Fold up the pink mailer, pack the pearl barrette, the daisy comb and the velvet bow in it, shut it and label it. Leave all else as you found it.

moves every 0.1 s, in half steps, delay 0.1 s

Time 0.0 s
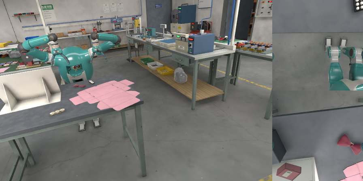C525 R317597631499600500596500528126t500425646i512574647m488574647e244554633 L400603658499600499404499472126t500575645i512426647m488426647e442566716

hold
R500494500e502508493 L500494500
R500482500e507516483 L500482500e505504490
R499468503e512512477 L498468501e505502484
R500456500498500501500e515504480 L501456502500500500500e503490484
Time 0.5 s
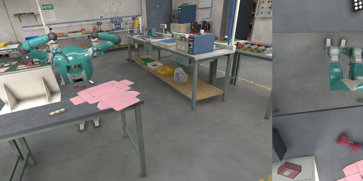C525 R317594631500600500596500528126t500425646i512574647m488574647e245556631 L400600658499600499404499472126t500575645i512426647m488426647e443566715

R500448500e517494486 L501448502e501482485
R501450502e514486491 L500450500e500478487
R500458500e509482495 L499458498499500498500e499474492
R500460500e510480497 L500460500e499474492
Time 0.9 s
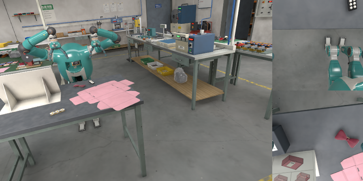C525 R317583632500600500596500528126t500425646i512574647m488574647e248554628 L400589658500600499404499472126t500575645i512426647m488426647e443563712

R500458500e508476499 L498458501500500500500e498474494
R500464500e506478500 L500464500e499476496
R500466500e508480499 L500464500e498478494
R500464500e508480499 L500464500e498480492
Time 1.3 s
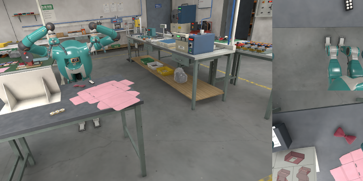C525 R317574631500600500596500528126t500425646i512574647m488574647e250550627 L400580659500600499404499472126t500575645i512426647m488426647e443557710

R499472498e503478503 L499472498e499480492
R501486497e497478505 L501486497e500482500
R501500497 L501500497503500501500
hold
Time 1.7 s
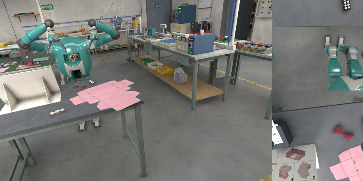C525 R317569631500600500596500528126t500425646i512574647m488574647e250544628 L400575658500600499404499472126t500575645i512426647m488426647e442552709

hold
R500494500500500500500
hold
hold
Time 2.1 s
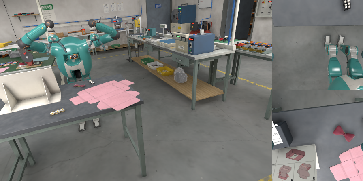C525 R317570631499600500596501528126t500425646i512574647m488574647e250545628 L400576658499600500404499472126t500575645i512426647m488426647e442553709

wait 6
L498500501
L492502501499500504500
L483504499499500509500
L479504500498498513500
L471504501499498515500
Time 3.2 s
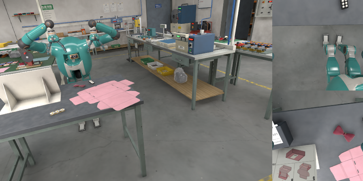C525 R317570631499600500596501528126t500425646i512574647m488574647e250545628 L398577658496600499404496472126t500575645i512426647m488426647e442553709

L465504501498498520500e504498511
L456504502499498523500e505496515
L453502503499496528500e505500515
L447500505500494532500e507506516
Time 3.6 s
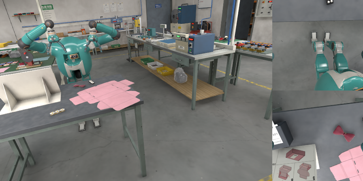C525 R317570631499600500596501528126t500425646i512574647m488574647e250545628 L390577658482598498406482470126t500575645i512426647m488426647e443553711

L441494507501494535500e507506516
L435488506502492539500e506500519
L433484507503488543500
L433476507506484544500
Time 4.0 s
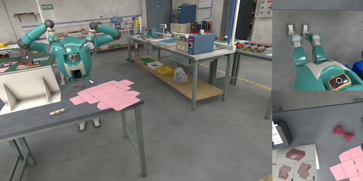C525 R317570631499600500596501528126t500425646i512574647m488574647e250545628 L376576659457590497416459466126t500575645i512426647m488426647e444553714

L432466505507482548500e507506521
L435458500510480551500e506498525
L440452496513476553500e506500525
L447446492516472556500e507504529
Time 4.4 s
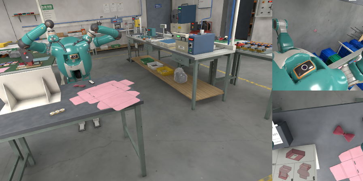C525 R317570631499600500596501528126t500425646i512574647m488574647e250545628 L361569660428570494441435453126t500575645i512426647m488426647e446554719

L453440486519470557500e507504527
L467436477522466556500e504500526
L479436469527462556500e505500530
L493438458529458558500e502498527
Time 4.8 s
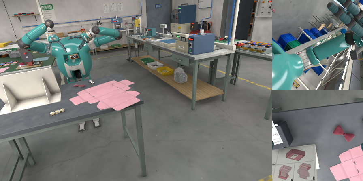C525 R317570631499600500596501528126t500425646i512574647m488574647e250545628 L350555657409536482484427434126t500575645i512426647m488426647e447554724

L509442449529456556500e502496527
L524450444531454555500e502500525
L537458440533452555500e499494523
L550466435534452552500
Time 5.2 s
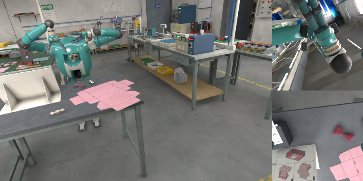C525 R317570631499600500596501528126t500425646i512574647m488574647e250545628 L352541645410504456536449422126t500575645i512426647m488426647e447554730

L561474434533450548500
L566486437531450544500
L570494444532450540500
L570500450533450536500e498490501
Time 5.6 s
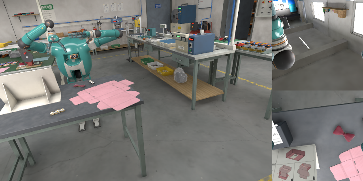C525 R317570631499600500596501528126t500425646i512574647m488574647e250545628 L365535631435489425576489436126t500575645i512426647m488426647e447553734

L567510459533452529500e499498492
L561522468533456525500
L552528479536460520500
L544536492538464515500
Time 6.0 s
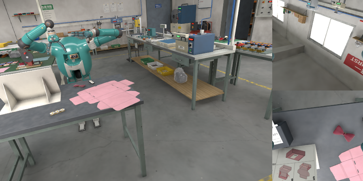C525 R317570631499600500596501528126t500425646i512574647m488574647e250545628 L380538621467498406592522467126t500575645i512426647m488426647e447552733

L533540504540468508500
L523544513541472503500
L518546524542478501500
L512548532541482497500
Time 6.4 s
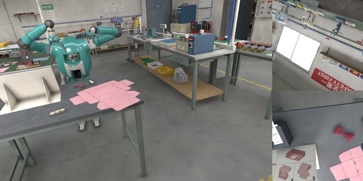C525 R317570631499600500596501528126t500425646i512574647m488574647e250545628 L389547621490526404594534499126t500575645i512426647m488426647e446550729

L507546540542486495500e493482485
L503542547542488493500e491480486
L502536552539492491500e491484486
L502532552539494491500e496488489
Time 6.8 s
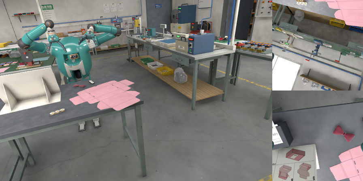C525 R317570631499600500596501528126t500425646i512574647m488574647e250545628 L390558630501555416594528520126t500575645i512426647m488426647e445546726

L502526552537496490500e494486487
L500524551532498489500e494488487
L499518549529500491500e495490491
L500512544527500491500e496488493
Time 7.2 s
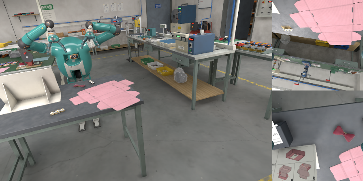C525 R317570631499600500596501528126t500425646i512574647m488574647e250545628 L391565642508575434595515528126t500575645i512426647m488426647e443543723

L502510539522502491500
L502506533518502492500
L502506527515500495500
L499504517511500496500
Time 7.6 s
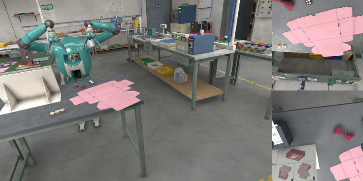C525 R317570631499600500596501528126t500425646i512574647m488574647e250545628 L391567652513584448596504529126t500575645i512426647m488426647e442541722

L499502511
hold
hold
R516524491500486500500t500501500i500499500m500499500e502502499
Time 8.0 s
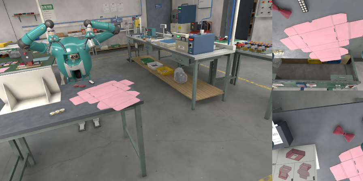C525 R317570631499600500596501528126t500425646i512574647m488574647e250545628 L391568654514587452596500529126t500575645i512426647m488426647e442541721

R531550479500472500500t500510500i500490500m500490500e508500499
R538560475500468500500t500512500i500488500m500488500e511496501
R540560474500466500500t500510499i500489499m500489499e515494501
R538560475499466498500t500508499i500490499m500490499e523512494
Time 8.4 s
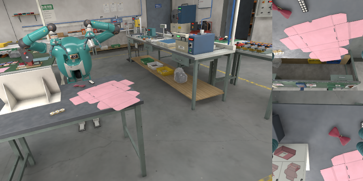C525 R323579627499600500590501544114t500434646i512565647m488565647e252545628 L391568654514587452596501529126t500575645i512426647m488426647e442541721

R538560473499466498500t500506500i500489500m500489500e528530489
R538562473500466500500t500506500i500488500m500488500
R538562473500466500500t500506500i500488500m500488500
R540560474499466498500t500507500i500495500m500495500
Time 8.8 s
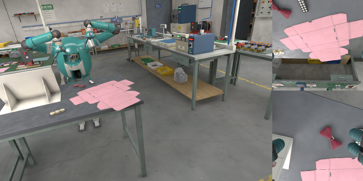C525 R331592622499600501575500566092t500443646i512551647m488551647e258550626 L391568654514587452596500529126t500575645i512426647m488426647e442541721

R540562474499464498500t500508500i500496500m500496500
R538560473500466500500t500509500
R538560473500466500500t500501500i500495500m500495500
R538562475497466499500t500511500i500487499m500487499
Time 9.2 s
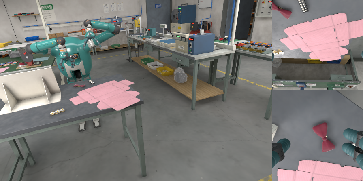C525 R340606616500600501555499583076t500452646i512544647m488544647e266558625 L391568654514586452596501529126t500575645i512426647m488426647e442541721

R538560475497466499500t500503500i500499500m500499500e535528503
R534554476500468500500t500507500i500497500m500497500e533526506
R529544480499474498500t500498500i500506501m500506501e529522505
R518528490499486498500i500504500m500504500
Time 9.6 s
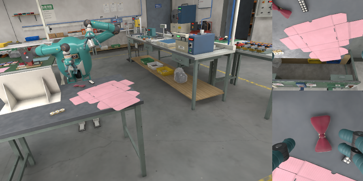C525 R348619611500600501532499595064t500458646i512539646m488539646e275565626 L391568654514586452596501529126t500575645i512426647m488426647e442541721

Ri500504500m500504500
hold
hold
R515520499t500504500i500496500m500496500
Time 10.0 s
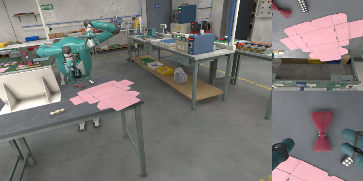C525 R351622609500600501526499596069t500456646i512542647m488542647e277567626 L391568654514586452596501529126t500575645i512426647m488426647e442541721

R528542501498502501500i500497500m500497500
R531556505499504503500t500515498i500489499m500489499
R529558505498504501500t500503500i500497500m500497500
R520562502t500498500
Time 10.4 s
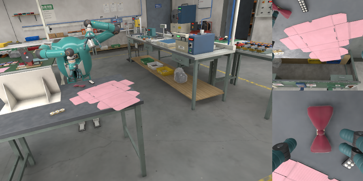C525 R355630610500600500528500596059t500463645i512538646m488538646e282571628 L391568654514586452596501529126t500575645i512426647m488426647e442541721

R509560501i500503500m500503500
R502552499i500502500m500502500
R500538500
R500522500
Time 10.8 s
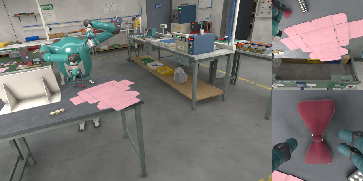C525 R358643610500600500529500596060t500461645i512538646m488538646e285578629 L391568654514586452596501529126t500575645i512426647m488426647e442541721

hold
hold
hold
Rt500505500i500495500m500495500
hold
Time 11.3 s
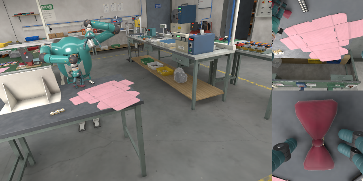C525 R358645610500600500528500596060t500461645i512538646m488538646e285580629 L391568654514586452596501529126t500575645i512426647m488426647e442541721

Rt500505500
Rt500505500i500495500m500495500
Rt500505500m500495500
Rt500505500i500495500m500495500
Rt500499500m500501500
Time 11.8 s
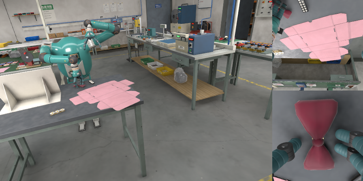C525 R358645610500600500528500596047t500468646i512533646m488532646e285580629 L391568655514586452596501529126t500575645i512426647m488426647e442541722

Rt500503499i500499500m500498500
Rt500506499i500497500m500496500
hold
Rt500506499i500496499m500495499
Ri500495499m500494499
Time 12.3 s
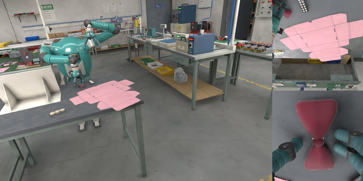C525 R358645610500600500528500596046t500470645i512532646m488532647e285580629 L391568655514586452596501529126t500575645i512426647m488426647e442541721

hold
hold
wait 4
R499494498
R500484500e499484498
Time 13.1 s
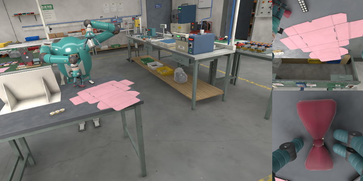C525 R358645610500600500528500596043t500471645i512531646m488531646e285580629 L391568654514586452596501529126t500575645i512426647m488426647e442541721

R500466500e499474498
R500452500
R501442502t500506499
R501442502 L500502500502500499500
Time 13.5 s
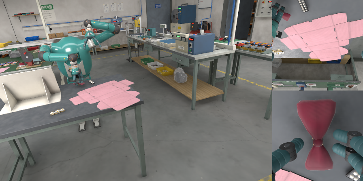C525 R358638610500600499529501596042t500471645i512530646m488530646e285575629 L391568654514586452596501529126t500575645i512426647m488426647e442541722

R500460500
hold
hold
R500500500
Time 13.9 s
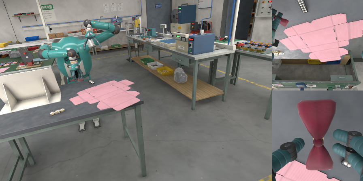C525 R358630610500600499529501596041t500472645i512530646m488530646e285571629 L391568654514587452596500529126t500575645i512426647m488426647e442541721

R500494500i500496500m500495500
R498466501500502500500
R494438500500504500500
R476438497500514500500
R454454494500524500500e456468487
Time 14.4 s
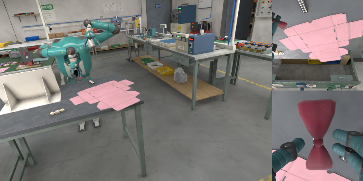C525 R358623610500600499530501595040t500472645i512530646m488529647e284568628 L391568654514587452596500529126t500575645i512426647m488426647e442541721

R441480492500530500500 L500500500
R436500491500534500500
R435510494502534499500
R436508491502534499500
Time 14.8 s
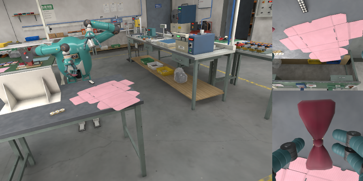C525 R346618609500600499550501587040t500472645i512529646m488529647e272564625 L391568655514587452596500529126t500575645i512426647m488426647e442541721

R436508491500534500500
R437508493501534502500
R437508493503534501500
R436508491502534499500e437496501
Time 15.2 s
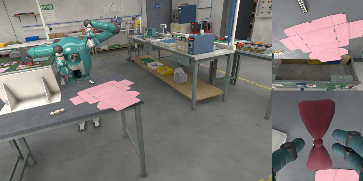C525 R332620607500600499571501571040t500472645i512529646m488529647e258565624 L391568655514587452596500529126t500575645i512426647m488426647e442541721

R436508491500534500500
R436508491500532500500
R436518491500532500500
R441534492501532502500
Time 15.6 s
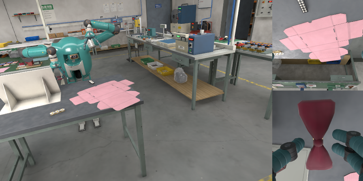C525 R318621605500600500586500550040t500472645i512529646m488529647e244565624 L391568655514587452596500529126t500575645i512426647m488426647e442541721

R460560494501522502500
R480582496500510500500
R491578499
R498558501
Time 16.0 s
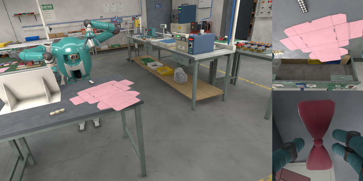C525 R308634604500600500594500535040t500472645i512529646m488529647e236571626 L391568655514587452596500529126t500575645i512426647m488426647e442541721

R500532500e502508499
hold
hold
hold
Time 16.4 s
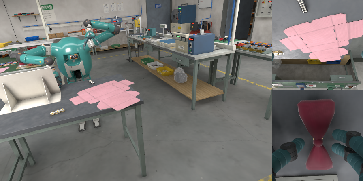C525 R308642604500600500594500535040t500472645i512529646m488529647e237574625 L391568655514587452596500529126t500575645i512426647m488426647e442541721

R500500500
R500506500
R500510500
R500512500
R502512499
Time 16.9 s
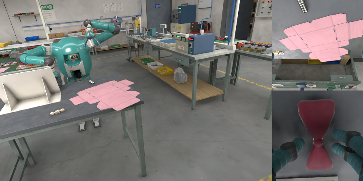C525 R308643603500600500594500535040t500472645i512529646m488529647e237575625 L391568655514587452596500529126t500575645i512426647m488426647e442541721

R500512500
R500510500
R500510500
R500500500
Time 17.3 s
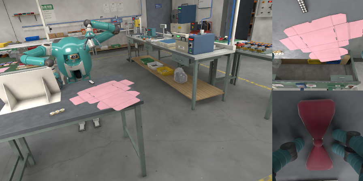C525 R308645604500600500594500535040t500472645i512529646m488528646e237576625 L391568655514587452596500529126t500575645i512426647m488426647e442541721

hold
hold
hold
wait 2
R500498500t500503499m500497499 L494526489508496504500t500493500i500507500m500507500
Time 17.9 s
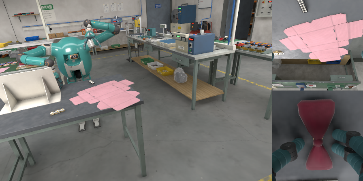C525 R308645604500600500594500535040t500472645i512529646m488529647e237576625 L391568655514587452596500529126t500575645i512426647m488426647e442541721

Rt500501500i500499500m500499500 L486554477515492506500t500488500i500512500m500512500
Rt500499500i500501500m500501500 L482570470517488507500t500489500i500511500m500511500
R499494498t500498500i500503500m500503500 L481574468518488509500t500491500i500511500m500511500
R500470500t500496500i500504500m500504500 L481576468518488509500t500493500i500511500m500511500
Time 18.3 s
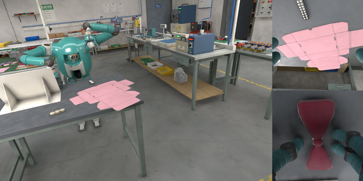C525 R308645604500600500594500535041t500471646i512529646m488529647e237576625 L389578651513591461594501534110t500564646i512437647m488437647e441544714

R501444502t500493500i500506500m500506500 L482576470520486508500t500494500i500511500m500511500
R501426502t500488500i500511500m500511500 L482576470520486510500t500494500i500511500m500511500e484522451
R500416500i500509500 L481576468518488511500t500494500i500511500m500511500
R500420500 L481576468518488509500t500493500i500511500m500511500
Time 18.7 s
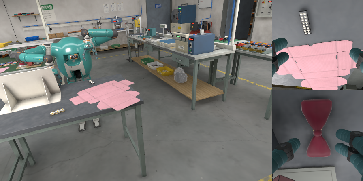C525 R308634604500600499594500535056t500463646i512536647m488536647e236571626 L385595644510597477590502544089t500556646i512450647m488450647e438549702

R500434500 L481578468520488508500t500492500i500511500m500511500
R500462500 L483574468518488509500t500491500i500505500m500505500
L484570471518488509500t500491500i500504500m500504500
L486560477515490508500t500491500
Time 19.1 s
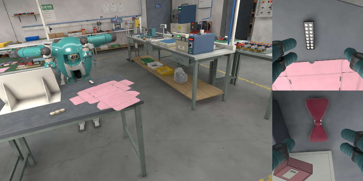C525 R308620604500600499594501535067t500458645i512542646m488542647e236565626 L380612637504600492585501552067t500547646i512462647m488462647e434557691

L487548481510492505500t500500499i500504499m500504499
L494526489505496503500t500490498i500511498m500511498
L499508496t500497500i500502500m500502500
Lt500487498i500506499m500506499
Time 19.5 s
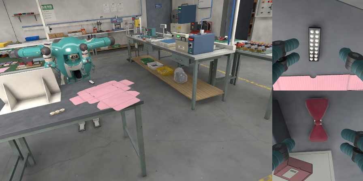C525 R308620604500600500594501535067t500457645i512542646m488542647e236565626 L378622633500600501582499557055t500539645i512467646m488467646e431564685

Lt500501501i500495501m500495501
L501504497t500498501i500500501m500500501
L506520485t500499500i500502500m500502500
L510538474t500498500i500502500m500502500
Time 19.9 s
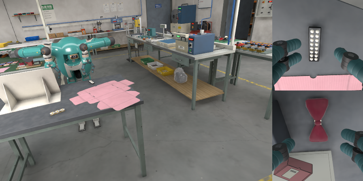C525 R308620604500600500594501535067t500457645i512542646m488542647e236565626 L378623633500600501582499557049t500534646i512468647m488468647e431564685

L513550468498500501500e492520488
L513558470
L508560480
L503560491
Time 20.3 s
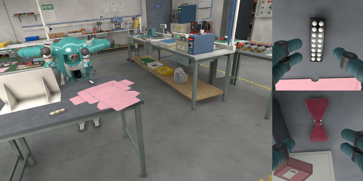C525 R308620604499600500594501535067t500457645i512542646m488542647e236565626 L381633626500600500582500557045t500532645i512470646m488470646e429569683

L501552496
L500538500
L500518500
hold
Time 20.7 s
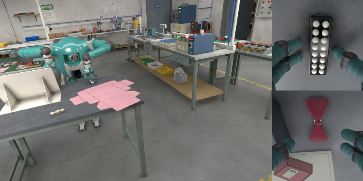C525 R308620604500600500594501535067t500457645i512542646m488542647e236565626 L381644625500600500582500557044t500532646i512470646m488470646e428574682

L503510501i500499501m500499501
Li500498501m500498501
Lt500496500i500503501m500503501
L503508501t500495500i500504500m500504500
L503506501t500495500i500504500m500505500
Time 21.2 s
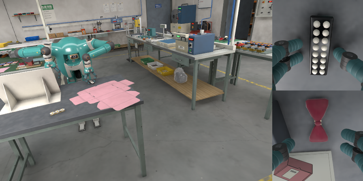C525 R308620604500600500594501535067t500457645i512542646m488542647e236565626 L381644625500600499582501557043t500531646i512471646m488471646e429575682

Lt500495500i500505500m500505500
Lt500495500m500505500
Lt500495500i500504500m500504500
Lt500495500i500504500m500504500
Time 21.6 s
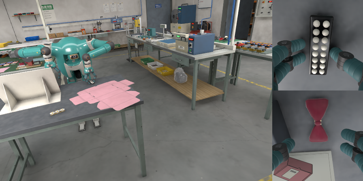C525 R308620604500600500594501535067t500457645i512542646m488542647e236565626 L381644625500600499582501557034t500526646i512475646m488476646e429575682

Lt500495500i500504500m500504500
Lt500495500i500504500m500504500
Lt500500499i500504500m500499500
Lt500497499i500501500m500501500
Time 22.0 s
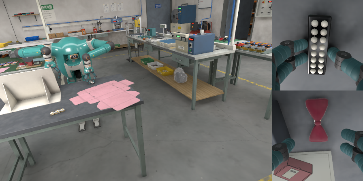C525 R308620604500600500594501535067t500457645i512542646m488542647e236565626 L381644625500600500582500557028t500523646i512478646m488478647e428574682

Lt500493498i500503499m500504499
Li500502499
L501504502
L501498502
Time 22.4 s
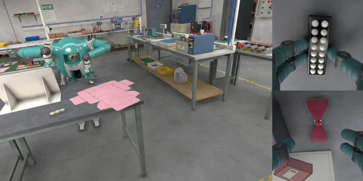C525 R308620604500600500594501535067t500457645i512542646m488542647e236565626 L381644625500600499582500557027t500522645i512479646m488479646e428575682

L501488502
L501468502
L500452500
L499442498e501466502
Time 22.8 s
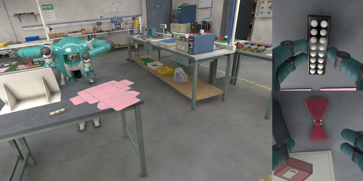C525 R308620604500600500594501535067t500457645i512542646m488542647e236565626 L381639625500600500582500557026t500522645i512478646m488478646e429573682

L500440500
L500460500
hold
hold
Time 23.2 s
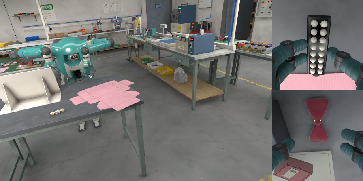C525 R308620604500600500594501535067t500457645i512542646m488542647e236565626 L381629625500600500582500557026t500522645i512478646m488478647e429567683

hold
hold
R475484506e473486509 L500468500
R447466513e449474519 L494436500
R432456516 L465436497500506500500
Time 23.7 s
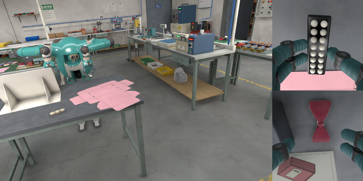C525 R304618604499600500594501535067t500457645i512542646m488542647e234564627 L381625625500600500582500557026t500522645i512478646m488478647e429566683

R430456518 L434456490500510500500
R440466515 L416486487500512500500
R455472510 L410502487500514500500e445500453
R475484506 L408512488500514500500e438500453
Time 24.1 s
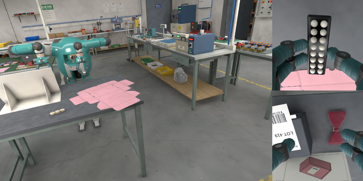C525 R290609608500600499594500535067t500457645i512542646m488542647e221559633 L366617623500600500586500551026t500522645i512478646m488478647e422562676

L407512486500514500500
L405512487500514500500
L407514486498514501500
L412526489498514501500
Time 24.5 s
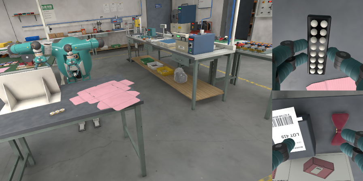C525 R288608608500600500594501535067t500457645i512542646m488542647e218557634 L345620620500600500591500541026t500522645i512478646m488478647e407563666

L424542491500512500500
L449564493e456530483
L476580497500504500500e479536492
L493572498
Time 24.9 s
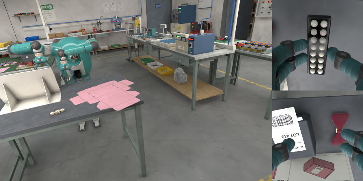C525 R288608608500600500594501535067t500457645i512542646m488542647e218557634 L331631618501600500594499535026t500522645i512478646m488478647e394568660

L498556501499500503500
L500530500
hold
hold
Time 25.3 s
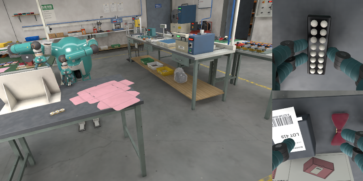C525 R289608608499600500594501535067t500457645i512542646m488542647e218557634 L331641618500600500594500534026t500522645i512478646m488478647e393575659

hold
L500502500
L500508500
L500512500
L500512500
L500510500
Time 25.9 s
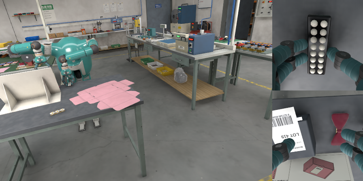C525 R288608608500600500594501535067t500457645i512542646m488542647e218557634 L331643618500600500594500534026t500522645i512478646m488478647e393576660

L500510500
L500500500
hold
hold
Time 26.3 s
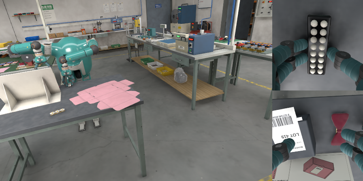C525 R288608608500600500594501535067t500457645i512542646m488542647e218557634 L331644618500600500594500534026t500522645i512478646m488478646e393577660

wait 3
L500498500t500496499i500504499
Lt500498500i500502500m500502500
L500498500t500501500i500499500m500499500
L500494500t500502500i500498500m500498500
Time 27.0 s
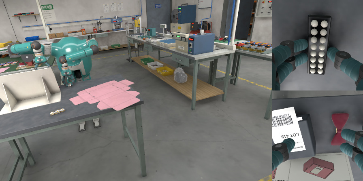C525 R288608608500600500594501535067t500457645i512542646m488542647e218557634 L331644618500600500594500534027t500523646i512478646m488478647e393577660

L500472500t500503500i500497500m500497500
L500446500t500504500i500496500m500496500
L500424500t500509500i500490500m500491500
L500414500t500510500i500491500m500490500
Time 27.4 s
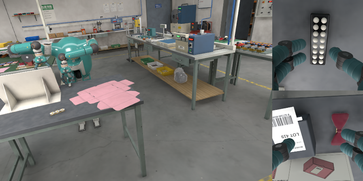C525 R288608608500600500594501535067t500457645i512542646m488542647e218557634 L331635618500600499594501534035t500527646i512474646m488474647e393573660

L500420500i500493500
L500436500
L499464498e496474501
hold
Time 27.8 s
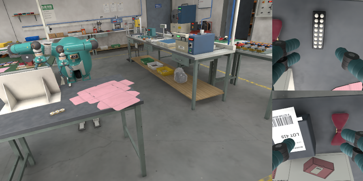C525 R288608608500600500594501535067t500457645i512542646m488542647e218557634 L331619618499600499594501534052t500535646i512466646m488466647e393565660

L500500500
hold
hold
B501502500
B504507501
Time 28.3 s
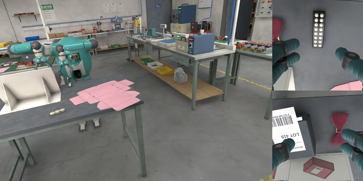C525 R288608608500600500594501535067t500457645i512542646m488542647e218557634 L331619618500600500594501534052t500535646i512466646m488466647e393563660

L502500499 B507512502
B510516502
B512520502
B514524503
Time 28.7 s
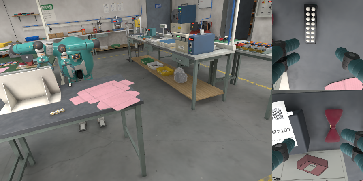C525 R296608606500600500594500535067t500457645i512542646m488542647e224557632 L338619616500600500594500535052t500535646i512466646m488466647e398563659

B516527504
B518530504
B519532504
B520534504
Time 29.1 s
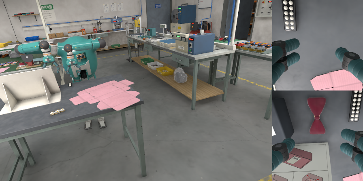C525 R311608603500600500593500536067t500457645i512542646m488542647e238557628 L353619613500600500593501536052t500535646i512466646m488466647e412563657

B521536504
B522537505
B522537505
B521537505
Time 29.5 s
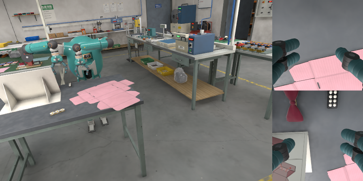C525 R331608598500600500593501538067t500457645i512542646m488542647e258557623 L373619609500600500593501537052t500535646i512466646m488466647e431563654

B521536504
B520533504
B519531504
B517529504
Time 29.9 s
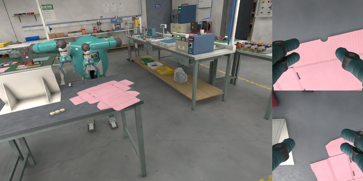C525 R351608594499600500592501539067t500457645i512542646m488542647e277557618 L392619606499600500592501538052t500535646i512466646m488466647e450563651

B515526503
B513522503
B511519502
B508514502
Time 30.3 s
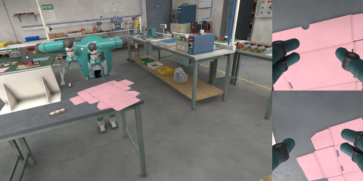C525 R365608592499600500592501540067t500457645i512542646m488542647e292557614 L406619604499600500592501539052t500535646i512466646m488466647e464563649

B506509501
B503505501
hold
hold
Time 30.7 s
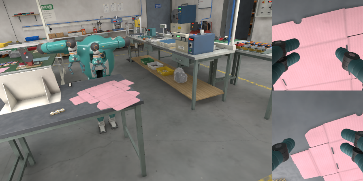C525 R369608591499600500592501540067t500457645i512542646m488542647e297557613 L411619603499600500592501540052t500535646i512466646m488466647e470563648

hold
hold
hold
R510506484500514500500t500496500i500504500m500504500 L514504498500484500500t500504500i500496500m500496500
R517512469500528500500t500487500i500512500m500512500 L527508498500470500500t500512500i500487500m500488500
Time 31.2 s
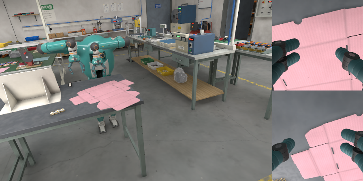C525 R369608591500600500592501540067t500457645i512542646m488542647e297557613 L410619603500600500592501540052t500535646i512466646m488466647e470563648

R524514463500532500500t500481500i500520500m500520500 L533510498500464500500t500520500i500480500m500480500
R524514463500532500500t500475500i500523500m500525500 L530508496500464500500t500522500i500475500m500475500
R524516463500532500500t500478500i500517501m500521500 L528508497500464500500t500527499i500476500m500478500
R524516465500532500500t500488499i500513499m500512499 L530508496500466500500t500519500i500481500m500483500
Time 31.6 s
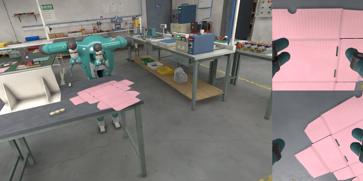C525 R373611583499600500598501518107t500437646i512561647m488562647e303559610 L417621602500600500579501561091t500554646i512446647m488446647e474564650

R532520469500532500500t500496499 L532510496500466500500i500488499m500487499
R539522471498532501500 L530510496502464499500t500506499m500493499
R546528472498532501500i500501500 L530508496502464499500t500502500i500498500e518496511
R553532474500532500500 L530508496500466500500t500501500
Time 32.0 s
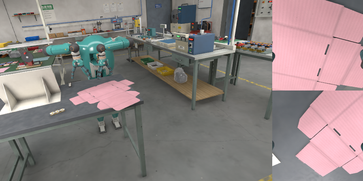C525 R380615576499600500600501494126t500426645i512573646m488574647e312562607 L423623602500600500560500580126t500574646i512427647m488427647e479566652

R560534476500532500500 L530508496499466498500
R565538479497532499500 L531510498499464498500
R565538479497530499500e568514495 L531508498500464500500
R563538480500530500500 L530508496500466500500
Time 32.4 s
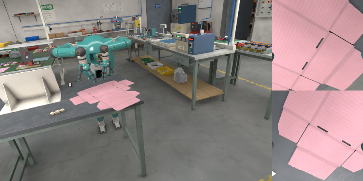C525 R393623571499600500595501469126t500425645i512574646m488574647e326566604 L430624601500600500536500593126t500575646i512426647m488426646e482565654

R555530482500528500500 L530508496500466500500
R544526488500522500500 L530508496500464500500
R525516492497512499500 L530508496500464500500
R508506498497504499500 L528510497500466500500
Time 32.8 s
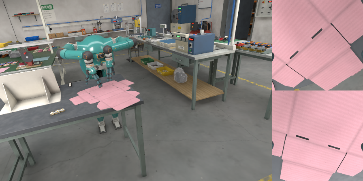C525 R406630567498600501587502450126t500425645i512574646m488574647e341570604 L437626600500600501509499600126t500575646i512426647m488426646e486567656

R500500500 L528510497500466500500e514496510
L530508496500464500500
L532508496502464499500
L528510497502468499500
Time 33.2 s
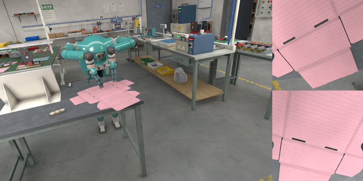C525 R407630567499600500586501449126t500425645i512574646m488574647e342570604 L444628599499600501482499598126t500575646i512426647m488426646e489566658

L516504499499480498500
hold
hold
L500500500
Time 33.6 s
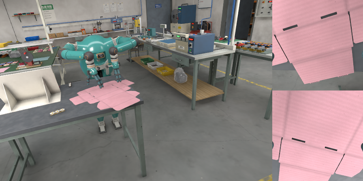C525 R407630567499600500586501449126t500425645i512574646m488574647e342570604 L448629599500600501467499594126t500575646i512426647m488426646e491567660

R500504500 L500504500
R501522497 L497522497
R502542499 L494542496
R502550499 L492548496
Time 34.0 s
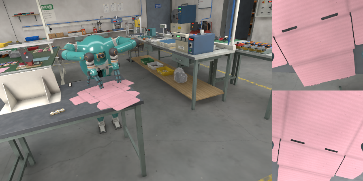C525 R407634567499600500586501449126t500425645i512574646m488574647e342571604 L447633599500600501467499594126t500575646i512426647m488426646e490568659

R503544497 L492544496
R502536499 L497534497
R501526502 L500526500
R500520500 L500518500
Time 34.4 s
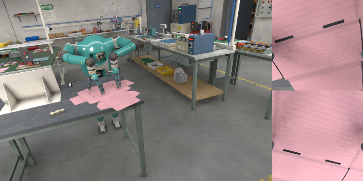C525 R407643567499600501586501449126t500425645i512574646m488574647e343577605 L446641598500600501467499594126t500575646i512426647m488426646e489574658

R499514498 L500516500
R499510498 L500510500
R500508500 L501510502
hold
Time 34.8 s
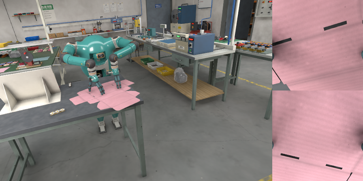C525 R407645567499600500586501449126t500425645i512574646m488574646e343578605 L446644598500600500467500594126t500575646i512425647m488426646e489575658

L500508500503500501500i500501500
hold
Lt500500499
Rt500500501 Lm500500501
hold
R499508504 L503506503502502499500i500502501m500501501
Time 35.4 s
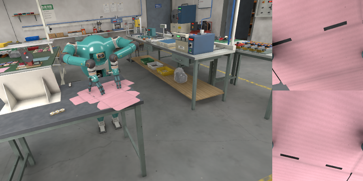C525 R407645567500600500586500449126t500425645i512574646m488574646e343578605 L446644598500600500467500594126t500575645i512425646m488425646e489575658

R503508528501510502500e489494497 L519506513502510499500
R508508556502520499500m500500501 L535506524503520501500t500500501e531494524
R512508568502522499500t500501500i500499501m500499501 L541506529503524501500
R511508566502524499500m500498501 L538506527503524501500t500499501
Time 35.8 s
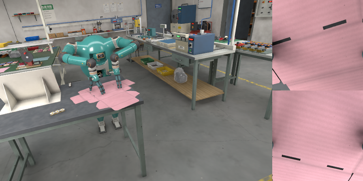C525 R408645572500600500582500443126t500424646i512575646m488575646e341577604 L449644600500600499474501597126t500576645i512425646m488425647e493574661

R510508562502524499500 L533506525504522501500i500502501m500502500
R512508561500524500500i500498501m500497501 L531506524504522499500
R510508558501522502500i500497501 L528506522502522499500
R508508552503518501500m500497501 L523506520503520501500i500503502
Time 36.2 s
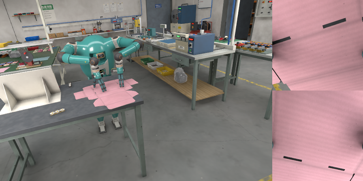C525 R410645585500600500571500429126t500424645i512576646m488575646e338577604 L456644605500600500491500600126t500576645i512425646m488425646e499574666

R505508528502512499500t500502500i500496501m500497501 L513506508t500498501
R500508506 L500506500
R499508498m500497501 Li500504501m500502501
Rt500502501i500496502m500496501 Lm500502501
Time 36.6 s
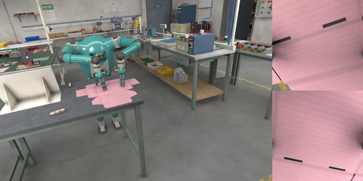C525 R411645592500600500564500423126t500424645i512575646m488575646e338577604 L459644607500600499500501600126t500576645i512426647m488426646e501573669

L498508501502502499500
Rt500503502
B499500500
Lt500497501 B493500500
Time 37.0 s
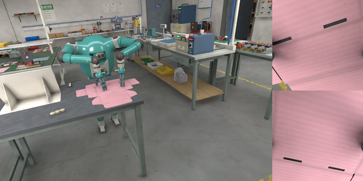C525 R411645591500600500564500423126t500424645i512574647m488574646e338577604 L459644607500600499500501600126t500576645i512426647m488426647e501573668

B482500500
Rt500503501 Lm500502501 B470500500
B458500500
Rt500503501i500495501 Lt500499500 B449501499
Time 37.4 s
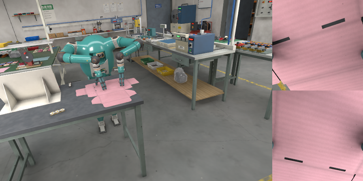C525 R409645597500600500564500423126t500425646i512575646m488574646e335577611 L457644613500600500500500600126t500574646i512425646m488425646e498573675

B442501499
Rm500498502 Lm500504502 B439501500
Ri500496502 Li500505502 B437500500
B439500500
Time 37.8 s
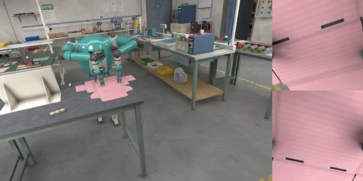C525 R401645621500600500564500423126t500426646i512573646m488574647e327577634 L449644637500600499501501600126t500574646i512425646m488425646e490573698

Rt500501501 Lt500501500 B443501499
Ri500497501 B449501499
Rt500500501m500497501 B457501500
Rt500499500i500498501 B468500500
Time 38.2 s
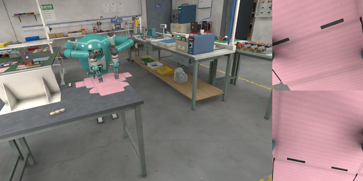C525 R392645646500600500564500423126t500426646i512573647m488574647e319577659 L440644661500600499501501600126t500574646i512427647m488426647e482574722

Rm500497500 B480500500
Rt500500499i500499500
Rt500500499 Lm500502500
Ri500500499m500499500 Li500502501
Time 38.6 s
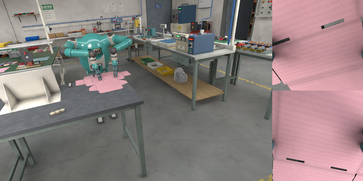C525 R389645655500600500564500423126t500426646i512572647m488572647e316577668 L436643671500600499501501600126t500575646i512427647m488427647e479574732

Ri500501500m500501500 Li500501500
Ri500502500
Ri500503500m500502500 Li500499500m500499500
hold
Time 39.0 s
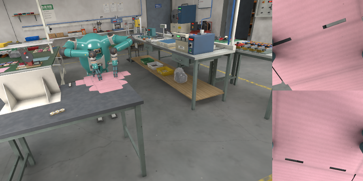C525 R389645655500600500564500423126t500425645i512572647m488572647e316577668 L437644670500600499501501600126t500576645i512428647m488428647e479573731

Ri500503499m500502499 Li500499500m500499500
Rm500502499
Rt500501501i500503499 Li500499499
R501502497500500500500i500503499m500502499 L503496497500500500500t500495500i500503499m500503499
Rm500502499 L511468494t500488500i500511499m500511499
Ri500502499m500502499 L519438487498502501500t500488500i500511500m500511500
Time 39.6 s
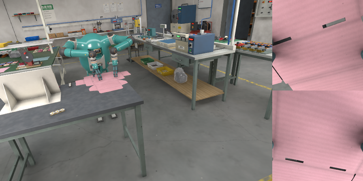C525 R389645655500600500564500423126t500425645i512575647m488574647e315577668 L437642670500600499501501600125t500572646i512430647m488430647e479573732

Ri500500499m500501500 L528432476486510502500t500490500i500511500m500511500
Rm500500501 L534446464474518504500t500493500i500512500m500512500
Ri500499500 L535466459468524506500t500494500i500512500m500511500
R500502500m500499500 L531480458466524507500t500495500i500511500m500511500
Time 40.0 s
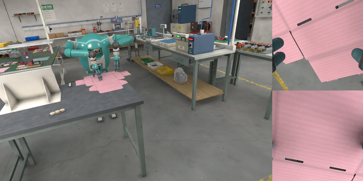C525 R389645655500600500564500423126t500425646i512575646m488575646e316577668 L444629664497599485511515598096t500559646i512446647m488445647e483568736

L531486458464524505500t500494500i500512500m500512500
Rm500499500 L531486458464524505500t500493500i500505500m500510500e524502536
Rm500499500 L531486458465524507500t500491500i500505500m500505500
L531486458465524507500t500491500i500504500m500503500
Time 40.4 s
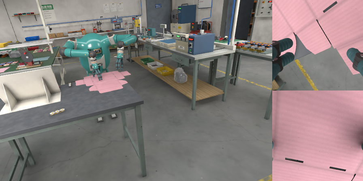C525 R389645655500600500564500423126t500425646i512575646m488574646e316577668 L450625654488591461527541587077t500551646i512456647m488458647e488569744

L531488458465524507500t500495500i500501500m500501500
Rt500502500 L530486457465524507500t500500499i500503500m500504500
R498502501495500497500 L530486457466524507500t500500499i500501500m500501500
R499500503491500497500 L532486456464524505500t500499500m500501500
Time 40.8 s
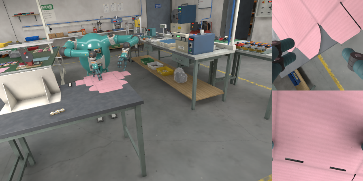C525 R389645655500600500564500423126t500425645i512575646m488574646e316577668 L457621644474577441538564567069t500546646i512459647m488461647e492573750

R499500503488500495500 L529492455464524505500t500494500i500504500m500503500
R499500503484500495500 L529502453466524505500t500499500i500501500m500500499
R499500503483500493500 L524528450466524505500t500496500i500503500m500502500
R499500503483500493500t500501501 L520556451468522504500t500499500i500498500m500498500
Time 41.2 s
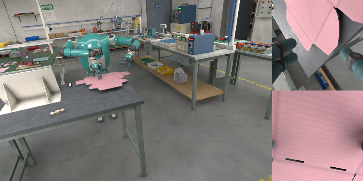C525 R389644655503599489564490423126t500425645i512574646m488574646e313576668 L463620634460558429545580540064t500543645i512462647m488462646e492583750

R501500502485500494500 L514566460474518504500
R501500502490500495500 L509556470482512502500i500498500
L503534484
R500504500497500499500t500502501
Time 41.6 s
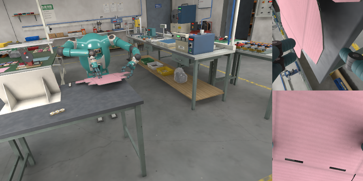C525 R389644656507598481563480425126t500424645i512574646m488574646e310576667 L466632626450545426546586521064t500541645i512460647m488461647e483600743

hold
L502502499500500500500
hold
hold
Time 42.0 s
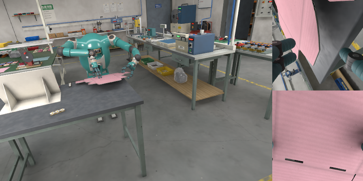C525 R389644656507598480563480425126t500424645i512575646m488574646e310576667 L466633626450545426547586521064t500541645i512460647m488460647e482601742

Rt500503501 L479504492
Ri500499501 L456508483502500499500
L439508476e487494481
Rm500500501 L435502475e487492479
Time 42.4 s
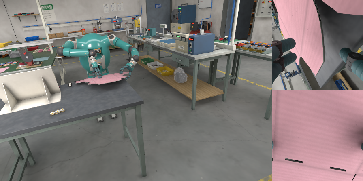C525 R389644656507598480563480425126t500425645i512575646m488574646e310576667 L460634623450545426547586521064t500541645i512460647m488460647e480602741

L440500477
R500504500500500500500 L447496479
R501504497507500502500 L454488496491510492500
R503506495514500504500i500499500m500499500 L465470516479522488500
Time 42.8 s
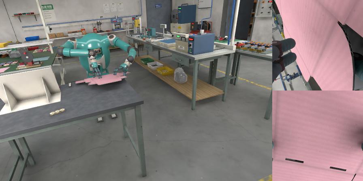C525 R389644656507598481563481425126t500425645i512574647m488575647e310576667 L447633619450545426548586520064t500541645i512460647m488460647e477601736

R503506495519500506500 L476460529472530486500
R503506495520500508500 L481456538472534486500
R501508496517500507500m500499500 L482456542472536486500t500499500
R501510496515500506500 L483458545472538486500t500498500
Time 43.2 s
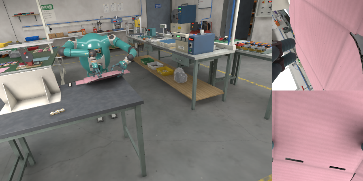C525 R390644655502600494564494423126t500425645i512574646m488574647e313576668 L441625626438537431559581491066t500543645i512460647m488460647e479603740

R499514496510500505500t500502501 L484462547474538483500t500497500
R499516498 L484466549472538480500e515492514
L485472551473540475500t500496500
R498514501t500502501 L486476553472540471500
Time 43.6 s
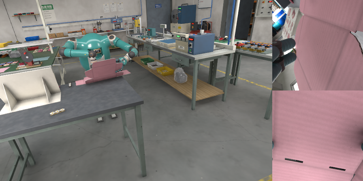C525 R390645655501600498564498423126t500425646i512574646m488574646e315577668 L437617637425534444562566457066t500543645i512460647m488460647e482603744

L483480556469538470500
Rt500501501 L481488557469534468500t500495500
Ri500498501 L482494548472526471500
L484500535479518480500
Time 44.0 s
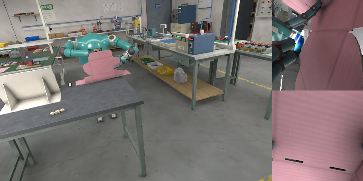C525 R390645655501600498563498423126t500425646i512575646m488574646e315577668 L434614650420540455559539429065t500542646i512460647m488460647e486602749

Rm500499500 L494500502497504497500
L506502473516490511500t500497500e492492482
R498510501503500501500t500501500 L512504454526480521500e486492471
R498510501m500499501 L516508446531474526500
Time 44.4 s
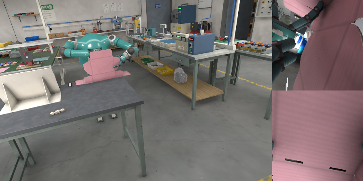C525 R390645655501600499564499423126t500425646i512574647m488574646e315578668 L434613649420540456559540430061t500538646i512460647m488460647e486602749

L516516444532468527500t500501500
Rm500498501 L514522445528462527500
L513528449527462525500t500502500
Rt500501500 L514530453526462523500t500502500
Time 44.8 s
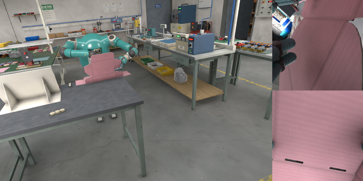C525 R390645655500600500564500423126t500425646i512574647m488574646e315578668 L437616637424534445561565455061t500539646i512460647m488460647e482603744

L512532454525462519500t500502500
L513536456524464515500
L511530463523470512500t500501500e496490487
Rt500501501 L508524472517478507500t500501500e496486489
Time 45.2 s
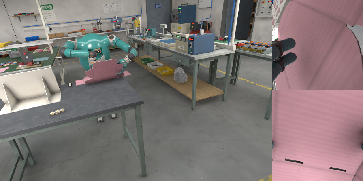C525 R390645655500600500564499423126t500425645i512574647m488574646e315578668 L440623628435535433559579484063t500541646i512460647m488460647e480604742

Rm500498501 L506514485509488503500
Ri500499501
hold
L499500498
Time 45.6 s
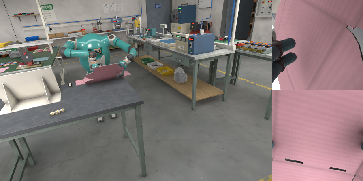C525 R390645655500600500564500423126t500425646i512574647m488574647e316578668 L441625625439538431558581493064t500542645i512460647m488460647e479602740

R498508501t500504500i500495500m500495500
R498498501t500512500i500488500m500488500
R496484501m500488500
R485466494501502496500t500512500i500489500m500489500
R472458484503506491500t500506500i500497500m500496500e455476498
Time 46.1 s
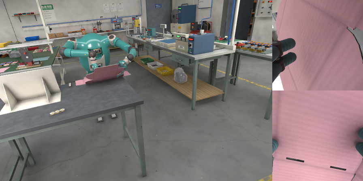C525 R389644655500600500564500423112t500435646i512564647m488563647e315577668 L441625625439538431558581493064t500542645i512460647m488460647e479602740

R448474475507512483500t500499500i500497500m500497500e424486499
R430494466512514477500t500498500 Lt500499500
R422504460513516477500t500501500
R422502460512516477500t500501500m500499500
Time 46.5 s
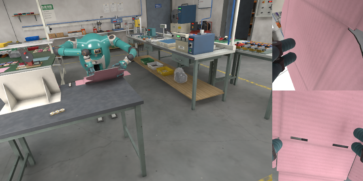C525 R379638650512599504557497418104t500438646i512559647m488559647e299575668 L441625625439538431558581493064t500542645i512460647m488460647e480603740

R422504462512516477500t500505500i500496500m500495500
R423504464511516475500t500501500i500500499m500499500
R430506466510514478500t500505500i500497500m500497500
R442506470509512482500t500500499i500501500m500502500
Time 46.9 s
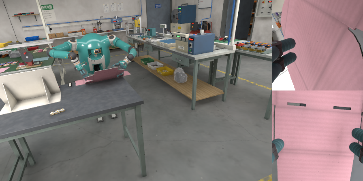C525 R362639641531595510546495411098t500441646i512557647m488556647e280578673 L441625625439538431558581493064t500541645i512460647m488460647e480603740

R467512483t500499500i500501500e475502512
R490518495501502497500t500498500
R501520502
R501518502m500501500
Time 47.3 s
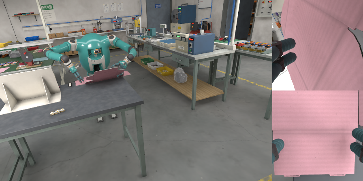C525 R355641637539591512540495409100t500441646i512557647m488557647e273579676 L441625625439538431558581493064t500541645i512460647m488460647e480603740

R502520499
R502522499
R500518500
R499518503
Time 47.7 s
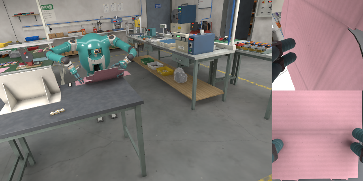C525 R355644637539591512540495409101t500440645i512558647m488557647e273580676 L441625625439538431558581493064t500541645i512460647m488460647e480602740

Rt500502500
hold
R499518503
R499526503500500500500t500502501
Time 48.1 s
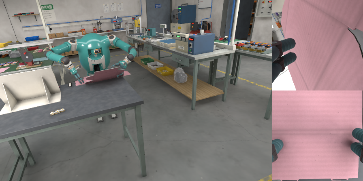C525 R355644637539591513540496409101t500440645i512558647m488558647e274581676 L441625625439538431558581493064t500541645i512460647m488460647e480603740

R498532501503500501500 L499498503497502499500
R499534503 L493484517487514494500
Rt500503502 L490470533479528488500
Rt500504502 L486466542476536485500
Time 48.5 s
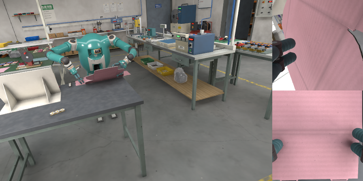C525 R355644637539591514540496409101t500439645i512558647m488558646e274581676 L441623627436536432559579487064t500541645i512460647m488460647e480603741

Rm500501501 L487470544475538481500
L486472547474538477500
Rt500504501 L484476549473538475500e514486512
R499534503501502502500t500505501 L485482551472536473500
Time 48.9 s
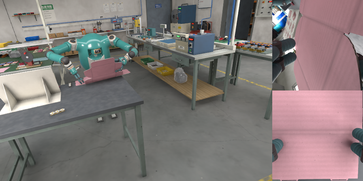C525 R355644637539591514541497409101t500439645i512558647m488558646e274581675 L437616638424535445562565456064t500541646i512460647m488460647e482603744

L484488554469534470500
L483498556469532470500
Rt500506501m500502501 L483500556467530471500t500499500
L483506556471526476500
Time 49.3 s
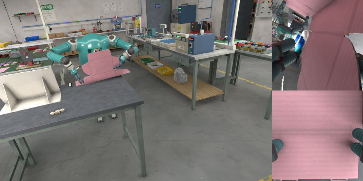C525 R355644637539591514541497409101t500439645i512558647m488558646e275581675 L433614650420541456558537428065t500543646i512460647m488460647e486602749

L484510554474526479500t500497500e518500536
L486516553477524480500e517498534
Rt500506502 L486520553479522482500t500496500e516502537
L485526551481518481500e516500537
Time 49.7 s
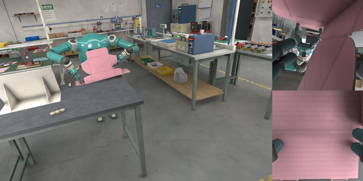C525 R355644637539591514541496409101t500440645i512558647m488558646e274581676 L429616663420547462547510412066t500544646i512460647m488460647e490602757

Rt500507502 L484530547484512476500t500495499e517494539
L481534546486506475500e517492541
L480538542484500476500
Rt500507501 L484540535480494477500
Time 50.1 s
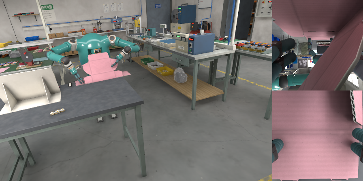C525 R355644637539591514541497409101t500440646i512558647m488558647e274581675 L426622675426555462539490408064t500541645i512460647m488460647e494601766

Rt500507501 L487536523478492478500
L490530516479492482500
L494524508484494489500t500495500
Rt500508501 L498508501500500500500
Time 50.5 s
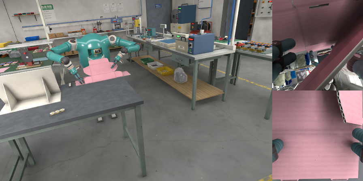C525 R355644637539591514541497409101t500440645i512558647m488558647e274581675 L423629681438560449540468414066t500543645i512460647m488460647e497600775

L504492492516504510500t500493500
L509480482524506515500
L513476475525508519500t500493500
L516470465522508522500t500494500
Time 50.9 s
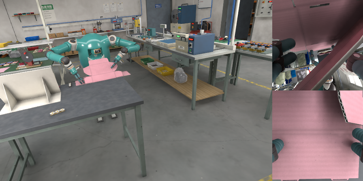C525 R355644637539591514541496409101t500441645i512558647m488559647e274581675 L424628680434560454540475412064t500542645i512460647m488460647e496600773

L517466456518506524500
L516468453516498522500t500498500
L516472451516492522500t500501500e486500464
Rt500508502 L515478449516488522500
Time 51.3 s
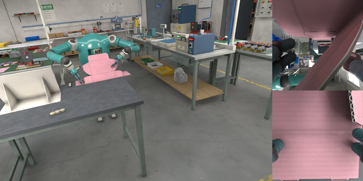C525 R355644637539591514541497409101t500441645i512558647m488559647e274581675 L427620673423553464539494408059t500536645i512460647m488460647e493602764

Rm500500501 L515482449517486520500t500502500
L512488454515486514500t500502500
L510490459516484511500t500503500
L513492449522478516500
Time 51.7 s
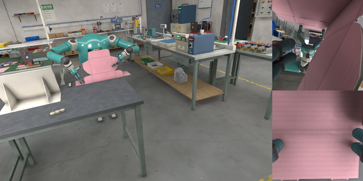C525 R355644637539591514541497409101t500440645i512558647m488558647e275581675 L430615663419546463547511412061t500539645i512460647m488460647e490602757

L517494436528472522500t500502500
L525500429537468530500e481494462
L533504433538468534500e483494466
L553510449533468529500
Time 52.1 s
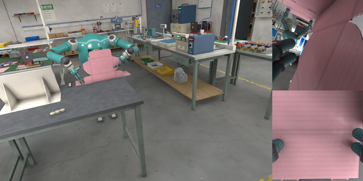C525 R355644637539591514541497409101t500440646i512558647m488558647e275581675 L434614650420541457558538428064t500541645i512460647m488460647e486601749

L574514470526468523500
L592512497516476516500
Rt500509501 L593510516509488508500
Rm500499500 L561506514
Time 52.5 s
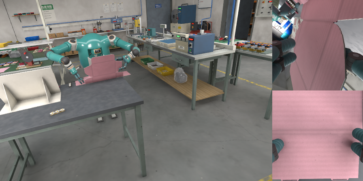C525 R355644637539591514541497409101t500440646i512558647m488558647e274581675 L449615644423535447562562451064t500541645i512460647m488460647e486601749

Rm500499500 L520502502
Rm500499500 L501502496500500500500
hold
R498534501
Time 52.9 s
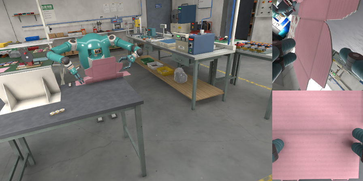C525 R355644637539591514541497409101t500441645i512558647m488559646e275581675 L457615646423535446562563453064t500541645i512460647m488460647e488601751

L501504497
R498520501t500512501i500492500m500490501 L495504510506494494500t500508500i500492500m500491500
R497494503t500514500i500488500m500486501 L483506533517484482500t500517500i500483500m500483500e539462557
R499472511499504503500t500512500i500488500 L475506552525478473500t500522500i500477500m500476500
R505458528494502502500i500490500m500487500 L472504562527476472500t500526500i500475500m500474500
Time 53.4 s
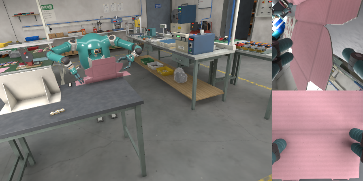C525 R355644637538591515541498409087t500449646i512551647m488554646e274580676 L455617649429543444568562461079t500549646i512453647m488452647e492597757

R510462545489500506500t500502500i500495500m500495500 L470506564527476472500t500516501i500485500m500483500
R515472558486500509500t500503500i500496500m500496500 L472506562529476472500t500508500i500490499m500491499
R517482566486502509500t500496500i500498500 L469506554529474472500t500504499
R518488570484502509500t500501500i500495500m500494500 L462510546529474472500t500502499
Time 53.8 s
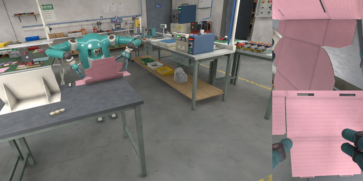C525 R357635646534594507540492409071t500454645i512542647m488543647e270575677 L449618663452568444586550487126t500573646i512428647m488427647e499581767

R520492574484500509500t500503500i500499500m500499500e502478499 L451514524529474472500
R520494575484500509500t500505500 L437520495527474472500
R523498570484502509500t500501500i500500499m500500499 L425524470525476473500
R525506565482504508500t500502500i500501500m500501500 L416528454525476473500e418504358
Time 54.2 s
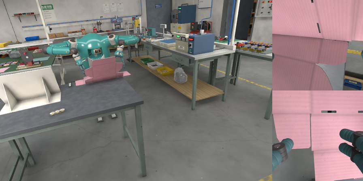C525 R360633662528596495540483410067t500456646i512540647m488540647e270570677 L439621669478586454594531513126t500575646i512426646m488426646e495576756

R527514558480504504500 L413534446525476473500
R529520550479506500500 L418542447524478475500
R531528538479508499500 L438554457517482482500
R532536527479510494500 L469568474510492491500
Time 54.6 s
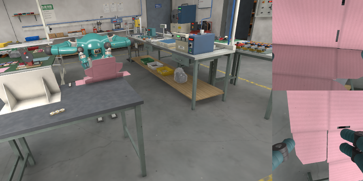C525 R366635675524595479538471412066t500458646i512541647m488541647e279573673 L421629658503595470594507533126t500575645i512426646m488426646e474577727

R531538517480510492500 L492562488503498497500
R528538508483508493500 L499542498
R523534499488506495500 L500526500
R516530491492504496500e518520498 L498518501
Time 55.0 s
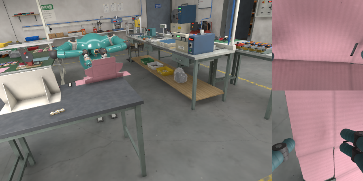C525 R373643679526589463530456415066t500458646i512541647m488541647e289583670 L417641654509596474593501538126t500575645i512426646m488426646e466583721

R514522485495502497500 L500516500
R510514480 L500518500
R507508483 L501522502
R503504489
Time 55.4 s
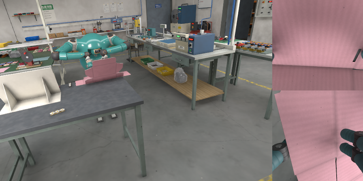C525 R376648676527587459528452417067t500457645i512541647m488541647e292586670 L417643654508596473593503537126t500575645i512425646m488426646e466584722

L501520502i500501501
Rt500503500
Li500502501
R499488496502498499500t500501500i500502500m500502500 L501522502502500499500
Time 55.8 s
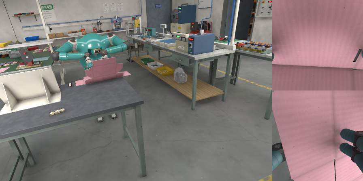C525 R376648675527587459528452417068t500456645i512541647m488541647e292586670 L417643654508596473593503537126t500575645i512425646m488426646e466584722

R498472494504498499500 L501524502
R497460490505498496500 L501526502502500499500t500499501
R499456490508498493500t500501500
R502458487508498493500 Lt500498501
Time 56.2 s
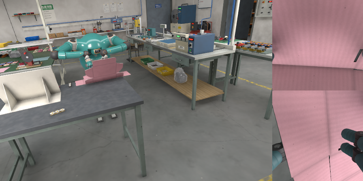C525 R376643674529588462528454416070t500455645i512542647m488542647e289583670 L417643654508596473593503537126t500576645i512426647m488426646e466585722

R506460481509498495500 L503526503
R508464479509498495500 Lt500497501
R507466475508498493500t500504500
R508472472508498493500 Li500501500
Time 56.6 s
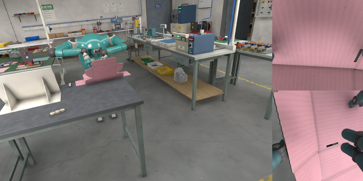C525 R377635671533589467527458414072t500454646i512542647m488543647e285577671 L417643654508596473593503538126t500576645i512426647m488426646e466585722

R509476470511500494500t500505500
R511482469511500494500e492482502
R510486467509498495500t500506500 Lt500497502i500501501
R512490465507498496500
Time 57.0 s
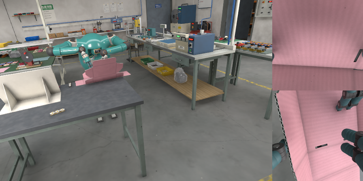C525 R379630666537589474526463411072t500453646i512542647m488543647e282574672 L417643654508596473593503538126t500576645i512426646m488426646e466585722

R514492464507498496500t500507500 Lt500496502
R514496464508498498500t500508500
R515500463506498500500
R515504463504498501500t500508499
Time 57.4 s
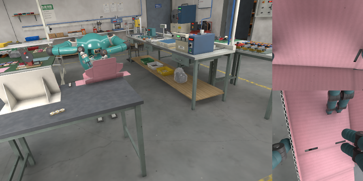C525 R381629659540589479527467409072t500454646i512542647m488543647e282574672 L417643654508596473593503538126t500576646i512426646m488426646e466585722

R515508463504498501500t500508499 Li500502501
R514514464505500503500
R514518466505500503500 Lt500496501
R512518471
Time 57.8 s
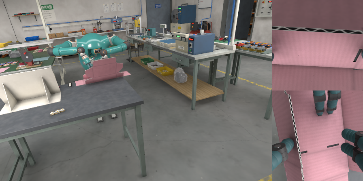C525 R384630653539590483528471409069t500456645i512542647m488543647e286575671 L417643654508596473593503538126t500575646i512425646m488426646e466584722

R508518479503500501500 Lt500496501
Li500503501
R498500501498500501500t500505500
R495492512496500499500
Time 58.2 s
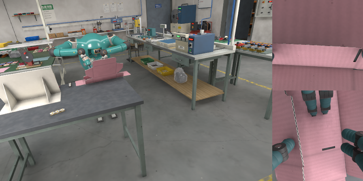C525 R386632649539591486529474408068t500457645i512542647m488543647e289577670 L417643654508596473593503538126t500576645i512425646m488426646e466585722

R492488520496502499500
R490488526495502497500t500503500
R488492529495502497500t500502500 Lt500495502
R487496530496502499500t500501501e483488506
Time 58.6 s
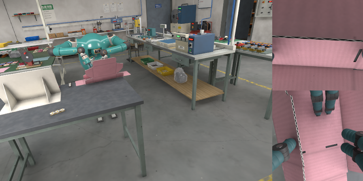C525 R384629653540590482528470409066t500459645i512542647m488543647e286575671 L417643654508596473593503538126t500576645i512425646m488426646e466585722

R487500530496502499500t500499501 Li500504502
R490502526496500499500
R490504522496500501500t500498500
R478508516497500503500
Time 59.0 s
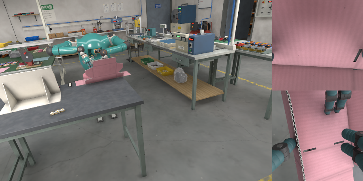C525 R381628660540589478526466410067t500459646i512542647m488543647e282573672 L417643654508596473593503538126t500576645i512425646m488426646e466584722

R452518514499500504500t500498500 Lt500494502
R440524503508498506500
R449528485520492504500
R461530471530490501500 Lt500494503i500505502
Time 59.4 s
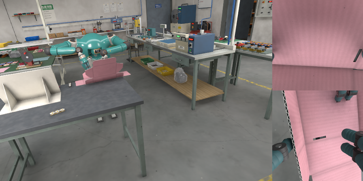C525 R372631663538590479528467410069t500457646i512542647m488543647e275573675 L417643654508596473593503538126t500576645i512425646m488426646e466584722

R466530467534490500500
R467530469534488500500
R467528471532488500500
R476522478523492501500 Li500505502
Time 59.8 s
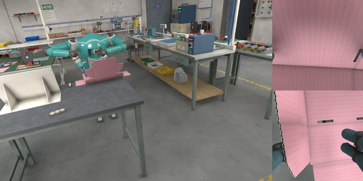C525 R364638657538592504535489407069t500456646i512542647m488543647e270575677 L417643654508596473593503538126t500575646i512425646m488426646e466584722

R490510489
R499504496502500499500 Li500506502
hold
hold
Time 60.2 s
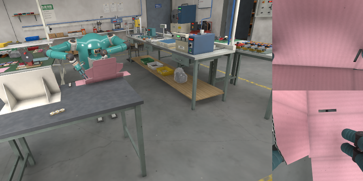C525 R360640655538591515538499408069t500456646i512542647m488543647e270577677 L417643654508596473593503538126t500576646i512425646m488426646e466584722

Lt500493502
hold
R503502495e505492496
hold
R501502496
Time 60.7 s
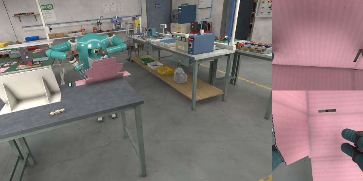C525 R361640655538591515538499408069t500456646i512542647m488543647e271576677 L417643654508596473593503538126t500576645i512425646m488426646e466585722

Li500507503
Lt500493503
R503502495t500500499
R507502477503498497500 L501528504
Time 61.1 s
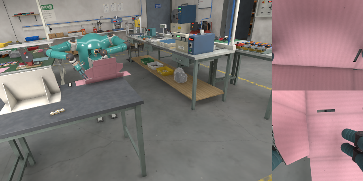C525 R361640654538591515538499408069t500456646i512542647m488543647e271576677 L417643654508596473593503538126t500576645i512425646m488426646e466585722

R512500458504498492500 L501530504t500492503
R517500455503498491500 Li500507503
R522500459505500488500 Li500508503
R525498467506500487500 L501532502
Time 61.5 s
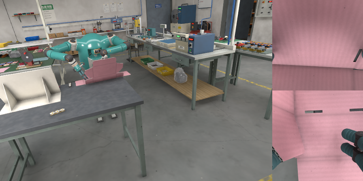C525 R363640648542589517539499408071t500455645i512542647m488543647e274578675 L417643654508596473593503538126t500576645i512425647m488426646e466585722

R527494472505500488500
R532494481505500488500t500502501
R536494486505500488500
R537496492505500488500
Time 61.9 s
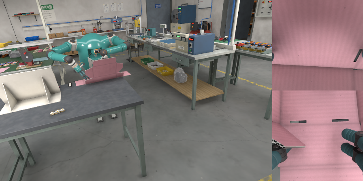C525 R369639643550584521539499408071t500455645i512542647m488543647e279582674 L417643654508596473593503538126t500576645i512426647m488426646e466585722

R539498498506500487500t500502500 Lt500491503
R537500503506500487500
R537502509505500488500 Li500508502
R528504510503502491500 Lt500490504
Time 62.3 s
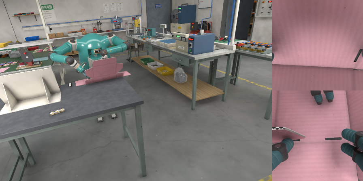C525 R377637643558578525540499408070t500456646i512542647m488543647e283586673 L417643654508596473593503538126t500576645i512426647m488426646e466585722

R520504510504502492500
R512504505
hold
Li500509503
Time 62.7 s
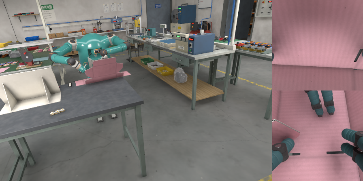C525 R382638645562574526539499408069t500457646i512542647m488543647e284588673 L417643654508596473593503538126t500576645i512426646m488426646e466585721

R499502498 Lt500489504i500509504
R494502496499500503500t500504500i500496500m500496500
R468502487496500508500t500512500i500488500m500488500e484480503
R441504473491504511500t500512500i500488500m500488500
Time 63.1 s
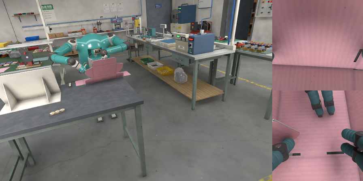C525 R381638645562574525539499408067t500458646i512542647m488542647e284588673 L417643654508596473593503538126t500576645i512425646m488426646e466585721

R431506451490510501500t500512500i500488500m500488500
R432510434489514487500t500512500i500488500m500488500
R439510423489516478500t500508500i500488500m500488500
R451510421488516477500t500504499i500497499m500497499
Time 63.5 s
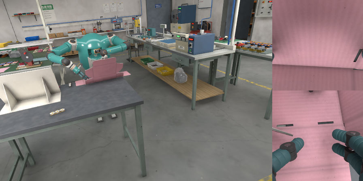C525 R368638635564576516533492406037t500473646i512527647m488527647e275586676 L417643654508596473593503538126t500576645i512425646m488426646e466585722

R477510423493512484500t500504500i500497500m500497500
R502508428497508490500t500503499 Lt500489504i500510504
R521506436t500506498i500495499m500495499
R531506448t500501500i500499500m500499500e565502475
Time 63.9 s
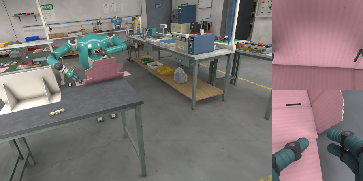C525 R362640619574567505522483404025t500479645i512521647m488521647e276592676 L417643654508596473593503538126t500576645i512425646m488426646e466585722

R541506472t500503499i500498499m500498499e551498481
R547506497t500498501i500501500m500501500e529500491
R549506509i500500501m500500501
R543504515i500500501m500500501
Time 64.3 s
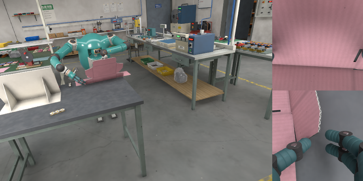C525 R370641613574567505522483404020t500482644i512519646m488519646e287592673 L417643654508596473593503538126t500576645i512426647m488426646e466585722

R521504525t500499501 L501532504
R492504534
R479504540498500501500
R478502543499500503500t500501500 Li500511503
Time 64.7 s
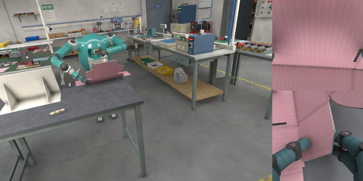C525 R375641619574567505522483404023t500479646i512520647m488519647e284592674 L417643654508596473592503538126t500576645i512425647m488426646e466585721

R485502543499500504500
R491502543498500507500i500498499e464478512
R498500539494502506500i500497499e468472511
R506492532491504505500
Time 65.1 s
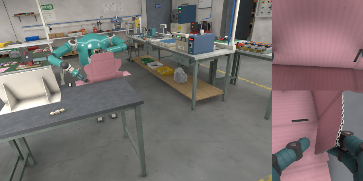C525 R371641628572570503522481404023t500480646i512521647m488519647e274589677 L417643654508596473592503538126t500576645i512425646m488426646e466585721

R514490529491506505500i500496499
R521488527490508503500i500495498
R526486523490506503500 Li500512504
R534486520490506503500
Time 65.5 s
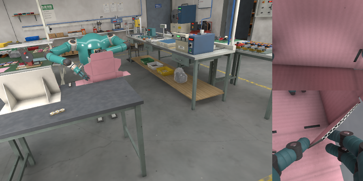C525 R373639635569572494518475405024t500479646i512521647m488519647e270584678 L417643654508596473592503538126t500576645i512425646m488426646e466585722

R545488521490504501500i500493498
R552492523488502502500t500505498i500490497
R540504514490504503500i500492498
R525504507
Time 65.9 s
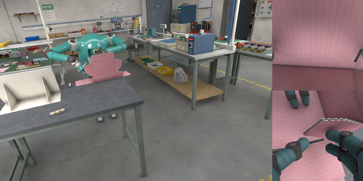C525 R380637640566573485514468406022t500480646i512518646m488519647e273581676 L417643654508596473592503538126t500576645i512426646m488426646e466585722

R492506496509492495500i500498500 Li500512505
R464506486520482491500i500500501
R450506483525480488500i500502501
R450504483527480487500t500499501i500503501
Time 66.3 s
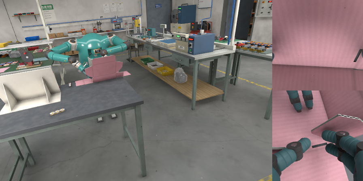C525 R379637640569572493518473405018t500481645i512514645m488519647e272582677 L417643654508596473592503538126t500576645i512426647m488426646e466585722

R453504484527478487500i500504501
R453504486527478485500 Li500512504
R453504484527480487500
R457504485525480488500
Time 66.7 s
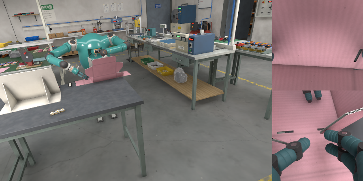C525 R368637638575563518531490405021t500480646i512518646m488519647e271590679 L417643654508596472592503538126t500576645i512426647m488426646e466585722

R474502492515488493500
Li500512503
R501502497500500500500
hold
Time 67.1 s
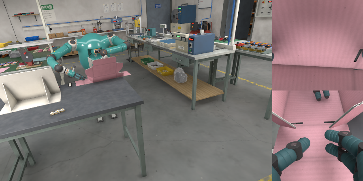C525 R362637636577556532539499408022t500480646i512518646m488519647e274593678 L417643654508596473592503538126t500576645i512426647m488426646e466585722

hold
Rt500499500i500501500m500501500
Rt500487503i500513503m500513503
Rt500461502i500531503m500538502
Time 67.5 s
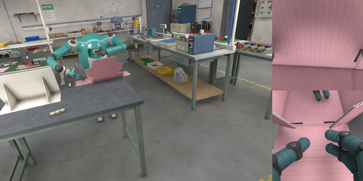C525 R362637636577556532539499408023t500479646i512519647m488520647e274593678 L417643654508596473592503538126t500576645i512426646m488426646e466585722

Rt500439493i500566492m500561494
Rt500436480i500567483m500559486 Li500513505
Rt500458480i500548480m500545480
Rt500478485i500522486m500525485
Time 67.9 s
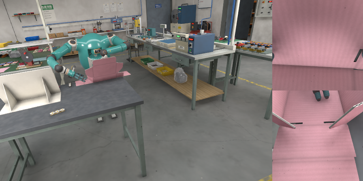C525 R362637636577556532539499408126t500413637i512587640m488583642e274593678 L417643654508596473592503538126t500576645i512426646m488426646e466585722

Rt500491492i500510492m500514490
Rm500506495
Rt500498497
R503504497502498499500
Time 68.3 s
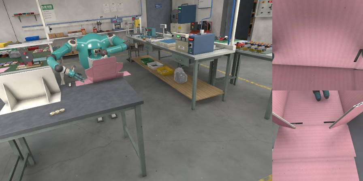C525 R362637636577556532539499408126t500399626i512602629m488602629e274593678 L417643654508596473592503538126t500576645i512426647m488426646e466585722

R518514490505494490500
R534524483508492480500
R544528479509490476500
R544526481507490477500
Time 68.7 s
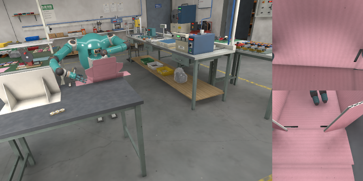C525 R367640634580546538543499410126t500399626i512602629m488602629e281598676 L417643654508596473592503538126t500576645i512426647m488426646e466585722

R544524492504490486500
R542518501501490496500
R540510506500490500500 Li500513504
R537506509501494502500
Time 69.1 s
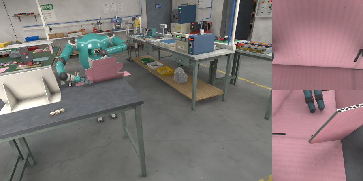C525 R377644634581538545550496413126t500399626i512602629m488602629e299603674 L417643654508596473592503538126t500576645i512426647m488426646e466585722

R526504510
R514504512500502500500e482500502
R505502515500504500500e461500504
R497502522500504500500
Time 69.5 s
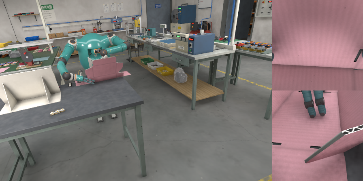C525 R382644637580538546551497414126t500399626i512602629m488602629e301603674 L417643654508596473592503538126t500576645i512426647m488426646e466585722

R491502524
R490500522
R490502522
R490504522
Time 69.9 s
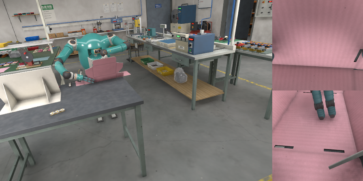C525 R380644643581538545550497413126t500399626i512603628m488602629e291604676 L417643654508596473592503538126t500576645i512426647m488426646e466585722

R491502524
R493502523502502499500
R501502516502508499500
R508504510500512500500i500498502
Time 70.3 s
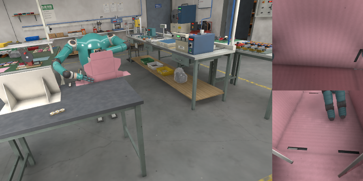C525 R378644648582538543548497412126t500399626i512604627m488602629e284605678 L417643654508596473592503538126t500576645i512426647m488426646e466585722

R512504505500512500500i500497502
R511502503502510499500
R509502501500506500500 Li500514504
Ri500498501
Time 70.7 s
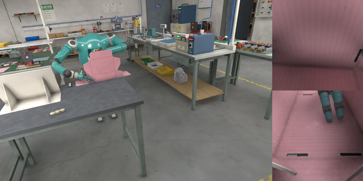C525 R380644649586538536539497408126t500399626i512602629m488602629e279606680 L417643654508596473592503538126t500576645i512426647m488426646e466585722

hold
hold
hold
Ri500501499 Lt500488504
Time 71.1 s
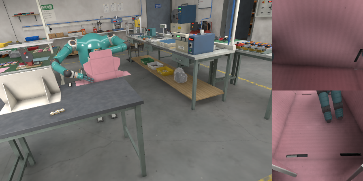C525 R380644649586538535539497408126t500399626i512600630m488602629e278606680 L417643654508596473592503538126t500576645i512426646m488426646e466585722

R502502499t500508508i500500501m500490506
R501502497t500512510i500499500m500487508
R503502495t500512510i500499500m500487508
R503502495t500512509i500499500m500501499
R503502495t500501500i500500501m500499500 Li500514505
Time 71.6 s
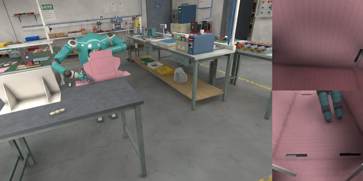C525 R380644648586538535539497408126t500408634i512600630m488593634e279606680 L417643654508596473592503538126t500576645i512426646m488426646e466585722

R503502495t500503501i500496503m500494503
R502500493t500507503i500490507m500490506
R500500494t500510505i500489508
R500502494t500510505i500490506m500491505 Lt500488504
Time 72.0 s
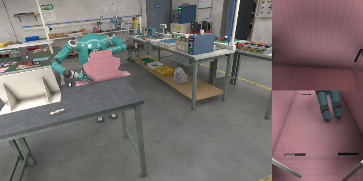C525 R380644648586538535539497408126t500412636i512598632m488591635e279606680 L417643654508596473592503538126t500576645i512426647m488426646e466585722

R503502495t500509504m500491504
R503502495t500508504m500492504
R502502493t500509505i500495502m500490505
hold
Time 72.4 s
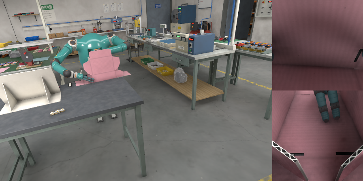C525 R380644647586538535539497408126t500417639i512590636m488587637e280606680 L417643654508596472592503538126t500576645i512426647m488426646e466585722

Rt500509505m500490506 Lt500487504
Rm500490505
Rt500510505i500497502m500489506
R503504497t500511505i500496502m500488506
hold
Rt500512505m500487506
hold
Lt500487505
L500512506t500487502i500513501m500509500
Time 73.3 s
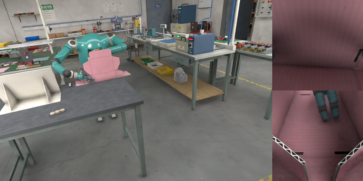C525 R379643647585538535539497408126t500418640i512588637m488585639e280606680 L417643654508596472592503538126t500576645i512426647m488426646e466585722

L501478508t500486501i500513500m500512500
L504448513504492505500i500512500m500511500e515468506
L516432522504476513500t500493499i500510499m500511500
L523442531508468518500t500495499i500511500m500511500
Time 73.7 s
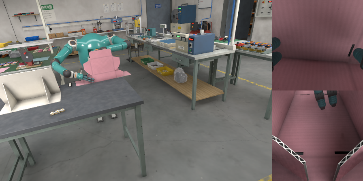C525 R380643646585538536540497408126t500418641i512588637m488585640e280606679 L418636656507597475590505543106t500562646i512439647m488439647e468581722

L526458534509464520500t500495499i500511500m500511500
Rt500511505i500498501m500486506 L526468534509464520500t500494500i500512500m500511500
L528470533509464522500t500493500i500504500m500504500
L528470533509464522500t500492500i500504500m500505500
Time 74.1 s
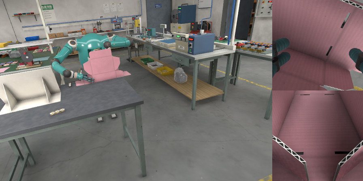C525 R380643646585538536540497408126t500418641i512588637m488585639e280606679 L423626664497598481574515566085t500555646i512453647m488452647e475578728

L528472533511462520500t500491500i500503500m500504500
L525474532511462520500t500502500i500502500m500502500
L523480531509464522500t500498500i500506500m500505500
Rm500485507 L521490531509464522500t500497500i500502500m500502500e533494542
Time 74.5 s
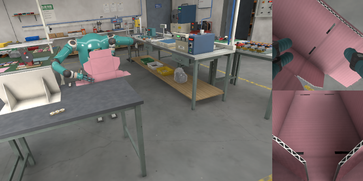C525 R380643646585538536540497408126t500418641i512588637m488585639e280606679 L429620671486598486549520585077t500550646i512456647m488455647e483577736

L518496530509464520500m500501500e531498543
L516500529509464520500t500499500i500500499m500501500e529504543
L516502529509464522500t500496500i500503500m500504500
L516506529509462522500t500498500i500499500m500499500
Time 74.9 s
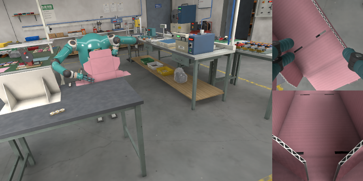C525 R380643646585538536540497408126t500418641i512588637m488585640e280606679 L432618678474595486521520596071t500546646i512458646m488458647e489576745

L514512529509462520500
Rm500484507 L509536520507470516500m500498500
L503572510506482511500
L498588501504492505500
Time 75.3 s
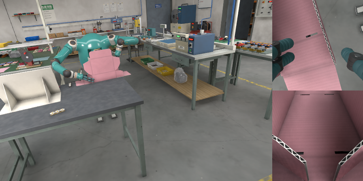C525 R380643646585538536540497408126t500418641i512588637m488585640e280606679 L434624683464592484494515599069t500544646i512458647m488457647e494579755

L494578496501498502500
L496554495
L499524498
hold
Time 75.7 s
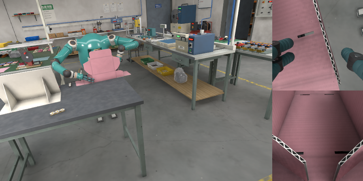C525 R380643646585538536540497408126t500418641i512588637m488585640e280606679 L434638683463591484491514599069t500544646i512457647m488457647e494587756

hold
L513498481498506501500
Ri500499501m500483507 L523496461494512502500
L515494457490516503500
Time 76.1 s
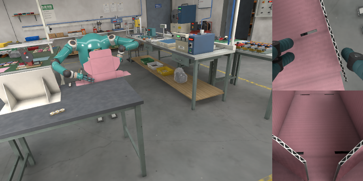C525 R380643646585538536540497408126t500418641i512588637m488585640e280606679 L435638680462591484494515599069t500544646i512457647m488457647e494587756

L505496458488520502500
L495496459488520502500
L490496461488520502500
L482496464487520500500t500498499
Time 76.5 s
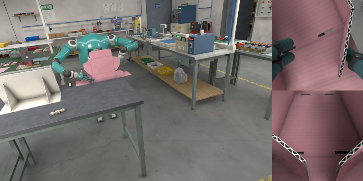C525 R380643646586538535539497408126t500418641i512589637m488585640e280606680 L436637671458589482508523597071t500546646i512457647m488457647e491589751

Rm500481508 L476496466487518500500e482500472
L469496470490516501500t500497499
L467496475490514501500t500496500
L464500480494508502500
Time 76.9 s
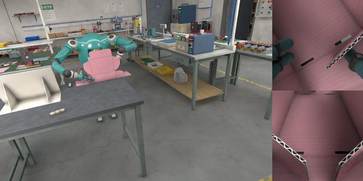C525 R380643646586538535539497408126t500418641i512589637m488585640e280606680 L430636664455587481522532592072t500546645i512457647m488457647e487590744

L461500483t500495500
L459500490500500500500
L459500497t500495500
L459502505503502501500
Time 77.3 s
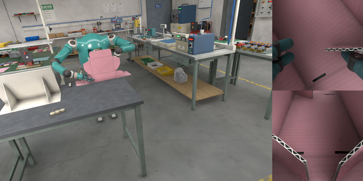C525 R380643646586538535539497408126t500418641i512589637m488585640e280606680 L422636661454587481524533591069t500543645i512457647m488457647e483591739

L461504510508506504500
L470504512510506505500t500499501
L478504509510504505500t500501501
L487502506507502502500
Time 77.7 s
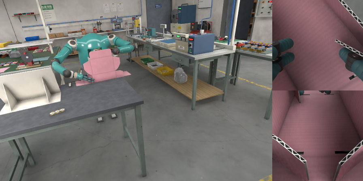C525 R380643646585538536540497408126t500418641i512589637m488585640e280606679 L414636663451586487526529592066t500541646i512457647m488457647e480593736

L495500504503502501500t500502500
Lt500502500
hold
Rt500510504i500499500m500480508 L508500498499498498500t500496500i500504500m500504500
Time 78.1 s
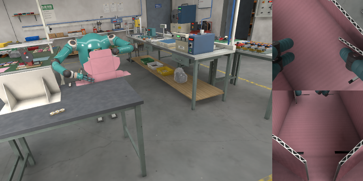C525 R380643646585538536540497408126t500418641i512589637m488585640e280606679 L413636664450586489527527592067t500542646i512457647m488457647e479593735

L535500493492494496500t500488500i500512500m500512500
L569498492488490495500i500512500m500512500
L588500511495484497500t500487500i500512500m500512500
L590504530504478501500t500487500i500512500m500512500e548484562
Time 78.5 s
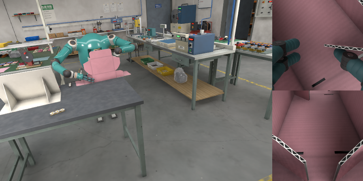C525 R380643646585538536540497408126t500418640i512588637m488585640e280606679 L423636663453587482523532592047t500531646i512468647m488468647e482592739

L573506529506474506500t500494500i500512500m500512500
L556506517504470513500t500495500i500505500m500506500
L543506509502470520500t500498499m500501499
L540506508502470520500t500494498i500502499m500503499
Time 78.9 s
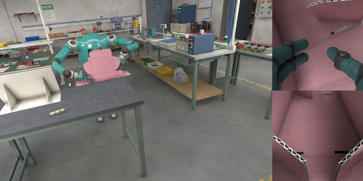C525 R380643646585538536540497408126t500418640i512588637m488585640e280606679 L438637668452584475501529596026t500522646i512479647m488479647e491591752

L540506506502468518500t500499500i500503500m500502500
L538504507502468518500
L538506507502470520500
L538506507502470520500
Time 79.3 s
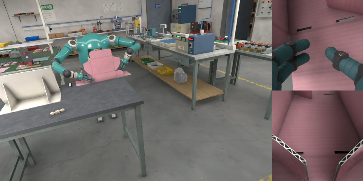C525 R380643646585538536540497408126t500418640i512588637m488585640e280606679 L447638670447577464474526593022t500520646i512481647m488481647e495592762

L538506507502470520500
L537506503502470518500
L538506481501476515500
L539506460501484510500
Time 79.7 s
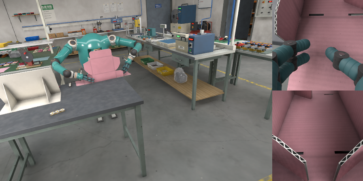C525 R380643646585538536540497408126t500418640i512588637m488585640e280606679 L455639670445569453451519585022t500520646i512481647m488481647e497593771

L531506446502492506500
L519506441e481510447
L492506450
L469504462
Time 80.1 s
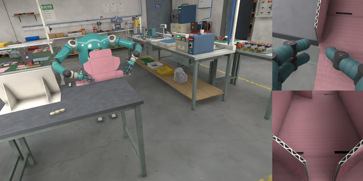C525 R380643646585538536540497408126t500418640i512588637m488585640e280606680 L461640658445567450446516582022t500520646i512481647m488481647e494597763

L456502474
L455500485
L466502513499500498500
L477500539501500496500
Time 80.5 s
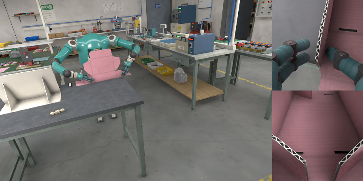C525 R380643646585538535540497408126t500417640i512588637m488584640e280606679 L452641654445568451446517582022t500520646i512481647m488481647e491598757

L481500546503498495500
L477500539502498493500
Ri500491505m500483507 L472500530499498492500
L466500526497496490500i500502499e511478513
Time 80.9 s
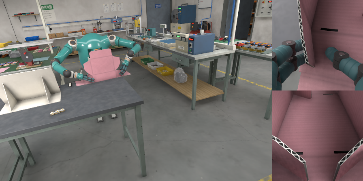C525 R380643646585538536540497408126t500417640i512588637m488584641e280606679 L447641663450571450445519582023t500520646i512479647m488481647e495595763

L462500519497494490500
Ri500494503m500485506 L458500514495492491500i500503499
L458498507494494489500
Rm500487505 L454498500494496489500i500506499
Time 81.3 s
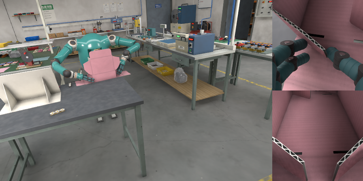C525 R380643646585538536540496408126t500416639i512585639m488583641e280606679 L440641666458573446442525578026t500522646i512476648m488481647e496592765

L451498491494496489500t500497499i500509498
Ri500493504m500488505 L453498484495494491500i500509498
L456498474493494492500t500499499i500506498
L462500468494494494500
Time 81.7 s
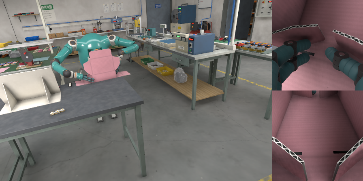C525 R380643646585538536540496408126t500416639i512585639m488583641e280606679 L430641664466573441441533574021t500520646i512483646m488481647e494594760

Rt500512506i500492504m500489505 L469500464492494496500t500501500i500501500
L477502461493496498500i500499501
L486502464497498499500i500498501e482504470
Rt500511505i500490504m500490504 L498500475i500497501
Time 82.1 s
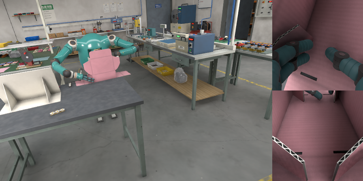C525 R380643646585538536540497408126t500416640i512585639m488583641e280606679 L424641656470571437440537570020t500520645i512485645m488481647e489599752

L515498514503504503500i500497501
L532500553509508508500i500496501
Ri500489505 L541498554511514515500i500496501
L543496536512520523500
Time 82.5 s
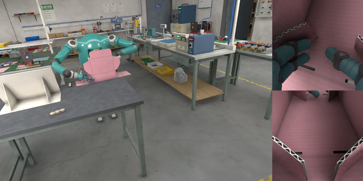C525 R380643646586538535539497408126t500416640i512585639m488583641e280606680 L428641662465573441441532574021t500520645i512483646m488481647e491596755

Ri500488506m500491504 L544496526511520526500i500499500
L544494519509520529500
L542494520509520529500
Rm500492503 L540492521509520529500
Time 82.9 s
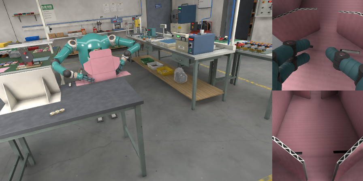C525 R380643646586538535539497408126t500416640i512585639m488583641e280606680 L437639667443567453448515584022t500520645i512481647m488481647e496593764

L540494521509522529500
L537494517509520527500
L523496512506512517500
Rm500494503
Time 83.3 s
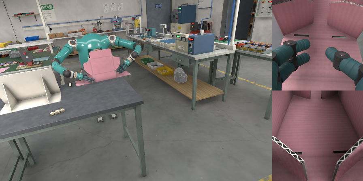C525 R380643646586538535539497408126t500416640i512585639m488583641e280606680 L445637672425556466459501591022t500520645i512481646m488481647e495598766

hold
hold
R500500500500500500500
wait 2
Ri500487506
Rt500509504i500489505m500495502 L500500500499500498500t500503500i500497500m500497500
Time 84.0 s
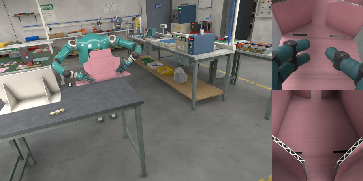C525 R380643646586538535539497408126t500416640i512585639m488583641e280606680 L445637672424556467460500592022t500520645i512481646m488481647e495599766

Rt500504502i500495502m500498501 L506494506494508487500t500511500i500489500m500489500
Rt500499500i500501500m500501500 L514488512487516473500t500519500i500481500m500481500
Rt500498499i500502499m500502499 L520486517484518465500t500517500i500482500m500483500
Ri500501499 L521488518482520464500
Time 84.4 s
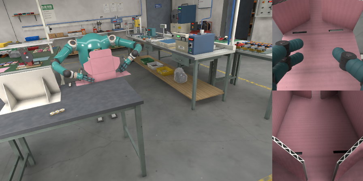C525 R380643646586538535539497408126t500414639i512586638m488585640e280606680 L448636674430564469468511594049t500534646i512468647m488468647e496596767

L518488517482520464500
L518488517484520463500i500498500
Rt500502501 L520486517484520463500
Rm500499500 L520486517482520464500m500499500
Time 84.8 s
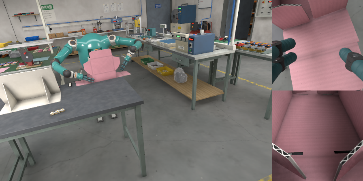C525 R380643646586538535539497408126t500412638i512588637m488586639e280606680 L452633678445578469488530595063t500541645i512460647m488461647e498588769

Ri500498501 L519488519483520466500
Rt500503501 L519488519484520465500
L518488517484520463500
Ri500497501 L518486517482520464500
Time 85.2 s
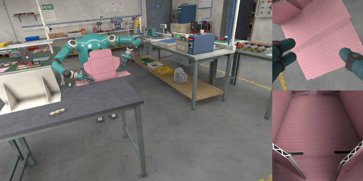C525 R380643646586538535539497408126t500413638i512588637m488586639e280606680 L457631682463586465513542590064t500541645i512460647m488460647e500581774

L517486520483520466500
Rt500499500i500501500 L517488520484520465500
Rt500502502i500500501m500497502 L519492519484520463500
Rt500506504i500496503m500494503 L519494519482520464500
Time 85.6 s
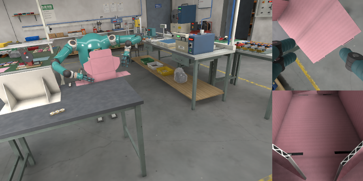C525 R380643646586538535539497408126t500412637i512589636m488586639e280606680 L461628686482589458538546580064t500541645i512460647m488460647e501575779

Rt500506503m500496502 L519500519483520466500
L521510520483518466500
Rt500503502i500498502 L523520520482518464500
Rt500501501i500499501m500497502 L521528520482520464500
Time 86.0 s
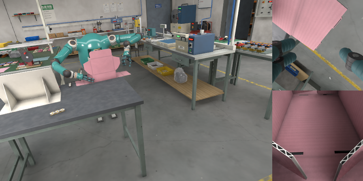C525 R380643646586538535539497408126t500414638i512588638m488585639e280606680 L466629690499585447562542567064t500541645i512460647m488460647e501570786

Rm500498501 L521534520484520465500
Rt500501500i500499500m500499501 L521534520484520465500
L521534520482520464500
L524534522482520464500
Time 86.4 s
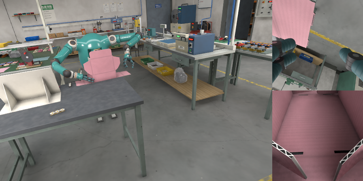C525 R380643646586538535539497408126t500413638i512588638m488586639e280606680 L471636694512576436581530551064t500541645i512460647m488460647e501569792

Rt500500501 L524534522482518464500
Ri500500501 L523534520482518464500
Rm500499500 L523534518482520464500
Ri500499500 L523532518483520466500e497520516
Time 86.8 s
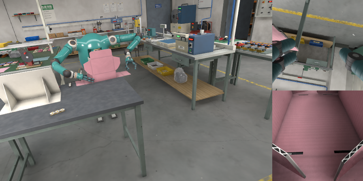C525 R380643646586538535539497408126t500411638i512589637m488586640e280606680 L477644699521562424593511535064t500541645i512460647m488460647e501572797

Rt500502500 L514520512488512477500e501510510
L506506504
hold
L499494498497500499500
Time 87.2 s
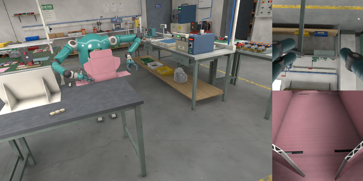C525 R380644646586538535539497408126t500412637i512589636m488586639e280606680 L480647701524554419596500528064t500541645i512460647m488460647e501575800

Rt500504502i500497502m500498501 L500500500
Rt500507504i500494503m500496502
Rt500508505i500494504m500495503
Rt500507504
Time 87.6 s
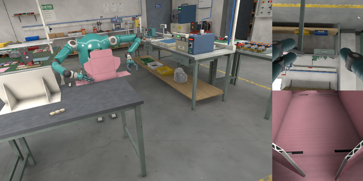C525 R380643646586538535539497408126t500413638i512588637m488586639e280606679 L480647701524553418596500528064t500541645i512460647m488460647e501575800

Rt500504502i500497502m500496502
R499498503t500502501i500498501m500498501
Rt500501501i500499501
Rt500500501i500499500m500499500
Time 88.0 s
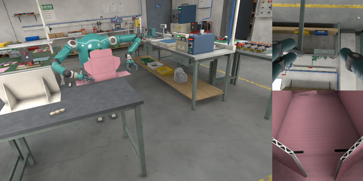C525 R380643646586538535539497408126t500414639i512588638m488585640e279606680 L480647701524553418596500528064t500541645i512460647m488460647e501575800

Ri500499500
Rt500501500m500501500
Rt500501500
Ri500500501m500500501
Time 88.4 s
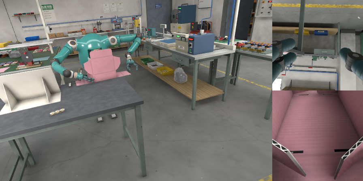C525 R380643646586538535539497408126t500413638i512588637m488586639e279606680 L480647701524553418596500528064t500541645i512460647m488460647e501575800

Rm500498501
Ri500499501
hold
Rm500499500
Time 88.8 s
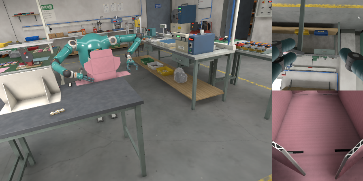C525 R380643646586538535539497408126t500412638i512590637m488586640e279606680 L480647701524553418596500528064t500541645i512460647m488460647e501575800

Rt500504502i500495502m500497501 L498512501497500499500
Rt500509505i500491504m500493504 L495534504493500498500
Rt500515507i500488506m500488506 L487544504491500499500
Rt500515507 L474536498491500497500
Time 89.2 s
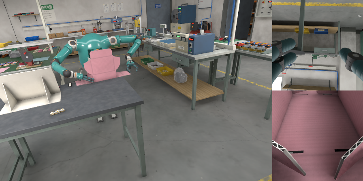C525 R380643646586538535539497408126t500414639i512587638m488584640e279606680 L479652701524550417596500528064t500541645i512460647m488460647e501579800

R500500500t500514506i500490505m500489505 L461522492491500497500
Ri500490505m500489505 L453510486
L452490482m500495500
Rt500511505i500487506m500486506 L460472481504502501500m500490500
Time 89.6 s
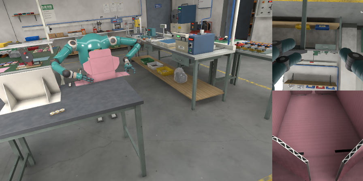C525 R378643645586538534538496408126t500418641i512587638m488585640e279606680 L471656700525546415596500528059t500541645i512460647m488470647e500592799

Rt500509504i500485507m500483507 L470464491509498503500m500485500
L478468505512490505500m500483500
Ri500483508m500486506 L489470512511492503500m500487499
Rm500488505 L497464503509500501500m500489499
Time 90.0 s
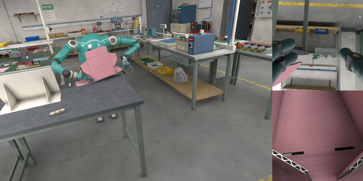C525 R379642645586537534538497408126t500417640i512589637m488583641e279606680 L466650700526552418595500531063t500541645i512460647m488461647e500591796

L498458494507508502500
L495456491505510503500
Rm500491504 L494452487505512503500m500495500
L489450485508514504500m500496500
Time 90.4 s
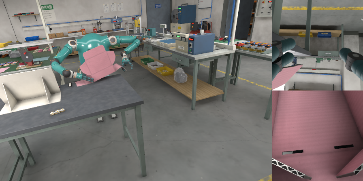C525 R379642646586537534538498408126t500416639i512590637m488581642e279606680 L466642700521556420597500525066t500541645i512460647m488456646e501581796

Ri500480509m500493503 L484450482508514506500m500497500
L481450479509512508500m500498500
Ri500477511m500495502 L475452476507514508500m500499500
L472456473505518509500m500499500
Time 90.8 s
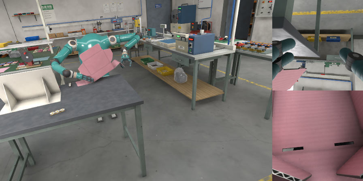C525 R379642646586537534538498407126t500416639i512592635m488580643e279606680 L462632696510561422599503515066t500541645i512460647m488457646e501570795

L471460469503518510500m500500501
Ri500477511m500497501 L468462466503518510500m500500501
L462464466505514509500m500499500
Ri500475512m500499501 L458466467508508506500m500500499e502512453
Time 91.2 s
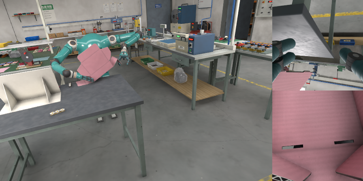C525 R379642645586537534538497407126t500416639i512593635m488579643e279606680 L455624690496564423600509502064t500541645i512460647m488459647e501566793

L452468469509502501500
Ri500474513 L450472470510500499500
Ri500471513m500499500 L450482468510498499500
L447484467508492499500
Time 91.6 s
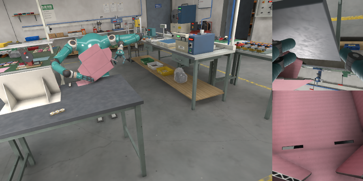C525 R379642646586537534538497408126t500416639i512591636m488580643e279605680 L445618684493569428600510500064t500541645i512460647m488460646e501571782

Ri500474512 L448490469506488500500
L455494471508486498500
R503502501500498500500t500510505i500488505m500496502 L463498476506484500500
Rt500511504i500494502m500490504 L470504480506482504500m500497501
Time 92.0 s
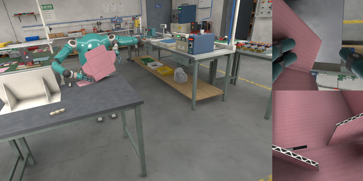C525 R379643646586538534538497408126t500424643i512578643m488579643e279606680 L435617678499572431599510509063t500541645i512460647m488461646e497579763

Rt500512505i500491504m500486506 L479510480507482508500
Rt500514505i500489505m500483506 L479514480506482511500
R501500502t500508503i500491504m500488504 L479520480504482513500
Rt500501500i500496502m500490502 L477528480504484520500m500495500
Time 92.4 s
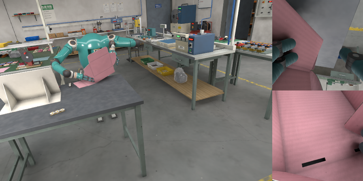C525 R379643646586538535539496408115t500438649i512568648m488571647e279606680 L430619674503575434596516523061t500541645i512462646m488463647e492584752

Rt500495498i500503500m500491502 L477538480504486524500m500494500
Rt500496498 L477542482500486527500i500493501m500493500
Ri500501500m500495501 L482536485499488528500i500490501
Rm500497501 L488522489498492526500i500486501m500491500
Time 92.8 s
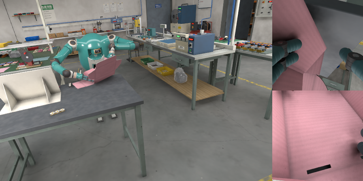C525 R379643645586537535539495408119t500434647i512571648m488568647e279606680 L426627670496576435589532533057t500541645i512470645m488464646e490592750

L491510490496496527500i500483502m500490501
L491506492496498527500i500480502m500489501
L489504493497498522500i500478502
Li500476501m500490500
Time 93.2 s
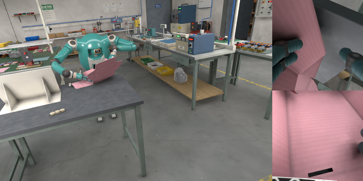C525 R378643645586537535539495408119t500434647i512570648m488569647e279606680 L426629669485573433580549535058t500541645i512471645m488462647e491596755

Rt500502501i500500499m500495501 Li500474501
Li500472501m500491500
Li500471500
Li500470500
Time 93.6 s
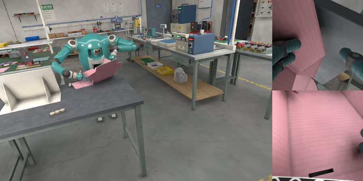C525 R378643645586537535540495408119t500434647i512570647m488570646e279606680 L426629669484572433578551536060t500541645i512468645m488459646e492597756

Li500468500
Li500467499
Li500466499m500495500
Li500465498m500496500
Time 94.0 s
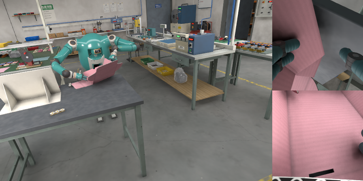C525 R378643645586537535540495408120t500434647i512571647m488570646e279606680 L426629669484572433578551536062t500541645i512466646m488457647e492597757

Li500464498m500498500
L488500495i500463498
Rm500493502 L491502497i500462498m500500501
L493504498i500461497m500501501
L493508498m500504500
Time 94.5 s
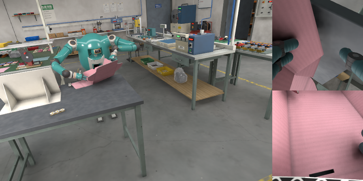C525 R378643645586537535540495408120t500434647i512571647m488570646e279606680 L427629669484572433578551536064t500541645i512464646m488455647e492597757

L496512499i500462496
L498516501i500462495m500503499
L498516501
L498516501m500501500e502500506
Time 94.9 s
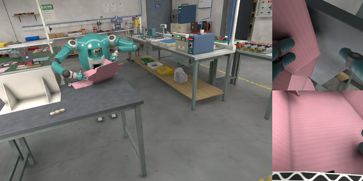C525 R378643645586537535540495408119t500434647i512571647m488569646e279606680 L428632670484572433578551536065t500541645i512458646m488459647e493597759

L501516502
L503512503i500470496
Ri500499501m500497501 L506510504i500473497
L509506503i500478497
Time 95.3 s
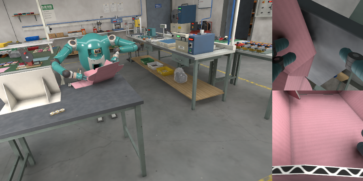C525 R378643646586537536540496408118t500434647i512571647m488567647e279606680 L431635671484572433578551536069t500541645i512449646m488460647e494597762

L512504505i500482497
L512500505i500488498
L512498505i500494499
L509500503i500499500
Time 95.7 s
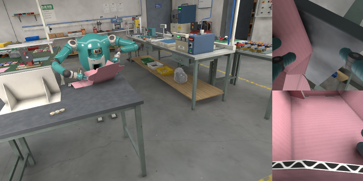C525 R379643646586537536540496408118t500434647i512571647m488567647e280606680 L434636672483572433578551535074t500541645i512440646m488460647e495596765

Li500504500
Rt500503500i500498500m500497501 Li500507501
Li500509500
Ri500498500m500496501 Li500508500
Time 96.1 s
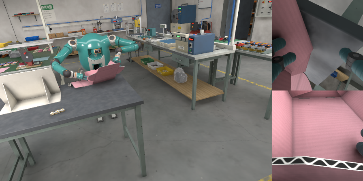C525 R380643646586538535540496408115t500436648i512570647m488566647e280606680 L435636672483572433578551535070t500541645i512447647m488460647e496595766

Ri500498500m500495501 Li500509500
Rt500501500 Li500508500
Rt500502500 Li500506500
R500502500i500499500 L503500501
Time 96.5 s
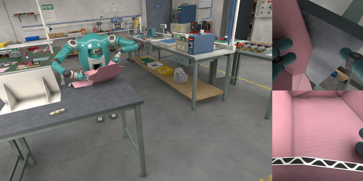C525 R380643646586538535539496408112t500438647i512567647m488565647e280606680 L435636672483572433578551535065t500541645i512457647m488460647e496595766

R500506500t500499500i500499500m500499500 L515498514
R501510502t500498500i500501500m500501500 L532498527
R501514502t500496500i500503500m500503500 L543496534
R501516502t500496500i500505500m500504500 L547496535
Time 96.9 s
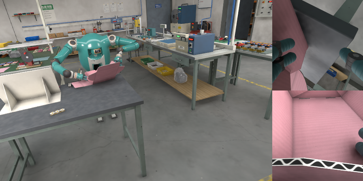C525 R380644646586537535540496408113t500437647i512568647m488566647e280606680 L439635676483572433578551535064t500541645i512459647m488460647e498593771

R499516498 L550498536
R499518498t500498500i500502500m500503500 L553498540
R497520499 L555496541
Rm500504500 L559494540
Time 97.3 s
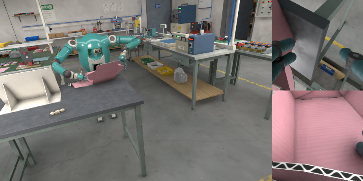C525 R380644647586537535540494408120t500433647i512572647m488567648e280607680 L450634685483572432578551535064t500541645i512459647m488460647e501582784

R499520498 L556478536506500498500
Rm500505499 L546456531511498496500
L521430512516498493500
Ri500500501m500506498 L493416492520498489500
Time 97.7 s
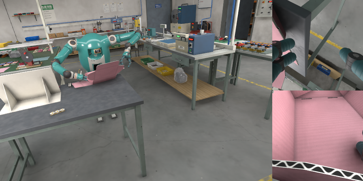C525 R380645646586537535540493408121t500432647i512572647m488567649e280607680 L461627693486576436579548538064t500541645i512459647m488460647e501565795

L460430469522498489500
Rm500507498 L438452453521498487500
Ri500498500 L426468442519498487500e485556349
Rm500508497 L421476439519498487500
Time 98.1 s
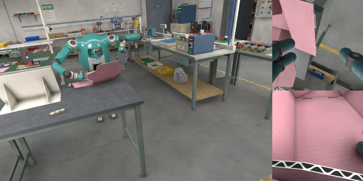C525 R380645647586537535540493409121t500432647i512573648m488568648e280607680 L451613686493585448582534545064t500541645i512459647m488460647e501571780

Rt500501501i500499500 L419480440519498487500
Rm500508497 L421482439518496490500
Rm500508497 L421486439516496491500
L421494437516498491500
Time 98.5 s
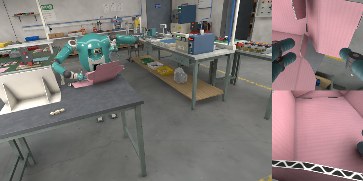C525 R380645647586537535540493409120t500433648i512572648m488568648e280607680 L434609674501592461583521551064t500541645i512459647m488460647e490576747

Rm500508497 L423508437516498491500
Rm500508497 L425520436512498492500
Rm500509497 L425526436511500494500
L428526439511500494500
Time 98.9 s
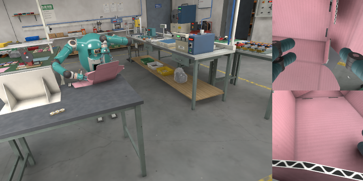C525 R380645647586537535540493409121t500433648i512572648m488569648e280607680 L416611661507596472584509554064t500541645i512459647m488460647e471575724

Rt500500499 L441522448509500495500
L455518458507498496500
L475512475
hold
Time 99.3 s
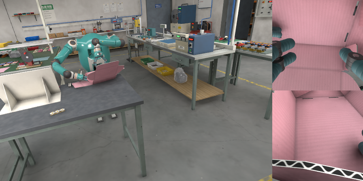C525 R380645647586537535540493409121t500433647i512572648m488570647e280607680 L404616651511597479583502555064t500541645i512459647m488460647e453575713

L501502497
hold
Rt500500501i500500499
hold
L501502496
Ri500501500 L502502493
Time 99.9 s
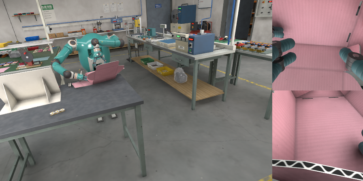C525 R380645647586537535540493409121t500432648i512571647m488570647e280607680 L404616651511597479583503555064t500541645i512459647m488460647e451575712

hold
hold
Rt500501500
Ri500499501m500507498
Rm500506498 L501516497t500508500i500493500m500492500
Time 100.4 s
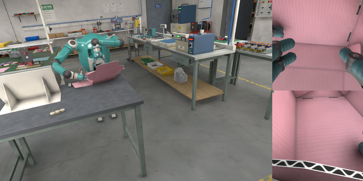C525 R380645647586537535540493409122t500433648i512573647m488570647e280607680 L404616650511597479583503555064t500541645i512459647m488460647e451575712

L501542496500502500500t500516500i500484500m500484500
L499566492t500521500i500477500m500477500e501528502
L499580492t500525500i500475500m500475500e499534503
Rt500500499 L499580492t500517500i500485500m500485500
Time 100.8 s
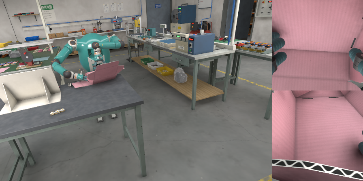C525 R380645647586537535540493409121t500433648i512572648m488570648e280607680 L404626649511597478584503555102t500560646i512440647m488441647e451579713

L500572494t500508500i500490499m500490499
Ri500499500 L500554494500502500500t500505499
Rt500499500 L501538496t500503500
L501526497
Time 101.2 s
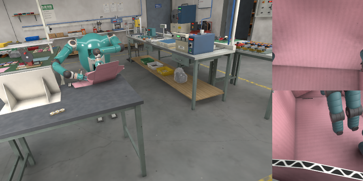C525 R380645647586537535540493409121t500433647i512572648m488570648e280607680 L404640648511597478584502554126t500574646i512426646m488427646e450586713

L499520498
Rm500506497 L499516498
L501514497
L501510497
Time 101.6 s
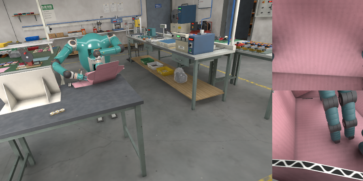C525 R380645647586537535540493409122t500432647i512571648m488570647e280607680 L404643648511597478584503554126t500576646i512426646m488426646e450589714

Rm500505498
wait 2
Rm500504499 L504510499t500498499
R498518501508504506500i500501500 L504512501
R503518522508512506500 L509512514502508499500t500498500i500501501
R508518544506520504500 L516512529502518499500
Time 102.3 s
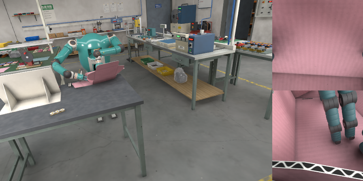C525 R380645647587537534539493408123t500432647i512573647m488571647e280607680 L404644648511597478585503553126t500576644i512425646m488426646e450589714

R510518556508522504500t500501501m500502500 L517512534501522502500
R512518555508524504500i500498501m500500501 L517512532501522502500t500499501i500504502
R513516553508524504500m500497502 L516510529503522501500i500505502
R511516547509522503500t500497498i500499500m500502499e470486512 L512510525503520501500
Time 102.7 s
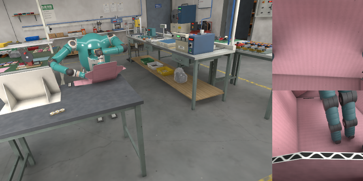C525 R383645657591537519524493403125t500433648i512574647m488576646e269607686 L407644655508597476592502539126t500576645i512423646m488426646e458589717

R504516526509514501500t500500499i500496501m500498500 L506510513501512502500t500498501i500506502
R500516506t500502500i500495501m500496501 L501512502
R497514499t500503501i500497501 L501512497i500506502
Rt500503501 Lt500497502
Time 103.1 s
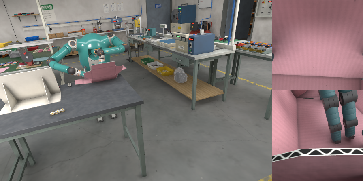C525 R384645661592537513517493402124t500433647i512571647m488576645e265605687 L408644657505597476595503532126t500576645i512425646m488426646e461590719

Rm500495502 Lt500496502
Rt500501500
Li500506502
R498506501505500503500i500498501 L502516499t500495502i500506503
R494498500503500501500 L501520497502500499500
R475494495502496499500t500501500i500497500m500492503
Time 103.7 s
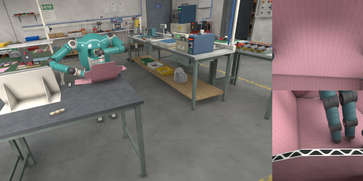C525 R383645661592538513517493402122t500435647i512571647m488575645e265605687 L407644657505597476595503532126t500577645i512425646m488426646e461590719

R452494488502492499500m500496502 L502520499t500494502
R438494484503490501500t500492498i500502499m500501500 Li500507502
R436496485503488501500m500502499
R449498487500490500500 Lt500493503
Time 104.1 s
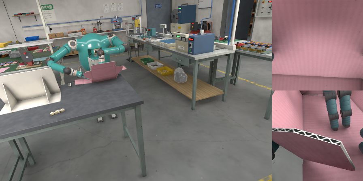C525 R373643659591538519523494403123t500431647i512570647m488571647e261604690 L407644656505597476595503532126t500577645i512425646m488426646e461590719

R476500491
R495502497 Lt500492503i500508503
hold
L501502497500500500500t500491503
Lt500491504
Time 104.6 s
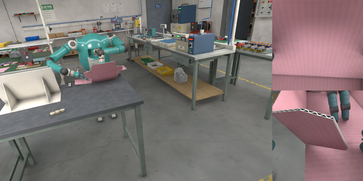C525 R367643658590537522526493404126t500427645i512571647m488572647e258603692 L407644656505597476595503532126t500577645i512425646m488426646e461590719

L499504498i500507503
Li500505502
Lt500495502
R499502498 Lt500496501i500504501
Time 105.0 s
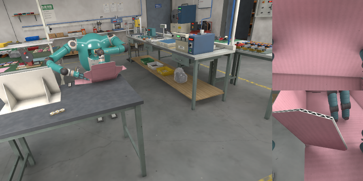C525 R368643658590537522526493404126t500427645i512571647m488572647e258603692 L408643656505597476595503532126t500573647i512428648m488426646e461589719

R468498487500494500500 L501514502t500497501i500503501
R428494473500486500500 L503524503
R433494475500486500500 L504528505502500499500t500498501i500502501
R471500488
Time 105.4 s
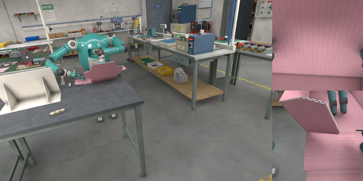C525 R358642655589537527532493406126t500427645i512571647m488572647e257603692 L407643656506597475595503532126t500573647i512428648m488426646e461589719

Lt500498500i500501500
Lt500499500
Li500501500
Lt500499500
Lt500501500i500500501
R503502495
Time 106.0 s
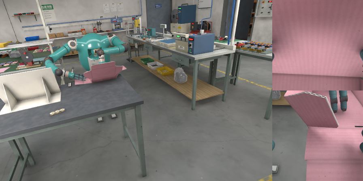C525 R356642654588537529534493406126t500427645i512571647m488572647e257602692 L408643656506597476595502532126t500573646i512428647m488426646e461589719

Lt500501500
hold
Lt500501499
Li500499499
R503500491502500499500t500495498i500506498m500506498 Lt500501499
R513498462505498503500t500486493i500514493m500514493
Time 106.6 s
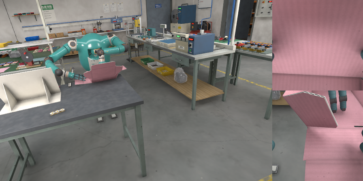C525 R356642654588537529534493406126t500427645i512571647m488572647e257603692 L408643656505597476595503532126t500574646i512427647m488426646e461590719

R525498435508496504500t500479487i500522487m500521487 Lt500501500
R539502426505494503500t500477483i500525484m500525484e586508447 Li500499500
R548506428503494501500e597504448 Lt500501500
R551506431500494500500e604502451 Lt500501500
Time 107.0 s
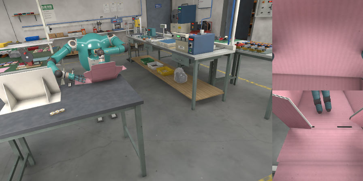C525 R361642643587537533537497407126t500406633i512593636m488593635e270604684 L408643656505597476595503532126t500575645i512426646m488426646e461590719

R548508442498494501500t500497497
R544510469499492503500
R542512493499492503500
R539510504500492500500
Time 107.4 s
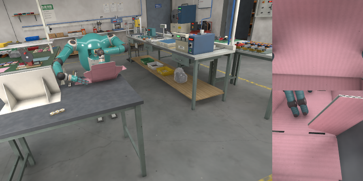C525 R372643632584538538543497410126t500398626i512602629m488602629e292604675 L408643656505597476595503532126t500575645i512426646m488426646e461590719

R534504508500494500500
R524502509
R514502512500502500500
R504502518500504500500
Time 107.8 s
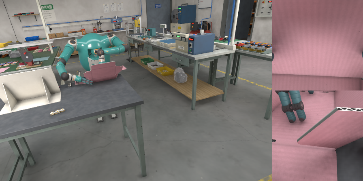C525 R379644634582538542547497412126t500398626i512602629m488602629e299605674 L408643656505597476595503532126t500576645i512426646m488426646e461590719

R497502522500504500500
R493500523
R491502524500502500500
R492502521 Lt500499501i500501501
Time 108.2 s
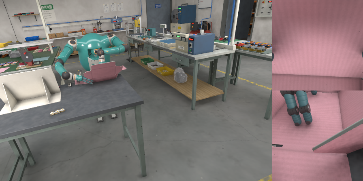C525 R379644639583538540545497411126t500398626i512602629m488602629e290607677 L408643656505597476595503532126t500576645i512426646m488426646e461590719

R492502521e471496507
R493502523
R492502526 Li500501500
R493502525
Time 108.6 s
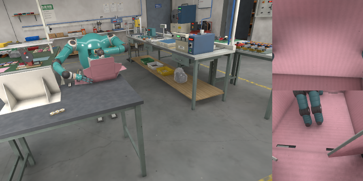C525 R377644644584538539544497410126t500398626i512603628m488602629e283607679 L408643656505597476595503532126t500575646i512426647m488426646e461590719

R499502523500502500500
R507504516500508500500
R514502512500512500500i500498502
R520502508502512499500 Lt500498500
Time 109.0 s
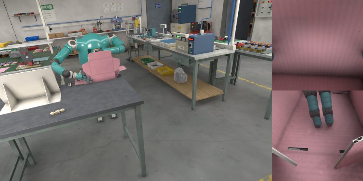C525 R377644649585538536540496409126t500398626i512604627m488602629e277607682 L408643656505597476595503532126t500576646i512426646m488426646e461590719

R518502505502510499500i500497503
R513502502i500495504
hold
Ri500494505 Li500502501
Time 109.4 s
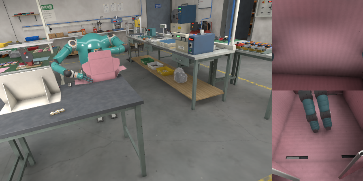C525 R379644650588538529533497405126t500398626i512605626m488602629e274608683 L408643656505597476595503532126t500576645i512425646m488426646e461590719

hold
hold
R504500501t500506505i500498502m500493504
R504500499t500512510i500499501m500487508 Lt500497501
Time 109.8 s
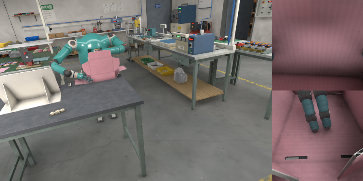C525 R379644649588537529532497405126t500398626i512603628m488602629e274608683 L408643656505597476595503532126t500576645i512425646m488426646e461590719

R505500496t500512510m500487508 Lt500497502i500503502
R505500496t500512509m500501499
R503500497t500501500i500497503m500499501 Lt500497502
R503500495t500503501i500493505m500494504
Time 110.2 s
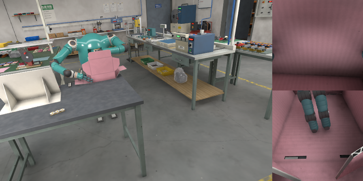C525 R379644649588538530533497406126t500410636i512604628m488596633e275608683 L408643656505597476595503532126t500575646i512425647m488426646e461590719

R504500492t500507503i500489508m500488507
Rt500510505m500488507 Lt500497501
R503500495t500510505
Rt500509505i500494504m500490505 Li500503501
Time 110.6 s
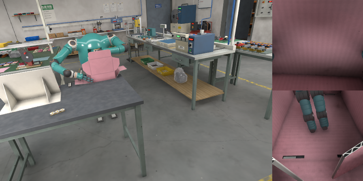C525 R379644648588538529533497406126t500414637i512597632m488590636e276608683 L408643656505597476595503532126t500575646i512425647m488426646e461590719

R503502495m500490505
R503502495m500490505
Rt500507504i500496502m500490505 Li500504501
R503502497i500497502m500490505
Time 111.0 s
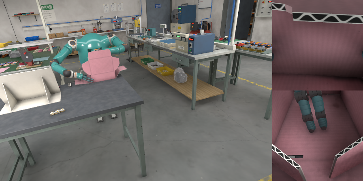C525 R379644647588538530533497406126t500416639i512593635m488587637e276608682 L408643656506597476595503532126t500575645i512425647m488426646e461590719

Rt500508504m500490505
Rt500509504i500498501m500489505 Lt500496501
hold
Rm500489506
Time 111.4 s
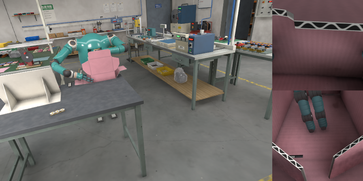C525 R379644647588538530533497406126t500417639i512592635m488586638e276608682 L408643656506597476595503532126t500576645i512425646m488426646e461590719

Rt500510505i500498501m500487506 Lt500496502
Li500505502
Rm500487506 L501522504t500493502i500508501m500505500
Rm500486507 L501510504t500487501i500514501m500513500
L503494503m500512500
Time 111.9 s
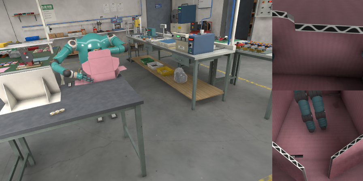C525 R379644647588538530533497406126t500417640i512591636m488586638e276608682 L408644656506597476595502532126t500576645i512425646m488428647e461590719

L504466505494500500500t500487501i500516502m500511500
L506436506487498498500t500491500i500513501m500512500
Rt500511505m500484507 L507418508485498499500t500494500i500512500m500512500
Ri500500499 L508414512482498497500t500495500i500511500m500511500
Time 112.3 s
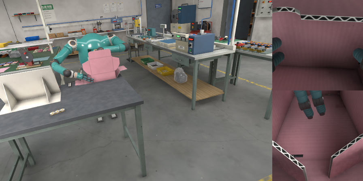C525 R380644647588538530534497406126t500417640i512591636m488586639e276608682 L409636657507596472595503533101t500561646i512442647m488444647e463586720

L523418513478498497500t500494500i500511500m500512500
L543430515476496497500t500493499i500511500m500505500
Rt500510505i500492505m500485507 L565452519473496496500t500491499i500504500m500505500
L580472520472496497500t500490500i500504500m500503500e572486567
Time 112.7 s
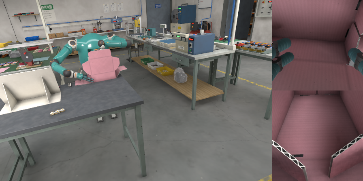C525 R380644647588538530534497406126t500418640i512591635m488586639e276608682 L414618660509590457594506534080t500553646i512456647m488457647e471579724

L588484520472496497500t500491500
L590488519472496497500t500490500i500511499m500510499
L590496511473498496500t500501500i500501500m500501500
L586506499477498495500t500495500i500502500m500502500
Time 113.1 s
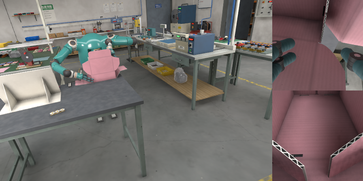C525 R380644647588538530534497406126t500417640i512588637m488585639e277608682 L433612664513578438593511535063t500542646i512461647m488461647e487577741

L577516490482498497500t500501500i500496500m500496500
Rt500510505i500493504m500487506 L563518486485498499500t500499500
L537512490t500501500
hold
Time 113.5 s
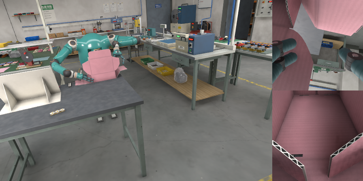C525 R380644647588538530534497406126t500416640i512588637m488585639e277608682 L450614662516567428593514534062t500541646i512461647m488461646e495578756

Ri500492504m500488505
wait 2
Rt500510504i500491505m500489505
hold
L498500501
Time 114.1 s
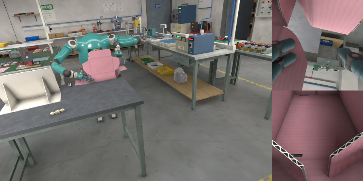C525 R380644647588538530534497406126t500416640i512587638m488585639e277608682 L451615662516567427593514534064t500541646i512460646m488460646e495578757

hold
Rt500509504i500490505m500490504
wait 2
Ri500489505m500491504 L513498481500498500500
L524494463499498498500
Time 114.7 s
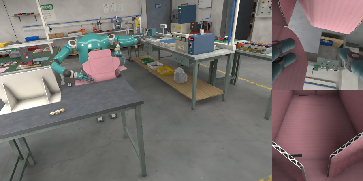C525 R380644647588538530534497406126t500416639i512587638m488584639e277608682 L451615662516567427593514534064t500541646i512460646m488460646e495578757

L522496459
L517500463
L514506464
Rt500509505i500489506m500492504 L512510465
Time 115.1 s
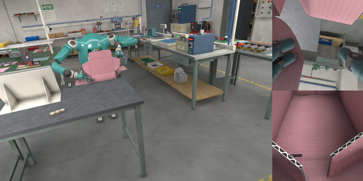C525 R380644647588537529533497406126t500415639i512587638m488585639e276608682 L456614654517566427593514535064t500541646i512460646m488459646e494579754

L511512469500498500500m500501501e493502484
Ri500486508m500493504 L508512474
L505510484
Rt500509504i500483508m500493503 L503506491
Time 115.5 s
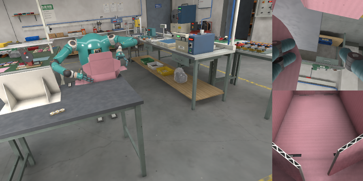C525 R380644647588538529532498405126t500414639i512590636m488586639e276608682 L458616648518566427593514535064t500541646i512460646m488460647e492580750

L499498504
L494492521
L490488533
L488488542m500499500
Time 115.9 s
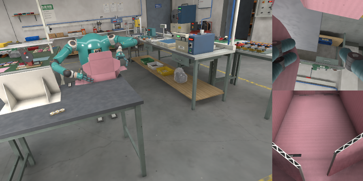C525 R380644647588538529532497405126t500414639i512588637m488585639e276608682 L457616649518566427593514535063t500541646i512460646m488461647e492580751

Ri500488506 L498490558498500501500
L515496573496500499500m500498500
L544504578491502499500
L566510573487504498500
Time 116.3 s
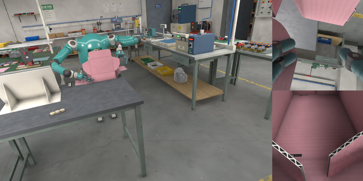C525 R380644647588537529533497406126t500415639i512586638m488584639e276608682 L458614661518565426593514535063t500541646i512460646m488460647e497577761

L575514570484506497500
L573520562480506496500
L554538550478506497500
L535554537475506495500
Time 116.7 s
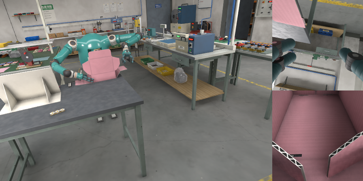C525 R380644647588538530533497406126t500415639i512586638m488584639e276608682 L473617676517554418594516530064t500541646i512460646m488460647e501568787

L519568527473506494500
L508576518473506494500e503560516
L502576512471506495500
L499570511473506494500
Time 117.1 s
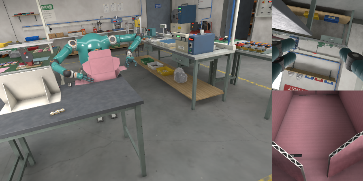C525 R380644647588538530533497406126t500415639i512586638m488584639e276608682 L478631683515537408596517522064t500541646i512460646m488460647e501575795

L499558511477506495500
L498534507
L498508501495500497500
L499498498
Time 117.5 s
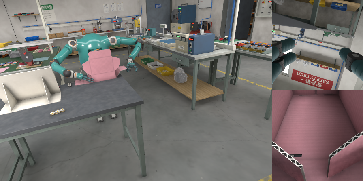C525 R380644647588538530533497406126t500415639i512586638m488584639e276608682 L478643685512522403597517516064t500541646i512460646m488460647e500590798

Ri500489506m500496503
L497502497
L476506485
Rt500510505i500488506m500495502 L455510472500502500500
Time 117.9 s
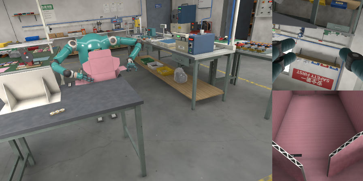C525 R380644647588538530534497406126t500415639i512586639m488585640e276608682 L478643685512521403597516516064t500541646i512460646m488460647e500591798

L446506469
L449498472
L466484480
L486474488504502501500e505476482
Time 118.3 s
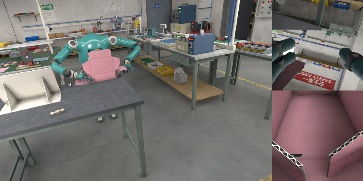C525 R380644647588538530534497406126t500415639i512586639m488584640e276608682 L467644679512521403598516515064t500541646i512460646m488460647e498600792

L495474491516508497500
L498474492525514494500
L496476495532518494500
L496474493532518494500
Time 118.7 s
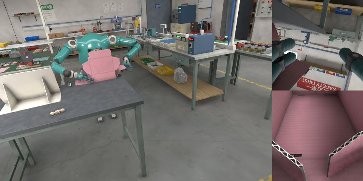C525 R380644647588538530534497406126t500415639i512586639m488584640e276608682 L465639676507531405599512511064t500541646i512460646m488460647e500590788

L491472497529512491500
L485470501525506486500
L482470502524502484500
L482472502523502486500m500500499
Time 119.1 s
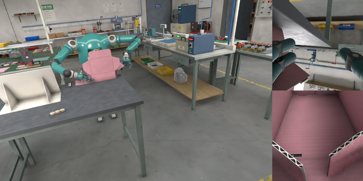C525 R380644647588538530534497406126t500415639i512586639m488584640e276608682 L463632676502550413600503504064t500541646i512460646m488460647e501575783

L474476498517504494500
Ri500487506m500497502 L470480493511502503500
L470482491510502505500
L470480493510502505500
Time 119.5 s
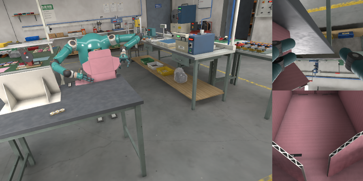C525 R380644647588538530534497406126t500415639i512586639m488585640e276608682 L457627675503561421600498502064t500541646i512460646m488460646e501571778

L472476499513502506500
L473470507515502508500m500499501
L473468509515502508500
L475472508515502508500
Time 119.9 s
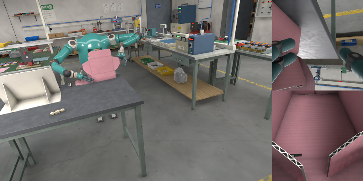C525 R380644647588538530534497406126t500415639i512586639m488585640e276608682 L451622676499568427600502500064t500541646i512460646m488460646e500568773

L485482505
hold
hold
hold
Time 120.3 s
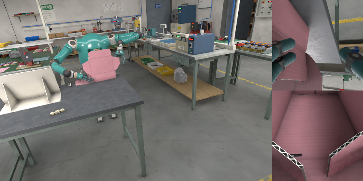C525 R380644647588538530534497406126t500415639i512586639m488585640e276608682 L447618677496573431600506500064t500541646i512460646m488460647e499565772

hold
L474494492m500500499
L448490483500498500500
L442494483501492502500e483512436
L449500487502488506500
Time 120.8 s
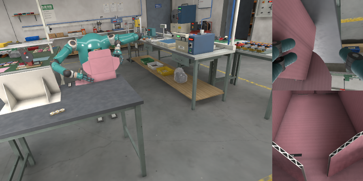C525 R380644647588538530534497406126t500415639i512586639m488585640e277608682 L440617675496573431600506501063t500541646i512460646m488462646e498567766

L464504486503486510500
L476508485505484509500
L477510482505482509500i500495501m500500501
L477516480504482511500i500494501
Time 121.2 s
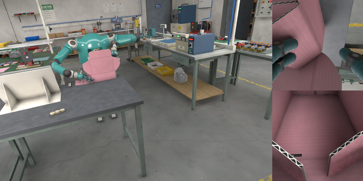C525 R380644647588538530534497406126t500415639i512586639m488585640e277608682 L433618672500575433598512513062t500541646i512464646m488460646e495570755

L477524480504484518500i500493501
L478532484504486524500i500493501
L480540485504486526500i500494501
L483542487502488527500i500495500
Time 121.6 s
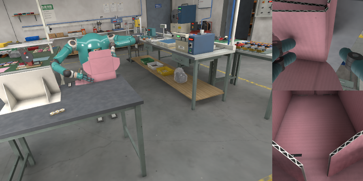C525 R380644647588538530534497406126t500415639i512586639m488585640e277608682 L428623668496576435593526524064t500541646i512459647m488460647e492575749

L491530490500490525500
L498514494497494524500i500499500
L500506494497496524500i500501500
L500506494497496524500i500503500
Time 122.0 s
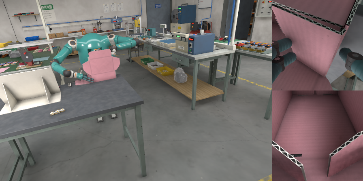C525 R380644647588538530534497406126t500415639i512586639m488585640e277608682 L426628666485574434585544530066t500541646i512455647m488460647e492581751

L501504496499498515500
Li500504500
L500500500i500505500
hold
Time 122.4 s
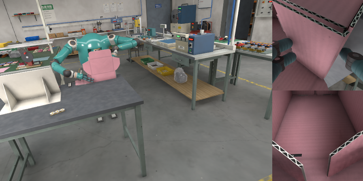C525 R380644647588538530534497406126t500415639i512586639m488585640e277608682 L426629666479572434580552531066t500541646i512456647m488460647e493583754

Li500505500
R500500500 Li500505500
hold
Li500505500
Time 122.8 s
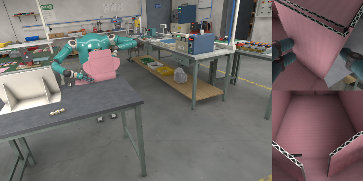C525 R380644647588538530534497406126t500415639i512586639m488585640e277607682 L426629666479572434580552531065t500541646i512459647m488460647e493583754

Li500505499
Rt500509505i500489505m500497501 Li500502500m500503500
Rt500504502i500495502m500499500 L500504500501500496500i500500499m500511500
Rt500500499i500501500m500501500 L500506500503500491500i500499500m500512500
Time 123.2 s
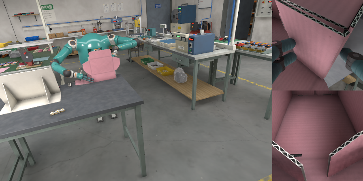C525 R380644647588538530534497406126t500414639i512586639m488585640e277607682 L426629666480572434580551531064t500542646i512460647m488462647e493583754

Rt500499499i500501499m500501499 L500512500510500478500m500512500
L502516499512500467500t500494499i500506500m500501499
L502520499513500462500i500506500
Rt500501501i500499501 L504522501514500464500t500492499i500508499m500499499
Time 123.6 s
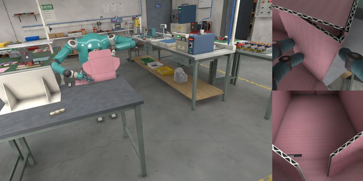C525 R380644647588538530534497406126t500412637i512588637m488586639e276608682 L426632666494579439588533534055t500538645i512460647m488472647e490582748

Rt500499500i500501500 L506518500512500473500t500494500i500507500m500502500
Rt500503502i500498501m500498502 L504514501507500483500t500495500i500506500m500503500
Rt500506503i500496502m500496502 Lt500496500i500506500m500504500
Rt500504502i500497501m500498501 Lt500496500i500506500m500504500
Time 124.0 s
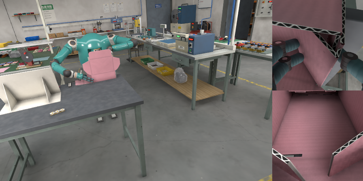C525 R380644647588538530534497406126t500411637i512589637m488586639e276608682 L427635666508583444592515535044t500531645i512467646m488473646e485582740

Ri500498502m500498501 Lt500496500i500505500m500504500
Ri500498502 Lt500496500i500505500m500504500
Rt500503502i500497502m500497502 Lt500496499i500505499m500504499
Ri500497501m500498501 Lt500496499i500506499m500504499
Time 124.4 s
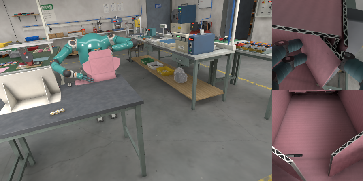C525 R380644647588538530534497406126t500412637i512589637m488586639e277608682 L427635666508583445592515535036t500527645i512471646m488477646e485582740

Rt500502501i500498501 Lt500495499i500506499m500504499
R499498503t500501501m500499501 Lt500494499i500507499
Ri500499500 Lt500493499i500507499m500504500
Ri500499500m500499500 L500500500t500493498i500507499m500505499
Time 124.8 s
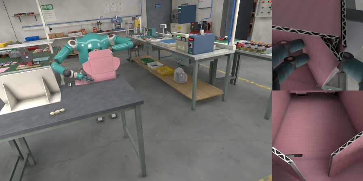C525 R379643647588538530534497406126t500412637i512589637m488586639e276607682 L427635666508583445592515535031t500525645i512474646m488481645e485582740

Rt500501500 Lt500492498i500507499m500506499
Ri500500501m500500499 L500500500t500494498i500505499m500504499
Lt500497500i500502500m500502500
Rt500504502i500497502m500498501 Lt500499500i500500501m500500501
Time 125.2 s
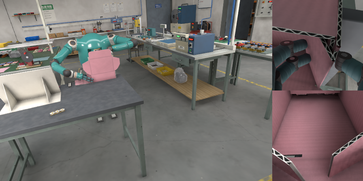C525 R379643647588538530534497406126t500411637i512590636m488587638e276607682 L427635666508583445592515535025t500522644i512478646m488483645e485582740

Rt500507504i500493504m500495503 Lt500500501i500499501m500499501
Rt500508505i500491505m500494504 L500502500501500497500t500495499i500503499m500503499
Ri500492504m500494504 L503506501503500495500t500488496i500508497m500508497
Rt500505503i500495503m500495503 L503508501502500493500t500485495i500510497m500510497
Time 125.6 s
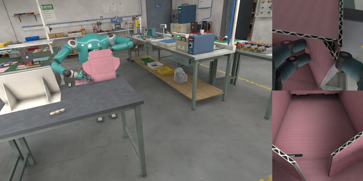C525 R379643647588538530534497406126t500414638i512588638m488585639e276607682 L428635666509583445593514535025t500523645i512478646m488483646e485582740

Rt500503501i500498501m500497501 L503506501502500493500t500485494i500511497m500511496
Rt500501501m500499501 L501506502503500495500t500486495m500511496
Ri500499500m500499500 L502506499t500486495i500510497m500512496
Rt500500501m500499500 L503508501501500497500t500485495i500511497m500513495
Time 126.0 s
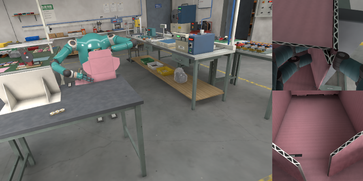C525 R379643647588538530534497406126t500413638i512588638m488586639e276607682 L428636667512583446593509535017t500518643i512482645m488486645e484582738

Rt500501500i500499500m500499500 L503508501501500497500i500511497m500513495
Rt500501500i500500501m500501500 L502508499501498497500t500485494i500512496m500515494
Ri500501500 Lt500484494i500513496m500516494
Rt500499500 L503506501501500502500t500483493i500514495
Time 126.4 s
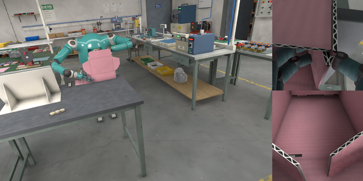C525 R379643647588538530534497406126t500412638i512589637m488586639e276607682 L429636667514583446593507536015t500517643i512482645m488486645e484582738

Ri500499500m500499500 L503506501499500509500t500482493m500517494
Rt500501500i500498501m500498501 L504504501496500514500
Rt500502501 L505504503495500516500
L505504503495498516500t500484493m500519492
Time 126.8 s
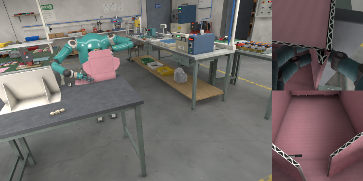C525 R379643647588538530534497406126t500412637i512589637m488586639e276607682 L429636667508583444593514535014t500516643i512483645m488485646e485582740

L505504503495498518500
L507504502495500518500
L507502502495500516500t500485494m500521490
L505502503495498512500
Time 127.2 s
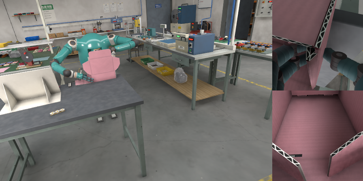C525 R379643647588538530534497406126t500412638i512588637m488586639e276607682 L429636667498581441590527534014t500515643i512483645m488484647e489583746

L504502501496498508500
L503502501497498505500
hold
hold
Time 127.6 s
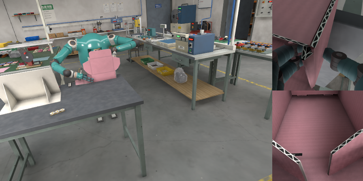C525 R379643647588538530534497406126t500412638i512588637m488586639e276607682 L430636667495579439589532533013t500515643i512484645m488484647e491584749

L504502499497498509500
L504502501495498516500t500486495m500522489
L504502501495500516500e512496523
L502502499495500512500
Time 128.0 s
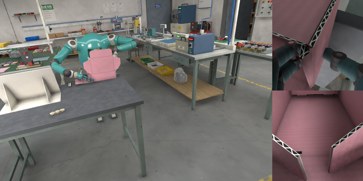C525 R379643647588538530534497406126t500413638i512588637m488586639e276607682 L430636667490577437586538533013t500515643i512484645m488484647e492584752

hold
L500502500t500487495i500511496m500523488
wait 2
L502502499497498509500
L502500499495498516500
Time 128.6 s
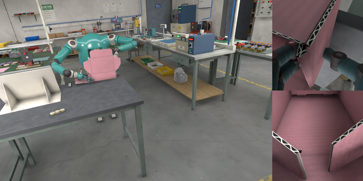C525 R379643647588538530534497406126t500413638i512588637m488586639e276607682 L430636667487576436585541532013t500515643i512484645m488484647e493583754

L503500501495498516500
L502500499495500512500m500524487
L502500499496500508500
hold
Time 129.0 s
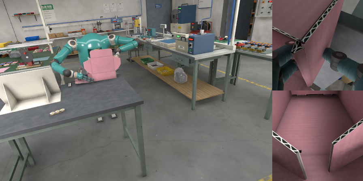C525 R379643647588538530534497406126t500413638i512588637m488586639e276607682 L431636668480573434581549531013t500514643i512485645m488484647e495584758

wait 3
Lt500488496m500526486
hold
hold
L499502498505498490500
L497502497510498478500
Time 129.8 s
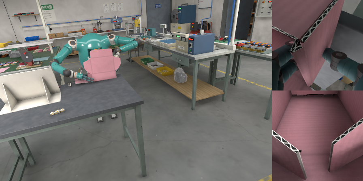C525 R379643647588538530534497406126t500413638i512588638m488586639e276607682 L431636668481573434581549531013t500515643i512485645m488484647e495584759

L494504496512500471500
L495506497511500469500
L497506499506500481500i500508497
hold
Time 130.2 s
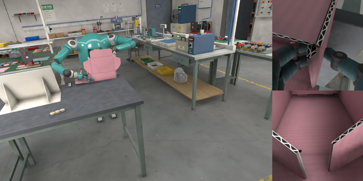C525 R379643647588538530534497406126t500413638i512588638m488586639e276607682 L430636667497580440590528534012t500516644i512486644m488487645e491583749

Lt500486495i500507498m500521489
hold
L500506500502500499500
L500506500503500495500
Rt500499499i500501499m500501499 L499504498503500491500
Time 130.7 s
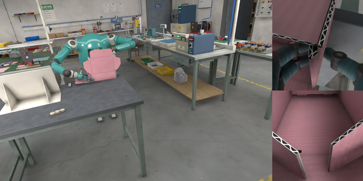C525 R379643647588538530534497406126t500413638i512588638m488586639e276607682 L430636667498581441590527534012t500515644i512486645m488487645e490582747

Rt500497498i500503498m500503498 L499504498505500488500
L499504498505500488500t500484494i500509498m500523488
Ri500501499 L500504500504500492500
Rt500499499i500499501m500502499
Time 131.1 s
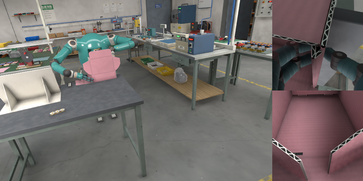C525 R379643647588538530534497406126t500410636i512590636m488588638e276607682 L430636667505582443592519535011t500516644i512486645m488488645e488582744

Ri500499501
hold
Rt500505503i500496503m500494503 L500504500t500488495i500506498m500517491
R504502499t500512508i500487508m500486508 L496500499499498498500t500496499i500502500m500506498
R508504499i500487508 L491498499501498496500t500501500i500499500m500499500
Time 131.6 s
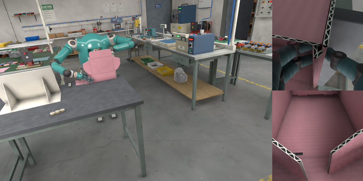C525 R379643647588538530534497406126t500411636i512589637m488588638e276607682 L430636667506583444592517535011t500515644i512487645m488488645e487582743

R509504501t500499500i500499501m500499501 L489504497505500488500t500501500i500498500m500498500
R509504501t500503501i500498501m500501499 L488512495507502483500t500500499i500497500m500497500
Rt500505502i500496501m500500499 L491518497507502483500
Rt500506503 L495518497507500483500
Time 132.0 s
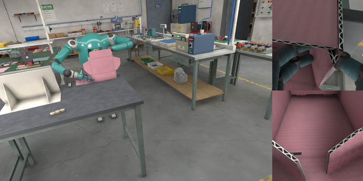C525 R380644647588538530534497406126t500412638i512587639m488584641e277608682 L429636667514583447593508537020t500522646i512484645m488486645e484582738

Rt500508505i500494503m500497502 L496512499t500495498m500499500
Rm500496502
Lt500494498
Rm500497502 Lt500493498i500501499
Lt500499500i500498501m500500502
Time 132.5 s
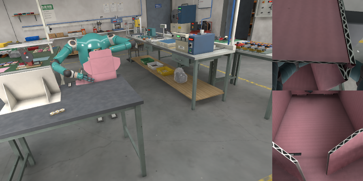C525 R380644647587538531534497406126t500412638i512586639m488583640e277608682 L429638667521584449593500537022t500522645i512482645m488485645e481582734

L500504500t500501500m500501501
L503504501i500498501m500502501
Lm500504500
L505502503t500496499i500503499m500502499
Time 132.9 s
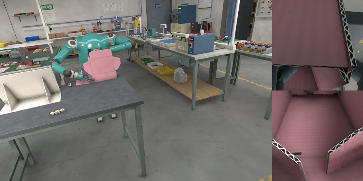C525 R381644647587538531534497406126t500413639i512586640m488584641e277608682 L429639667520584449593500537025t500524645i512480646m488485646e481582735

Lt500485496i500511497m500509497
L504500501499500504500t500477491i500517494m500515493
L503498501497500509500t500477490i500517493m500518492
L501496502495502512500t500478490i500517493m500519491
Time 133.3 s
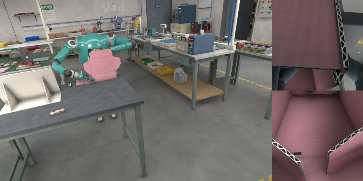C525 R381644647587538531534497406126t500413639i512586640m488584641e278608682 L430639667518584449593502537015t500518644i512485645m488488646e482582736

L500496500494502515500i500516494
L500496500493500517500m500519491
L503498501493498517500i500514494
L503496501493500517500t500481492
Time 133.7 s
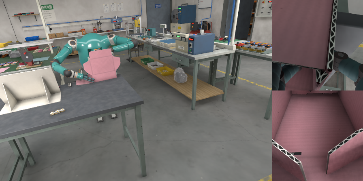C525 R381644647587538531534497406126t500413639i512586640m488584641e278608682 L430638667509583445592514536012t500517643i512487645m488488646e486583741

L503496501494500519500
L503496501494500519500e518496528
L503498501493500517500m500521490
L502498499494500513500
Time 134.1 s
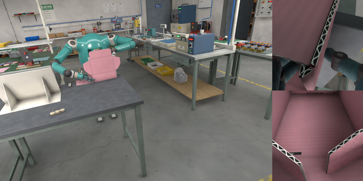C525 R381644647587538531534497406126t500413639i512586640m488584641e278608682 L431638668498581441590527535012t500516643i512487645m488487646e490583747

L500498500496498508500
Lm500523488
L498498501499500503500
Rm500498501
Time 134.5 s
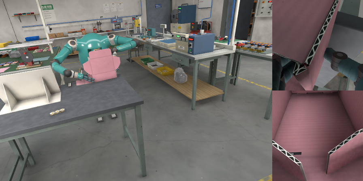C525 R381644647587538531534497406126t500413639i512586640m488584641e278608682 L431637668495580440588531535012t500516643i512488645m488487647e491583750

hold
Rt500506503i500496503m500499501 L499500498500498500500
Rt500502501i500499501m500499500 L497504499503498491500
Rt500499499i500500499m500500499 L496508499508500480500
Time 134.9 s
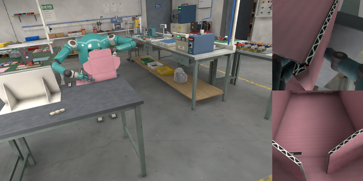C525 R381644647587538531534497406126t500413639i512587639m488584641e278608682 L431637668497580440589530535012t500516643i512488645m488487647e491583750

Rt500497498i500501498m500502498 L495510497509500476500
L497510497508500474500
L497512499510498474500
L497514499510498474500
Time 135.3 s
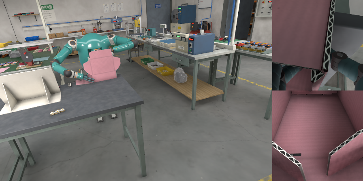C525 R381644647587538530534497406126t500411637i512588638m488586639e277608682 L430639667511583445593511536009t500515643i512489644m488490645e486583742

L497516499512500473500t500483493i500510497m500518491
L498518501510500474500
L498518501507500483500
L500518500i500507498m500514493
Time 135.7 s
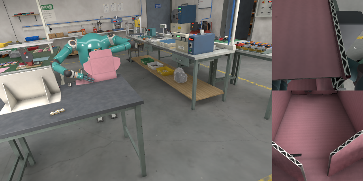C525 R381644647588538530534497406126t500410637i512588637m488586639e277608682 L430640667528583451593491537006t500515643i512492643m488494643e479583733

L501518502
hold
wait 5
Rt500492493i500510494m500510493
Rt500491492i500511493m500512492
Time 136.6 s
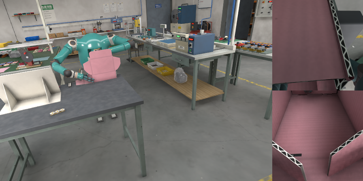C525 R381644647588538530534497406126t500410637i512588637m488586639e277608682 L430640667529582451592489537005t500515643i512492643m488494643e478583732

Ri500507496m500510494
hold
Rt500499499
hold
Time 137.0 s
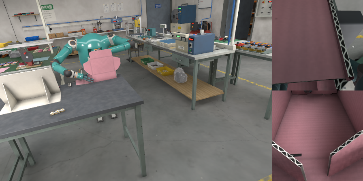C525 R381644647588538530534497406126t500402629i512598632m488598631e277608682 L430640667529582451592489537005t500515643i512492643m488494643e478583732

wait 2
R483496493
R453486486
R434474490499502498500
R428458506499506498500
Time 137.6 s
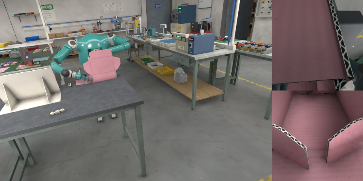C525 R374642646588538530533497406126t500402629i512598632m488598632e275607683 L430640667529582451592489537005t500515643i512492643m488494643e478583732

R432444524497512499500e413452537
R441436538497516499500e406438547
R459450534499514498500
R483478518500506500500
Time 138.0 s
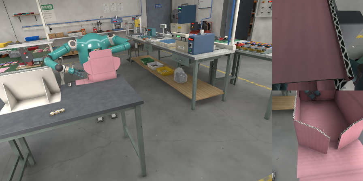C525 R360629651591537520524494403126t500402629i512598632m488598632e257597691 L430640667529582451592489537005t500515643i512492643m488494643e478583732

Lt500482492i500506498
hold
hold
hold
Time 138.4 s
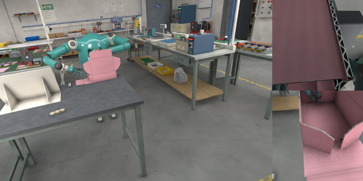C525 R359628653591537519522494403126t500402629i512598632m488598632e253594693 L430640667529582451592489537005t500515643i512492643m488494643e478583732

R515490493487486504500t500504504i500497502m500496502
R528478489473472509500t500512509i500488507m500488507
R534474487470468512500t500512510m500488508
R532476489470468512500t500512509i500490506m500489507
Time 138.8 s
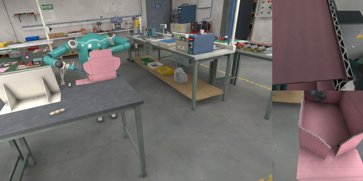C525 R363625651586544526536483408126t500409635i512591636m488591636e257593689 L430640667529582451592489537005t500515643i512492643m488494643e478583732

R530476490470468510500t500512508i500488508m500487508
R532476489468468511500t500514506i500489507m500488507
R532476489468470512500t500512504i500489506m500489505
R533476491470470512500i500489503m500490503
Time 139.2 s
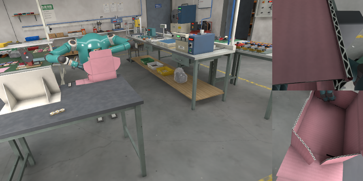C525 R370619650575558533558467426126t500425645i512578644m488577645e268590681 L430640667529582451592489537005t500514643i512492643m488494643e478583732

R537478492470468512500i500496501m500493501
R543482497470468510500t500501500i500495500
R551488500470470510500t500495499i500498501m500498501e561472474
R556494503468470512500t500500501i500493501m500495501
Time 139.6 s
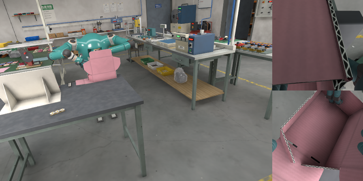C525 R378615649561571535577458452122t500430646i512569647m488568647e281586674 L430640667529582451592489537004t500514643i512492643m488494643e478583732

R558496504468468511500t500501500i500499500m500499500
R559498506470468510500t500506501i500498500m500498500
R559498506470470512500t500502499i500502499m500502499
R561498505470470512500
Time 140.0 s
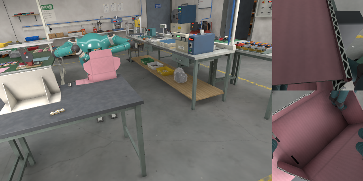C525 R391615651547583529588456483118t500431646i512566647m488566647e296580669 L430640667529582451592489537004t500514642i512492643m488494643e478583732

R565506506468468511500
R570514509468470511500m500501500
R579528510470470510500
R583540511471470509500e589492509
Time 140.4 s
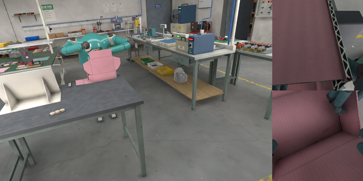C525 R405617652534592517592463514120t500431645i512568646m488568646e313576668 L430640667529582451592489537004t500514642i512492643m488494643e478582732

R573542510477476507500e578494513
R555534507483484506500
R530520503490492503500
hold
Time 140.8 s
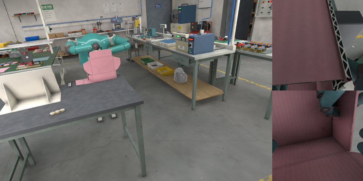C525 R419625655527596508590472534120t500431645i512568646m488568647e330575670 L430640667529582451592489537004t500514642i512492643m488494643e478582732

R501500497497500499500
R499500498
hold
hold
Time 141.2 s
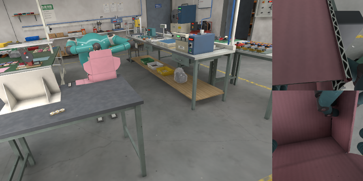C525 R420625655527596506590473535120t500431645i512568646m488568647e332575671 L430640667529582451592489537004t500514642i512492643m488494643e478582732

hold
R495502497493510498500 L498518501
R489504499484520495500 L498520501
R485506501479524494500
R488506502479526492500
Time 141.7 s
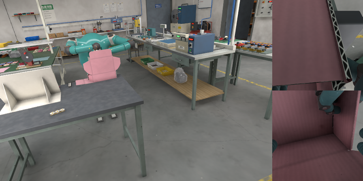C525 R418625654529596498591473530120t500431645i512568646m488568647e328575670 L430640667529582451592489537004t500514642i512492643m488494643e478583732

R490508501479526492500
R489510499481524494500
R492526496486518496500
R498544494493510498500
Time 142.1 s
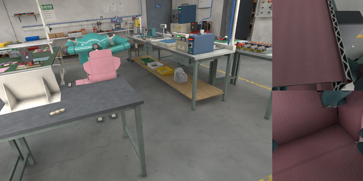C525 R416627654532592477594472517120t500431645i512568646m488568647e322575669 L430640667529582451592489537004t500514642i512492643m488494643e478583732

R500550494497504499500
R501546491 Li500509496m500511495
R505528488
R506510485
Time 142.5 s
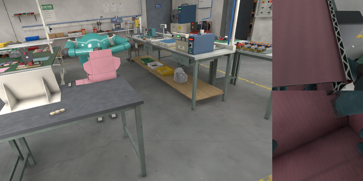C525 R416636653532591472595471513120t500431645i512568646m488568647e322581669 L430640667529582451592489537004t500514642i512492643m488494643e478583732

R506502485e504492499
R505500488
R501500489
R503500489m500501500
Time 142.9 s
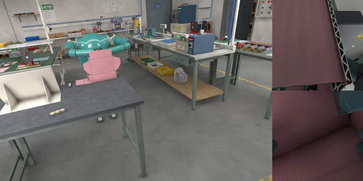C525 R417638651532591473595471514120t500431645i512568646m488567647e323580669 L430640667529582451592489537004t500514642i512492643m488494643e478583732

hold
hold
hold
R496476506500502500500m500502499
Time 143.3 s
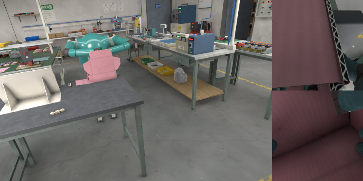C525 R417637651532591473595471515120t500431645i512568646m488567647e323580669 L430640667529582451592489537004t500514642i512492643m488494643e478583732

R491452518501498502500m500503499
R496446520509490503500m500501499
R506458511516482505500m500500501
R513474500521474508500m500499500
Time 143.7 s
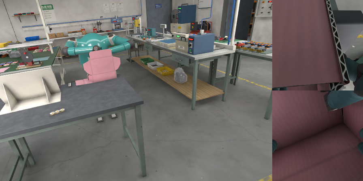C525 R416629654532592476594471517121t500431645i512568646m488569646e322576668 L430640667529582451592489537004t500514642i512492643m488494643e478583732

R516488497526470508500
R516496497526472508500
R515498495521474508500
R511500496514482504500
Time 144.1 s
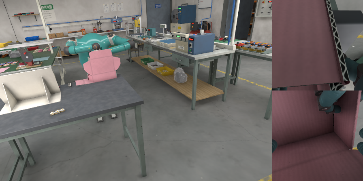C525 R419625655529596500591473531120t500431645i512568646m488568646e328575670 L430640667529582451592489537004t500514642i512492643m488494643e478583732

hold
R499500498
hold
R499502498
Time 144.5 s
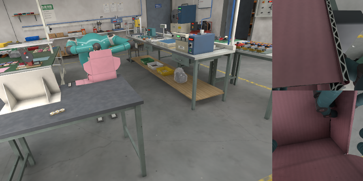C525 R420625655527596508589472537120t500431645i512568646m488568646e332575671 L430640667529582451592489537004t500514642i512492643m488494643e478583732

R501512496
R501520496
R501522497
R501520497
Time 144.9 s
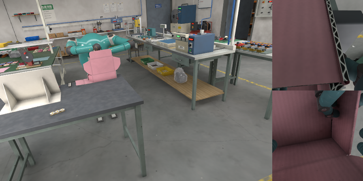C525 R420627654527596508589472537120t500431645i512568646m488568646e332576671 L430640667529582451592489537004t500514642i512492643m488494643e478583732

R499518498 L499520504
R499516498
R499512498
R499512498
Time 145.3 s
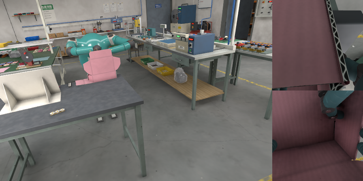C525 R420631654527596507589472537121t500431645i512569646m488568646e332578671 L430640667529582451592489537004t500514642i512492643m488494643e478583732

R497510499m500499501
Ri500498501
Ri500497502
Ri500496502
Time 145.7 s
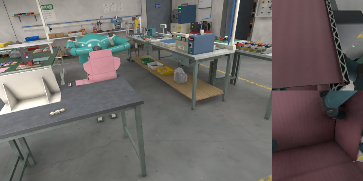C525 R420631654528596508588471537123t500430645i512571646m488570646e331579671 L430640667529582451592489537004t500514642i512492643m488494643e478583732

R499508498i500495503m500496502
R497516497i500494502
R492522496m500495502
R490526495i500492502
R490530495i500490503m500493503
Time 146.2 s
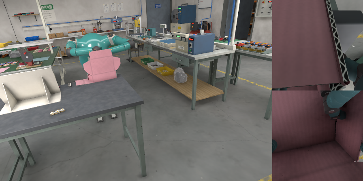C525 R419632654530595508588470537126t500430645i512574645m488573645e330580671 L430640667529582451592489537004t500514642i512492643m488494643e478583732

R490532495i500488504m500490503
R491534497i500485505m500488504
R491534497i500483505m500486504
R491534497498502513500i500481506m500484505
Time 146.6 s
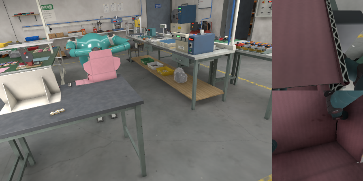C525 R419633653532594509587467537126t500430645i512577644m488576644e329581670 L430640667529582451592489537004t500514642i512492643m488494643e478583732

Ri500479506m500482505
Ri500477506m500480505
Ri500475507m500479506
Ri500474507m500478506
R490534495i500473507m500477506
R487540494i500472506m500476506
R483544493i500471506m500475506
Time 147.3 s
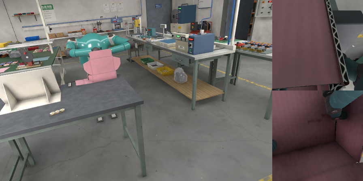C525 R419633654533594509587466536126t500430645i512575644m488574644e328582670 L430640667529582451592489537004t500514642i512492643m488494643e478583732

R483546493i500469506m500474506
R483544493i500468507m500472507
Ri500466507m500471507
Ri500465507m500470507
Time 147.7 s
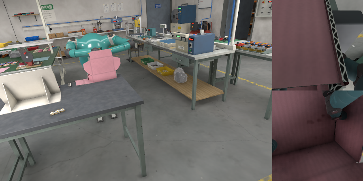C525 R419634654534593509586465536126t500431645i512575644m488574644e328583670 L430640667529582451592489537004t500514642i512492643m488494643e478583732

Ri500464507m500469507
Ri500463507m500468507
Ri500462506m500467506
R480546492i500461506m500467506
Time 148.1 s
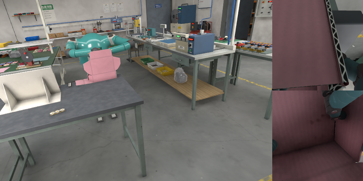C525 R420634654535593509586464536126t500431645i512574644m488573645e328583670 L430640667529582451592489537004t500514642i512492643m488494643e478583732

R478552490i500460507m500466506e514500504
R475556489i500459506m500465505
R475556489i500458506
Ri500457506m500464505
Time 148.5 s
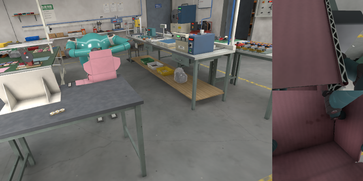C525 R420634654536593509586463536125t500431645i512573645m488572645e327582670 L430640667529582451592490537004t500514642i512492643m488494643e478583732

Ri500456506m500463506
Ri500455506m500462506
R474556490i500454506m500461506
R473562488i500453506
R471566488i500453505m500460505
Rm500459505
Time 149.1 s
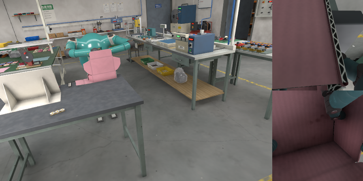C525 R420634654537592510585462536125t500431645i512573645m488572645e327582670 L430640667529582451592490537004t500514642i512492643m488493644e478583732

Ri500452505m500458505
Rm500457505
Ri500451505m500456505
R471560488t500505500i500478506m500480505
R474550490t500511501i500491504m500492503
R479536492t500511501i500493503m500494503
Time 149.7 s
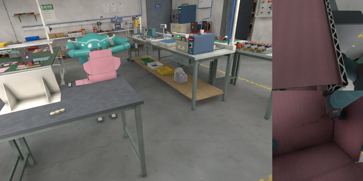C525 R419634654537592510585462536125t500432645i512575644m488574645e326583670 L430640667529582451592490537004t500514642i512492643m488493644e478583732

R489516497t500507500i500503499m500505498
R499494503t500505500
R507466508498502513500t500495500i500498501m500499500
R513446513501510510500t500496501i500495502m500496502 L499518503
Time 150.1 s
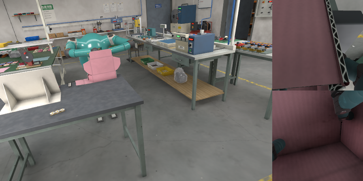C525 R417634653530595509588469536125t500443646i512585640m488585640e327581670 L430640667529582451592489537004t500514642i512492643m488494643e478583732

R504454511508526506500t500498501i500495502m500495502 L500516500
R490478509516540503500t500494500i500501500m500502500 L501514497
R483490506518546503500t500503499i500494504m500495504e479492494
R482492504520546502500t500505499i500491505m500491505e477492495 L501514497503500501500
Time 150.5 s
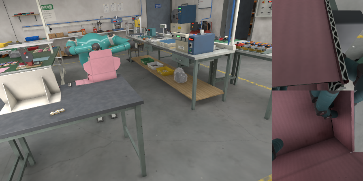C525 R418625656528596509594471517126t500438647i512581642m488581642e329576670 L430640667529583451593489536004t500514642i512492643m488494643e478583732

R484494503519544500500i500489504m500487504
R484496503519544500500t500503500i500490502m500488502
R485500505520546502500t500502500i500487501m500488501
R488500502518546503500i500488500m500487500
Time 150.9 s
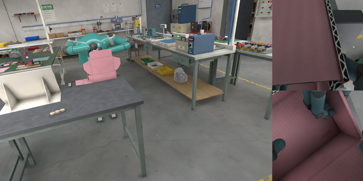C525 R414623657531594512594472480109t500443646i512570647m488569646e324576669 L430640667528583452593489536004t500514642i512492643m488494643e478583732

R492506501518544503500i500489500m500488500
R491512499520544502500t500494500i500501500m500499500
R491514499520544502500t500493500i500500499m500499500
R493512498520544502500t500500499i500496500m500497500e487502498
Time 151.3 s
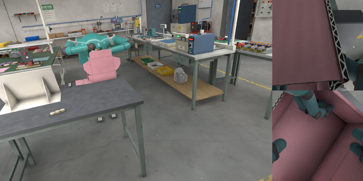C525 R412623658533593514582479446097t500443646i512558647m488557647e320577668 L430640667528583452593489536004t500514642i512492643m488494643e478583732

R494512500520546504500t500504500i500496500m500496500
R494514500518544505500t500503500i500499500m500499500
R493526498518544503500t500506500i500497500m500496500
R492540496517540501500t500502500i500498500m500499500
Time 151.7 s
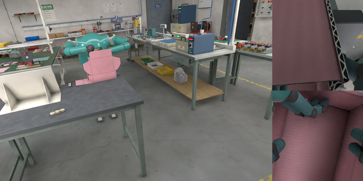C525 R410625658536592516559491419095t500443646i512556647m488555647e317578668 L430640667528583452593489536004t500514642i512492643m488494643e478583732

R494552496513528500500t500502500i500497500m500497500
R499550496508516499500t500499500i500499500m500501500
R501530497i500501500
R501510497500502500500i500501500
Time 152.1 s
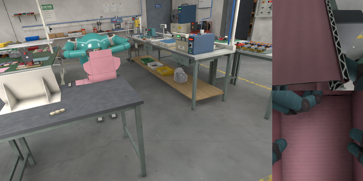C525 R409635657539591516539500408091t500445646i512553647m488553647e314584668 L430640667528583452593489536004t500514642i512492643m488494643e478583732

hold
hold
Rt500494500i500506500m500506500 Lt500486494i500508496
Rt500487500i500513500m500513500 L501514502t500489496i500507498m500509496
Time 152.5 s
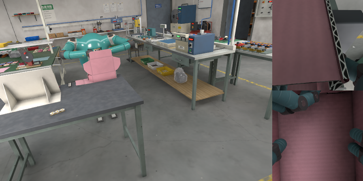C525 R409636657539591516538500407093t500445646i512554647m488554647e314585669 L430640667528583452593489536004t500514642i512492643m488494643e478583732

Rm500512500 Lt500490496i500505498m500508496
Rm500509499 Lt500491496
Rm500506499 Lt500491497i500504498m500507497
Lt500492497
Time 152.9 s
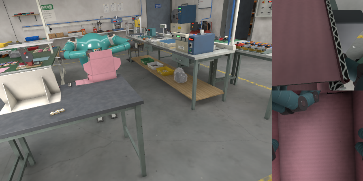C525 R409636657539591516538500407117t500432646i512566647m488565647e314585669 L430640667528583451593489536004t500514643i512492643m488494643e478583732

Rm500504499 Li500504499m500506498
Lt500490497i500505499m500508498
hold
Lm500508497
Li500506498
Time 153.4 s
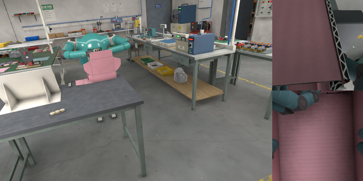C525 R409636657539591516538500407118t500432646i512567647m488568647e314585669 L430640667528583451593489536004t500514643i512492643m488494644e478583732

Rm500502499
Lm500508497
hold
hold
Rm500501500
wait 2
R500466500496492501500t500501500m500499500
R501436502492482501500t500507501i500495501m500494501 L503516501
R503442503487470500500t500514502i500489502m500489502
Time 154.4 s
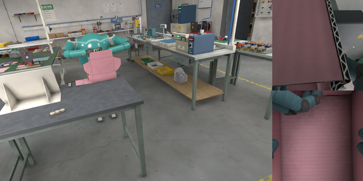C525 R409631657538591515542498409117t500433646i512566647m488567647e314583668 L430640667528583451593489536004t500515643i512492643m488494644e478583732

R505468503485460499500t500518503i500486503m500486503e514474498
R509482501482454497500t500495499i500503499m500503499
R506490500482454497500m500507498
R507492502482456497500
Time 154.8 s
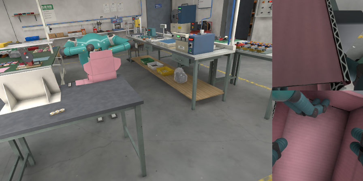C525 R410624658535592515567487427101t500441648i512559648m488560648e317577668 L430640667528583451593489536004t500515643i512492643m488494644e478583732

R507494502480456498500
R508494499480454498500
R508496499482454497500
R511500496483456499500
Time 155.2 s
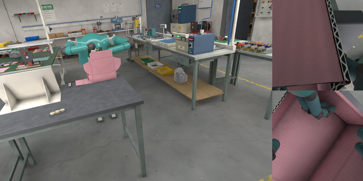C525 R411622658532594514587476457113t500434646i512564647m488565647e320576668 L430640667528583451593489536004t500515643i512492643m488494644e478583732

R516506493483456499500 Lt500489496i500504499
R520508489483454499500
R519510487482454497500e525494505
R517510488482454497500
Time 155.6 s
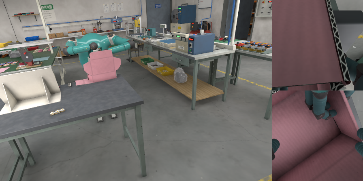C525 R415623657529595512596472493114t500434646i512565647m488565647e325576669 L430640667528583451593489536004t500515643i512492644m488494644e478583732

R517510488481454500500
R520512489481456500500
R520510489483458499500
R510506492489474499500
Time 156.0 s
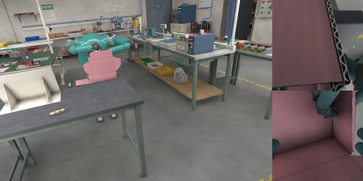C525 R419625655527596508591472529114t500434646i512565647m488565647e330575670 L430640667528583451593489536004t500515643i512492644m488494644e478583732

hold
hold
hold
R502510499t500497500i500503500m500503500
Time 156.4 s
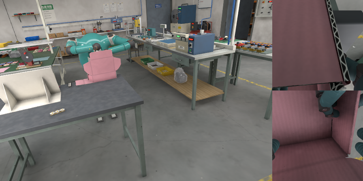C525 R419626654526596507589473537114t500434646i512565647m488565647e332575671 L430640667528583451593489536004t500515643i512492644m488494644e478583732

R504518501500498500500
R503520501
R502520499i500501500
R499520498
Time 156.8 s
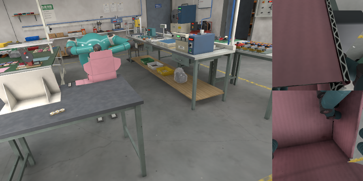C525 R420629654526596507589473538120t500431646i512568647m488568646e332577671 L430640667528583451593489536004t500515643i512492644m488494644e478583732

R499518498
R497516499
R497518497
R497516497501500502500i500497501
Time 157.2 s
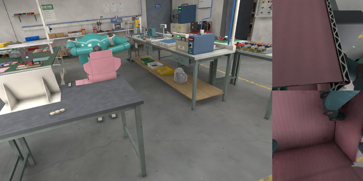C525 R420631654527596507588472538123t500431646i512571646m488570646e332579671 L430640667528583451593489536004t500515643i512492644m488494644e478583732

Ri500495502
Ri500494502m500496502
Ri500493502m500495502
R497512499i500492502m500494502
R495516497i500491503
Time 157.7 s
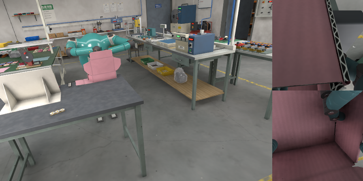C525 R420632654529595508588471538124t500431646i512572645m488571646e331580671 L430640667528583451593489536004t500514643i512492644m488494644e478583732

R491522497i500491503m500493502
R488528495i500490504
R490532495i500488504m500491503
R490534495i500486504m500489504
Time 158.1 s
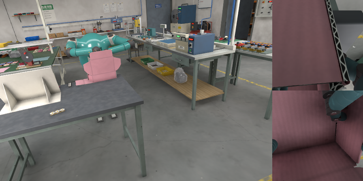C525 R419633654530595508587469538126t500431646i512575644m488574644e330581671 L430640667528583451593489536004t500514643i512492644m488494644e478583732

R490536495i500483505m500487505
R490538495i500481506m500485505
R488538495i500479506m500482506
Ri500476507m500480506
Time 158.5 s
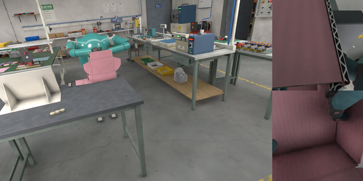C525 R419634654533594509586467538126t500431646i512577643m488576644e328582670 L430640667529583451593489536004t500514643i512492644m488494644e478583732

R491536497i500474507m500478506
Ri500472507m500477506
Ri500471507m500475506
Ri500470507m500474506
R488540495i500469507m500474506
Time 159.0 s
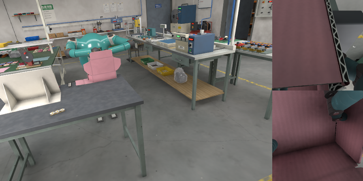C525 R419634654533594509586466537126t500431646i512575644m488574644e328582670 L430640667528583451593489536004t500514643i512492644m488494644e478583732

R485546494i500468507m500473506
R483550493i500467507m500472506
R481552494i500465508m500471507
R481554494i500463508m500470507
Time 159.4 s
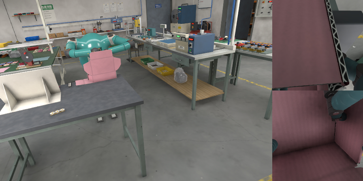C525 R419634654535593510585464538126t500431646i512575644m488574644e327583670 L430640667528582451593489536005t500514643i512492644m488494644e478583732

R481556494i500462508m500468507e516502503
R481556494i500460508m500466507
R481556494i500458507m500465507
Ri500456507m500464507
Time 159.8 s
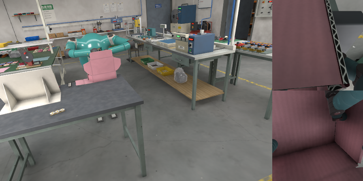C525 R419634654536593510585462537126t500431646i512576644m488574644e326583670 L430641667528583451593489536005t500514643i512491644m488493644e478583732

Ri500455507m500463507
Ri500454507m500462507 Li500506497m500509496
Ri500453506m500461506
R481552494i500452506m500461506 Lt500487495i500508497m500511495
R480526492i500452505m500460506 Lt500485494i500509496m500513494
R479498492i500451504m500460505 L502512499i500511496m500514494
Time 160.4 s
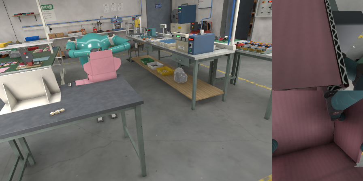C525 R419634654537592510585462537124t500431646i512573645m488572645e326583670 L430641667528583451593489536004t500514643i512491644m488493644e478583732

R473486494 L506506500i500512495m500515493
R465484497i500465501 L507500502m500516493
R466462505i500514500m500513499 L505500503502508499500
R451454505i500535498m500529497 L504500505500516500500
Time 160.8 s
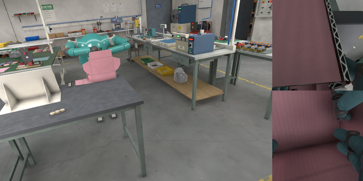C525 R414630653528595509588470537084t500431646i512529650m488535651e325579669 L430640667528583452593489536004t500513644i512491644m488493645e478583731

R437462500i500534496m500529496e439474493 L502502506
R434470492i500521496m500518496 Le503492503
R458484493 L499504498500496500500
L499502498500492500500
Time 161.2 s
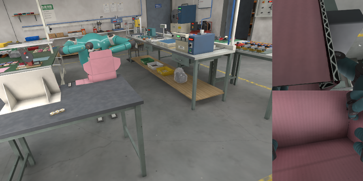C525 R402621653527596507588473538116t500431646i512564648m488564648e313573667 L430640667525583450595489529004t500514644i512491645m488494645e480582734

hold
R500504500
hold
hold
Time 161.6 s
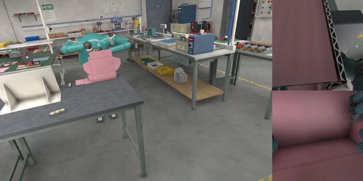C525 R400620652526596508588473538120t500431646i512568647m488568647e312573667 L430640667526583451594489533004t500514644i512491644m488494645e479582733

hold
hold
L501504502
R501504502
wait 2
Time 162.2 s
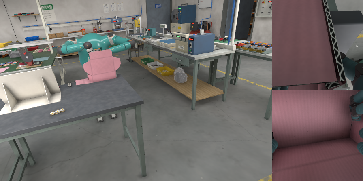C525 R400621653526596508588473538120t500431646i512568647m488568647e312573667 L430640667526583451594489532004t500514644i512491644m488494645e479582733

hold
R479494494514514498500t500509500i500493500m500492500 Lt500492497i500506498m500507497
R457488491527528493500t500512500i500489500m500488500 Lt500501500i500501500m500501500
R446486488534534493500t500511500i500489500m500488500 Lt500502500i500499500m500499500
R448486490534532493500t500506500i500490500m500489500 L500502500504498501500t500502500i500497500m500497500
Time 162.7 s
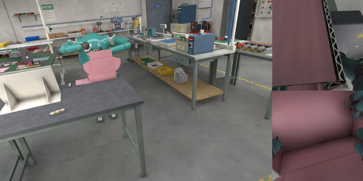C525 R395619652530594514591467525105t500439646i512561647m488561647e307574667 L430640667526583451594490532006t500515644i512491645m488493645e479582733

R451486491534532493500t500504500i500489500m500488500 L500500494513498506500t500503500i500496500m500496500
R449486491532534494500t500504500i500489500m500488500 L499496484523496512500t500508500i500490500m500487500
R448488490532534494500t500506500i500490500m500495500 L498494480528496514500t500517501i500481501m500478501
R450492489534532493500t500508500i500496500m500496500 L498496482528496516500t500523501i500475501m500473501
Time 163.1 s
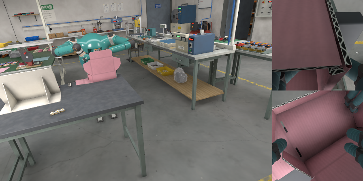C525 R384616650540587528592461492085t500446646i512548647m488546647e296577669 L430640666523588459594491533016t500519644i512486645m488488645e478581731

R454500488534532493500t500509500i500497500 L498496482528496516500t500527501i500472501m500472501
R458508486532532494500t500501500i500497500m500496500 L498496482530496513500t500523500i500475500m500476500
R459514484532532494500t500511499i500487499m500487499e457518516 L498496482530496513500t500513500i500484500m500484500
R459518484533532491500t500502500i500499500m500499500e459516516 L498498482526496515500
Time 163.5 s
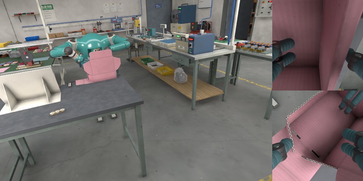C525 R374615647552577537584463460072t500454646i512543647m488543647e285580671 L429639663513597481594494534076t500549646i512455647m488455647e474579727

R462520485533532491500t500502500i500500499m500501500 L499504490516496510500
R462522485532532494500t500498500i500506500m500506500 L499512498
R462520485532532494500 L501514502i500499500
R463520485532532494500 L500514500
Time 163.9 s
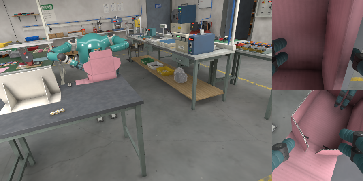C525 R366619644566564540568472433066t500457646i512540646m488540647e276584675 L429640660506600494593497536089t500554646i512448646m488448647e470580724

R470530487534534493500i500501500 L500514500
R482542489532532494500 L500514500
R510560497529530493500 L500510500
R537574503525526494500
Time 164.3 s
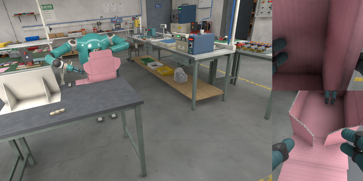C525 R360625640578551536548489413068t500457646i512542647m488542646e270590680 L429642660506600493593497536089t500554646i512448646m488447647e470581724

R552560510516516497500e515534501 L503510501
R551532515506506500500
R533510510502502499500 Li500499501
R512502505 Li500499501
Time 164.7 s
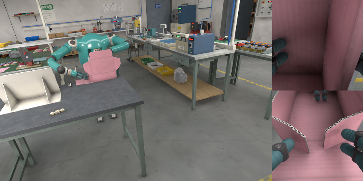C525 R369636643584544532536500407068t500457646i512542647m488542646e272598680 L429643660505600493593498536089t500554646i512447646m488447647e471582725

hold
hold
hold
hold
R499500498
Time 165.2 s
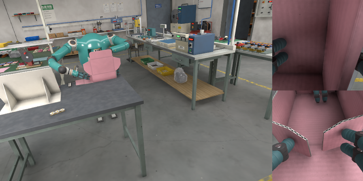C525 R371637643584544532535500407068t500457646i512542647m488542646e273598680 L429643660505600493593498536089t500554646i512447646m488447647e471582725

Li500498502
hold
hold
hold
R515500501t500496500i500504500m500505500 L500516500i500498500
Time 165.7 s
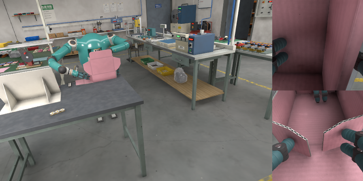C525 R371637643584544532536500407068t500457646i512542647m488542646e273598680 L429642660505600493593498536089t500554646i512447647m488447647e471582725

R527500506500498500500t500487500i500513500m500513500 L500520500
R535500510t500479499i500523499m500520500 Li500497500
R535502510t500478498i500524498
R535502512t500480497i500520498 L503518501i500496501
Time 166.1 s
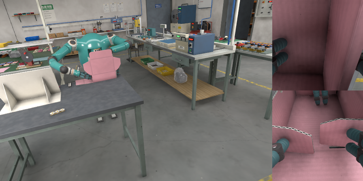C525 R375636645584544533536500407092t500445646i512553647m488554647e275599679 L429643660504600492593499536089t500554646i512448646m488447647e471582725

R535500512t500485497i500516497m500504500
R531500511 Li500495501
R526500510t500495498 L503518501502500493500
R523502507t500496498i500507497
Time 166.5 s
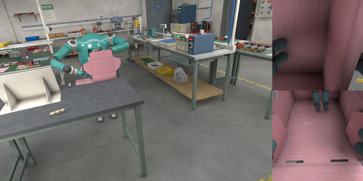C525 R381636647584544533536500407119t500429644i512566647m488564647e278600678 L429643660504600492593499536089t500554646i512448646m488447647e471582725

R521502506t500497499i500507498 Li500495501
R516502505t500505502i500501500m500498501
R514502504t500511503i500496501m500494501
R511502501t500516503i500491502m500490502 Li500494501
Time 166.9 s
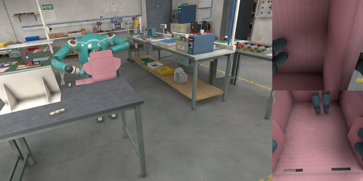C525 R385636648584544533536500407116t500432645i512565647m488563647e279600678 L429643660504600492594499535089t500554646i512448646m488447647e471582725

R506500498t500515502i500490502m500490501
R502500499t500509501m500494501
Rt500500499i500499500m500500499
Rt500494499i500502499m500504499
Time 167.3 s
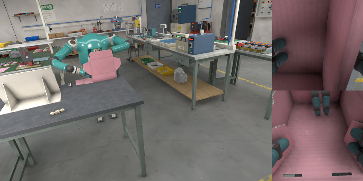C525 R386636649584544533536500407088t500449648i512555649m488553648e280601678 L429643660504600492594499535089t500554646i512447647m488447647e471582725

Rt500492499i500504499m500506499
Rt500493499i500506498m500505499
Rt500494499m500505500 Li500495500
Rt500495499i500505499
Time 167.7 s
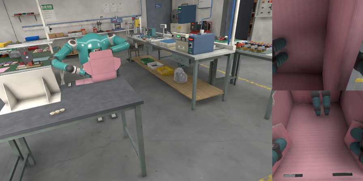C525 R386636649584544533536500407096t500443647i512556648m488557648e280601678 L429643660504600492594499535090t500554646i512447647m488447647e471582725

Rt500495499i500504499m500503499
R501502496
Ri500503499m500503499
Li500495501
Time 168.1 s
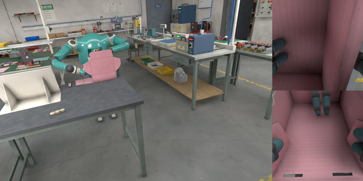C525 R386636649584544533536500407103t500439646i512560647m488559647e280601678 L429643660504600492594499535090t500554646i512447646m488447647e471582725

Rt500498500
hold
Ri500502500
hold
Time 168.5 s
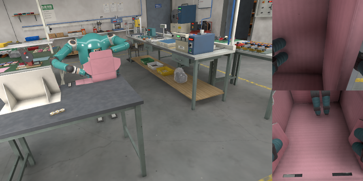C525 R386636649584544533536500407105t500438646i512560647m488560647e280601678 L429643660504600492594499535090t500554646i512447646m488447647e471582725

hold
R465500484t500513500i500492500m500490500e482488504
R432498472498500501500t500526499i500482500m500480500
R414496467494498502500t500536497i500473500m500471499
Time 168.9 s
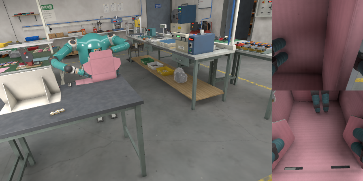C525 R381636646584544532536500407093t500445647i512556647m488555647e279600678 L429643660504600492594499535090t500554646i512447646m488447647e471582725

R412496468489494506500t500531495i500475499m500475498
R429492475477488512500t500524493i500478496m500479496 Li500495501
R458492486475488512500t500477501i500505499m500507500
R484496497t500479503
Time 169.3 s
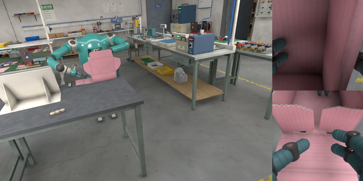C525 R364635641579553531542490410028t500481641i512527645m488526645e271595680 L429643660504600492594499535089t500554646i512447647m488447647e471582725

R497502499496498501500t500491502i500504501m500505501
Rt500497500i500505500m500505500
Ri500503500
R499502498 L499502498500500500500
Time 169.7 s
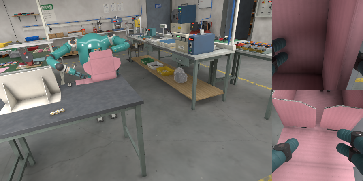C525 R363635641578555530543487411058t500462645i512537646m488537646e270593680 L429643660504600492594499535089t500554646i512447647m488447647e471582725

hold
Li500498500
Li500502500
hold
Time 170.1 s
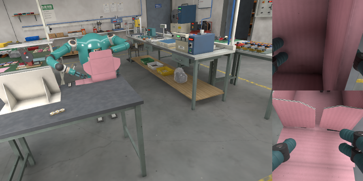C525 R363635640578555530543487411063t500459645i512539646m488539646e270593680 L429643660503600492594500535091t500554646i512443647m488447647e471582725

Li500503500
R496500499494498502500 L502504499501500497500i500504500
R483494499476490510500 L501512502502500493500i500504499
R472488499461482517500 L501516504501498491500
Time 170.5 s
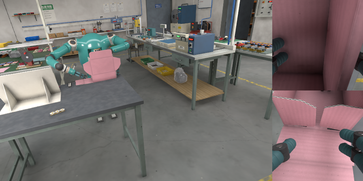C525 R362635640577557529545484412063t500459645i512539646m488540646e269593680 L429643660504600492594499535091t500554646i512444647m488447647e471582725

R470488497460482519500 L501518504i500505500
R472490497461482517500
R473490496461482517500 L503516503i500506502
R474490498461484517500
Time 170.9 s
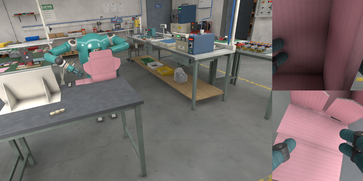C525 R355632640565574518560466427063t500459645i512540646m488540646e265585682 L428643660505600492593498536091t500554646i512445645m488447647e470582724

R474490498463484516500
R472490499463484516500 Li500507503
R474490498461484517500
R474490498461482517500 Li500507503
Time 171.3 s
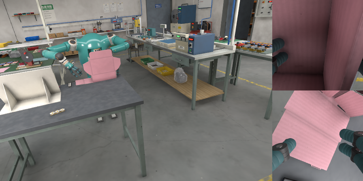C525 R349630639554584502572455447063t500459645i512540646m488540646e260579684 L428643660505600492593499536091t500554646i512445646m488447647e470582725

R474492498463482516500 Li500508503
R472494499463484516500e477468520
R473496500463484516500 Li500508502
R473498500463484516500
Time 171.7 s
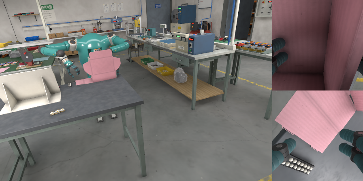C525 R343629638544588483583453472063t500459645i512540646m488540646e254572688 L428642660504600492593499536090t500554646i512446647m488447647e471582725

R469510502463484516500
R470518504461484517500 Li500508502
R469526508461484517500 Li500509502
R468532511463484516500
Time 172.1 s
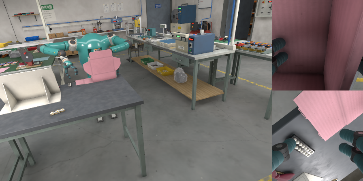C525 R336631639537585462591459496063t500459645i512540646m488540646e249568694 L428642660504600492593499536090t500554646i512446647m488447647e471582725

R465534509463482516500 Li500509501
R467534509461482517500
R467534509461484517500 Li500509501
R467534509461484517500
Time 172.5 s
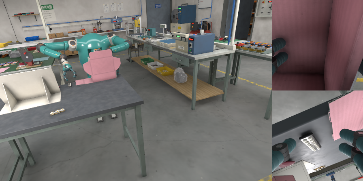C525 R328638641533575443594472518063t500459645i512540646m488540646e244567700 L428643660504600492593499536090t500554646i512446646m488447647e471582725

R467534509461482517500
R467534509461482517500
R467532509461484517500 Li500510502
R473528507466486513500
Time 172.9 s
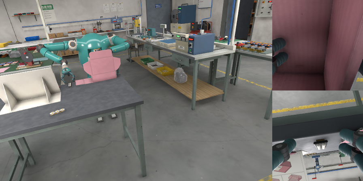C525 R320645643533561428593491536063t500459645i512540646m488540646e241569705 L428643660504600492593499536090t500554646i512446646m488447647e471582725

R486516502481492506500
hold
R501500497
hold
hold
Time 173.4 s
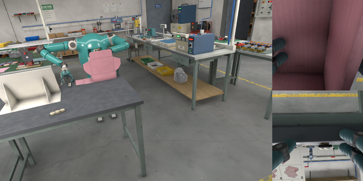C525 R317648644535553422591500541063t500459645i512540646m488540646e239573707 L428643660504600492593499536090t500554646i512446647m488447647e471582725

Li500511501
R502500499
R503500501
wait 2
R501524497496498499500 L506522504
R505544496491498499500 L506526504
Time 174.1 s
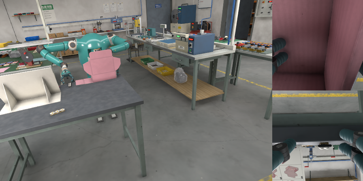C525 R317648644535553422591500541063t500459645i512540646m488540646e239573707 L428643660504600492593499536090t500554646i512447646m488447647e470582725

R517544501491500497500 Li500511502
R529534505491500497500 L508526504
R542518512493500498500
R547504514
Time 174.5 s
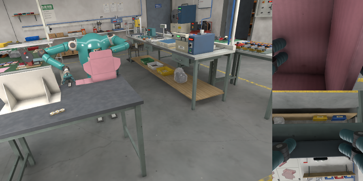C525 R321656644536547419591500541063t500459645i512540646m488540646e240586706 L428643660503600491593500536090t500554646i512447646m488447647e471582725

R539484510502500499500 Li500510503
R527470506507500502500
R514470498513496506500 L508526506505500490500
R505474488513492506500
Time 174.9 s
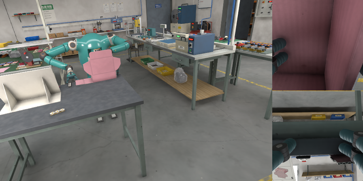C525 R329654647536548420591500541063t500459645i512540646m488540646e243590703 L428643660503600491593500536090t500554646i512447646m488447647e471583725

R502470487509490503500 L506526504
R503464491505488503500
R506460494505488503500
R508460493505490503500
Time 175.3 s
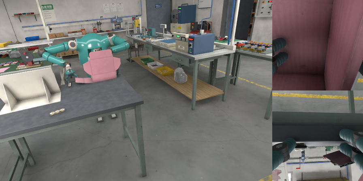C525 R330647646540554426588501548064t500459645i512540646m488540646e242579702 L428643660503600492593500536090t500554646i512447646m488447647e471582725

R515458493507488502500
R522456495509486501500
R526454496511486501500
R528456497511488501500m500500501
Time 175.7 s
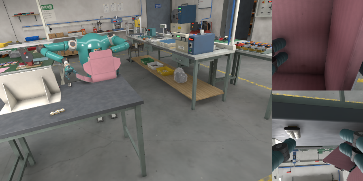C525 R333637645546558433583500556064t500459645i512540646m488540646e242569703 L428643660503600492593500536090t500554646i512447646m488447647e471582725

R533460498510486499500
R537464498511482496500
R542468499511482496500
R547470502510484497500e518492479
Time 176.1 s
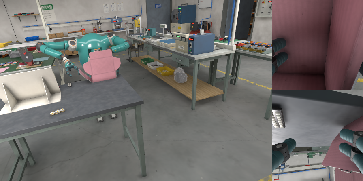C525 R340628645554563444575494565064t500459645i512540646m488540647e243564702 L428643660503600492593500536090t500554646i512447646m488447647e471582725

R552470504508490499500
R553472508508496504500
R552482512509498508500
R556482511508500506500m500501499
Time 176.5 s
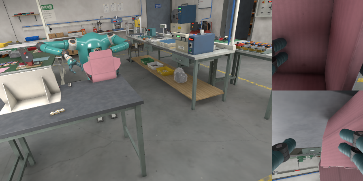C525 R351622647558566452570490571063t500459645i512540646m488539647e248564696 L428643660503600492593500536089t500554646i512448647m488447647e470581725

R558488511506506506500
R557492513504512507500
R554494512504514505500m500502500
R549498509504514505500
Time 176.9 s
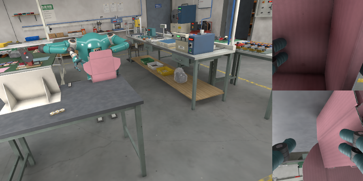C525 R363618650553571453573491568063t500459645i512540646m488539646e258569686 L428643660503600492593500536089t500554646i512447647m488447647e470582725

R539504504507514502500 Li500509502
R534510500510516499500m500500501
R531514498510518497500i500505501m500499500e542514474
R531518498511518494500i500507501m500499500
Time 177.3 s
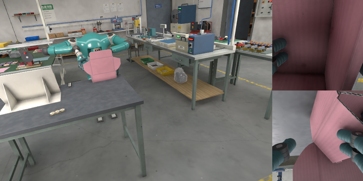C525 R371619652546574452580489559062t500459645i512535646m488541647e269574678 L428643660503600492593500536089t500554646i512447647m488447647e470582725

R529526499516518491500i500508501
R529532499518516486500i500508501
R525546500519514481500i500508501
R521546501519512481500
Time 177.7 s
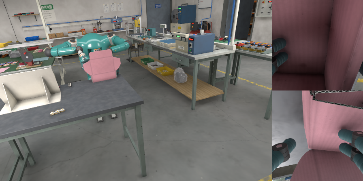C525 R378623652545577454586477547063t500459645i512539646m488540647e276578675 L428643660503600492593500536090t500554646i512447647m488447647e471582725

R514530498517508482500 Li500509502
R509514495517506480500
R504508492514504479500i500499500
R504508494513504481500
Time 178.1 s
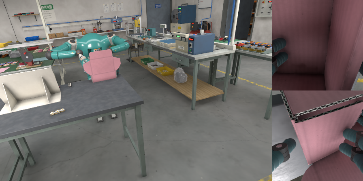C525 R381629653554575461584459536066t500459645i512545647m488540647e275585676 L428643660503600492593500536090t500554646i512447647m488447647e471582725

R503504495509502489500i500497500
Ri500497500
Ri500496500
Ri500495500
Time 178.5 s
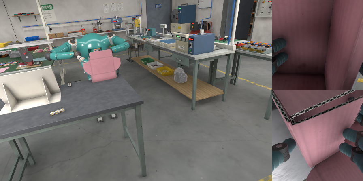C525 R382630652560572465580449532066t500459645i512544647m488540647e272586678 L428643660503600492593500536090t500554646i512447646m488447647e471582725

hold
Ri500494499
R501504497
R501506497
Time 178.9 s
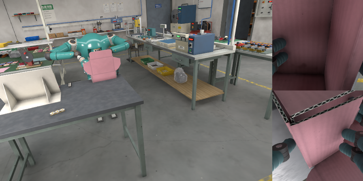C525 R382630652560572465580449532065t500459645i512542647m488540647e272586678 L428643660503600492593500536090t500554646i512447646m488447647e471582725

Rt500500501i500496500
Ri500496500
hold
hold
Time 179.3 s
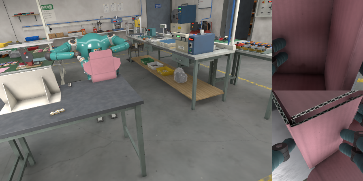C525 R382630652560572465580449532065t500458646i512540646m488540647e272586678 L428643660503600492593500536090t500554646i512447646m488447647e471582725

R501506497498500507500i500499500m500492500
R501510497495500516500m500488500
R501514497490500526500i500500501m500488499
R499518496486500534500t500506499i500495500m500498499
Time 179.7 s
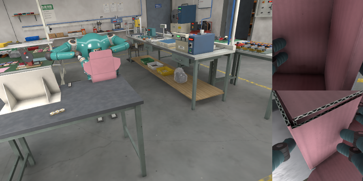C525 R382631652556575464583454533061t500459646i512540646m488534647e274586677 L428643660503600492593500536090t500554646i512447646m488447647e471582725

R499524496486502536500
R496524495488502533500
R496516495492500521500m500501500
Rt500505500i500493500m500496500
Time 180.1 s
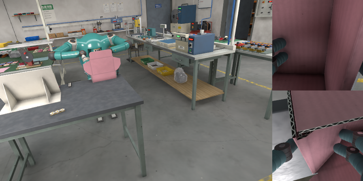C525 R380636652536582456591480536054t500464645i512538646m488531646e284586672 L428643660503600492593500536090t500554646i512447646m488447647e471582725

hold
Ri500493500m500496500
Rt500504499i500492499m500496500
Ri500492499m500496500
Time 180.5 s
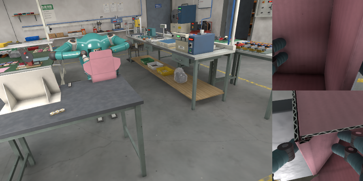C525 R380636652533583455592483536047t500468645i512536647m488528646e286586672 L428643660503600492593500536090t500554646i512447646m488447647e471582725

Rt500503499i500492499
R499504498499500503500t500503500i500492499m500497500
R497508497498500507500i500492499
R496510495497500511500t500502500i500492499
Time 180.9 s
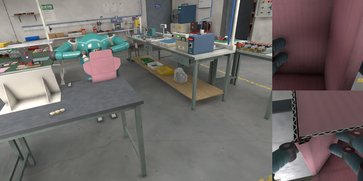C525 R380636652533583454592484536040t500472644i512534647m488525646e286586672 L428643660503600492593500536090t500554646i512447646m488447647e471582725

R496510495497500509500t500502500i500492499m500497499
R497510497496500508500t500502500
R497508497t500502500i500493500m500497500
R497506497499500504500t500502500i500494499m500497500
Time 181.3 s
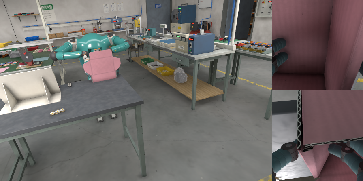C525 R379638651527583452593491537035t500475644i512530646m488523645e288586671 L428643660503600492593500536090t500554646i512447646m488447647e471582725

R497506497t500502500i500494499m500497500
R499504496499500503500t500503500i500493499m500496500
Rt500504499i500493499m500495499
Rt500505499i500492499m500494499
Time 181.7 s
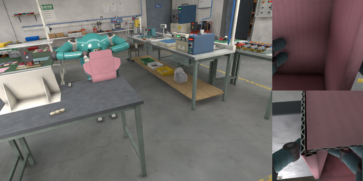C525 R379639651526584451593493537029t500477644i512526646m488521646e289586671 L428643660503600492593500536090t500554646i512447646m488447647e471582725

R499502498503500495500t500505499i500492499m500494499
R497500497505500490500t500505499i500492499m500493499e478494505
R497498497508500485500t500506498i500492498m500492498
R497498497507500483500t500507498i500492498m500491498
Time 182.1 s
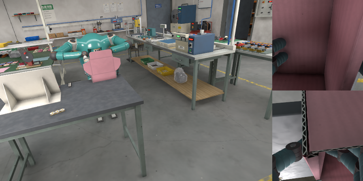C525 R378639651528583453592489537020t500482643i512521646m488517646e287586672 L428643660503600492593500536090t500554646i512447646m488447647e471582725

R496498495506500481500t500508498i500492498m500490497
R494498496507500483500t500508498i500492498m500489497
R494498496505500484500t500509497i500491498m500487496
R494498496504500486500t500510497i500489497m500485495
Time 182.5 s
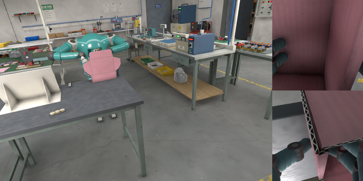C525 R378639651539582457590476536017t500484643i512519646m488517647e280586674 L428643660503600492593500536090t500554646i512447646m488447647e471582725

R494498496503500491500t500511496i500489496m500484494
R496498495503502495500t500511496i500488496m500482493
R497498497501502497500t500511495i500487495m500481492
Rt500512495i500486495m500480492
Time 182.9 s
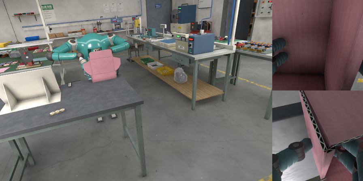C525 R378639651544580459588469535016t500485643i512519647m488518647e276587675 L428643660503600492593500536090t500554646i512447646m488447647e471582725

Rt500513495
Rt500513494i500485494m500479491
R496498495501500497500
R496498495503500491500t500515493i500484494m500478490 Li500510503
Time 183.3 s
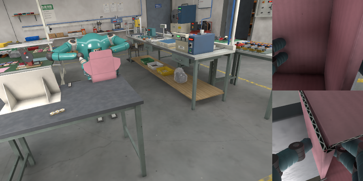C525 R378639651545580459588469535016t500485643i512518647m488518647e276587676 L428643660503600492593500536090t500554646i512447646m488447647e471582725

R494498496506502485500
R494496496506502485500t500516493i500483493m500476489
R496496495503502489500 Li500510502
hold
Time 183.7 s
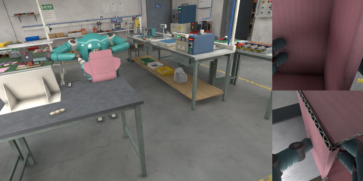C525 R377639651550578462586461534015t500486643i512518646m488518647e273587677 L428643660503600492593500536090t500554646i512446647m488447647e471582725

hold
R499496496501500497500i500486494 Li500510502
hold
Ri500488495
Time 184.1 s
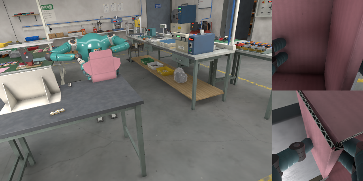C525 R377639650552577462585459534012t500486643i512515646m488516647e272587678 L428643660503600492593500536090t500554646i512447647m488447647e471582725

hold
hold
R497496497503502491500
R496496495505502484500
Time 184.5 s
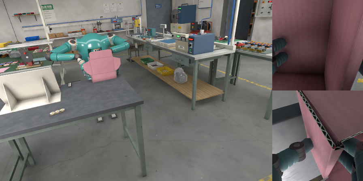C525 R377639650552577463585459534012t500486643i512515646m488516647e272587678 L428643660503600492593500536090t500554646i512447647m488447647e471582725

R496494495506500485500
R497494497505500488500
Rt500514494i500491496m500476488
hold
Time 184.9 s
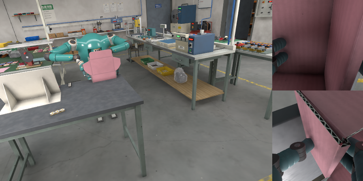C525 R377639650559573466581450532010t500487643i512513645m488516647e268588680 L428643660503600492593500536090t500554646i512447647m488447647e471582725

hold
Li500510501
hold
R499494496501502496500t500517492i500490495m500474486
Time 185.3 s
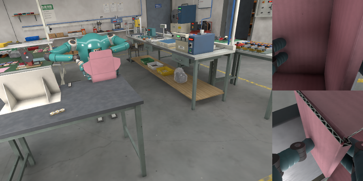C525 R377639650559573466580450532010t500487643i512512645m488516647e268588680 L428643660503600492593500536090t500554646i512447646m488447647e471582725

Rt500517491i500489495m500473485
R499494496502502493500t500519491i500487495m500471485
R499492496502500493500t500519491i500489496
R499492496500500494500i500492497 Li500510503
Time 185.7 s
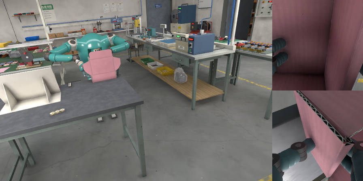C525 R377639650561572466579448531006t500489643i512509644m488514646e267588680 L428643660503600492593500536090t500554646i512447646m488447647e471582725

Rm500472485
hold
hold
R501496497495502512500
R504500499490502526500t500517492i500494498m500473486
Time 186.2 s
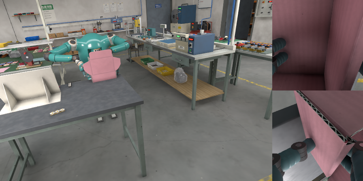C525 R377639650561571466579447532006t500489643i512509644m488514646e267588681 L428643660503600492593500536090t500554646i512447646m488447647e471582725

R506504498487502532500t500515493
R506508500486502534500m500475487
R506514500486502536500i500495498m500476487
R506518500488500535500m500477488
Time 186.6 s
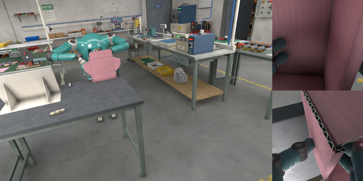C525 R377639650544580458589470535005t500489643i512509645m488512645e276587676 L428643660503600492593500536090t500554646i512447646m488447647e471582725

R506524500490500535500e564496477
R506528500490502533500m500480490
R504530499493502525500t500515492i500489495m500485495
R504532499498500520500
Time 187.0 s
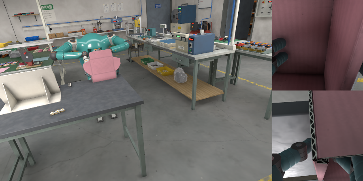C525 R377640650523583449593497537004t500489643i512510645m488509644e290586671 L428643660503600491593500536090t500554646i512447646m488447647e471583725

hold
hold
R499528498503500503500
hold
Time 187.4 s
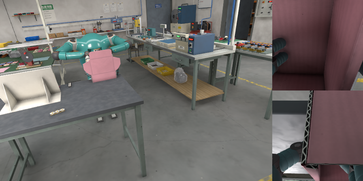C525 R378640650516583446593505537004t500488642i512509644m488508644e294586670 L428643660503600491593500536090t500554646i512447646m488447647e471583725

hold
L506510504
L505490503
L504462501i500511502
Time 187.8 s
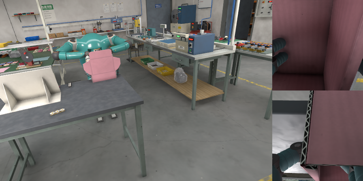C525 R378640650516583446593506537004t500488642i512509644m488508644e294586670 L428642660504600492593499537090t500554646i512447647m488447647e471582725

L501434496i500502500
R499528498504500501500 L501418496i500494499
L503414495i500492498e497448497
L513414489496502499500
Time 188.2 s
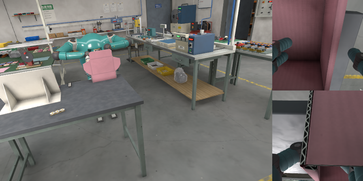C525 R378640650516583446593506537004t500488642i512509644m488508644e294586670 L429630661507600493593496536086t500554646i512454648m488447647e470576724

R499526498 L524422482492502501500i500496499
R500516500 L531444477489502499500
R501506496 L530462476489502499500
R496506474503506501500 L518480484494500500500
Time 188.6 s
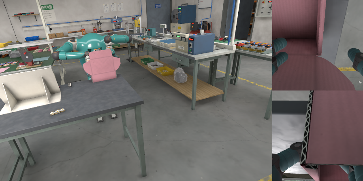C525 R378640651516583447593506537004t500488642i512509644m488508644e294585670 L433613658507599487594498535089t500554646i512448647m488447647e472567725

R491506453502510499500
R487506441502508499500 L500502500
R489506440500506500500
R490506451
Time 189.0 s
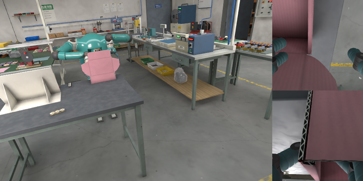C525 R376640642513584447594506532004t500488643i512509644m488508645e293585670 L435610656507598484594499535089t500554646i512447647m488447647e472566726

R492506463
R495506478
hold
R499506498502496499500
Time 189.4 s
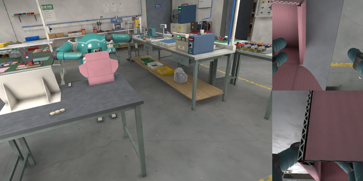C525 R375640634512583446595506531004t500488643i512509644m488508645e293584670 L435610656507598484594499535089t500554646i512447647m488447647e473566726

R500506500502492499500
R500506500
hold
R500506500501498502500
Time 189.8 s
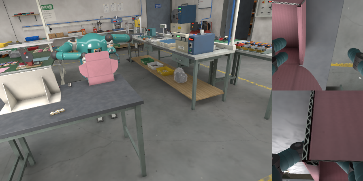C525 R375640634514584447594505534004t500488643i512510644m488508645e291584670 L435610656507598484594499535089t500554646i512447647m488447647e473566726

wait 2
R500504500t500513495i500492497m500490496
Rt500504499i500497499m500497499
Rt500499500i500501500m500501500
R500500500t500498500i500502500m500502500
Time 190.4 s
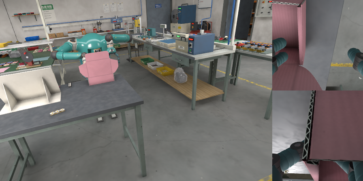C525 R375640634514584447594506535006t500487643i512510645m488509645e291584670 L435610656507599484594499535089t500554646i512447647m488447647e472566726

R498478507t500497500i500503500m500503500
R497450511t500496500i500504500m500504500
R499430515t500486501i500514501m500516501 L500500500
R492426515502500499500t500480501i500521501m500522501e489454499
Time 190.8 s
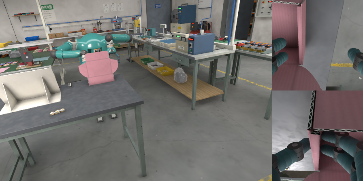C525 R374632635514584447594506535014t500483644i512515645m488513645e291581670 L435610656507599484594499535089t500554646i512447647m488447647e473566726

R473426507509500501500t500484501i500518501m500519501
R451436499516500505500t500491501
R428464486525502507500
R412494474532502508500m500503500
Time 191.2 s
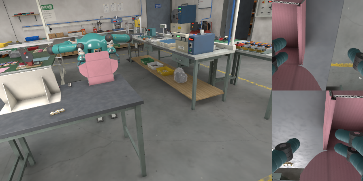C525 R366618636512588454593505535052t500465645i512534646m488533646e286571671 L435610656507599484594499535089t500554646i512447647m488447647e472566726

R404508470537502509500
R403512468537502509500
R403512468535502510500i500501500
R407514472533500510500
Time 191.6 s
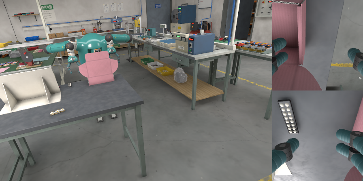C525 R345619630505598479594502535054t500464645i512535646m488535646e275568675 L435610656507599484594499535089t500554646i512447647m488447647e473566726

R419512476530500509500
R437510481523502507500
R465506488512500505500
hold
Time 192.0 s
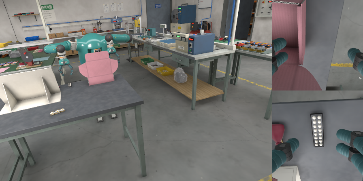C525 R329622625500600500594500535055t500464645i512535646m488535646e273569676 L435610656507599484594499535089t500554646i512447647m488447647e473566726

hold
hold
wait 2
R500498500
hold
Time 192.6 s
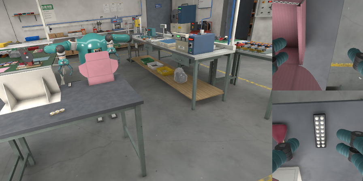C525 R329622625499600500594501535055t500464645i512535646m488535646e273569676 L435610656507599484594499535089t500554646i512447647m488447647e472566726

hold
hold
R507522489t500505500i500496500m500495500e511504494
R514546479500498500500e522514489
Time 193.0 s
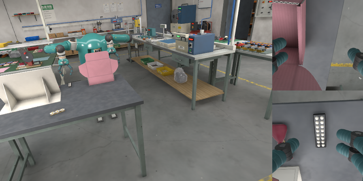C525 R329622625499600500594501535054t500464645i512535646m488535646e273569676 L435610656507599484594499535089t500554646i512447647m488447647e472566726

R517558475t500501500i500499500m500499500
R514560479500498500500t500506499i500495500m500495500
R508562487500498500500t500501500i500498500m500499500
R504562492t500505499i500497500m500496500
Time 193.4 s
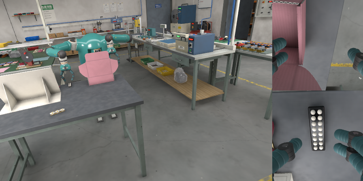C525 R332635620499600500593501537044t500470645i512531646m488531646e278573673 L435610656507599484594499535089t500554646i512447647m488447647e473566726

R501554497t500498500i500500501m500501500
R502540499m500501500
R500520500i500501500
hold
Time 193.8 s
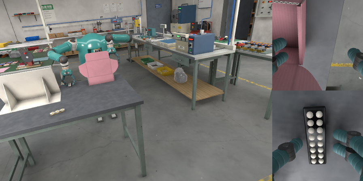C525 R332645620499600500593501537045t500469645i512530647m488530646e280579673 L435610656507599484594499535089t500554646i512447647m488447647e472566726

hold
hold
R500504500
R500506500
R500506500
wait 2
Rt500504501i500496501m500496501
hold
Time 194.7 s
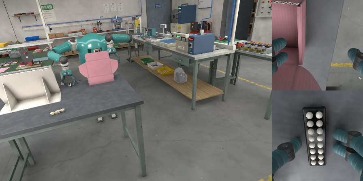C525 R332645620500600500593500537045t500468645i512530646m488530646e280579673 L435610656507599484594499535089t500554646i512447647m488447647e472566726

Rt500505500i500496500m500495500
R497506499t500505500i500495500m500494500
Rt500506500i500495500m500494500
Rt500505500i500495500m500495500
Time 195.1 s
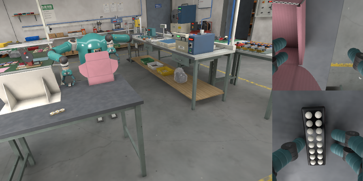C525 R333645620500600500593500537036t500474646i512527647m488526647e280580673 L435610656507599484594499535089t500554646i512447647m488447647e473566726

Rt500505500i500495500m500495500
Rt500505500i500495500m500495500
Rt500500499i500495500m500499500
Rt500504498i500498499m500497499
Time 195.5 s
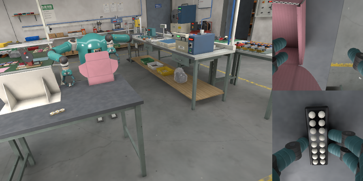C525 R333645620500600500593500537027t500478646i512523647m488522647e280579673 L435610656507599484594499535089t500554646i512447647m488447647e472566726

Rt500507498i500497499m500495499
Rt500507498m500496499
hold
Ri500496499
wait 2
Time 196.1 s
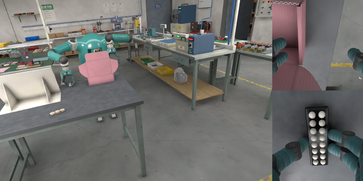C525 R333645620500600500593500537026t500479645i512523646m488522647e280579673 L435610656507599484594499535089t500554646i512447647m488447647e472566726

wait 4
R498498501
R498488501
R500468500
R500452500
R500442500
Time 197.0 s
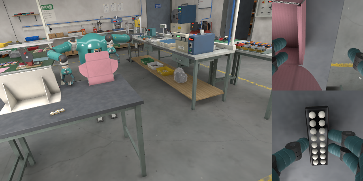C525 R332641620499600500593501537026t500479645i512523646m488522647e280578673 L435610656507599484594499535089t500554646i512447647m488447647e472566726

R501442502
R502462499
R500488500
hold
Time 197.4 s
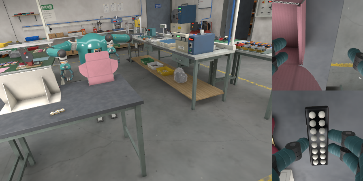C525 R333631620499600500593501537026t500479645i512523646m488522647e279574673 L435610656507599484594499535089t500554646i512447647m488447647e472566726

hold
R502462499e501476502
R509430503
R539432510
R574458520500502500500
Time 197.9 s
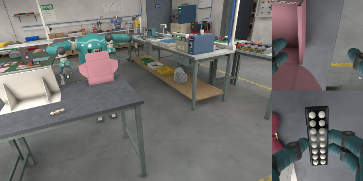C525 R333623620499600500593501537026t500479645i512523646m488522647e280569673 L435610656507598484594499535089t500554646i512447647m488447647e472566726

R594478524
R601496526500502500500
R601502526502504499500t500505499m500495499e571500485
R602504528e574498489
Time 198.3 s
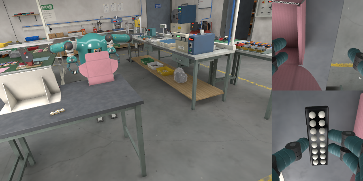C525 R352617625499600500593501536026t500479645i512523646m488522647e292568669 L435610656507599484594499535089t500554646i512447647m488447647e472566726

R604502527499502498500
R604504527
R601502526500502500500
R601504526500504500500
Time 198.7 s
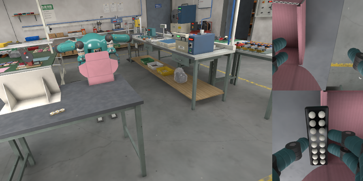C525 R375618632500600500594500534027t500479646i512522646m488522647e309569667 L435610656507599484594499535089t500554646i512447647m488447647e472566726

R599514527
R590528523499502498500
R557556513e551522509
R524580503e522534503
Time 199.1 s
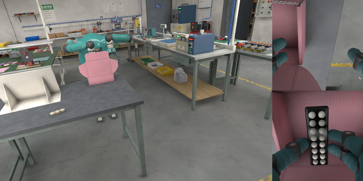C525 R396621637500600500595500532027t500479646i512522646m488522647e329570670 L435610656507599484594499535089t500554646i512447647m488447647e472566726

R505586496500500500500e508542504
R501576496
R499564498
R500550500
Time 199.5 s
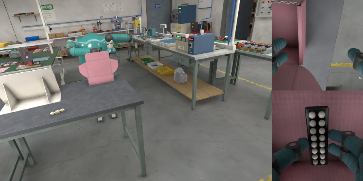C525 R399638637499600500595501532027t500479646i512522646m488522647e332578671 L435610656507598484594499535089t500554646i512447647m488447647e472566726

R499526498
hold
hold
hold
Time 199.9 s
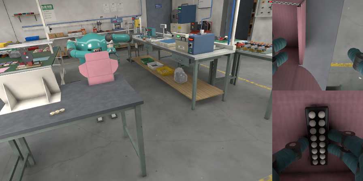C525 R399644637500600500595500532026t500479646i512522646m488522647e333582672 L435610656507599484594499535089t500554646i512447647m488447647e472566726

Rt500503499i500498499m500498499 L504480524496500499500
Rt500500501i500499500m500499500 L507456553489502497500
R498504501t500498500i500502500m500501500 L512442568486502496500
R498500501t500497500i500503500m500503500 L511440574488500495500
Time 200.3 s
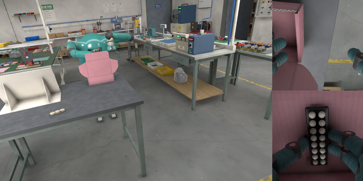C525 R399644637500600500595500532027t500479646i512523646m488523647e333582671 L436604663509597479594499534089t500554646i512447647m488447647e477564730

R498480501t500495500i500504500m500504500 L511438574488500495500
R499452503t500492500i500507500m500507500 L510438575488500495500e536462558
R501432504i500504500m500505500 L510438575488500495500e532460559
R498426507m500502500 L510438575488500495500
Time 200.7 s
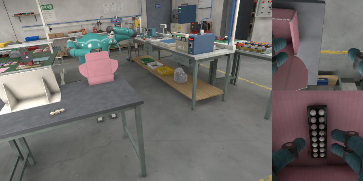C525 R399638638500600500595500532039t500472646i512528646m488528647e332579671 L439590680512594469594499534090t500554646i512447647m488447647e486557742

R492420513498500501500t500499500 L511438574488500495500
R483412518496500499500e470450491 L511438574488500495500
R465418528493500498500 L509440573490502495500
R449426536488500495500 L508442571490502495500
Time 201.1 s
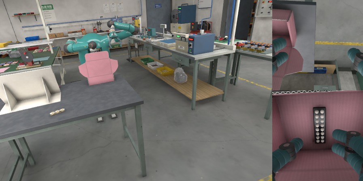C525 R396620641500600497595501532042t500470646i512529646m488529647e328570670 L441576696515590459594499534090t500554646i512447647m488447647e491549756

R438434541485500494500 L509450560491500497500
R432438543485498494500 L507462546493500498500
R430442544485498494500 L504480526497500499500
R432442543484500497500
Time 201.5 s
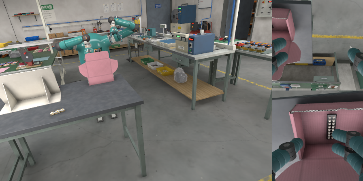C525 R382605649505599486595500532042t500470646i512529646m488529647e309563668 L443567708517586453594499533090t500554646i512447647m488447647e494544768

R433442545484500497500
R433442545485498494500
R430442544485498494500e426462526
R430442544484500497500
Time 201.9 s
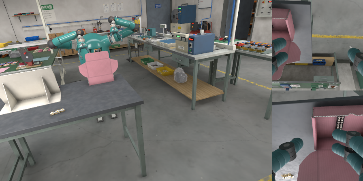C525 R367592659509596473594500533042t500470646i512529646m488529647e291557671 L443566708517587453594499533090t500554646i512447647m488447647e494544768

R432440543484500495500
R434442543485498494500
R432442543486498496500
R434444543484500497500
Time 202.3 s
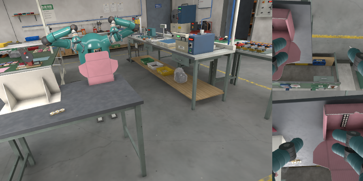C525 R352578668514591461594500534042t500470646i512529646m488529647e275549679 L443566708517587453594499533090t500554646i512447647m488447647e494544768

R445452537486500496500
R459464528491500497500
R477480514
hold
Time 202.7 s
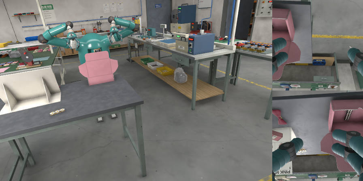C525 R341569675516586453594500534042t500470646i512529646m488529647e263545688 L443566708517587453594499533090t500554646i512447647m488447647e494544768

hold
R500500500500500500500
R500500500
hold
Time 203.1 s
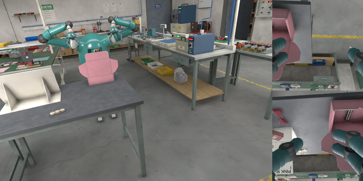C525 R341569675516587453594501534042t500470646i512529646m488529647e262544689 L443566708517587453594499533090t500554646i512447647m488447647e494544768

hold
L500498500
L500496500
hold
hold
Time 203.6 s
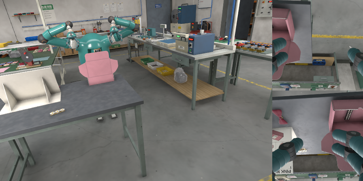C525 R341569675516587453594500534042t500470646i512529646m488529647e262544689 L443566708517587453594499533090t500554646i512447647m488447647e494544768

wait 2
B502503501
B504506502
B506508503
B508511503
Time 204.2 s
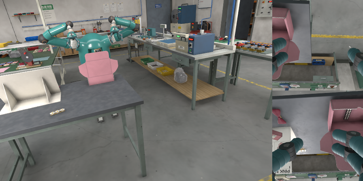C525 R343569674517587453594500534042t500470646i512529646m488529647e264544688 L445566708518587453594499534090t500554646i512447647m488447647e495544768

B510514504
B512516505
B514518506
B516521507
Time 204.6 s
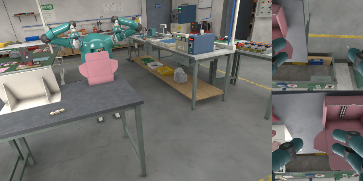C525 R352569672517587453594500535042t500470646i512529646m488529647e272544685 L453566707518587454594499535090t500554646i512447647m488447647e502544768

B517524508
B518526508
B520528509
B522530510
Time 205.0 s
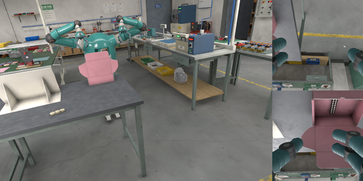C525 R368569668518587454593500538042t500470646i512529646m488529647e286544679 L468566706519587454593499537090t500554646i512447647m488447647e515544767

L501502497 B523531510
B524533510
L500500500 B525534511
B526536512
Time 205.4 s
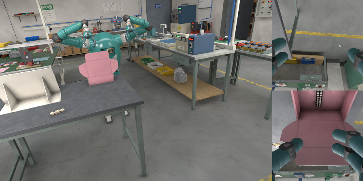C525 R388569663520587454591500540042t500470646i512529646m488529647e306544672 L488566704521587455592499540090t500554646i512447647m488447647e532544767

B526537512
B527538512
B528539513
B528539513
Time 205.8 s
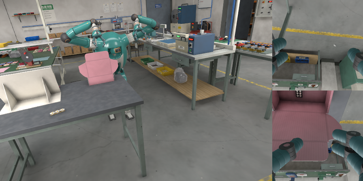C525 R412569659522587455590500544042t500470646i512529646m488529647e330544665 L510566704523587455590499544090t500554646i512447647m488447647e552544768

B528539513
B529539512
B529539512
B528539513
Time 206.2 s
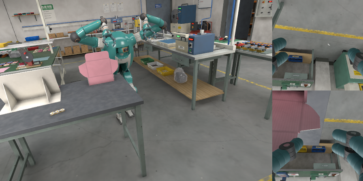C525 R438569655523587456588500547042t500470646i512529646m488529647e355544658 L534566703524587456588499547090t500554646i512447647m488447647e573544770

B527539513
B527538512
B527537512
B526536512
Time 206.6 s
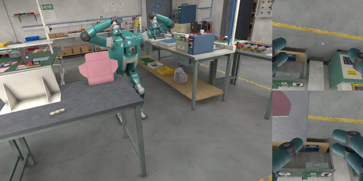C525 R464569653525587457586501551042t500470646i512529646m488529647e381544652 L558566705526587457586499550090t500554646i512447647m488447647e594544772

B525534511
B524533510
B523532510
B521530510
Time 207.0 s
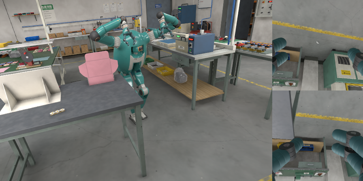C525 R486569651526587458584500554042t500470646i512529646m488529647e404544647 L578566706527587458585499553090t500554646i512447647m488447647e612544775

B520528509
B519525508
B517523508
B515521507
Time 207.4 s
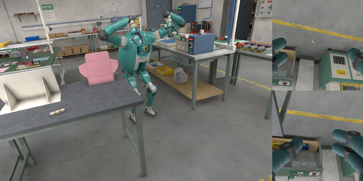C525 R504569650527587458583501556042t500470646i512529646m488529647e422544645 L595566708528587459583499556090t500554646i512447647m488447647e628544778

B514519506
B512516505
B510514504
B508511504
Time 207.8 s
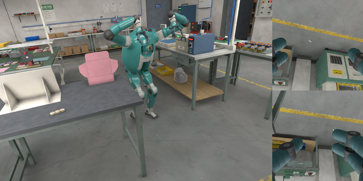C525 R516569650528587459582501557042t500470646i512529646m488529647e435544643 L606566709529587460582499557090t500554646i512447647m488447647e638544780

B506508503
B504506502
hold
B502500500
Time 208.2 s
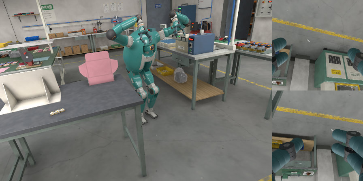C525 R521569650529587459581501558042t500470646i512529646m488529647e441544642 L610566710529587460582499558090t500554646i512447647m488447647e642544781

B505500499
B509500497
B514500495
B519500494
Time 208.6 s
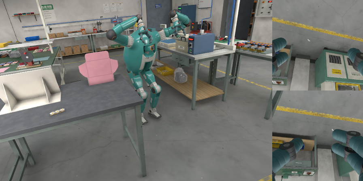C525 R522568648528587459582501558042t500470646i512529646m488529647e442544641 L611566708529587460582499557090t500554646i512447647m488447647e644544779

B524500494
B528500492
B532500491
B536500490
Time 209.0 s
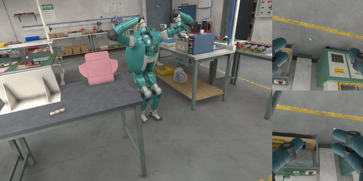C525 R525569639527587458583500556042t500470646i512529646m488529647e445544634 L616566696528587459583499555090t500554646i512447647m488447647e650544768

B540499488
B544499487
B548499486
B551500485
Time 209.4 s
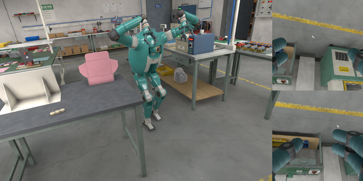C525 R531569623526587457585500553042t500470646i512529646m488529647e451544622 L624566677527587458585499552090t500554646i512447647m488447647e660544749

B554500484
B557499484
B560499483
B563499481
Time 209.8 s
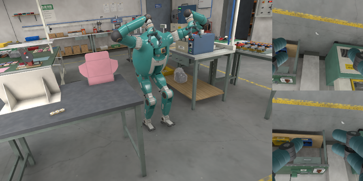C525 R538568602524587456588501548042t500470646i512529646m488529647e457544605 L633566651525587457588499548090t500554646i512447647m488447647e672544722

B565499481
B567499481
B569498480
B570498479
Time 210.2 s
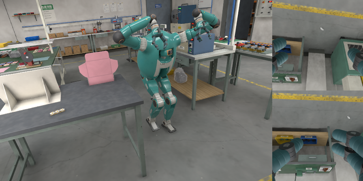C525 R545568576521587455590501543042t500470646i512529646m488529647e464544584 L643566619522587455590499543090t500554646i512447647m488447647e685544688

B572499479
B573499479
B573498479
B573498479
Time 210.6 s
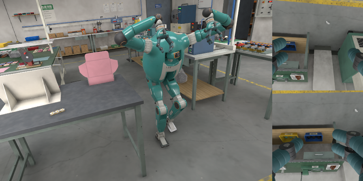C525 R550569546518587453593501537042t500470646i512529646m488529647e470544560 L651566584519587454593499537090t500554646i512447647m488447647e698544650

B573499478
B574499478
B573499479
B572498479
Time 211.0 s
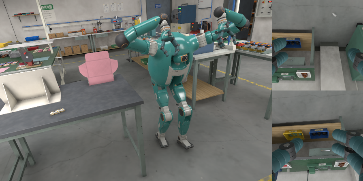C525 R553569517515587452595501531042t500470646i512529646m488529647e474544536 L656566547516587453595499530090t500554646i512447647m488447647e708544610

B571498479
B570499480
B569499480
B566499481
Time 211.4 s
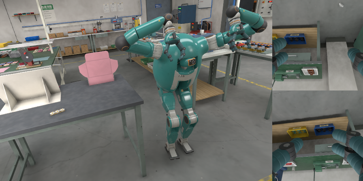C525 R555569488512587452597500525042t500470646i512529646m488529647e477544512 L659566512513587452597499524090t500554646i512447647m488447647e715544571

B563499482
B561499482
B559499482
B556499484
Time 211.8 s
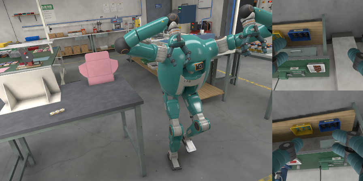C525 R554569462509587451598500519042t500470646i512529646m488529647e479544490 L660566480510587451598499519090t500554646i512447647m488447647e719544535

B553499485
B549499486
B546500486
B542500488
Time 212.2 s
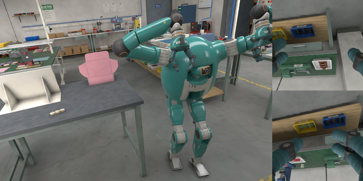C525 R553569441507587451599500515042t500470646i512529646m488529647e479544472 L660566454508587451599499514090t500554646i512447647m488447647e721544506

B538500489
B534499490
B530499491
B525500493
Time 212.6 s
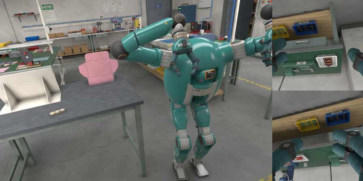C525 R552569426505587450599501511042t500470646i512529646m488529647e478544459 L659566435506587451599499511090t500554646i512447647m488447647e722544484

B521500494
B517500495
B512500496
B507500498
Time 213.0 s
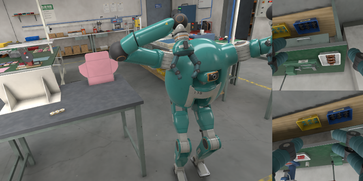C525 R551569418504587450600500509042t500470646i512529646m488529647e478544452 L658566425505587451600499509090t500554646i512447647m488447647e722544472

B503500499
B503500495
B508498488
B515496479
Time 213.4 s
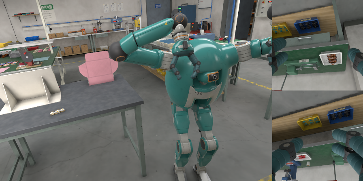C525 R549568418504587450600501508042t500470646i512529646m488529647e477544450 L657566423505587450600499508090t500554646i512447647m488447647e721544468

B522495470
B528493461
B532492454
B537490447
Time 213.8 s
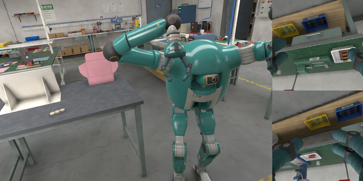C525 R537568412498587450600501498042t500470646i512529646m488529647e470544452 L645566407500587450600499498090t500554646i512447647m488447647e715544449

B541489441
B545487435
B548486430
B550485426
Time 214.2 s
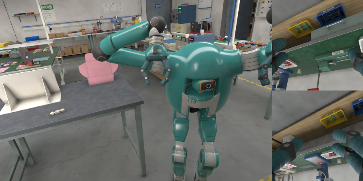C525 R513568406489587451598501479042t500470646i512529646m488529647e455544458 L618566381490587451598499479090t500554646i512447647m488447647e696544410

B553484423
B554484421
B555484420
B555484420
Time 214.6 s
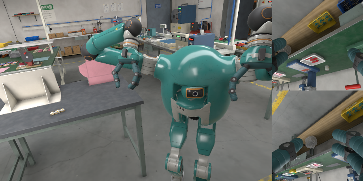C525 R482569405478587455590501457042t500470646i512529646m488529647e438544469 L577566355479587455590499456090t500554646i512447647m488447647e661544366

B554484420
B553484422
B552485425
B549486429
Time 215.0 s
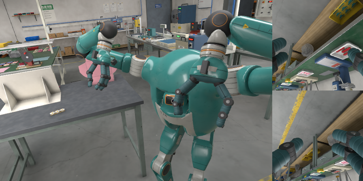C525 R451569411468587462577500436042t500470646i512529646m488529647e424544484 L531566340469587461577499436090t500554646i512447647m488447647e615544330

B546487433
B542488438
B538489445
B533491452
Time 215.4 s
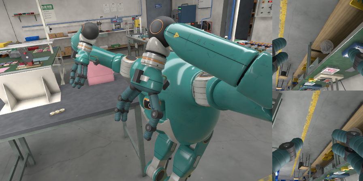C525 R427569422461587469562500422042t500470646i512529646m488529647e415544500 L491566337462587468562499422090t500554646i512447647m488447647e569544310

B528493459
B523494467
B517496476
B511498484
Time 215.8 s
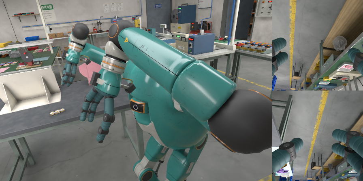C525 R414569431458587474553500415042t500470646i512529646m488529647e411544510 L468566338458587473553499415090t500554646i512447647m488447647e539544302

hold
hold
hold
hold
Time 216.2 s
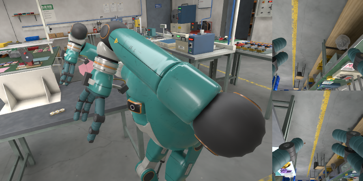C525 R412569433457587475551500414042t500470646i512529646m488529647e411544512 L465566339458587474551499414090t500554646i512447647m488447647e533544301

hold
hold
hold
hold
R483516518498514494500t500494500i500506500m500507500
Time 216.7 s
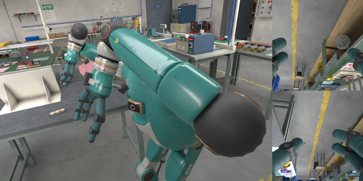C525 R412569433457587475551501414042t500470646i512529646m488529647e411544512 L465566339458587474551499414090t500554646i512447647m488447647e533544301

R466534536497526490500t500485500i500515500m500515500
R460540545498532488500t500478500i500522500m500522500
R460540547498532488500t500474500i500526500m500526500
R460542545496534489500t500478500i500524500m500524500
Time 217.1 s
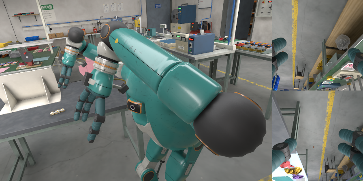C525 R406574439459589480537497407069t500456646i512542647m488542647e414547519 L465566339458587474551499414090t500554646i512447647m488447647e533544301

R460542545496534489500t500485499m500516499
R460540545498532488500t500490499i500508499m500508499
R460540545498532488500
R460540545496532489500t500498500
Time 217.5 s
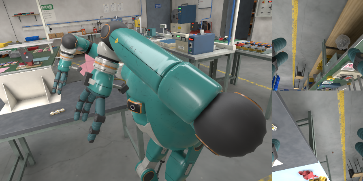C525 R397584449463592489511492401115t500433646i512566647m488565647e420549529 L465566339458587474551499414090t500554646i512447647m488447647e533544301

R459540547496534489500t500501500
R459538547496534489500t500501500
R460540545496532489500
R460540545498532488500
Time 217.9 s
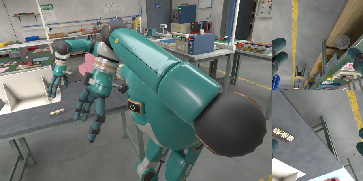C525 R388593459470595495485490402118t500432646i512567646m488566647e425549534 L465566339458587474551499414090t500554646i512447647m488447647e533544301

R458540545498532488500
R460540545496532489500
R460540545496534489500
R458540545496534489500
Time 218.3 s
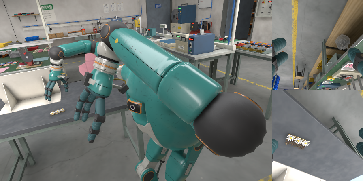C525 R379602469479598499460490409118t500432645i512567646m488566647e427549536 L465566339458587474551499414090t500554646i512447647m488447647e533544301

R458542545498532488500
R460540545498532488500
R460540545496532489500
R458540545496532489500
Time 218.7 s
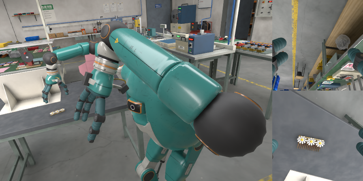C525 R370611479489599501437494422118t500432645i512567646m488566647e426551536 L465566339458587474551499414090t500554646i512447647m488447647e533544301

R460540545496532489500
R463538541497530490500
R467532536499526492500
R482518521501516496500
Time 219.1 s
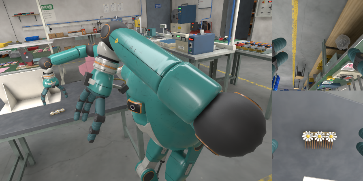C525 R362620489498600500420498440118t500432645i512567646m488566647e423555534 L465566339458587474551499414090t500554646i512447647m488447647e533544301

R494506506
hold
hold
hold
hold
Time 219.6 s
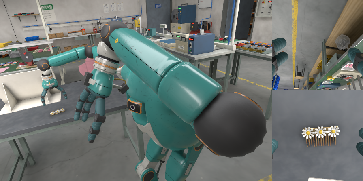C525 R359623492500600500416500446118t500432645i512567646m488566647e422556533 L465566339458587474551499414090t500554646i512447647m488447647e533544301

hold
R500498500
hold
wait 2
R492522509t500502500i500498500m500499500
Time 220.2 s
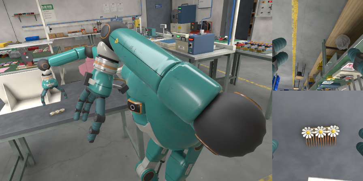C525 R359622492500600500416500445118t500432645i512567646m488566647e422556533 L465566339458587474551499414090t500554646i512447647m488447647e533544301

R484546516500498500500t500505501i500496501m500496501
R480558517t500503500i500496500m500497500
R482560514500498500500t500501500i500498500m500498500e486516490
R489562510t500504501i500496501m500496501e489514491
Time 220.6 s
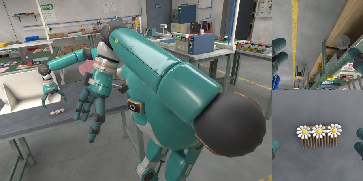C525 R356632495500600500417500445111t500436646i512563647m488563647e420559532 L465566339458587474551499414090t500554646i512447647m488447647e533544301

R495560504t500499500i500499500m500499500e492516494
R499552503t500503501i500496501m500497501
R498536501t500500499i500501499m500500499
R499520498t500503500i500499500m500499500
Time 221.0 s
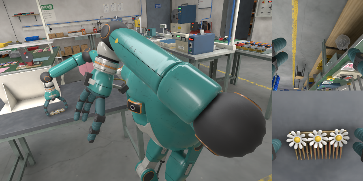C525 R355644496500600500417500444107t500437646i512560647m488561647e418562531 L465566339458587474551499414090t500554646i512447647m488447647e533544301

Rt500499499i500502499m500501499
hold
hold
R498504501500498500500m500501500
R498508501498498501500
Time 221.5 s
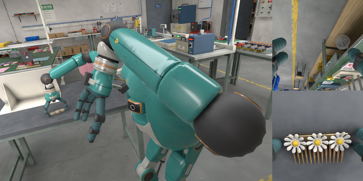C525 R355646496500600500417500444108t500437645i512562646m488561646e417563530 L465566339458587474551499414090t500554646i512447647m488447647e533544301

R500510500
hold
hold
R501506502t500507500i500494500m500495500
R499504504
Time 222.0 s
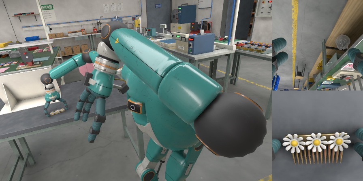C525 R354646496500600500417500444109t500436645i512562646m488562646e417564530 L465566339458587474551499414090t500554646i512447647m488447647e533544301

Ri500494500m500494500
R499504503500500500500i500493501m500494501
Ri500493501m500494501
Rt500503501
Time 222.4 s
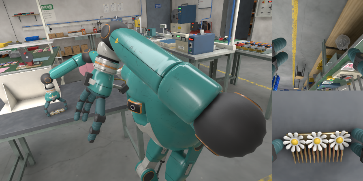C525 R354646496500600500417500444099t500441645i512556646m488557646e417564530 L465566339458587474551499414090t500554646i512447647m488447647e533544300

Rt500504501i500494500m500495500
Rt500505501i500495500
Ri500495500m500495500
Rt500505500i500494500m500495500
Rt500501500i500499500m500495500
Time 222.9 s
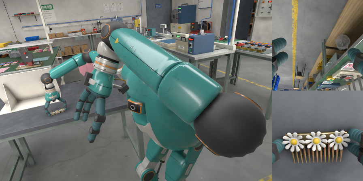C525 R354646496500600500417500444092t500443645i512551646m488552646e417564530 L465566339458587474551499414090t500554646i512447647m488447647e533544301

Rm500495500
Rm500494500
Rm500494500
Rm500494500
Rm500494500
hold
Rm500494500
Rt500505501i500498501m500498501
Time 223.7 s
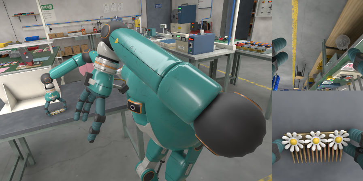C525 R354646496499600499417499444087t500443645i512551646m488545646e417564530 L465566339458587474551499414090t500554646i512447647m488447647e533544300

Rt500509501i500495501m500496501
Rt500511500i500493500m500495500
Rt500510500m500494500
Ri500492500m500493500
hold
Rm500494500
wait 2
R501498502
R503488501
R500470500
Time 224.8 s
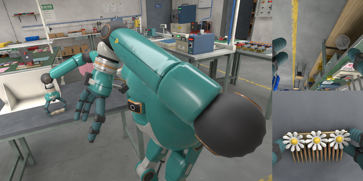C525 R354645496500600500417500444085t500445645i512550646m488545646e417563531 L465566339458587474551499414090t500554646i512447647m488447647e533544300

R500454500
R502442499
R502440499
R500460500
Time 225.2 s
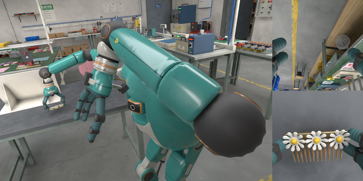C525 R354635496500600500417500444085t500445645i512550646m488545646e419560532 L465566339458587474551499414090t500554646i512447647m488447647e533544301

hold
hold
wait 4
R500502500
hold
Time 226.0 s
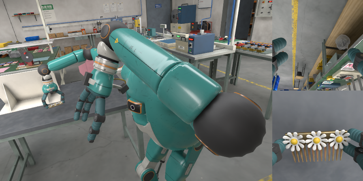C525 R354632496500600500417500444085t500445645i512550646m488545646e420559532 L465566339458587474551499414090t500554646i512447647m488447647e533544300

hold
hold
R500464500
R505430496500498500500
R517418482501488504500
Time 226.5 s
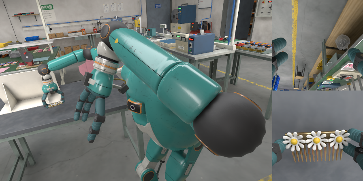C525 R354629496500600500417500444085t500445645i512550646m488545646e420558532 L465566339458587474551499414090t500554646i512447647m488447647e533544300

R533426466503476510500
R541442457504470511500
R541454453502468512500
R543462452502468512500
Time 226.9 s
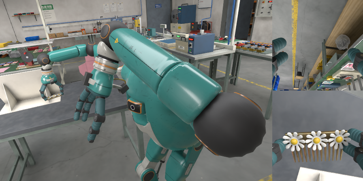C525 R360613490494600501427496432085t500445645i512550646m488545646e424553535 L465566339458587474551499414090t500554646i512447647m488447647e533544301

R543462452502468512500
R543464450504466511500
R543464452504468511500
R541464453501468510500
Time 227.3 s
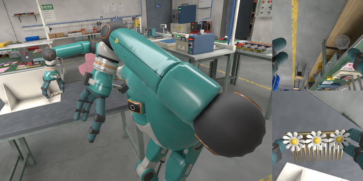C525 R370604479484599500447491415085t500445645i512550646m488545646e428550537 L465566339458587474551499414090t500554646i512447647m488447647e533544301

R541464453501468510500
R543464452504468511500
R543464452504468511500
R543462452502466512500
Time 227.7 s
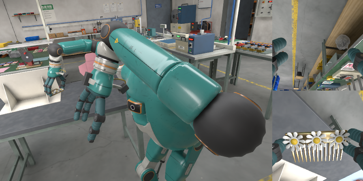C525 R379596469475597497470490405085t500446645i512550646m488545646e429548537 L465566339458587474551499414090t500554646i512447647m488447647e533544301

R541464453502466512500
R542464455504468511500
R544464454504468511500e482496483
R543464452502468512500e482496483
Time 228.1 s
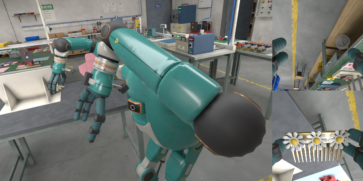C525 R388588458467594492497490401085t500446645i512550646m488545646e426548535 L465566339458587474551499414090t500554646i512447647m488447647e533544301

R541464453502468512500e477496476
R542464455504468511500
R541462453504468511500
R541464453504468511500
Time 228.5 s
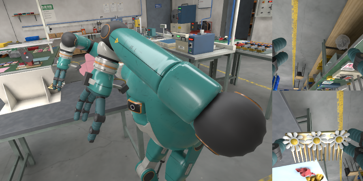C525 R398579448461591485522493403085t500446645i512550646m488545646e421547529 L465566339458587474551499414090t500554646i512447647m488447647e533544301

R541464453502468512500
R539466458501470510500
R533472464502474508500
R518484479502484506500
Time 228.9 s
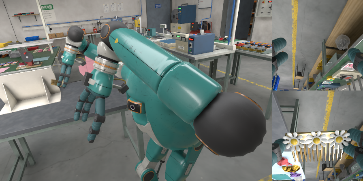C525 R407571438457587477545498411085t500446645i512550646m488545646e414546520 L465566339458587474551499414090t500554646i512447647m488447647e533544301

hold
R500500500
R500500500
hold
B497501505
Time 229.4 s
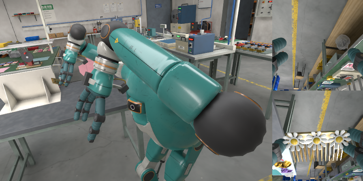C525 R409569435457586474551500414085t500446645i512550646m488545646e412546517 L465566339458587474551499414090t500554646i512447647m488447647e533544301

B491502512
B485503521
B479504530
B473504538
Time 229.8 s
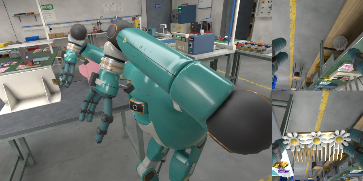C525 R413569432458587473554500416085t500446645i512550646m488545646e413546514 L471566338459587472554499416090t500554646i512447647m488447647e541544302

B467505545
B463506552
B458507559
B454507564
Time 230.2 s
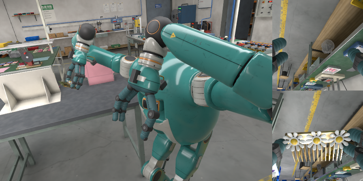C525 R427569422462587467565500424085t500446645i512550646m488545646e417546503 L498566337463587467565499424090t500554646i512447647m488447647e573544311

B451507569
B448507573
B446507577
B444507580
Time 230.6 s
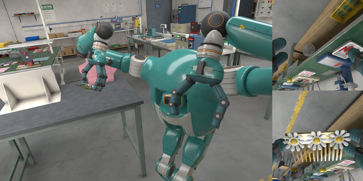C525 R453569411470587460579500439085t500446645i512550646m488545646e425546488 L540566343470587460579499439090t500554646i512447647m488447647e618544333

B443507580
B442508580
B442508580
B444507579
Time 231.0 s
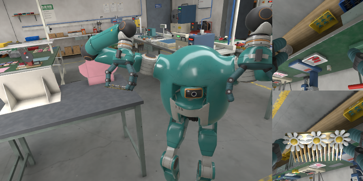C525 R484569405480587454592500461085t500446645i512550646m488545646e439546473 L586566360481587454592499460090t500554646i512447647m488447647e664544370

B446507576
B449507572
B452507568
B455507564
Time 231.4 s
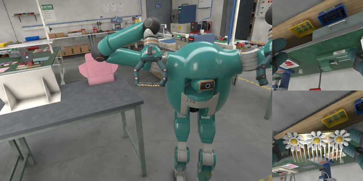C525 R515569407492587451599500483085t500446645i512550646m488545646e455546462 L624566387492587451599499483090t500554646i512447647m488447647e698544415

B459506558
B464505551
B469505544
B475505536
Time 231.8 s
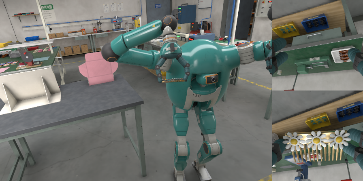C525 R538569414501586450600500502085t500446645i512550646m488545646e468546456 L649566414501587450600499501090t500554646i512447647m488447647e716544454

B480504528
B486503520
B492501511
hold
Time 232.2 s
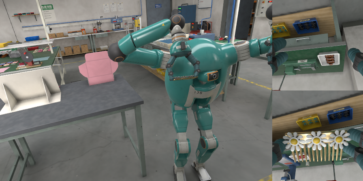C525 R549569418505586450599500511085t500446645i512550646m488545646e476546454 L659566429506587450599499510090t500554646i512447647m488447647e722544475

B497500501
B493500502
B487500504
B482500506
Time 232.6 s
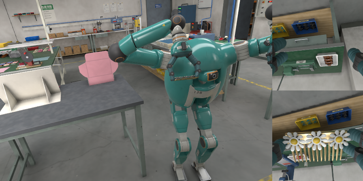C525 R549569419506587450599500512085t500446645i512550646m488545646e476546455 L660566430507587451599499511090t500554646i512447647m488447647e723544478

B477500507
B473500508
B469500510
B466500512
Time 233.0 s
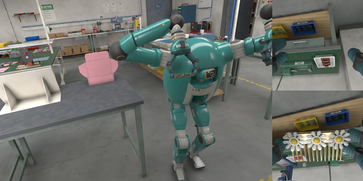C525 R550569428507587450599500514085t500446645i512550646m488545646e476546462 L660566441508587451599499513090t500554646i512447647m488447647e722544490

B462500513
B457499513
B453499514
B450499516
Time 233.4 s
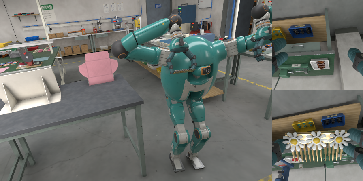C525 R552569443509587451598500518085t500446645i512550646m488545646e477546475 L662566461509587451599499517090t500554646i512447647m488447647e722544511

B447499517
B444499518
B441499519
B438499520
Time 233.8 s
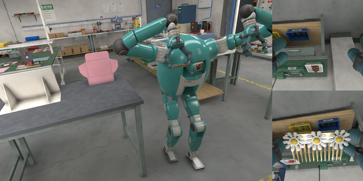C525 R553569464511587451597500523085t500446645i512550646m488545646e476546492 L662566487512587452597499522090t500554646i512447647m488447647e719544541

B436499520
B434499521
B432499522
B430499523
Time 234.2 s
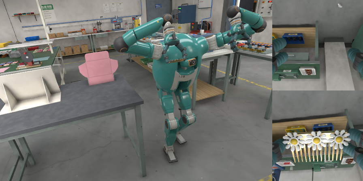C525 R553569490514587452596500529085t500446645i512550646m488545646e475546512 L660566520515587452596499528090t500554646i512447647m488447647e714544577

B428498523
B427498523
B427498523
B427499523
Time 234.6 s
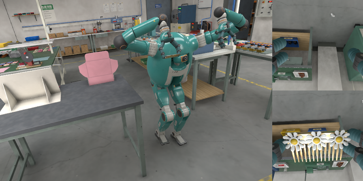C525 R551569518518587453594500535085t500446645i512550646m488545646e471546535 L655566556518587454594499535090t500554646i512447647m488447647e705544617

B427499524
B426498524
B426498523
B428498523
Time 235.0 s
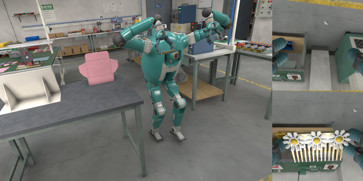C525 R547569547521587455591500542085t500446645i512550646m488545646e466546559 L649566593522587455591499542090t500554646i512447647m488447647e693544657

B429499523
B430499523
B431499522
B433498521
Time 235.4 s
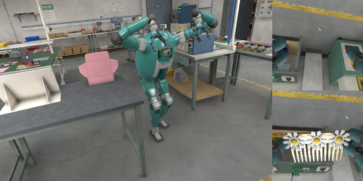C525 R541569575524587456587500549085t500446645i512550646m488545646e460546581 L639566628525587457588499548090t500554646i512447647m488447647e679544695

B435498521
B438499520
B440499519
B442499518
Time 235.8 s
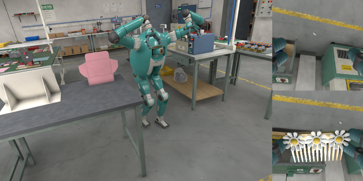C525 R533569601527586458584500554085t500446645i512550646m488545646e452546601 L628566659528587458584499554090t500554646i512447647m488447647e664544729

B445499517
B449500516
B453500516
B457499514
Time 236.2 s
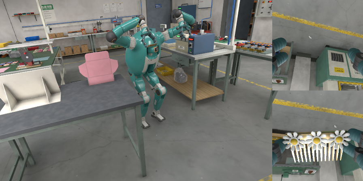C525 R526569622529586459581500558085t500446645i512550646m488545646e445546617 L617566685530587460581499558090t500554646i512447647m488447647e649544757

B460499513
B464500511
B468500510
B472500509
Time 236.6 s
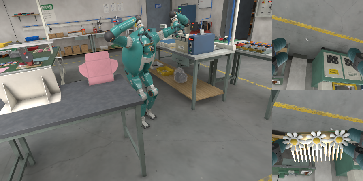C525 R520569637531586460579500562085t500446645i512550646m488545646e439546629 L608566704531587461579499561090t500554646i512447647m488447647e638544776

B477500508
B482500506
B486500504
B490500503
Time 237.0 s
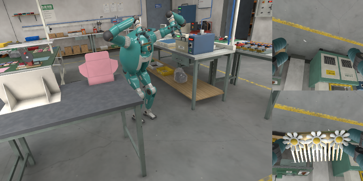C525 R516569645532586461577500564085t500446645i512550646m488545646e435546636 L603566715532587462577499563090t500554646i512447647m488447647e630544788

hold
B498499500
B499497499
B498495499
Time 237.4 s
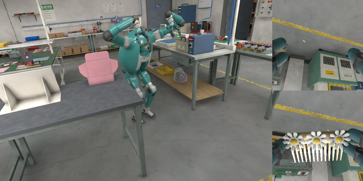C525 R515569648532586461577500564085t500446645i512550646m488545646e434546637 L601566717533587462577499564090t500554646i512447647m488447647e628544791

B496493498
B494491497
B493488496
B492485496
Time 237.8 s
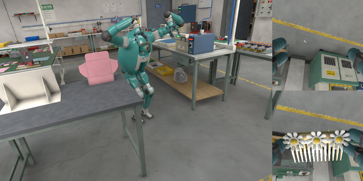C525 R511569647532587461577500564085t500446645i512550646m488545646e430546637 L598566716532587462577499563090t500554646i512447647m488447647e625544789

B491483495
B490481494
B489479494
B488477493
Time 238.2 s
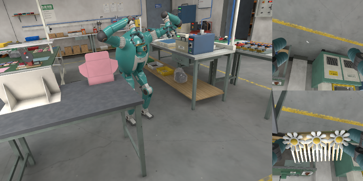C525 R501569645531587461578500562085t500446645i512550646m488545646e420546637 L589566713532587461578499562090t500554646i512447647m488447647e618544786

B487475492
B486473492
B485471491
B484470491
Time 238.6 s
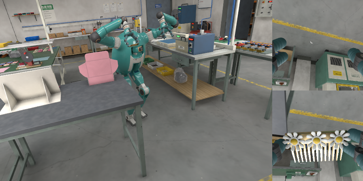C525 R486569642530587460580500561085t500446645i512550646m488545646e405546636 L576566708531587461580499560090t500554646i512447647m488447647e606544780

B483468490
B483467490
B482466489
B481464489
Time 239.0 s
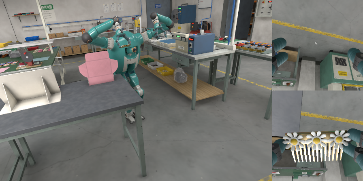C525 R467569639529586459581500558085t500446645i512550646m488545646e386546635 L558566702530587460582499558090t500554646i512447647m488447647e591544774

B481463489
B480463489
B480463488
B479461488
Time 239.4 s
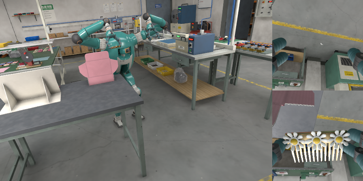C525 R445569636528587458583500555085t500446645i512550646m488545646e364546636 L538566696528587459584499555090t500554646i512447647m488447647e573544767

B479461488
B479461488
B480461488
B480461488
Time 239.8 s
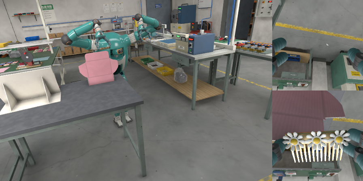C525 R421569635526586457585500552085t500446645i512550646m488545646e340546637 L517566691527587458586499552090t500554646i512447647m488447647e554544760

B479461488
B479461489
B480462489
B480463488
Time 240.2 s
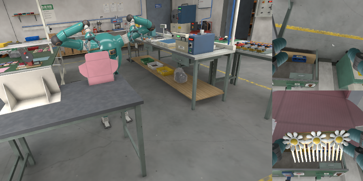C525 R397569634525586456587500549085t500446645i512550646m488545646e316546639 L495566687525587457587499549090t500554646i512447647m488447647e535544754

B481464488
B482465489
B482466490
B482467490
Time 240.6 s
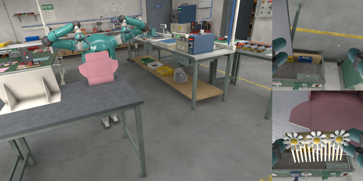C525 R375569634523586455589500546085t500446645i512550646m488545646e294546642 L474566683524587456589499546090t500554646i512447647m488447647e517544749

B483468491
B484469491
B485472491
B486474492
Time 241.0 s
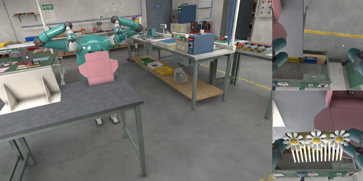C525 R355569634522586455590500543085t500446645i512550646m488545646e274546644 L456566681522587455590499543090t500554646i512447647m488447647e501544745

B487475493
B488477493
B489479493
B491482494
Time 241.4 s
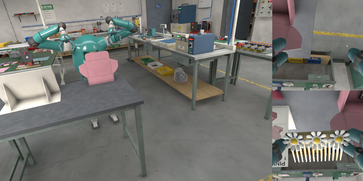C525 R340569635521586454591500541085t500446645i512550646m488545646e259546647 L442566679521587455591499541090t500554646i512447647m488447647e488544743

B492484495
B493486496
B494488497
B495491497
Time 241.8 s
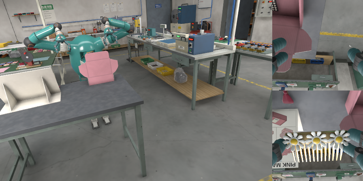C525 R330569636520586454592500540085t500446645i512550646m488545646e250546649 L433566678520587455592499539090t500554646i512447647m488447647e479544741

B496493498
B498496499
hold
hold
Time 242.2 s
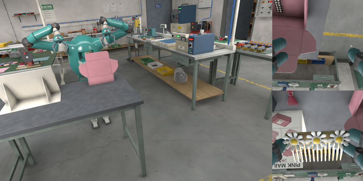C525 R325569636520586454592500539085t500446645i512550646m488545646e245546650 L428566678520587454592499539090t500554646i512447647m488447647e476544740

hold
hold
hold
R519514500504514499500
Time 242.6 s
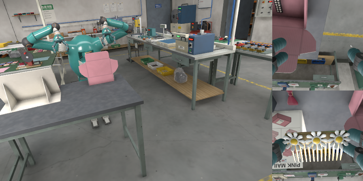C525 R326569636520587454592500539085t500446645i512550646m488545646e245546650 L429566678520587454592499539090t500554646i512447647m488447647e476544740

R540528500509528495500
R550534498511532494500e562500459
R548534499511532494500e560490470
R544532500511532494500e557490475
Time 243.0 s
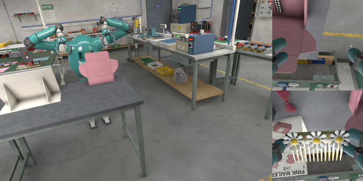C525 R332574636514589456597496523085t500446645i512550646m488545646e255546643 L429566678520587454592499539090t500554646i512447647m488447647e476544740

R544532500511532494500e552490479
R546534500511532494500e555490482
R546534500511532494500e557498481
R546534500511532494500e557504481
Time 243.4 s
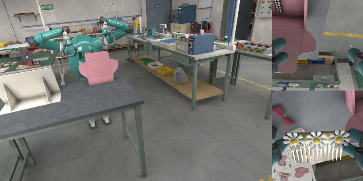C525 R342582636507592461600492498085t500446645i512550646m488545646e268544638 L429566678520587454592499539090t500554646i512447647m488447647e476544740

R546534500510532492500
R546532500510532492500
R544534500511532494500
R546534498511532494500
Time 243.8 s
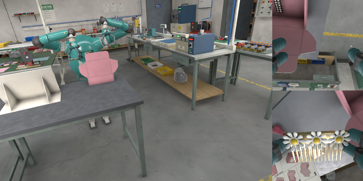C525 R352589637502594467595489472085t500446645i512550646m488545646e280546634 L429566678520587454592499539090t500554646i512447647m488447647e476544741

R546534498511532494500
R544532500511532494500
R544532500511532494500
R546532498511532494500
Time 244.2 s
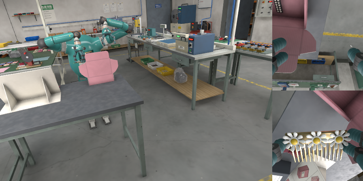C525 R362597637498597476585489448085t500446645i512550646m488545646e291549632 L429566678520587454592499539090t500554646i512447647m488447647e476544741

R546534498511532494500
R544534500510530492500
R544534500508530493500
R544532498509532495500
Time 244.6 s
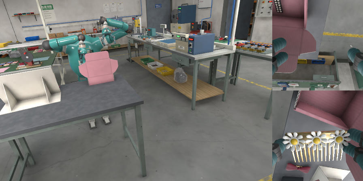C525 R372605637497599485569491428085t500446645i512550646m488545646e301554631 L429566678520587454592499539090t500554646i512447647m488447647e476544741

R544532498511532494500
R544534498511532494500e537520503
R544536498511532494500e533518504
R543548497509530495500
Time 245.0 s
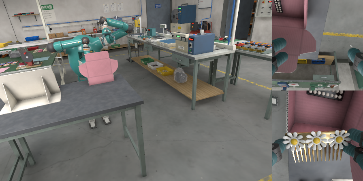C525 R382612637497600493549496413085t500446645i512550646m488545646e309559632 L429566678520587454592499539090t500554646i512447647m488447647e476544741

R538564494509526495500
R525578492505516496500
R511582490501506497500
R503580491
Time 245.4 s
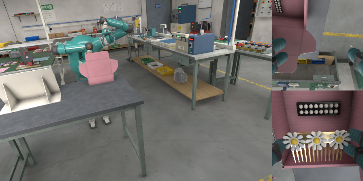C525 R390626636499600500532500405085t500446645i512550646m488545646e315568632 L429566678520587454592499539090t500554646i512447647m488447647e476544741

R501572496
R501558497
R499546498
R500526500
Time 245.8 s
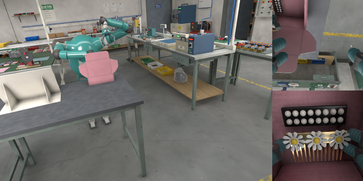C525 R391641635500600500531500405085t500446645i512550646m488545646e316577633 L429566678520587454592499539090t500554646i512447647m488447647e476544741

R500508500
hold
R500502500
Rt500507501i500494500m500496500
R500500500t500502500i500498500m500498500
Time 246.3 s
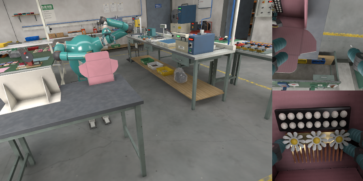C525 R391645635500600500531500405085t500445645i512550646m488545646e316579633 L429566678520587454592499539090t500554646i512447647m488447647e476544741

Rt500499500i500501500m500501500
Rt500498500i500502500m500502500
R500494500t500497500i500503500m500504500
R500472500t500496500i500504500m500505500
R501446502t500496500i500506500m500510500
R499430504t500500501i500503500
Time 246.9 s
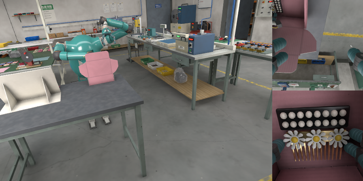C525 R391642635500600500531500405093t500442645i512554646m488548646e316577633 L429566678520587454592499539090t500554646i512447647m488447647e476544741

R496424506t500502500
R485418507500494500500m500502500
R473422509500486500500
R457448503500476500500
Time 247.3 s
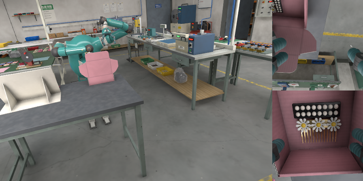C525 R390625636500600500533500406098t500442645i512557646m488556646e314569632 L429566678520587454592499539090t500554646i512447647m488447647e476544741

R446476496501468502500
R441494494501464502500
R441496492501464502500e439494493
R440498490501464502500e437494495
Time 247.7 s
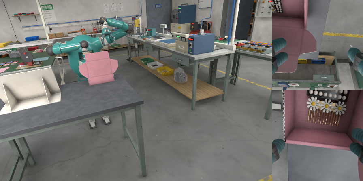C525 R379618636500600500553500415097t500442645i512557646m488556646e303566630 L429566678520587454592499539090t500554646i512447647m488447647e476544741

R439500488500464500500e436498498
R438502484500464500500
R434504479501464502500
R433504475501464502500
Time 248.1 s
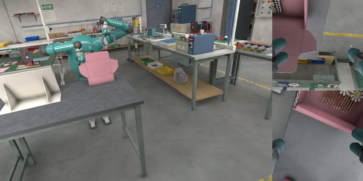C525 R365618633501600500574499433097t500442645i512557646m488556646e290565630 L429566678520587454592499539090t500554646i512447647m488447647e476544740

R433506474501464502500
R433506474501464502500
R433506474500464500500
R432506472500464500500
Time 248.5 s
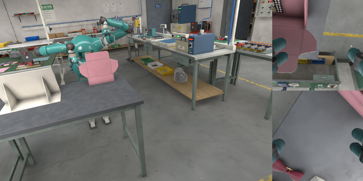C525 R350619627500600500590500456097t500442645i512557646m488556646e275566631 L429566678520587454592499539090t500554646i512447647m488447647e476544740

R430506472501464502500
R432504472501464502500e442490523
R432506472500464500500e444486527
R432506472500464500500e446490528
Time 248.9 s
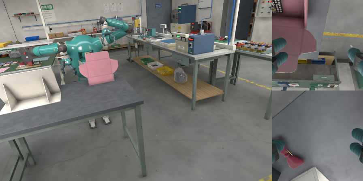C525 R335620621500600500598500482097t500442645i512557646m488556646e261565636 L429566678520587454592499539090t500554646i512447647m488447647e476544740

R430506472499464503500
R433508474499464503500
R434504473500464500500
R437504474500468500500
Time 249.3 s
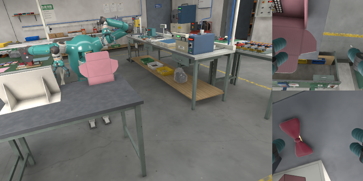C525 R320622614500600500600500510097t500442645i512557646m488556646e250563642 L429566678520587454592499539090t500554646i512447647m488447647e476543741

R444504478500472500500
R468502487500482500500
hold
hold
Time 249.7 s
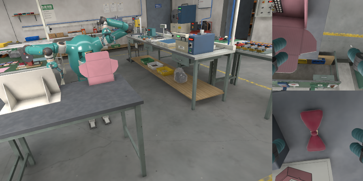C525 R309623610501600500596499530097t500442645i512557646m488556646e243562647 L428566678520587454592499539090t500554646i512447647m488447647e476543741

hold
R500522487500498500500t500504500i500495500m500495500
R501546477500494500500t500512500i500487500m500487500
R500560473501494502500i500487500m500487500
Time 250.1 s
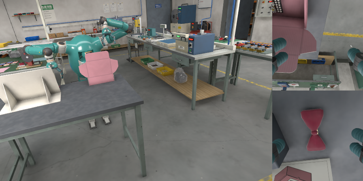C525 R309624609501600500595499530096t500443645i512556646m488555646e243563647 L429566678520587454592499539090t500554646i512447647m488447647e476543741

R498560475500496500500t500508500i500487500m500487500
R499562484498496501500t500505500i500495500m500495500
R499560492498498501500t500504500i500495500m500495500
R501552497t500506500
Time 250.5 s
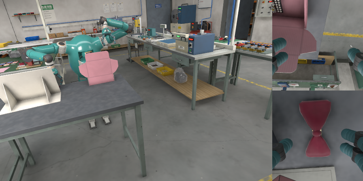C525 R308638604500600500594500534069t500455645i512541646m488541646e246569644 L429566678520587454592499539090t500554646i512447647m488447647e476543741

R500538500t500499500i500495500m500495500
R500520500t500502500i500499500m500499500e503500497
Rt500503500i500498500m500498500
Rt500508499i500496500m500496500
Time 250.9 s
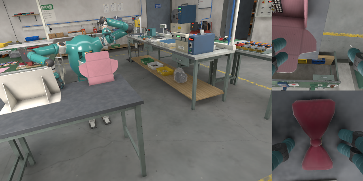C525 R309645603500600500594500534063t500457645i512538646m488537646e247572644 L429566678520587454592499539090t500554646i512447647m488447647e476544741

Rt500508499i500495500m500495500
Rt500503501i500497501m500496501
Rt500504501i500496501m500495501
R496504501t500504501i500495501
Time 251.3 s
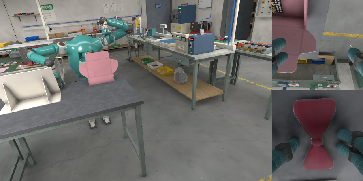C525 R309645603501600500594499534053t500465645i512536646m488535646e247571643 L429566678520587454592499539090t500554646i512447647m488447647e476544740

Rt500505500m500495500
Rt500505500i500495500m500495500
Rt500501500i500495500m500499500
Ri500495500
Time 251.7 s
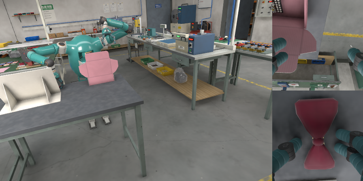C525 R309645603501600500594499534048t500469646i512534647m488533647e247571644 L429566678520587454592499539090t500554646i512447647m488447647e476544740

Rt500502500i500499500m500498500
Rt500506498i500497499m500496499
Rt500507498i500496499m500495499
hold
Rt500505499
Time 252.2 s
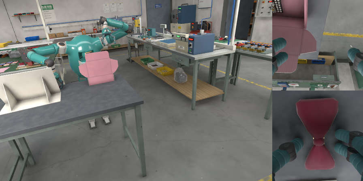C525 R309645603501600500594499534045t500471645i512533646m488533646e247571644 L429566678520587454592499539090t500554646i512447647m488447647e476544740

Ri500495500
R496504499
R496496499m500494499
R497486499
R500468500
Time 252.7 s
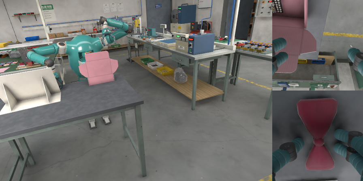C525 R308645603500600500594500534043t500471645i512532646m488531646e246571644 L429566678520587454592499539090t500554646i512447647m488447647e476544740

R501454502
R500442500
R500440500
R500460500
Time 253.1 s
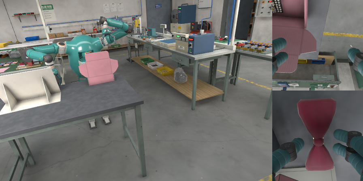C525 R309634603500600500594500534042t500471645i512531647m488530646e246568644 L429566678520587454592499539090t500554646i512447647m488447647e476544740

hold
Rt500505499i500497499m500496500
hold
R500494500
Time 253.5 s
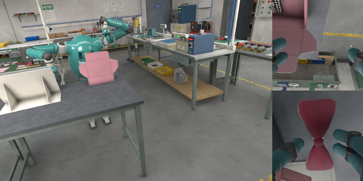C525 R308631603500600500594500534042t500472645i512530646m488530646e246566645 L429566678520587454592499539090t500554646i512447647m488447647e476544740

R503464501
R508436504
R533434517
R562450530
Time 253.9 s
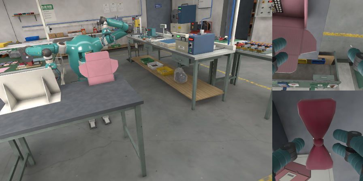C525 R310621604500600500594500534041t500472645i512530646m488530647e246564645 L428566678520587454592499539090t500554646i512447647m488447647e476544740

R583470540e546492472
R590488544
R592496544502502499500
R592500544
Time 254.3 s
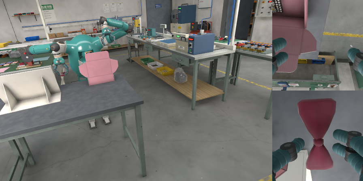C525 R328616613500600500594500534041t500472645i512530646m488530647e255562639 L429566678520587454592499539090t500554646i512447647m488447647e476543741

R593496541
R595498539
R595500534499500498500e585502477
R597502532e589500482
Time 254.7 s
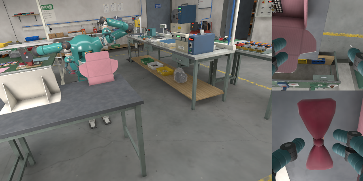C525 R349615622500600500594500534041t500472645i512530646m488530647e272565632 L429566678520587454592499539090t500554646i512447647m488447647e476543741

R598504529e592504487
R600502529499502498500
R598506529
R597504527
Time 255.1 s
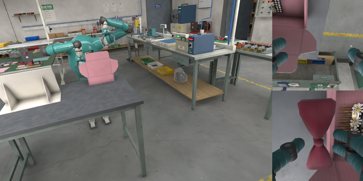C525 R370616629500600500594500533041t500472645i512530646m488530647e293566629 L429566678520587454592499539090t500554646i512447647m488447647e476544740

R597504527
R596504530
R598504529e593494527
R595506528500502500500
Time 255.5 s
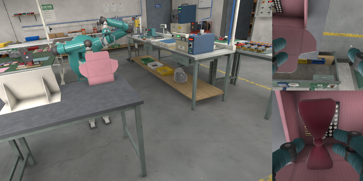C525 R392617636500600500594500533041t500472645i512530646m488530647e314567632 L429566678520587454592499539090t500554646i512447647m488447647e476544740

R593518527
R583536523
R550562511499500498500
R520582502
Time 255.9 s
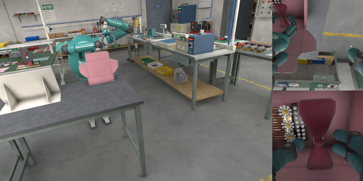C525 R411623641499600500595501532041t500472645i512530646m488530647e335568641 L429566678520587454592499539090t500554646i512447647m488447647e476544740

R503582497
R501572497e498534501
R501560497
R499548498
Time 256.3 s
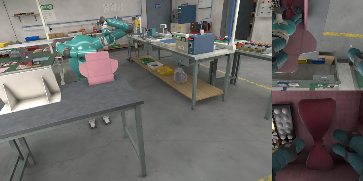C525 R412640641500600500595500532041t500472645i512530646m488530647e337577642 L428566678520587454592499539090t500554646i512447647m488447647e476544740

R499526498
hold
R500504500
hold
Rt500503500
R498502501t500501500i500499500m500499500
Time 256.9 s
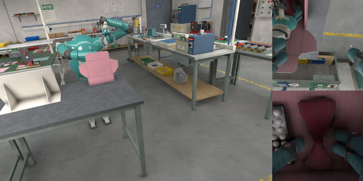C525 R412644641500600500595500532041t500472645i512530646m488529646e337580643 L428566678520587454592499539090t500554646i512447647m488447647e476544740

R498500501t500499500i500501500m500501500
Rt500498500i500502500m500502500
R500496500t500496500i500504500m500504500
R500478500t500495500i500505500m500505500
R501458502t500492500i500505500m500507500
R499444503m500504500
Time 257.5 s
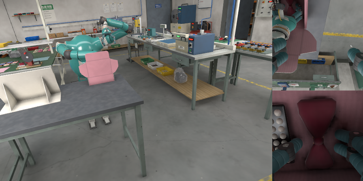C525 R412643641500600500595500532048t500468645i512533646m488533646e337579642 L429566678520587454592499539090t500554646i512447647m488447647e476544740

R499440503
R499434504
R499430509e500456500
R497436509
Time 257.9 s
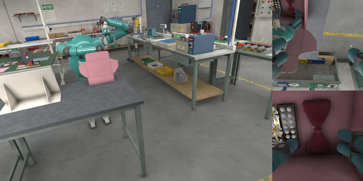C525 R412630642500600500595500532057t500462645i512536646m488537646e336573642 L429566678520587454592499539090t500554646i512447647m488447647e476544740

R496452508
R497474505
hold
hold
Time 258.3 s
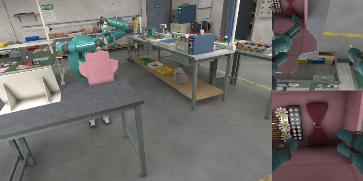C525 R411619643500600500595500532057t500462645i512536646m488537646e336566642 L428566678520587454592499539090t500554646i512447647m488447647e476544741

hold
B498502499
B493508497
B485515493
B478522490
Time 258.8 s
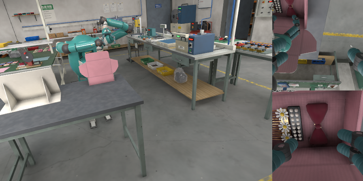C525 R411619644500600500595500531057t500462645i512536646m488537646e336566643 L429566678520587455592499538090t500554646i512447647m488447647e477544742

B473528488
B470531487
B469531486
B471530487
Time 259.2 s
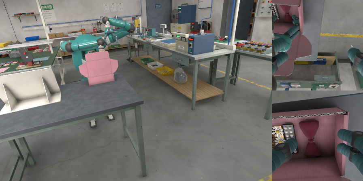C525 R414619657500600500596500528057t500462645i512536646m488537646e339566658 L433566691518587454594499535090t500554646i512447647m488447647e482544751

B475526488
B481520491
B488512494
B495505498
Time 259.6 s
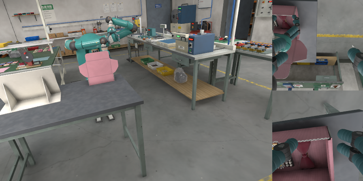C525 R417619670500600500597500525057t500462645i512536646m488537646e342566673 L437566703517587453595499532090t500554646i512447647m488447647e489544761

hold
hold
hold
hold
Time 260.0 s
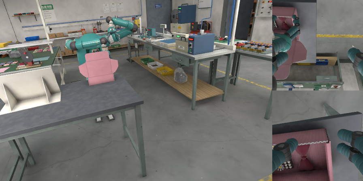C525 R417619670500600500597500524057t500462645i512537646m488537646e343566675 L437566703517587453595499531090t500554646i512447647m488447647e490544762

hold
hold
hold
R486502490t500508500i500492500m500492500 L491500473500514494500t500491500i500508500m500508500
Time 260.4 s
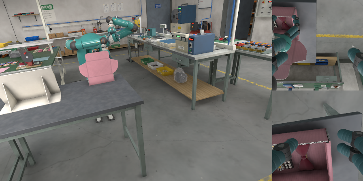C525 R418619670500600500597500524057t500462645i512537646m488537646e343566675 L437566704517587453595499531090t500554646i512447647m488447647e490544762

R471502482497498499500t500502500i500499500m500499500 L480502445500528487500t500487500i500511500m500512500
R465504476496498499500t500505500i500496500m500496500 L474502433501534485500i500511500m500512500
R465504476496498499500t500505500i500496500m500495500 L476502434501536485500i500512500m500512500
R463504476496498499500m500495500 L477502436499536485500t500497500i500512500m500512500
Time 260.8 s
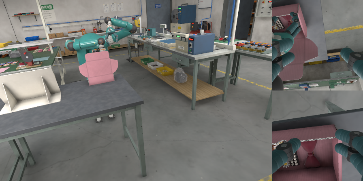C525 R412619666501600498597500525049t500467645i512533646m488533646e337567672 L433566692514586451599490511067t500542646i512458647m488459647e487545754

R460504475496498499500t500505500i500496500m500495500 L477500436499534485500t500496500i500512500m500512500
R459502471496498499500i500496500m500496500 L476500434499534485500t500490500i500510500m500505500
R459504471496498499500t500503500i500498500m500498500 L476502432499536484500t500488500i500505500m500506500
R460504473496498499500t500501500i500498500m500499500 L476502434499536484500t500497499i500503499m500504499
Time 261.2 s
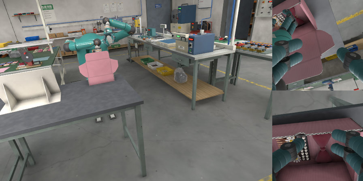C525 R403620660502600494596500527038t500473645i512528646m488527646e328567669 L428566677510584447597479485047t500535646i512471647m488470647e482547743

R460504473496498499500t500503500m500498500 L477500436499534485500t500488497i500512497m500513497
R459502471495498497500t500499500m500499500e455496491 L477500436499534485500t500496499i500503499m500502499
R457504472e451494493 L476502434499536485500t500487497i500507498m500507498
R458504474497498499500 L476500434499536485500t500501501i500496501m500496501
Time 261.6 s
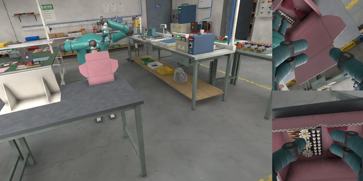C525 R394621654503600491596500528035t500474645i512526646m488526646e318568667 L423567663506584446586468460031t500526644i512478645m488478645e477549734

R460506473496498499500 L476502434499534484500e471498469
R459504471496498499500 L476500434499534484500i500495502m500495502
R458504474496498499500 L477500436499536485500
R460504473496498499500 L477502436499536485500
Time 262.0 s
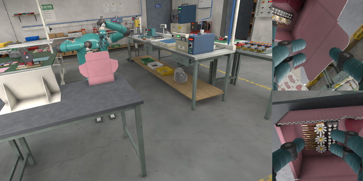C525 R385622648504599488595500530036t500473645i512526646m488526646e309567666 L418567648501583445568459439034t500526645i512475646m488475646e469549726

R462502473496498499500 L478502432499534485500
R465504478496498499500 L483502423499532485500
R470504480 L492504416500528487500
R475502483497500499500 L504508423499518492500
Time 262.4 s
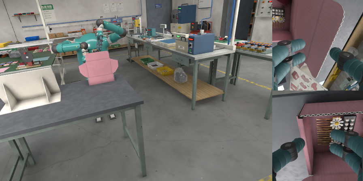C525 R377623642505599485595500531037t500473645i512526646m488526646e301568666 L414567632496584446546453424035t500526645i512474647m488474647e460549718

R478500484497500499500 L514508439
R487500492 L512504465
L505500490
hold
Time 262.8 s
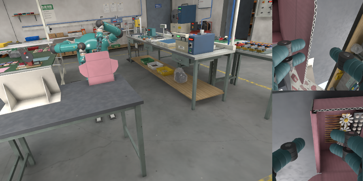C525 R373623639506599484595500531037t500473645i512526646m488526646e296568666 L415568621495584446540452422035t500526645i512474647m488474647e451550713

hold
R499518496500498500500t500504500i500497500m500496500 L496500501t500497501i500505500m500505500
R498536492i500496500 L492502502t500496501
R496542495t500504500m500496500 L490514503t500495500i500506500m500506500
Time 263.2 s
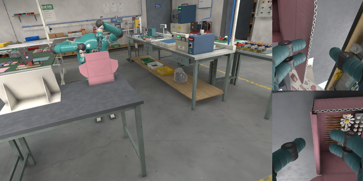C525 R373626639506599484595500532033t500474645i512525646m488524646e296569666 L415568621495584446540452422032t500525646i512476647m488476647e451550713

R499538496t500504500i500496500m500496500 L492526501t500494500i500506500m500506500
R500532500t500504500i500496500m500496500 L493532498t500494500i500506500m500506500
R500524500t500504500m500496500 L491532499t500494500i500506500m500506500
R500514500t500504500i500496500m500496500 L491528499t500494500i500506500m500506500
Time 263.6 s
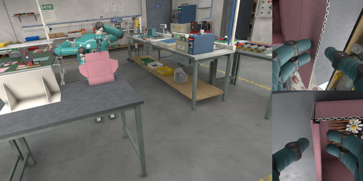C525 R373633638506599484595500532023t500479645i512520646m488519646e296573666 L413574621495584446540452422018t500518646i512483647m488483647e452552713

Rt500504500i500496500m500496500 L494518500t500494500i500506500m500506500
Rt500504500m500496500 L498510501t500494500i500506500m500506500
Rt500504500i500496500m500496500 Lt500494500i500506500m500506500
Rt500504500i500496500m500496500 Lt500499500i500503500m500503500
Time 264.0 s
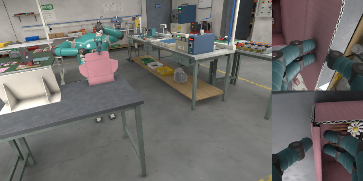C525 R373634638506599484595500532014t500484645i512516646m488515646e296574666 L412577621495584446540452422005t500512646i512490647m488489647e452555712

Rt500504500m500496500 Lt500488494i500509496m500509496
Rt500504500i500496500m500496500 Lt500476486i500518490m500518490
Rt500499500i500496500m500501500 Lt500469480i500524486m500524486
Rt500499500 Lt500471481
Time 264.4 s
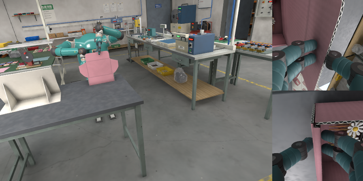C525 R373634638506599484595499532008t500488646i512513646m488512647e296574666 L412578621495584446540452422000t500509645i512492646m488492646e452555712

Rt500507498i500497499m500494498
Rt500520491i500489495m500484494 Lt500472482
Rt500529483i500480490m500477489 Lm500523487
Rt500530481i500478488m500476487
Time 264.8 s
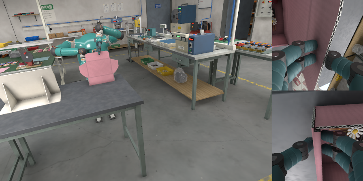C525 R373634638506599484595500532004t500489645i512511646m488511646e296574666 L412578621495584446540452422000t500508644i512493646m488492646e452555712

Ri500477488m500475487
R501502502 L499500503493500498500
R501508502 L496500508486502496500e525500513
R500510500e502498499 L496504514481504494500
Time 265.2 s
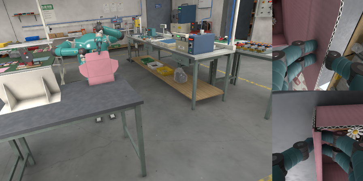C525 R373635638506598484595499532003t500490645i512510646m488510646e296574666 L412578621495583444539450423000t500508644i512493646m488492646e453555713

L495504518476506491500
L494506519475506489500
L495510518475506489500
L495514516475508489500
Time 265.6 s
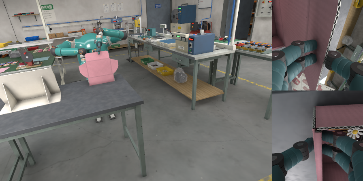C525 R373635638506598484595499532003t500490644i512510646m488510646e296574666 L411578625498572431532435431000t500508644i512492646m488492646e461557717

R501508502501500502500 L496520514475508487500
L495526512474506485500
L497530511472504486500
L497536509470504485500m500521489
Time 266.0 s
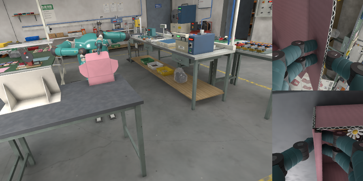C525 R373635638506598483595500532003t500490644i512510646m488510646e296574666 L410580629501557418522420445000t500508644i512492645m488494645e467560721

L498540507470504485500
L499540503472504484500
L498538501472502484500
L499538498472500484500t500474484i500523488m500522488
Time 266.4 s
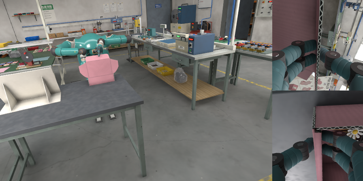C525 R373635638506598483595500532003t500490644i512510646m488510646e296574666 L409586630504536407511407465000t500506643i512493645m488493646e471568723

L499538496470500485500
L500538494470500485500
L501536491471500482500
L503536489471498482500t500476486i500524487m500523487
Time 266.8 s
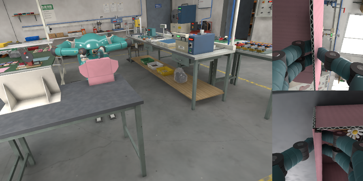C525 R373635638506598483595500532003t500490644i512510646m488510646e296574666 L409592630507513401499401487000t500506643i512492646m488493646e471578723

L504538486470498485500
L503534484472498486500
L502530487479498488500
L501524489487498492500
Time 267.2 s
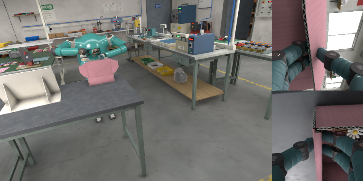C525 R373635638506598483595500532003t500490644i512510646m488510646e296574666 L410597628508490401487401509000t500505643i512492647m488492646e469588723

hold
Lt500477486i500525485m500524486
hold
hold
Rt500515493i500488495m500487495 L497498505513500506500t500488494i500513493m500513493
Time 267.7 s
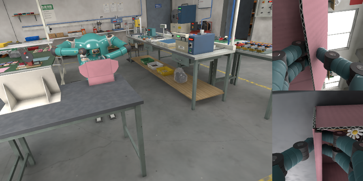C525 R373635638506598483595500532003t500490644i512511646m488510646e296574666 L410598627508485402485402514000t500505643i512492647m488492646e467592723

R498506501t500499500i500499500m500499500 L496488514525502511500t500500501i500501500m500501500
Rt500499500i500501500m500501500 L496480520532502515500t500502500i500499500m500499500e516452503
R500504500t500498500i500503500m500503500 L495474525535500516500t500503500i500498500m500498500e515444501
R500494500t500497500i500504500m500504500 L497472530535500516500t500503499i500497499m500497499
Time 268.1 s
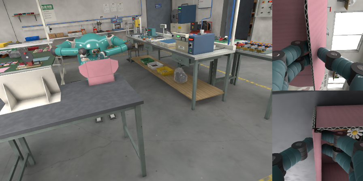C525 R373635638506598484595500532007t500488645i512512646m488512646e296574666 L409594631507503400494400497001t500508644i512490647m488490647e470586724

R500478500t500492500i500508500m500508500 L499472536535500516500t500508500i500491499m500492499
R500460500t500487500i500513500m500513500 L504470537533496519500t500519501i500484500m500485500
R498452501500498500500i500510500 L505476536530494522500t500521501
R495448497497496499500t500493500 L514484523527492525500t500512501
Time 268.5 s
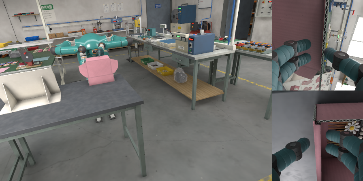C525 R373629639506599484595500532027t500478645i512522646m488522646e296572666 L409589639507529404508404472025t500522644i512479647m488480646e473574725

R491450492497492497500 L520488510524490528500t500502501i500497500m500496500
R486456488494484494500 L524492503522488529500t500497501
R478464484491478490500 L521494501520486529500
R473468481490476489500 L521494501520486529500
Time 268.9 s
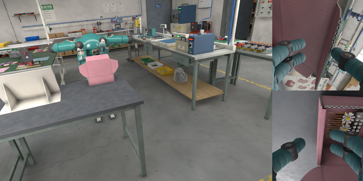C525 R370618636511597481591498541036t500473645i512526646m488526646e292567667 L413587642505546411530415457036t500528645i512474647m488474647e476570728

R473470481490474489500 L524494503520488529500
R475472481490474489500 L526494502520488529500
R477472480491474490500 L528498503522486529500
R475470481491474490500 L535502505522486529500
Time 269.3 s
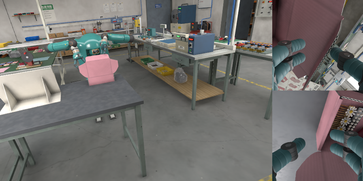C525 R365611632524594477581494558036t500473645i512526646m488526646e281566669 L419586642501560420553432450036t500527646i512474647m488474647e478568730

R475470481490474489500e456488519 L543506509520488529500
R475472481490474489500 L550508511520488529500
R475472481490474489500 L555510514519488527500
R474472479490476489500 L557514513519488527500
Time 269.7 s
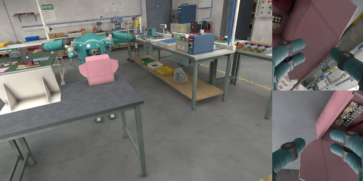C525 R360605628537590476567493574036t500473645i512526646m488526646e272564673 L428587645494571430571454446036t500527646i512474647m488474647e482568735

R474470479489476491500 L559514512520486529500
R477472480489474491500 L557514515522486529500
R481474479489472491500 L559514514522488529500
R489480478489474493500 L561514512520490529500
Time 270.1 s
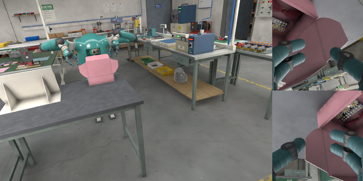C525 R355598623548584477551495586036t500473645i512526646m488526646e265564677 L441590648483579441583479449036t500527646i512474647m488474647e486569742

R499484477488474495500 L559514508518494528500
R507490477485474499500 L546510493509508516500
R512494477484474501500 L529504478499524503500
R513496477485474501500 L513500468492532494500
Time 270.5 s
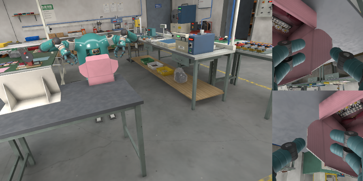C525 R355595618555581479533503595036t500473645i512526646m488526646e265565676 L452592649470581449584498446036t500527646i512474647m488474647e489571746

R515496476485476501500 L504498467488534489500
R520496477484476501500 L498496469486534488500
R520496477482476502500 L500496468486534488500
R518496477484476501500 L500496468486534488500
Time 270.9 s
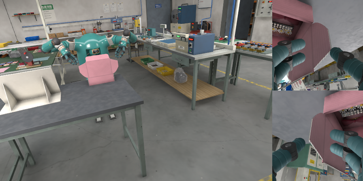C525 R359594613559579480514514598036t500473645i512526646m488526646e270567674 L453592642462578451567486427036t500527646i512474647m488474647e485573740

R517498475484474501500 L500496466486534490500
R515498476484476501500 L500496466486532490500
R516496478486478502500 L499496471486530490500
R511496488490486501500 L500498481491518492500
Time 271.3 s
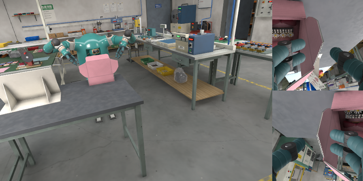C525 R363593608562577482495526596036t500473645i512526646m488526646e276569671 L452591635456577453545473415036t500527646i512474647m488474647e480573733

L500498494497506497500
hold
R500500500
R502502499t500503500i500497500m500496500 L501502497t500496500i500505500m500504500
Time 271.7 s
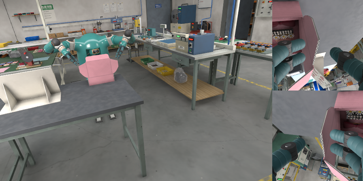C525 R364593607562576482491529595036t500473645i512526646m488526646e278569670 L452590633455576453540470413036t500527646i512474647m488474647e478573730

R510510499503502501500t500504500i500496500m500495500 L500510487500502500500t500495500m500505500
R516520499503506501500t500504500e508500498 L497520478503504501500t500495500i500505500m500505500
R523530501t500504500i500496500m500495500e506504498 L485532480t500495500i500505500m500505500
R525536505t500504500i500496500m500495500 L475536489t500495500i500505500m500505500e497514499
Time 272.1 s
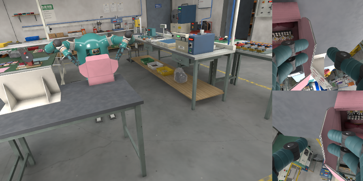C525 R366596607561577482493528596028t500477645i512522646m488522646e279569670 L452593630454577455538471412026t500522646i512479647m488479647e475573727

R526540508t500504500m500495500 L473540494t500495500i500505500m500505500
R526536508t500504500i500496500m500495500 L477534495t500495500i500506500m500505500
R520528504t500504500i500496500m500495500 L482528495t500495500i500505500m500505500
R511518501t500504500m500495500 L489518497t500495500i500506500m500505500
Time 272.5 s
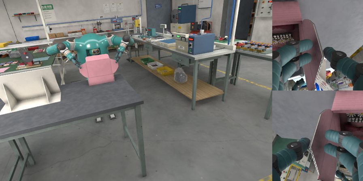C525 R372604608561577482493528596018t500482645i512518646m488516647e281573669 L446602628454577455538471412013t500516646i512486647m488485647e474577727

R504508501t500504500i500496500m500495500 L494508500t500495500i500506500m500505500
Rt500504500i500496500m500495500 Lt500495500i500506500m500505500
Rt500504500m500495500 Lt500495500i500506500m500505500
Rt500504500i500496500m500495500 Lt500499500i500501500m500505500
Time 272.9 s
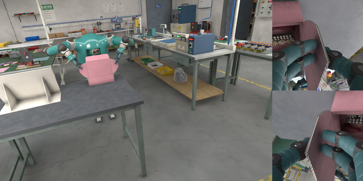C525 R373605608561577481493528596008t500487645i512513646m488510647e282574669 L445603628454577455538471412003t500510646i512491647m488490647e474578727

R500500500t500504501i500496501m500495500 Lt500493497i500506497m500505498
Rt500499500i500496500m500500499 Lt500481489i500515492m500513493
Ri500495500m500501499 Lt500471482i500523487m500521488
Ri500495500 Lt500470480i500524486m500522487
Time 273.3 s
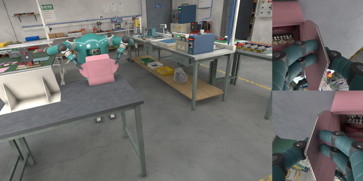C525 R373605608561577482493528596004t500488646i512509647m488509647e282574669 L445603628454577455538471412000t500509645i512493646m488493646e474578727

Rt500506498i500497499m500495499
Rt500518492i500489494m500486494
Rt500528484i500481488m500479489
Rt500529482i500478487m500477487
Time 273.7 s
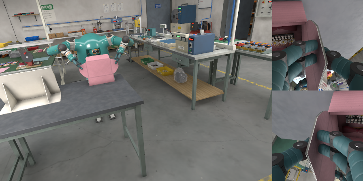C525 R373605608561577482493528596000t500491645i512506646m488507646e282574669 L445603628454577455538472412000t500508645i512494646m488493646e474578727

R500500500m500477487
hold
R500500500500502500500 L500500500498498501500
R500500506504510501500 L497500505500488500500
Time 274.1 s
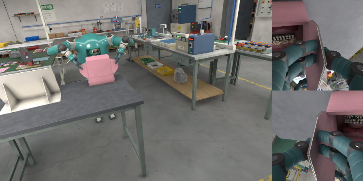C525 R373605609561577482494528596000t500492644i512506645m488506645e282574669 L445603628454577455538471412000t500508644i512494646m488493646e474578727

R498500513506522500500 L495500510502474499500
R499498517508530499500 L492500515503466501500
R500500519510536499500 L491500518506464504500
R502500520512538498500 L489500518509464508500
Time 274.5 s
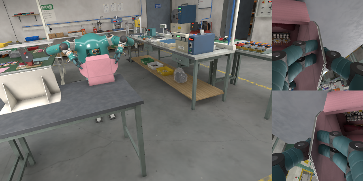C525 R372605611557578476511523597000t500492644i512505645m488507646e280573669 L444603631463577448555473421000t500508644i512494646m488493646e478579731

R505500522513538496500 L489500516511462507500
R505500522513538496500 L486500515509462508500e507488508
R507500521513538494500 L483500514508462510500e508488510
R511500520512538492500 L483500514506464513500
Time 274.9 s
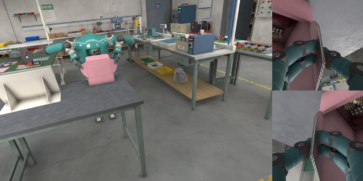C525 R373605615551580467538513591000t500492644i512505645m488506646e278571670 L442603634474579445577482438000t500507644i512494646m488493646e481577734

R513502519512538492500 L481502513506464513500
R514500518511538490500e508492498 L480500511506462513500
R516500518509538489500 L480500509504462513500
R516500518508538487500 L479500507502464514500
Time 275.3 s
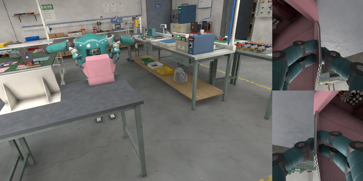C525 R375606619545580460564502577000t500492644i512505645m488506646e278569670 L439604637482580442592493462000t500507644i512494646m488493646e482576735

R518502517508538487500 L478500505501464515500
R520502515508536485500 L476500504501464515500
R519502513505536484500 L478500503501464515500t500473483i500524487m500522488
R521502512505536484500t500526484m500476486 L477500501497464516500
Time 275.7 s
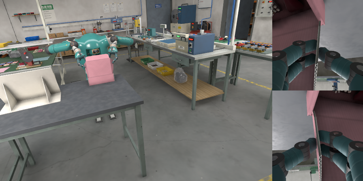C525 R378606622541578452583491556000t500493643i512506645m488506646e281570669 L435604638490579439599504489000t500507644i512494646m488493646e481577734

R523500512505536484500 L477500499496464514500
R520500508504532486500 L479500499494464515500
R515502506500524487500 L478498497494464515500
R508508512490514489500 L480500496494468513500
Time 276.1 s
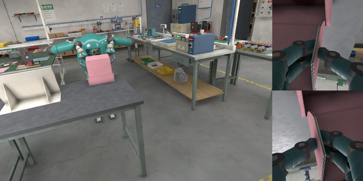C525 R381606624535575444593480532000t500493643i512506646m488506646e286572668 L431604638499576435598515516000t500506644i512493646m488493646e478579731

R500514521480506490500 L482500495493476511500
R496522527472502490500 L487506506487486504500t500474484i500526485m500523487
R495526529465500490500e477530507 L489510516478494497500
R493532530464496493500t500524485i500477487 L488518523470498493500
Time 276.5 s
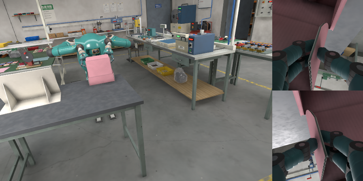C525 R380609628538561431593478531000t500493643i512507646m488506646e284576668 L428605639506571430593522530000t500506643i512493647m488493646e476582730

R491538530461492496500 L490522526467500490500e521530531
R488542527458488499500 L490526528464504486500
R486544521457486503500 L492528528463508485500
R487544517460486507500 L496532527466512480500
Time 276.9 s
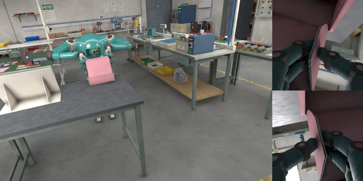C525 R378614633544537418590485542000t500493643i512507646m488506646e278585671 L426610644511550414595520524000t500506643i512493647m488493646e480589736

R489540512465488507500 L500534525466514473500
R494528506477494506500 L501534523468514473500
L502530518475510475500
L501520510484506484500t500475485i500527484
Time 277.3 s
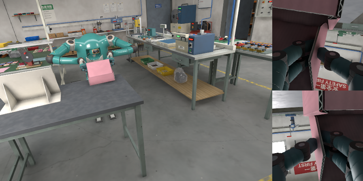C525 R376620636549521415587497550000t500493643i512507646m488506646e274593674 L427616650510525404599506511000t500506643i512493647m488493646e484599746

hold
L499502498
Rt500524487m500475485
R500502500t500519490i500481490m500480489
Rt500508497i500492497m500492497
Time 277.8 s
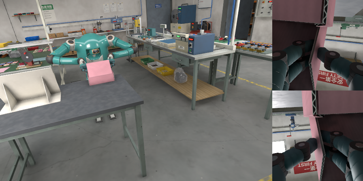C525 R376620636549521415587498549000t500493643i512507646m488506646e274594674 L427618650509520402600502510000t500506643i512493647m488493646e484602748

Rt500500499i500501500m500501500
Rt500498500i500502500m500502500
Rt500498499i500503499m500503499
Rt500497500i500504500m500504500
Rt500487500i500513500m500513500
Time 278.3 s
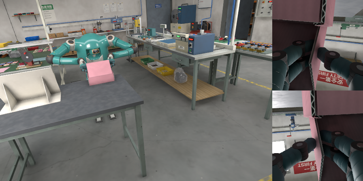C525 R376620636549521415587498549002t500489644i512509646m488508646e274594674 L427618650509520403600502510000t500506643i512493647m488493646e484602748

Rt500475501i500520501m500521501 L499500498
Rt500473500i500519500m500520500
Rt500488501
Rt500498501i500506500
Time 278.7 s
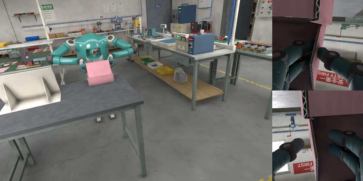C525 R376620636549521415587498549043t500467645i512527647m488526647e274594674 L426618650509521403600502509000t500506643i512493647m488493646e484602748

Rt500503501m500503500 Lt500476486i500527484
R499500503
R488492527
R475484552504502499500
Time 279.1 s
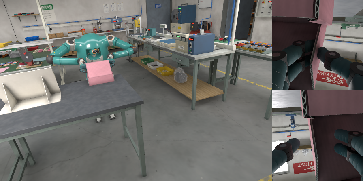C525 R376620636549521415587498549050t500465645i512532647m488533646e274594674 L427618650509521403600502510000t500506644i512493647m488493646e484602748

R462482544515510493500e480486504
R453486517525520488500
R454488496531524486500
R455490485534526487500
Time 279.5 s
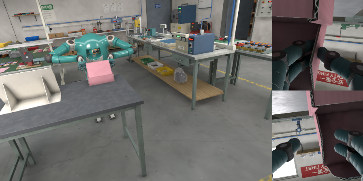C525 R368617644543527414590489542050t500466645i512532647m488533646e270592676 L427618650509521403600502510000t500506644i512493647m488493646e484602748

R458488482534526487500
R463488483533526485500
R474484483533526485500 Li500527483m500524486
R487476485531526486500
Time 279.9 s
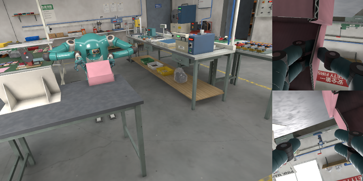C525 R358615640531546416594471519050t500466645i512532647m488533646e266586676 L427618650509521403600502510000t500506644i512493647m488493646e484602748

R499470490532526488500
R506470492534526487500
R510468491533526485500e534476483
R510468492533526485500
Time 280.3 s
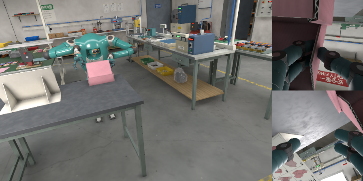C525 R357610638520563425591461491050t500466645i512532647m488533646e271582673 L427618650509521403600502510000t500506644i512493646m488493646e484602748

R508466493533526485500
R508470491533524485500
R510468491533524485500
R510468491534526487500
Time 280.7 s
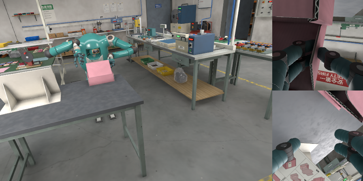C525 R359603636515578440582457463050t500466645i512532647m488533646e278578670 L427618650509521403600502510000t500506644i512493646m488493646e484602748

R515470493534526487500e532470489
R522474495533524485500e525454492 Lt500477487i500528483
R540480502531526486500e535458491
R560490510531526486500e561478488
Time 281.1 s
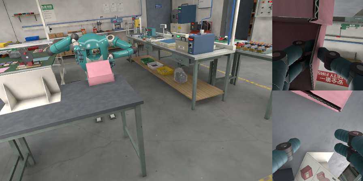C525 R362596635514590459568462438050t500466645i512532647m488533646e285571668 L427618650509521403600502510000t500506644i512493646m488493646e484602748

R577496517531524486500
R586500518533526485500
R589504521533526485500
R589502521530524484500
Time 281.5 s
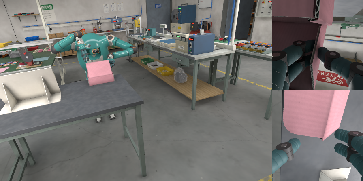C525 R378595639517596480550474418050t500466645i512532647m488533646e301569666 L427618650509521403600502510000t500507644i512493646m488493646e484602748

R589508521529524486500
R585516521527522487500
R564528517518514490500
R539536510507506496500
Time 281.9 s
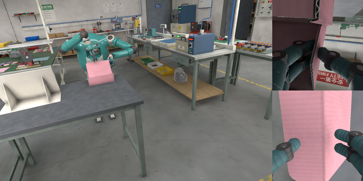C525 R398597645525597499532491406050t500466645i512532647m488533646e318571667 L427618650509521403600502510000t500507644i512493646m488493646e484602748

R516526505
hold
R500502500
hold
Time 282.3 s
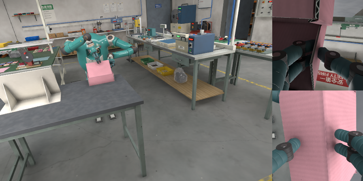C525 R403602647526596502530494405050t500466645i512532647m488533646e321574667 L427618650509521403600502510000t500507644i512493646m488493646e484602748

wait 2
Lt500487494i500516492m500514493
Lt500499499i500502499m500501499
Lt500501500i500499500m500499500
Lt500502500i500498500m500498500
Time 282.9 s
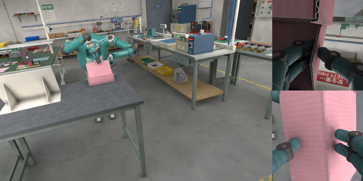C525 R403602647526596501530493405050t500466645i512532647m488533646e321574667 L427618650509521403600502510000t500508644i512492647m488492647e484602748

Lt500503500i500497500m500497500
Lt500508500i500492499m500493499
Lt500516501i500487500m500487500
Lt500512501
Rt500501500 Li500493500
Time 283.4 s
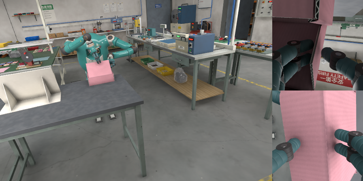C525 R403602647526596501530493405050t500466645i512532647m488533646e321574667 L427618650509520403600502510015t500517645i512484646m488484646e484602748

hold
L497496516
L491490545503498501500
L498486558510496505500
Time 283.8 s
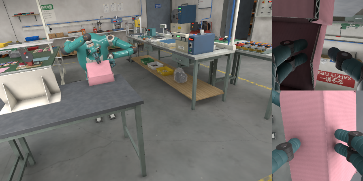C525 R403602647526596501530493405050t500466645i512532647m488533646e321574667 L426618651509520403600502510029t500524645i512477647m488477647e484602749

L514490548523496513500e521460514
L527496531533494519500
L533500519538494519500
L533502512538494521500
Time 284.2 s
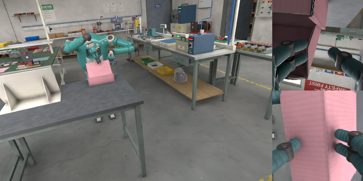C525 R403602647526596501530493405049t500466645i512532647m488533646e321574667 L429616662510536407599509514029t500524645i512477647m488477647e488595752

L535502510538494521500
Rt500499500 L535502510538494521500
L535502510538496521500
L532504508537498524500
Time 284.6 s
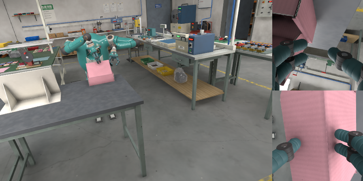C525 R403602647526596501530493405049t500466645i512532647m488533646e321574667 L436617665506562422596519522029t500524645i512477647m488477647e492583756

L525508500534502527500
L516508491529506531500
L506510481522512535500
L498512475516516537500
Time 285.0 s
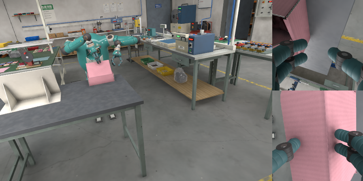C525 R403602647526596501530493405050t500466645i512532647m488533646e321574667 L441618665490579440591532527029t500524645i512477647m488477647e494577759

L495514472514518537500
L497514472514518537500
L495512472512516538500
L495512472512516538500
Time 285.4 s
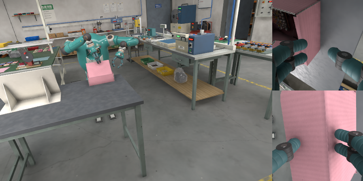C525 R403602647526596501530493405050t500466645i512532647m488533646e321574667 L441621659460578452581554521029t500524645i512477647m488477647e493581756

L495514472514518537500
L495516472514518537500
L492518469514516536500
L487524473512514530500
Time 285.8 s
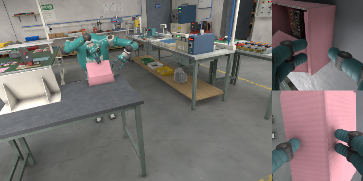C525 R403602647526596501530493405050t500466645i512532647m488533646e321574667 L439623653434567466565574518029t500524645i512477647m488477647e487591747

L479530480506508517500
Rt500501500 L480530490502502506500
R500500500 L489524497
L497516499
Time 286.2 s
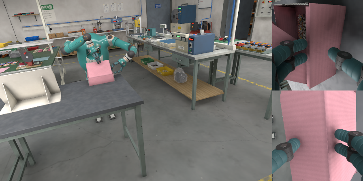C525 R403602647526596501530493405050t500465645i512532647m488533646e321574667 L435629649422557475555582518029t500524645i512477647m488477647e480597739

L500514500
L500516500
hold
L497514499i500504500m500504500
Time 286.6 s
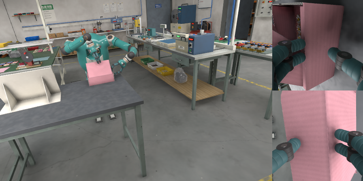C525 R403602647526596501530493405050t500466645i512532647m488533646e321574667 L435631649422557474554582517033t500524645i512474647m488474647e479599739

Li500505500
Lm500506499
Li500506499
Rt500500501 Li500507499m500507498
L498518501i500508499
R499502496497500499500e491496499 L498520501m500508498
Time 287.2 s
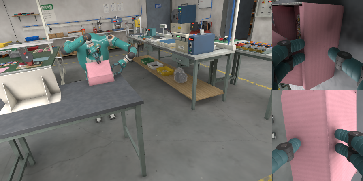C525 R403602647526596501530493405050t500466646i512532647m488533646e321574667 L435631649421556474554583517033t500524645i512474647m488474647e479599739

R494508494488500495500t500499500m500499501 Li500508499
R491514492479502492500 Li500509499m500509498
R494522494474506492500 Li500510499
R498526492476508491500m500500499 Lm500510498
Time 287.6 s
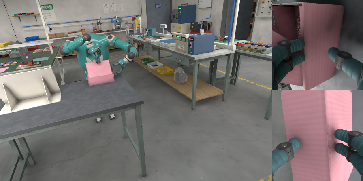C525 R402603646530595493529484406051t500465646i512532647m488533647e317575667 L435631649421556474553583517033t500524645i512474647m488474647e479599739

R501528489481506494500t500500499 Li500511499
R502528487486504496500 Lm500511498
R503526484491502497500 Li500512499
R503526484493502498500t500501500 Lm500511497
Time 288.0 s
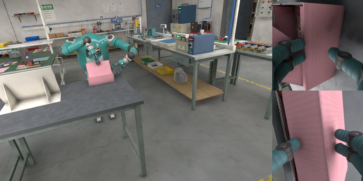C525 R402608644534591477523468408050t500465645i512532647m488533646e312580666 L435631649421556474553583517032t500524645i512474647m488475647e479599739

R503526484491502499500 Lm500511497
R505522488493502498500m500499501 L500522500i500512498m500512497
Li500513498
hold
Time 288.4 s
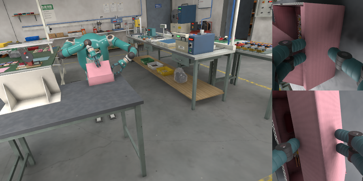C525 R403613642535589472521463410051t500465645i512532647m488535646e311583666 L434631649421555474553583517031t500524645i512475647m488475647e479599739

R501506496500500500500t500501501m500497500 Lm500512496
Rm500496500 Li500513498m500512496
R499508498497502499500t500502501 L500522500
R496518506491504497500 L500520500
R493526511484506497500t500502500m500496499 Li500514497
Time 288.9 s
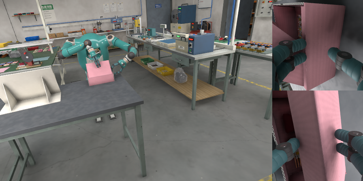C525 R403613642536588470520461410051t500465646i512532647m488535647e310583667 L434630649421555474553583517031t500524645i512476647m488476647e479599739

R492530513482506495500m500495499 Lm500512495
R492532513481506494500
R492532513483506493500m500493499e482520504
R496524514m500492499 Lm500512496
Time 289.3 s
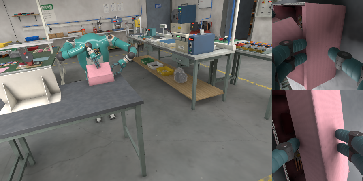C525 R401618645539582457515448416053t500465646i512533647m488536647e306588667 L434630649421555474553583517030t500524645i512477647m488477647e479599739

R505512515509500503500t500503499m500491499
R509502514524496509500m500495499
R507496508533492512500t500506499i500497499
R502496506538490513500t500507499i500495499m500493499
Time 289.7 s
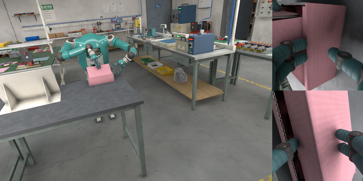C525 R401620648537584460516452414054t500465646i512533647m488538647e306588667 L434630649421555474553583517029t500524645i512477646m488477647e479599738

R499498504537490511500t500506499
R499502503535490510500m500491499 L501516502503498495500m500511496
R497508505528492510500m500493499 L499502503503496495500e511490507
R498514507521494508500t500495501i500503501m500494500 L501490504503496495500
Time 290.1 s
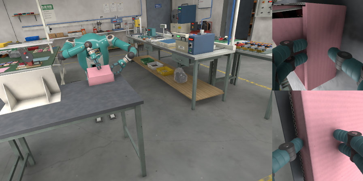C525 R401620650532594486526477406047t500471645i512530646m488539647e311586667 L434630649421556474553583517029t500524645i512478646m488478647e479599739

R497518509518494505500m500493500 L513480508i500509498m500508497
R497520509514496504500m500492500 L528470510i500505499m500501500
R496522508508498504500 L540462512i500494501m500492503
R497522505505498503500m500494500 L538470513i500490502m500491503
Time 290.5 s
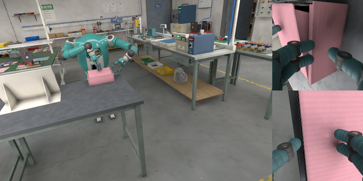C525 R400622652528596500530491405050t500466646i512532647m488535647e313587667 L437626650423557473554582519019t500524645i512488644m488487643e482596741

R499520503 L519486506m500492502
R498518501m500495500 Li500494501m500496501
R500518500
R500518500
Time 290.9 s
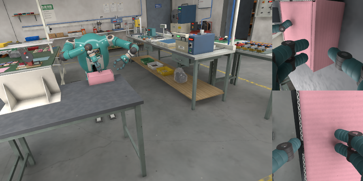C525 R400626652527596502531493405050t500466646i512532647m488533647e313588667 L442621652423557473554582519028t500524645i512479646m488478646e484593742

hold
hold
hold
Rm500498500
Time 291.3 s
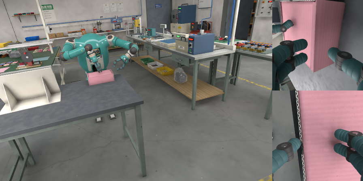C525 R400626652527596501531492405049t500466646i512532647m488532646e313589668 L441621652423558473554582519029t500524645i512477646m488477646e483593742

R498512501
hold
Rm500498501 L501502497
hold
Rm500499501
hold
R498510501 L502498499
R493494498 L505484503
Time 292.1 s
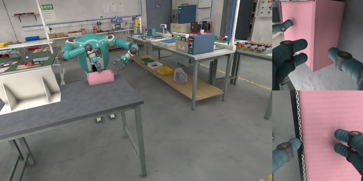C525 R400626652527596501532492405049t500466646i512532647m488532646e313589668 L442622652423558473554582519029t500524645i512477646m488477646e483593742

R489476497 L509466503
R488462495m500500501e494474496 L512460505
R491464497m500501500 L510464505
R496480499 L505480503
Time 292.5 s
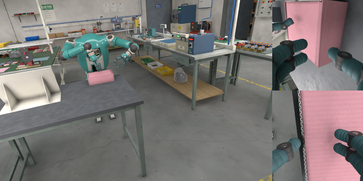C525 R398622652527596502531493405049t500466646i512532647m488532647e312586667 L443616652423557473554582519029t500524645i512477646m488477646e484591742

hold
R499500498 L500500500
hold
L500500500
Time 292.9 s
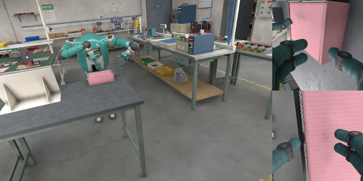C525 R397619652527596502531493405049t500466646i512532647m488532647e311584667 L444613653423557473554582519029t500524645i512477646m488477646e485589743

hold
B500499500
B500495498
B499490496
B498485494
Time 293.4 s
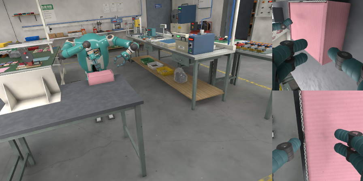C525 R397619651527596502531493405049t500466646i512532647m488532647e310584667 L443613653422557473554582518029t500524645i512477646m488477646e484589742

B497480492
B496475490
B496471489
R498500501 B496468488
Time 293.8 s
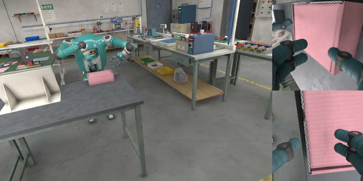C525 R385619649527596501529493405049t500466646i512532647m488532647e299584666 L432613649422557475555582517029t500524645i512477646m488477646e474589738

B495467487
B495466486
B495465486
B495465486
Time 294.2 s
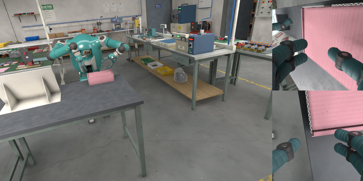C525 R365619645527596500525493403049t500466646i512532647m488532647e280584666 L411613643421557479555582515029t500524645i512477646m488477646e458589730

B495466486
B495467487
B496470488
B496474490
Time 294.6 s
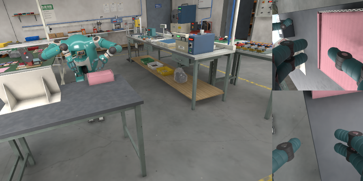C525 R344619643527596499521493402049t500466646i512532647m488532647e260584667 L390613639420557482556582513029t500524645i512477646m488477646e440589723

B497478491
B498483493
B498488495
B499493497
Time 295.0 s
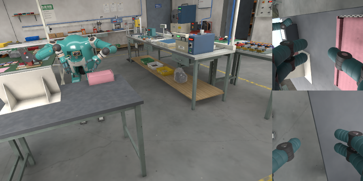C525 R329619641527596498518493402049t500466646i512532647m488532647e246584668 L376613636420558484556582511029t500524645i512477646m488477646e428589719

hold
hold
R475504493485500499500t500503500i500497500m500497500
R448508490472500497500t500504499i500497499m500497499
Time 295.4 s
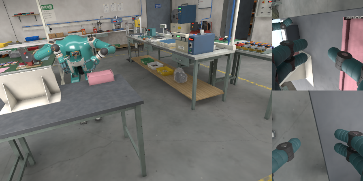C525 R327619641527596498518493402049t500466646i512532647m488532647e244584668 L374613635420557485556582511029t500524645i512477646m488477646e426589718

R437510487467500494500t500511497i500491498m500492498
R436512485465498495500t500504499i500497499m500497499
R439512486465498497500t500508498i500494499m500494499
R439510486465500497500t500496501i500503501m500502501
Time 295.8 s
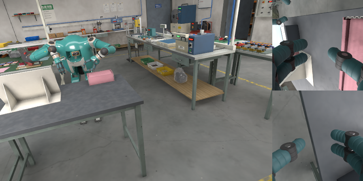C525 R315621637531592475517469406036t500474644i512526646m488527645e227587671 L373613635420557485556582511029t500524645i512477646m488477646e426589718

R439510486465500497500
R436512485465500497500t500495502
R438512484465500497500
R439512486465500497500
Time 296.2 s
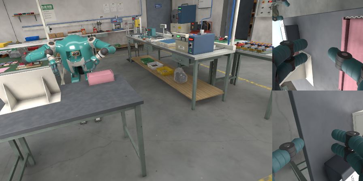C525 R301623633533581452516445418041t500471645i512528646m488528646e210590679 L374613635420557485556582511029t500524645i512477646m488477646e426589718

R439512486465498497500e429502553
R438512484465498495500e433500558
R438512484465500495500
R439512486465500497500
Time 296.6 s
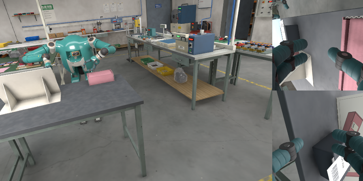C525 R287626629536564432514425436042t500470646i512529646m488529646e194591691 L374613635420557485556582511029t500524645i512477646m488477646e426589718

R439514486465498497500
R440512484463498495500
R438512482463500495500
R440512484465500497500
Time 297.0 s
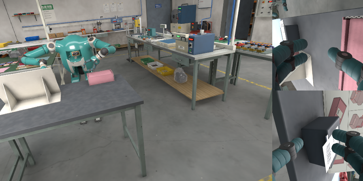C525 R274628626539542418511410458042t500470646i512529646m488529646e183594704 L374613635420557485556582511029t500524645i512477646m488477646e426589718

R444512484467500496500e481540557
R451512486470500497500e488548554
R470508493481500500500e495534535
R489502497
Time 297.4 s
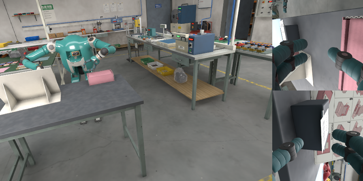C525 R261630622540520410508402481042t500470646i512529646m488529646e178602717 L374613635420557485556582511029t500524645i512477646m488477646e426589718

hold
hold
R505500488t500505500i500496500m500496500
R508500474i500495500
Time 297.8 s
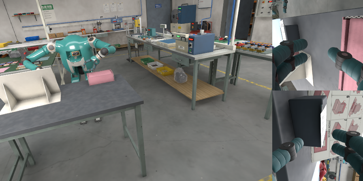C525 R260630622539518410508402484042t500470646i512529646m488529646e178604719 L374613635420557485556582511029t500524645i512477646m488477646e426589718

R510500467t500506500i500495500m500495500
R511500469t500506500i500495500m500496500
R510500472t500506500i500495500m500496500
R509500470t500506500i500495500m500496500
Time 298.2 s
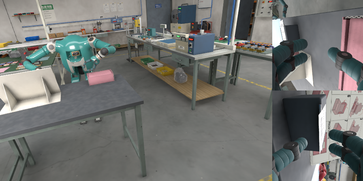C525 R262630616539518410508402484030t500477646i512523646m488524646e181606714 L374613635420557485556582511029t500524645i512477646m488477646e426589718

R511500469t500506500i500495500m500496500
R510500472t500506500i500495500m500496500
R505500484t500506500i500495500m500496500
Rt500506500i500495500m500496500
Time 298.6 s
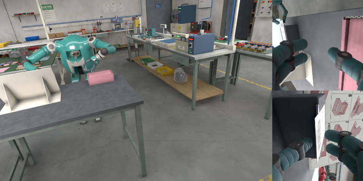C525 R264630609539518410508402484017t500485646i512518646m488519646e185607710 L374613635420557485556582511029t500524645i512477646m488477646e426589718

Rt500506500i500495500m500496500
Rt500506500i500495500m500496500
Rt500505500i500495500m500496500
Ri500495500m500496500
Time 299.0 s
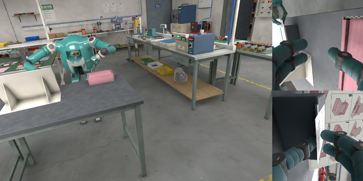C525 R265630608539518410508402484004t500492646i512512647m488514646e185607709 L374613635420557485556582511029t500524645i512477646m488477646e426589718

Ri500495500m500496500
Ri500500499m500495500
Ri500500499m500495500
Rm500495500
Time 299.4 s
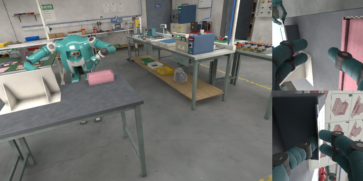C525 R265630609539518410508402484000t500493646i512510647m488510647e185607709 L374613635420557485556582511029t500524645i512477646m488477646e426589718

Rt500505498i500495499m500498499
Rt500510495i500492497m500495497
Rt500513494i500490497m500493496
hold
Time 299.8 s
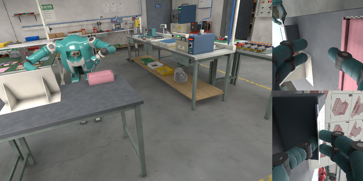C525 R265630609539518410508402484000t500494646i512509647m488509647e185607709 L374613635420557485556582511029t500524645i512477646m488477646e426589718

R500500500
Ri500491496
hold
Rt500510495
R498500501
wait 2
R489496518e487488511
R480488536e474478523
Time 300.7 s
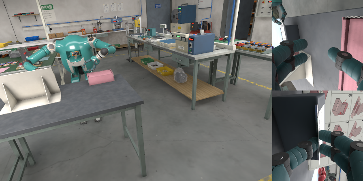C525 R265630608540518410508402484000t500495646i512508647m488508646e185607709 L374613635420557485556582511029t500524645i512477646m488477646e426589718

R476476550e466468532
R478464547e468458529
R481444544e468438525
R483424539e469420521
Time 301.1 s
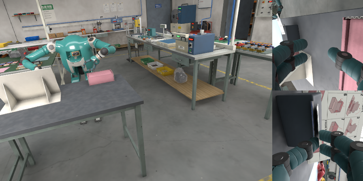C525 R260625618539518410508402484000t500496646i512508646m488508646e178600715 L373613636420557485556582511029t500524645i512477646m488477646e426589718

R488410529e475406512
R492408520e487400504
R497416509e496416501
R501436502e497438503
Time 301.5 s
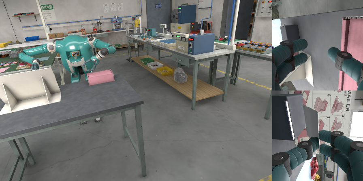C525 R256607624539518410508402484000t500496646i512508646m488508646e173580718 L373613635420557485556582511029t500524645i512477646m488477646e426589718

R500464500e504468499
Re502488499
hold
hold
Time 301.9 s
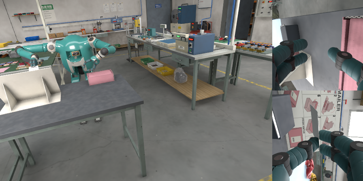C525 R256598625539518410508402484000t500496646i512508646m488508646e173571718 L374613635420557485556582511029t500524645i512477646m488477646e426589718

hold
hold
L520498498508486499500t500496500i500505500m500504500
R506500500 L543494497516474499500
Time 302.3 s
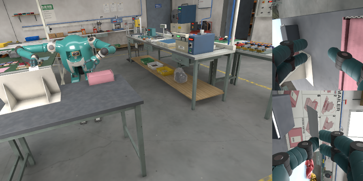C525 R256598624539518410508402484000t500496646i512508646m488508646e173571718 L374613635420557485556582511029t500524645i512477646m488477646e426589718

R534500502499502498500 L553492495518470498500t500496500i500505500m500505500
R565502506499504498500 L553494495520468498500t500496500i500504500m500504500
R587502508e543582431 L551496494520468498500t500498500i500502500m500502500
R597502508500502500500e561582421 L551494494518470496500t500489496i500509497m500508497
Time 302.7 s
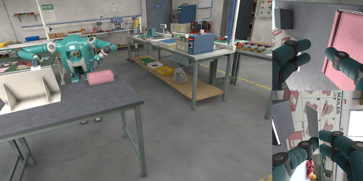C525 R264598625538517409507401484000t500496646i512508646m488508646e175580713 L384611634425561476552578534019t500519645i512483647m488482646e430586723

R602502509500502500500e576580418 L551494496518470496500t500497499i500502499m500502499
R602502509500504500500e587572419 L551494496520468498500t500492497i500507498m500507498
R600500510 L551494494520468498500t500502501i500499501m500499501
R600500510500502500500 L551492494518470498500t500496499i500504499m500503499
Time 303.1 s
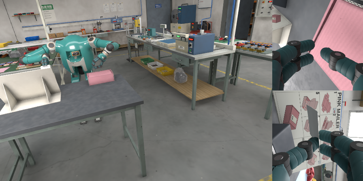C525 R286598627536517408507402484000t500496646i512508646m488508646e192597695 L395610633433567468543571557007t500512643i512488645m488487645e433582726

R600502510500502500500 L549492495518470498500t500505503i500496502m500497502
R600502510500504500500e612534451 L551494494518468496500m500497502
R600500510e612522457 L551494494518468496500
R599500508500502500500e609516467 L549494495518470498500
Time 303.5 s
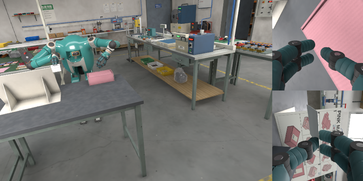C525 R308599630534517408507402484000t500496646i512508646m488508646e216608683 L407609632442572463528560575010t500514645i512487646m488487646e434578727

R599504508500502500500e610514475 L549494495518470498500
R600502510500502500500e610506483 L545492496518472496500
R600502510500504500500e608502490 L527496498512484498500
R600500510e606496497
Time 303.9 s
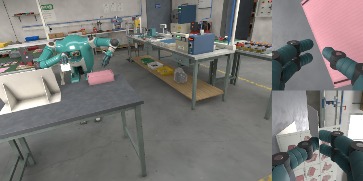C525 R331599632533518407507402484000t500496646i512508646m488508646e240611677 L418608631451579462510549587013t500516646i512486647m488485647e434574726

R600502510502502499500e602494503
R600502510e599490508 L500500500
R600502510499502498500e597486515
R600500510e597482521
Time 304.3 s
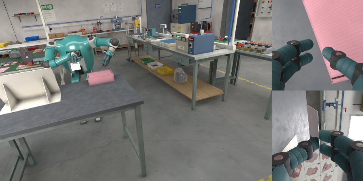C525 R353599634531518406507402483000t500496646i512508646m488508646e264609677 L419608631452579462509547588013t500516646i512486647m488485647e433573725

R600500510500502500500e597478525
R599502508e597474532
R600502510500502500500e595470541
R597502508500502500500e593466547
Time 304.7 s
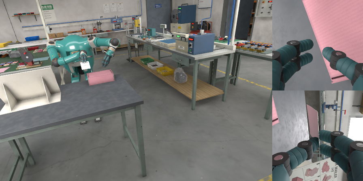C525 R375599636529517406506402484000t500496646i512508646m488508646e285605683 L419608631452579462509547588013t500516646i512486647m488485647e433573725

R588508507500502500500e584468551
R575516505e571472550
R547526502
R518532498
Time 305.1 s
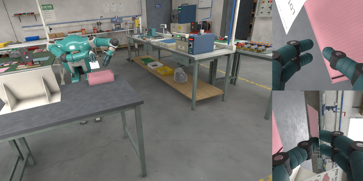C525 R395601638527517405506401484000t500496646i512508646m488508646e304597694 L419608631452579462509547588013t500516646i512486647m488485647e433573725

R501534497504500499500
R497532503504500501500
R495526512508500504500
R494524519510500505500 L497502499
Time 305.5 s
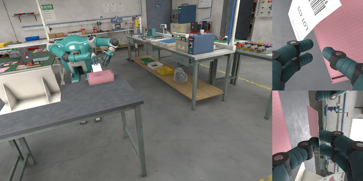C525 R397608638526519405506402482000t500496646i512508646m488508646e306599698 L419608630452579462509547588013t500516646i512486647m488485647e433573725

R492522521512500505500 L477512493
R492522520514500504500t500509496i500490496m500492497 L454524488
R494522519516500503500 L439530482e494508494
R495524516516500503500 L434534479
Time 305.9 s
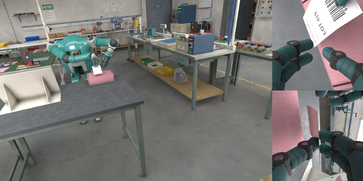C525 R395613643526528407510404474000t500495646i512508646m488508646e305602698 L414610629452579462509547588013t500516646i512486647m488485647e433575725

R497524516515500506500 L439536482
R496526514515500506500 L451542486
R496516508509500503500 L472540492
L491536497
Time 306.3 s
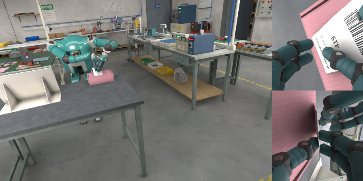C525 R394619647525539411513408463000t500495646i512508646m488508646e305604699 L401618625452579462509547588013t500516646i512486647m488485647e431578722

L497524499
L500516500
L501518502t500503501
L503520501t500505502
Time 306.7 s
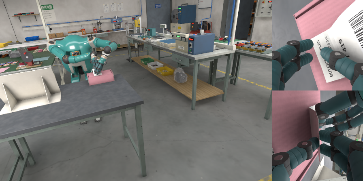C525 R394620647524541412513409462000t500495646i512508646m488508646e305604699 L400623625452579462509547588010t500512644i512486647m488485647e430581721

L502518499t500507503
Lt500509504
Lt500511504
Lt500512505
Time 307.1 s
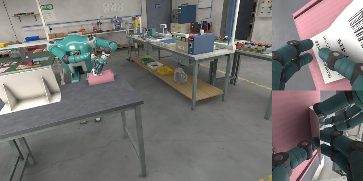C525 R394620647524541412513409462000t500495646i512508646m488508646e305604699 L399624625452579462509548588007t500510643i512486647m488485647e430581722

Rt500507496i500493497m500494497 Lt500513505
Rt500502499i500498499m500498499 L502522499t500514505
Rt500499500i500501500m500501500 L502526499t500515505
Rt500498500i500502500m500502500 Lt500516506
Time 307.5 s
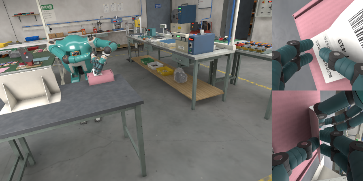C525 R394620647524540412513409462000t500494646i512508646m488508646e305604699 L399623625452579462509548587008t500511643i512486647m488485647e430581722

R502500499t500497500i500504500m500504500 Lt500517506
Rt500496500i500505500m500505500 Lt500519506
R502502499t500489499i500508500m500508500 Lt500520506
R499504504502498499500t500489499i500505500m500504500 Lt500521507
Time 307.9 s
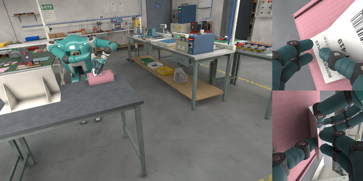C525 R394619647524540412513409462004t500490646i512511646m488512646e305604699 L399623625452579461508548587008t500511643i512486647m488485647e430581722

R495506512502496499500t500491498 Lt500522507
R495506516502496499500t500496498 Lt500523507
R494504521502496499500t500501498e487508492 Lt500523506
R493502525504496499500t500504498 Lt500523506
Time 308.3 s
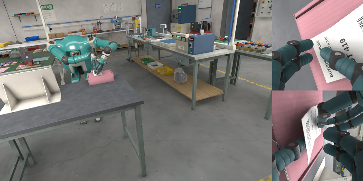C525 R393621649527541413513409461023t500476646i512516646m488516646e303606698 L399623625451578462508548587010t500513644i512486647m488485647e430581722

R495502525504496499500t500506498
R500502519t500507497 Lt500519505
Rt500508497 Lt500518505
R502498512t500508497 Lt500517505
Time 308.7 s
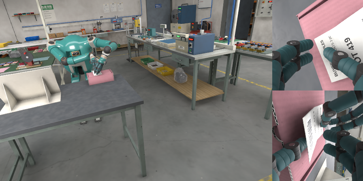C525 R392621651529541414513409461022t500477646i512516646m488516646e301608697 L399622625451578462508548588014t500517645i512486647m488485647e430581722

Rt500508497
Lt500516505
Rt500507498 L508532498t500515505
L508530498
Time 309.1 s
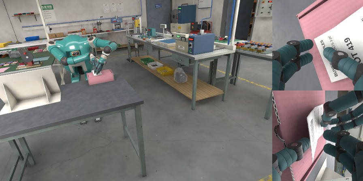C525 R391621652529541414513409461017t500482645i512516646m488516646e301608697 L399622625451578462508548588014t500517645i512486647m488485647e430581721

Lt500514505
Lt500514504
Lt500513504
R504500505
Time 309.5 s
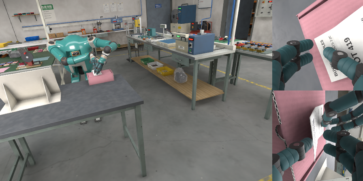C525 R391621652529542414514409461014t500485645i512516646m488516646e301608697 L399622625451579462508548588014t500517646i512486647m488485647e430581721

R501500510t500502499 Lt500512504
R499500515
R496502514t500498501 Lt500512504
R497504509t500497501
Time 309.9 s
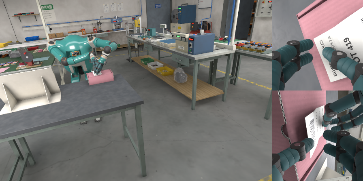C525 R391621655529542414514409461013t500486644i512516646m488516646e300608697 L399622625451579462508548588013t500516645i512486647m488485647e430581721

R497504511t500497501 Lt500512503
R497504511
hold
R501502497 Lt500512504
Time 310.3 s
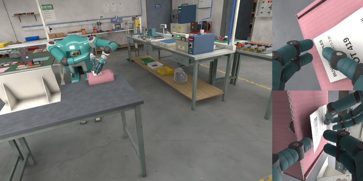C525 R390621658529542414514409460015t500484645i512516646m488516646e300610698 L399623625451579462508548588013t500515645i512486647m488485647e430581721

hold
hold
Lt500511504
hold
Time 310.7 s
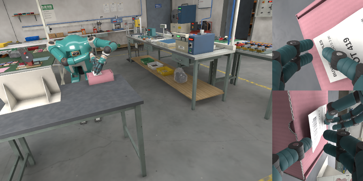C525 R390621658529542414514409460016t500484645i512516646m488516646e300610698 L399623625451579462508548588013t500515645i512486647m488485647e430581721

R504506494
R504506492
hold
hold
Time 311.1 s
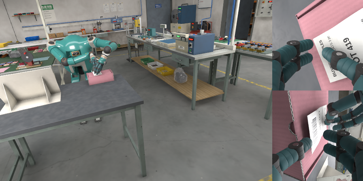C525 R390621658529542414514409460016t500484645i512516646m488516646e300610698 L399623625451579462508548588012t500515645i512486647m488485647e430581721

R501502496503498501500t500498500i500501500m500501500
R494492487515492501500t500490500i500510500m500510500
R484480476526488502500t500482500i500518500m500518500 L506524498
R471476469530488503500t500481500i500520500m500520500 L505508503499498498500
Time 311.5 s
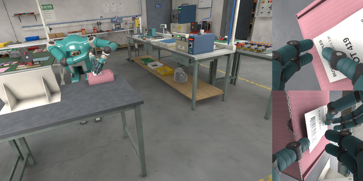C525 R389620657532548418516412454027t500478645i512521647m488521646e299610696 L399623625451579462508548588012t500515645i512486647m488485647e430581721

R462476466533490504500t500487500 L504492511
R453476467535492503500i500507500e467482464 L497488530
R448476469533494506500 L490494545
R443478466534496508500 L488504540t500502501
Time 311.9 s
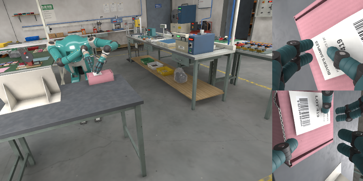C525 R380614650536568436522427436059t500462645i512537647m488537646e292607689 L399621629452579461508548587021t500524648i512486647m488485647e433579725

R437476462534496508500 L491514524t500497500
R427470456530498507500 L497520509502500499500t500496499
R420466455526500508500 L499522503t500498499
R419466453524500509500 Lt500499499
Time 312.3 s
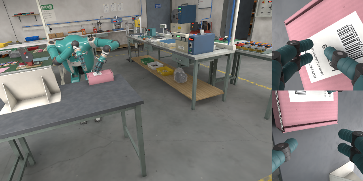C525 R365608642533583454528445421060t500461645i512538647m488538646e286602682 L397622634453579461508548588015t500518646i512486647m488485647e436579731

R421468452521502508500
R432474459519502506500 L501500496e499492498
R448478471516500505500e474464477 L498488501
R472488484e480474483 L491486524t500503502
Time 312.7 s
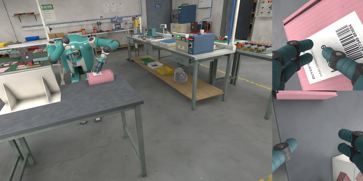C525 R349602633528591468530460413060t500461645i512538647m488538646e279595676 L397622634453579462508547588013t500516645i512486647m488485647e436579730

L484492549t500500501
L487504544t500499500
L492514526
L495518510t500499499
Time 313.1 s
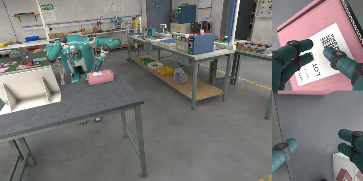C525 R347600632527591470531462413060t500461645i512538647m488538646e276592674 L394622642453579461508548588014t500517646i512486647m488485647e439576737

L499516503
L500512500
L501506497
L501492497t500503501
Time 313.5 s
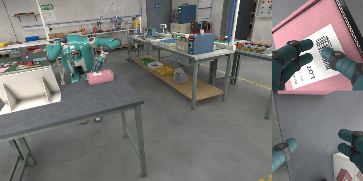C525 R347601631527591470531462413060t500461645i512538647m488538646e276592674 L394623643453579461508548588011t500514644i512486647m488485647e440576738

L504474499
L515450508
L531438517
L549438526
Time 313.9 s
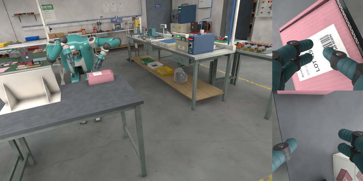C525 R347601631527591470531462413060t500461645i512538647m488538646e276592674 L396616644453579462508547588014t500516645i512486647m488485647e440574739

L563442532
L571448536
L571454536e509466541
L561462531e504470532
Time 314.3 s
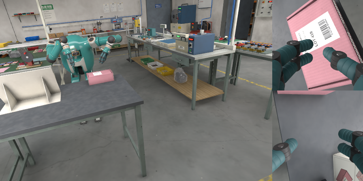C525 R347601631527591470531462413060t500461645i512538647m488538646e276592674 L410603652453579461508548588014t500516645i512486647m488485647e443567747

L547470522
L527486512
hold
hold
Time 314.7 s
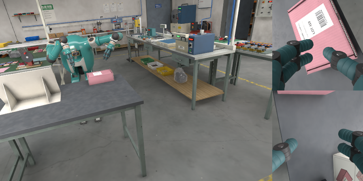C525 R347601631527591470531462413060t500461645i512538647m488538646e276592674 L418598656453579461508548588014t500516645i512486647m488485647e444562752

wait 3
R499498503 L498500501
R497498503
hold
hold
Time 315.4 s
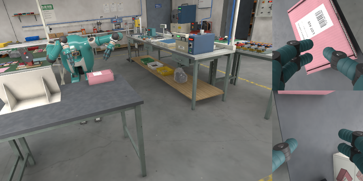C525 R346600632527591470531462413060t500461645i512538647m488538646e276592674 L418598656453579461508548588014t500516645i512486647m488485647e444562752

L521496508t500501500i500498500m500498500
L543492515t500510500i500489500m500490500
L550488517t500517500i500482500m500482500
L549488516t500515500
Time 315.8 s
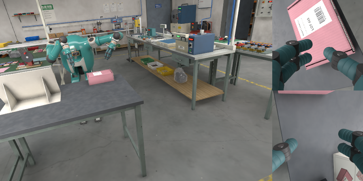C525 R346600632527591470531462413060t500461645i512538647m488538646e276592674 L423597658453579461508548588019t500519645i512483647m488483647e444561754

L547488516
L548490518
L547490516
L540490514
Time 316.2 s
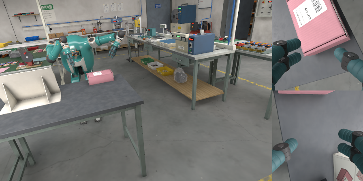C525 R346601632527591470531462413060t500461645i512538647m488538646e276592674 L434594661453579461508548588049t500534646i512468647m488468647e444560756

L524494509
hold
hold
hold
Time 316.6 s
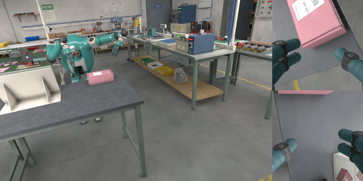C525 R346601632527591470531462413060t500461645i512538647m488538646e276592674 L439593664453579461508548587050t500534645i512467647m488467647e444560756

hold
hold
hold
hold
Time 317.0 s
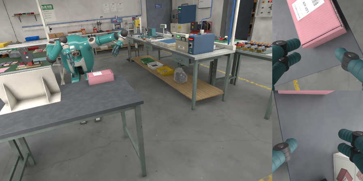C525 R346601632527591470531462413060t500461645i512538647m488538646e276592674 L439593664453579461508548588050t500534645i512467647m488467647e444560756

hold
hold
hold
hold
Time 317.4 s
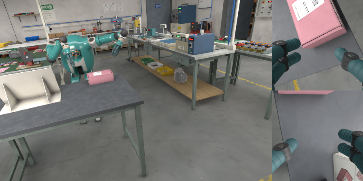C525 R346601632527591470531462413060t500461645i512538647m488538646e276592674 L439593664453579461508548588050t500534645i512467647m488467647e444560756

done
